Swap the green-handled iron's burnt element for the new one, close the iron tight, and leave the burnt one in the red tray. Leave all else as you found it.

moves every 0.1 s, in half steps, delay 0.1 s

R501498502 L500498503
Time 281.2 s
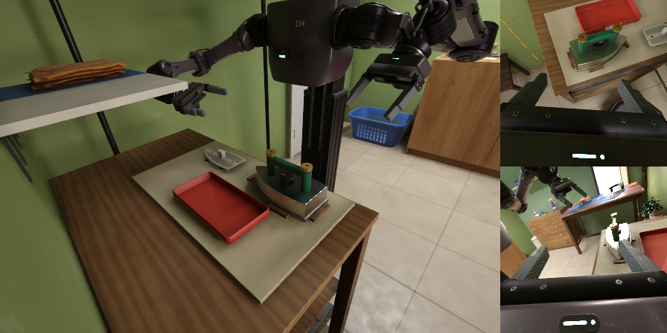C532 R472555431586507450450527417110e441541539 L563551380437573473465504593110e660527442

hold
R500500503 L501500502
Re500490497 Le497500500
Re502484496 Le496500501
R502500503e501482494 Le497494502
Re501480494 Le499486506
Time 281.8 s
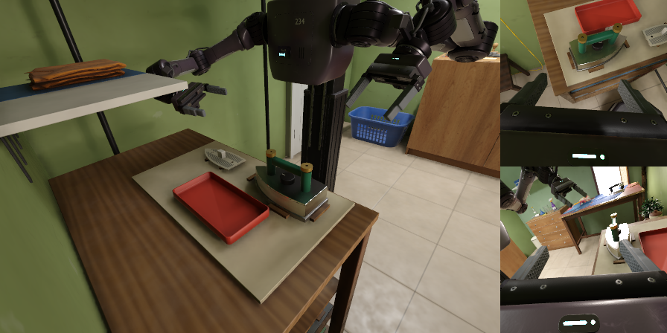C532 R471554431586507450450527417110e441539539 L562551380437573473465504594110e659527442

Re501476494 Le500478510
Re501472492 Le501470512
Re503470490 L501500504e501466512
Re502466489 Le501464514
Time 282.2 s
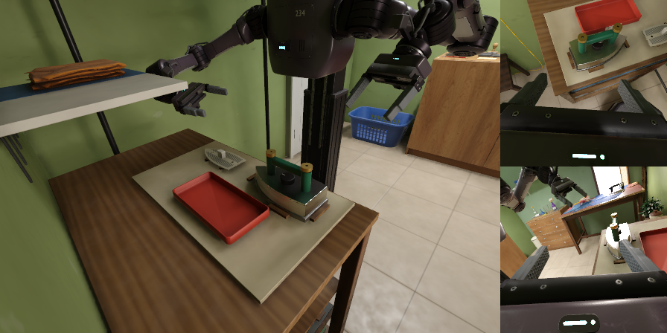C532 R472555431587507450450527417110e441534538 L563551380437573473465504594110e659523445

Re502464489 Le501462512
Re503464488 Le500462510
Re502464486 Le500460510
Re502464486 Le500460507
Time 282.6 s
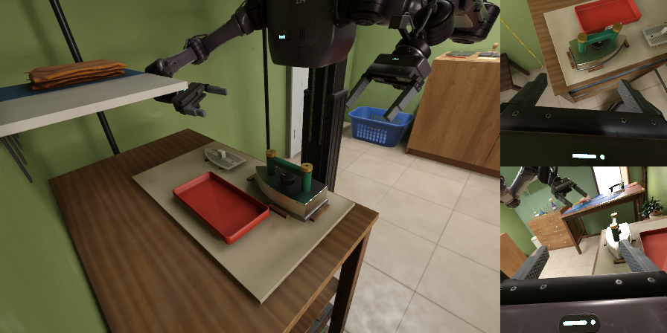C532 R471555431586507450450527417110e442527536 L563551380437573473465504594110e659515448

Re504466485 Le499462506
Re503464483 L501498502e500462503
Re503464483 Le500462503
Re504466482 Le498464501
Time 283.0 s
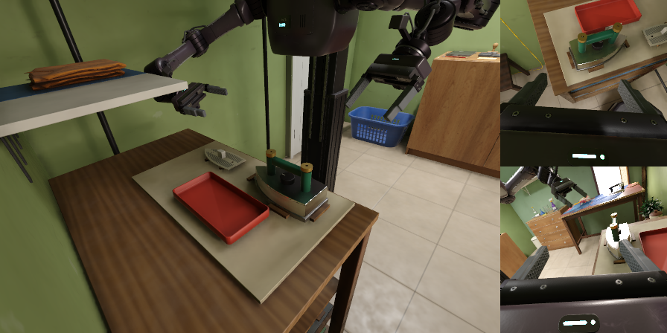C532 R472555431587507450450527417110e443519534 L563551380437573473465504593110e659506450

Re505466479 Le498466501
Re503468480 Le499468498
R501498502e504472482 Le499472498
Re504476485 Le499476498
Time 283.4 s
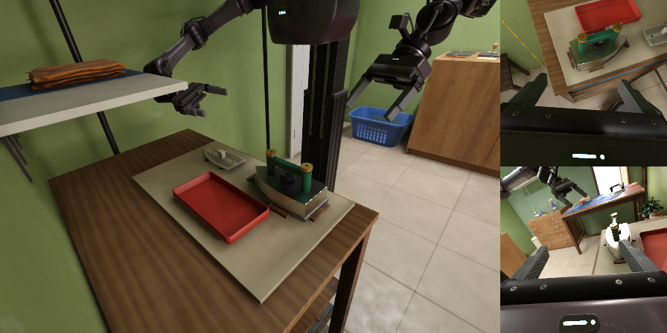C532 R472555431587507450450527417110e443512530 L563551380437573473465504594110e659499451

Re502480486 L500496503e498480497
Re502484489 Le499486496
R500496503
Re501492494 Le499494496
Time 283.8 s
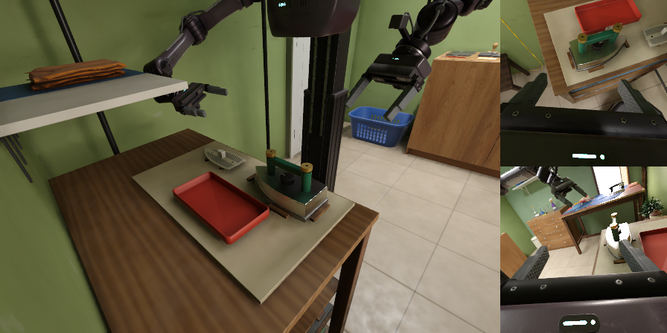C532 R472555431587507450450527417110e444507528 L562551380437573473465504593110e659494451

hold
R502498503
hold
hold
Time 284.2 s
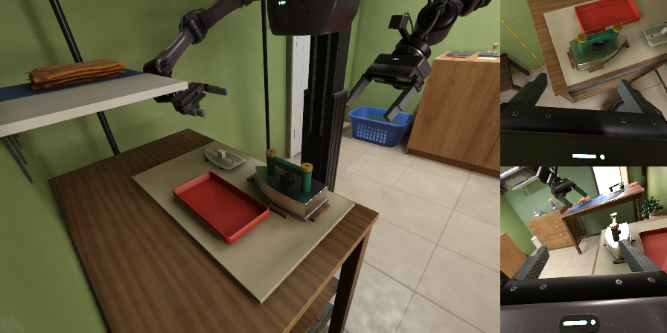C532 R471555431586507450450527417110e444506527 L562551380437573473465504593110e659493451

hold
B500503500
B500511500
B500522500
L508500497 B499534500
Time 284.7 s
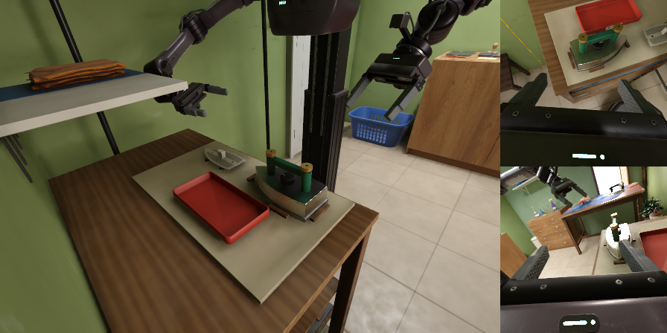C532 R472555430586507450450527417110e445506526 L563551379438573473465505593110e660493450

B499543500
B499550500
B499553500
B499555500
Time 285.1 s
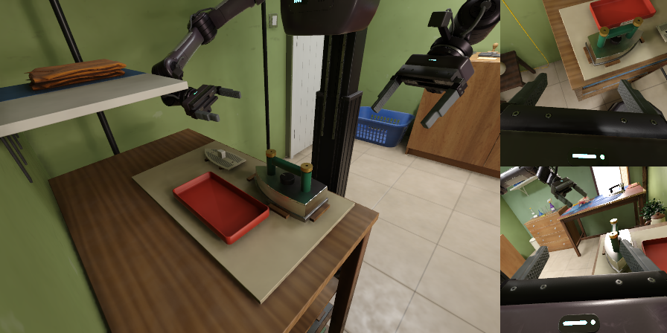C532 R485555417586507450450527417110e458507513 L576551365438573473465504593110e672493437

B499553500
B499549500
B499543500
B499534500
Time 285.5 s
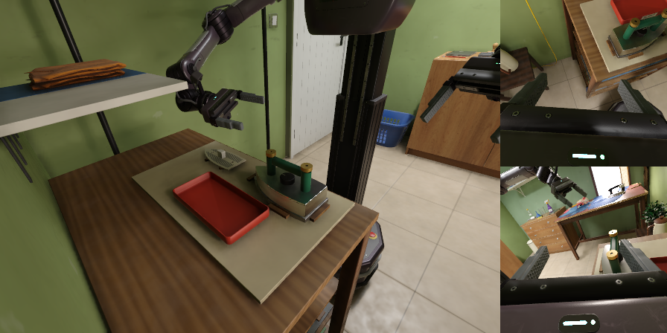C532 R502555399586507450450527418110e474506496 L593551348437573473465504594110e689493420

B500524500
B500513500
hold
hold
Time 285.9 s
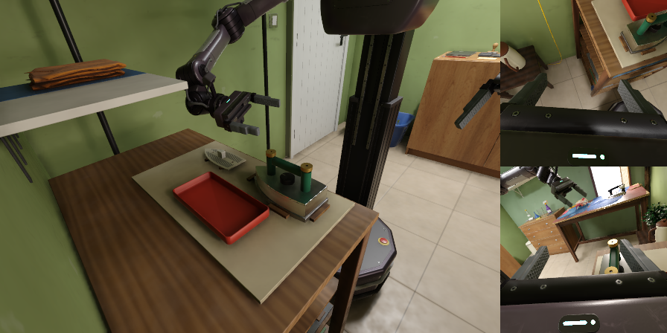C532 R510555391586507450450527418110e482506488 L601551340437573473465504594110e697493412

hold
hold
hold
hold
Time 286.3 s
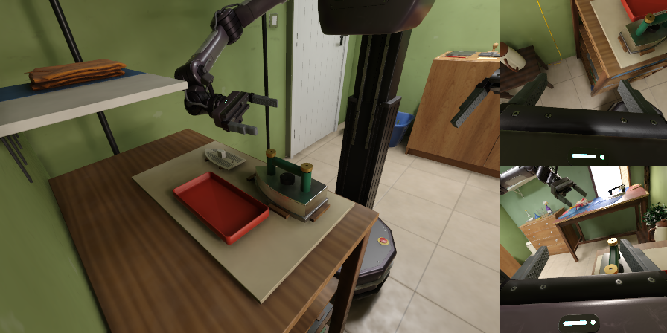C532 R509555392586507450450527417110e482506488 L600551341438573473465504593110e696493412

hold
hold
hold
R524496502513502498460 L490502503498510494460e503480460
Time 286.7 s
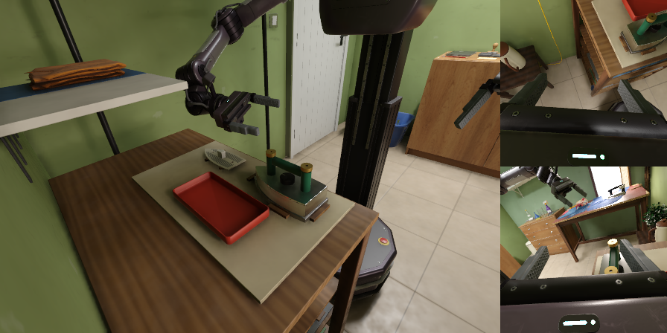C532 R509555391586507450450527417110e482506488 L601551340437573473465504593110e696493412

R549494499531502492460 L478506501498522487460e502460419
R561492495552506486460 L466510501499534481460
R563492488568510484500 L456512501500542480500
R552492486577516483460 L451512501499546481500
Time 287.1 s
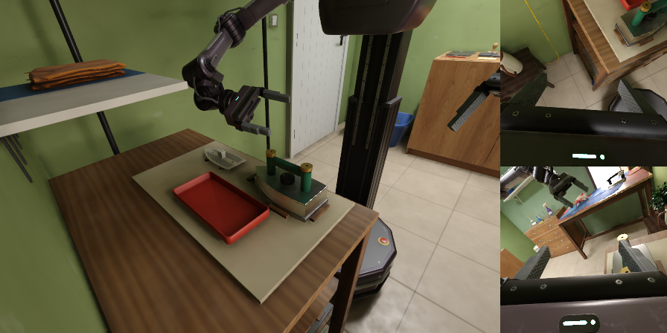C532 R518554391586513451451548427099e484511493 L596553340441578482480508598110e696487398

R538492484581520482462 L451512501499550481460
R528492484581522482500 L450512502501552484462
R523492483579526482500 L450510502502554486500
R520494483577532483500 L450510502504554489500
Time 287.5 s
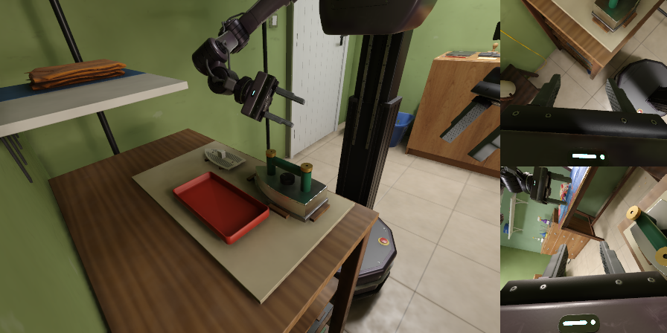C532 R527552386582532453453585476046e486515492 L585556340449586503519508598063e685479371

R518496484577534483500 L451508501505554494500
R515496486577538483500 L454508502505550496500
R510498487574542485500 L458508504507546500500
R508502487572544486500e494480462 L466506505506536501500
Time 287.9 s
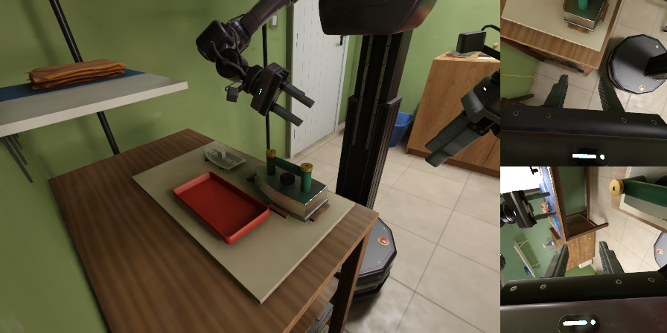C532 R531552382575549456467586539046e488516487 L574558339460588525556502583047e667472352

R505502486570548488500e485462459 L477502502504526502500
R502506489569552489500e486464461 L490500503
R502508489567554490500e491466457
R500508490566558491500e492460456 L502496503500500500500
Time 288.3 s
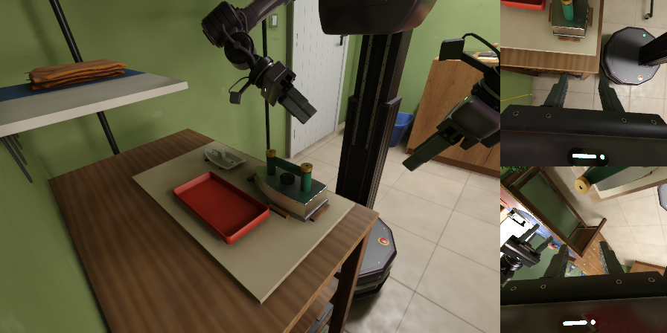C532 R532553379566565462497553585046e486510480 L568560339465587536572500569047e656469346

R496508491562560494500e492454456
R493512490558564494500e495456456
R492512489556566496500e498454454
R494510489555568497500e504456452
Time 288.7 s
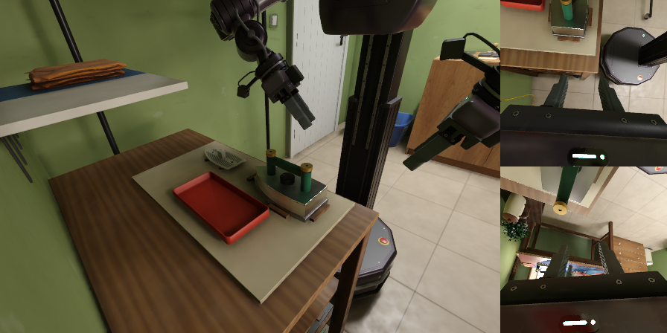C532 R531555376554578469541509591046e484501471 L569559339466587536572500569047e656469346

R494510492552570499500e509458451 L500498503
R494510492547572500500e512458452
R493510490544574502500e516456448
R493510490541576505500e521454447
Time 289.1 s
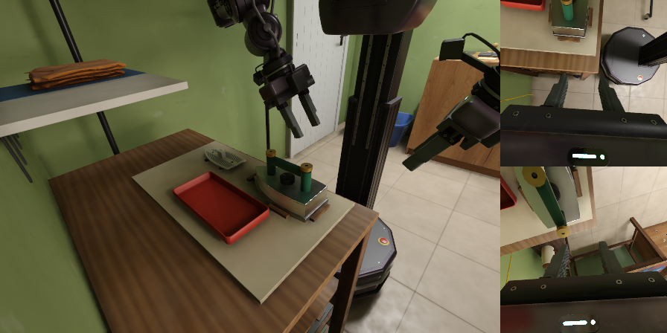C532 R530558373540589477581478555046e485492461 L568560339466587536572500569047e655469346

R494510492539578506500e527454445
R494510492536578508500e532452446
R494508492532578509500e537454445
R493508490528582511500e544460445
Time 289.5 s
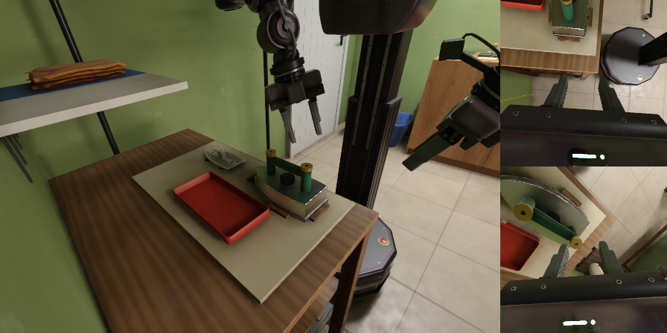C532 R528561370525596486596474493046e490482450 L568560339466587536572500569047e655469346

R491508492525582514500e550476446
R492508493521578515500e550496450
R495508494516572515500e553494454
R496506495512558513500e548492464
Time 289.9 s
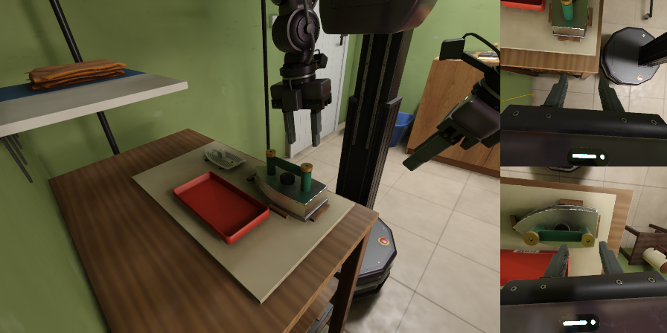C532 R526563367509599495576490435046e500476440 L568560339466587536572500569047e655469346

R496500498506542511500
R497500502502522506500
hold
R501500504500500500500
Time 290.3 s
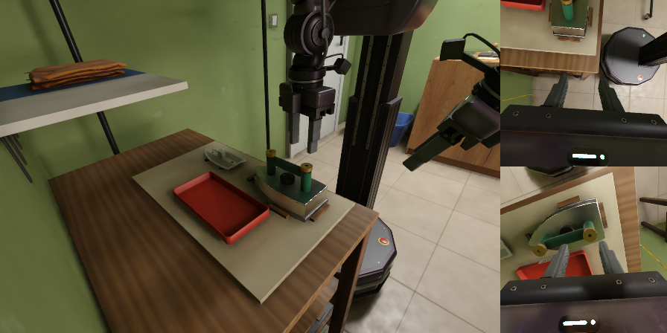C532 R526564366500600500551500414046e506475435 L568559339465587536572500569047e656470346

hold
hold
hold
R502498506 L504498505
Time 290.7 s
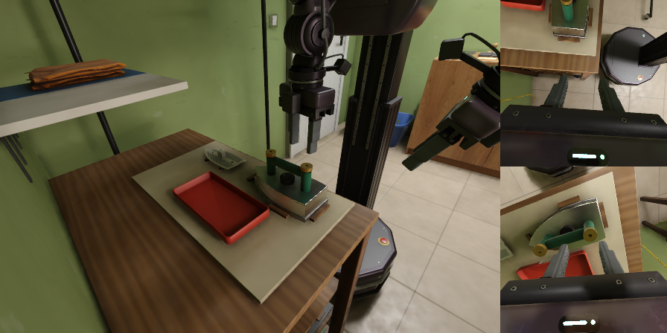C532 R526564366500600500551500414046e506475435 L568559339465587536572500569047e656470346

R500496507
L501496504
R501498504
hold
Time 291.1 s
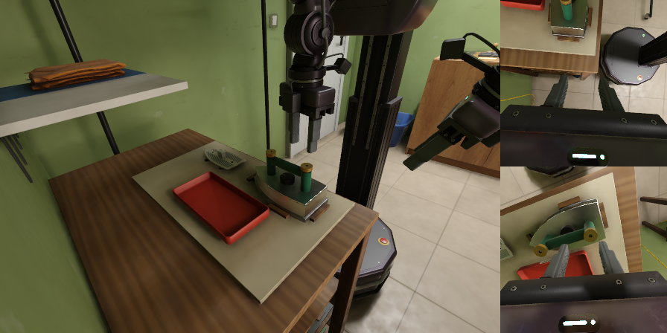C532 R526564366500600500551500414046e506475435 L569559339465587536572500569047e656470346

hold
R505518496500510500489e519528489
R510538490500518500500e531550485
R512548493500518500500e532556489
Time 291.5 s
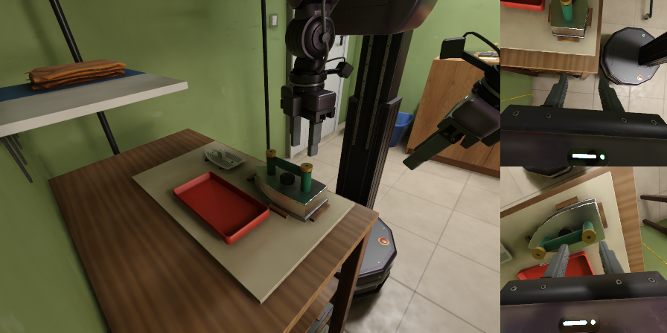C532 R526567365500600500546500411046e507477434 L569559339465587536572500569047e656470346

R509544496500516500500e530544490
R503536500
R501526502
R500514503
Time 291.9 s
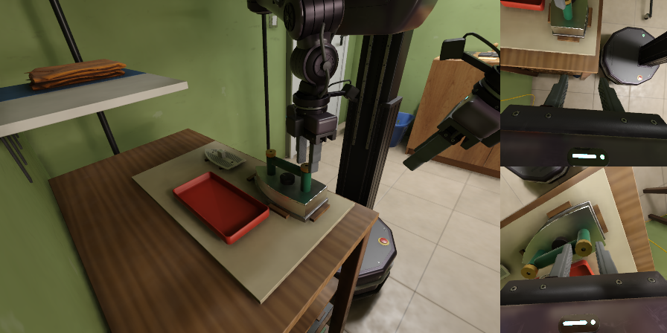C532 R528576364500600501538501408035e512487433 L569559339466587536572500569047e656469346

hold
hold
hold
R501498504499500498465
hold
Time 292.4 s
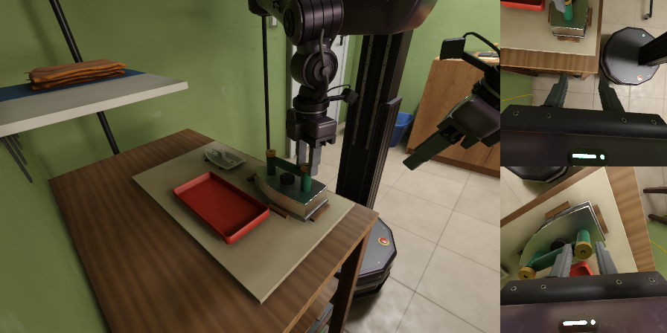C532 R528577363500600500538500408035e513488432 L569559339465587536572500569047e656469346

hold
hold
hold
R501498504
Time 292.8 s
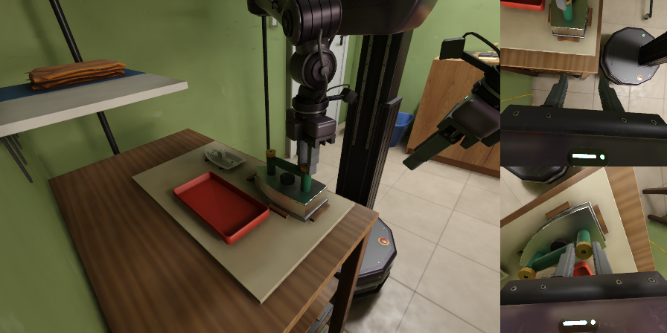C532 R528577364501600500538500408026e512488433 L569559339466587536572500569047e656469346

R501498504500476500500
R501498504500430500500
R501496504498398501500
R501496504498388501500
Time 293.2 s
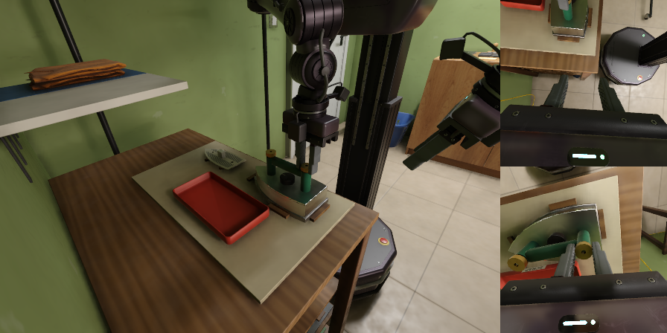C532 R528577364501600500568500426025e512487432 L569559339465587536572500569047e656469346

R501496504498388501500e507472490
R501496504498388501500 L501498504
R501496504500386500500
R501496504500386500500
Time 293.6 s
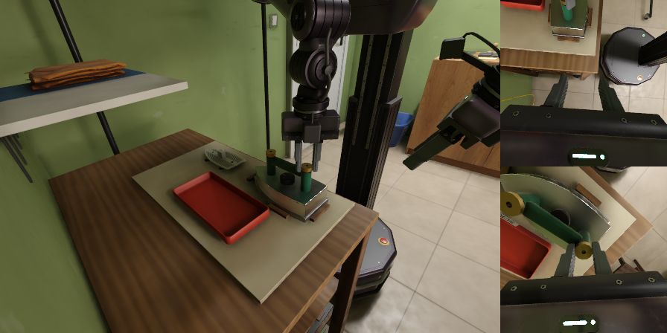C532 R528577364500600500600500503025e512481432 L569559339466587536572500569047e656469346

R502496503500388500500e517470490
R501496504500388500500e514478489
R501496504498388501500e506494495
R501496504498388501500e504500499
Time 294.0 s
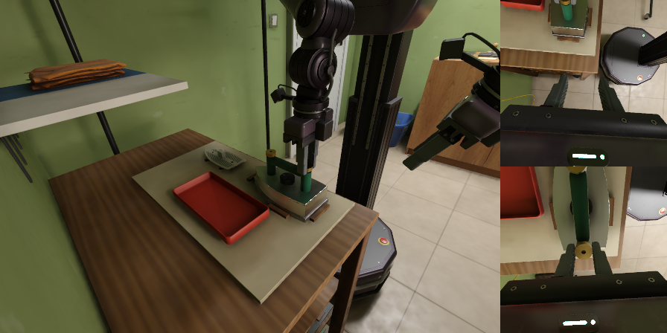C532 R528577364500600500563500578025e514476430 L569559339466587536572500569047e656470346

R501496504499388498500e506498495
R501496504499388498500e506500498
R501496504498388501500e506502498
R501496504498388501500e506504498
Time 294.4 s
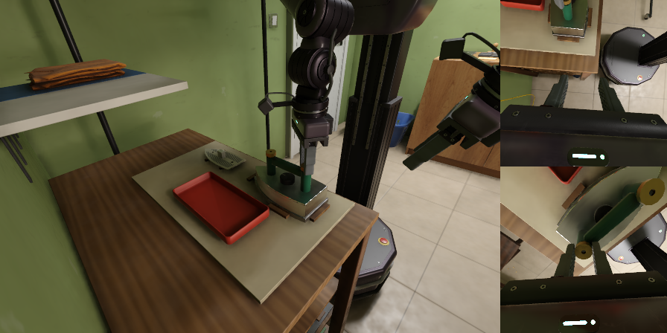C532 R528577364501600500483500599025e513475430 L569559339466587536572500569047e656469346

R501496504498388501500e504504499
R501496504500388500500e507508500
R501496504499388498500e504502499
R501496504499388498500e506498498
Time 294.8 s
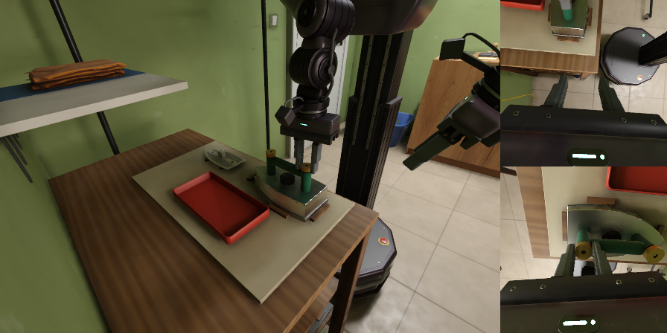C532 R528577364500600500414500552025e513475430 L569559339466587536572500569047e656470346

R501496504500388500500e509504496
R501498504500388500500e510504497
R501498504498388501500e506502498
R501498504497388500500e500504497
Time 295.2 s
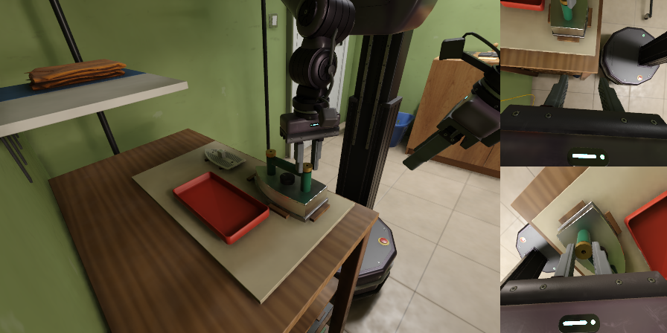C532 R528577364500600500405500469025e514475430 L569559339465587536572500569047e656470346

R501498504500388500500e508506497
R501498504500386500500e509504496
R501498504500386500500
R501498504500388500500e516484491
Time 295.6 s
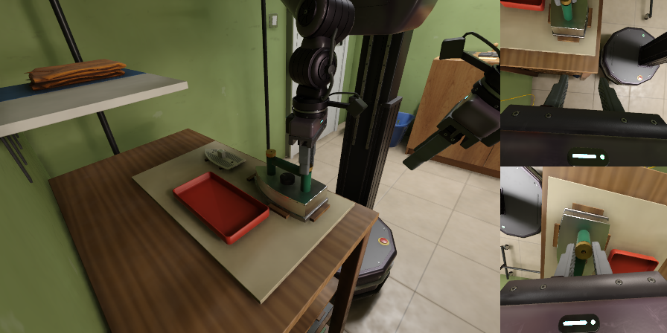C532 R528577364500600500461500408025e513475430 L569559339465587536572500569047e656470346

R501498504500388500500
R501498504498388501500
R501498504498414501500
R501498504500460500500
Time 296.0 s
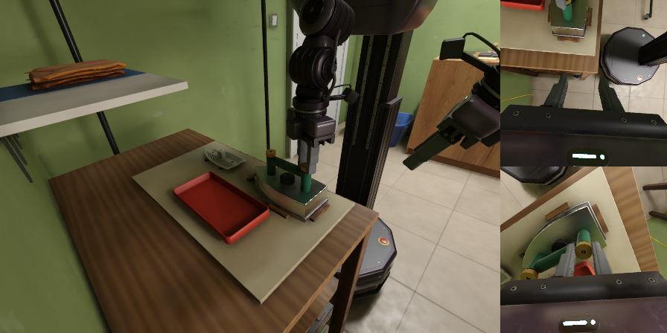C532 R528577364500600500542500409025e516469429 L569559339466587536572500569047e656470346

R501498504500490500500
hold
hold
R501498504500500500510
R501498504500500500508
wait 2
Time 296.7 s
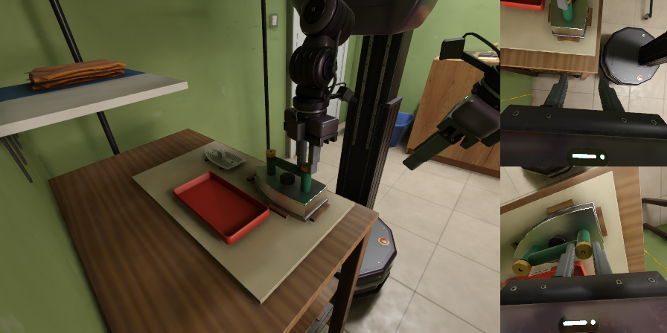C532 R528577364500600500551500414025e517467429 L569559339466587536572500569047e656470346

hold
hold
R500498503500526500500
R500498503500572500500
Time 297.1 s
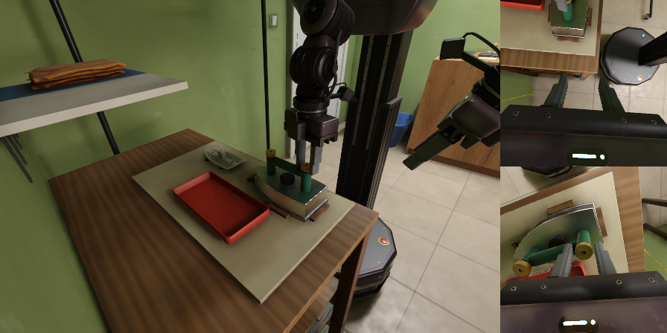C532 R528577364500600500551500414033e517467429 L569559340465587536572500569047e656470346

R498498504500602500500
R499498506500612500500
R501498504500612500500
R501498504500612500500
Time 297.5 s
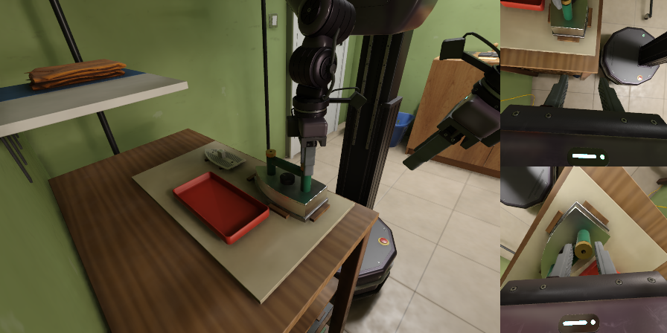C532 R528577364500600500486500401033e514473430 L569559339466587536572500569047e656470346

R500498503500612500500
R500498503500612500500
R501500504500612500500
R499500506500612500500
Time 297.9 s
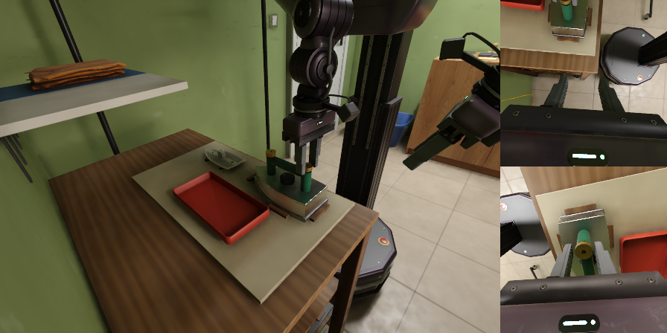C532 R528577363500600500416500446033e513479431 L569559339465587536572500569047e656470346

R499498506500612500500
R501498504500612500500e507514500
R502498503500612500500e509502496
R501498504500612500500e508498494
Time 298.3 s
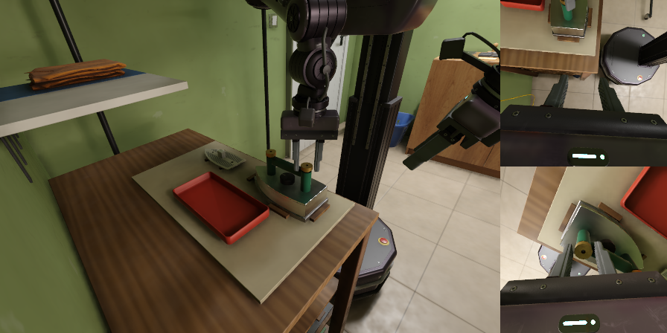C532 R528577364500600500404500529033e512484432 L569559339465587536572500569047e656469346

R501498504500610500500
R501498504500612500500e508504497
R499500506500612500500e508496494
R500496503500612500500e508498494
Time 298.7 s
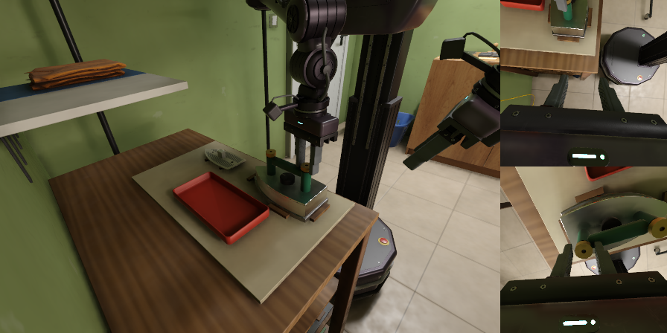C532 R528577364500600500459500591033e512485432 L569559339465587536572500569047e656469346

R501498504500612500500e508504497
R501498504500612500500e508502497
R501498504502612499500e510500497
R501498504502612499500e510504497
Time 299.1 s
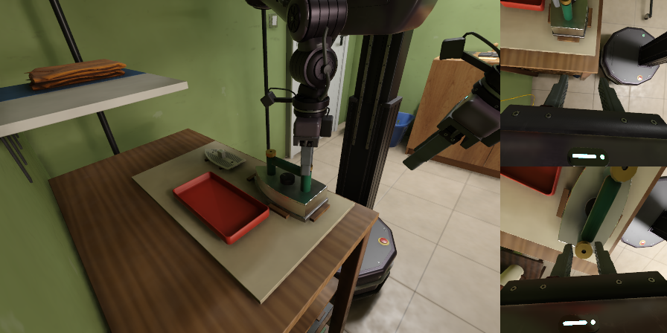C532 R528577364500600500541500591033e512484432 L569559339465587536572500569047e656469346

R501498504500612500500e508502497
R501500504500612500500e508498494
R501498504500612500500e508498494
R501498504500614500500e508502497
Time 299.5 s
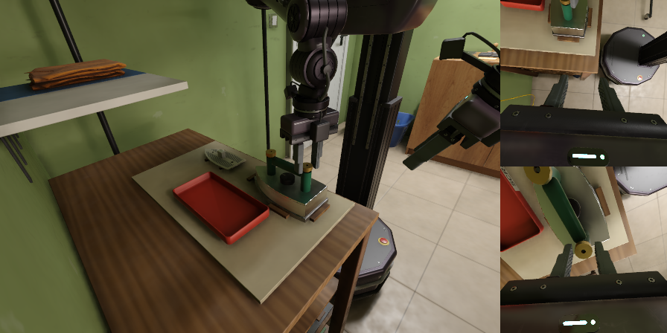C532 R528577364500600500596500529033e512484432 L569559339466587536572500569047e656469346

R501498504500612500500e508502497
R501498504500612500500
R501498504500612500500
R499498506499612498500
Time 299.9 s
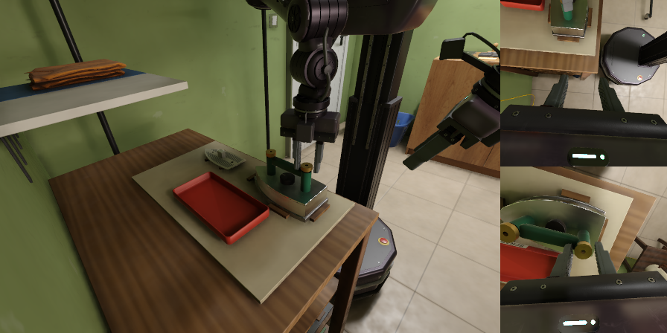C532 R528577363500600500584500446033e512485432 L569559339466587536572500569047e656469346

R499498506500588500500
R499498506500542500500
R502498503
hold
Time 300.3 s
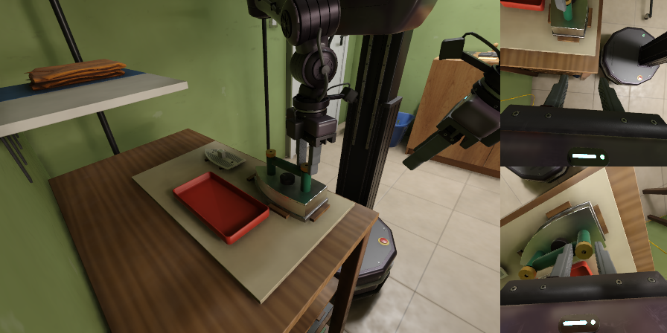C532 R528577364500600500538500408033e512489433 L569559340466587536572500569047e656469346

R500498503500500500500
hold
hold
R501498504500500500467
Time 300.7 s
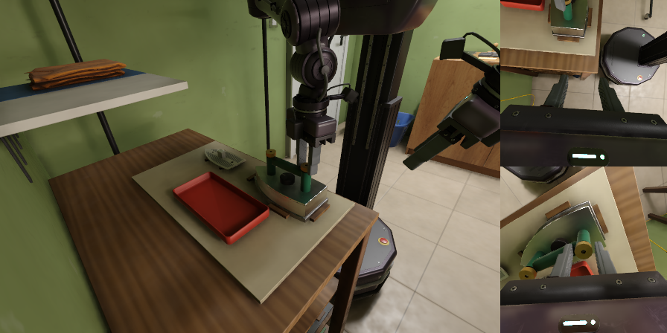C532 R528577364500600500538500407033e512489433 L569559339465587536572500569047e656469346

hold
hold
hold
hold
hold
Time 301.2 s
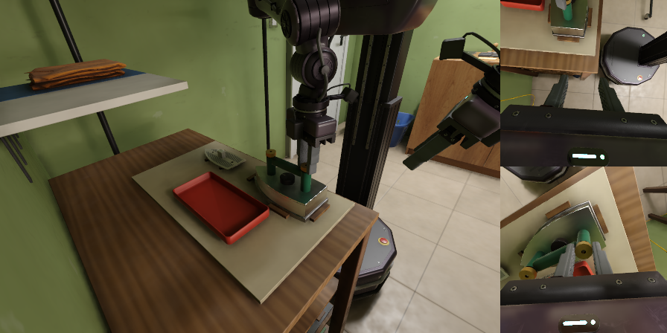C532 R528577364500600500538500407026e512489433 L569559339465587536572500569047e656469346

R501498504500474500500
R501498504499428498500
R501498504499398498500
R501498504498390501500e506476491
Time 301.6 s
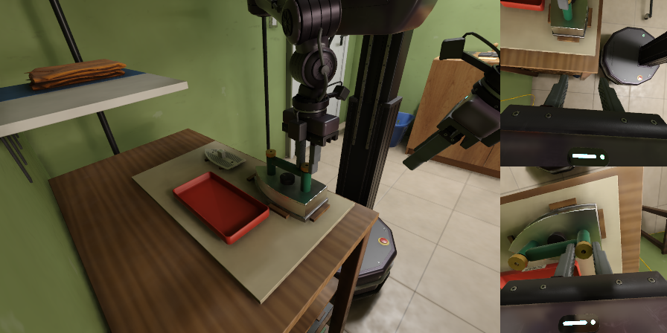C532 R528577364501600500568500427026e512488433 L569559339466587536572500569047e656469346

R501498504498388501500
R501498504498386501500
R501498504500386500500
R501498504500388500500e511474492
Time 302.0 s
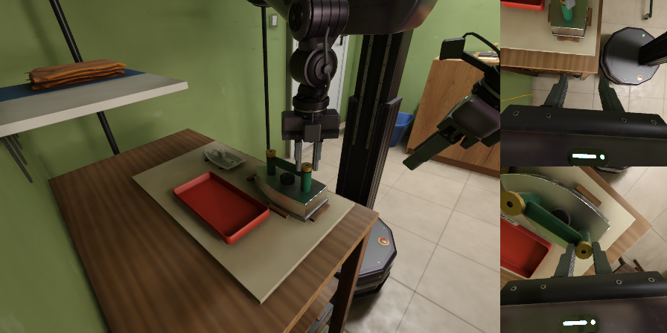C532 R528577364500600500600500503026e512483432 L569559339466587536572500569047e656469346

R501498504500388500500
R501498504498388501500
R501498504498388501500
R501498504500388500500
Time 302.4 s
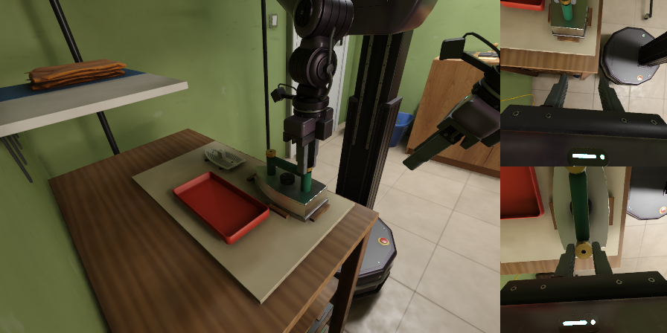C532 R528577364500600500564500577026e513477431 L569559339466587536572500569047e656469346

R501498504500388500500e512496493
R501498504498386501500e504506499
R501498504498386501500e505504496
R501498504498388501500e505504496
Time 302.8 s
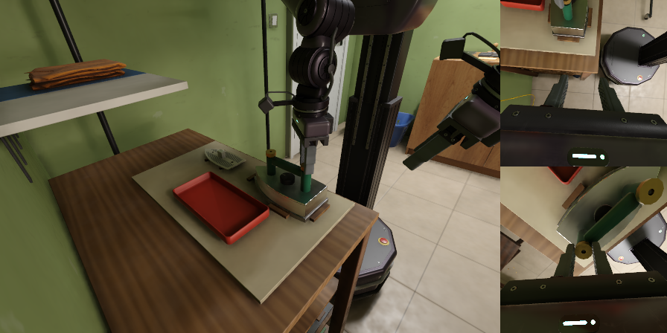C532 R528577364500600500483500599026e513475430 L569559339466587536572500569047e656469346

R501498504500388500500e509506498
R501498504499388498500e505504496
R501498504499388498500e504504499
R501498504500388500500e508504497
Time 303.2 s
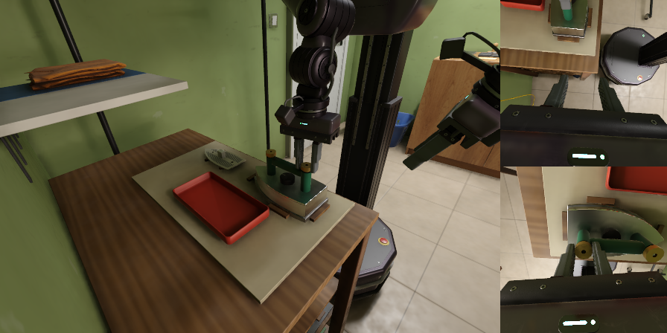C532 R528577364500600500415500552026e514474430 L569559339465587536572500569047e656470346

R501498504500388500500e509502498 Le494500495
R501498504499388498500e506502498
R501498504499388498500e506502498
R501498504499386498500e505506496
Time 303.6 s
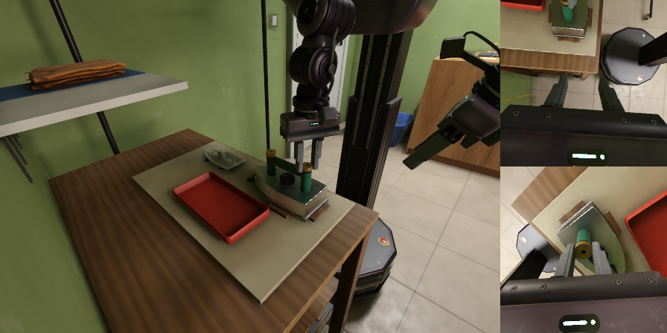C532 R528577364500600500405500470026e514474430 L569559339466587536572500569047e656469346

R501498504500386500500e507508500
R501498504500388500500e509504498
R501498504499388498500e506498498
R501498504499388498500
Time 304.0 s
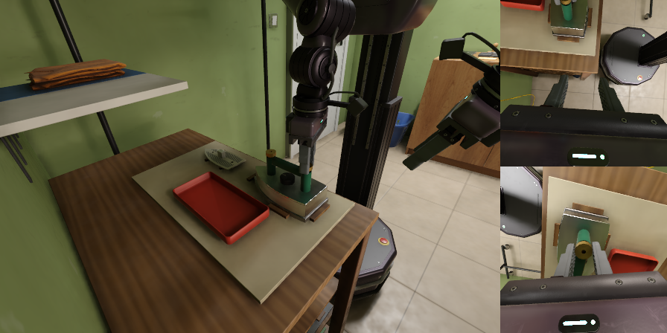C532 R528577364500600500461500408026e514474430 L569559339466587536572500569047e656469346

R501498504498388501500
R501498504498388501500
R501498504498412501500
R501498504500458500500
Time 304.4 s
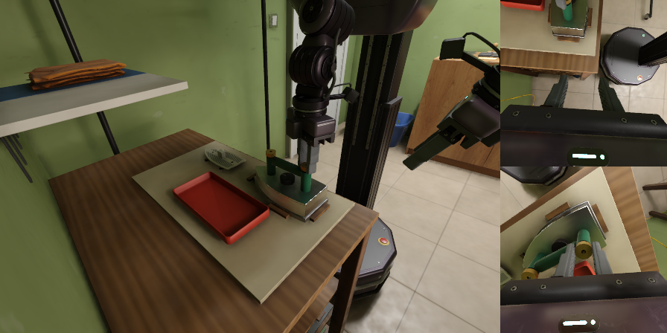C532 R528577364500600500541500409026e516469429 L569559339465587536572500569047e656470346

hold
hold
R501498504500502500510
R501498504500502500507
R501498504500500500500
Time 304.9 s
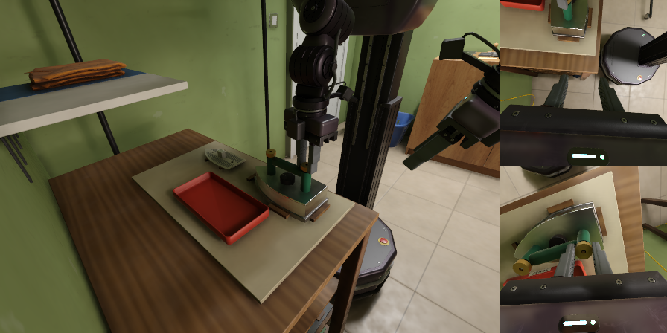C532 R528577364500600500551500414026e516467429 L569559339466587536572500569047e656470346

hold
R500498503500508500500
R500498503500548500500
R500498503500590500500
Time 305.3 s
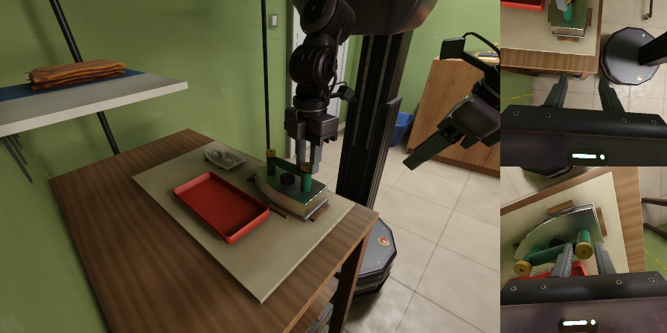C532 R528577364500600500549500413033e517467429 L569559340465587536572500569047e656470346

R498498504500610500500
R498500504500612500500
R501500504500612500500
R501498504500612500500
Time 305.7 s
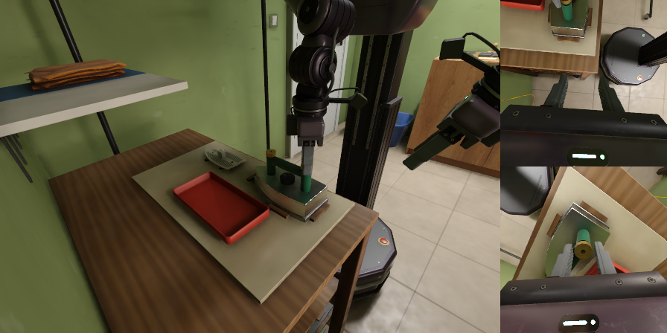C532 R528577364501600500475500403033e514474430 L569559339466587536572500569047e656470346

R501498504500612500500
R501498504500612500500
R501498504500612500500
R501498504500612500500
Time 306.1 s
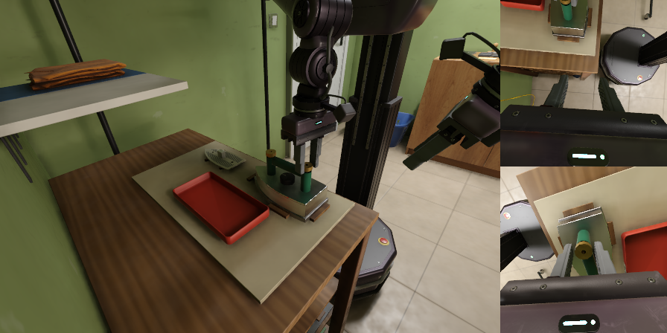C532 R528577364500600500410500456033e512480431 L569559339465587536572500569047e656470346

R501500504500612500500e507518500
R501500504500612500500e507506500
R500498503500610500500
R501498504500612500500e508504497
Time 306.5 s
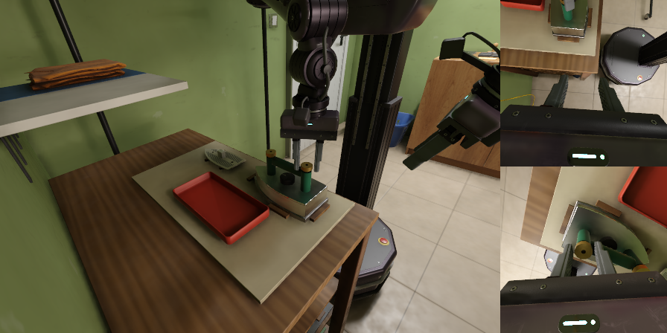C532 R528577364500600500408500539033e512484432 L569559339466587536572500569047e656469346

R499498506500612500500e506498495
R500496503500612500500e508494494
R501498504502612499500e511500494
R501498504500612500500e510502493
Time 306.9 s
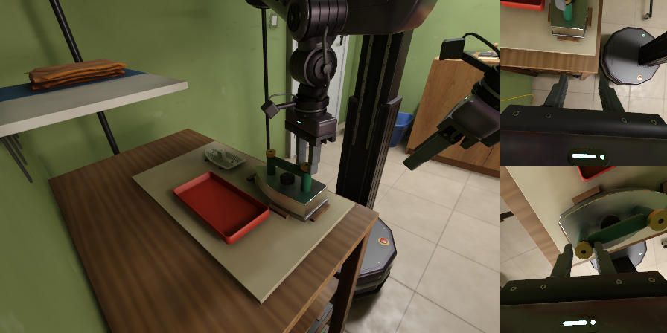C532 R528577364500600500468500595033e512484432 L569559339466587536572500569047e656470346

R501498504500614500500e508500497
R501498504500612500500e508502497
R501498504500612500500e508504497
R501498504500612500500e508502497
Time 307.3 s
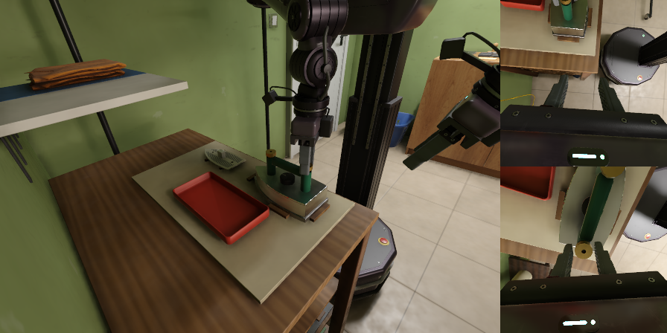C532 R528577364500600500551500586033e512484432 L569559339466587536572500569047e656469346

R501498504500612500500e509500496
R501498504502612499500e510504497
R501500504502612499500e510502497
R501500504500614500500e508500497
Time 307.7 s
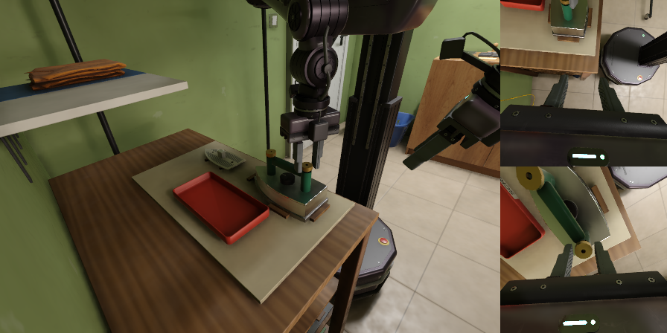C532 R528577363500600500598500518033e512484432 L569559339465587536572500569047e656469346

R501498504500612500500
R501498504500612500500e507516502
R499498506500612500500
R498496504500604500500
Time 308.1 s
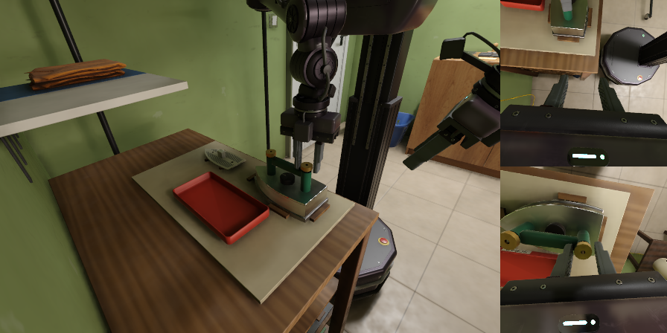C532 R528577364500600500578500437033e512486432 L569559339465587536572500569047e656469346

R501500504500566500500
R501500504
hold
hold
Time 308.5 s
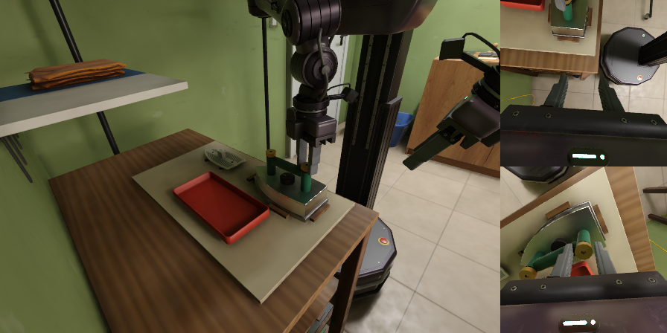C532 R528577364500600500538500407033e512489433 L569559339466587536572500569047e656469346

hold
hold
R499496506
hold
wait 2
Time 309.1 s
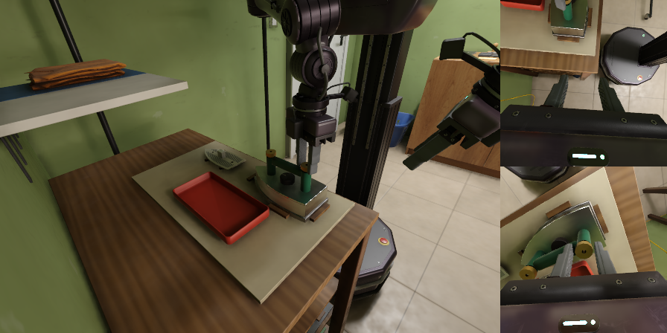C532 R528577364500600500538500408033e512489433 L569559339466587536572500569047e656469346

R501498504500500500467
hold
hold
hold
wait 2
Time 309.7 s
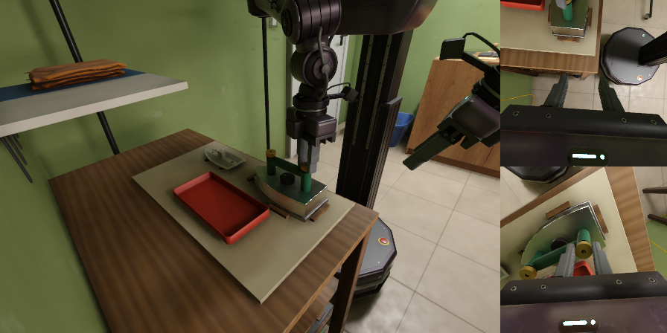C532 R528577364500600500538500408026e512489433 L569559339465587536572500569047e656469346

R499498506500476500500
R499498506500430500500
R499498506500398500500
R501498504498388501500e504470492
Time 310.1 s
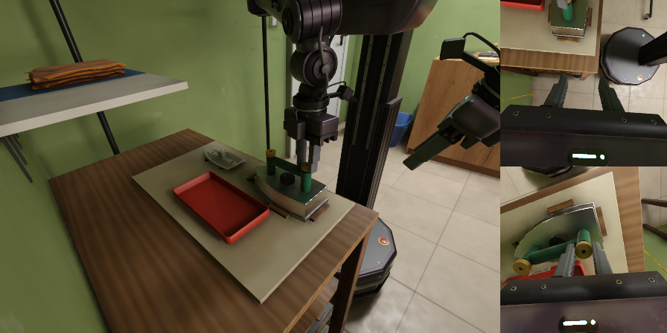C532 R528577364500600500560500420026e512487433 L569559339465587536572500569047e656469346

R501498504497388500500
R501498504500388500500e511468492
R501498504500388500500
R499498506500386500500
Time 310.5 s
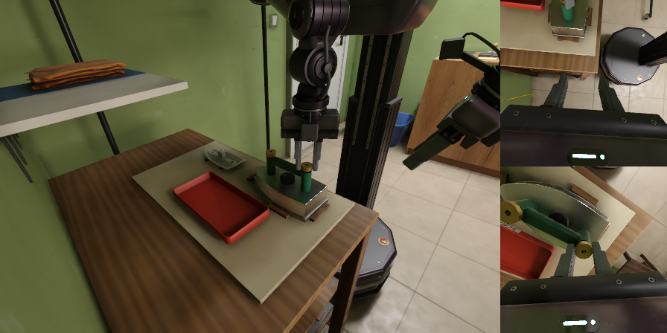C532 R528576364500600500600500492026e512481432 L569559340465587536572500569047e656469346

R501498504500388500500
R501498504500388500500
R501498504498388501500
R499498506498388501500e506494495
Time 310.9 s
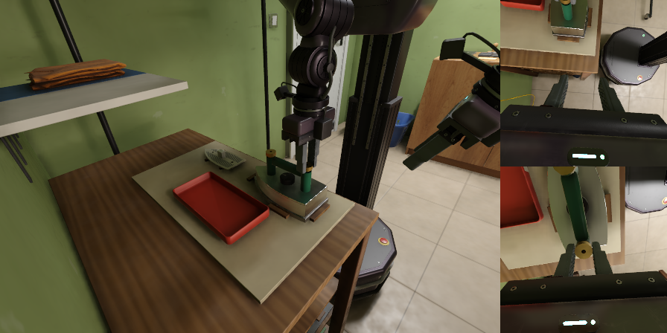C532 R528576364501600500571499570026e513475430 L569559339466587536572500569047e656469346

R499498506498388501500e503508498
R501498504498388501500e505508496
R501498504498386501500e506506498
R501498504498386501500e505506494
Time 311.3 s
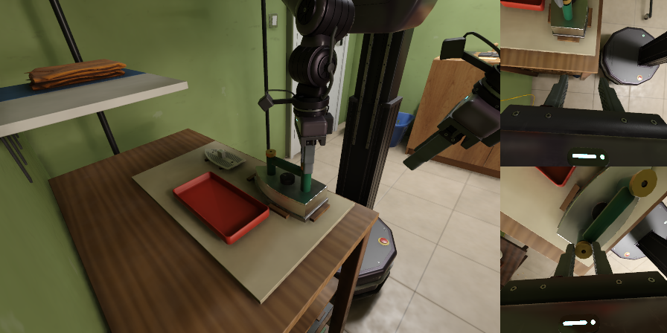C532 R528576364500600500494500600026e513474430 L569559339466587536572500569047e656469346

R501498504500388500500e509504498
R501498504499388498500e505504496
R499498506499388498500e504504495
R499498506500388500500e508506497
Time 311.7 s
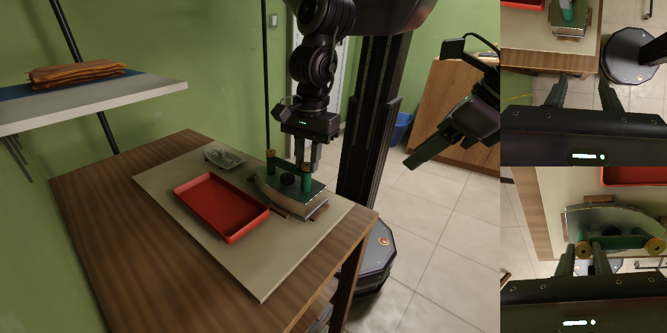C532 R528576364500600500420500560026e513474430 L569559339465587536572500569047e656470346

R499498506497388500500e500504497
R499498506499388498500e504502495
R499498506500388500500e508504494
R499498506500388500500e508504497
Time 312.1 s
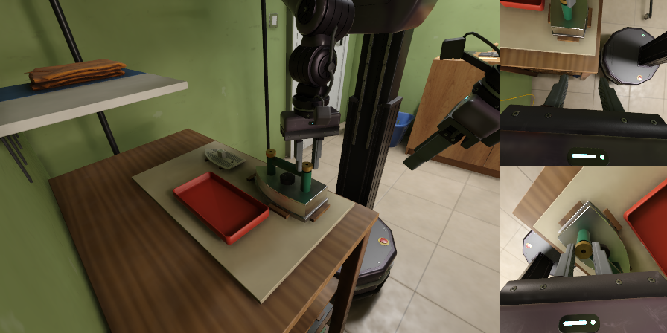C532 R528576364500600500402500480026e513474430 L569559339466587536572500569047e656469346

R499498506500388500500e508504497
R499498506500388500500e508508497
R499498506500388500500
R501498504498386501500
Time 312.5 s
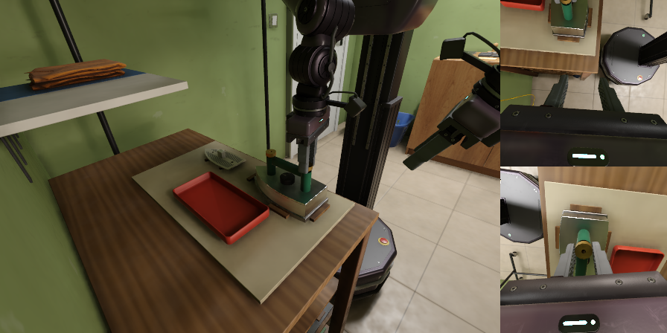C532 R528576364500600500451500413026e513474430 L569559339465587536572500569047e656469346

R501498504498386501500
R501498504498388501500
R499498506500414500500
R499498506500458500500
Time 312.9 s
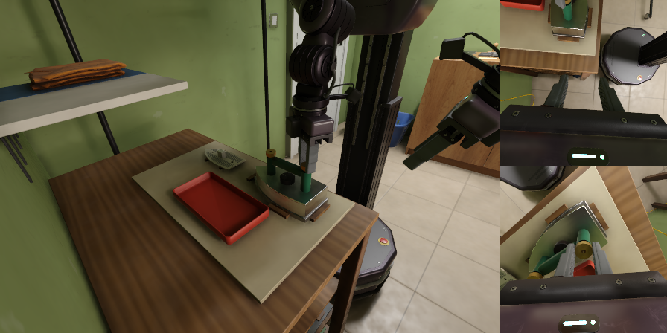C532 R528576364500600500534500406026e516468429 L569559339465587536572500569047e656469346

hold
hold
R499498506500500500510
R499498506500500500507
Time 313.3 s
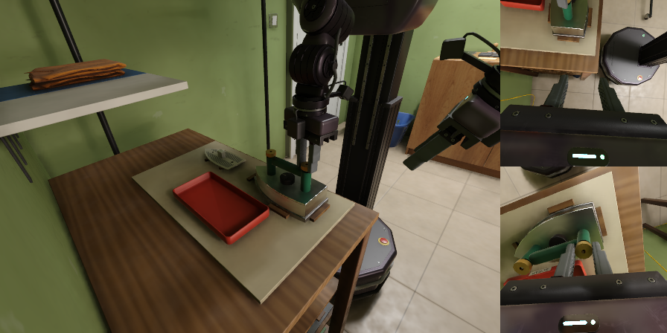C532 R528576364500600500551500414026e517466429 L569559339465587536572500569047e656469346

hold
hold
R501498502500510500500
R501498502500548500500
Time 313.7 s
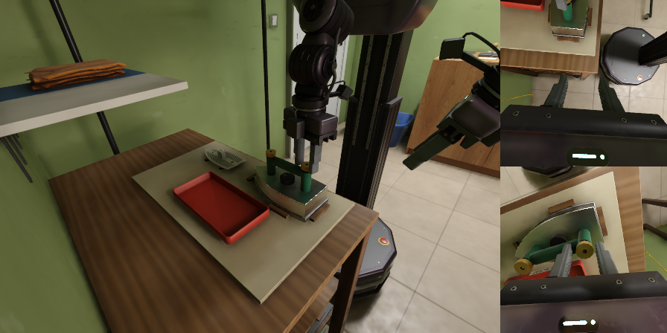C532 R528576364500600500551500414036e517466429 L569559340466587536572500569047e656469346

R502500503500590500500e490540503
R500498503500610500500
R498500504500612500500
R499498506500612500500
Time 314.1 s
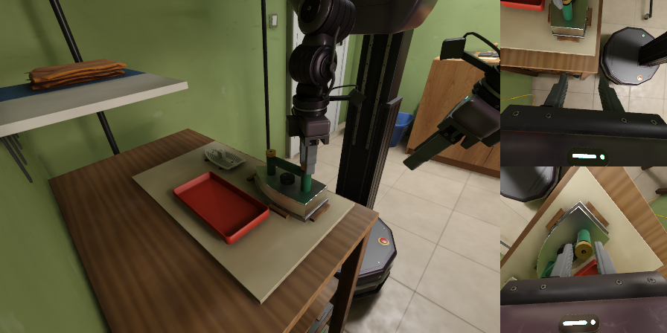C532 R528576364501600500496500400033e514472430 L569559339465587536572500569047e656469346

R501498504500612500500
R501498504500612500500
R501498504500612500500
R500498503500612500500
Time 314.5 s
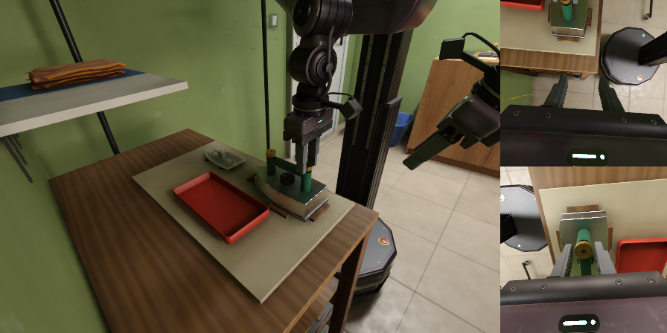C532 R528576364501600500422500438033e512479431 L569559340466587536572500569047e656469346

R500500503500612500500
R501500504500612500500e506514498
R501498504500610500500e506502498
R501496504500610500500e508498491
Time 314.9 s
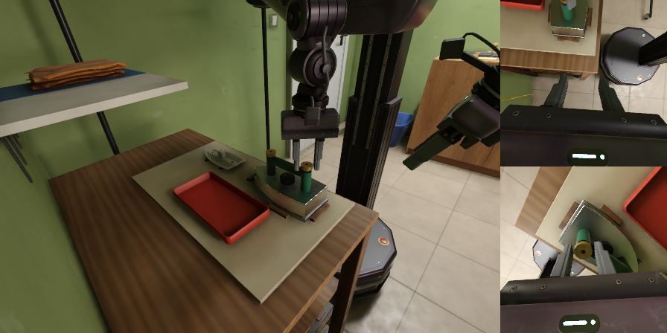C532 R528577364501600500402501518033e511483432 L569559339466587536572500569047e656469346

R501498504500612500500e508500494
R501498504500612500500e508502494
R500498503500614500500e509502496
R500498503500612500500e509504496
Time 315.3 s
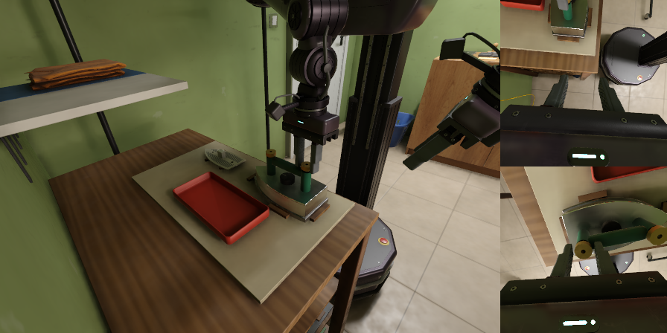C532 R528576364500600500449500586033e511483432 L569559339465587536572500569047e656470346

R501498504500612500500e508504497
R501498504500614500500e508500497
R501498504500612500500e509502496
R501498504500612500500e509504496
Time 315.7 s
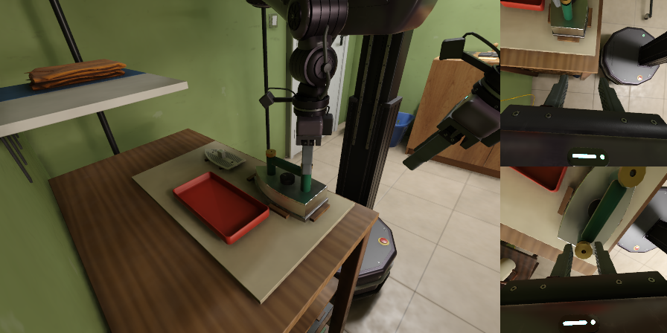C532 R528576364500600500532500595033e511483432 L569559339466587536572500569047e656469346

R499498506502612499500e509500496
R499498506502612499500e509500496
R501498504500612500500e508504497
R502498503500612500500e507502500
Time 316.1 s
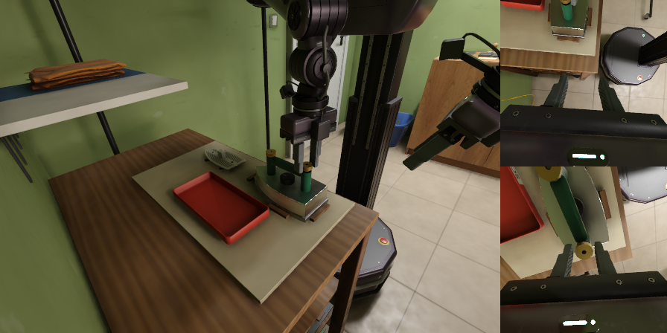C532 R528576364500600500592500538033e512483432 L569559339466587536572500569047e656470346

R501500504500614500500e508500497
R501498504500612500500
R501498504500612500500e507514500
R499500506500612500500
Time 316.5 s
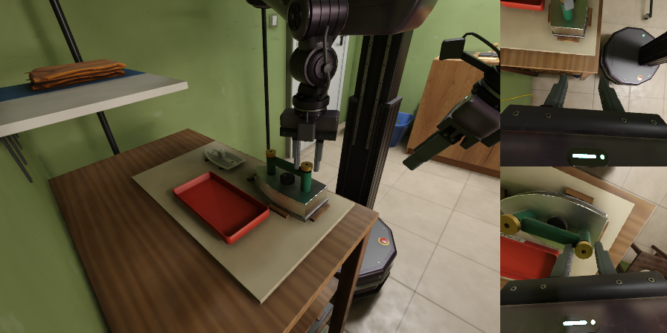C532 R528576364500600500589500455033e512484432 L569559339465587536572500569047e656470346

R500498503500604500500
R499498506500566500500
hold
hold
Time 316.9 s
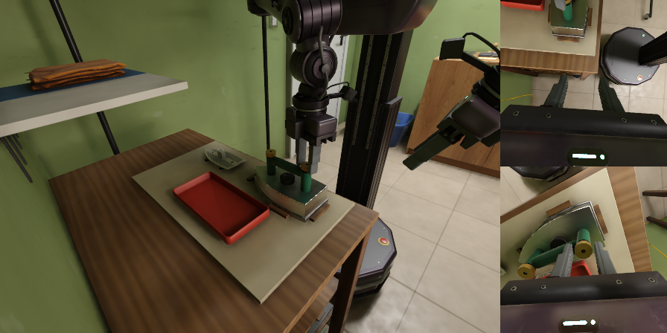C532 R528576364500600500539500408033e512488433 L569559339466587536572500569047e656469346

R502498503499500498500
hold
R501498504500500500467
hold
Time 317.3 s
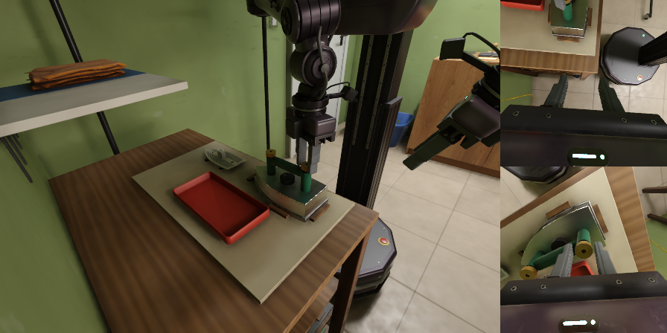C532 R528576364501600500538500407033e511488433 L569559339466587536572500569047e656469346

hold
hold
hold
hold
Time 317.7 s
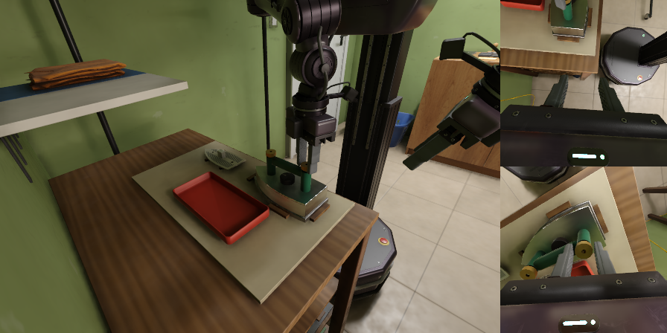C532 R528576364500600500538500407026e512488433 L569559339465587536572500569047e656469346

R499498506500492500500
R499498506500452500500
R501498504498410501500
R501496504498392501500
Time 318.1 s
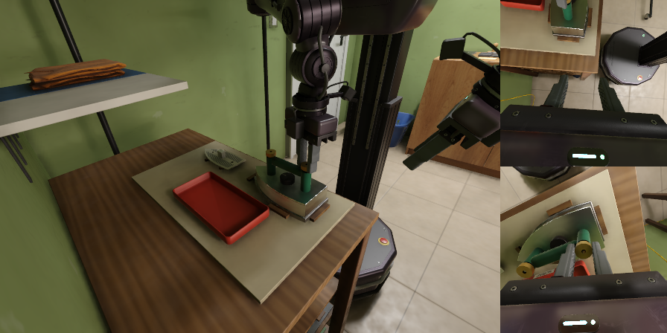C532 R528576364500600500552500414025e511487433 L569559339465587536572500569047e656469346

R501496504500388500500e510464487
R501496504500388500500
R501494504500388500500
R499494506500388500500
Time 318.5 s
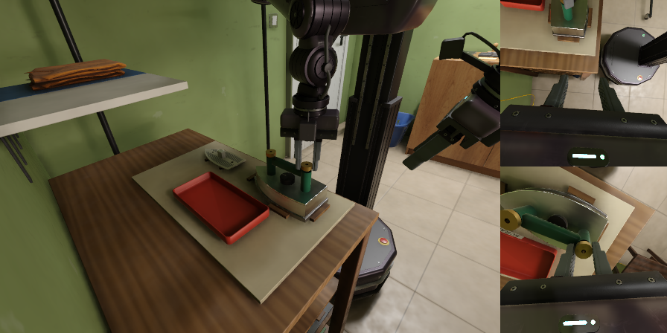C532 R528576364500600500598500481025e512481432 L569559339465587536572500569047e656469346

R499494506500388500500
R501494504498388501500
R501494504498386501500
R499494506500388500500e512486493
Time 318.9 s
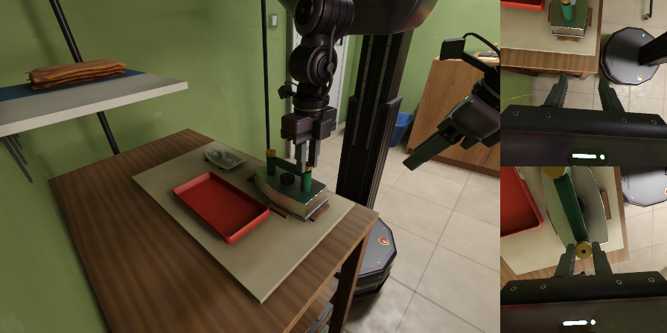C532 R528576364500600500578500562025e512476431 L569559339466587536572500569047e656469346

R499494506500388500500e508500494
R499494506498388501500e505502496
R499494506498388501500e506498498
R501494504500388500500e512500496
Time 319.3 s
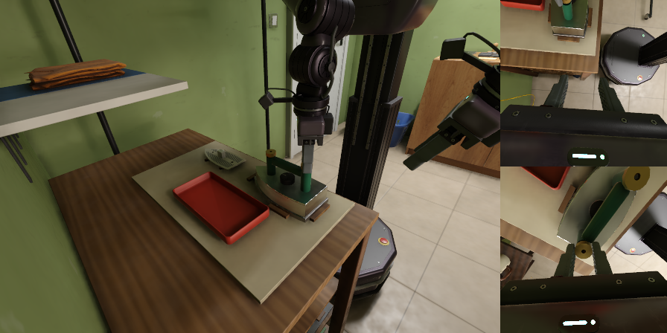C532 R528576364500600500504500600025e513474430 L569559339465587536572500569047e656469346

R501494504500388500500e509504496
R501494504498388501500e506502498
R499494506498388501500e503504498
R498494504500388500500e509504498
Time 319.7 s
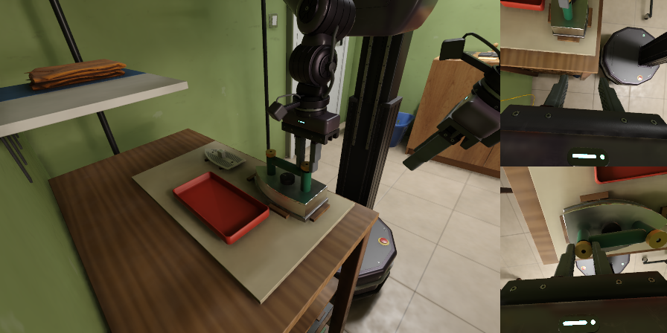C532 R528576364500600500428500569025e513473430 L569559339465587536572500569047e656470346

R498494504500386500500e508506497
R498494504499388498500e506498498
R498494504499388498500e505500496
R498494504498388501500e504504499
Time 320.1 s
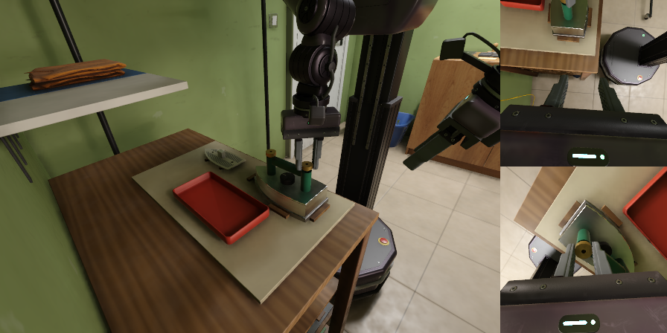C532 R528576364501600500400501491025e513473430 L569559339466587536572500569047e656469346

R500494503498388501500e508502497
R498494504498386501500e506500498
R500494503498386501500e508500497
R500494503500388500500
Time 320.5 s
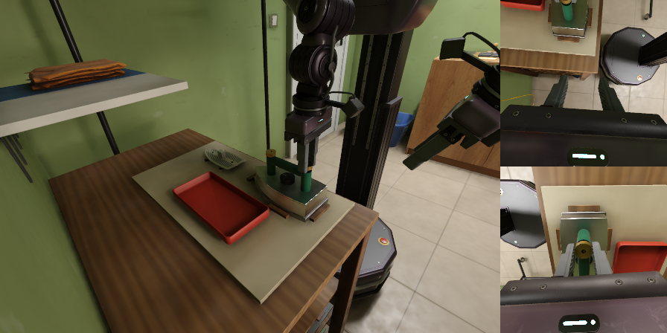C532 R528576364500600500442500418025e513473430 L569559339465587536572500569047e656469346

R500494503500388500500
R500494503498388501500
R500494503498396501500
R499496506500434500500
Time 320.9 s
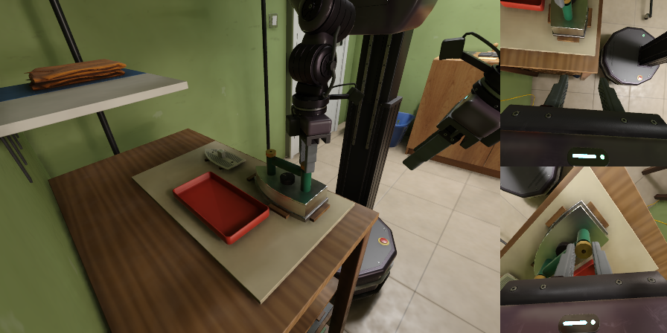C532 R528576364500600500524500403025e515469429 L569559340466587536572500569047e656469346

R499496506
hold
hold
hold
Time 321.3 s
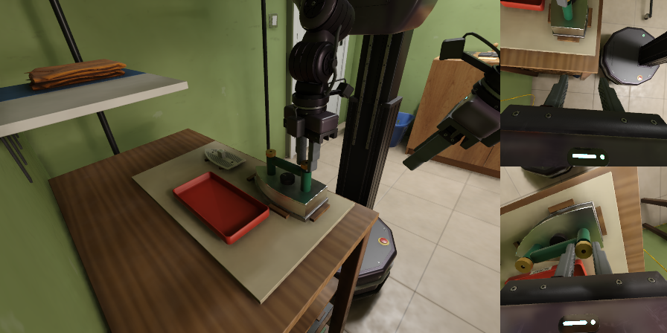C532 R528575364500600500550500414025e517466429 L569559339466587536572500569047e656469346

R501490504
R501482504
R501472504
R498466507500504500500
R483462520500524500500
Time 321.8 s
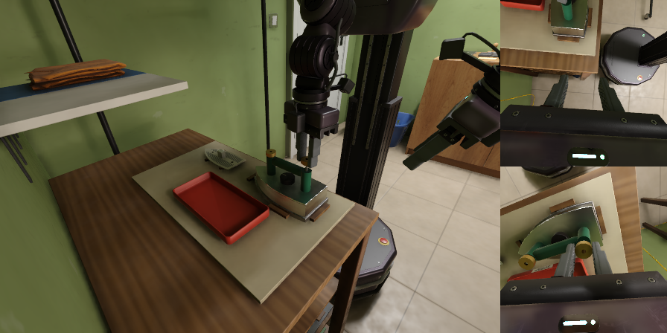C532 R528572364500600500550500414025e516463429 L569559339466587536572500569047e656469346

R463466535500548500500
R444480552499574498500
R427492566500594500500
R422498573502602499500
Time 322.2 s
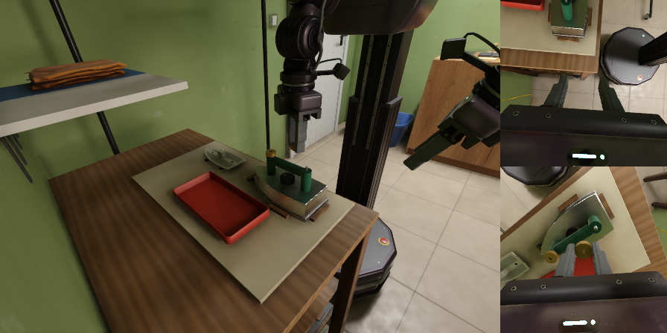C532 R520565370500600500518500402025e506459436 L569559339465587536572500569047e656469346

R424500572502604499500
R425502570500604500500
R427504566500602500500
R432514563500604500500
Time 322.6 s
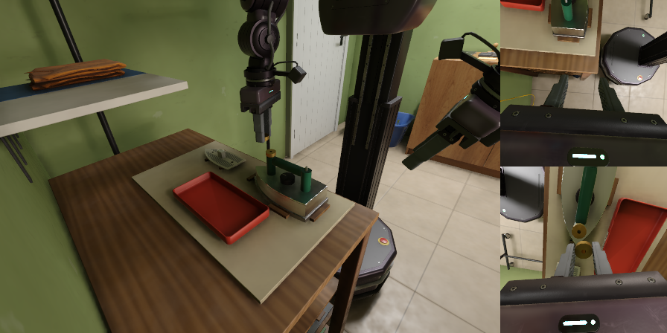C532 R503566385501600500443500418025e489463451 L569559340466587536572500569047e656469346

R440528554500604500500
R452546546502604499500
R462560536503602500500
R475574526501598502500
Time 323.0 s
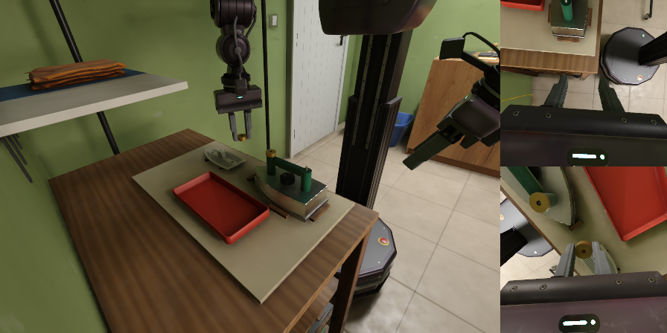C532 R490572397501600500401501484025e481471464 L569559340465587536572500569047e656469346

R485584516498592501500
R493584510498582501500
R496578508500572500500
R499560506500552500500
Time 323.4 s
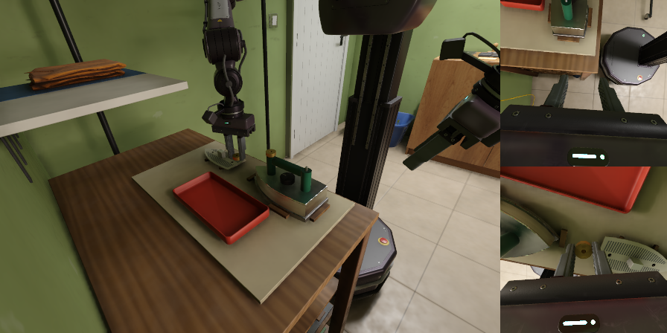C532 R485590401500600500414500551025e481485466 L569559339466587536572500569047e656469346

R499544506498534501500
R501530502498516501500
R501522502
R501512502
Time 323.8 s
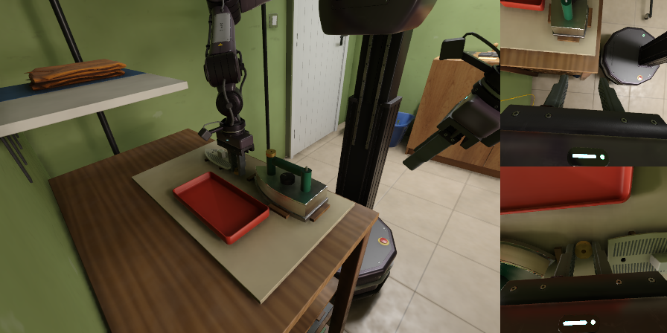C532 R485601401500600500432500574025e483493465 L569559339466587536572500569047e656469346

hold
R500498503
hold
hold
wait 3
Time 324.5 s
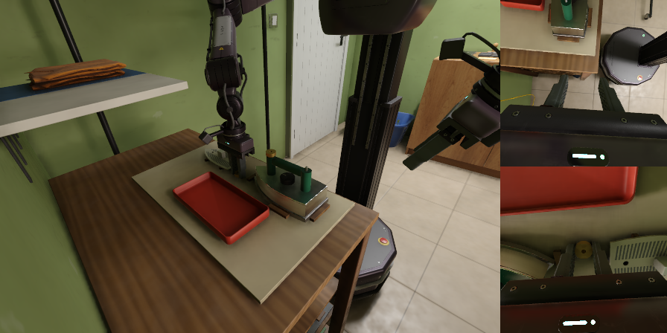C532 R485603401500600500432500573025e484494465 L569559340466587536572500569047e656469346

R501498502
hold
hold
hold
R500500503500500500512
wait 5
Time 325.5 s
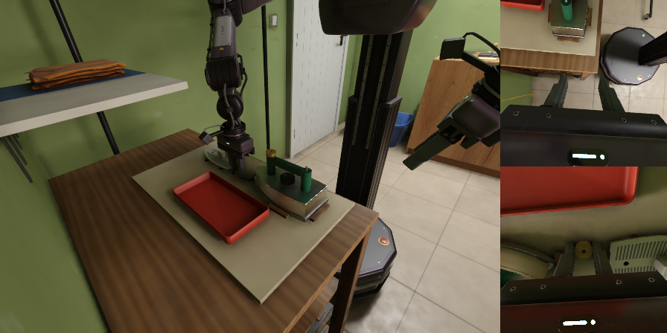C532 R485603401500600500432500573034e484494464 L569559339465587536572500569047e656469346

R501486502500506500500
R501466502500512500500
R504450502500534500500
R507442502500566500500
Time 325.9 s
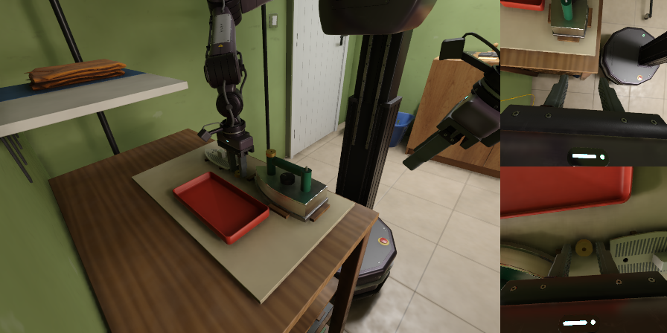C532 R485600400500600500435500576037e483493465 L569559339466587536572500569047e656469346

R507436500500590500500
R509434498500600500500
R510436497500600500500e494478499
R512438496500600500500e493452488
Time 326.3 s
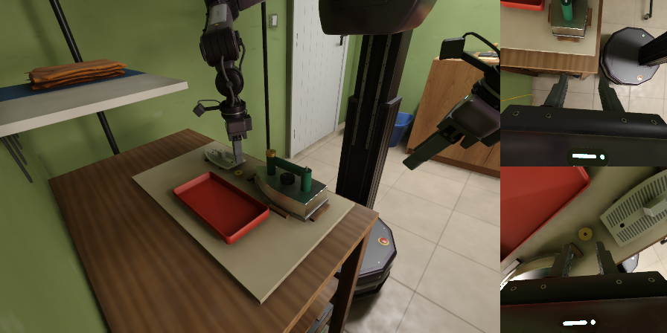C532 R487586400500600500492500600037e481491469 L569559340465587536572500569047e656469346

R514442492502604499500e497442480
R520450490500604497500e501444477
R523456488499602498500e504444472
R526462485500602500500e510450470
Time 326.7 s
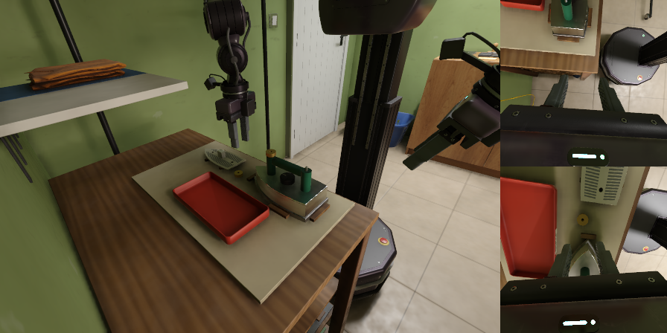C532 R490574398500600500564500577037e480480467 L569559339466587536572500569047e656469346

R529466481502604499500e514460465
R532474479502604499500e518470464
R535480477500602500500e519474466
R540484473500602500500e521488465
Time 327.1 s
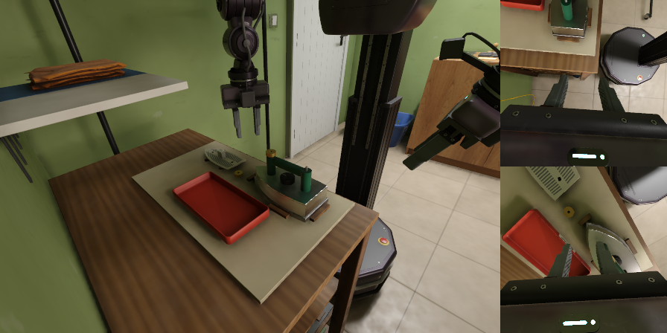C532 R496567393500600500600500510037e482470461 L569559340466587536572500569047e656469346

R541488472500600500500e523494463
R540494470500596500500e526508461
R535498477500582500500e519518469
R527500483499562498500e513518478
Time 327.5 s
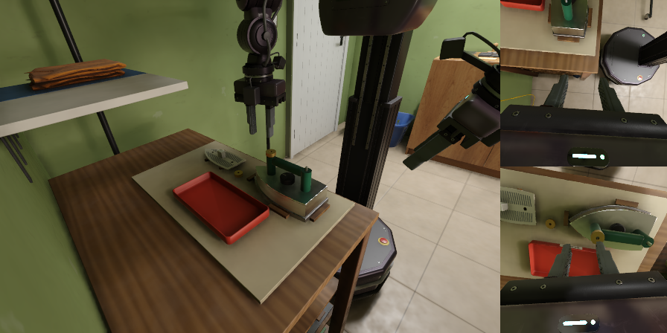C532 R505564386500600500579500439037e487469453 L569559339465587536572500569047e656470346

R517498490499540498500
hold
hold
R500498503500500500500
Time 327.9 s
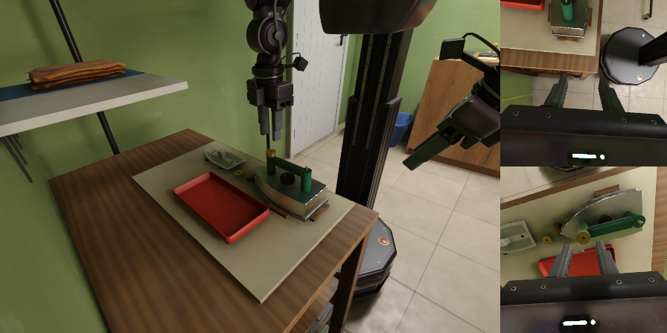C532 R509564383501600500556500417037e489471451 L569559339466587536572500569047e656469346

hold
hold
R500520503500510500497
R500540503498518501500e505538494
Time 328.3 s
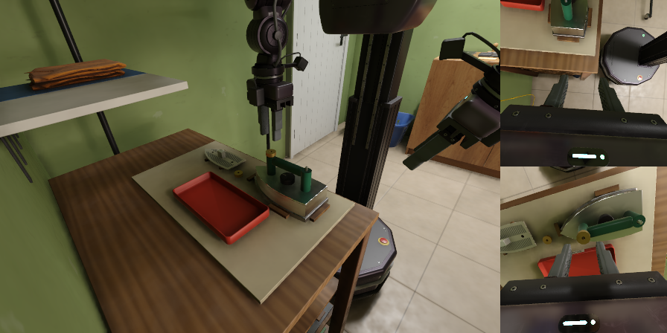C532 R509564383501600500556500417037e489471450 L569559339466587536572500569047e656469346

R501546504498518501500e505554496
R501542504500514500500e508554497
R499534506500508500500
R501524504
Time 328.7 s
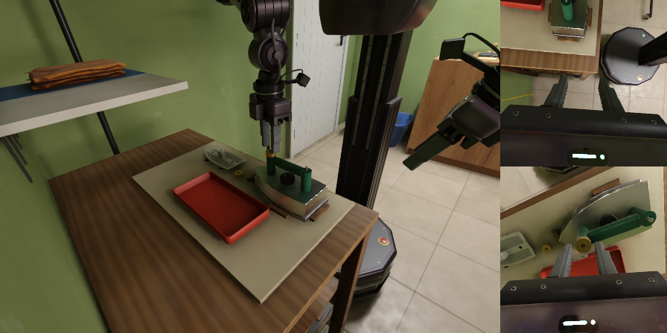C532 R509574383500600500545500411034e490481450 L569559339465587536572500569047e656469346

R501514504
hold
hold
hold
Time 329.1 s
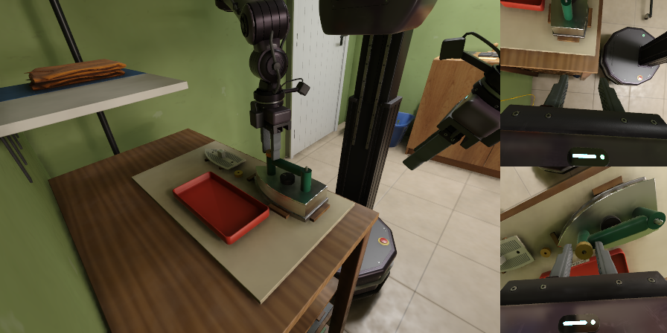C532 R509577383500600500544500410034e490483450 L569559339465587536572500569047e656469346

R500498503500500500466
R501496502
hold
hold
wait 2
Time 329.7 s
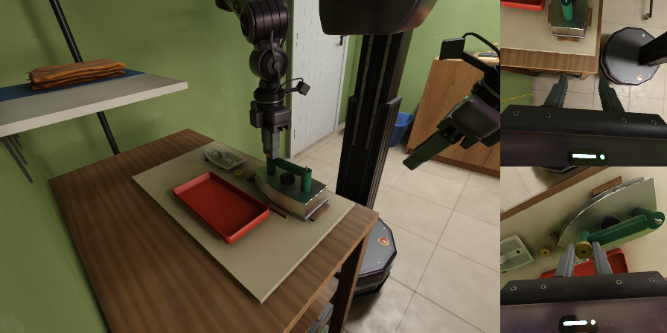C532 R509577383500600500544500410025e490483450 L569559339466587536572500569047e656469346

R500498503500474500500
R500498503500430500500
R500498503498398501500
R500498503498388501500e506468485
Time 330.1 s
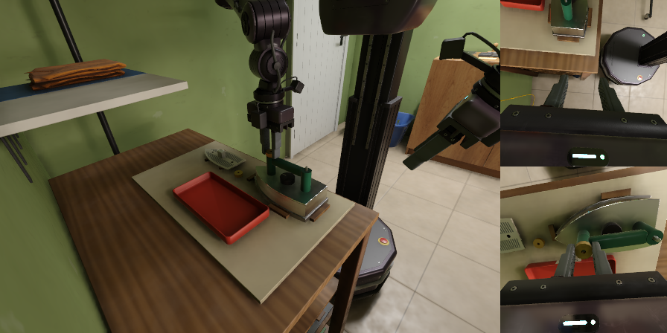C532 R509577383500600500572500431025e490482450 L569559340465587536572500569047e656469346

R500498503500388500500
R500498503500388500500
R500498503500388500500
R500498503500388500500e513466483
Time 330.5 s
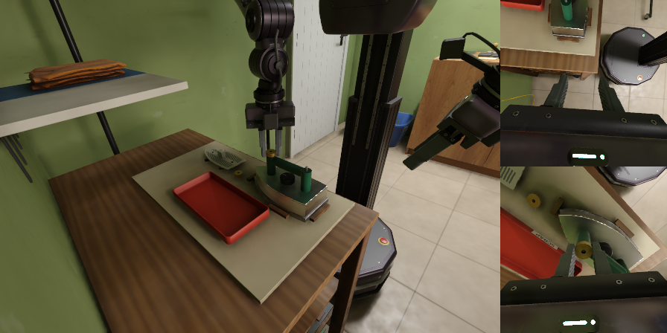C532 R509577383500600500600500509025e491475448 L569559340466587536572500569047e656469346

R500498503500388500500
R500498503500388500500
R501498502500386500500e518466484
R500498503498386501500e518478484
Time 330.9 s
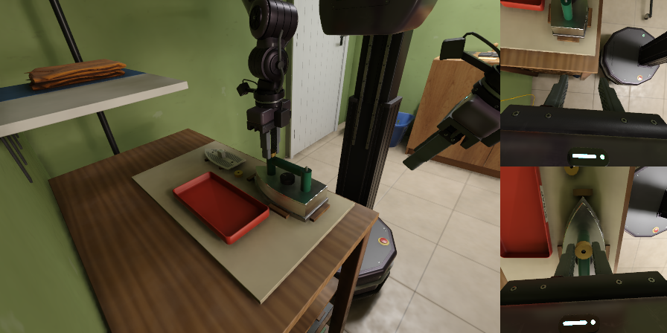C532 R509577383500600500558500581025e494468445 L569559340465587536572500569047e656469346

R500498503498388501500e512490489
R500498503500388500500e507496492
R500498503500388500500e502502499
R500498503498388501500e502508499
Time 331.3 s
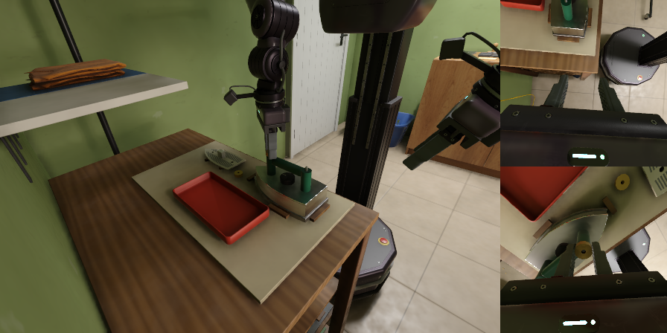C532 R509577383500600500476500597025e496464443 L569559340466587536572500569047e655468346

R500498503500388500500e502502499
R500498503500388500500e505504494
R500498503500386500500e504504495
R500498503500388500500e503500498
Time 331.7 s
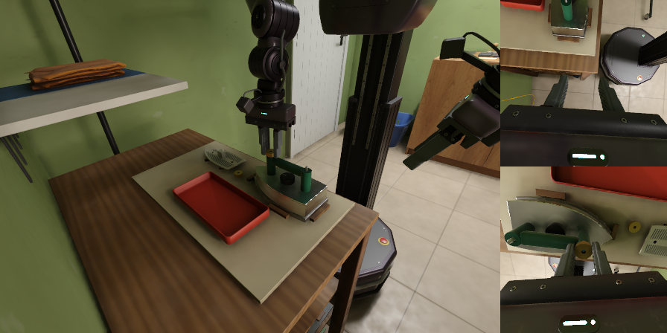C532 R509577383500600500411500546025e495464444 L569559339465587536572500569047e656469346

R500498503500388500500e503500498
R501498502500388500500e502502499
R501498502500388500500e504504495
R501498502500386500500e505502494
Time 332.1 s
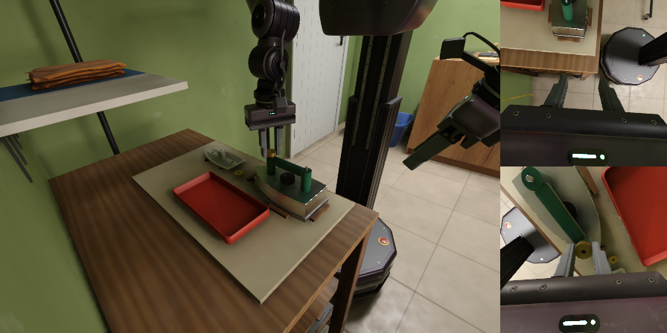C532 R509577383500600500407500463025e496464444 L569559339465587536572500569047e656470346

R500498503500386500500e503500498
R500498503500388500500e502502499
R501498502500388500500
R501498502500388500500
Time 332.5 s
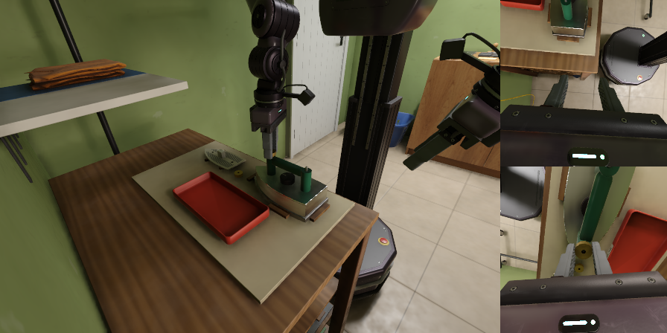C532 R509577383500600500467500406025e496464444 L569559339465587536572500569047e656470346

R501498502500386500500
R501498502500388500500
R500498503500414500500
R500498503500458500500
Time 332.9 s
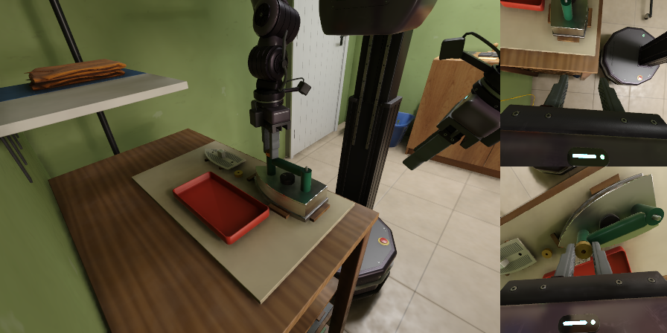C532 R509577383500600500547500412025e500457441 L569559340465587536572500569047e656469346

hold
hold
R500498503500500500510
R500498503500500500508
hold
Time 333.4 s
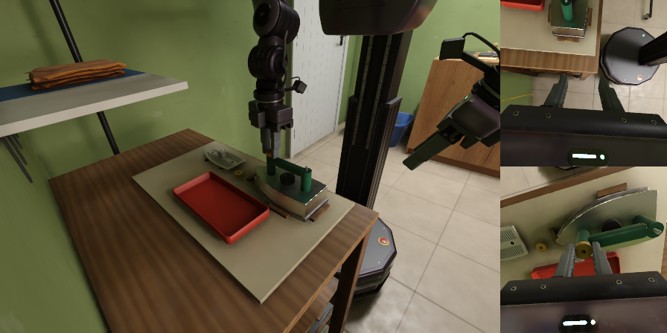C532 R509577383500600500557500418025e502456440 L569559340466587536572500569047e656470346

hold
R502498503500508500500
R502500503500548500500
R501500504500590500500
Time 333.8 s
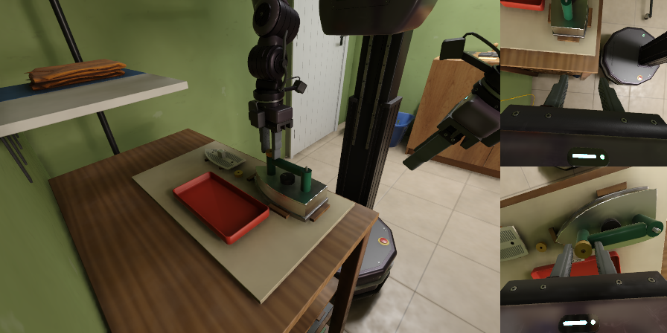C532 R509577383500600500554500416033e501456440 L569559339466587536572500569047e656469346

R498500504500608500500
R500498503500612500500
R500498503500612500500
R501500504500612500500
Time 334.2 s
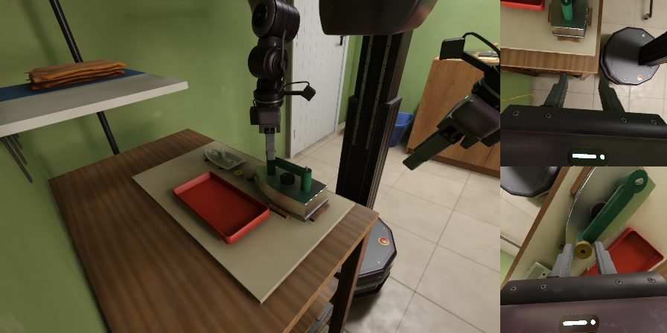C532 R509577383500600500482500402033e497462443 L569559340466587536572500569047e656470346

R501500504500612500500
R500498503500612500500
R501498504500612500500
R501500504500614500500
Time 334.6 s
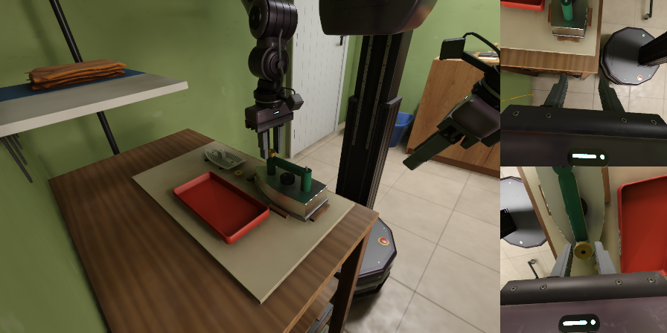C532 R509577383500600500414500449033e493470446 L569559339465587536572500569047e656470346

R500500503498612501500
R500498503498612501500
R501498502500612500500
R501498502500612500500
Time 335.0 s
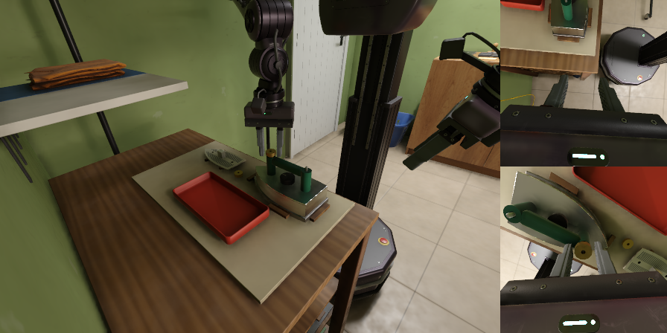C532 R509577383500600500405500533033e491478449 L569559339465587536572500569047e656470346

R501500504500612500500
R501500504500612500500e503512500
R500498503500612500500e505502494
R501496502500610500500e505498494
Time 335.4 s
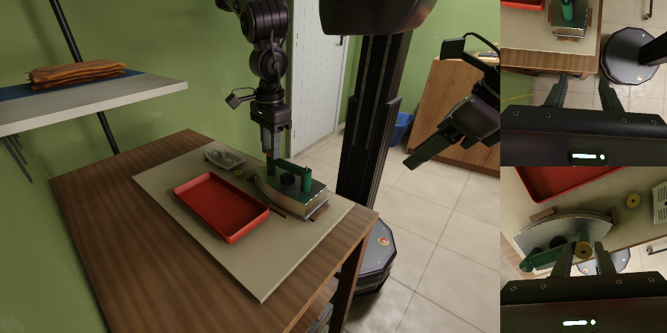C532 R509577383500600500463500593033e490483450 L569559339466587536572500569047e656470346

R502498503500612500500e505502494
R500500503498612501500e504502495
R500500503498612501500e504500495
R500498503500612500500e503502500
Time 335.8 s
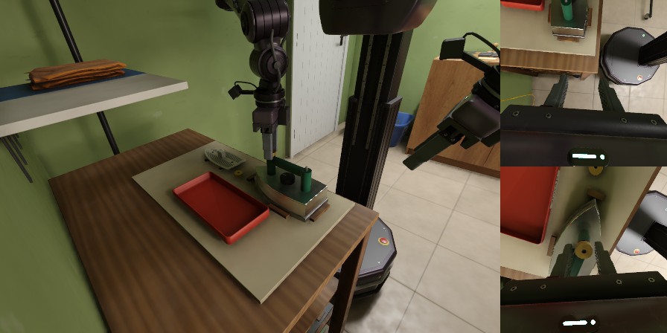C532 R509577383500600500545500589033e490483450 L569559339466587536572500569047e656469346

R502498503499612498500e504502495
R501498504500612500500e503500498
R500498503500612500500e503500498
R500498503500612500500e505502494
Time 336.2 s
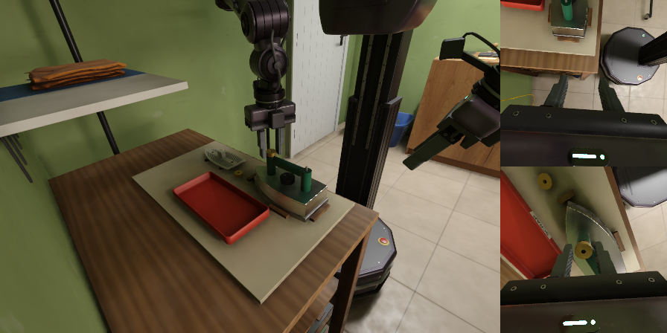C532 R509577383500600500597500524033e490483450 L569559339466587536572500569047e656469346

R501498504500612500500e503500498
R502498503500612500500
R500500503500612500500
R500500503499606498500
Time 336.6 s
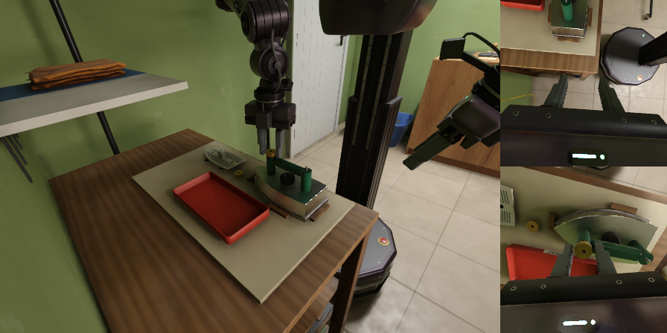C532 R509577383500600500582500443033e490484450 L569559339465587536572500569047e656469346

R501498504499566498500
R499498506500522500500
hold
hold
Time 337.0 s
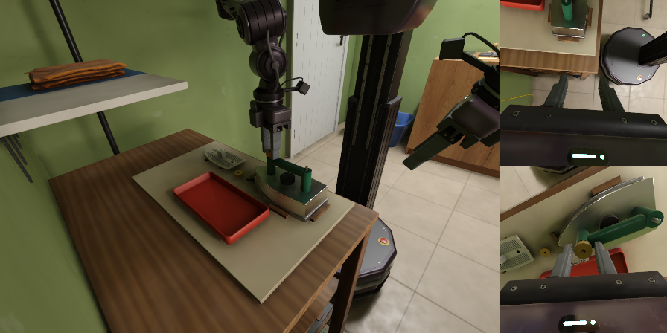C532 R509577383500600500544500410033e490488452 L569559340466587536572500569047e656469346

R501498502500500500467
hold
hold
hold
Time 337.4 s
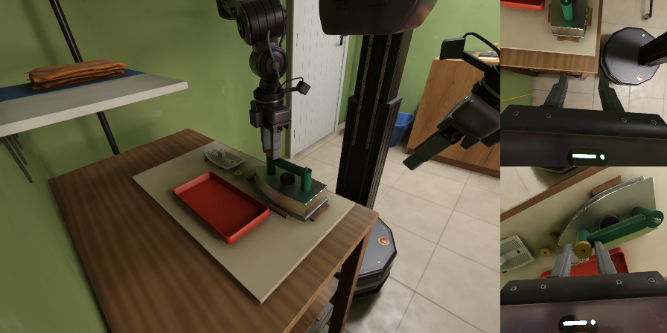C532 R509577383500600500544500410033e491488451 L569559339465587536572500569047e656469346

hold
hold
R500500503498492501500
R500500503498452501500e501484494
R501498502500410500500
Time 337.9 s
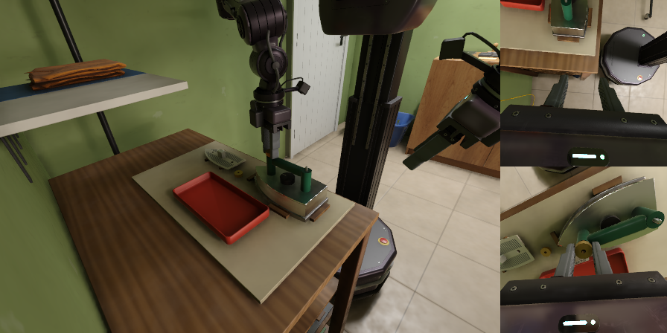C532 R509577383500600500546500411026e491488451 L569559340466587536572500569047e656469346

R500498503500390500500
R500500503500388500500e503472490
R501500504500388500500
R500498503500388500500
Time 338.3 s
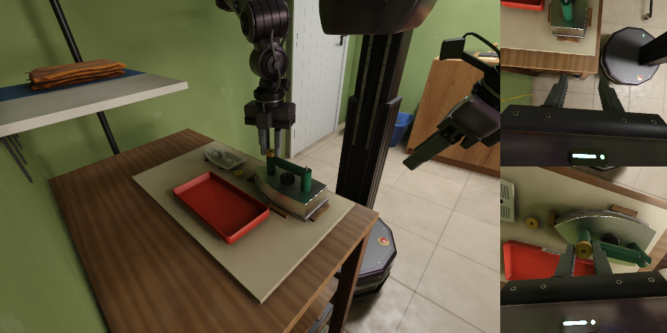C532 R509577383500600500594500467026e490482450 L569559340466587536572500569047e656469346

R500498503500386500500
R500498503500388500500e509470486
R500498503500388500500
R500498503500388500500e513466483
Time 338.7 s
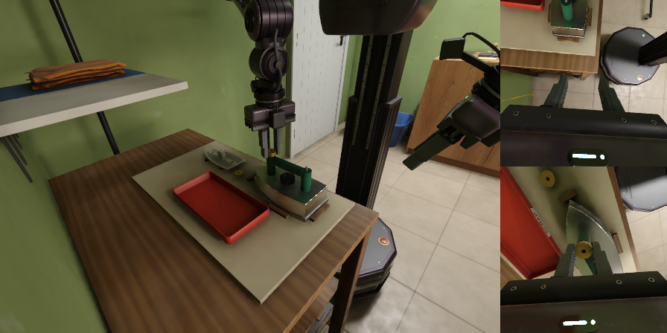C532 R509577383500600500587500550026e491476448 L569559340466587536572500569047e656469346

R500498503500388500500
R500498503500388500500
R500498503500388500500
R500498503498388501500e521468482
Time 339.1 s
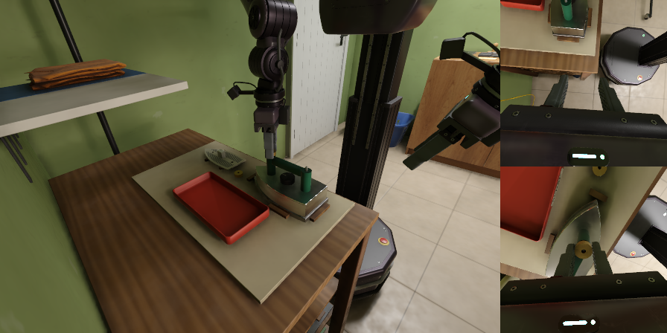C532 R509577383500600500519500598026e493469446 L569559340466587536572500569047e656469346

R500498503498388501500e516480485
R500498503498386501500e510494493 Le495504496
R500498503500388500500e503500498
R500498503500388500500e502502499
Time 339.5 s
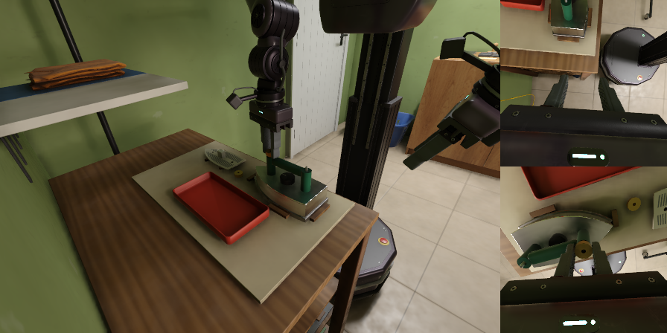C532 R509577383500600500438500579026e495464444 L569559339465587536572500569047e656469346

R500498503500388500500e505504494
R500498503500388500500e505504494
R501498502500388500500e502502499
R501498502500388500500e502504499
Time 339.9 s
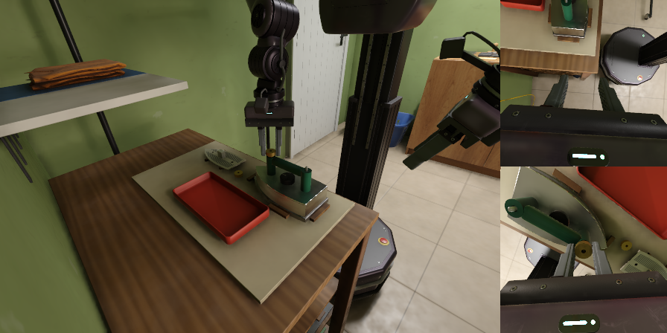C532 R509577383500600500400500505026e496464444 L569559339465587536572500569047e656469346

R501498502500388500500e505498496
R501498502500386500500e505498494 Le490490497
R501498502500386500500e502506496
R501498502500388500500e502506496
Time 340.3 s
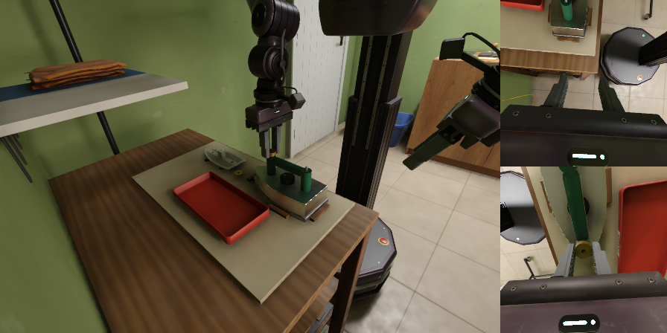C532 R509577383500600500431500428026e496463444 L569559340465587536572500569047e656470346

R501498502500388500500
R501498502500388500500
R501498502500386500500
R501498502500394500500
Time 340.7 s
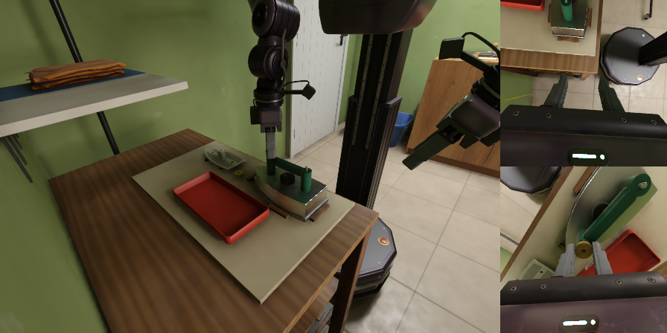C532 R509577383500600500509500400026e498461442 L569559340466587536572500569047e656469346

R500498503500436500500
R501498504500478500500
hold
hold
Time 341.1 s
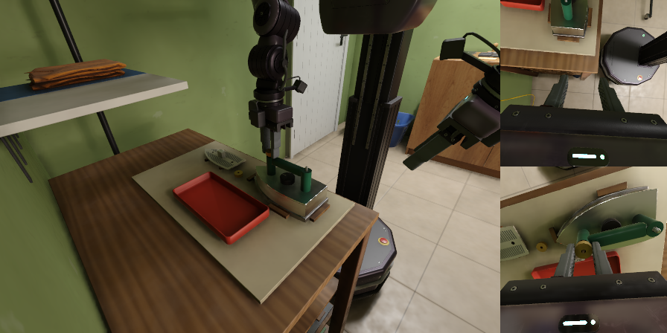C532 R509577383500600500556500417026e501456440 L569559339466587536572500569047e656469346

hold
hold
R502498503
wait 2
R502498503500500500510
R502498503500500500507
hold
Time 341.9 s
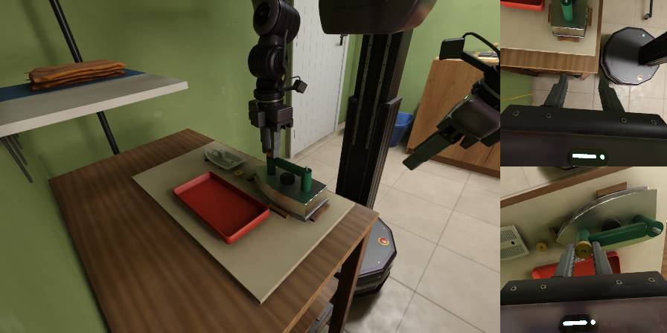C532 R509577383500600500556500417026e501456440 L569559339466587536572500569047e656469346

hold
R500500503500526500500
R498500504500570500500
R498500504500602500500
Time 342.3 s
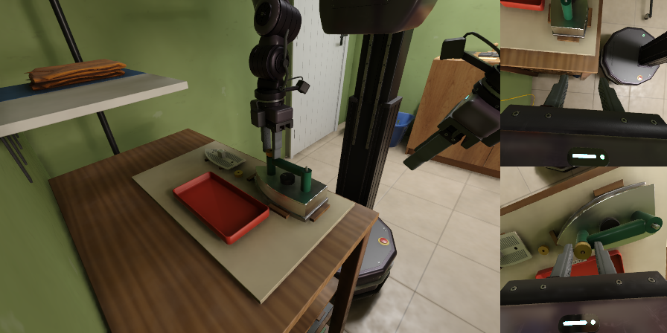C532 R510577383500600500543500410033e500457441 L569559339465587536572500569047e656469346

R500498503500612500500
R500498503500612500500
R501498504498612501500
R501498504498612501500
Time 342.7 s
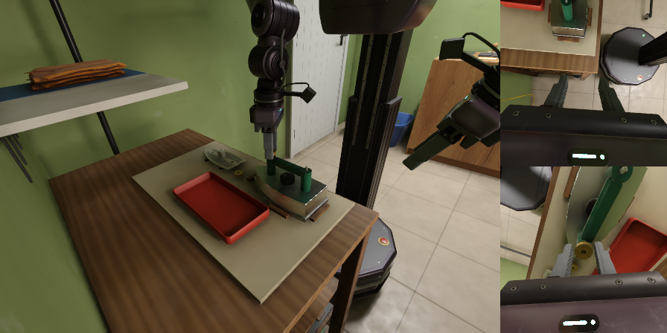C532 R509577383500600500461500408033e496464444 L569559339466587536572500569047e656469346

R500498503500612500500
R500500503500612500500
R500500503500612500500
R500498503500612500500
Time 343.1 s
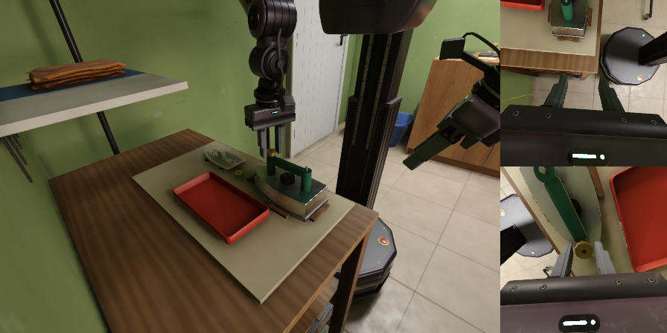C532 R509577383500600500405500469033e492472447 L569559339465587536572500569047e656469346

R501498504498612501500
R502500503498612501500e500526503
R501500502500612500500
R500498503500612500500
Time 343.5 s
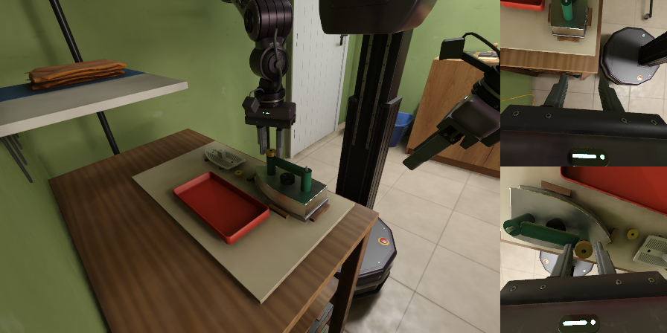C532 R509577383500600500414500551033e491478449 L569559340466587536572500569047e656469346

R501498504500612500500e501524504
R501498504500612500500e503512498
R501498502500612500500e505500494
R500498503498612501500e504502495
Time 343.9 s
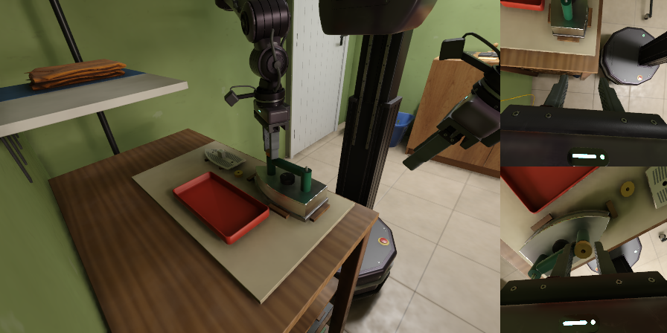C532 R509577383500600500483500598033e490483450 L569559339466587536572500569047e656469346

R500498503498612501500e502498499
R501500504500612500500e505504494
R501498502500612500500e505502496
R502500503499612498500e504498492
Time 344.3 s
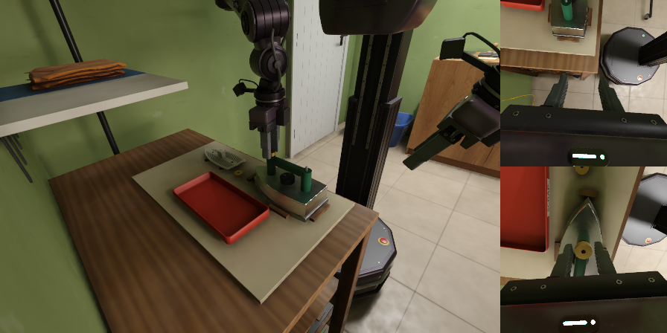C532 R509577383500600500563500578033e490483450 L569559340465587536572500569047e656469346

R501498504500612500500e503502498
R500498503500612500500e505502494
R500498503500614500500e505502494
R500498503500612500500e503498498
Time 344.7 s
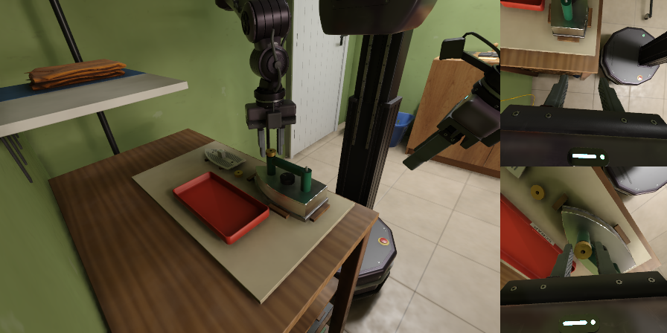C532 R509577383500600500600500504033e490483450 L569559339465587536572500569047e656469346

R501500504500612500500
R501498504500612500500e502520503
R501498504500612500500
R500498503498588501500
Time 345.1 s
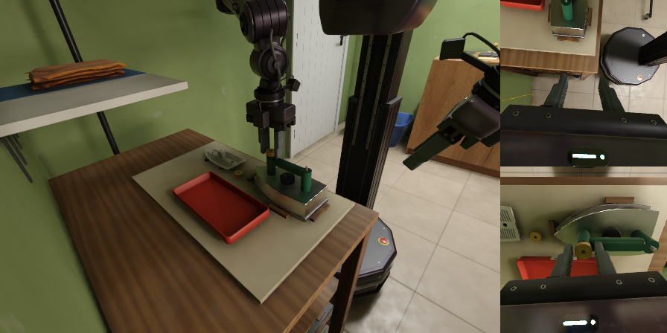C532 R509577383500600500568500427033e490485451 L569559339466587536572500569047e656469346

R500500503498542501500
hold
hold
R501498504499500498467
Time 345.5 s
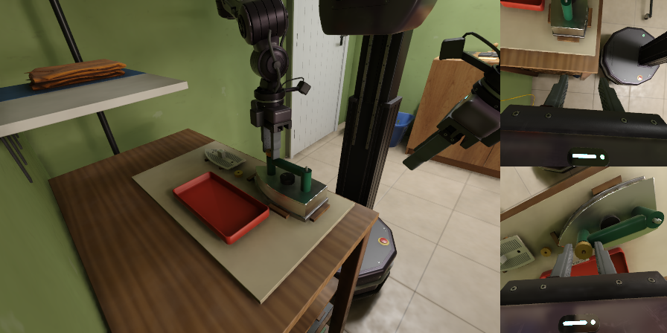C532 R509577383499600500544500410033e490488451 L569559340466587536572500569047e656469346

hold
hold
hold
R501498504500492500500
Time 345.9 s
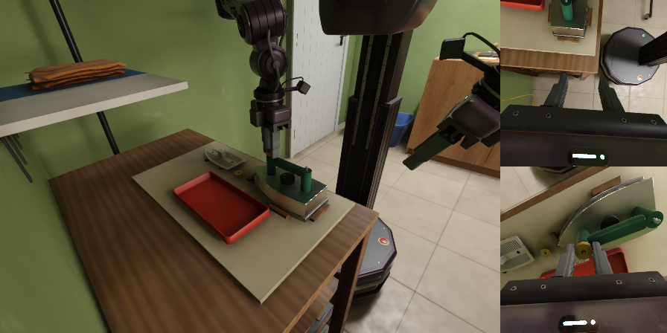C532 R509577383500600499544499410026e490488452 L569559339465587536572500569047e656469346

R500498503501452502500
R500498503501408502500e505474486
R501498502500390500500
R501498502500388500500
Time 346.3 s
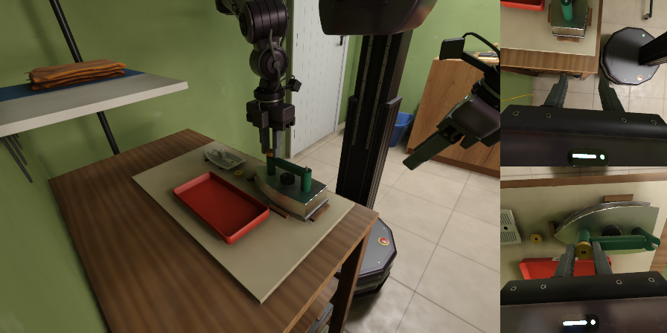C532 R509577383500600500580500440026e490485451 L569559340466587536572500569047e656469346

R501498502500388500500e506472488
R501498502500388500500
R502498503500388500500
R502498503500388500500e509470486
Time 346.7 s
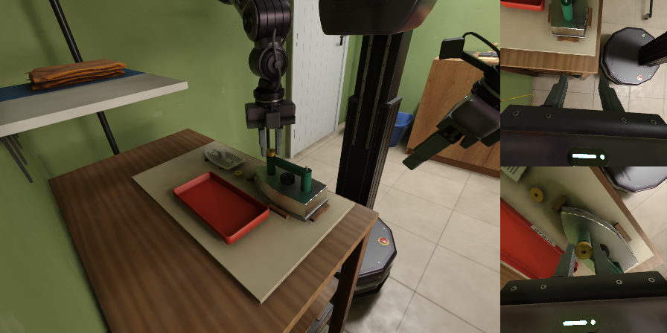C532 R509577383500600500598500520026e490479449 L569559340466587536572500569047e656469346

R502498503500388500500
R502498503500388500500
R502498503500388500500e513466483
R502498503500388500500
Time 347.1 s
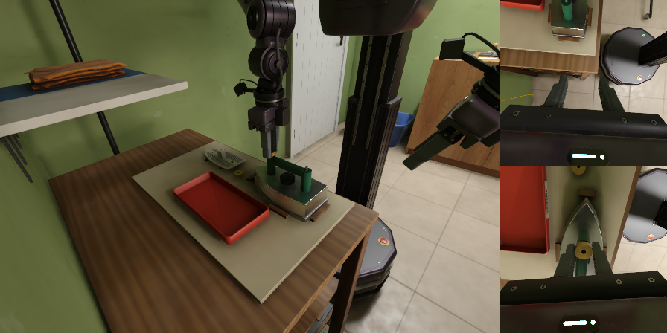C532 R509577383500600500549500587026e492473447 L569559339465587536572500569047e656469346

R502498503500388500500
R502498503500386500500
R502498503500386500500
R502498503500388500500e506490495
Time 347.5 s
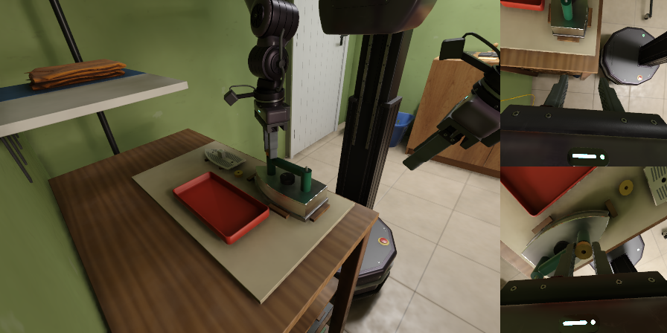C532 R509577383500600500466500594026e495465444 L569559339466587536572500569047e656469346

R502498503500388500500e500504500
R502498503500388500500e502506496
R502498503500388500500e504502495 Le493500498
R502498503500388500500e502500499
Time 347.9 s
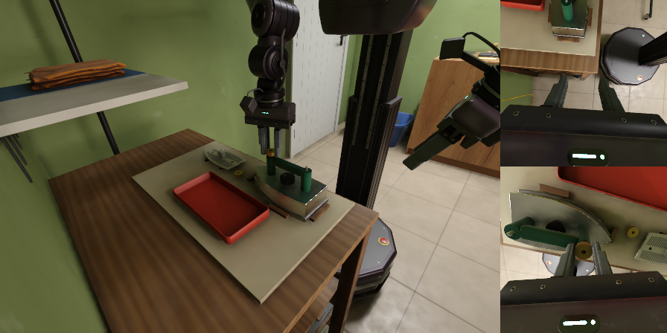C532 R509577383500600500407500537026e496464444 L569559339466587536572500569047e656469346

R502498503500388500500e500504500
R501498504500388500500e505504494
R501498504500386500500e505502494
R501498504500386500500e503500498
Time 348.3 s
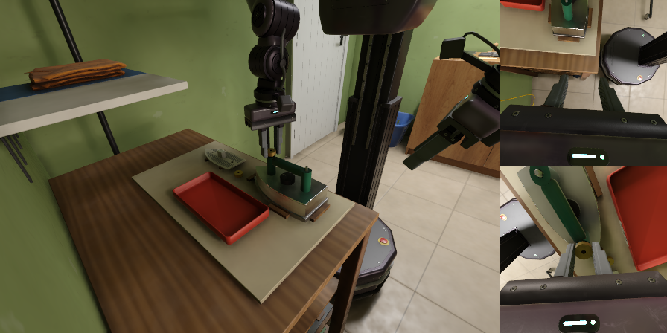C532 R509577383500600500412500453026e496463444 L569559339465587536572500569047e656469346

R501498504500388500500e502504499
R501498504500388500500e504508495
R501498504500388500500
R501498504500388500500e518482487
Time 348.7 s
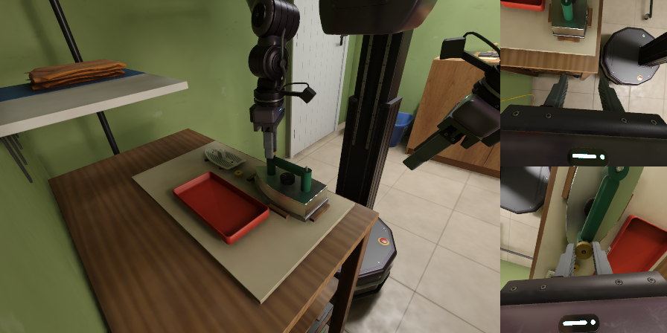C532 R509577383500600500477500403026e496463444 L569559339465587536572500569047e656469346

R502498503500388500500
R501498504500396500500
R500498503500434500500e525476484
hold
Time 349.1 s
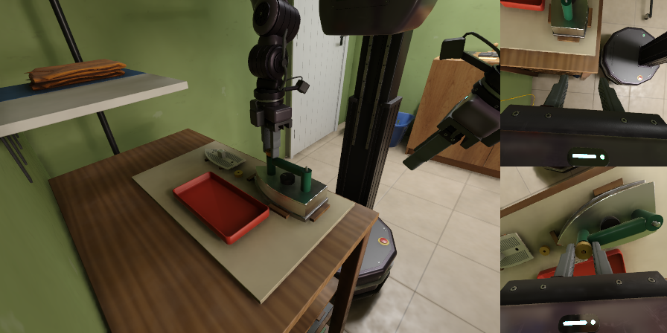C532 R509576383500600500553500415026e500458441 L569559339465587536572500569047e656470346

hold
R500498503500500500500
hold
R500498503500500500510
R500498503500500500507
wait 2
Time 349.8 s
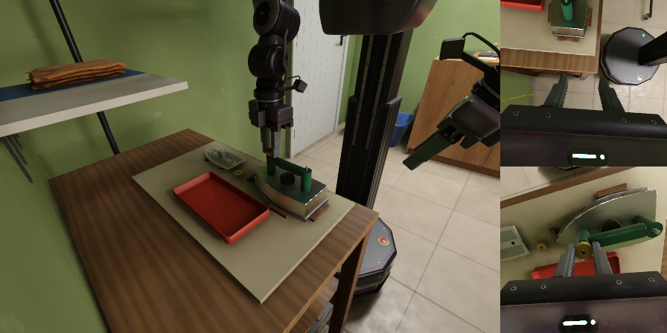C532 R509576383500600500556500417026e501456440 L569559340466587536572500569047e656469346

hold
hold
R501498504500508500500
R502498503500548500500
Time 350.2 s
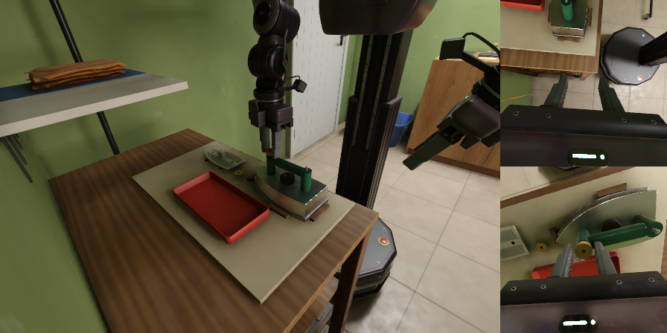C532 R509576383500600500556500417033e501456440 L569559339465587536572500569047e656469346

R502500503500590500500
R500500503500608500500
R500498503500612500500
R500498503498612501500
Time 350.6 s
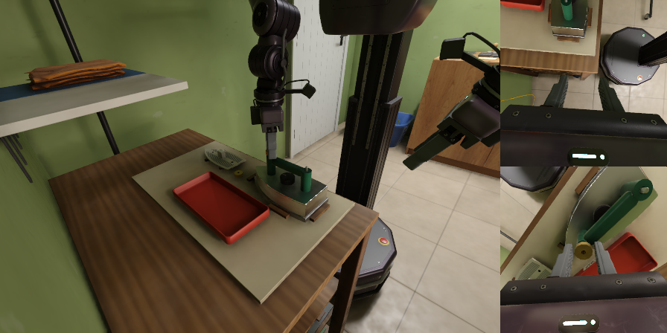C532 R509576383500600500492500400033e498460442 L569559339465587536572500569047e656469346

R501500504498612501500
R501500504500612500500
R500498503500612500500
R500498503500612500500
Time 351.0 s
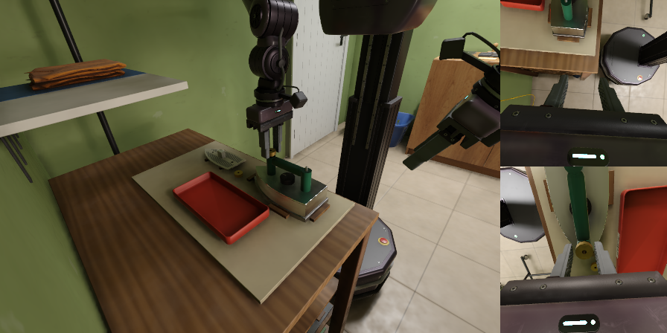C532 R509576383500600500420500441033e493468446 L569559340465587536572500569047e656469346

R502500503500612500500
R500500503500612500500
R500498503500612500500
R501498504498612501500
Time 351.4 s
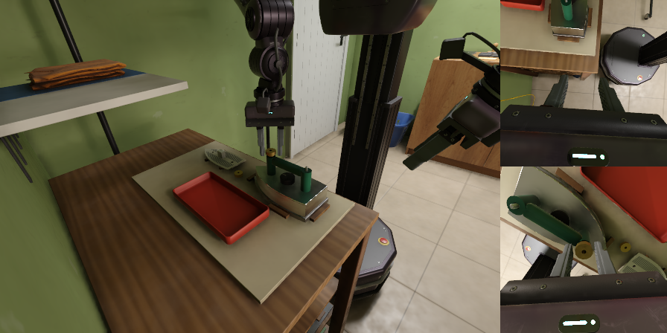C532 R509576383500600500402500522033e491476448 L569559339465587536572500569047e656469346

R501498504498612501500
R500498503500612500500
R500500503500612500500e505510496
R502500503500612500500e505502494
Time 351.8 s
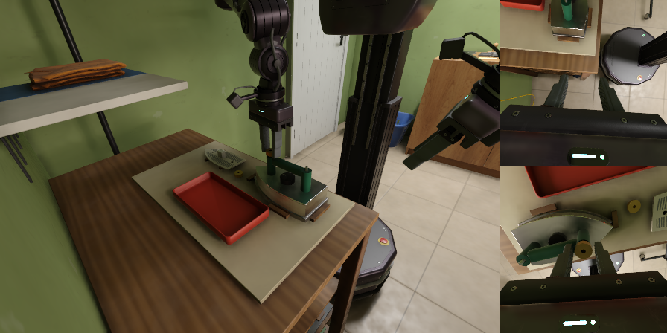C532 R509576383500600500453500588033e490483450 L569559340466587536572500569047e656469346

R501498502500612500500e505498494
R501498502500612500500e505496494
R500498503500612500500e503500498
R501498504500612500500e503502498
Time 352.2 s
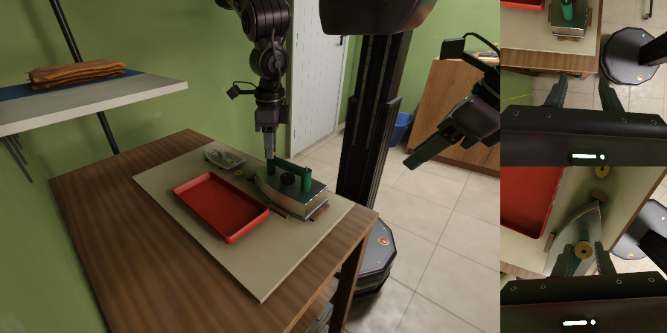C532 R509576383500600500535500593033e490482450 L569559339465587536572500569047e656469346

R501498504500612500500e503504498
R500498503500612500500e503500498
R500500503500612500500e503502500
R500498503500612500500e503502498
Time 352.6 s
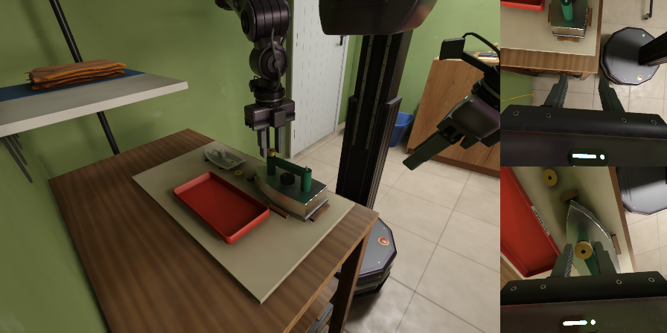C532 R509576383500600500594500535033e490483450 L569559339466587536572500569047e656470346

R501498504500612500500e504498495
R501498504500612500500e504502495
R502498503500614500500
R500500503500614500500
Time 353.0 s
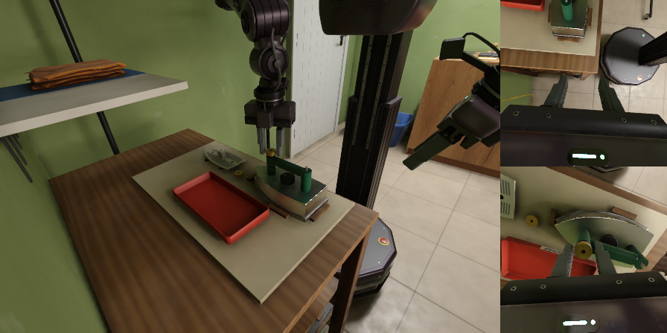C532 R509576383500600500588500452033e490483450 L569559339466587536572500569047e656470346

R500500503500604500500e506524501
R501500504500564500500
R501498504498522501500
hold
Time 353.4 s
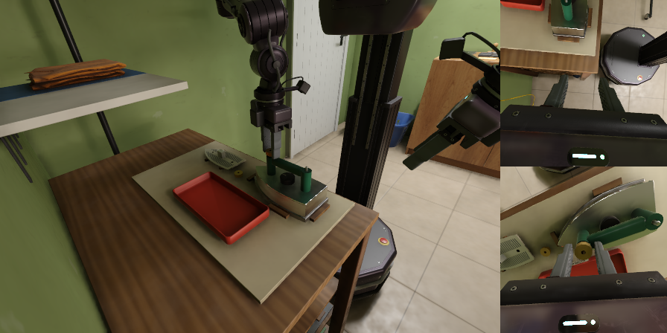C532 R509577383500600500544500410033e490487451 L569559339466587536572500569047e656469346

hold
R500498503500500500467
hold
hold
hold
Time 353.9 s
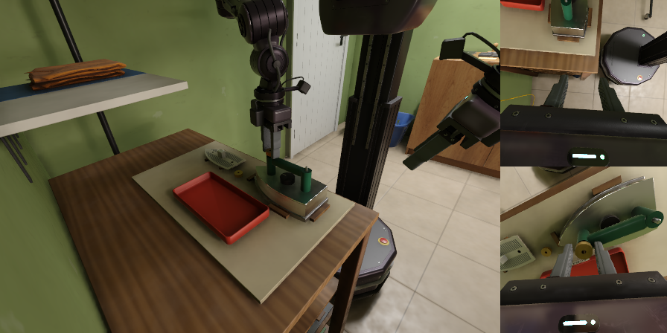C532 R509576383500600500544500410033e490487451 L569559339466587536572500569047e656469346

hold
hold
R501498504500492500500
R501498504500452500500
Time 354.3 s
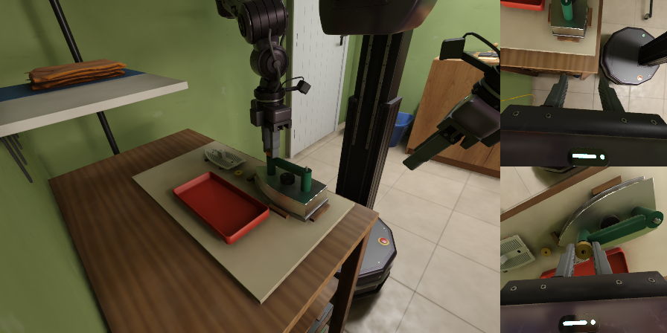C532 R509576383500600500544500410025e490487451 L569559339466587536572500569047e656469346

R502496503500410500500
R502496503500392500500e503470488
R501496502500388500500
R501494502500386500500
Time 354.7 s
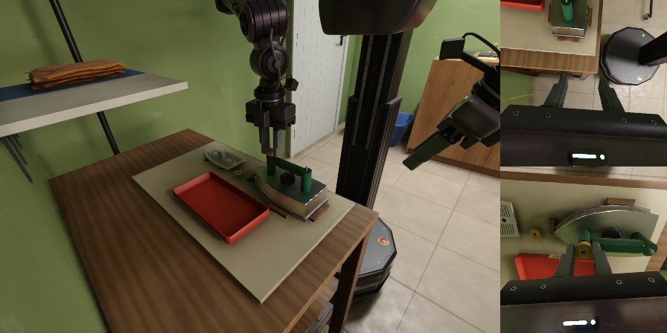C532 R509576383500600500585500447025e490484451 L569559339466587536572500569047e656469346

R502494503500386500500
R502494503500388500500e508464487
R502494503500388500500
R502494503500388500500
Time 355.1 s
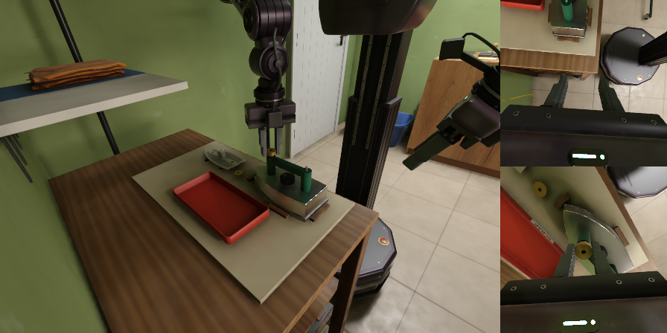C532 R509576383500600500595500530025e491477449 L569559339466587536572500569047e656469346

R502494503500388500500
R502494503500388500500e515466484
R502494503500388500500
R502494503500386500500
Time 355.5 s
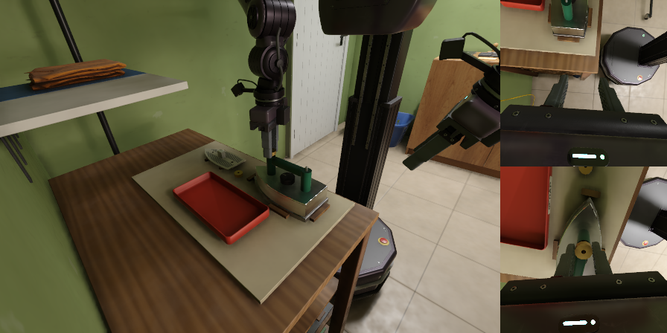C532 R509576383500600500540500592025e492470447 L569559339466587536572500569047e656469346

R502494503500388500500
R502494503500388500500
R502494503500386500500e510488493
R502494503500388500500e505496496
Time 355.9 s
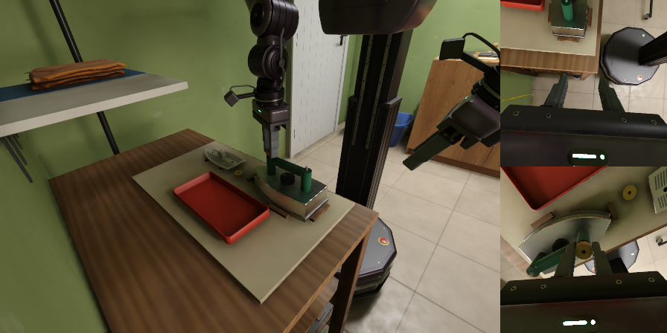C532 R509576383500600500457500590025e495463444 L569559339466587536572500569047e656469346

R502494503500388500500e504502495
R502494503498388501500e504504495
R501494504498388501500e500502500
R501494504500388500500e502502499
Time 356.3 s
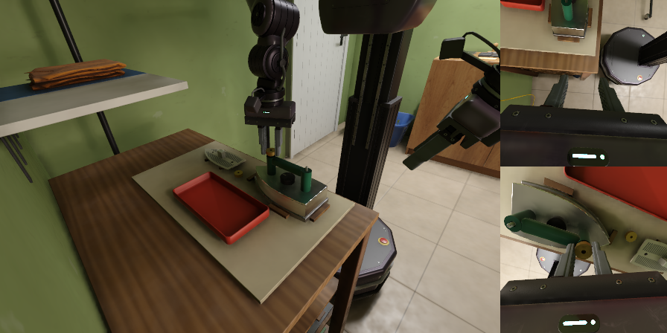C532 R509576383500600500403500526025e496463444 L569559339466587536572500569047e656469346

R500494503500388500500e503500498
R500494503500388500500e507502492
R500494503500388500500e505502494
R500494503500388500500e502500499
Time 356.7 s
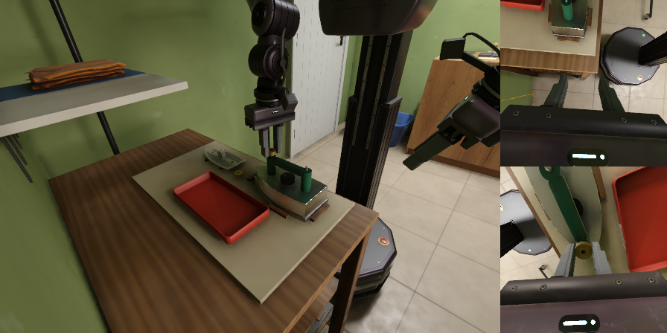C532 R509576383500600500417500444025e496463444 L569559339465587536572500569047e656469346

R500494503500388500500e500504500
R500494503500386500500
R500494503500386500500e516480488
R500494503500388500500
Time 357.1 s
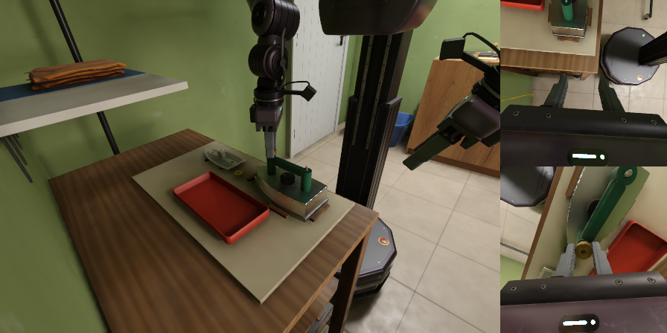C532 R509576383500600500488500401025e496462443 L569559339465587536572500569047e656470346

R501494502500396500500e530470480
R501496502500436500500
R500496503498478501500
hold
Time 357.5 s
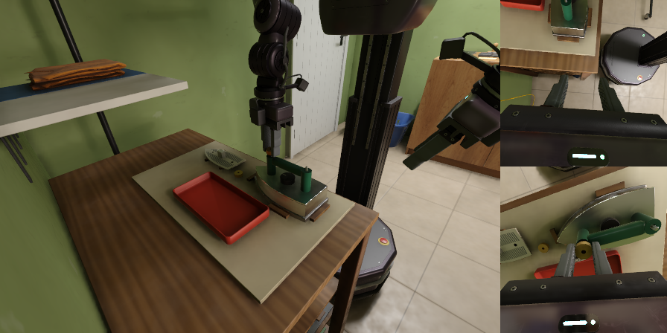C532 R509575383500600500555500416025e501456441 L569559340465587536572500569047e656469346

hold
hold
hold
hold
hold
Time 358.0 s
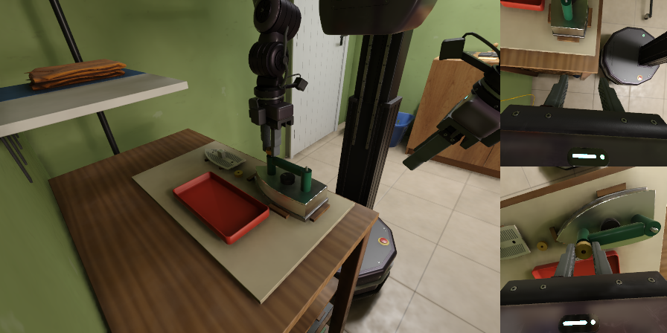C532 R509575383500600500556500417025e501456441 L569559339466587536572500569047e656469346

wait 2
R500492503
R500482503
R500472503
R500466507502504499500
R495462516502526499500
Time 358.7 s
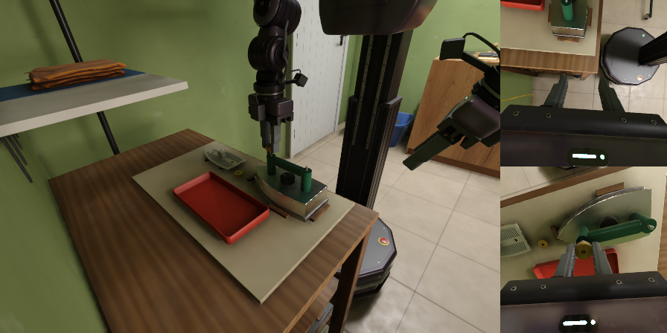C532 R509572383500600500556500417025e500453442 L569559339466587536572500569047e656469346

R489466528500554500500
R484480542500580500500
R480494550500596500500
R479502553500602500500e458518544
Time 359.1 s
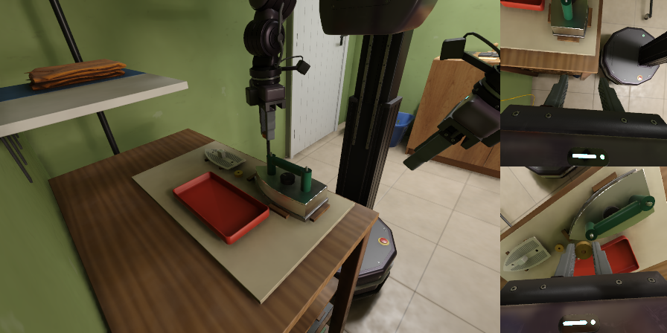C532 R507566388500600500521500402025e495451449 L569559339465587536572500569047e656469346

R481504551500604500500e462520543 L498498504
R482508550500604500500e465526541 L485502514
R483514547500604500500 L466504525
R482522543500604500500 L451506534
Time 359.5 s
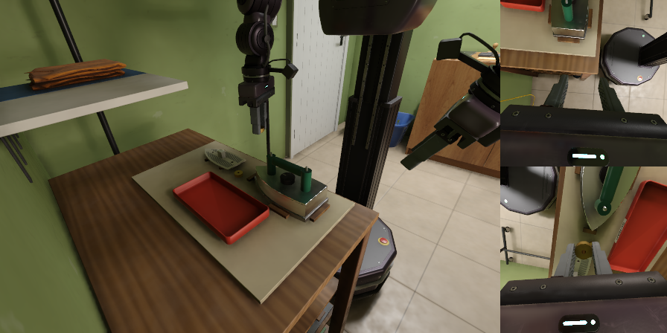C532 R502567399500600500446500416025e485455459 L567560340466587536572500569047e655470345

R483530540500604500500 L441510541
R485540536500604500500 L435510543
R488552531498604501500 L435510543
R491566524498600501500 L435510543
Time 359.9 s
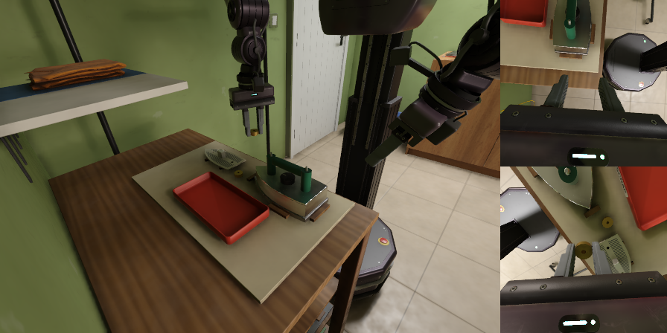C532 R499574407500600500402500480025e479464467 L555562348466587536572500569047e645470342

R493578518500594500500e500566503 L438510544
R494582512500586500500e505566496 L438510544
R498578507498574501500e508564497 L435510543
R499562506498556501500e508550497 L438510544
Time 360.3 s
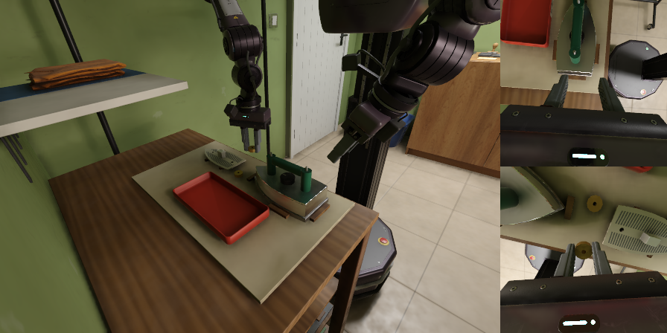C532 R497590411500600500413500550025e479479469 L540565357466587536572500569047e632471339

R500542503498536501500 L440506540e433506497
R500532503500516500500 L453506535e442500503
R502524503 L466504525e457502502
R501512502 L484502512e477506502
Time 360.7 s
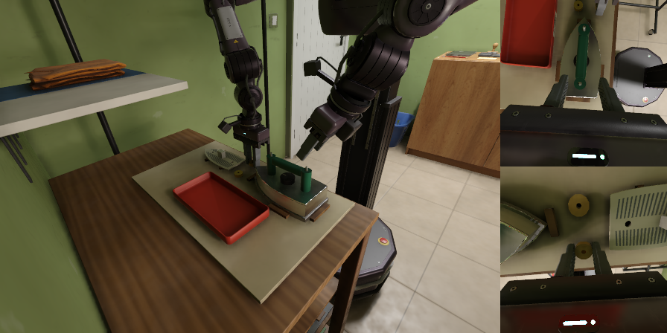C532 R496602411500600500432500573025e480487469 L527567366466587536572500569047e620472339

hold
L501498502
hold
hold
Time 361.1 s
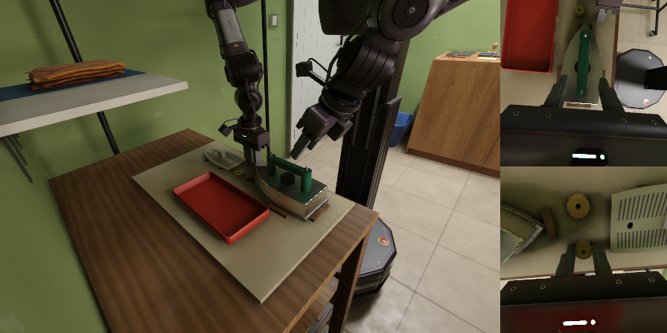C532 R496603411500600500432500573025e480488468 L525567367466587536572500569047e617473339

hold
hold
L500498500
hold
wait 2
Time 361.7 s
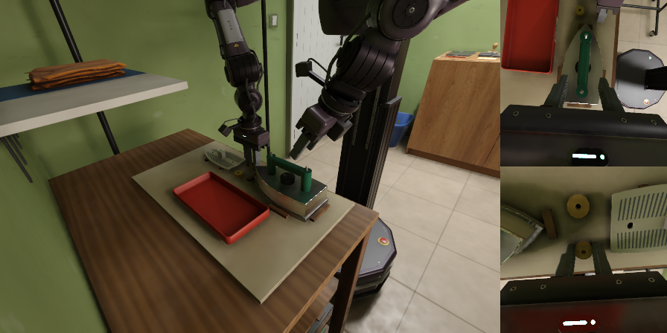C532 R496603411500600500432500573025e480488468 L525567367466587536572500569047e617473339

R501500502500502500515 L501498502500500500496
hold
hold
hold
hold
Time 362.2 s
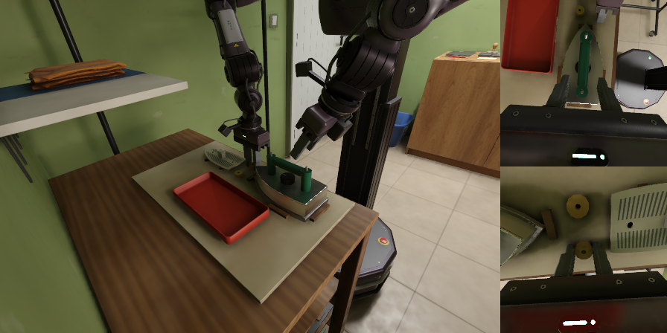C532 R497603411500600500433500574033e481488468 L525567367466587536572500569043e617473339

hold
R500486503498500501500 L498506507
R500466503497500502500 L492522513
R495452506492498509500 L486538518
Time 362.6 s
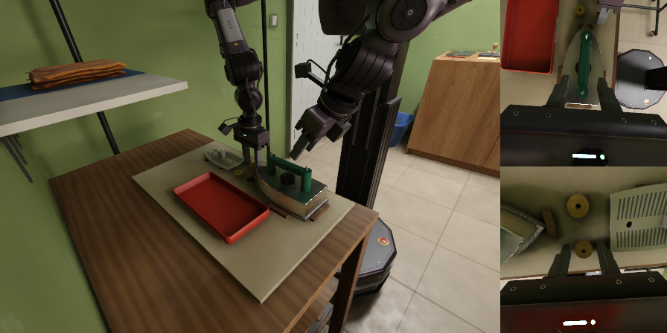C532 R496601411499600500433500574040e480488469 L524569367466587536572500569043e617473339

R490450513483498517500 L483546520497500500500
R485450516476498525500 L484546522
R484448519471498529500 L485542521
R486446518471498529500 L489534516
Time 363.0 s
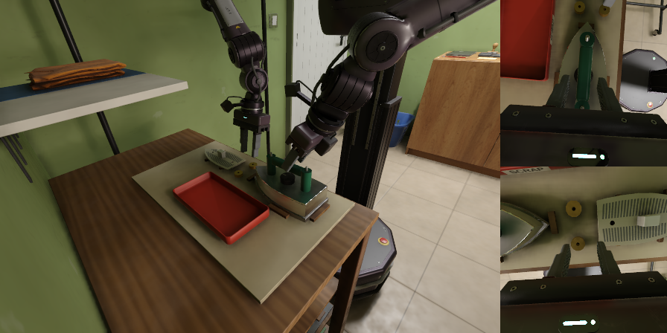C532 R494590414485598485431500573040e476481477 L521579371466587535572500569043e610478341

R486450515473500527500 L491524512
R488458514478500524500 L495516506
R491468512484498519500
R495480506491498512500 L501500502
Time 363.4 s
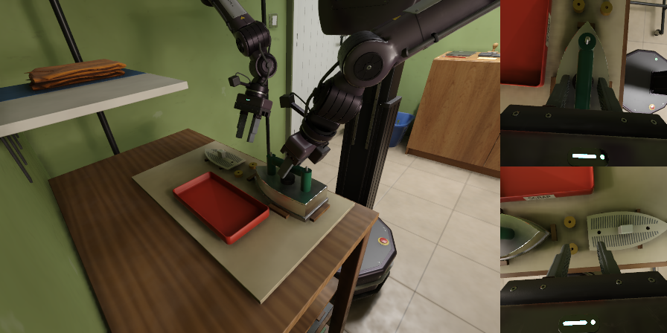C532 R491580417467589468431500572040e473477489 L519584373466587535572500569043e606482342

hold
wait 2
R501498502
R501498502500500500522 L501498502500500500460
L501498502500500500460
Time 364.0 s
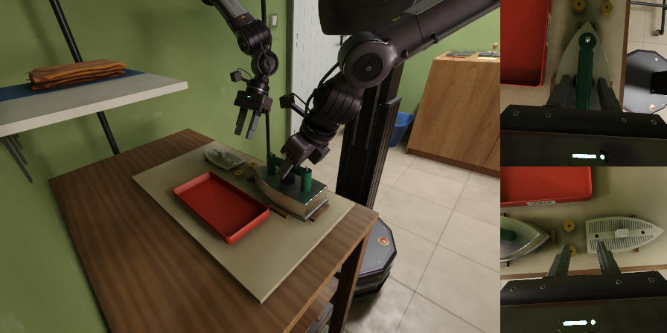C532 R490579417464587465430500572040e473476492 L519584373466587535572500569043e606482342

L501498502500500500460
L501498502500500500460
hold
hold
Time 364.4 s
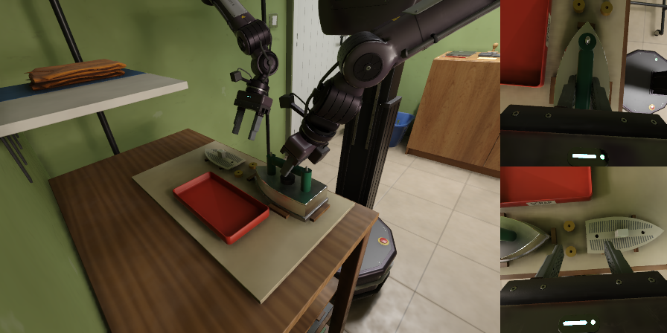C532 R490579417464587465430500572062e473476492 L518584374466587535572500569022e606482342

L501496502
L501490502
L501478502
L501460502
L504444502
L503434500
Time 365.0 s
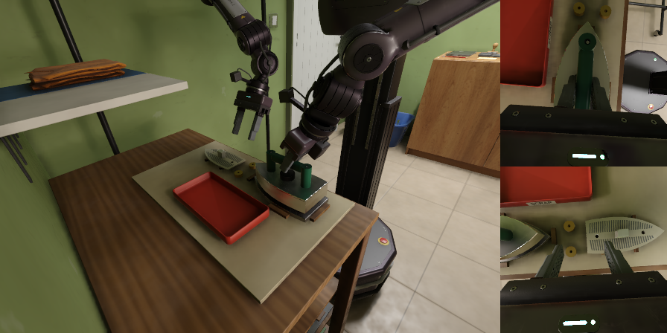C532 R490579417464587465430500572062e473476492 L518580374466587535572500569022e607480341

L501428502
L501426502
L501426502
L508426497
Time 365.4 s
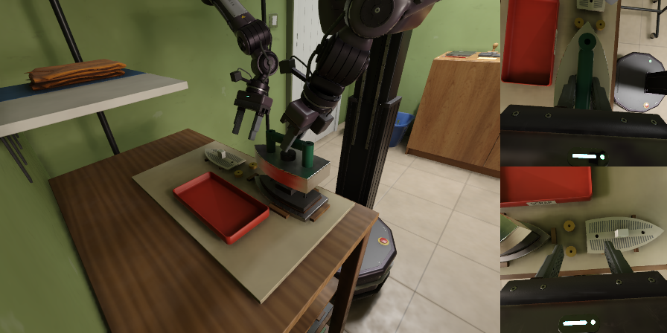C532 R490579417464587465430500572062e473476492 L519565373466587535572500569022e611473340

R504498499 L516428488
R518496487e502500469 L542452466e542472496
R536494471 L568480447
R553492454 L580494436
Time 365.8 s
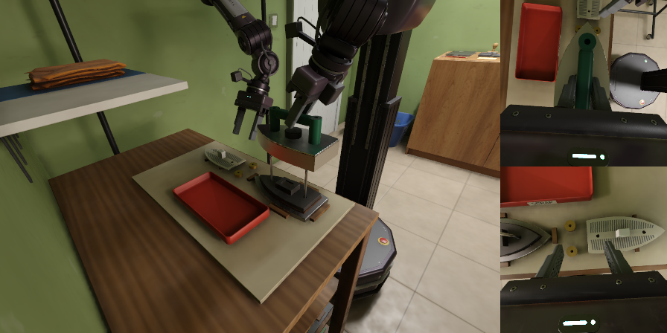C532 R491579416464587465431500572062e473476489 L523551370466587535572500569022e619466339

R564492442 L582498432
R571490438498502501500 L580498433
R574490435 L578498437
R574490435498500501500e550520403 L576498438
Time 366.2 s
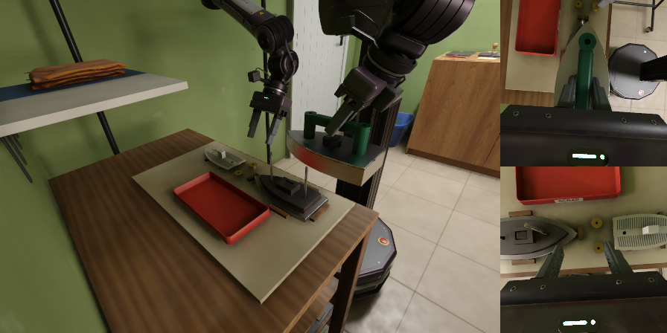C532 R504577404464586465431500572062e478481472 L540551355466587535572500569022e636466340

R571490438 L576498438
R569490442 L573496441
R562492446 L568498447
R549492459e546492444 L552498459
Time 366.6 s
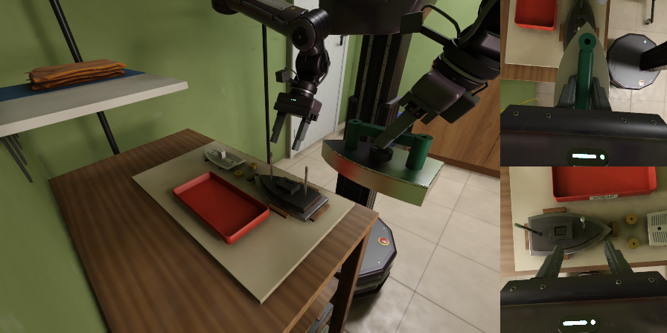C532 R520575389463586465431500572062e489485452 L557551341466587536572500569022e648467343

R533494473e541478455 L535496474
R516496488498500501500e524488475 L519496489
R504498499e508496491
hold
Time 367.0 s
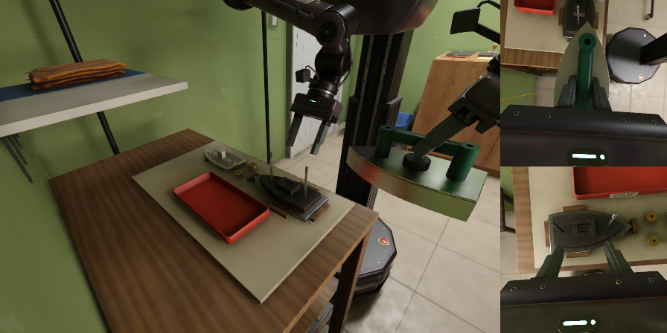C532 R528574382463586465431500572062e497483443 L566551333466587535572500569022e653467345

hold
hold
hold
R492518496
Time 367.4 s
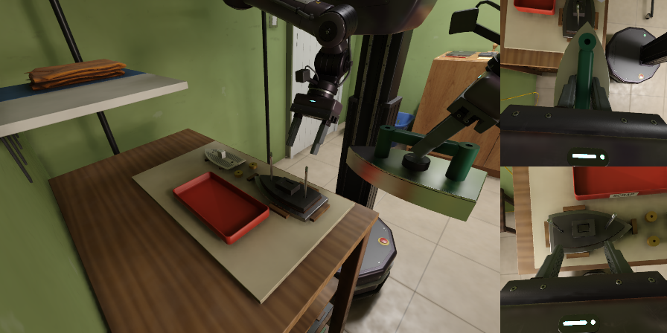C532 R528574382463586464431500572062e497483443 L566551334466587535572500569022e653467345

R482540486
R473556480
R472562476
R475560479500498500500
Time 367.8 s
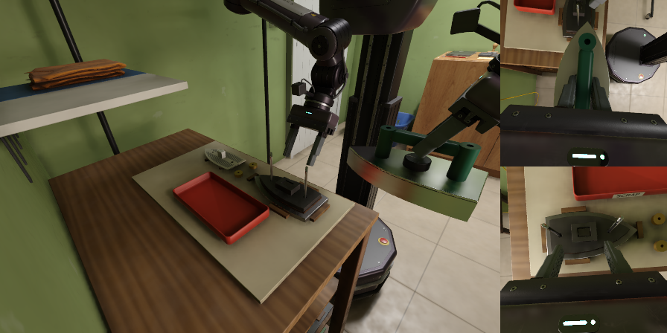C532 R524582379463586465431500572062e498486443 L566551334466587535572500569022e653467345

R478550484
R483538487
R488526491
R495512496
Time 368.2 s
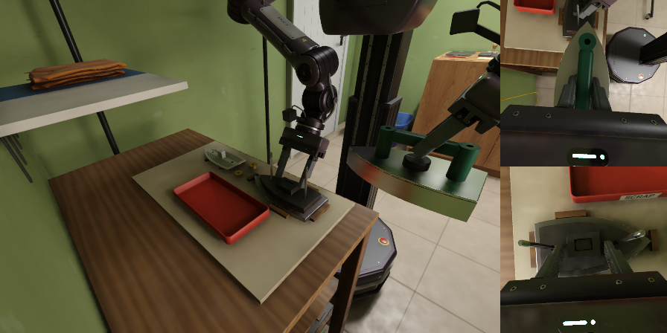C532 R519594374463586465431500572062e500491443 L566551333466587535572500569022e653467345

R498502501
hold
hold
hold
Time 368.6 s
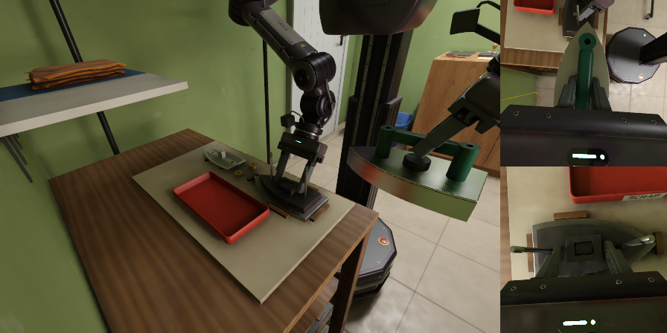C532 R519596373463586464430500572062e500492443 L566551334466587535572500569022e653467345

R500498503500500500460
R500498503500500500460
R500498503500500500460
hold
R500498503500500500460
R501498502500500500490
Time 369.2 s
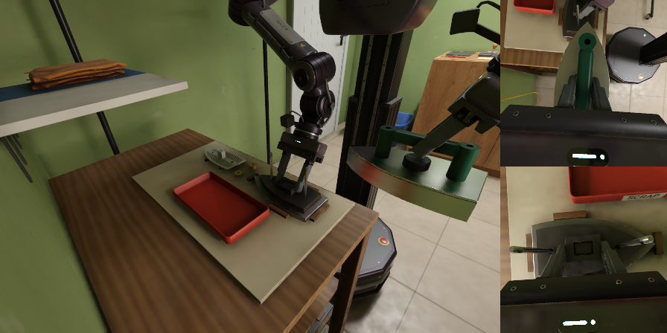C532 R519596373463586465430500572052e500492443 L566551334466587535572500569022e653467345

R502496503500500500490
R502490503500500500490
R502478503
R498456501
R501438502
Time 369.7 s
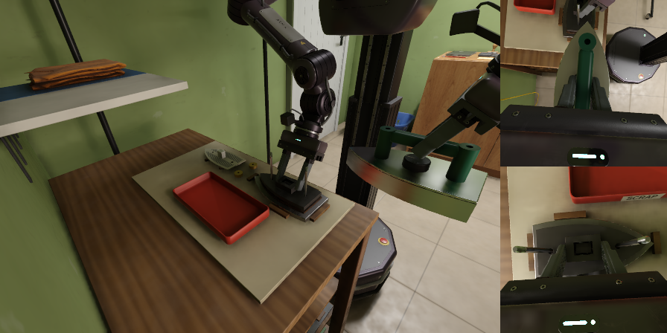C532 R519594373464586465430499572052e500491443 L566551333466587535572500569022e653467345

R504422505
R501414504e488456501
R500416503e490454500
R496420505
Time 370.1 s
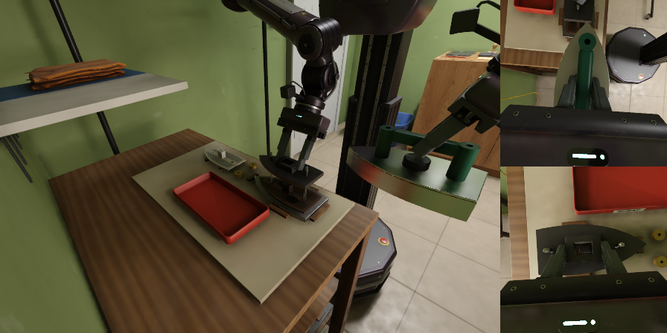C532 R519578374463586465430500572052e496484444 L566551334466587535572500569022e653467345

R477432519
R453448535
R429470552
R418488561
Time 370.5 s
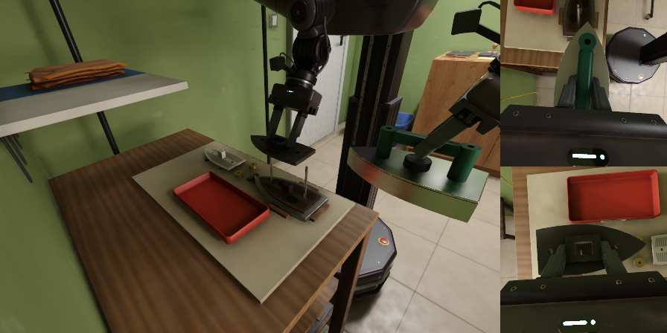C532 R512566378464586465430500572052e490476449 L566551333466587535572500569022e653468345

R413496564
R416500565e457482584
R420508564e466484582
R423518564
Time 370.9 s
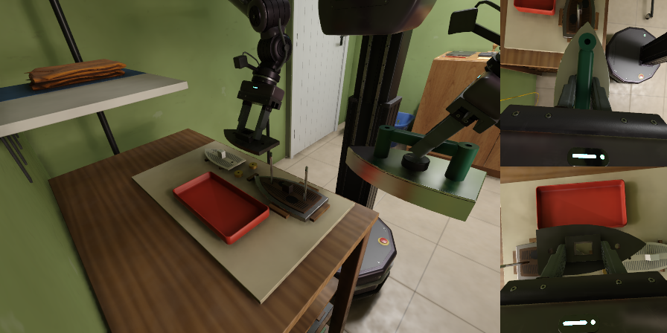C532 R493566392464586465430500572052e479472468 L565551334466587535572500569022e653467345

R426528565
R426532565
R427536566
R429538565
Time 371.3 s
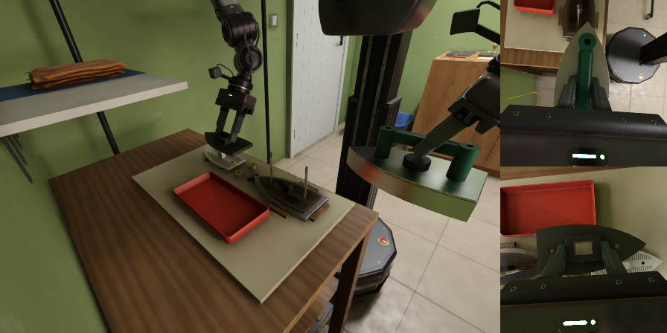C532 R476574405464586465430500572052e474472486 L566551333466587535572500569022e653468345

R429538562e498520568
R426538558e502524560
R420540539e504532542
R417540519
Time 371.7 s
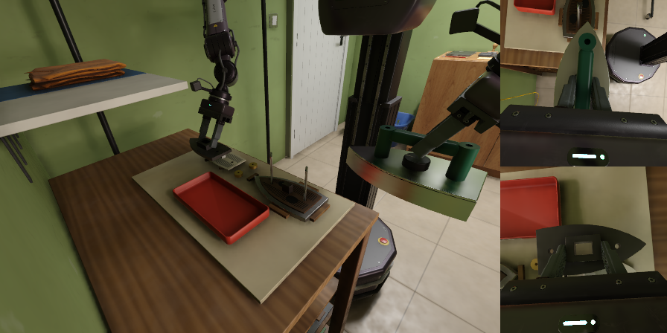C532 R459584418464586465430500572052e473477502 L566551334466587535572500569022e653468345

R423538497
R437536482
R462530479
R484524485
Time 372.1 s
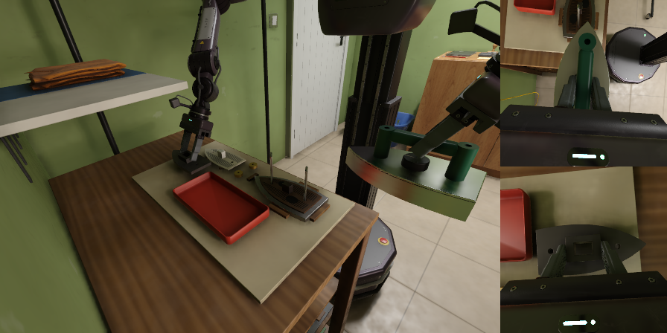C532 R443595417464586465430500572052e474483500 L565551334466587535572500569022e653468345

R498518494
R503514500
R504504502
hold
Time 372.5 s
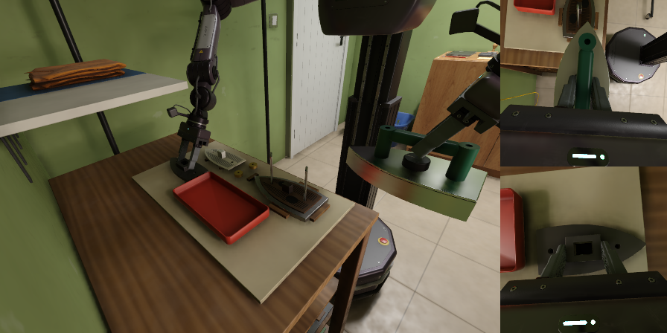C532 R441600415463586465430500572052e474487495 L566551334466587535572500569022e653468345

hold
R501500502500500500510
hold
hold
hold
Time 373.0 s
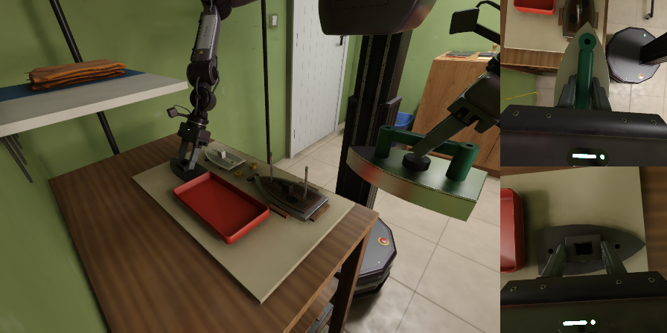C532 R441600415463586465431500572052e475487495 L566551334466587535572500569022e653468345

R502500503
R502500503
R504498505
R516486515
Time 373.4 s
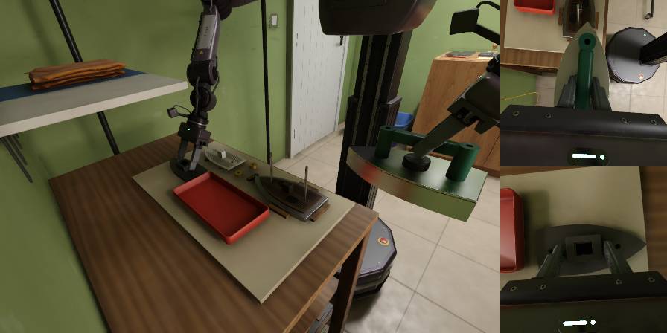C532 R441600415463586465431500572062e475487495 L566551334466587535572500569022e653468345

R527472527
R543458535
R561446532
R576446511
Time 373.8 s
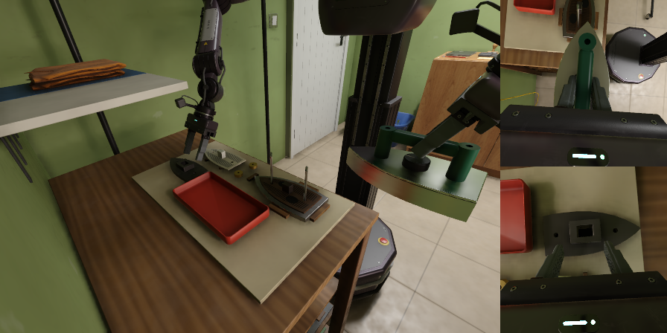C532 R449593420463586465431500572062e474484502 L566551334466587535572500569022e653468345

R586450486e496482495
R589456462e494488465
R586462449e497500442
R585464447e497500432
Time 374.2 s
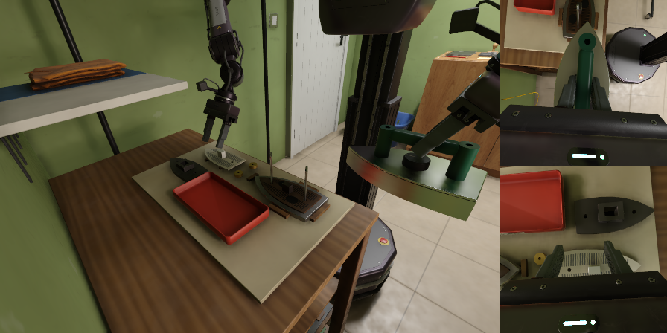C532 R468582415463586465430500572062e474479503 L566551334466587535572500569022e653467345

R588464447
R586462449
R588464450
R585470447
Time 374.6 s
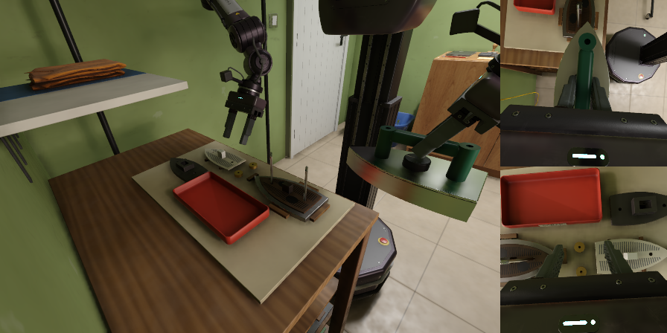C532 R487575403463586465430500572062e474480488 L566551334466587535572500569022e653467345

R584478443
R582488437e540514396
R581496435e549516399
R578500437e554514408
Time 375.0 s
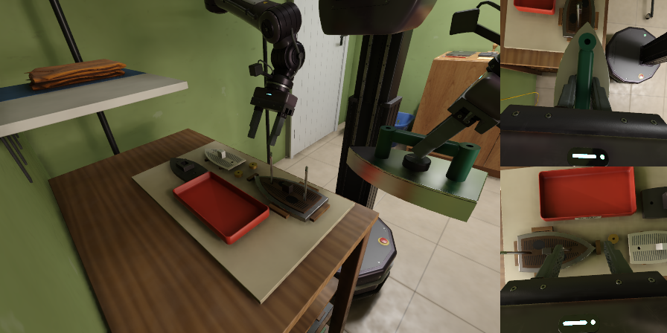C532 R505571389463586465430500572062e480483467 L566551333466587535572500569022e653467345

R572502442e556516421
R557502456
R540500470
R519500486
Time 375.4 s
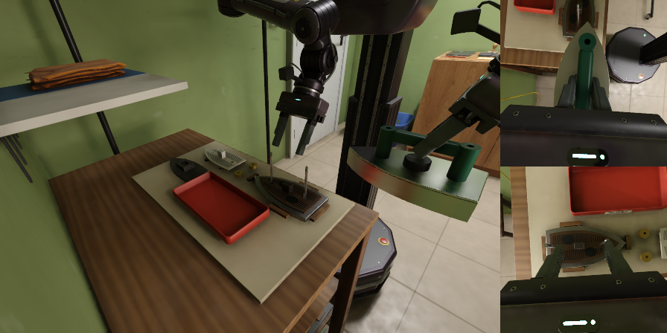C532 R519572377463586465431499572062e492487449 L566551333466587535572500569022e653467345

hold
R500498503
hold
R502502503500500500480
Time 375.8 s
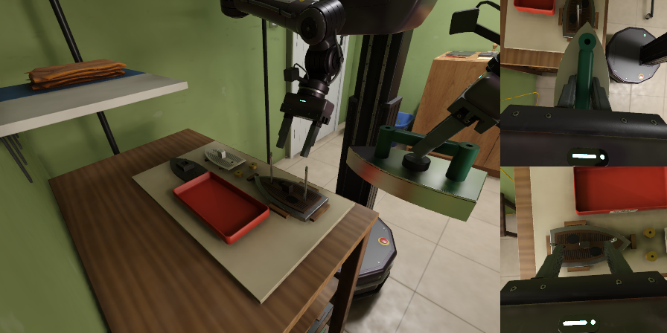C532 R521572376463586465431500572062e494487447 L566551334466587535572500569022e653467345

R500522500
R496544498498500501500
R490564497
R492576496
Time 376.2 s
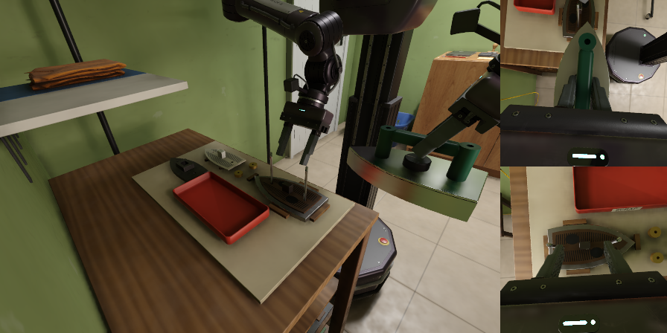C532 R520579375463586465431499572053e495490447 L566551333466587535572500569022e653467345

R493572498499500498500
R494560499
R498546501
R501534502
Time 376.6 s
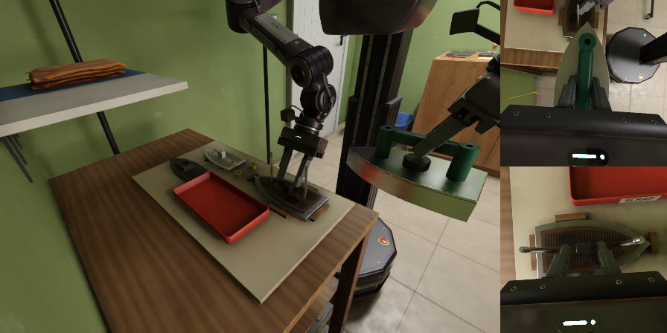C532 R519594374463586465431500572042e498496447 L566551333466587535572500569022e653467345

R501518502
hold
hold
hold
R500498503498500501460
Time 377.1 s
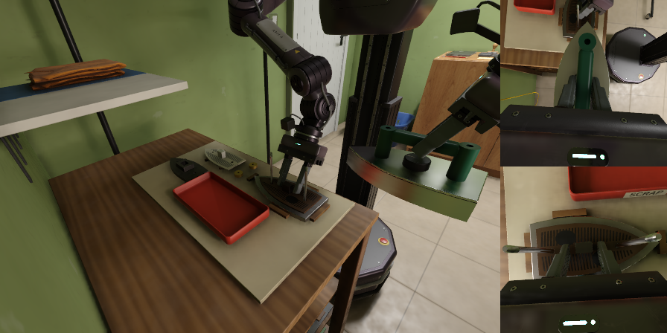C532 R519598373463586465431500572042e499499447 L566551333466587535572500569022e653467345

R500498503498500501460
R501498504500500500460
hold
hold
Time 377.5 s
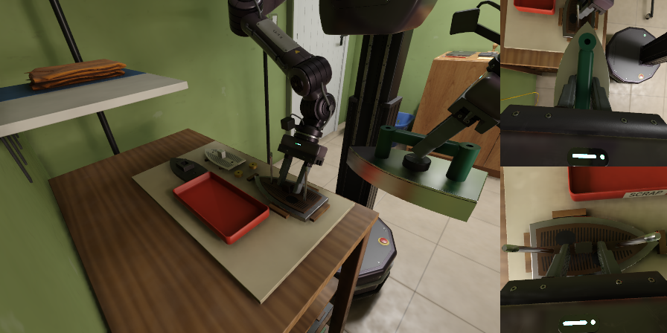C532 R519598373463586465431500572041e499499447 L566551333466587535572500569022e653467345

R500498503500500500465
hold
hold
R500492503
R500484503
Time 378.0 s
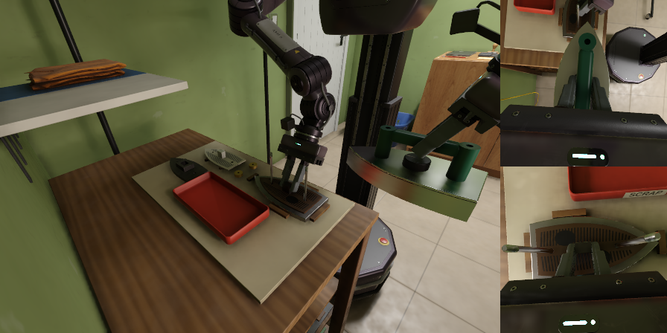C532 R519598373463586465431500572023e499499447 L566551334466587535572500569022e653467345

R500468503
R501452504
R501436504e489472498
R502426503e488466497
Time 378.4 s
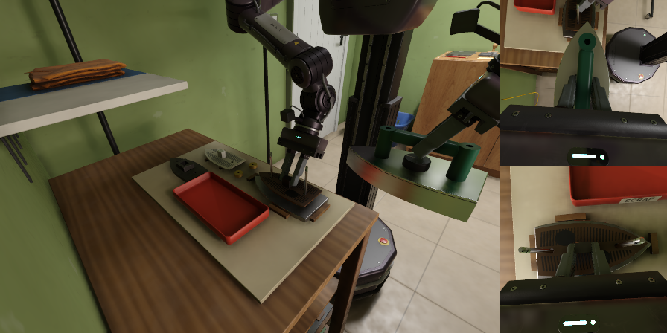C532 R519591374463586465431500572023e497496447 L566551333466587535572500569022e653467345

R501420502e486464498
R500420503
R485428504
R461442504
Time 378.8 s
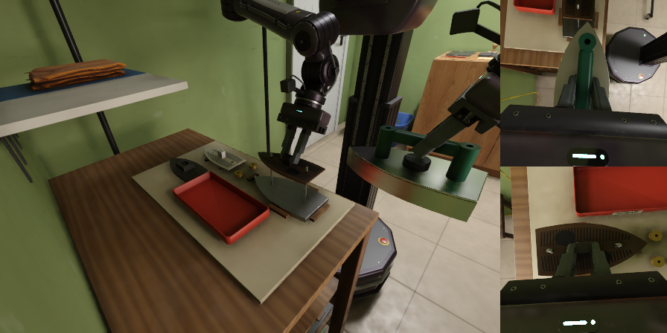C532 R519575374463586464430500572023e494488447 L566551334466587535572500569022e653468345

R432462506
R409482508
R398500506
R397512502499502498500
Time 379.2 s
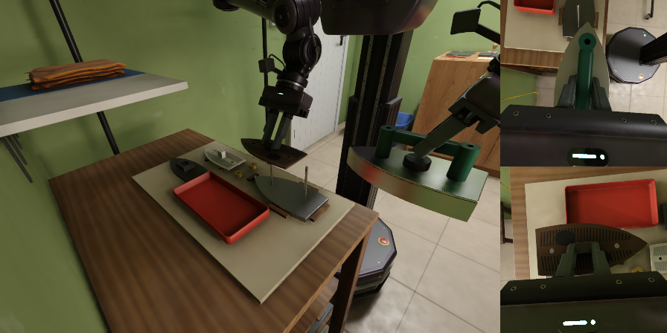C532 R505566374463586465431500572023e487483455 L566551333466587535572500569022e653468345

R406532495
R423554483
R441570474
R454576472
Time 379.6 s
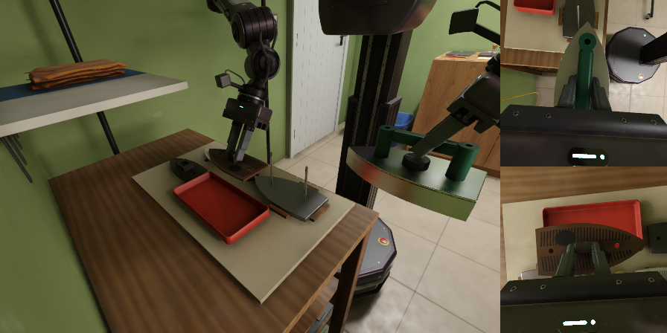C532 R484574372463586465431500573023e483484461 L566551334466587535572500569022e653468345

R466570478
R477552482498500501500
R488530491
R498510497
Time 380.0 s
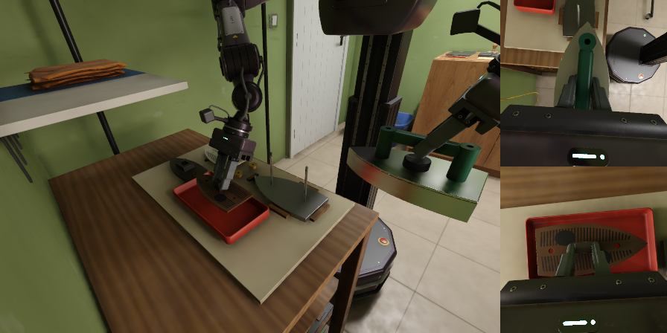C532 R475589366463586465431500573023e488492456 L566551333466587535572500569022e653468345

hold
hold
R501498504
hold
R501500504
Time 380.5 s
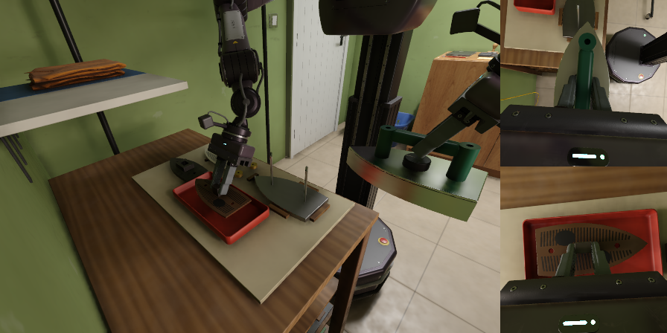C532 R475590365463586465431500573023e489493456 L566551334466587535572500569022e653468345

R501516504500502500500
R502530506e519516481
R504532505
R502524503
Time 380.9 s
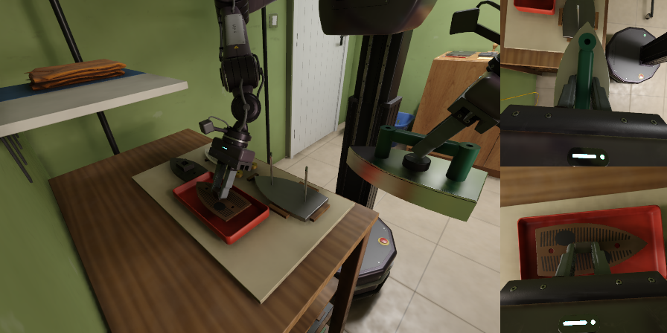C532 R475594366463586466432500573023e490494455 L566551334466587535572500569022e653467345

R502520506
R501516504
R501510504
hold
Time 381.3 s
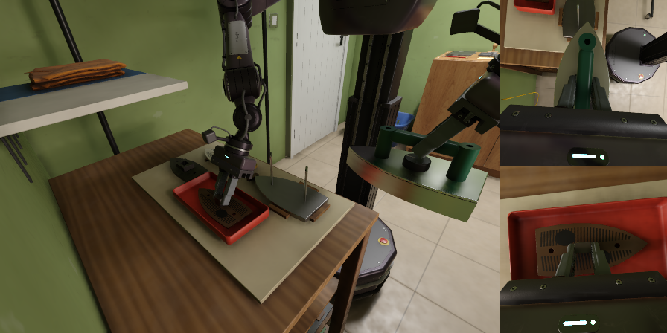C532 R475600366463586465432500573023e492497454 L566551334466587535572500569022e653467345

hold
R501500504500502500521 L500496503
hold
hold
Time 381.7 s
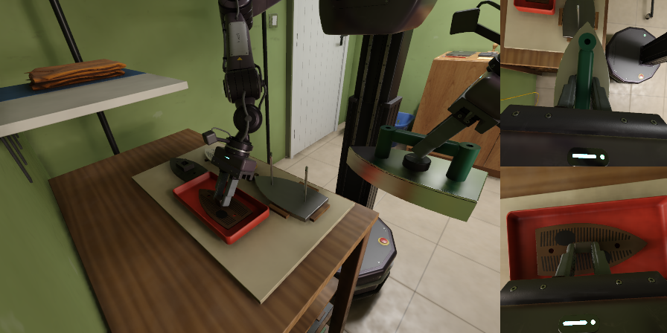C532 R475600366462586466433500574023e492497453 L566551334466587535572500569022e653467345

hold
R500500503
hold
R501494504
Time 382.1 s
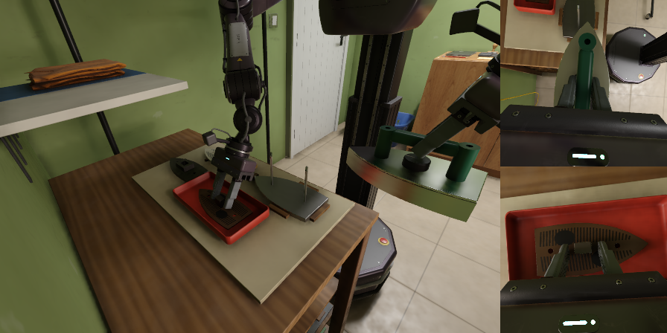C532 R475600366462586466433500574044e492497453 L566551333466587535572500569022e653467345

R501474504
R500454510
R500450537
R500456570502498499500
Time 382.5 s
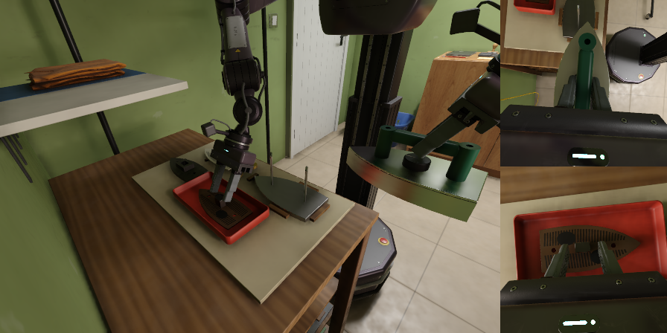C532 R475594367462586466433500574044e490495455 L566551333466587535572500569022e653467345

R499462590
R500466597
R501472602
R502476600502500499500
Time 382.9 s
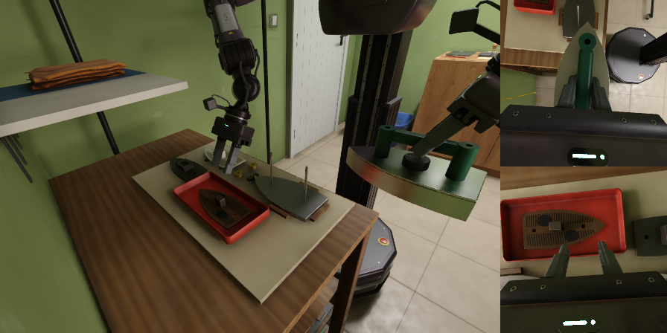C532 R475586387463586466432500573044e479487471 L565551334466587535572500569022e653467345

R502482603e476474582
R502488603e483476582
R501496606502498499500
R500500604
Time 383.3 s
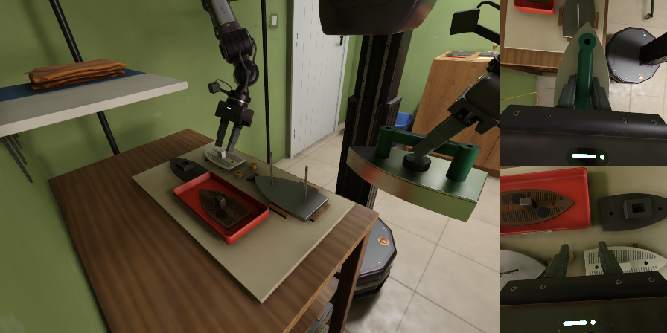C532 R476582409464587466432500573044e474482490 L566551333466587535572500569022e653468345

R501504599
R501504589502500499500
R501504572
R500504550
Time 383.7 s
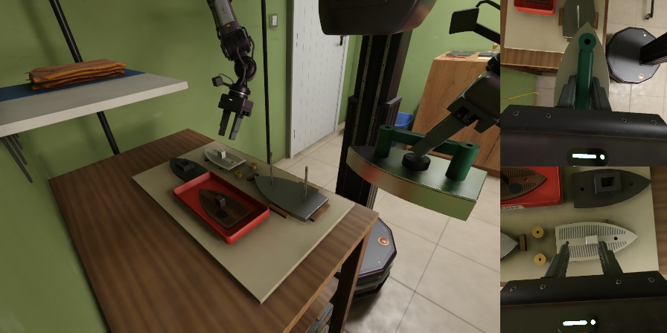C532 R476583429465587467431500573044e475479511 L566551334466587535572500569022e653468345

R500502527
hold
hold
hold
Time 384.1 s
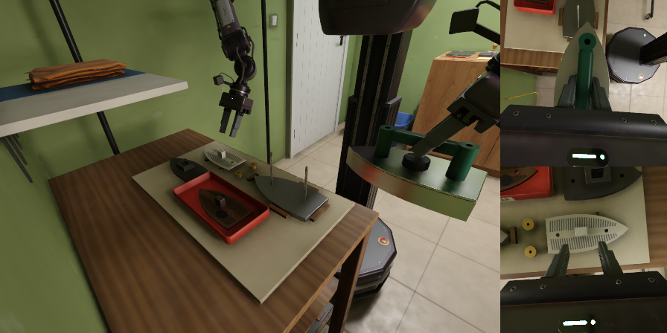C532 R476584434465588467431500573044e476479518 L566551334466587535572500569022e653468345

R492520493
R485542484
R481552477499498498500
R481552477
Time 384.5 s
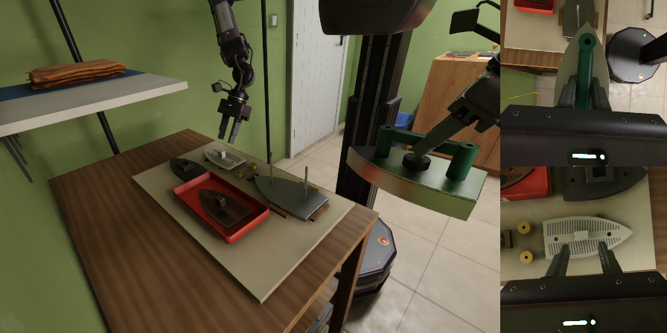C532 R474590431465588467431500573044e475481514 L566551334466587535572500569022e653468345

R484542485
R490530490498500501500
R495514496
hold
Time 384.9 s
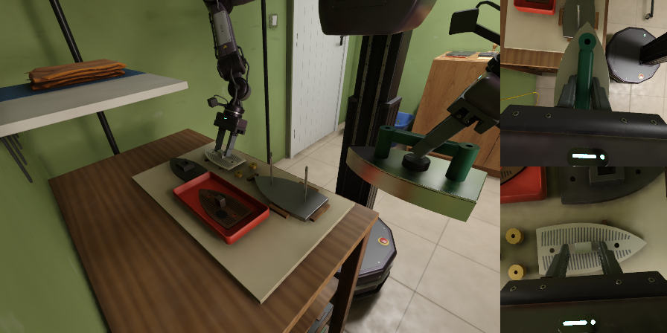C532 R470599427465587466431500572044e475486507 L565551334466587535572500569022e653468345

hold
hold
R500498500500500500460
R500498500500500500460
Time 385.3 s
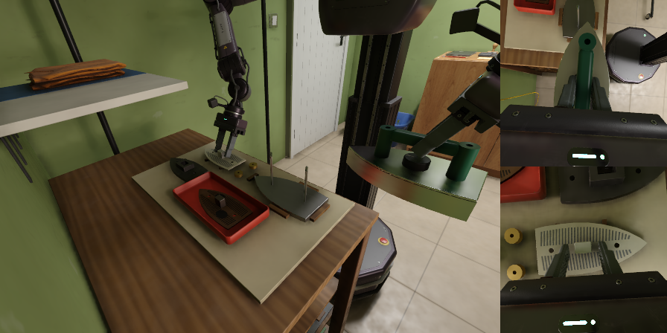C532 R470599427465587466431500572044e475486507 L566551334466587535572500569022e653468345

R501500502500500500460
hold
hold
R500498503500500500467
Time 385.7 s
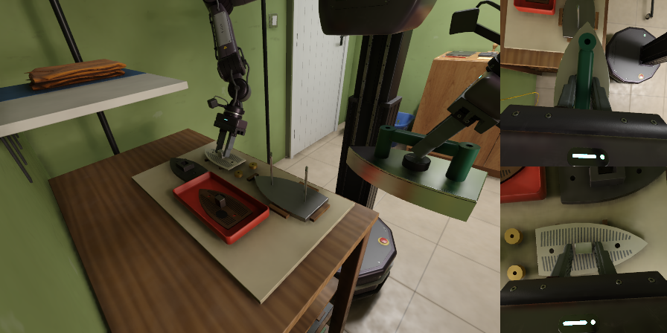C532 R470599427465587466431500572026e475486507 L566551334466587535572500569022e653468345

hold
hold
R501494502
R503476500
R506456498
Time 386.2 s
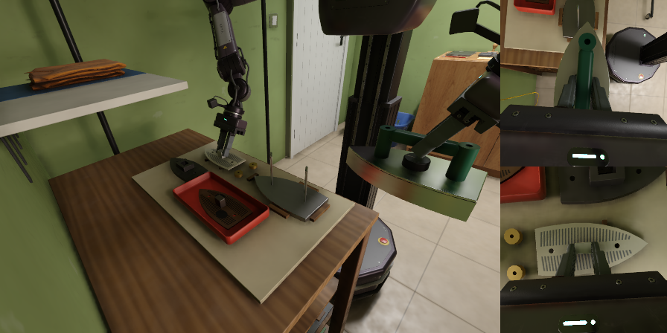C532 R470598427465588467431500572023e475486507 L566551334466587535572500569022e653468345

R518434487
R527418473
R537414460
R548420450e491478447
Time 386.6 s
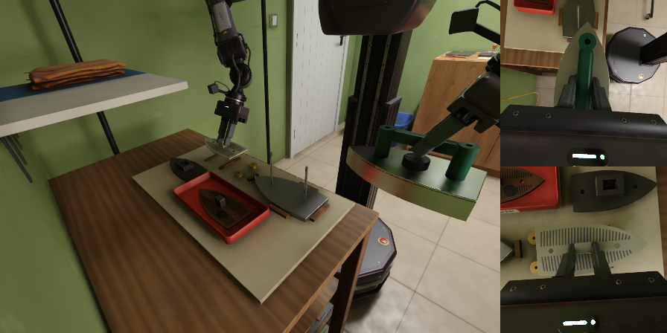C532 R474585424465587466431500572023e474481508 L566551334466587535572500569022e653468345

R558432440e493482420
R563450431e497494402
R570470426e508506390
R573484424e519512384
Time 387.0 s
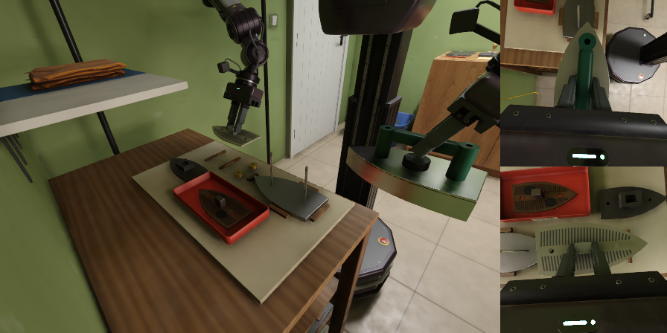C532 R485571411465587466431500572023e473478493 L566551334466587535572500569022e653467345

R574494422498500501500e529514384
R574498422
R573500424
R571500425
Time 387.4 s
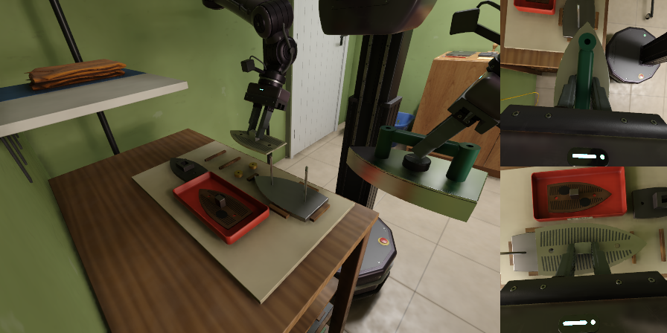C532 R501569393465587466431500572023e479481468 L566551333466587535572500569022e653467345

R564500435
R552500446
R539502461
R527504475
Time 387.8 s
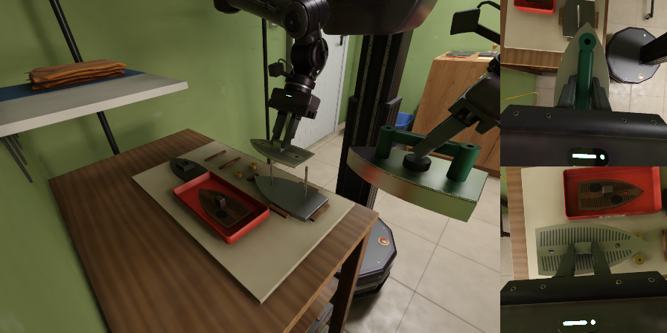C532 R515570377465587466431500572023e490485451 L566551333466587535572500569022e653467345

R513502488
hold
hold
hold
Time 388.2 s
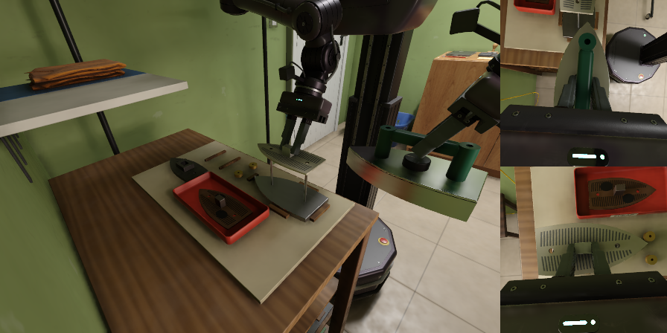C532 R519570373465587466431500572023e494486447 L566551334466587535572500569022e653467345

hold
R501502504
R502508506500498500500
R501510504
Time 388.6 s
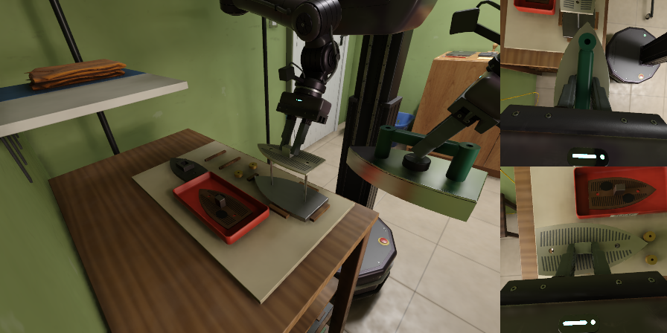C532 R519571373465587466431500572023e493486447 L566551333466587535572500569022e653467345

R501512504
R501512504
R501512504
R500510503
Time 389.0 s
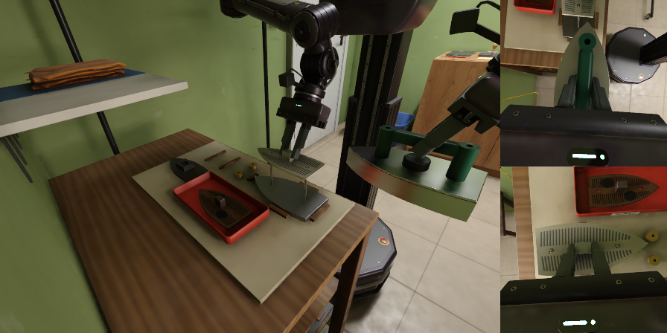C532 R519574374465587466430500572023e494487447 L566551334466587535572500569022e653467345

R500508503
R501504504
R501502504
hold
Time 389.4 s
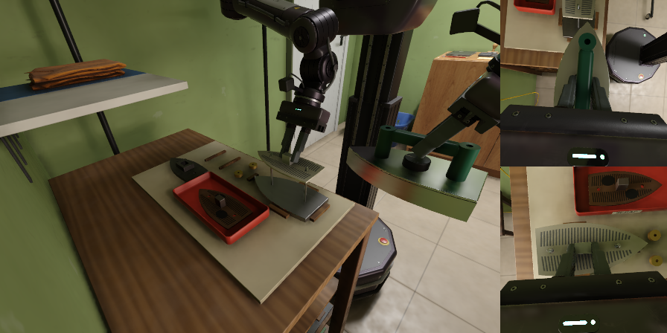C532 R519576374465587466430500572023e494488447 L566551333466587535572500569022e653467345

hold
hold
R501520502
R501540502
R501550504
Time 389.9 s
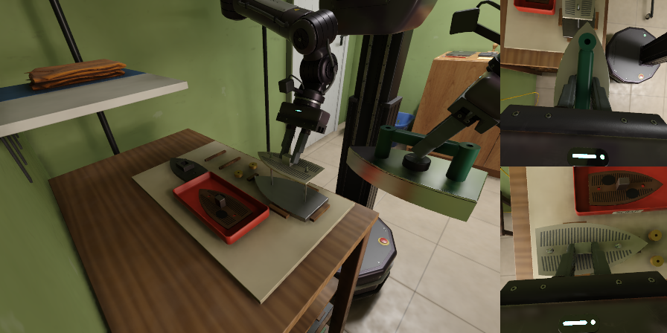C532 R519578374465587466430500572023e494489447 L566551334466587535572500569022e653467345

R501552504e515522494
R501548504e514516492
R501540502
R501530502
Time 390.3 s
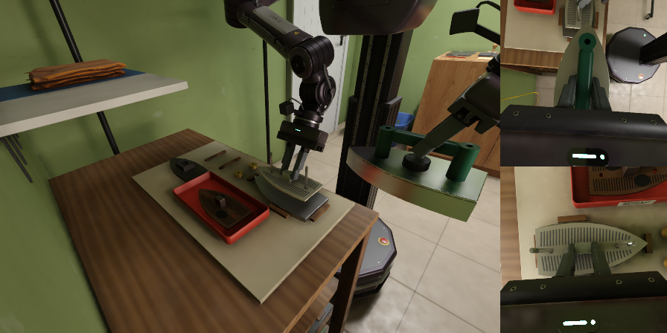C532 R519590374465587466430500572023e497494447 L566551333466587535572500569022e653467345

R501526504
R501522504498502501500
R500518503
hold
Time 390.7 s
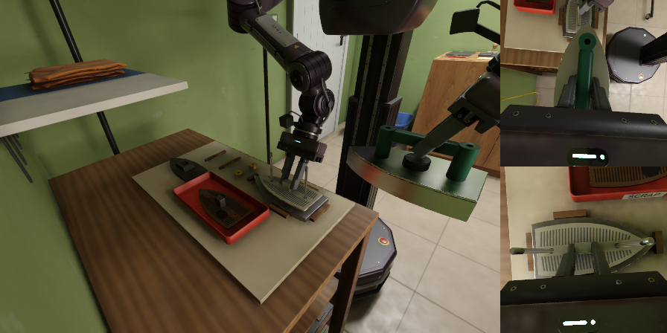C532 R519596373464587466431500572023e499497446 L566551334466587535572500569022e653467345

R500500503
hold
hold
R501500504500500500537
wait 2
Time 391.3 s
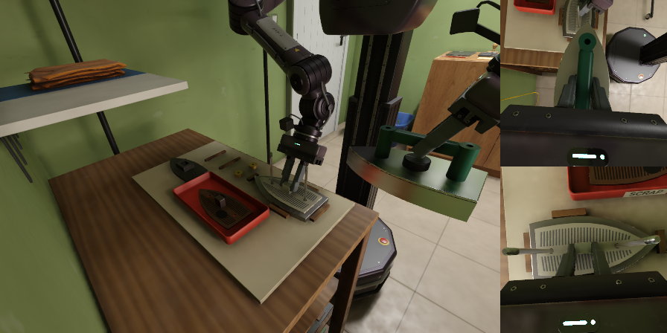C532 R519598373464587466431500572023e499498446 L566551333466587535572500569022e653467345

hold
hold
hold
hold
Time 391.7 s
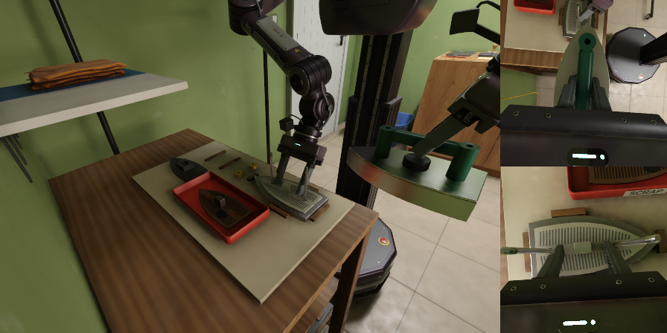C532 R519598374464587466431500572060e499498446 L566551334466587535572500569022e653467345

hold
R500484503
R498462501
R498436501
R498412501
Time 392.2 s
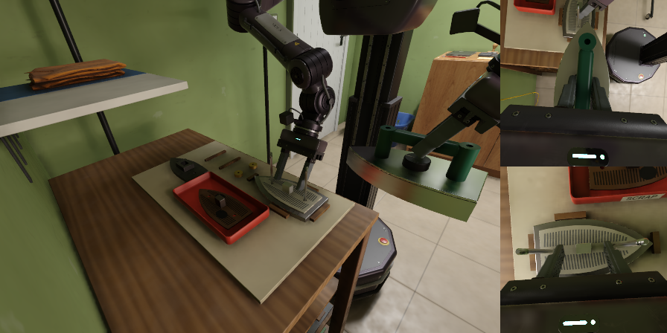C532 R519592373464587466431500572060e498496446 L566551333466587535572500569022e653467345

R497398502
R492396506
R474416522
R444456549e452468550
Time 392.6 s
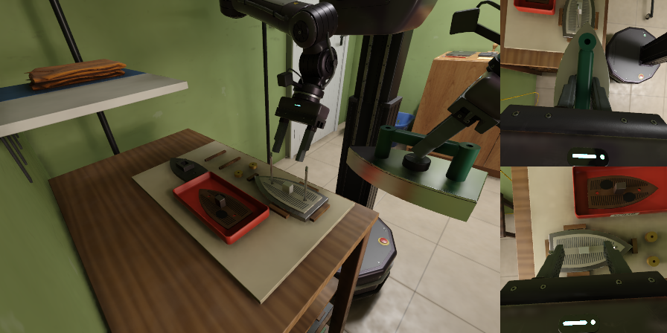C532 R517571374465587466431500572060e493487448 L566551333466587535572500569022e653467345

R422488570e442476576
R417500576e444482586
R419506575
R421514571
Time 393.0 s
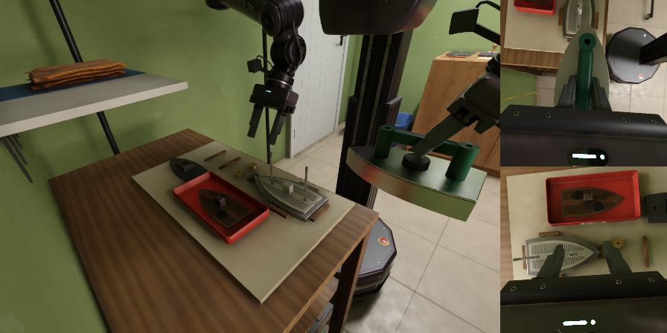C532 R501568388465587466431500572060e482481463 L565551334466587535572500569022e653467345

R420520567
R419528565
R419532565498500501500
R417532566e489494586
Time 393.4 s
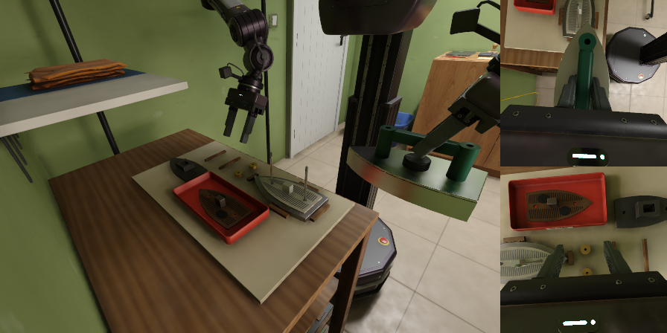C532 R483574402464587466431500572060e474480484 L566551333466587535572500569022e653467345

R418530568e496492578
R419528565e500494570
R421532561498500501500e504500559
R425536553e505506546
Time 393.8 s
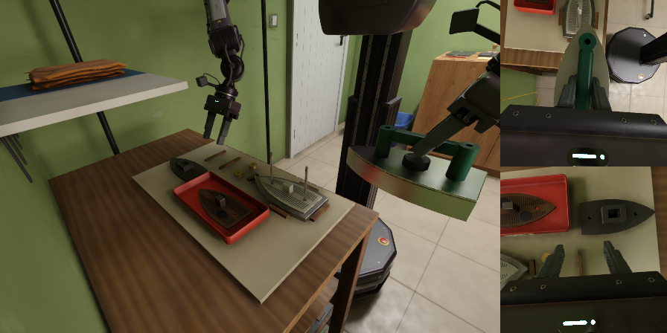C532 R465581416464587465431500572060e474479502 L566551334466587535572500569022e653467345

R434536542e504508522
R449532525
R470520513
R490508507
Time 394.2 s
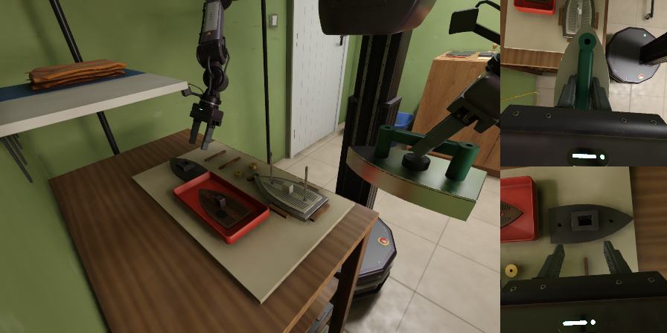C532 R451588424464586465431500572060e474480509 L565551334466587535572500569022e653468345

R500500503
hold
hold
R486510485500500500506
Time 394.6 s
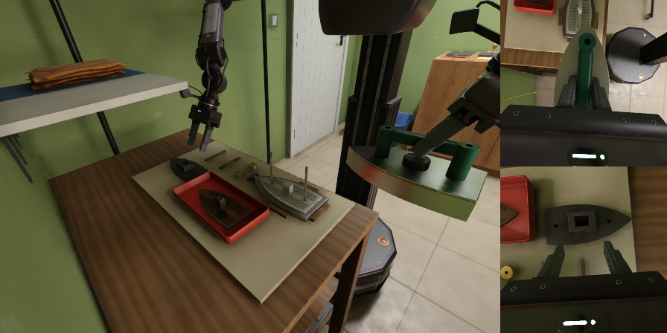C532 R451589424464586465431500572060e475481509 L566551334466587535572500569022e653468345

R471524471
R464534465
R466538468
R475532476
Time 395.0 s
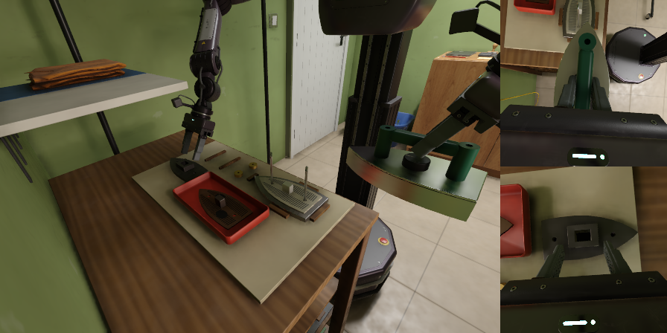C532 R444595418464587465431500572060e474484502 L565551333466587535572500569022e653468345

R486526488498500501500
R495514496
hold
hold
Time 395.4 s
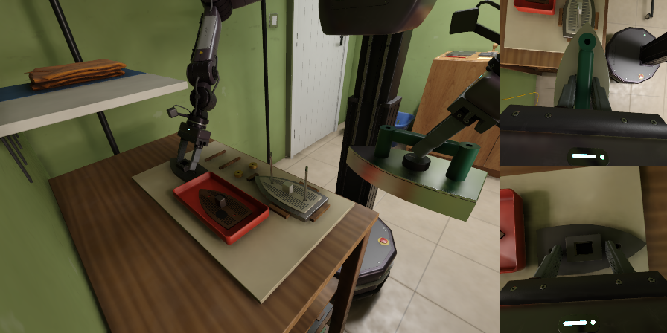C532 R441600415463586465431500572066e475488496 L566551334466587535572500569022e653468345

hold
hold
hold
R501498504500500500460
R501498504500500500460
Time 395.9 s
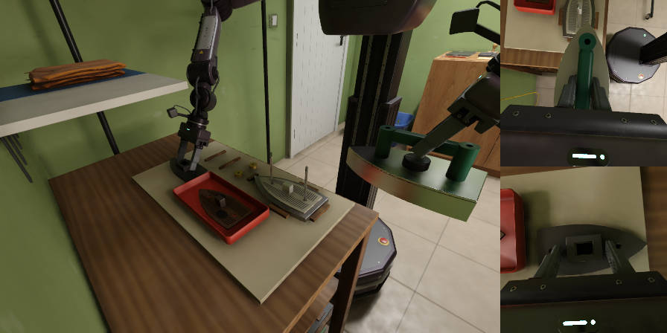C532 R441600415463586465431500572066e475488496 L566551334466587535572500569022e653468345

R500498503500500500460
R501500502500500500460
R501498502498500501490
R501498502498500501490
R501496502500500500490
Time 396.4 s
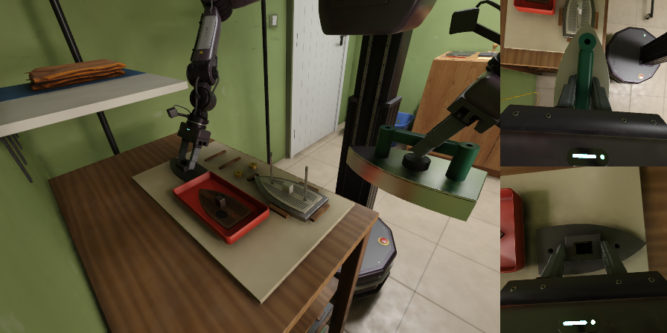C532 R441600415463586465431500572052e475488496 L566551334466587535572500569022e653468345

R504480505
R512458509
R531440515
R561432522e497466540
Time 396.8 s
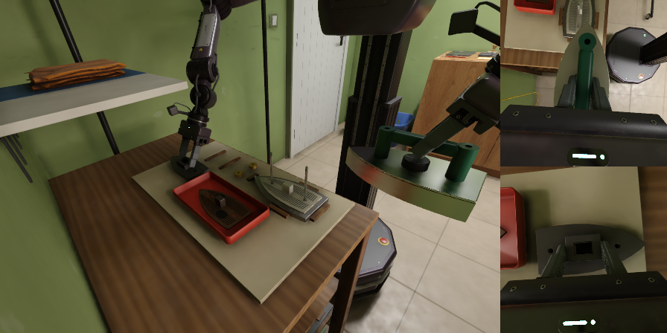C532 R442597416464587466431500572052e474486498 L565551333466587535572500569022e653468345

R582438517e499470528
R586442496e497478510
R583448471e496488481
R579450452e495494456
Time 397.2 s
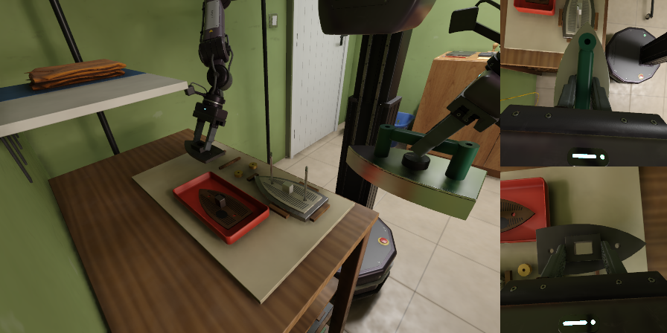C532 R458585418464587466431500572052e474480505 L566551334466587535572500569022e653467345

R576450441e496496441
R575448437e500498430
R575450440e504496422
R576452441e507494418
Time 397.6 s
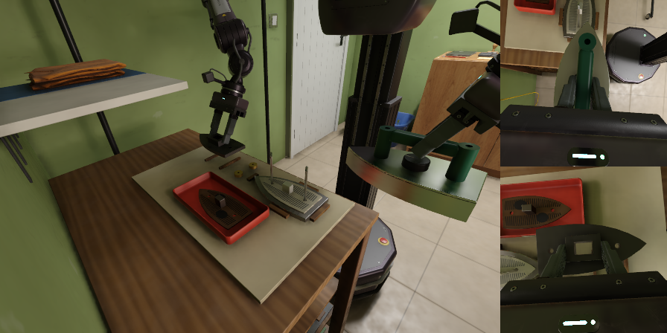C532 R474575406464587466431499572052e473479493 L565551333466587535572500569022e653467345

R576458441
R578466440
R580482441
R583494441
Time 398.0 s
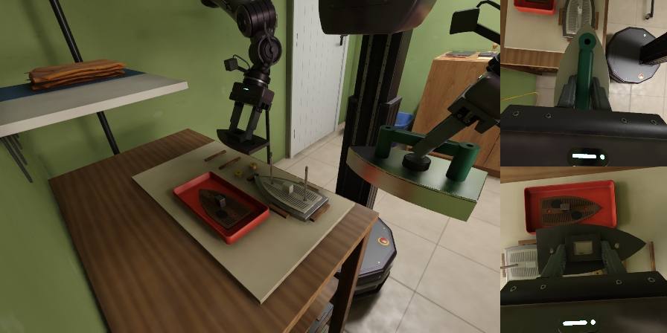C532 R491567393463587466431499572052e477479475 L566551333466587535572500569022e653467345

R583500444498498501500
R576502448
R565502460
R551500472
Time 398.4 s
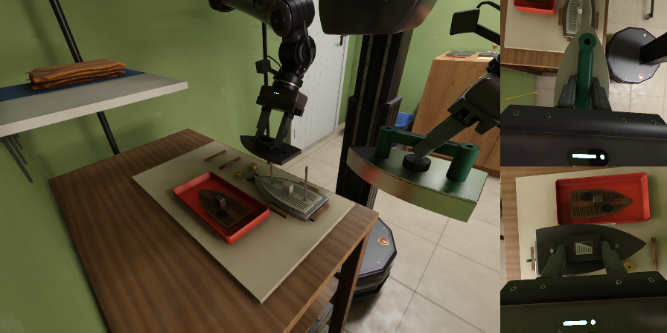C532 R509568379463586466430499572052e486483456 L566551333466587535572500569022e653467345

R540500483
R530500490e523502473
R516496495e513496483
hold
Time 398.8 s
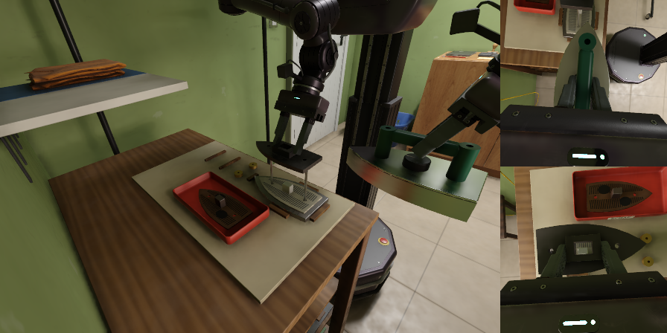C532 R518570374463586465430499572052e493485448 L566551333466587535572500569022e653467345

R501494504
hold
hold
hold
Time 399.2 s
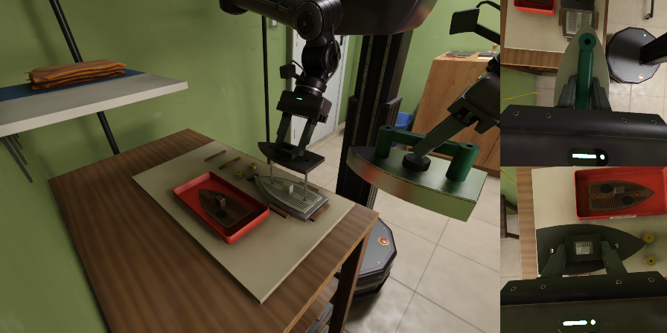C532 R519570373464586465430499572052e493485447 L565551333466587535572500569022e653467345

R502496503
R504502505
R502506506
R501506504
R501506504
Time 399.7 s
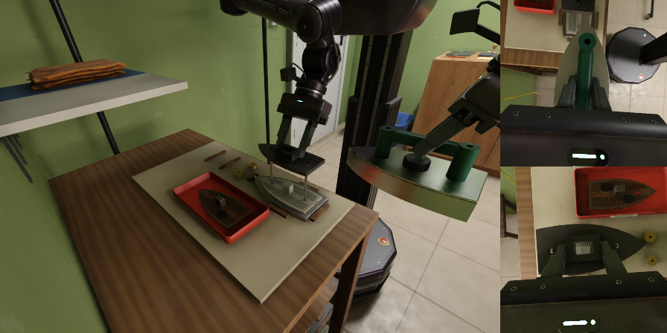C532 R519572373464586465430499572052e494486447 L566551333466587535572500569022e653467345

R502508503
R501506504
R501502504
R501500504
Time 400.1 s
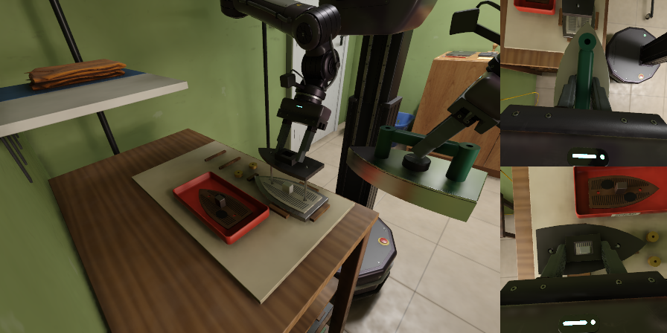C532 R519574373464586465430499572052e494487447 L566551333466587535572500569022e653467345

R502498503
R502496503
hold
hold
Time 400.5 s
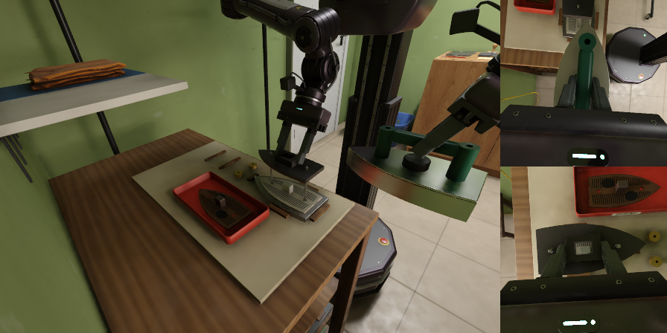C532 R519576373464586465430499572052e494488447 L566551333466587535572500569022e653467345

hold
R501514504
R501534504
R502546506
R501544504
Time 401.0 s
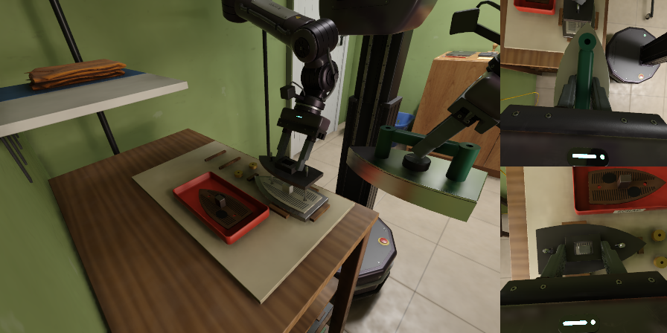C532 R519581373464586465430499572052e495490447 L566551333466587535572500569022e653467345

R501540504
R502532503
R504526505
R504520505
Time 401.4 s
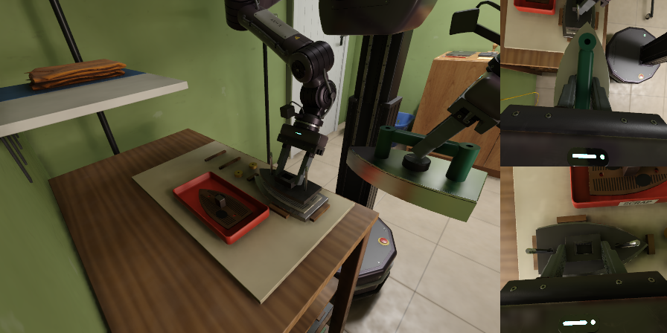C532 R519591373464586465430499572052e497495447 L566551333466587535572500569022e653467345

R501516504
R501512504
hold
R501496504
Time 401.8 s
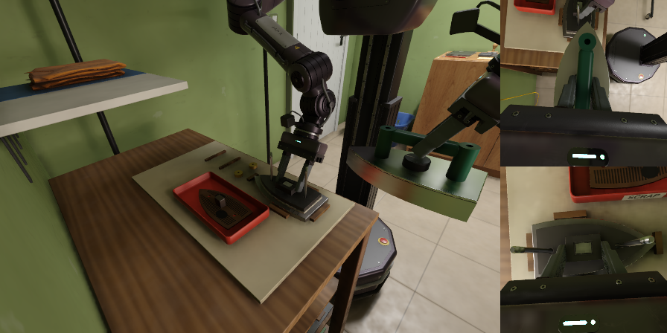C532 R519596373464586465430500572052e498497446 L566551333466587535572500569022e653467345

hold
hold
R500500503500500500510
hold
hold
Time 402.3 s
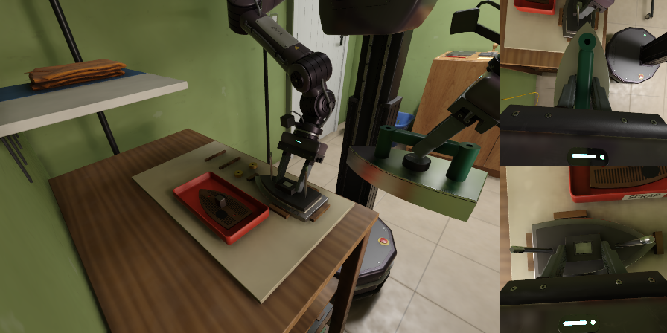C532 R519596373464586465430500572052e498497446 L566551334466587535572500569022e653467345

hold
hold
R501500504
R503488508
R510466513
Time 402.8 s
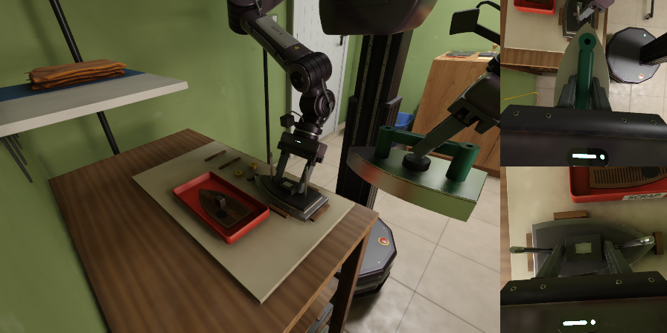C532 R519596373464586465430500572062e498497447 L566551333466587535572500569022e653467345

R515444516
R517428520
R513422528502502499500e481468504
R503424538504502495500e477458509
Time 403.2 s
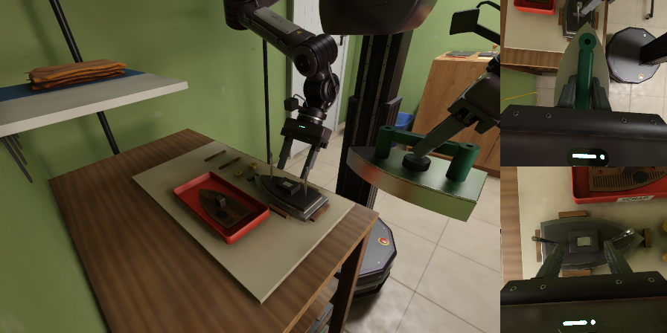C532 R522585376464586465430500572062e496494448 L566551334466587535572500569022e653467345

R481442551510500490500e463446525 L491496512
R452472570517500483500e446452555 L472498526
R435498580521502477500 L451500544e464490489
R430514584522502476500 L432500560e456492485
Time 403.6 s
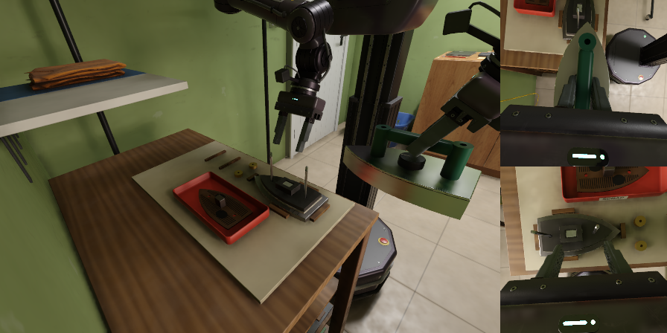C532 R518573387471591471430500572062e487484455 L563551336466587535572500569022e651467344

R431526581522502476500 L423500567e444498484
R437538576521502477500 L422502570e438500484
R442544570520500480500 L421502571e428498486
R446548565517500483500 L421502571
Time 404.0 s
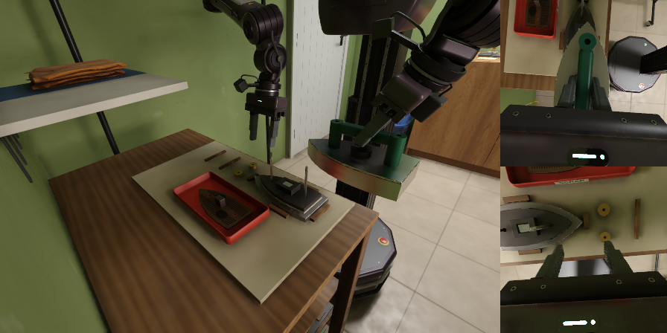C532 R502579404487598487432501573062e478483473 L546553349466587535572500569022e640466341

R454542556514502485500 L421502571
R466534545512502489500e497518522 L421504571
R479518528507500492500e500518513 L429514565
R492506513e501512504 L440530554
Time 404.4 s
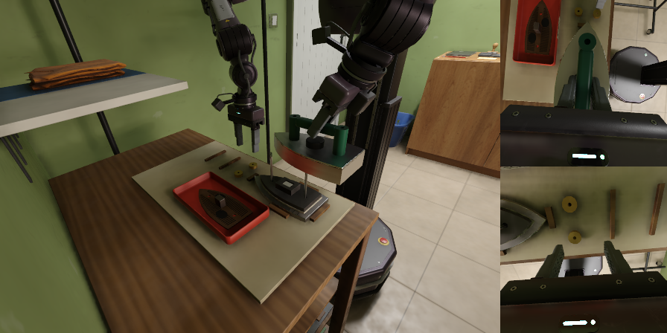C532 R492588416499600498432501574062e476486481 L529554365466587535572500569022e624467339

R500498503 L460540537
L480540520
L496530508
R503498500 L502512503
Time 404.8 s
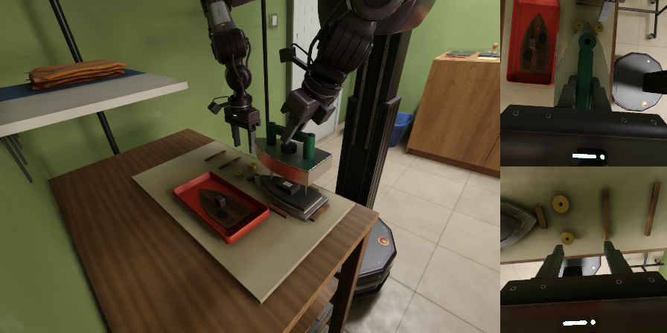C532 R491589417501600499432501573062e476487482 L518563373466587535572500569022e612472340

L503500500
hold
hold
L501502502
L501508502
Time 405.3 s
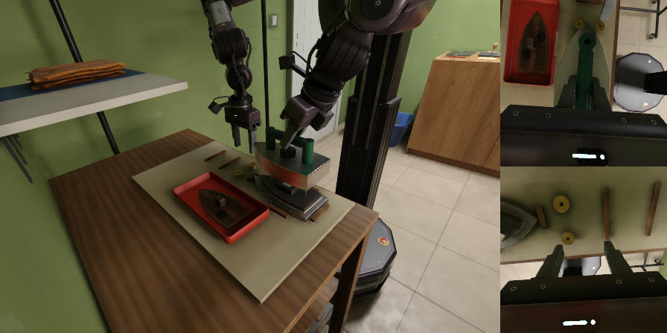C532 R491589417500600499432501573062e476487482 L518565374466587535572500569022e611473340

L504512502
L504512502
L501510502
L501508502
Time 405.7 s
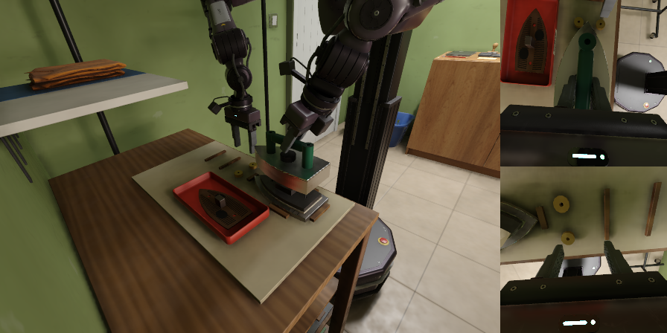C532 R491589417500600499432501573062e476487482 L519568374466587535572500569022e610475340

L501508502
L501508502
L501506502
L503504500
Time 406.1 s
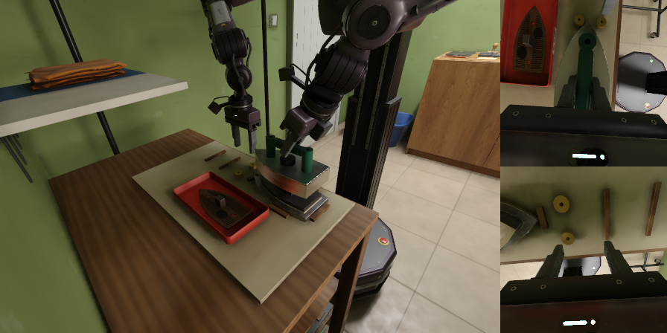C532 R491589417500600499432501573062e476487482 L518570374466587535572500569022e610476340

hold
hold
L501496502
hold
L501500502
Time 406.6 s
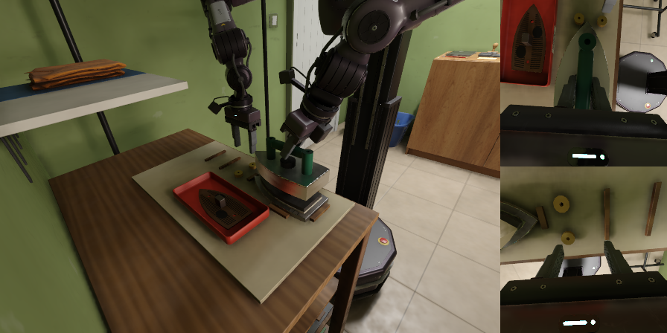C532 R491589417500600499432501573062e476487482 L518572373466587535572500569022e610477341

L502518503
L502536503
L503542500
L503538500
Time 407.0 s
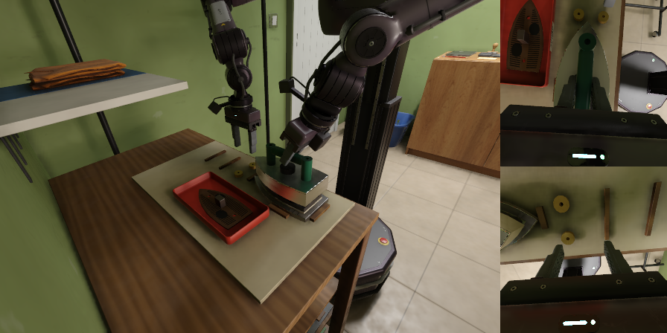C532 R491589417500600499432501573062e476487482 L518577374466587535572500569022e608479341

L504530502
L501520502e484508505
L501508502
L501500502
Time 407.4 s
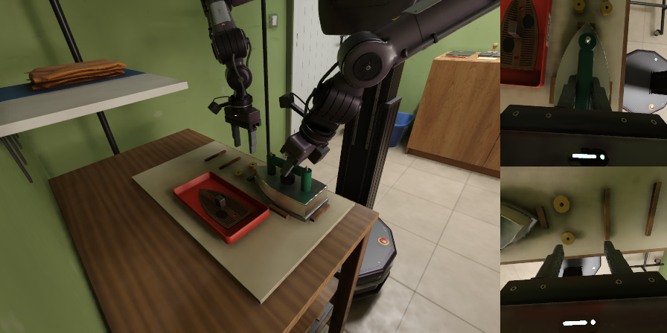C532 R491589417500600499432501573062e476487482 L518584374466587535572500569022e606482342

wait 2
R501500502500500500476 L501500502500498500524
hold
R501498502 L503500500500500500500
hold
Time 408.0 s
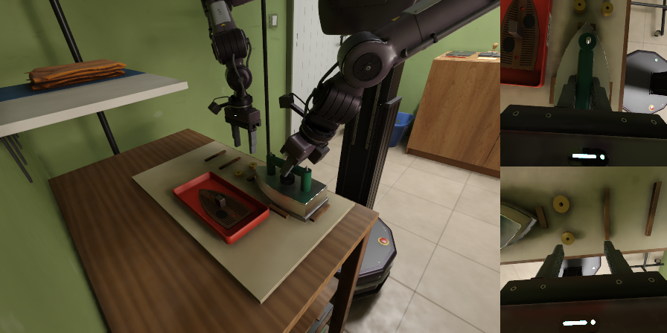C532 R491589417500600499432501573056e476487482 L518584373466587535572500570029e606482342

hold
hold
R508504497500502500500 L503488500
R516512485501506502500 L508468497
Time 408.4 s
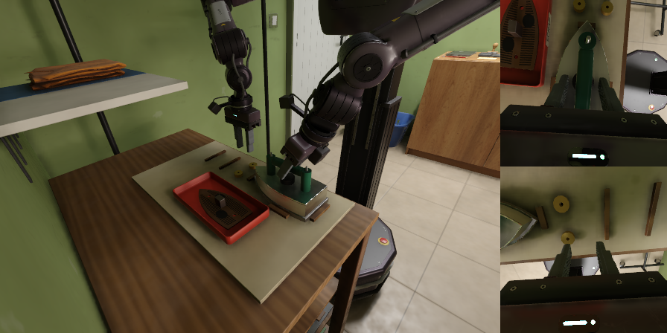C532 R491589417500600499432501574038e476487482 L519584373466587535572500570046e606482342

R523524478501508502500 L519450486
R527534475500510500500 L534440472
R521538482500508500500 L548440464
R511536492 L561446455
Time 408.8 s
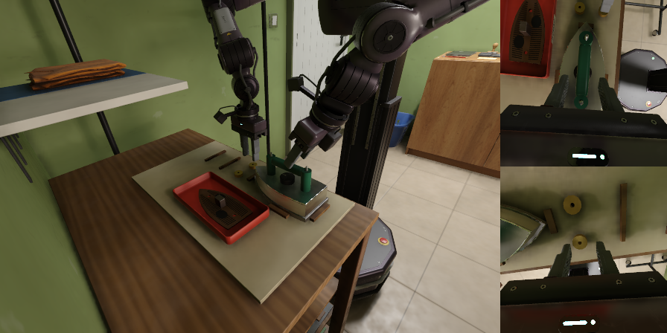C532 R496596412500600500437500578038e478491476 L523573369466587535572500570046e613477340

R504532499 L572456449
R502526503 L576462448
R500518503 L578472450
L580480451
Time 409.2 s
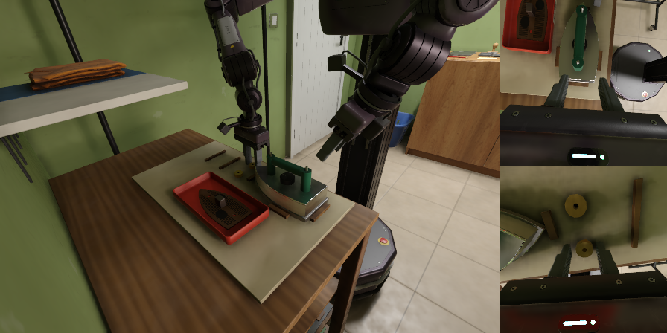C532 R497603411500600500438500578038e481495473 L539563357465587535572500570046e630471339

L584486448
L585490450
L582492452500500500500
L577492456e546492515
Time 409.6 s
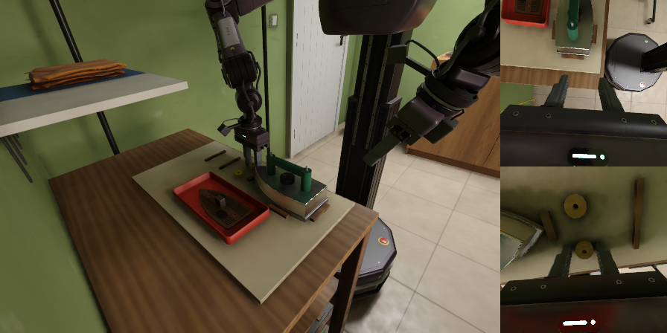C532 R497603411500600500437500578038e481496473 L558561346465587535572500570046e646470342

L564492462500500500500e534496515
L547494473e522500509
L531498485
L512498496500500500500
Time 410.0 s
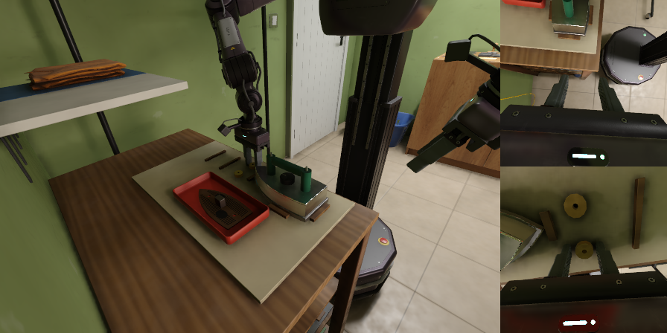C532 R497603411500600500437500578038e481496473 L570560338465587536572500570046e656470346

hold
L500498503
hold
R500498503500500500462
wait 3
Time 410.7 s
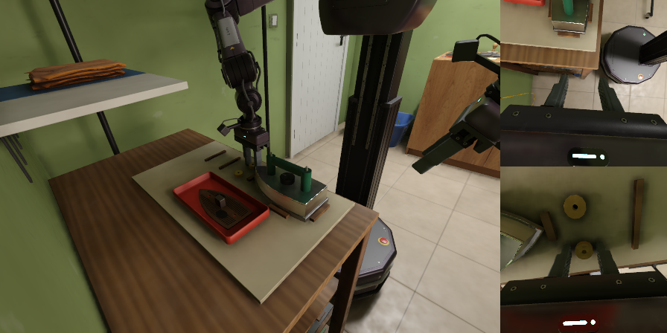C532 R497603411500600500437500578038e481496473 L571560337465587536572500570046e657470347

hold
hold
R502500503
hold
R502488503500494500500
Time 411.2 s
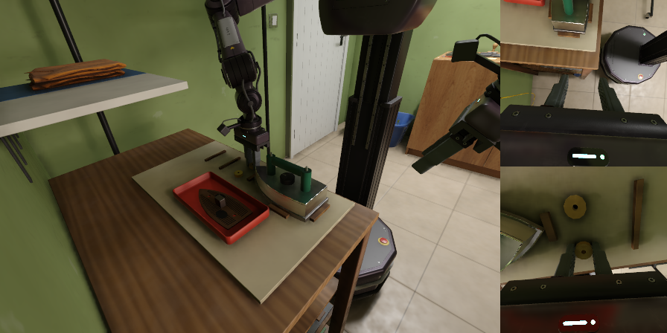C532 R497603411500600500438500578025e481496473 L571560337465587536572500570046e657470347

R501470502500482500500
R500448497500462500500
R504432492500438500500
R506420485500420500500
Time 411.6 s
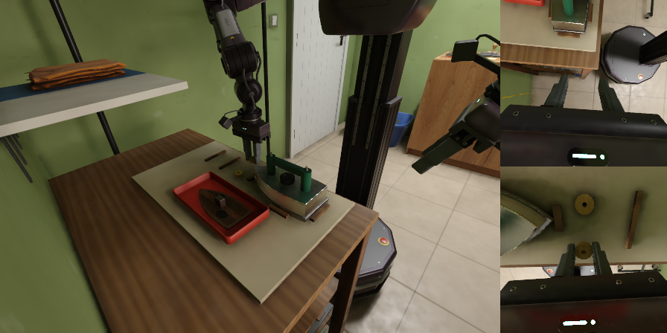C532 R497595411500600500422500563025e479492473 L571560337465587536572500570046e657470347

R509414481500410500500
R510418480500406500500
R512432479500406500500e506442468
R511446474502406499500
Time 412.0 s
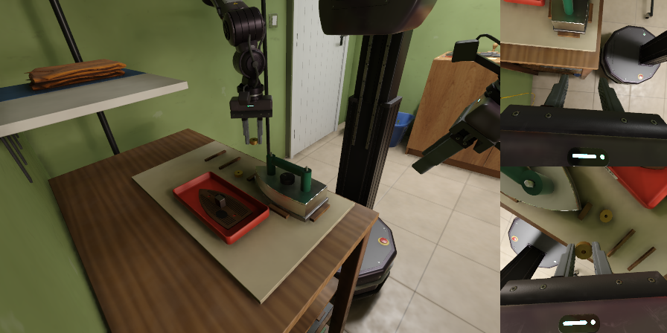C532 R499577406500600500400500499025e478479471 L571560337465587536572500570046e657470347

R511460472502406499500
R515472469500406500500
R515478466499406498500
R513484468499406498500
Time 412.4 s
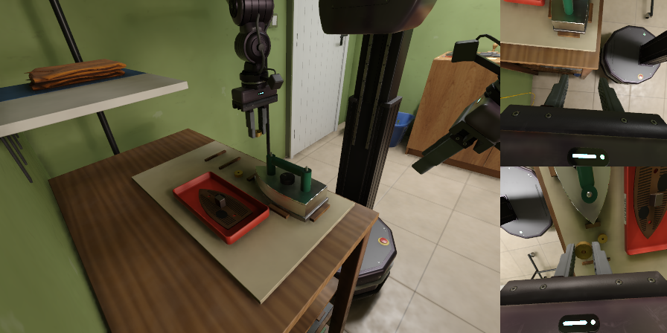C532 R502570399500600500425500433025e481469463 L571560337465587536572500570046e657469346

R513490468498404501500
R515494466498404501500
R515496464500404500500
R515500466500408500500
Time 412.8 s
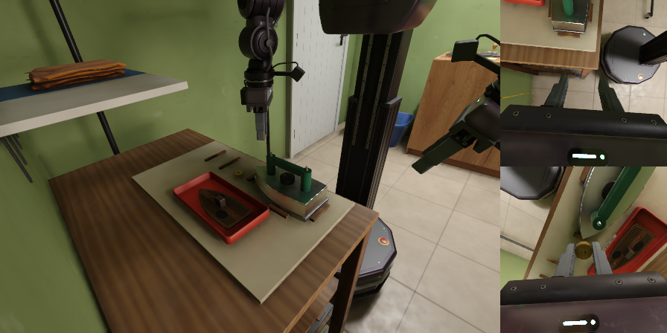C532 R505568391500600500489500401025e486464455 L571560337465587536572500570046e657469346

R515500466500414500500e537476460
R514500472500426500500e553456454
R510498480500444500500e565436454
R506496491500466500500e553450468
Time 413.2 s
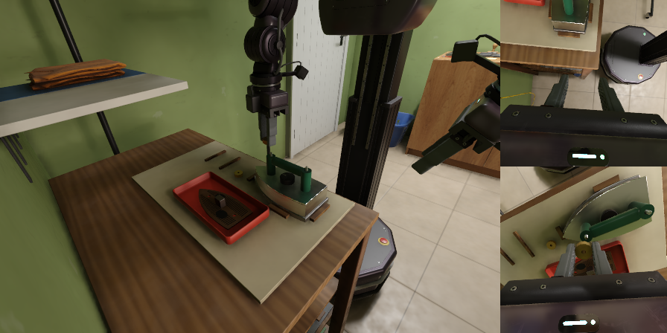C532 R508568383500600500548500412025e495457446 L571560337465587536572500570046e657470347

R502496499499486498500e525482484
hold
hold
hold
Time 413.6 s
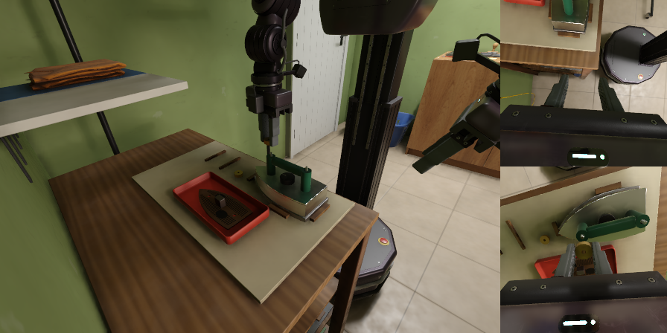C532 R508568382500600500557500418025e502450442 L571560337465587536572500570046e657469346

hold
R502498503
R504498505
hold
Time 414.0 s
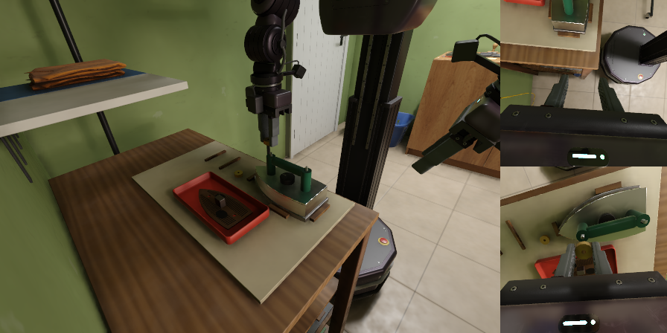C532 R508568382500600500557500418025e502450442 L571560337465587536572500570046e657469347

hold
hold
R502514506
R507530510500498503500
R506528508
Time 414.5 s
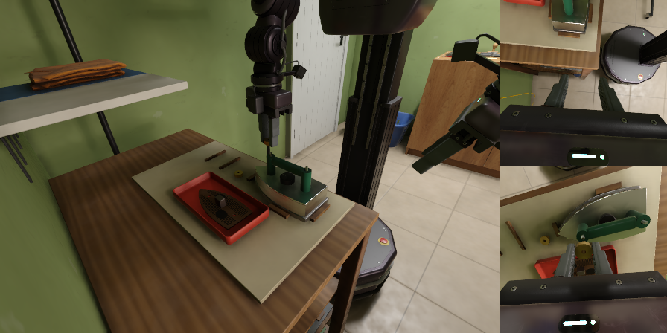C532 R508569383500600500557500418025e501451442 L571560337465587536572500570046e657469347

R502518503
R500514503
R501514504
R501510504
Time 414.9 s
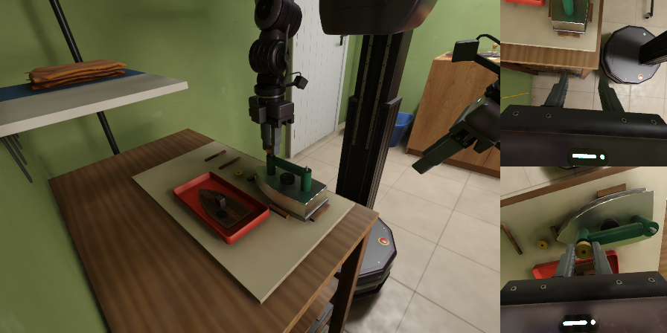C532 R509575383499600500557501418025e502454440 L571560337465587536572500570046e657469347

R500506503
hold
hold
hold
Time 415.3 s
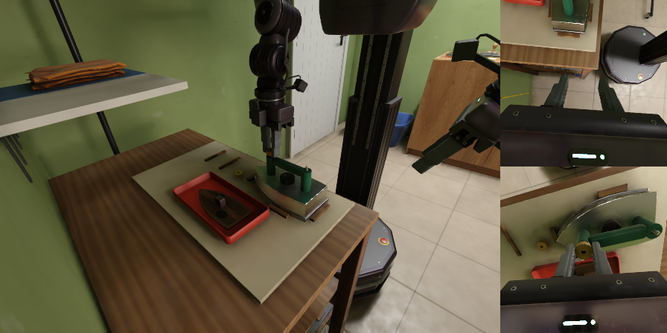C532 R509576383499600500557501418025e502455440 L571560337465587536572500570046e657469346

R500502503499548498500
R500502503499596498500
R500502503500612500500
R500502503498614501500
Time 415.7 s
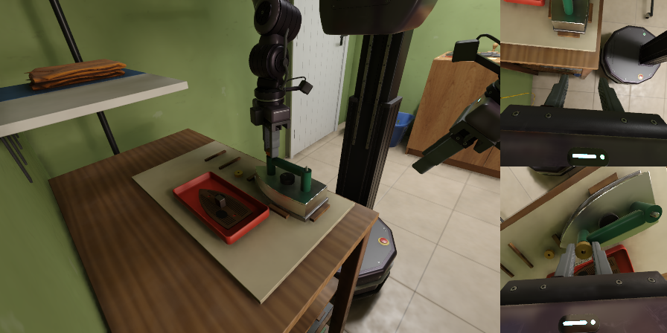C532 R509576383499600500526500403025e499458441 L571560337465587536572500570046e657469346

R500502503497614500500
R500502503497614500500
R500502503497614500500
R500502503497616500500
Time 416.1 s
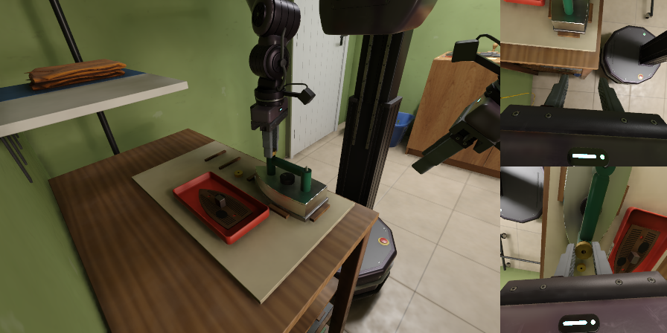C532 R509576383499600500444500417025e495465444 L571560337465587536572500570046e657469346

R500502503500614500500
R500502503500614500500
R500502503498614501500
R500502503498614501500
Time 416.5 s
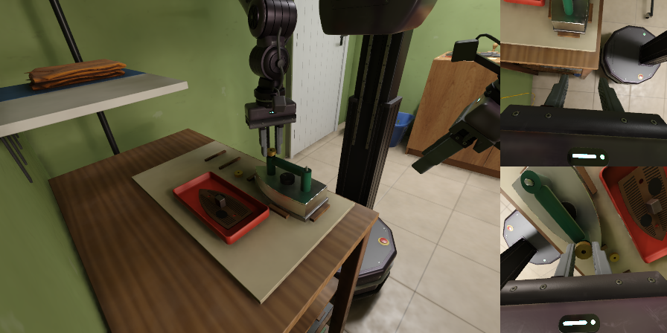C532 R509576383500600500401500489025e492473447 L571560337465587536572500570046e657469346

R501502504498614501500
R501502504498616501500
R501502504499614498500e499528506
R501502504499614498500e501516502
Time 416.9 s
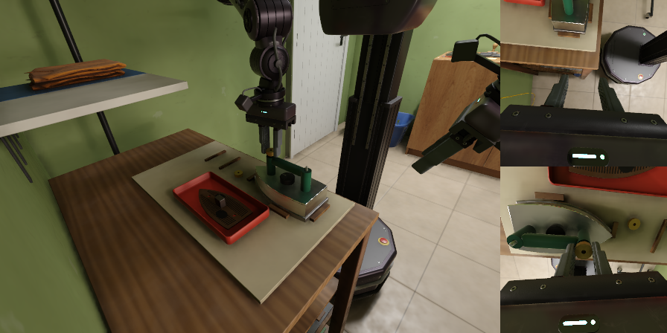C532 R509576383499600500427499568025e490481449 L571560337465587536572500570046e657469346

R501502504500614500500e505512496
R501502504500614500500e505504494
R500502503498614501500e503502498 L500498503
R500502503498614501500e504500495
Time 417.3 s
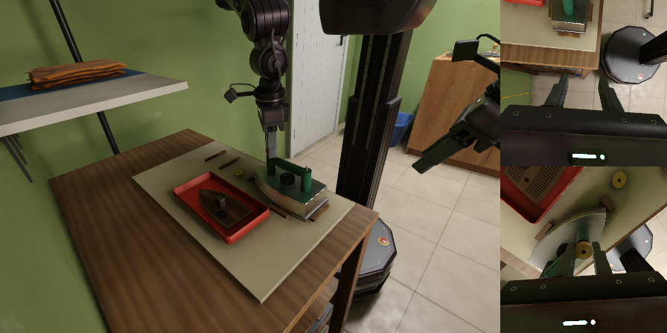C532 R509576383500600500503500600025e490482450 L571560337465587536572500570046e657469346

R500502503498614501500e503502498
R500502503498614501500e503504498
R500502503497614500500e502502496
R500500503498614501500e503504498
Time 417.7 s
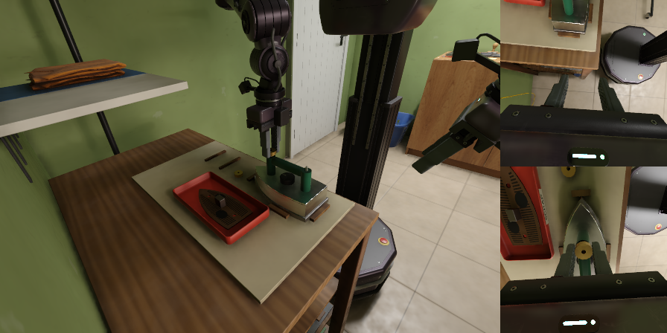C532 R509576383499600500578500563025e490482450 L571560337465587536572500570046e657469346

R500500503498614501500e504502495
R500502503498614501500e503502498
R500502503498614501500e503502498
R500502503498614501500
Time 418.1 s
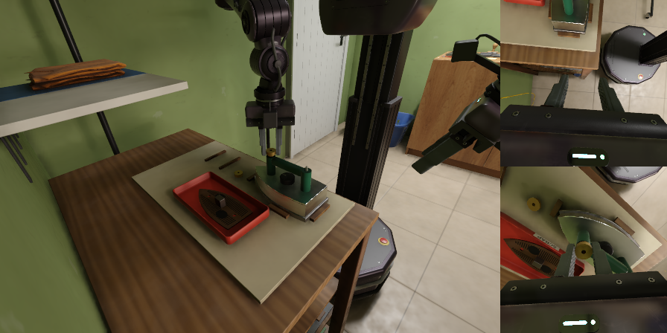C532 R509576383500600500598500482025e490483450 L571560337465587536572500570046e657469346

R500500503498614501500
R500500503500604500500e504522502
R500500503500566500500
hold
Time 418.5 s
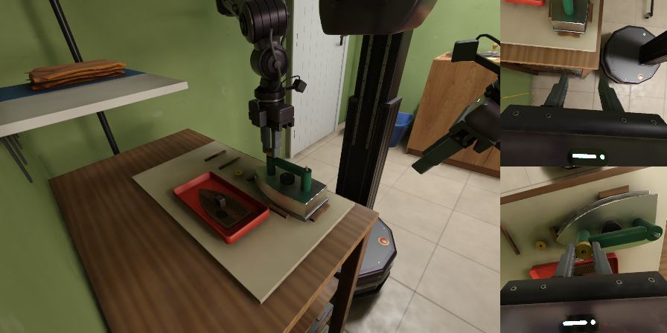C532 R509576383500600500553501415025e490486451 L571560337465587536572500570046e657469346

hold
hold
R500502503500500500510
R500502503500500500508
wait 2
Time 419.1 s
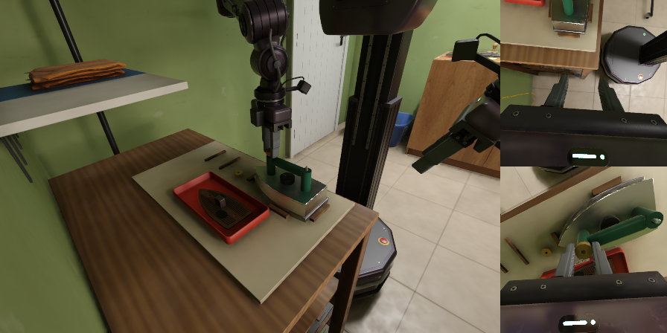C532 R509576383500600500543501410025e490487451 L571560337465587536572500570046e657470346

hold
R500498503
R501496504498474501500
R501496504500428500500
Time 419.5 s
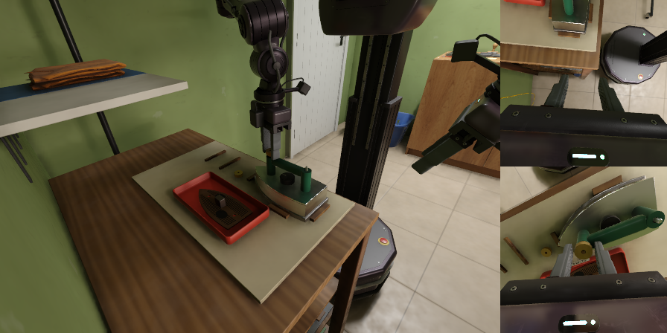C532 R509577383499600501546501411033e491487451 L571560337465587536572500570046e657470346

R502498503500398500500
R500498503500390500500e503470490
R500498503500388500500
R500498503500388500500
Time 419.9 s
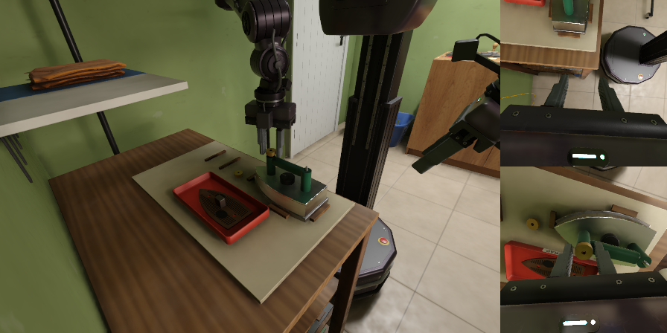C532 R509577383499600500594501466033e490483450 L571560337465587536572500570046e657470347

R502498503500386500500e508468484
R501498502500386500500
R500498503500388500500
R501500504502388499500
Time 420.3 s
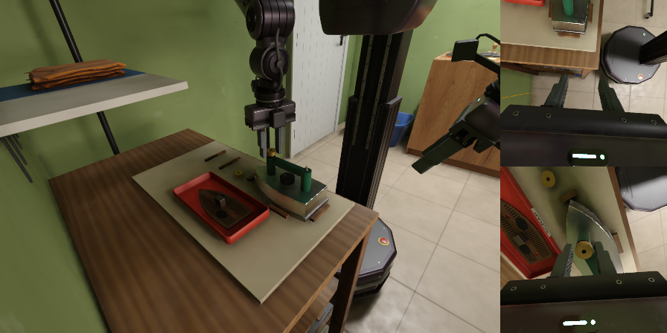C532 R509577383499600500587501550033e491476448 L571560337465587536572500570046e657469347

R500498503500386500500e515466484
R500498503500388500500
R501498504500388500500
R502498503500388500500
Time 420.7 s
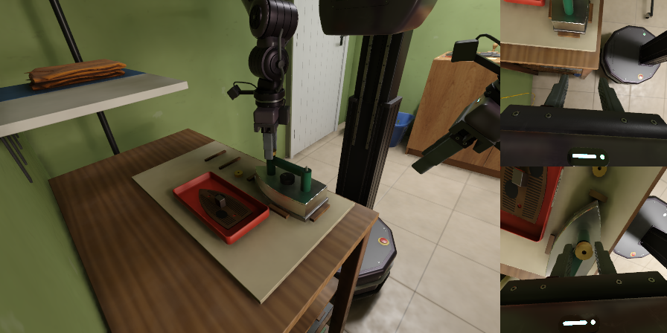C532 R509577383500600500519500598033e493469446 L571560337465587536572500570046e657470347

R500498503500388500500
R500498503500386500500e507496492
R500498503500386500500
R498500504500388500500e503498498
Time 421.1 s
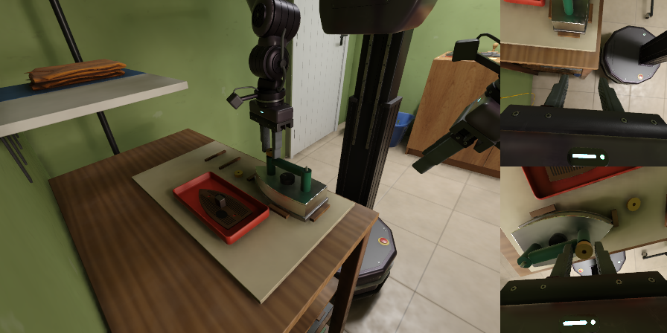C532 R509577383500600500438500578033e495464444 L571560337465587536572500570046e657469346

R500498503500388500500e500508500
R502498503500388500500e498508501
R502498503500388500500e504504495
R500500503500388500500e505504494
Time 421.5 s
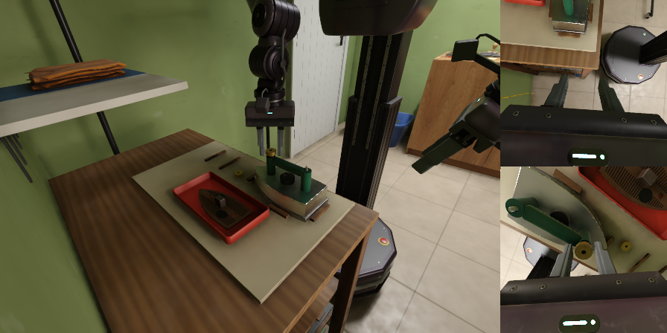C532 R509577383499600500400499504033e496464444 L571560337465587536572500570046e657470347

R500500503500388500500e502500499
R501500504500388500500e502502499
R500496503500388500500e502500499
R500498503500386500500e504506495
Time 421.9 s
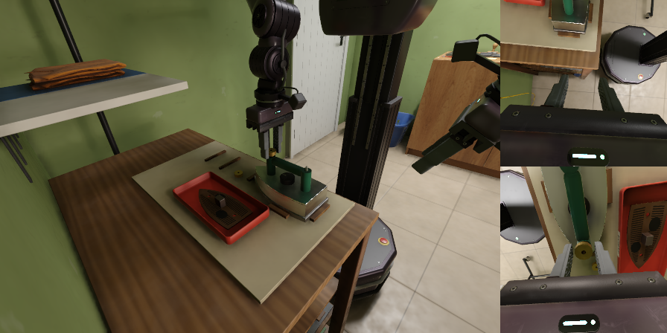C532 R509577383499600500431499428033e496464444 L571560337465587536572500570046e657470347

R501500504500386500500
R501500504500388500500
R501498502500388500500e524480482
R501496502500388500500
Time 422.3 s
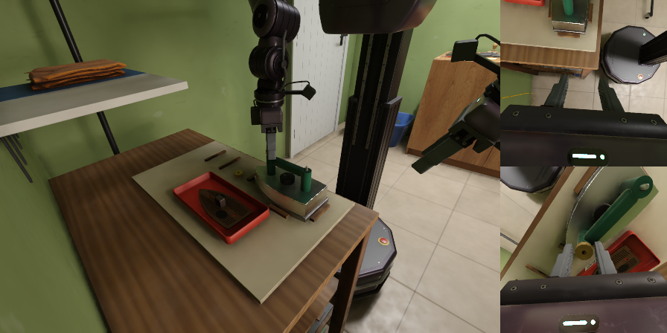C532 R509577383499600500510500401033e497461443 L571560337465587536572500570046e657469346

R501498504500412500500
R498498504500458500500
Re511496492
hold
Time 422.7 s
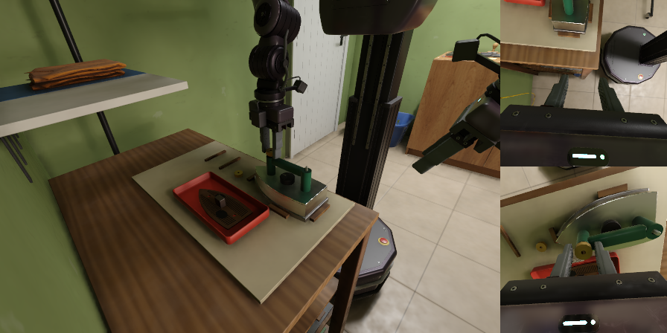C532 R509577383500600500557500418033e501456441 L571560337465587536572500570046e657469346

hold
hold
R501498504500500500467
R502498503
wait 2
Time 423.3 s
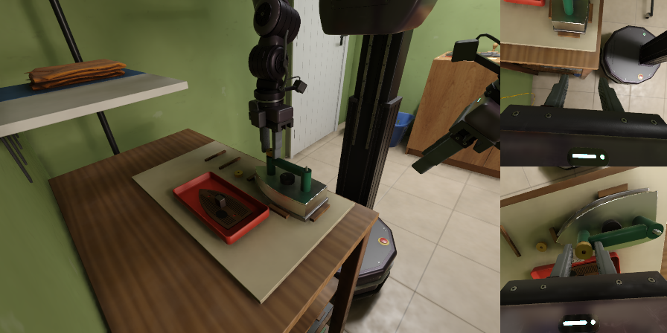C532 R509577383500600500557500418033e502455440 L571560337465587536572500570046e657469346

hold
hold
R500498503500526500500
R500498503500572500500
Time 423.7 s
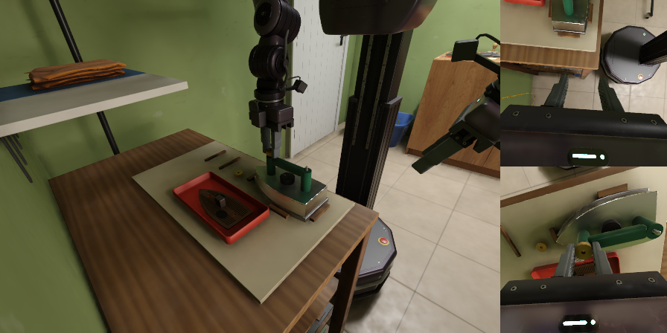C532 R509577383500600500557500418026e502455440 L571560337465587536572500570046e657469346

R500500503500602500500
R500498503500612500500
R500498503498612501500
R500498503498612501500
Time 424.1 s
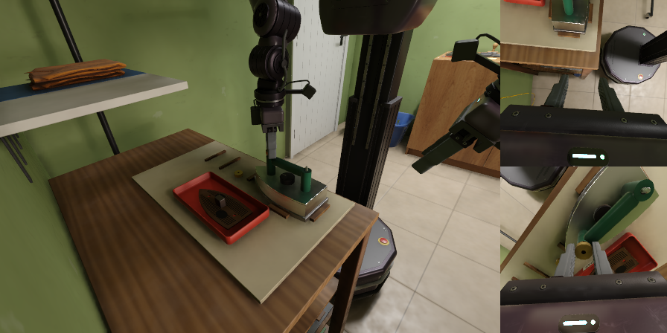C532 R509577383500600500493500400026e497461443 L571560337465587536572500570046e657469346

R501500504500612500500
R501500504497612500500
R501500504497612500500
R501498504500612500500
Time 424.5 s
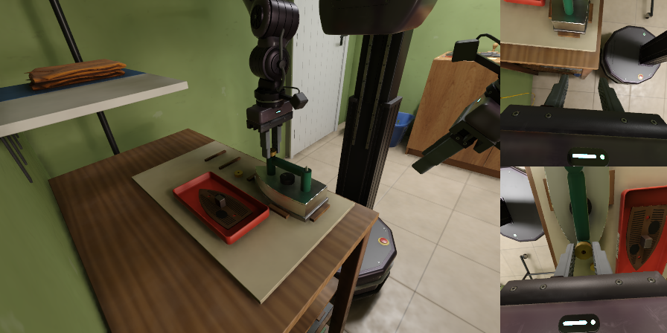C532 R509577383499600500420500440026e493469446 L571560337465587536572500570046e657469347

R501498504500612500500
R501500504500614500500
R501500504498614501500
R501500504498612501500
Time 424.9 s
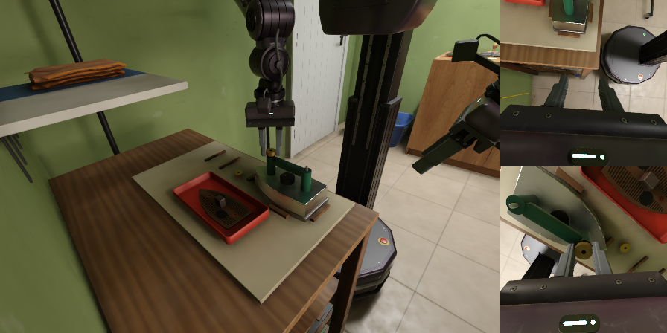C532 R509577383500600500402499522026e491477448 L571560337465587536572500570046e657469347

R501500504500612500500
R501500504500612500500e504526499
R502500503500612500500e505504496
R502500503500612500500e505500496
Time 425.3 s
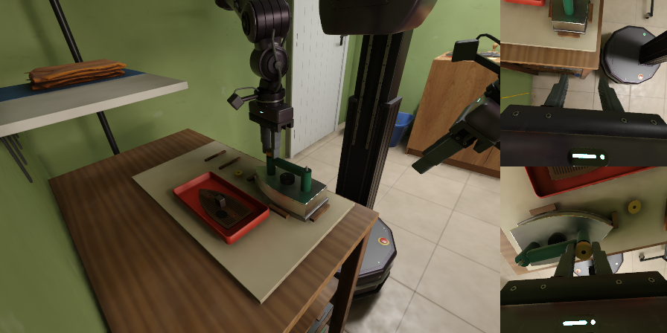C532 R509577383499600500452499588025e490483450 L571560337465587536572500570046e657469347

R502500503498612501500e503504500
R502500503497614500500e502498496
R502500503499614498500
R502498503500612500500e505504496
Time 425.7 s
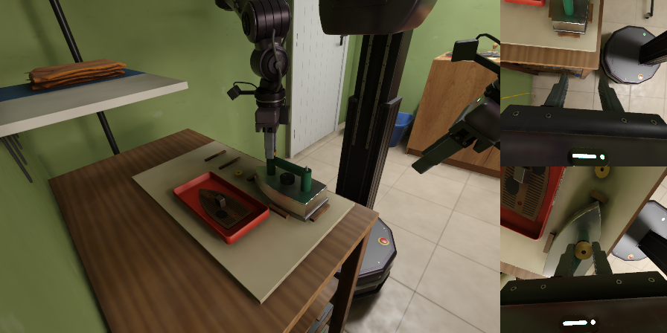C532 R509577383499600500536500593025e490482450 L571560337465587536572500570046e657469346

R502498503500612500500e505502496
R502498503499612498500e502498499
R502498503497612500500e502498496
R500500503498614501500e503502498
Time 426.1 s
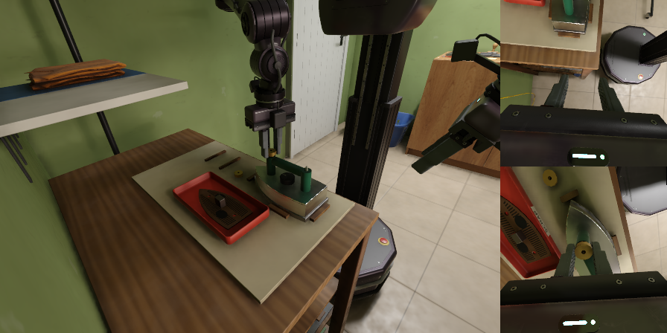C532 R509577383500600500594500535025e490483450 L571560337465587536572500570046e657469347

R500500503500614500500e505498494
R500500503500614500500
R500500503498612501500e502520503
R500498503498612501500
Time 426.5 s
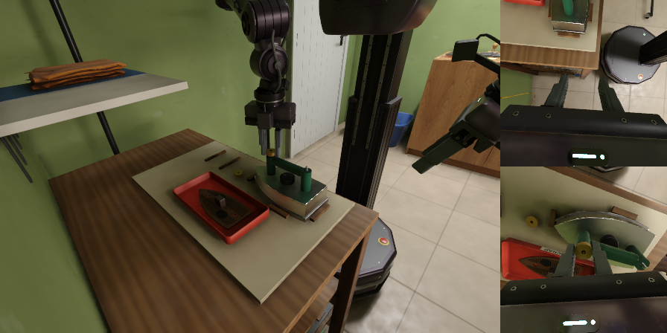C532 R509577383500600500587500451025e490484450 L571560337465587536572500570046e657469347

R500498503500588500500
R501498504500542500500
hold
R500498503500502500500
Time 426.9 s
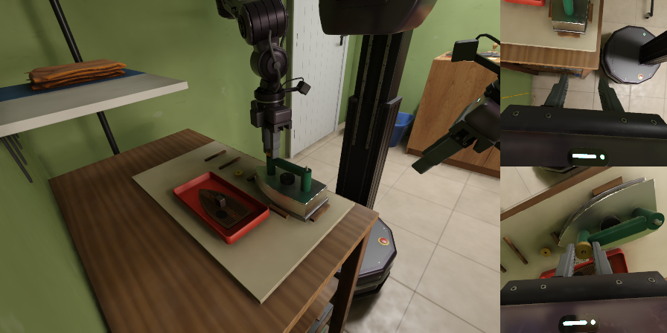C532 R509577383499600500544500410025e490488451 L571560337465587536572500570046e657469346

hold
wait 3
R498498504
hold
hold
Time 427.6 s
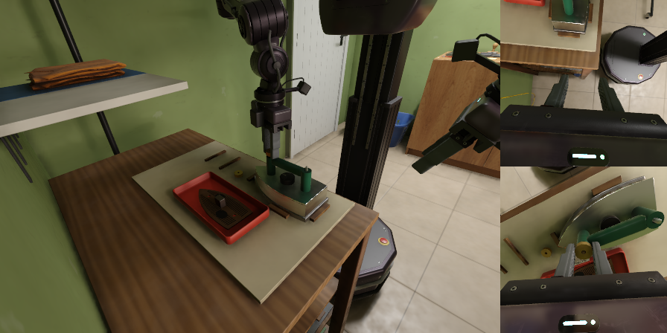C532 R509577383500600500543500410025e490488451 L571560337465587536572500570046e657469346

R498498504500500500510
R498498504500500500508
hold
hold
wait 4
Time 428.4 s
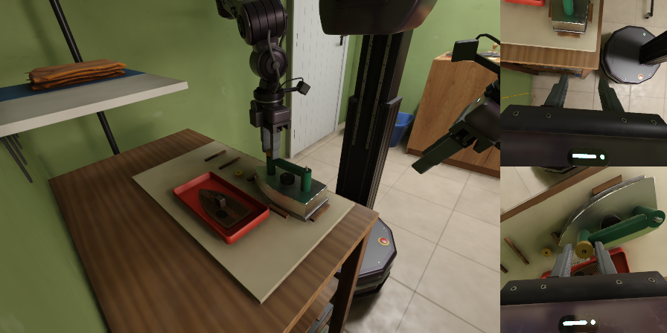C532 R509577383500600500543500410033e490488451 L571560337465587536572500570046e657469346

R501498502500474500500
R501498502500428500500e503480490
R501500504500398500500
R501500504500388500500
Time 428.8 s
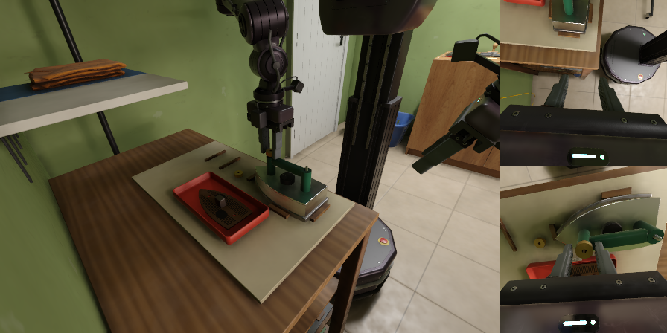C532 R509577383499600500572501431033e490486451 L571560337465587536572500570046e657469346

R500498503500386500500e504472492
R500498503500386500500
R502498503500388500500
R502498503500388500500e508470487
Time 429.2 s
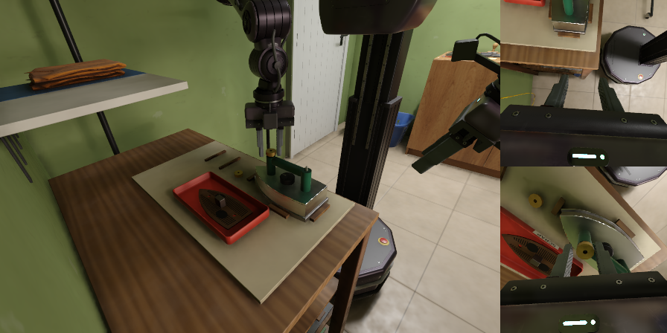C532 R509577383499600500600501509033e490480449 L571560337465587536572500570046e657469346

R500498503500386500500
R500498503500388500500
R501498502500388500500e514464482
R501498504500388500500
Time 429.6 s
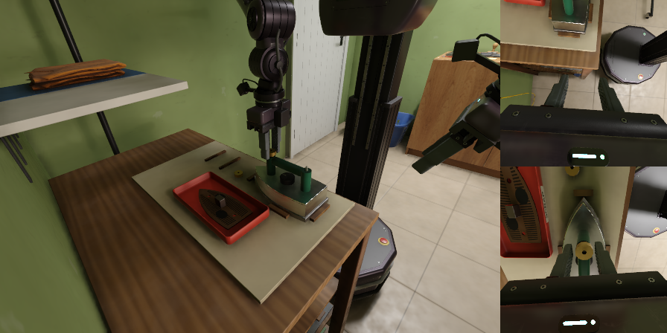C532 R509577383500600500558500581033e492473447 L571560337465587536572500570046e657470347

R500498503500388500500
R501500504500388500500
R500498503500388500500
R500498503500386500500e510490490
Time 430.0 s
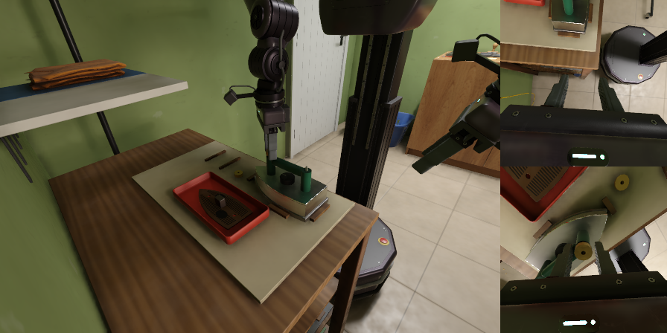C532 R509577383500600500477500597033e494466445 L571560337465587536572500570046e657469346

R500498503500386500500e503500498
R500498503500388500500e502502499
R501498504500388500500e502502499
R501498504500388500500e504504495
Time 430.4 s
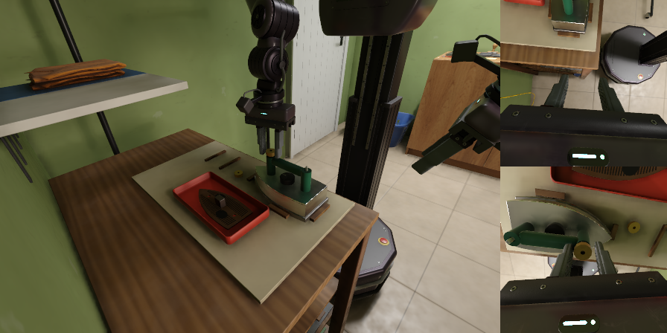C532 R509577383500600500411500546033e496464444 L571560337465587536572500570046e657470347

R501500504500388500500e504508495
R501498502500388500500e504504495
R500500503500388500500e502502499
R500498503500386500500e502500499
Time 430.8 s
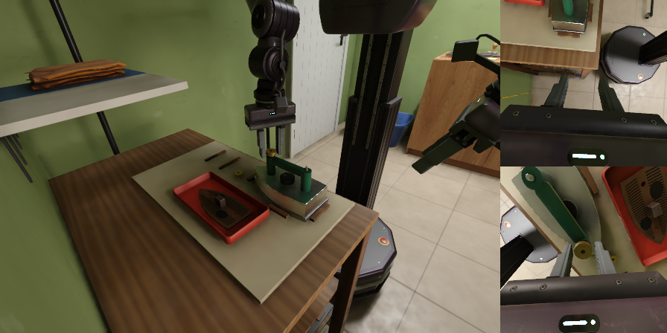C532 R509577383500600500407500463033e496464444 L571560337465587536572500570046e657469346

R501498504500386500500e502502499
R500496503500388500500e504506495
R501500504500388500500
R500500503500388500500
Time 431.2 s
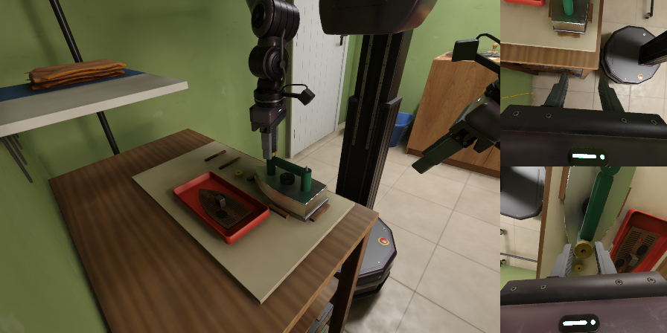C532 R509577383500600500468500405033e495464444 L571560337465587536572500570046e657469346

R501500502500388500500
R501498502500388500500
R501496504500412500500
R499496506500458500500
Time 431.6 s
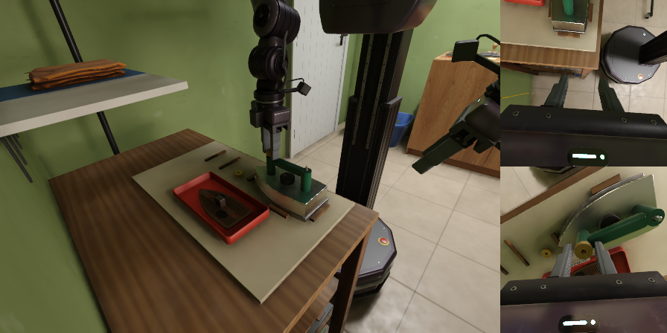C532 R509577383499600500548500413033e500457441 L571560337465587536572500570046e657469346

hold
R500500503
hold
R501498502500500500467
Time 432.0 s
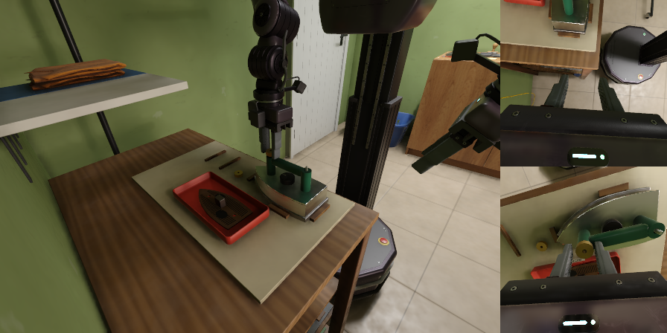C532 R509577383500600500557500418033e501456440 L571560337465587536572500570046e657469346

R504498502
R504498502500526500500
R502500503500572500500
R501500502500602500500
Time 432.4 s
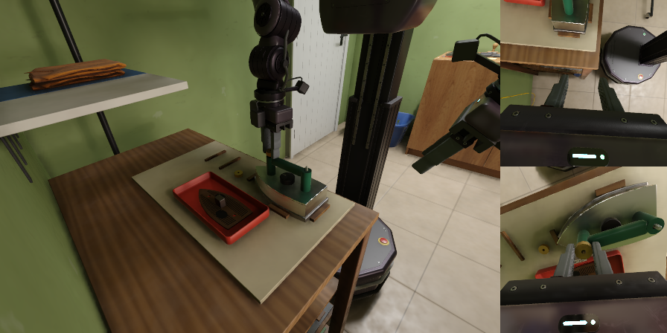C532 R509577383499600500544501410026e501456440 L571560337465587536572500570046e657469346

R500500503499612498500
R500500503497614500500
R500500503498614501500
R500500503498614501500
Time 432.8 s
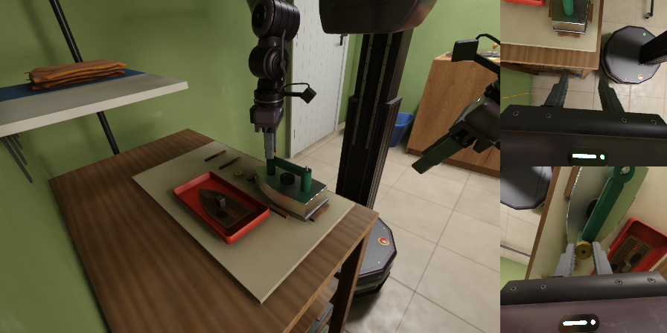C532 R509577383500600500462500407026e496463443 L571560337465587536572500570046e657469346

R500500503498614501500
R500500503497612500500
R500500503497612500500
R500500503498614501500
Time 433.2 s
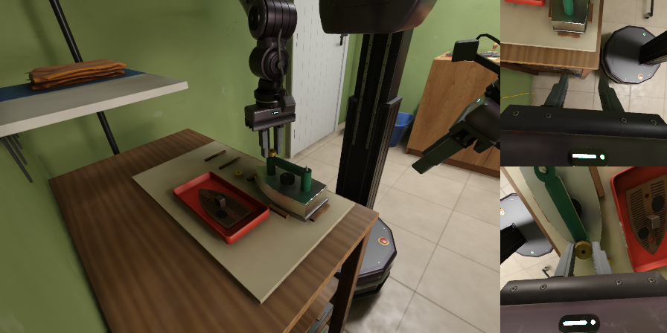C532 R509577383500600500405500468026e492471446 L571560337465587536572500570046e657469346

R500500503500614500500
R500500503498612501500
R500500503498612501500
R500500503500612500500e503524500
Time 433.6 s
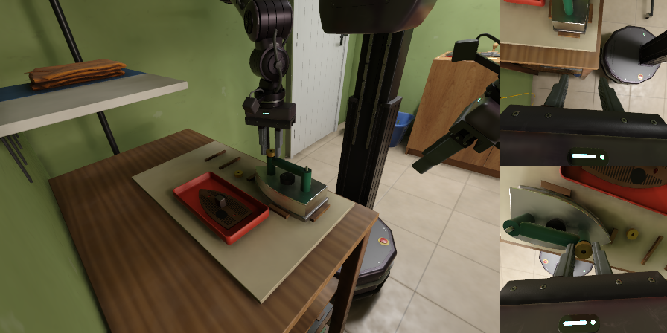C532 R509577383499600500414500551026e491479449 L571560337465587536572500570046e657469346

R500500503500612500500
R500500503500614500500e503510500
R500500503498614501500e504502495
R500500503498612501500e504502495
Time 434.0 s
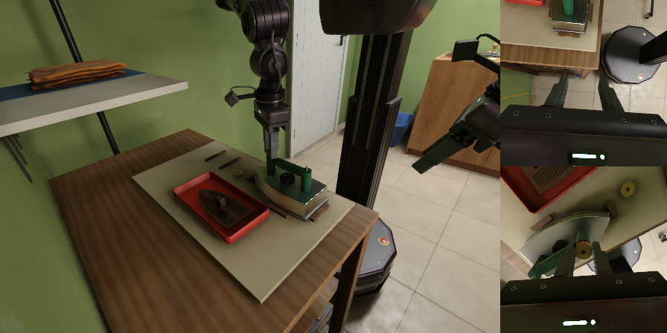C532 R509577383500600500483500599026e490483450 L571560337465587536572500570046e657469346

R500500503500612500500e505502496
R500500503498614501500e505504494
R500500503498614501500e503500498
R500500503497612500500e502502496
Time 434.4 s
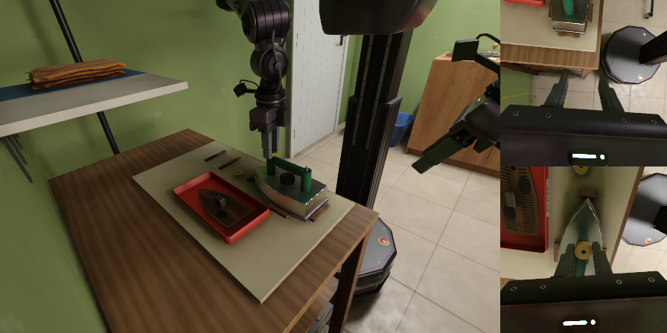C532 R509577383499600501563500577026e491483450 L571560337465587536572500570046e657469346

R500500503497612500500e502502496
R500500503498612501500e504500495
R500500503498612501500e503504498
R500500503498612501500e503502498
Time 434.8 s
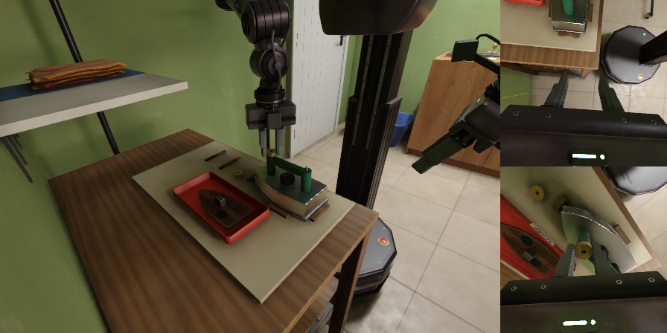C532 R509577383500600500600500503026e490483450 L571560337465587536572500570046e657469346

R500500503498614501500e505506494
R500500503500614500500
R500500503500612500500
R500500503498586501500
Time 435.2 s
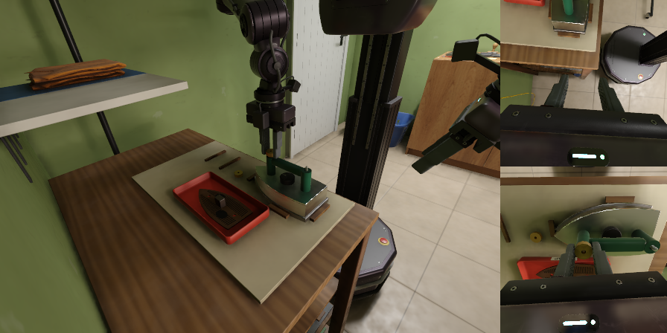C532 R509577383500600500567500426026e490485450 L571560337465587536572500570046e657469346

R500500503498542501500
hold
hold
R500500503500500500510
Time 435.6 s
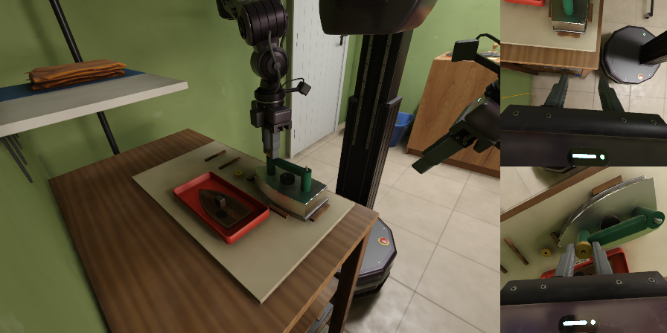C532 R509577383499600500543500410026e491488451 L571560337465587536572500570046e657469346

R500500503500500500507
hold
hold
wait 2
R502498503500492500500
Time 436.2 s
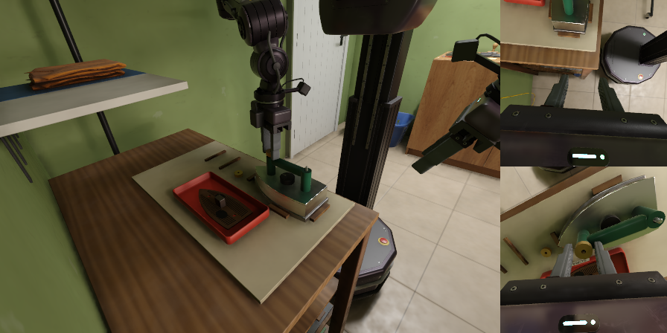C532 R509577383499600500543501410033e491488451 L571560337465587536572500570046e657469346

R502498503500452500500e503482490
R502498503500410500500
R500496503500392500500
R500498503500388500500
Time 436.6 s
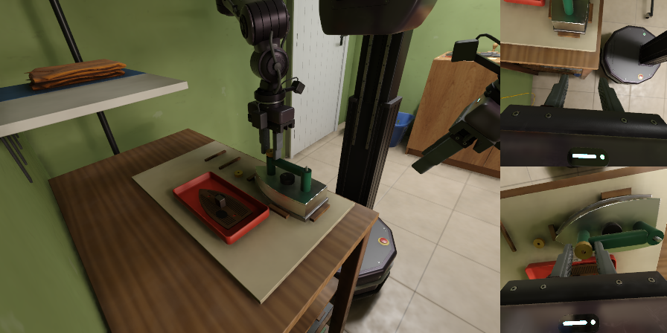C532 R509577383499600500572501431033e490485450 L571560337465587536572500570046e657469346

R500498503500386500500e504470489
R500498503500386500500
R501498502500388500500
R502498503500388500500e509468486
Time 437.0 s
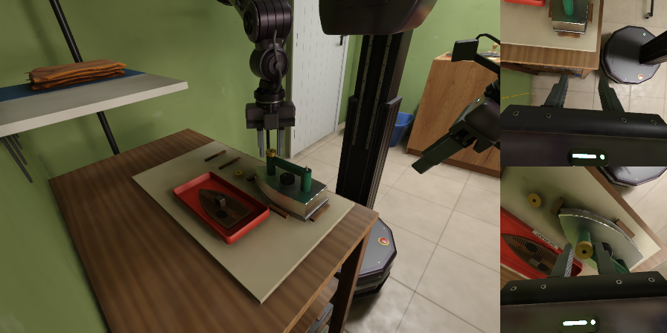C532 R509577383499600500600501510033e491479449 L571560337465587536572500570046e657469346

R501498504500388500500
R500498503500388500500
R500498503500388500500
R500498503500388500500e517464483
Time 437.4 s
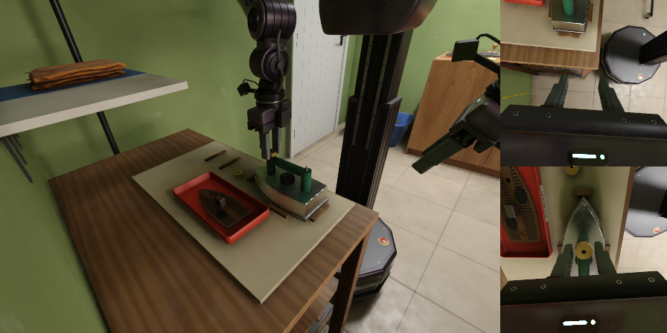C532 R509577383500600500558500581033e492472447 L571560337465587536572500570046e657469346

R501498504501388502500
R501498504501388502500
R501500504500386500500e511486492
R500498503500388500500e503498498
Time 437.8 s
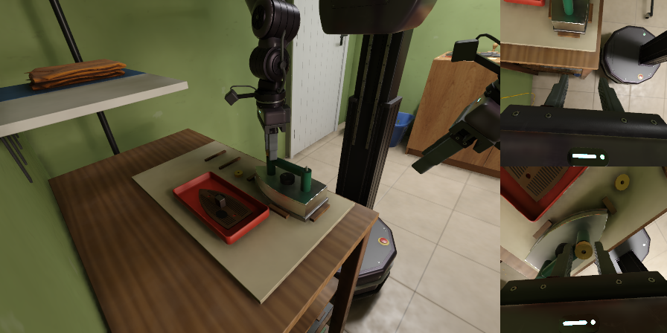C532 R509577383499600500477499597033e496465444 L571560337465587536572500570046e657469346

R500498503500388500500e500506497
R500498503500388500500e502506496 Le490494497
R500500503500388500500e505500496
R502500503500386500500e505500496
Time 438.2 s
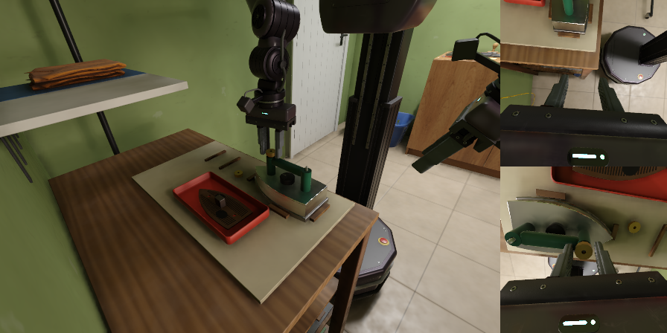C532 R509577383499600500411499546033e496464444 L571560337465587536572500570046e657469346

R501496502500386500500e504506495
R501498504500388500500e500508497 Le493500498
R499500506500388500500e500506500
R498500504500388500500e505500496
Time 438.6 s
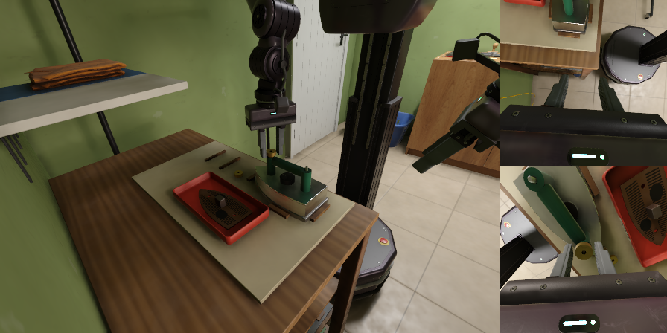C532 R509577383499600500407499462033e496464444 L571560337465587536572500570046e657469346

R500496503500388500500e508502491
R502498503501386502500e505504494
R502500503500386500500
R500498503500388500500
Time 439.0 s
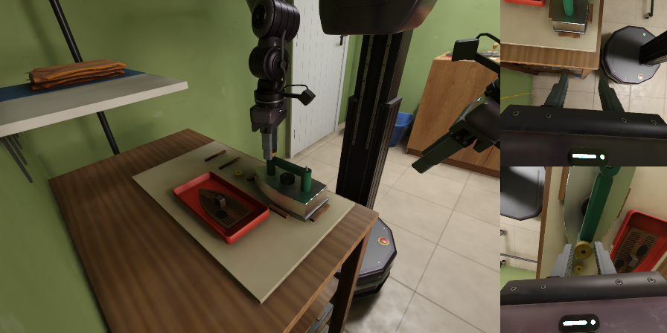C532 R509577383499600500468500405033e496464443 L571560337465587536572500570046e657470347

R500496503500388500500
R500498503500396500500
R500498503500436500500
R501498504500478500500
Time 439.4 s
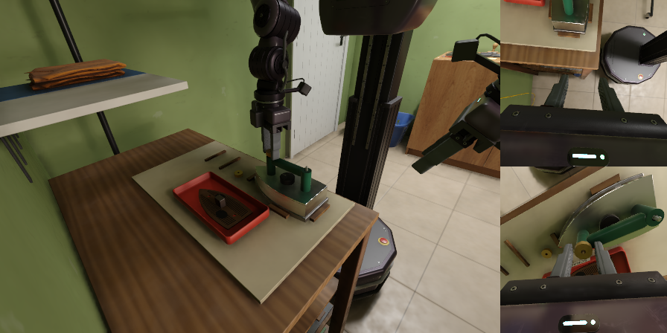C532 R509577383500600500548500413033e500457441 L571560337465587536572500570046e657470347

R501500504500496500500
hold
R500498503500502500467
hold
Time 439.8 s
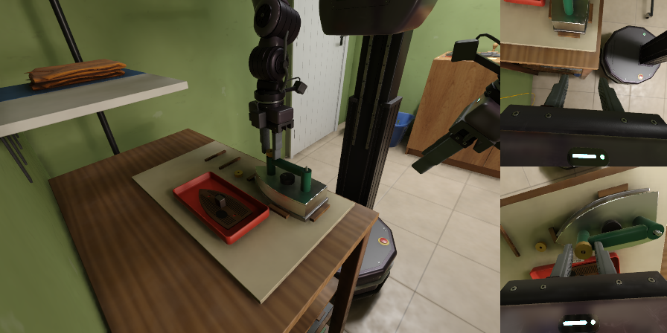C532 R509577383500600500557500418033e501457440 L571560337465587536572500570046e657470347

R500498503500500500500
hold
hold
hold
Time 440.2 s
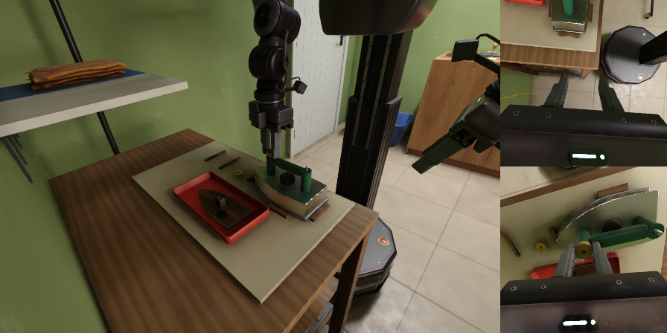C532 R509577383500600500557500418026e501457440 L571560337465587536572500570046e657470347

R500500503500508500500
R501500502500548500500
R501500502500590500500
R501500502500610500500
R501500502498614501500
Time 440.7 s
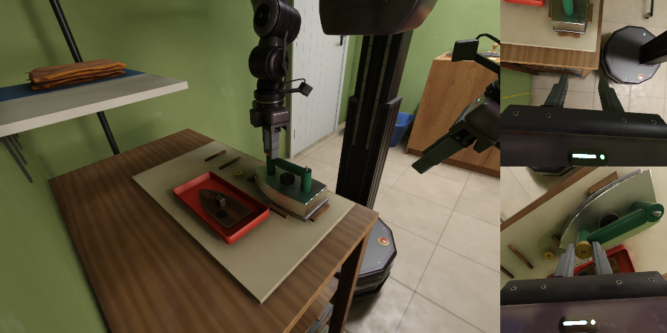C532 R509577383500600500525500403026e499460442 L571560337465587536572500570046e657470347

R501500502498614501500
R501500502497612500500
R501500502497612500500
R501500502497614500500e489532508
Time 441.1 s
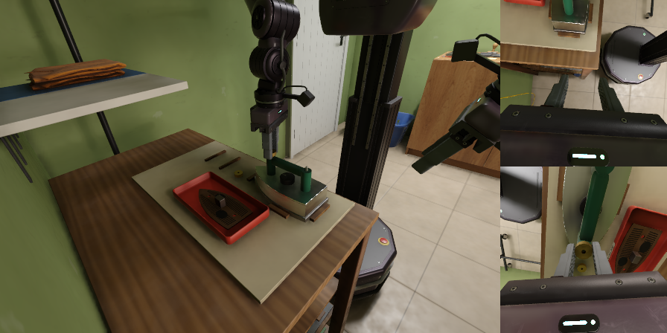C532 R509577383499600501443500418026e494467445 L571560337465587536572500570046e657470347

R501500502497614500500
R501500502498614501500
R501500502498612501500
R501500502498612501500
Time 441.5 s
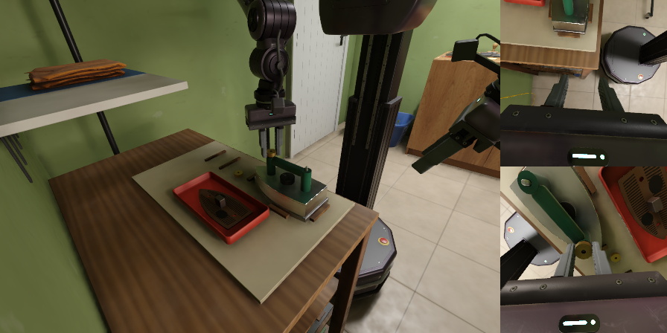C532 R509577383500600500400500491026e492474447 L571560337465587536572500570046e657470347

R500500503498614501500
R500500503498614501500
R500500503500614500500
R500500503499612498500e503514498
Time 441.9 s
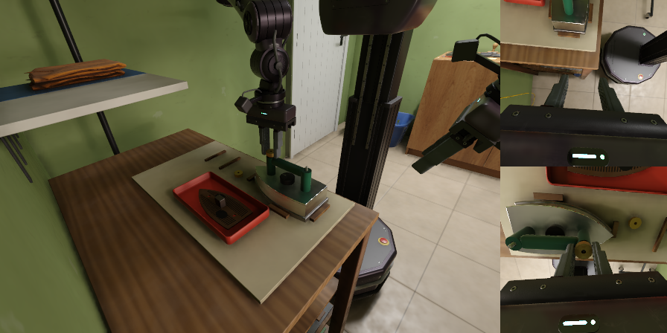C532 R509577383499600500428499569026e490481449 L571560337465587536572500570046e657470347

R500500503498612501500e503504498
R500500503498612501500e504500495
R500500503498614501500e503504498
R500500503498614501500e503502498
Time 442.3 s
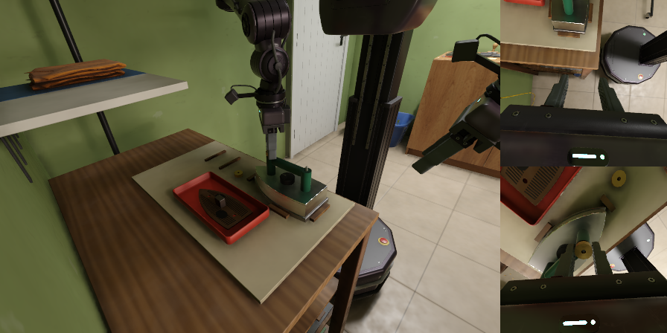C532 R509577383499600500505500600025e490483450 L571560337465587536572500570046e657470346

R500500503497614500500e502500496
R500500503497612500500e502500496
R500500503498612501500e503500498
R500500503500614500500e505506496
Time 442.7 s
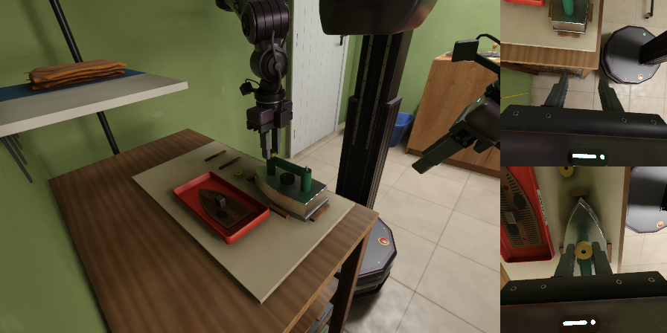C532 R509577383500600500579500561025e490483450 L571560337465587536572500570046e657470346

R500500503500614500500e505500494
R500500503498614501500e503502498
R500500503498614501500e503504498
R500500503500610500500
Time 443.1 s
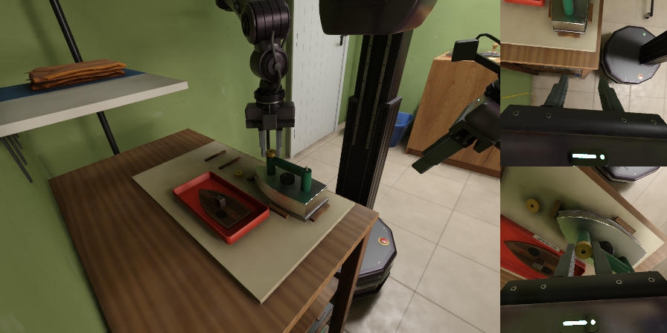C532 R509577383500600500598500479025e490484450 L571560337465587536572500570046e657470346

R500500503500592500500
R500500503500572500500
R500500503498558501500e503510500
R501500504498546501500
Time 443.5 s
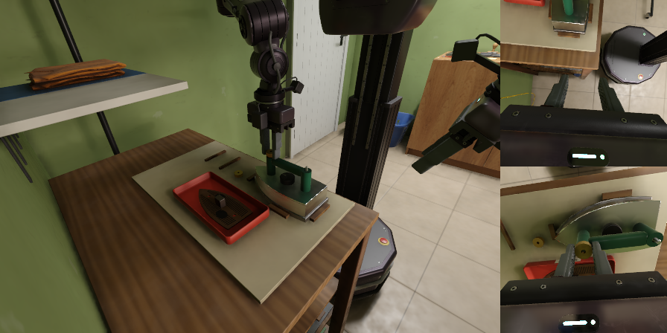C532 R509577383500600500562501422026e491487451 L571560337465587536572500570046e657470346

R501500504500526500500
hold
R500498503500502500500
hold
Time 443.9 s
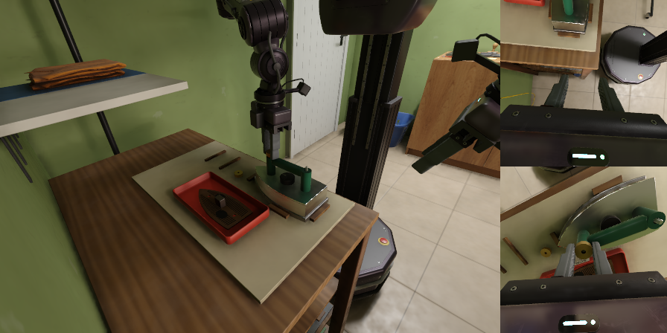C532 R509577383499600500544501410025e491488451 L571560337465587536572500570046e657470346

hold
R500498503500500500513
hold
hold
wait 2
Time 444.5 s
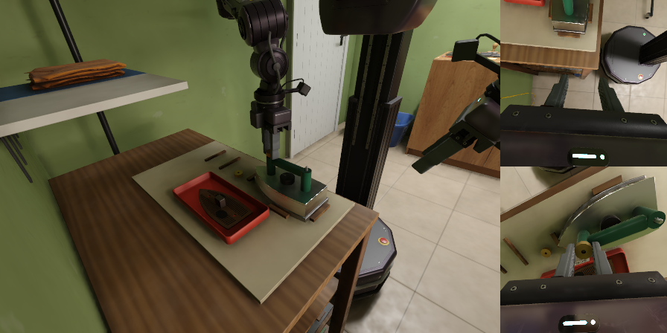C532 R509577383499600500543501410032e491488451 L571560337465587536572500570046e657470346

hold
R502496503500496500500
R501480504500480500500
R498464507500460500500e495468496
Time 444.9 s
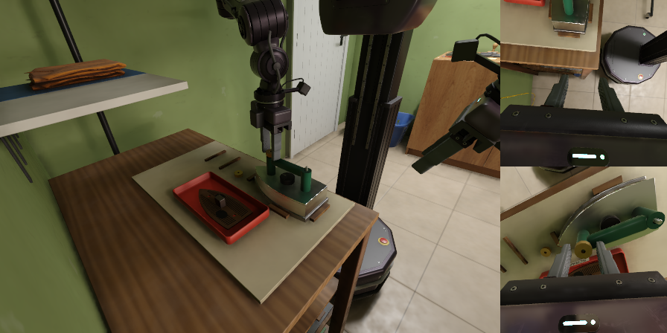C532 R509577383499600501546501411038e491488451 L571560337465587536572500570046e657470346

R491470512500434500500e490450503
R484484519500414500500e489442506
R481492524500402500500e491444504
R479498525500398500500e492456506
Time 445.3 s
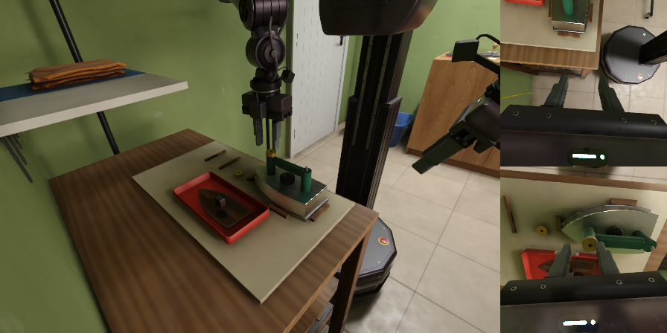C532 R507572386499600500585501448038e488478452 L571560337465587536572500570046e657470347

R479502525502396499500
R478502524502396499500
R478504524500396500500
R475506523500396500500
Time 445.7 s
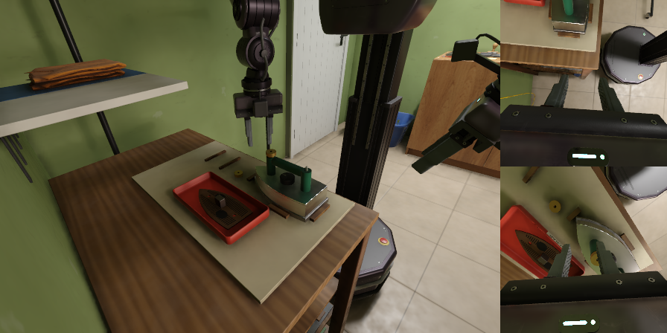C532 R502572390500600500597500524038e486470454 L571560337465587536572500570046e657469346

R475510523500396500500
R475512523500396500500
R475518523500396500500
R471524521500396500500
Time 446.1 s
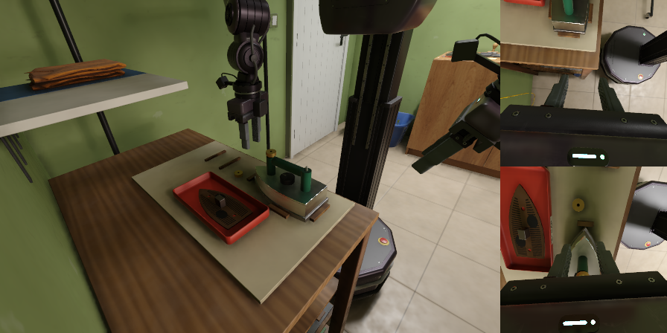C532 R496575395500600500551500586038e485465457 L571560337465587536572500570046e657469346

R470534520500396500500e498508501
R467540517500396500500e495532504
R469542518500402500500e493542508
R472538516500410500500e493538508 Le492500496
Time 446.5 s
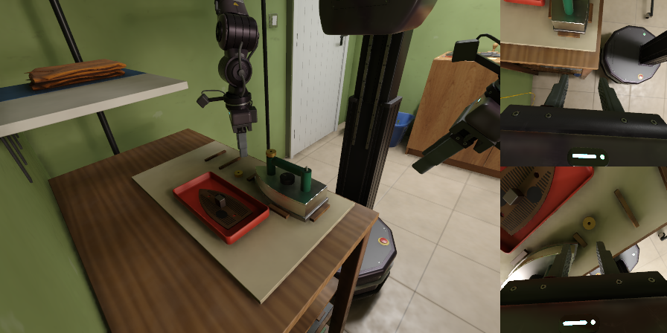C532 R489583399500600501475499597038e484467458 L571560337465587536572500570046e657470347

R478530514498428501500e496528505
R484522512498450501500e497522502
R493510508500474500500e499518498
R498500504500492500500
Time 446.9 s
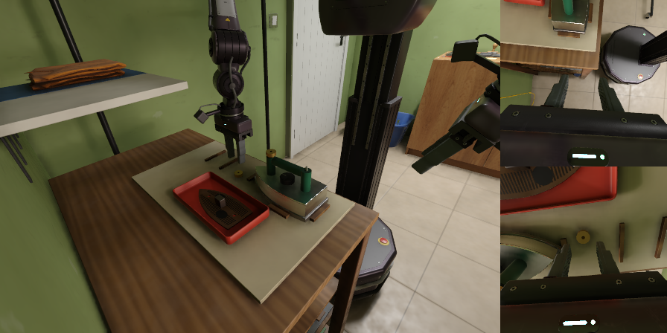C532 R485589401500600500433500574038e482473460 L571560337465587536572500570046e657470347

R500498503
hold
hold
hold
R501520502500504500500
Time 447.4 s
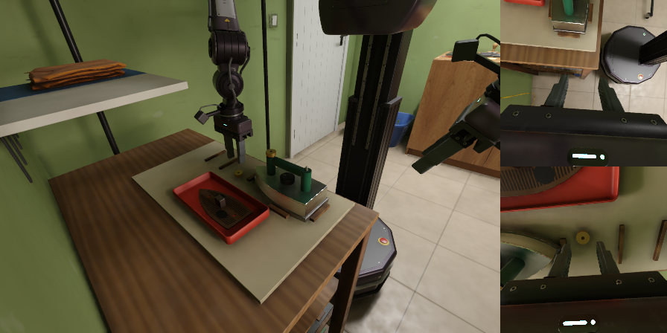C532 R485589401499600500432500573038e482474460 L571560337465587536572500570046e657470347

R501540502500508500500
R502548503500508500500
R502544503499506498500
R502538503499504498500
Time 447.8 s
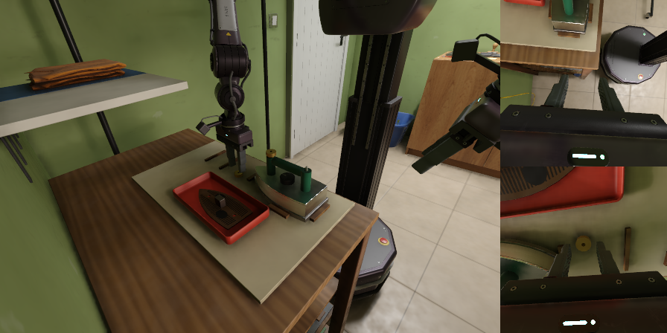C532 R485598401500600500436500577038e484479459 L571560337465587536572500570046e657470347

R501528504
R501514502
R501502502
hold
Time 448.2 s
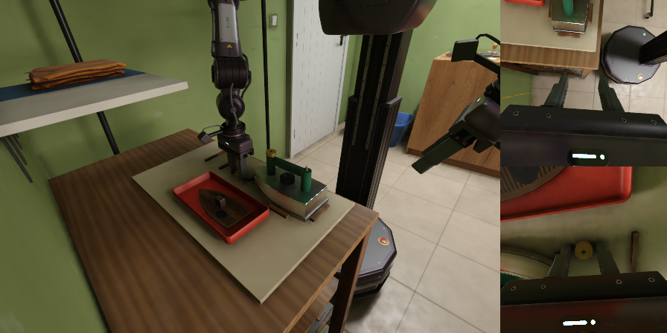C532 R485603401500600500437500577038e485484458 L571560337465587536572500570046e657470347

hold
R500498503500500500462
hold
hold
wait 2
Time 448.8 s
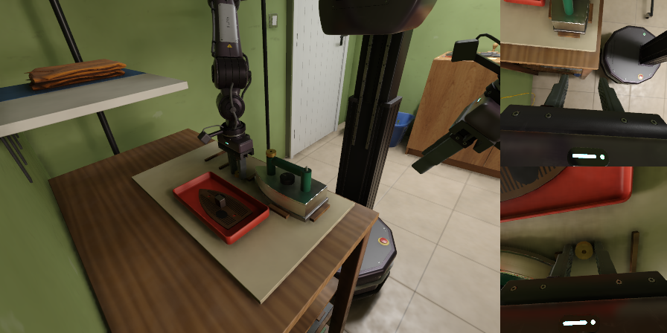C532 R485603401500600500437500577026e485484457 L571560337465587536572500570046e657470347

hold
R501496504498498501500
R501480504500490500500
R503458500500478500500
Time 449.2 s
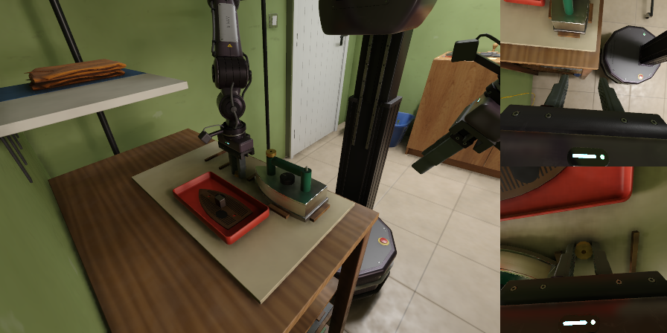C532 R485602401500600500435500576025e485484458 L571560337465587536572500570046e657470347

R513438490500456500500
R523424483500438500500e501452492
R528414477500428500500e501452492
R531410475500422500500
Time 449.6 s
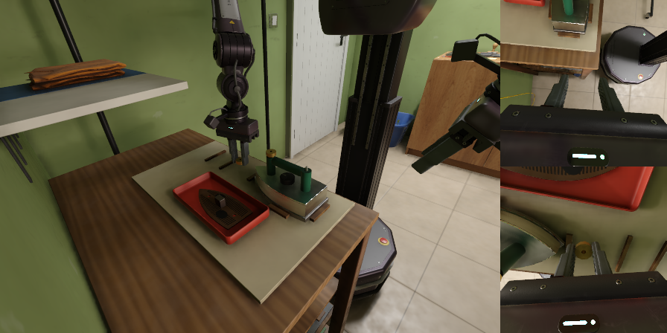C532 R489588398500600500412500548025e484474458 L571560337465587536572500570046e657470347

R536418471500414500500
R541430467500408500500
R544448462500406500500e531468465
R547464460500406500500e536482458
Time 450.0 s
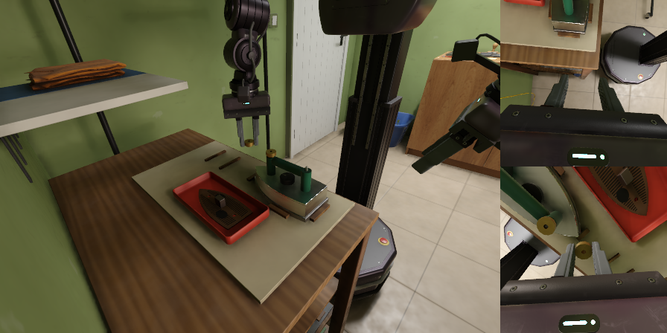C532 R497571390500600500402500483025e487461454 L571560337465587536572500570046e657470347

R551478458500406500500
R551488455500406500500
R551496458500406500500e549504452
R554498455500404500500e545516457
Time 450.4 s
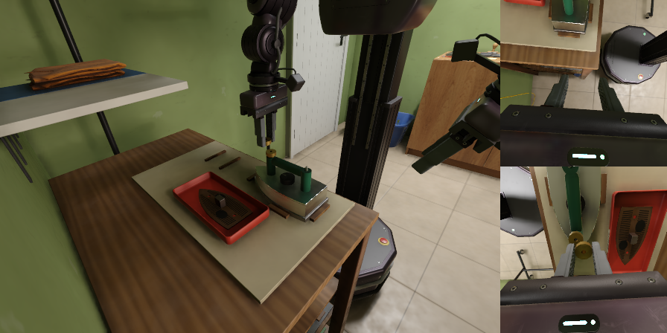C532 R508568380500600500438500422025e497456444 L571560337465587536572500570046e657470347

R554500455500404500500e542530459
R552500456499406498500e549522459
R549502462500412500500
R546498461498420501500
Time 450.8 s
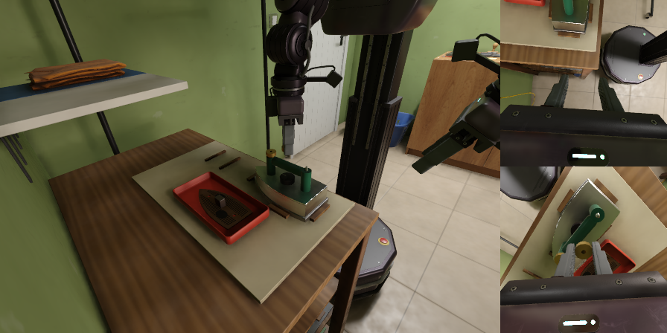C532 R519568370500600500505500400025e506460436 L571560337465587536572500570046e657470347

R537498470497436500500
R526498481499454498500
R510498493500476500500
hold
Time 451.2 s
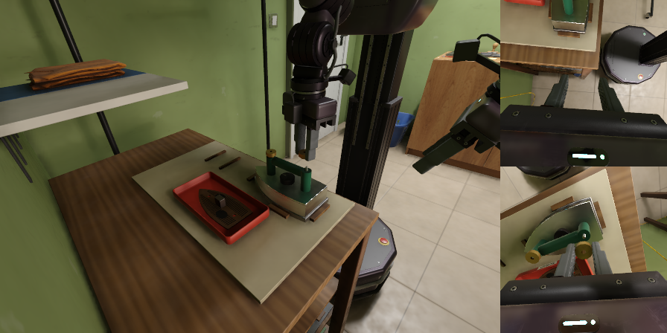C532 R527568363500600500546500411025e517459430 L571560337465587536572500570046e657470347

hold
R501498504
hold
hold
hold
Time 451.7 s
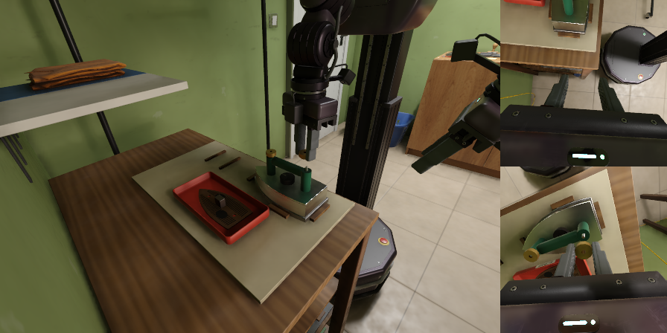C532 R527568363500600500547500412025e517459429 L571560337465587536572500570046e657470347

R501498504
hold
R501498504
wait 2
R508514507500498500500
R510528510
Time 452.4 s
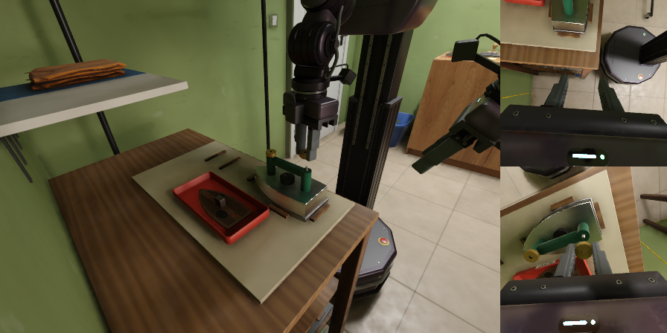C532 R527568363500600500547500412025e517459429 L571560337465587536572500570046e657470347

R508528507
R502520503
R500514503
R499512506e500520497
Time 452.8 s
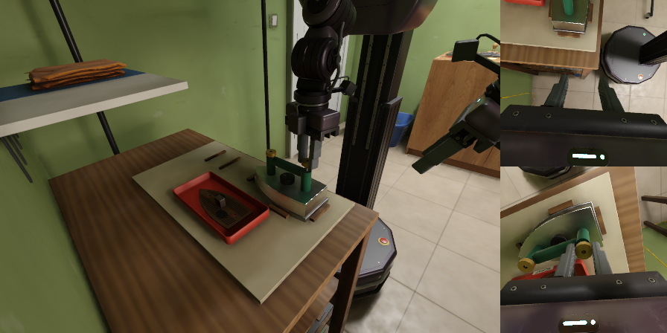C532 R528574364500600500548500412025e518462428 L571560337465587536572500570046e657470347

R501508504e496522498
R500504503e496520498
R500502503e500512497
hold
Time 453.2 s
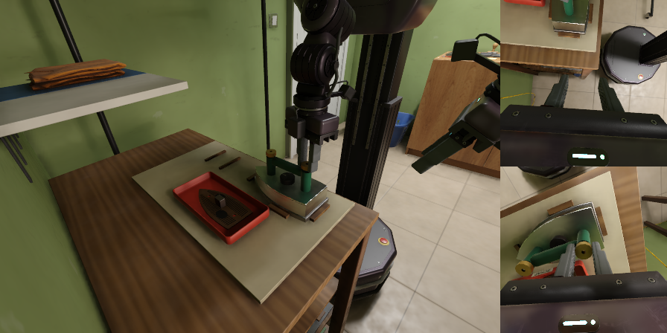C532 R528576364500600500548500412025e517466429 L571560337465587536572500570046e657470346

hold
hold
hold
R500500503500548500500
R500500503500596500500
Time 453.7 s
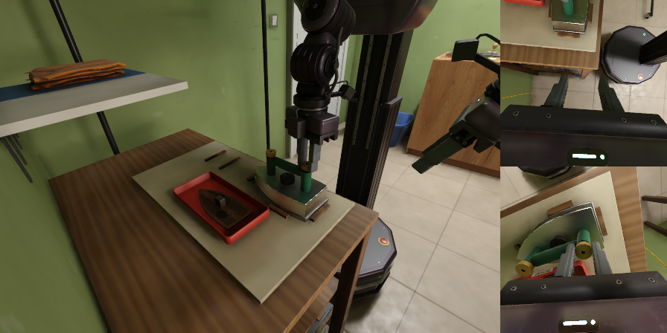C532 R528576364500600500548500412025e517466429 L571560337465587536572500570046e657470346

R500500503499612498500e484546505
R501500504500612500500
R501500504500614500500
R501500504499614498500
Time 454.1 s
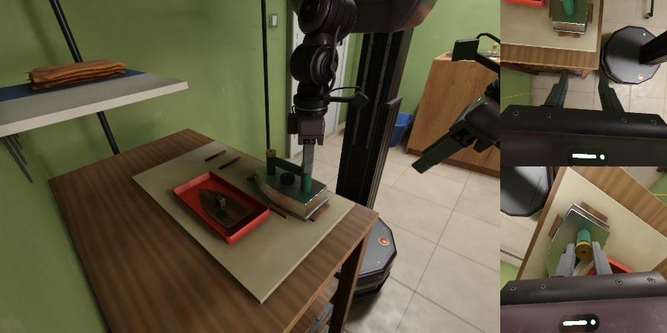C532 R528576364500600500472500404025e514473430 L571560337465587536572500570046e657469346

R501500504500612500500
R501500504500612500500
R501500504499612498500
R502500506499612498500
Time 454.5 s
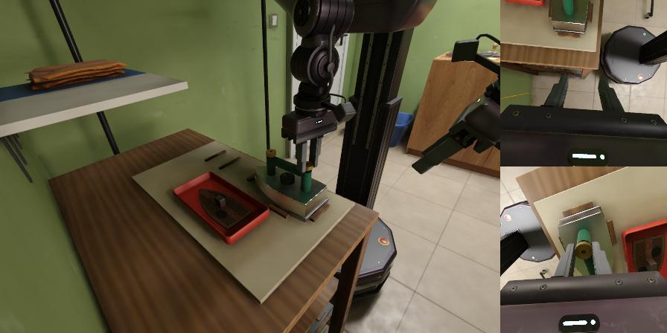C532 R528576364500600500409500459025e512480431 L571560337465587536572500570046e657469346

R502500506500612500500e504518499
R502500506500612500500e506504495
R502500506500612500500e508502497
R502500506500612500500e509504496
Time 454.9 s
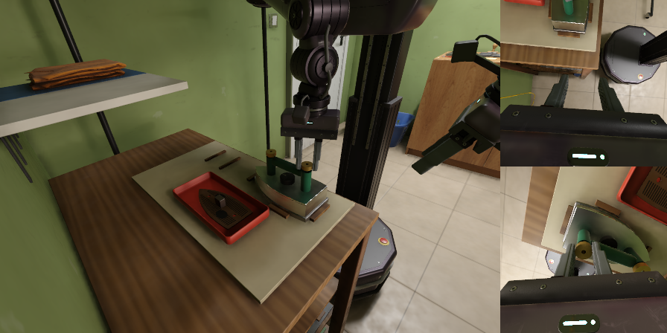C532 R528576364500600500409500542025e511483432 L571560337465587536572500570046e657470347

R502500506499614498500e506504495
R502500506499612498500e506502495
R504500505500612500500e511502494
R504500505500612500500e509502496
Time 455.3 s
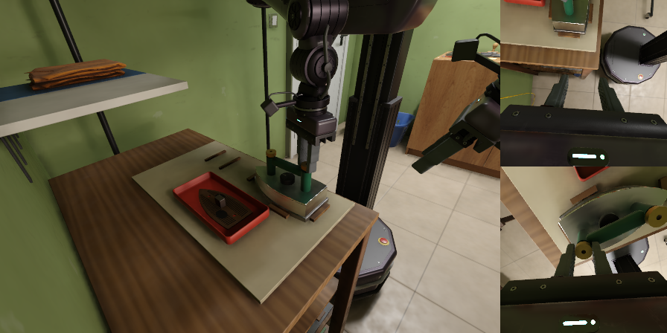C532 R528576364500600500472500596025e511483432 L571560337465587536572500570046e657470346

R504500505499612498500e505502496
R504500505499612498500e506500495
R502500503499612498500e508502494
R502502503499612498500e508504494
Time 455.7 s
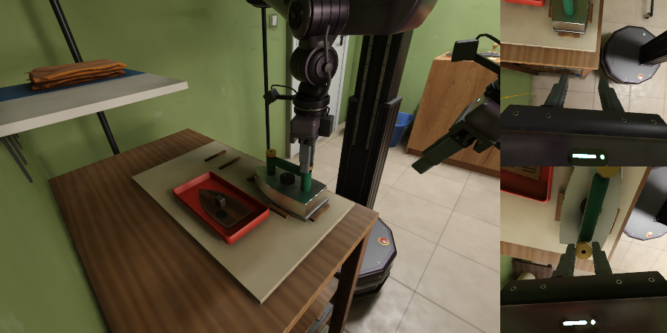C532 R528576364500600500555500584025e511483432 L571560337465587536572500570046e657470347

R502500503499612498500e506504495
R502500503500612500500e509502498
R502500503500612500500e509504496
R502500503499612498500e505504496
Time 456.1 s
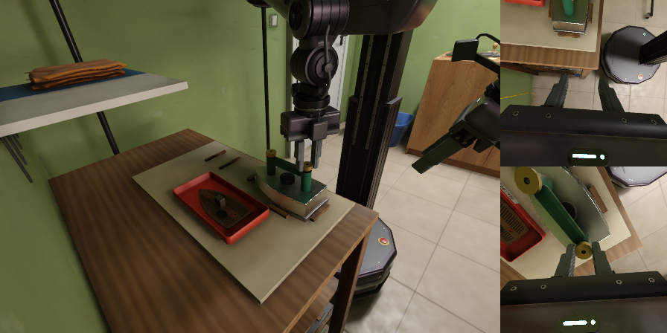C532 R528576364500600500599500513025e512483432 L571560337465587536572500570046e657470347

R502500503499612498500
R501500502500614500500
R500500503500614500500
R500500503499604498500
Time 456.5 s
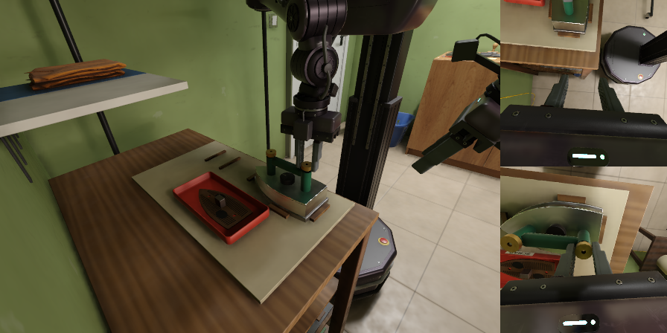C532 R528576364500600500575500434025e512486432 L571560337465587536572500570046e657470347

R501502504500564500500
R499502506500522500500
hold
R499502506500500500500
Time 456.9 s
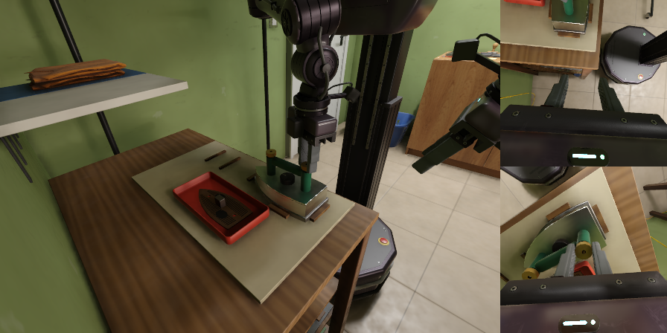C532 R528576364500600500534500406025e512489433 L571560337465587536572500570046e657470347

R499502506500500500510
R499502506500500500508
hold
hold
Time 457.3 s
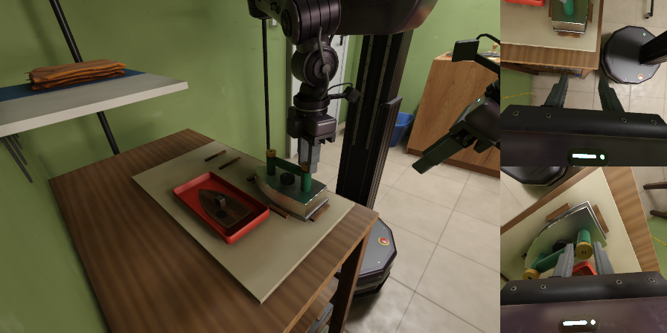C532 R528577364500600500533500406035e512489433 L571560337465587536572500570046e657470347

R500496503498490501500
R501496502498452501500
R502496503500410500500
R502498503500390500500
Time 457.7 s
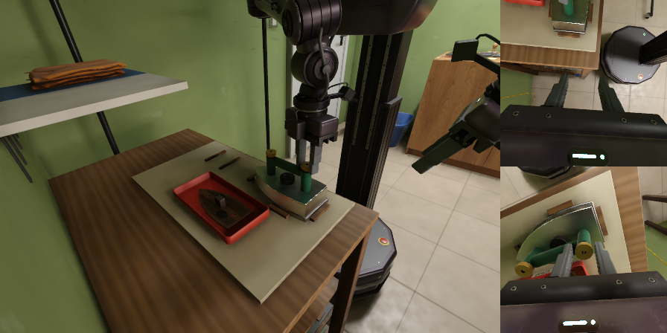C532 R528577364500600500555500417033e512489433 L571560337465587536572500570046e657470347

R500498503499388498500
R500498503499386498500e506470491
R498498504500386500500
R501496504498388501500
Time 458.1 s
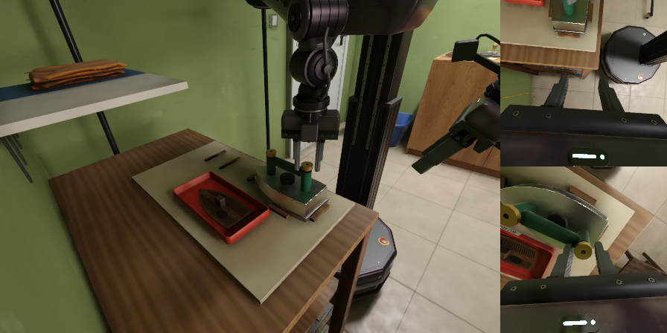C532 R528577364500600500599500488033e512484432 L571560337465587536572500570046e657470347

R501498504498388501500e510470490
R501498504500388500500
R501498504500388500500
R501498504500388500500
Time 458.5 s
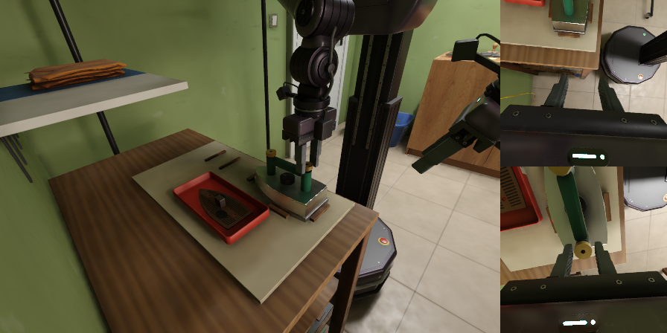C532 R528577364500600500574500567033e513477431 L571560337465587536572500570046e657470347

R501498504500388500500e511498494
R501498504498388501500e503506498
R499500506498388501500e503504498
R500498503500388500500e510502497
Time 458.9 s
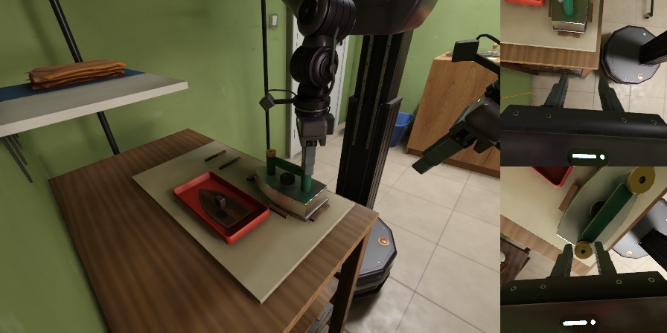C532 R528577364500600500498500600033e513475430 L571560337465587536572500570046e657470347

R500498503500388500500e509504496
R501498504500386500500e508504497
R501498504500386500500e507506500
R501498504500388500500e508506497
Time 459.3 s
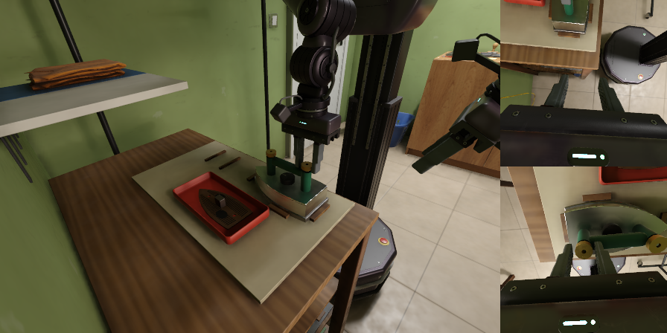C532 R528577364500600500423500563033e514474430 L571560337465587536572500570046e657470347

R499498506500388500500e506504495
R501498504500388500500e508502497
R500498503499388498500e505502496 Le492496496
R501498504499386498500e504502499
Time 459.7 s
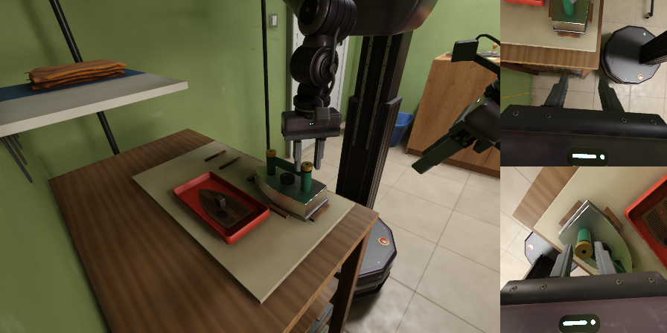C532 R528577364500600500401500483033e514474430 L571560337465587536572500570046e657471347

R498498504498386501500e506502501
R501500504498388501500e506504495
R501498504500388500500e506506495
R501498504500386500500
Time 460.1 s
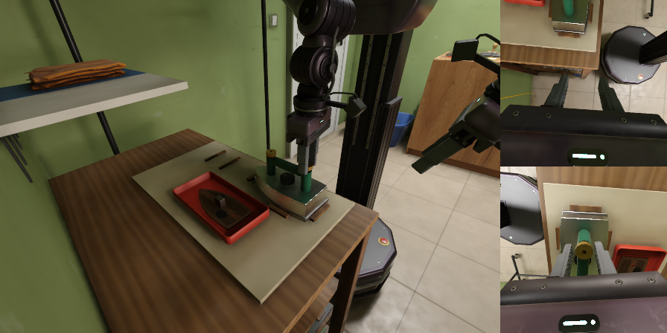C532 R528577364500600500448500414033e513474430 L571560337465587536572500570046e657469346

R501498504500388500500
R500496503500388500500
R500498503500396500500
R501498504500436500500
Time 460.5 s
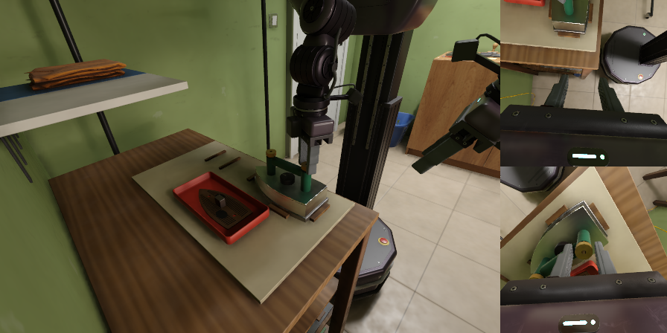C532 R528577364500600500531500405033e515470429 L571560337465587536572500570046e657470346

R501498504500478500500
hold
hold
hold
hold
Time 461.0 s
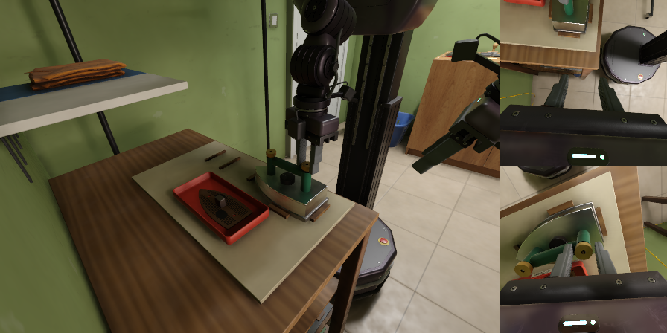C532 R528577364500600500548500412033e517467429 L571560337465587536572500570046e657470346

R500498503500500500467
R498498504
hold
hold
hold
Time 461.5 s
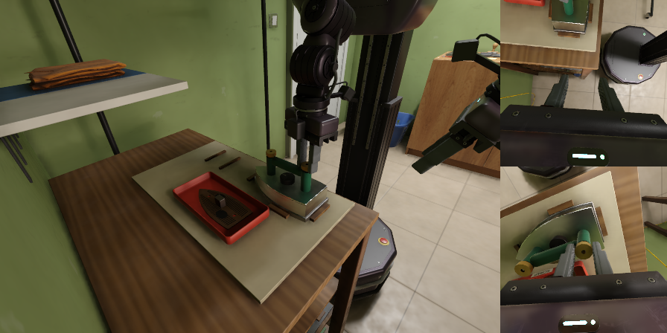C532 R528577364500600500548500412026e517467429 L571560337465587536572500570046e657470346

hold
R500498503498526501500
R500500503498572501500
R500500503499602498500
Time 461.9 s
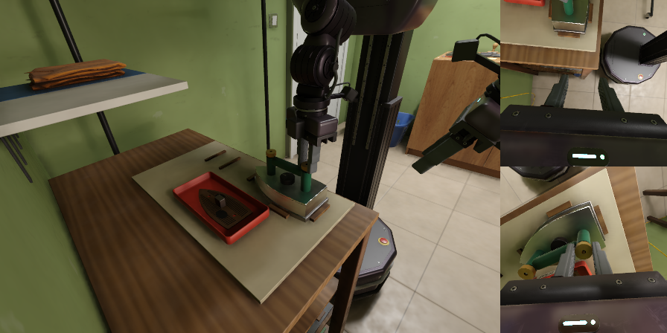C532 R528577364500600500534500406026e516468429 L571560337465587536572500570046e657470347

R500498503499612498500
R501500504500612500500
R501500504500612500500
R501500504500614500500
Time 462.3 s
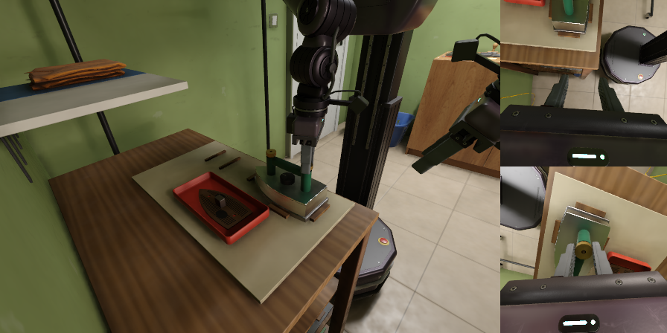C532 R528577364500600500452500412026e514474430 L571560337465587536572500570046e657470346

R501500504500612500500
R501500504500612500500
R501500504500614500500
R499500506500612500500
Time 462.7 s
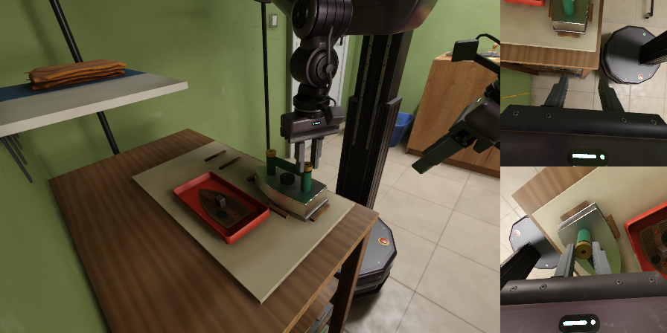C532 R528577364500600500402500479026e512481431 L571560337465587536572500570046e657470346

R501500504500612500500e507510500
R501500504500612500500e509504496
R501500504500612500500e508500497
R501500504500612500500e508500497
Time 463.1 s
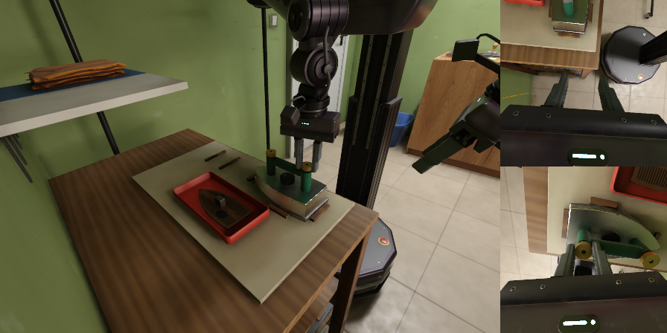C532 R528577364500600500420500560026e512484432 L571560337465587536572500570046e657469346

R501500504500614500500e508504497
R501500504500612500500e508504497
R501500504500612500500e508500497
R501500504500612500500e508502497
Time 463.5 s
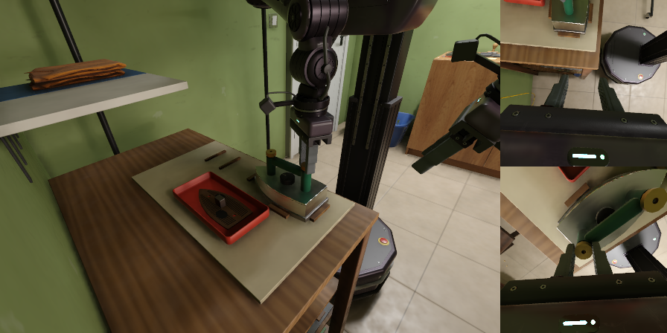C532 R528577364500600500493500600026e512484432 L571560337465587536572500570046e657470346

R501500504500614500500e509506496
R501500504500614500500e509502496
R501500504500612500500e509502496
R501500504500612500500e508504497
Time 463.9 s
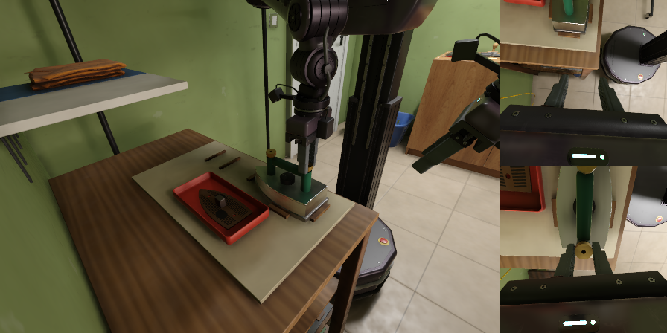C532 R528577364500600500571500570026e512484432 L571560337465587536572500570046e657469346

R501500504500614500500e508502497
R501500504500614500500e509502496
R501500504500612500500e509500496
R501500504500612500500e509502496
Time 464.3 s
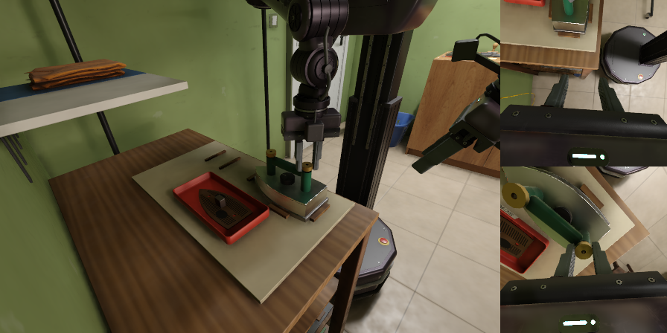C532 R528577364500600500600500492026e512484432 L571560337465587536572500570046e657470346

R500500503500612500500
R500500503500614500500
R500500503499614498500
R499500506500586500500
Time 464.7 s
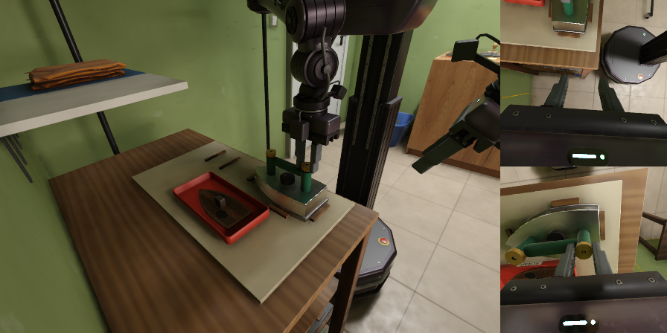C532 R528577364500600500559500419026e512487433 L571560337465587536572500570046e657470346

R499500506500542500500
hold
hold
R499500506500498500510
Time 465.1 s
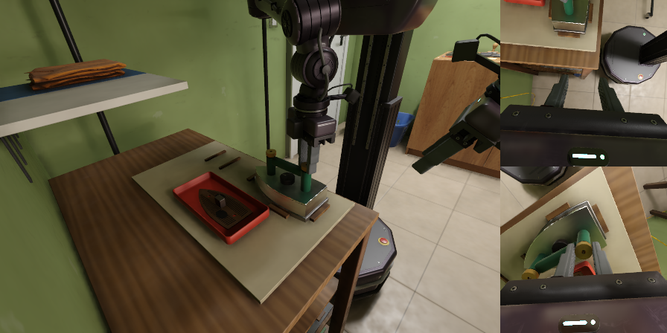C532 R528577364500600500533500406026e512489433 L571560337465587536572500570046e657470346

R499500506500498500507
hold
hold
R500496503500492500500
R501496502500452500500
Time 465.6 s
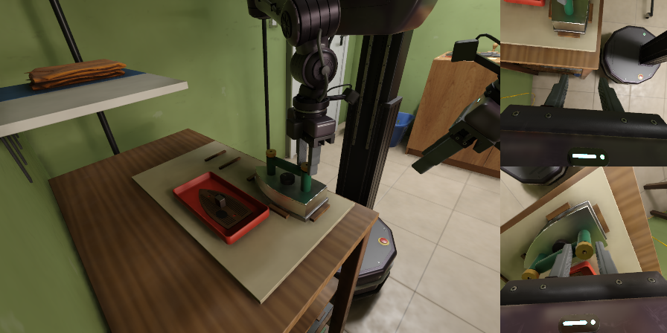C532 R528577364500600500533500406036e512489433 L571560337465587536572500570046e657470346

R501498502497410500500
R501498504497390500500
R499498506500388500500
R500496503500388500500e512470489
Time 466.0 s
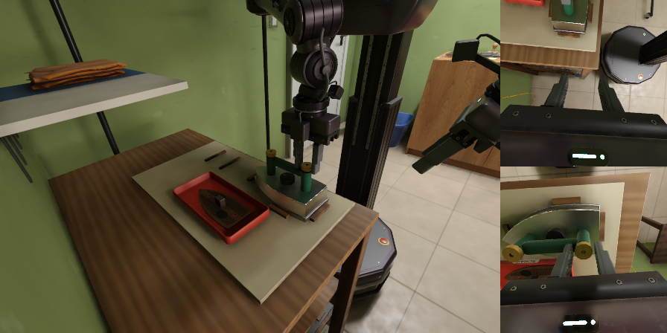C532 R528577364500600500579500439033e511487433 L571560337465587536572500570046e657470347

R502498503500386500500
R501498504500386500500
R501498504500388500500
R501498504498388501500
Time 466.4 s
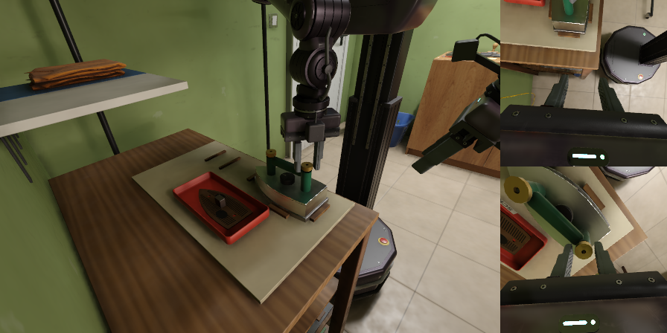C532 R528577364500600500598499520033e512481431 L571560337465587536572500570046e657469346

R501498504498388501500
R499498506500388500500
R501498504500388500500e512486493
R501498504500388500500e510498493
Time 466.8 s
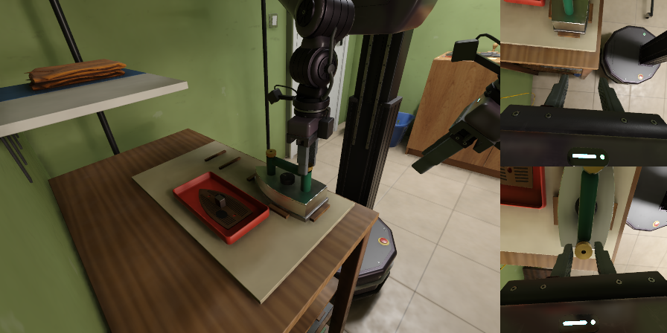C532 R528577364500600500549500587033e513476430 L571560337465587536572500570046e657469346

R501498504500388500500e508506497
R501498504500388500500e508506497
R501498504498388501500e504502499
R500498503497388500500e503500498
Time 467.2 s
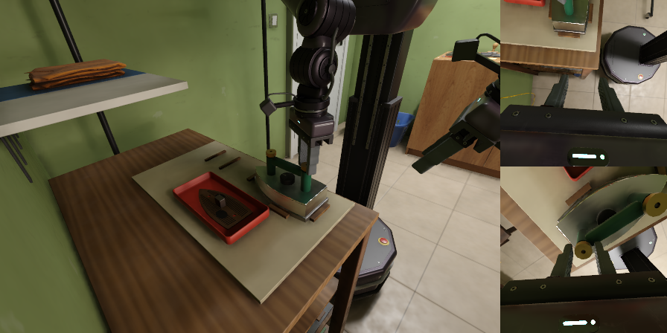C532 R528577364500600501466500594033e514475430 L571560337465587536572500570046e657470346

R500498503500386500500e509504496
R501500504500386500500e509502496
R501498504500388500500e506504495
R498496504500388500500e506506498
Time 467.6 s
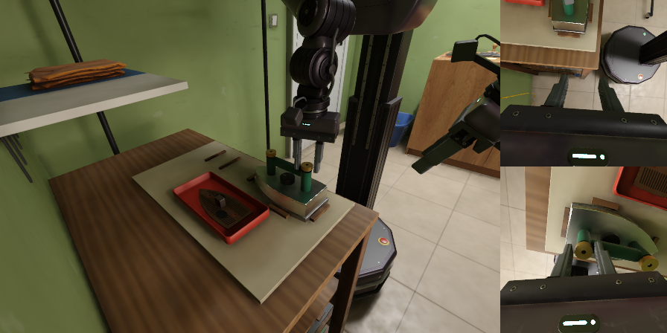C532 R528577364500600500407500536033e514475430 L571560337465587536572500570046e657470346

R501500504500388500500e508508497
R501500504500386500500e509502498
R501498504500386500500e506500498 Le492498493
R500496503500388500500e509502498
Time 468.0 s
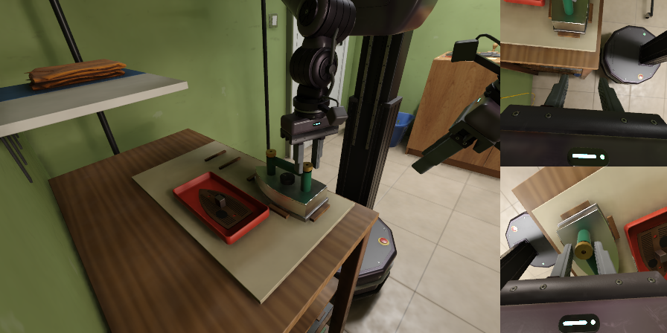C532 R528577364500600500412500453033e514475430 L571560337465587536572500570046e657471347

R500498503500388500500e509500496 Le490492493
R501500504500388500500
R500496503499388498500
R501498504500386500500
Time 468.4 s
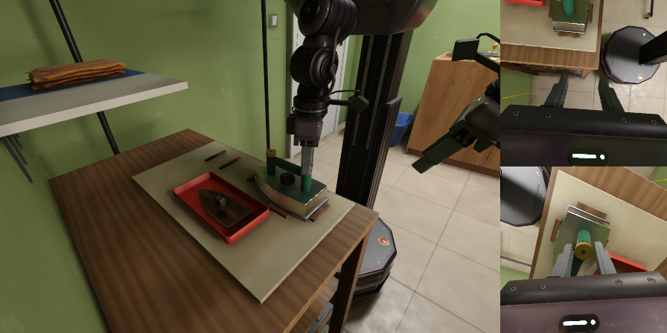C532 R528577364500600500478500402033e514473430 L571560337465587536572500570046e657469346

R501498504498394501500
R501498504500436500500
hold
R500498503500498500500
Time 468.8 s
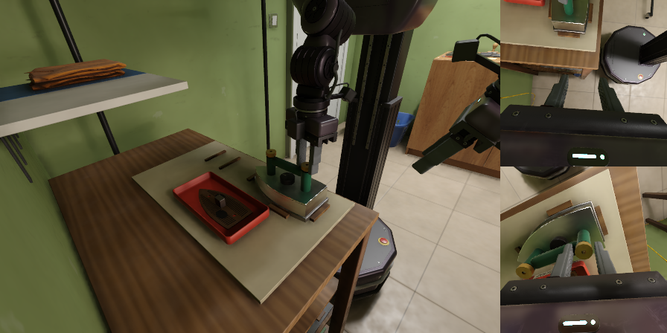C532 R528577364500600500547500412033e517467429 L571560337465587536572500570046e657469346

hold
R499498506500500500467
hold
hold
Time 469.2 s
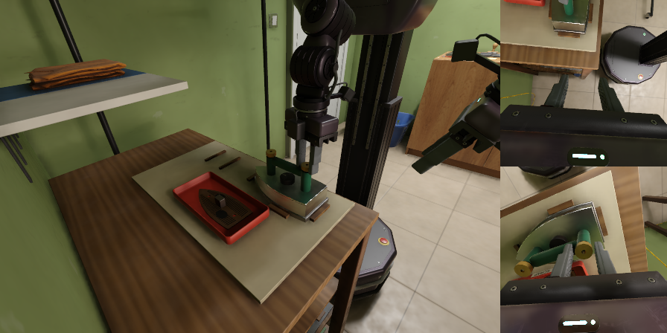C532 R528577364500600500548500412033e517467429 L571560337465587536572500570046e657469346

hold
R500500503
hold
R498500504500508500500
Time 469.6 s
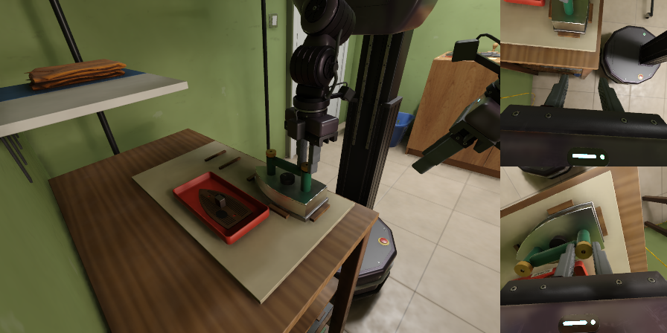C532 R528577364500600500548500412026e517467429 L571560337465587536572500570046e657469346

R498500504500548500500
R500500503500590500500
R500500503500610500500
R498500504500614500500
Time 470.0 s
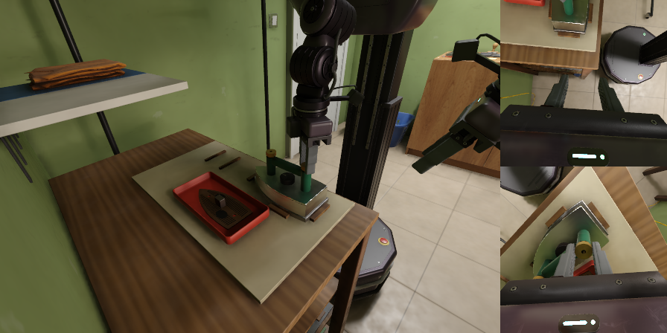C532 R528577364500600500504500400026e516470429 L571560337465587536572500570046e657469346

R498500504500614500500
R498500504500612500500
R499500506500612500500
R499500506500612500500
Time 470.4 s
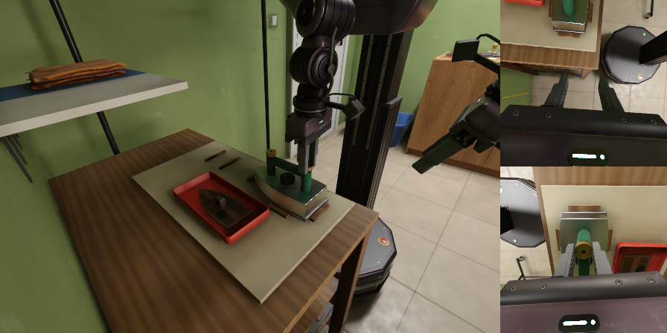C532 R528577364500600500427500432026e513476430 L571560337465587536572500570046e657469346

R498500504500614500500
R499500506500614500500
R499500506500612500500
R499500506500612500500e506510498
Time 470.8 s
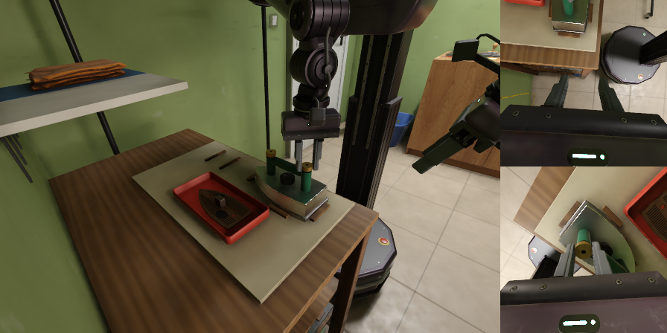C532 R528577364500600500401500511026e512483432 L571560337465587536572500570046e657469346

R499500506500612500500e508500494
R499500506500612500500e508500494
R498500504500614500500e509502496
R498500504500612500500e509504496
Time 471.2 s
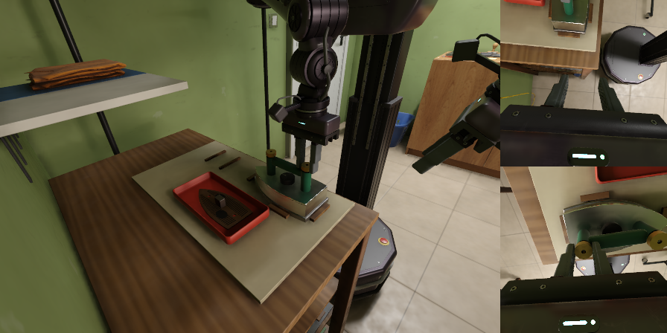C532 R528577364500600500443500582026e511484432 L571560337465587536572500570046e657469346

R499500506500612500500e508504494
R499500506500612500500e508504494
R499500506500612500500e508502494
R499500506500612500500e508504497
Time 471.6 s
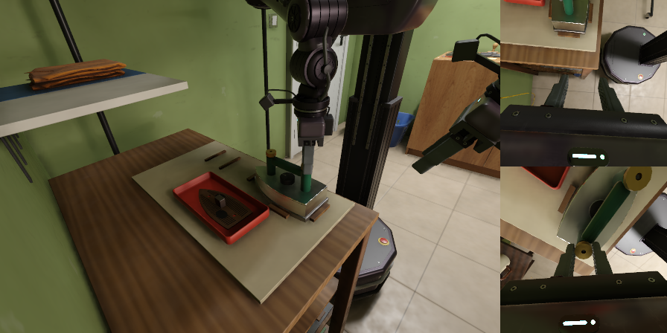C532 R528577364500600500525500597026e511484432 L571560337465587536572500570046e657469346

R499500506500614500500e510504493
R499500506500614500500e510500493
R499500506500612500500e508502497
R499500506500612500500e509504496
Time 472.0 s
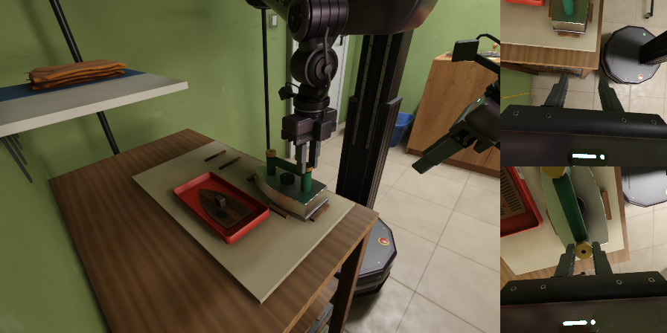C532 R528577364500600500590500544026e511484432 L571560337465587536572500570046e657469346

R499500506500614500500e509500496
R499500506500614500500
R499500506500612500500
R499500506499612498500e506520498
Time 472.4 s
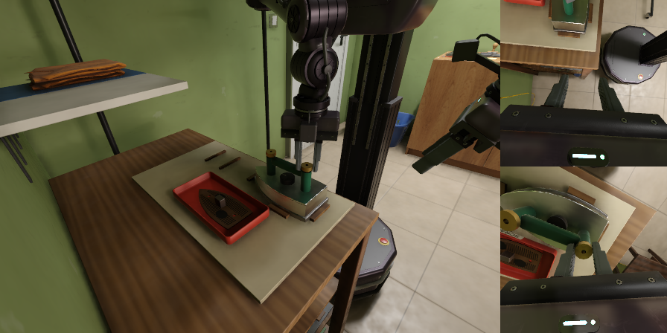C532 R528577364500600500592500461026e512485432 L571560337465587536572500570046e657469346

R499500506499612498500
R499500506500606500500
R499500506500566500500
R499500506500522500500
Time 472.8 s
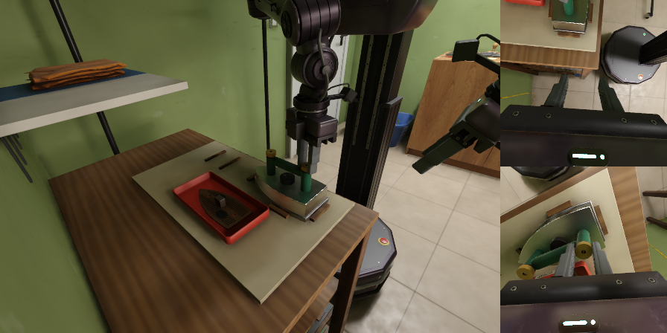C532 R528577364500600500537500407026e512490433 L571560337465587536572500570046e657469346

hold
hold
R499500506500500500510
R499500506500500500507
hold
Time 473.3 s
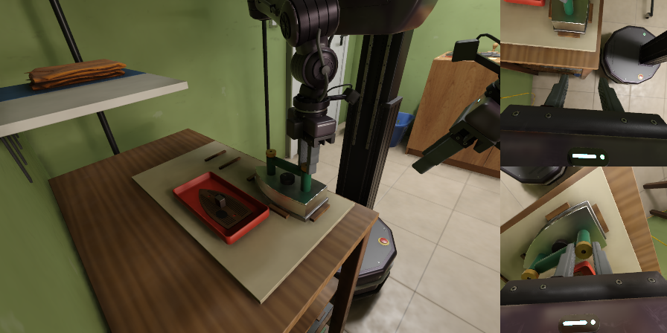C532 R528577364500600500533500406026e512490434 L571560337465587536572500570046e657469346

hold
R501498502499472498500
R502496503499428498500
R502496503500398500500
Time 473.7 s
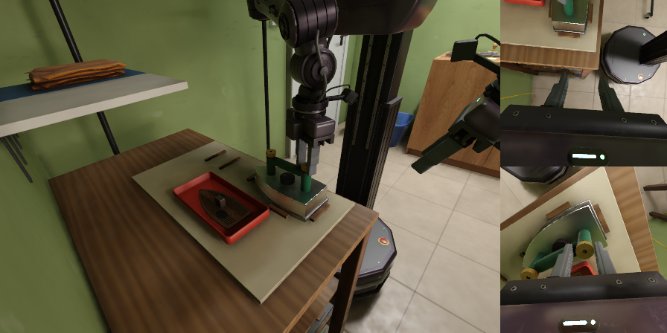C532 R528577364500600500541500409033e512490434 L571560337465587536572500570046e657469346

R501498502498388501500
R501498502498388501500e507466490
R501498504500386500500
R499496506500386500500e510464487
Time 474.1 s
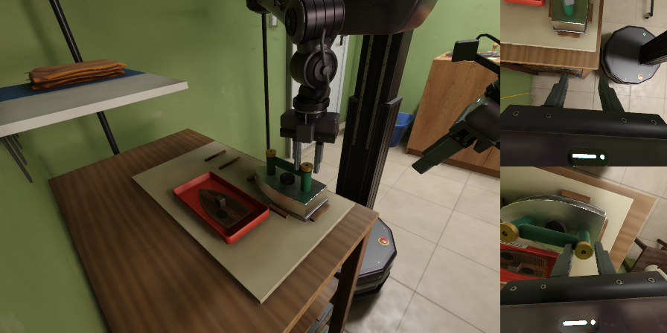C532 R528577364500600500594500466033e512485432 L571560337465587536572500570046e657469346

R501498504500388500500
R501498504500388500500
R501498504500388500500
R500498503498388501500
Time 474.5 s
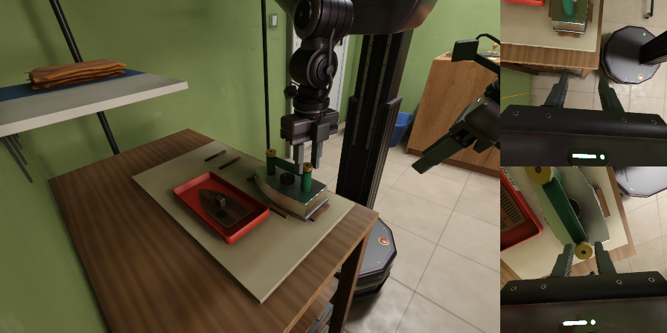C532 R528577364500600500587500550033e513478431 L571560337465587536572500570046e657469346

R500498503498388501500e509490496
R501498504500388500500e509500498
R501498504500388500500e506506498
R501498504500388500500e508504497
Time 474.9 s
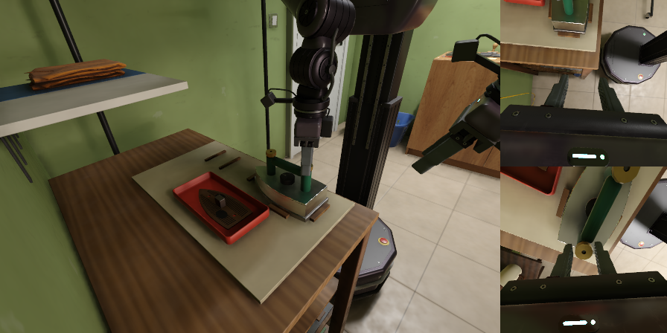C532 R528577364500600500519500598033e514475430 L571560337465587536572500570046e657469346

R499498506500388500500e505506496
R501498504500386500500e508504497
R501500504500388500500e508508497
R500498503500386500500e509506498
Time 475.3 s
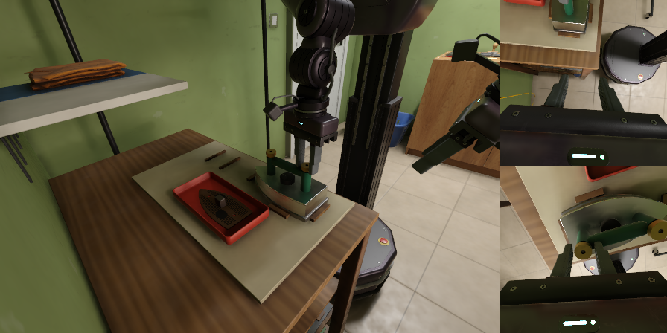C532 R528577364500600500438500579033e513475430 L571560337465587536572500570046e657469346

R499498506500386500500e506504498
R501498504497388500500e500502497
R501498504499388498500e504502499
R500498503500388500500e509506496
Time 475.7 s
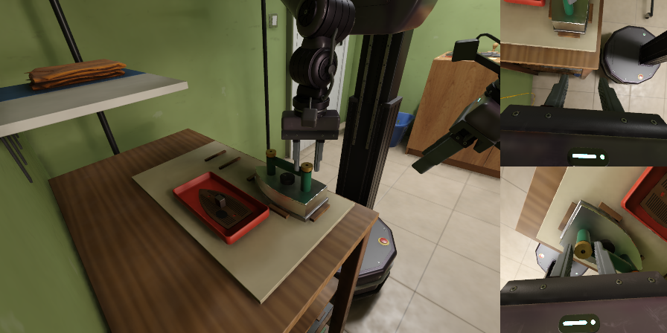C532 R528577364500600500400500505033e513475430 L571560337465587536572500570046e657469346

R500498503498388501500e506504495
R502498503500386500500e509504496
R501498504500386500500e508504497
R501498504500388500500
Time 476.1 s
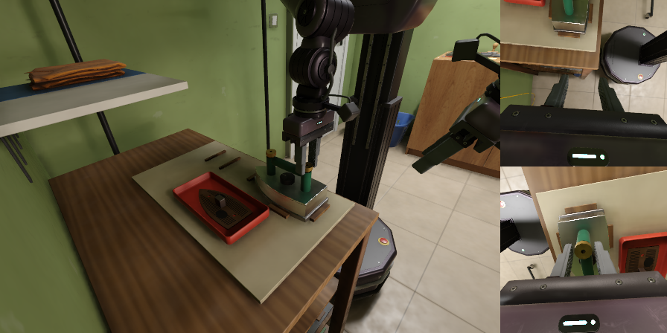C532 R528577364500600500431500427033e513475430 L571560337465587536572500570046e657469346

R500496503500388500500
R501498504500388500500
R501498504498388501500
R501498504500412500500
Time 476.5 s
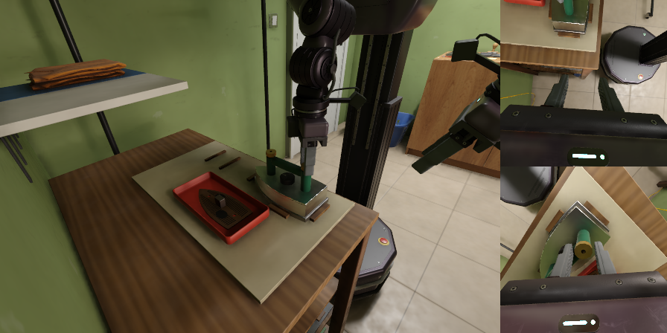C532 R528577364500600500510500400033e515470429 L571560337465587536572500570046e657469346

R498498504500458500500
hold
hold
hold
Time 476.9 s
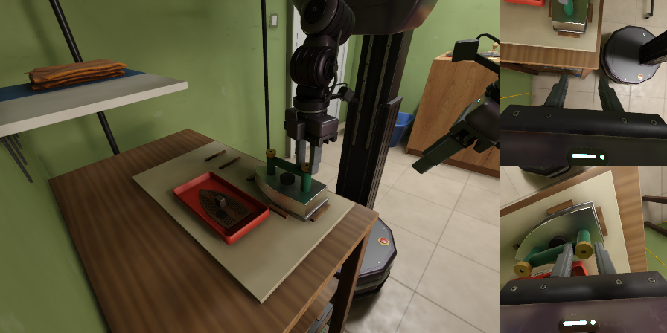C532 R528577364500600500548500413033e517467429 L571560337465587536572500570046e657469346

R501498504500502500467
hold
hold
hold
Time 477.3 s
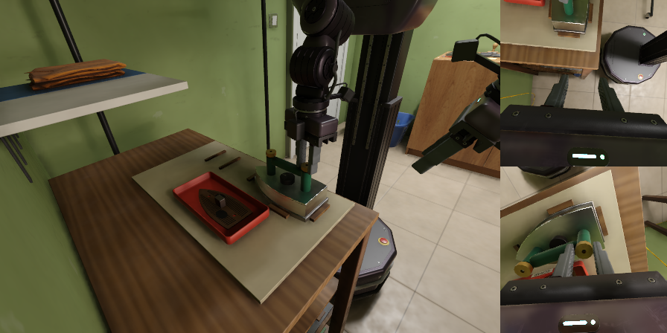C532 R528577364500600500548500412026e517467429 L571560337465587536572500570046e657469346

hold
hold
R501500504500526500500
R501500504500570500500
R501500504500602500500
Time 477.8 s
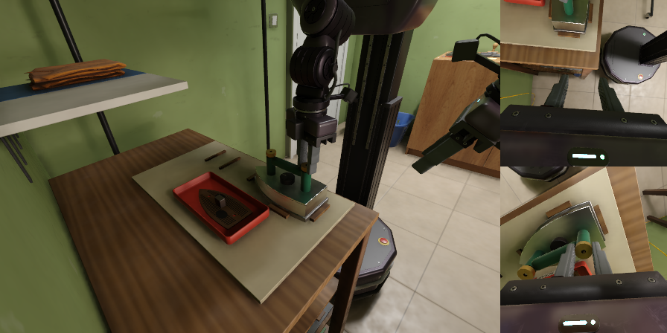C532 R528577364500600500534500406025e517467429 L571560337465587536572500570046e657469346

R501500504499612498500
R501500504499614498500
R501500504500614500500
R501500504500614500500
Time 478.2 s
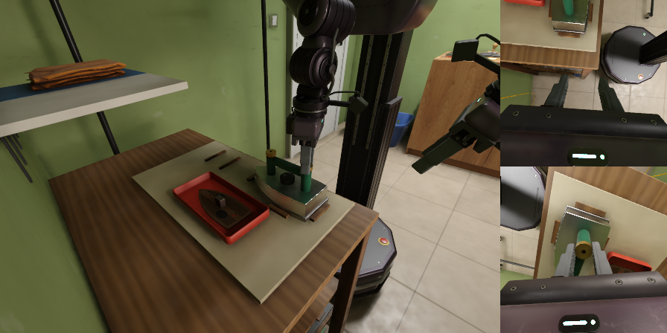C532 R528577364500600500452500412025e514474430 L571560337465587536572500570046e657469346

R500500503499612498500
R500500503499612498500
R500500503500614500500
R500500503500614500500
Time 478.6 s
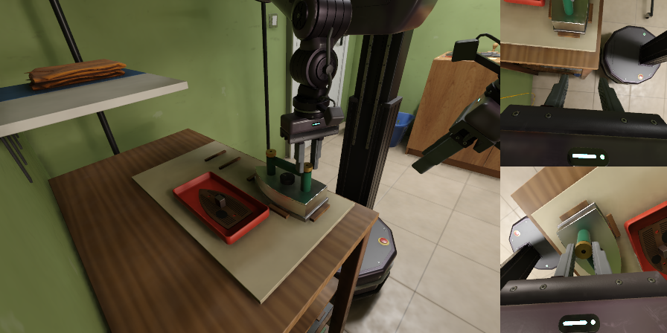C532 R528577364500600500402500479025e512481431 L571560337465587536572500570046e657469346

R500500503500612500500e507518502
R500500503500612500500e509506498
R498500504500614500500e508504497
R498500504500614500500e506502498
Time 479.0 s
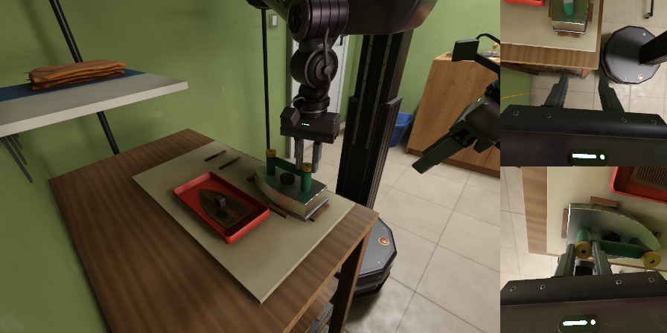C532 R528577364500600500421500561025e512484432 L571560337465587536572500570046e657469346

R498500504500614500500e506500498
R498500504500614500500e508500497
R498500504500612500500e508504497
R498500504500612500500e508504497
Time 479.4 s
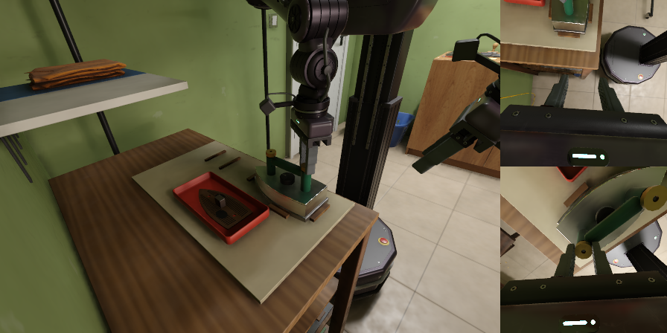C532 R528577364500600500495500600025e512484432 L571560337465587536572500570046e657469346

R498500504500614500500
R498500504500614500500
R498500504500612500500
R499500506500614500500
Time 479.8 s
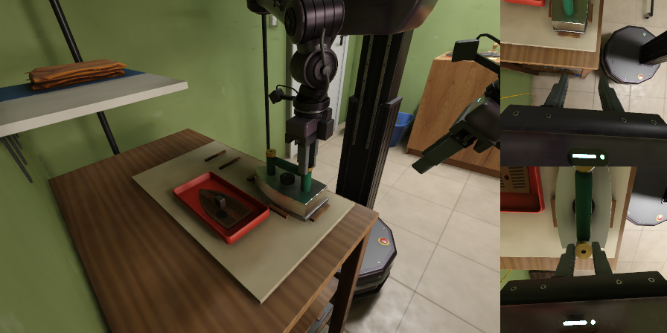C532 R528577364500600500572500569025e512487433 L571560337465587536572500570046e657469346

R499500506500614500500
R499500506500612500500e509510498
R499500506500612500500e508500497
R499500506500614500500e506498498
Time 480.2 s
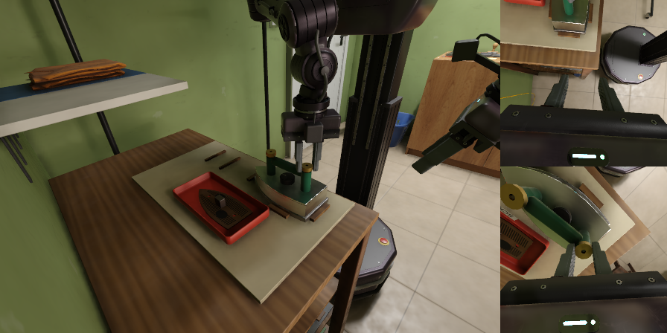C532 R528577364500600500599500490025e512491434 L571560337465587536572500570046e657469346

R499500506500614500500
R499500506500602500500e509504496
R499500506500582500500
R499500506500564500500
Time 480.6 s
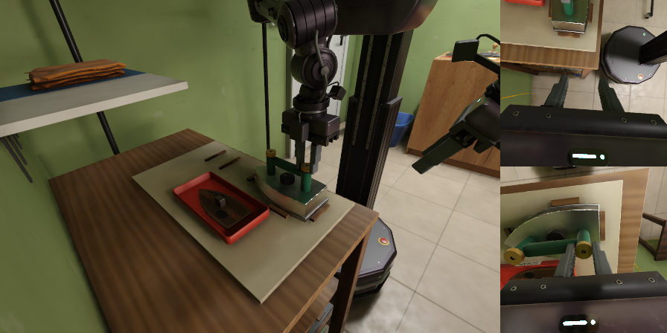C532 R528577364500600500563500422025e512492434 L571560337465587536572500570046e657469346

R499500506500552500500
R499500506500538500500
hold
hold
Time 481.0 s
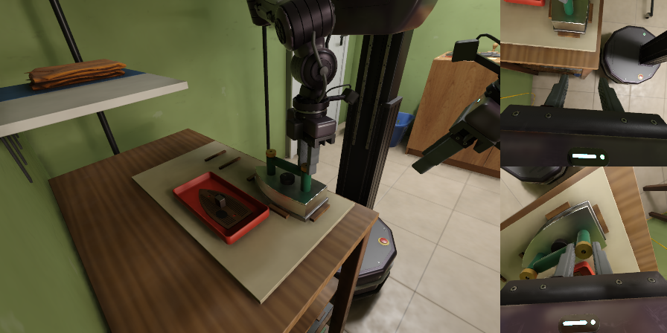C532 R528577364500600500534500406026e512493434 L571560337465587536572500570046e657469346

hold
R499498506500502500534
hold
hold
hold
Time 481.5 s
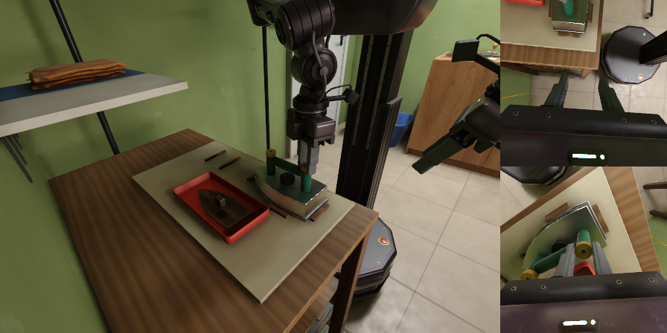C532 R528577364500600500533500406026e512493434 L571560337465587536572500570046e657469346

hold
R502498503
hold
hold
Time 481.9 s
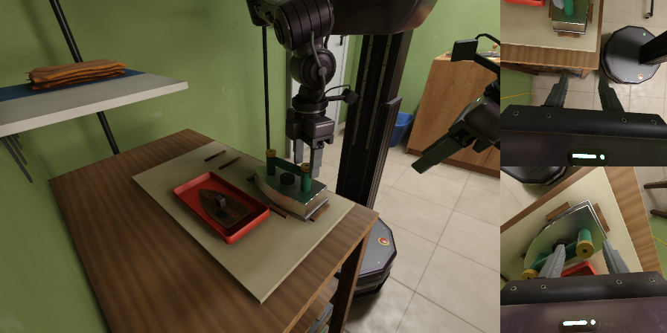C532 R528577364500600500533500406060e512493434 L571560337465587536572500570046e657469346

R501488504
R499468506500498500500
R496452515497486500500e474462502
R495442536499468498500e452446516
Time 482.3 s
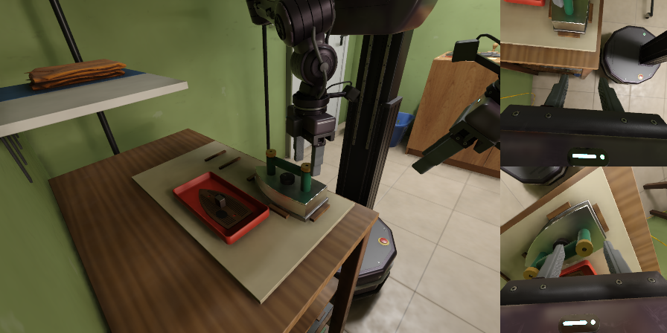C532 R528574364500600500534500406060e512492434 L571560337465587536572500570046e657469346

R488440558500452500500e440446530
R487442570500440500500e439440538
R484444576501432502500e444426542
R486444578501430502500e453410545 Le493504498
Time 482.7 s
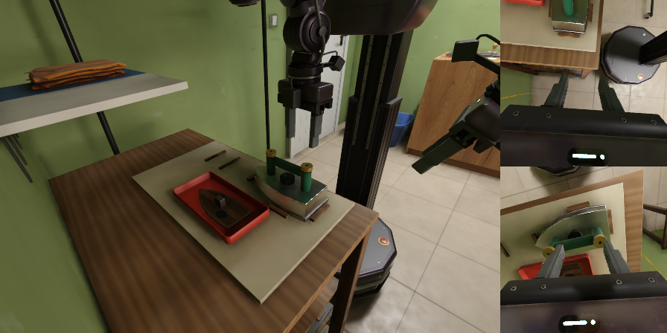C532 R526562374500600499563499422060e498480441 L571560337465587536572500570046e657469346

R488446574502434499500e463402547
R488450568502438499500e478402544
R490458557502448499500e489422536
R492468543500460500500e491452529
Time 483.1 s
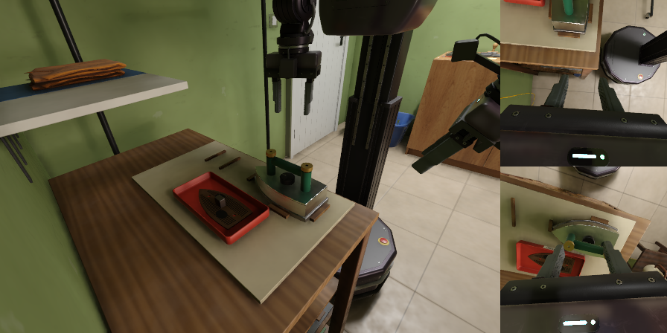C532 R523551390500600499593500463060e489459452 L571560337465587536572500570046e657470347

R494482529500476500500
R497492512500490500500
hold
hold
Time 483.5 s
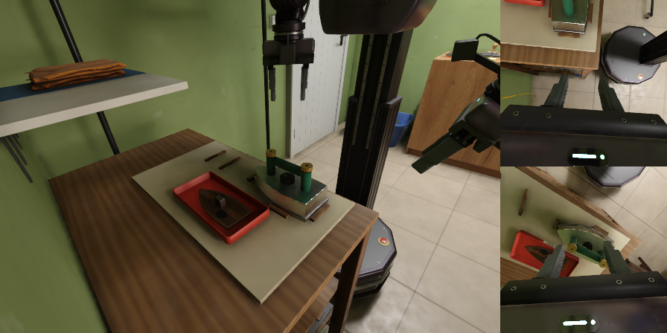C532 R521546396500600499598500482060e487452457 L571560337465587536572500570046e657469346

hold
hold
hold
hold
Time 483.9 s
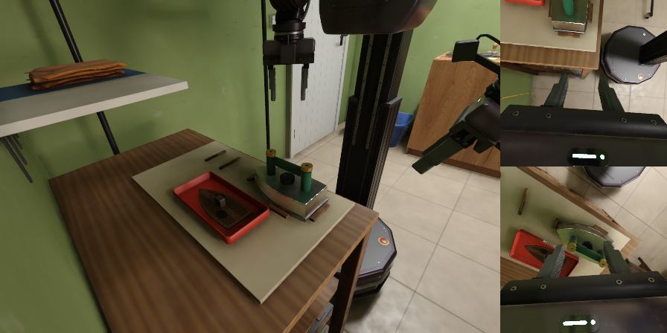C532 R521546396500600500598500482060e487452457 L571560337465587536572500570046e657469346

hold
hold
hold
hold
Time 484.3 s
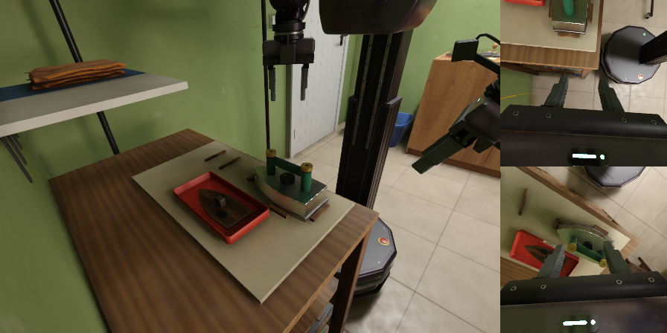C532 R521546396500600500598500482060e487452457 L571560337465587536572500570046e657469346

hold
hold
hold
hold
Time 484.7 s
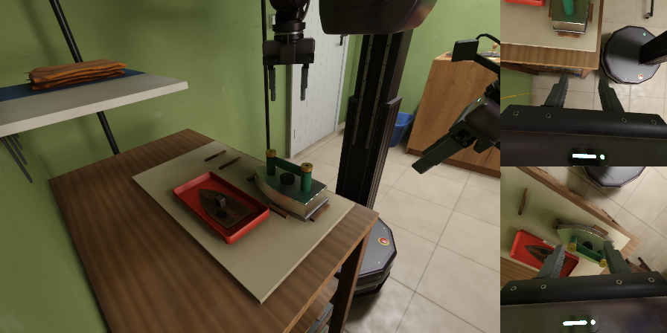C532 R521546396500600500598500482060e487452457 L571560337465587536572500570046e657469346

done
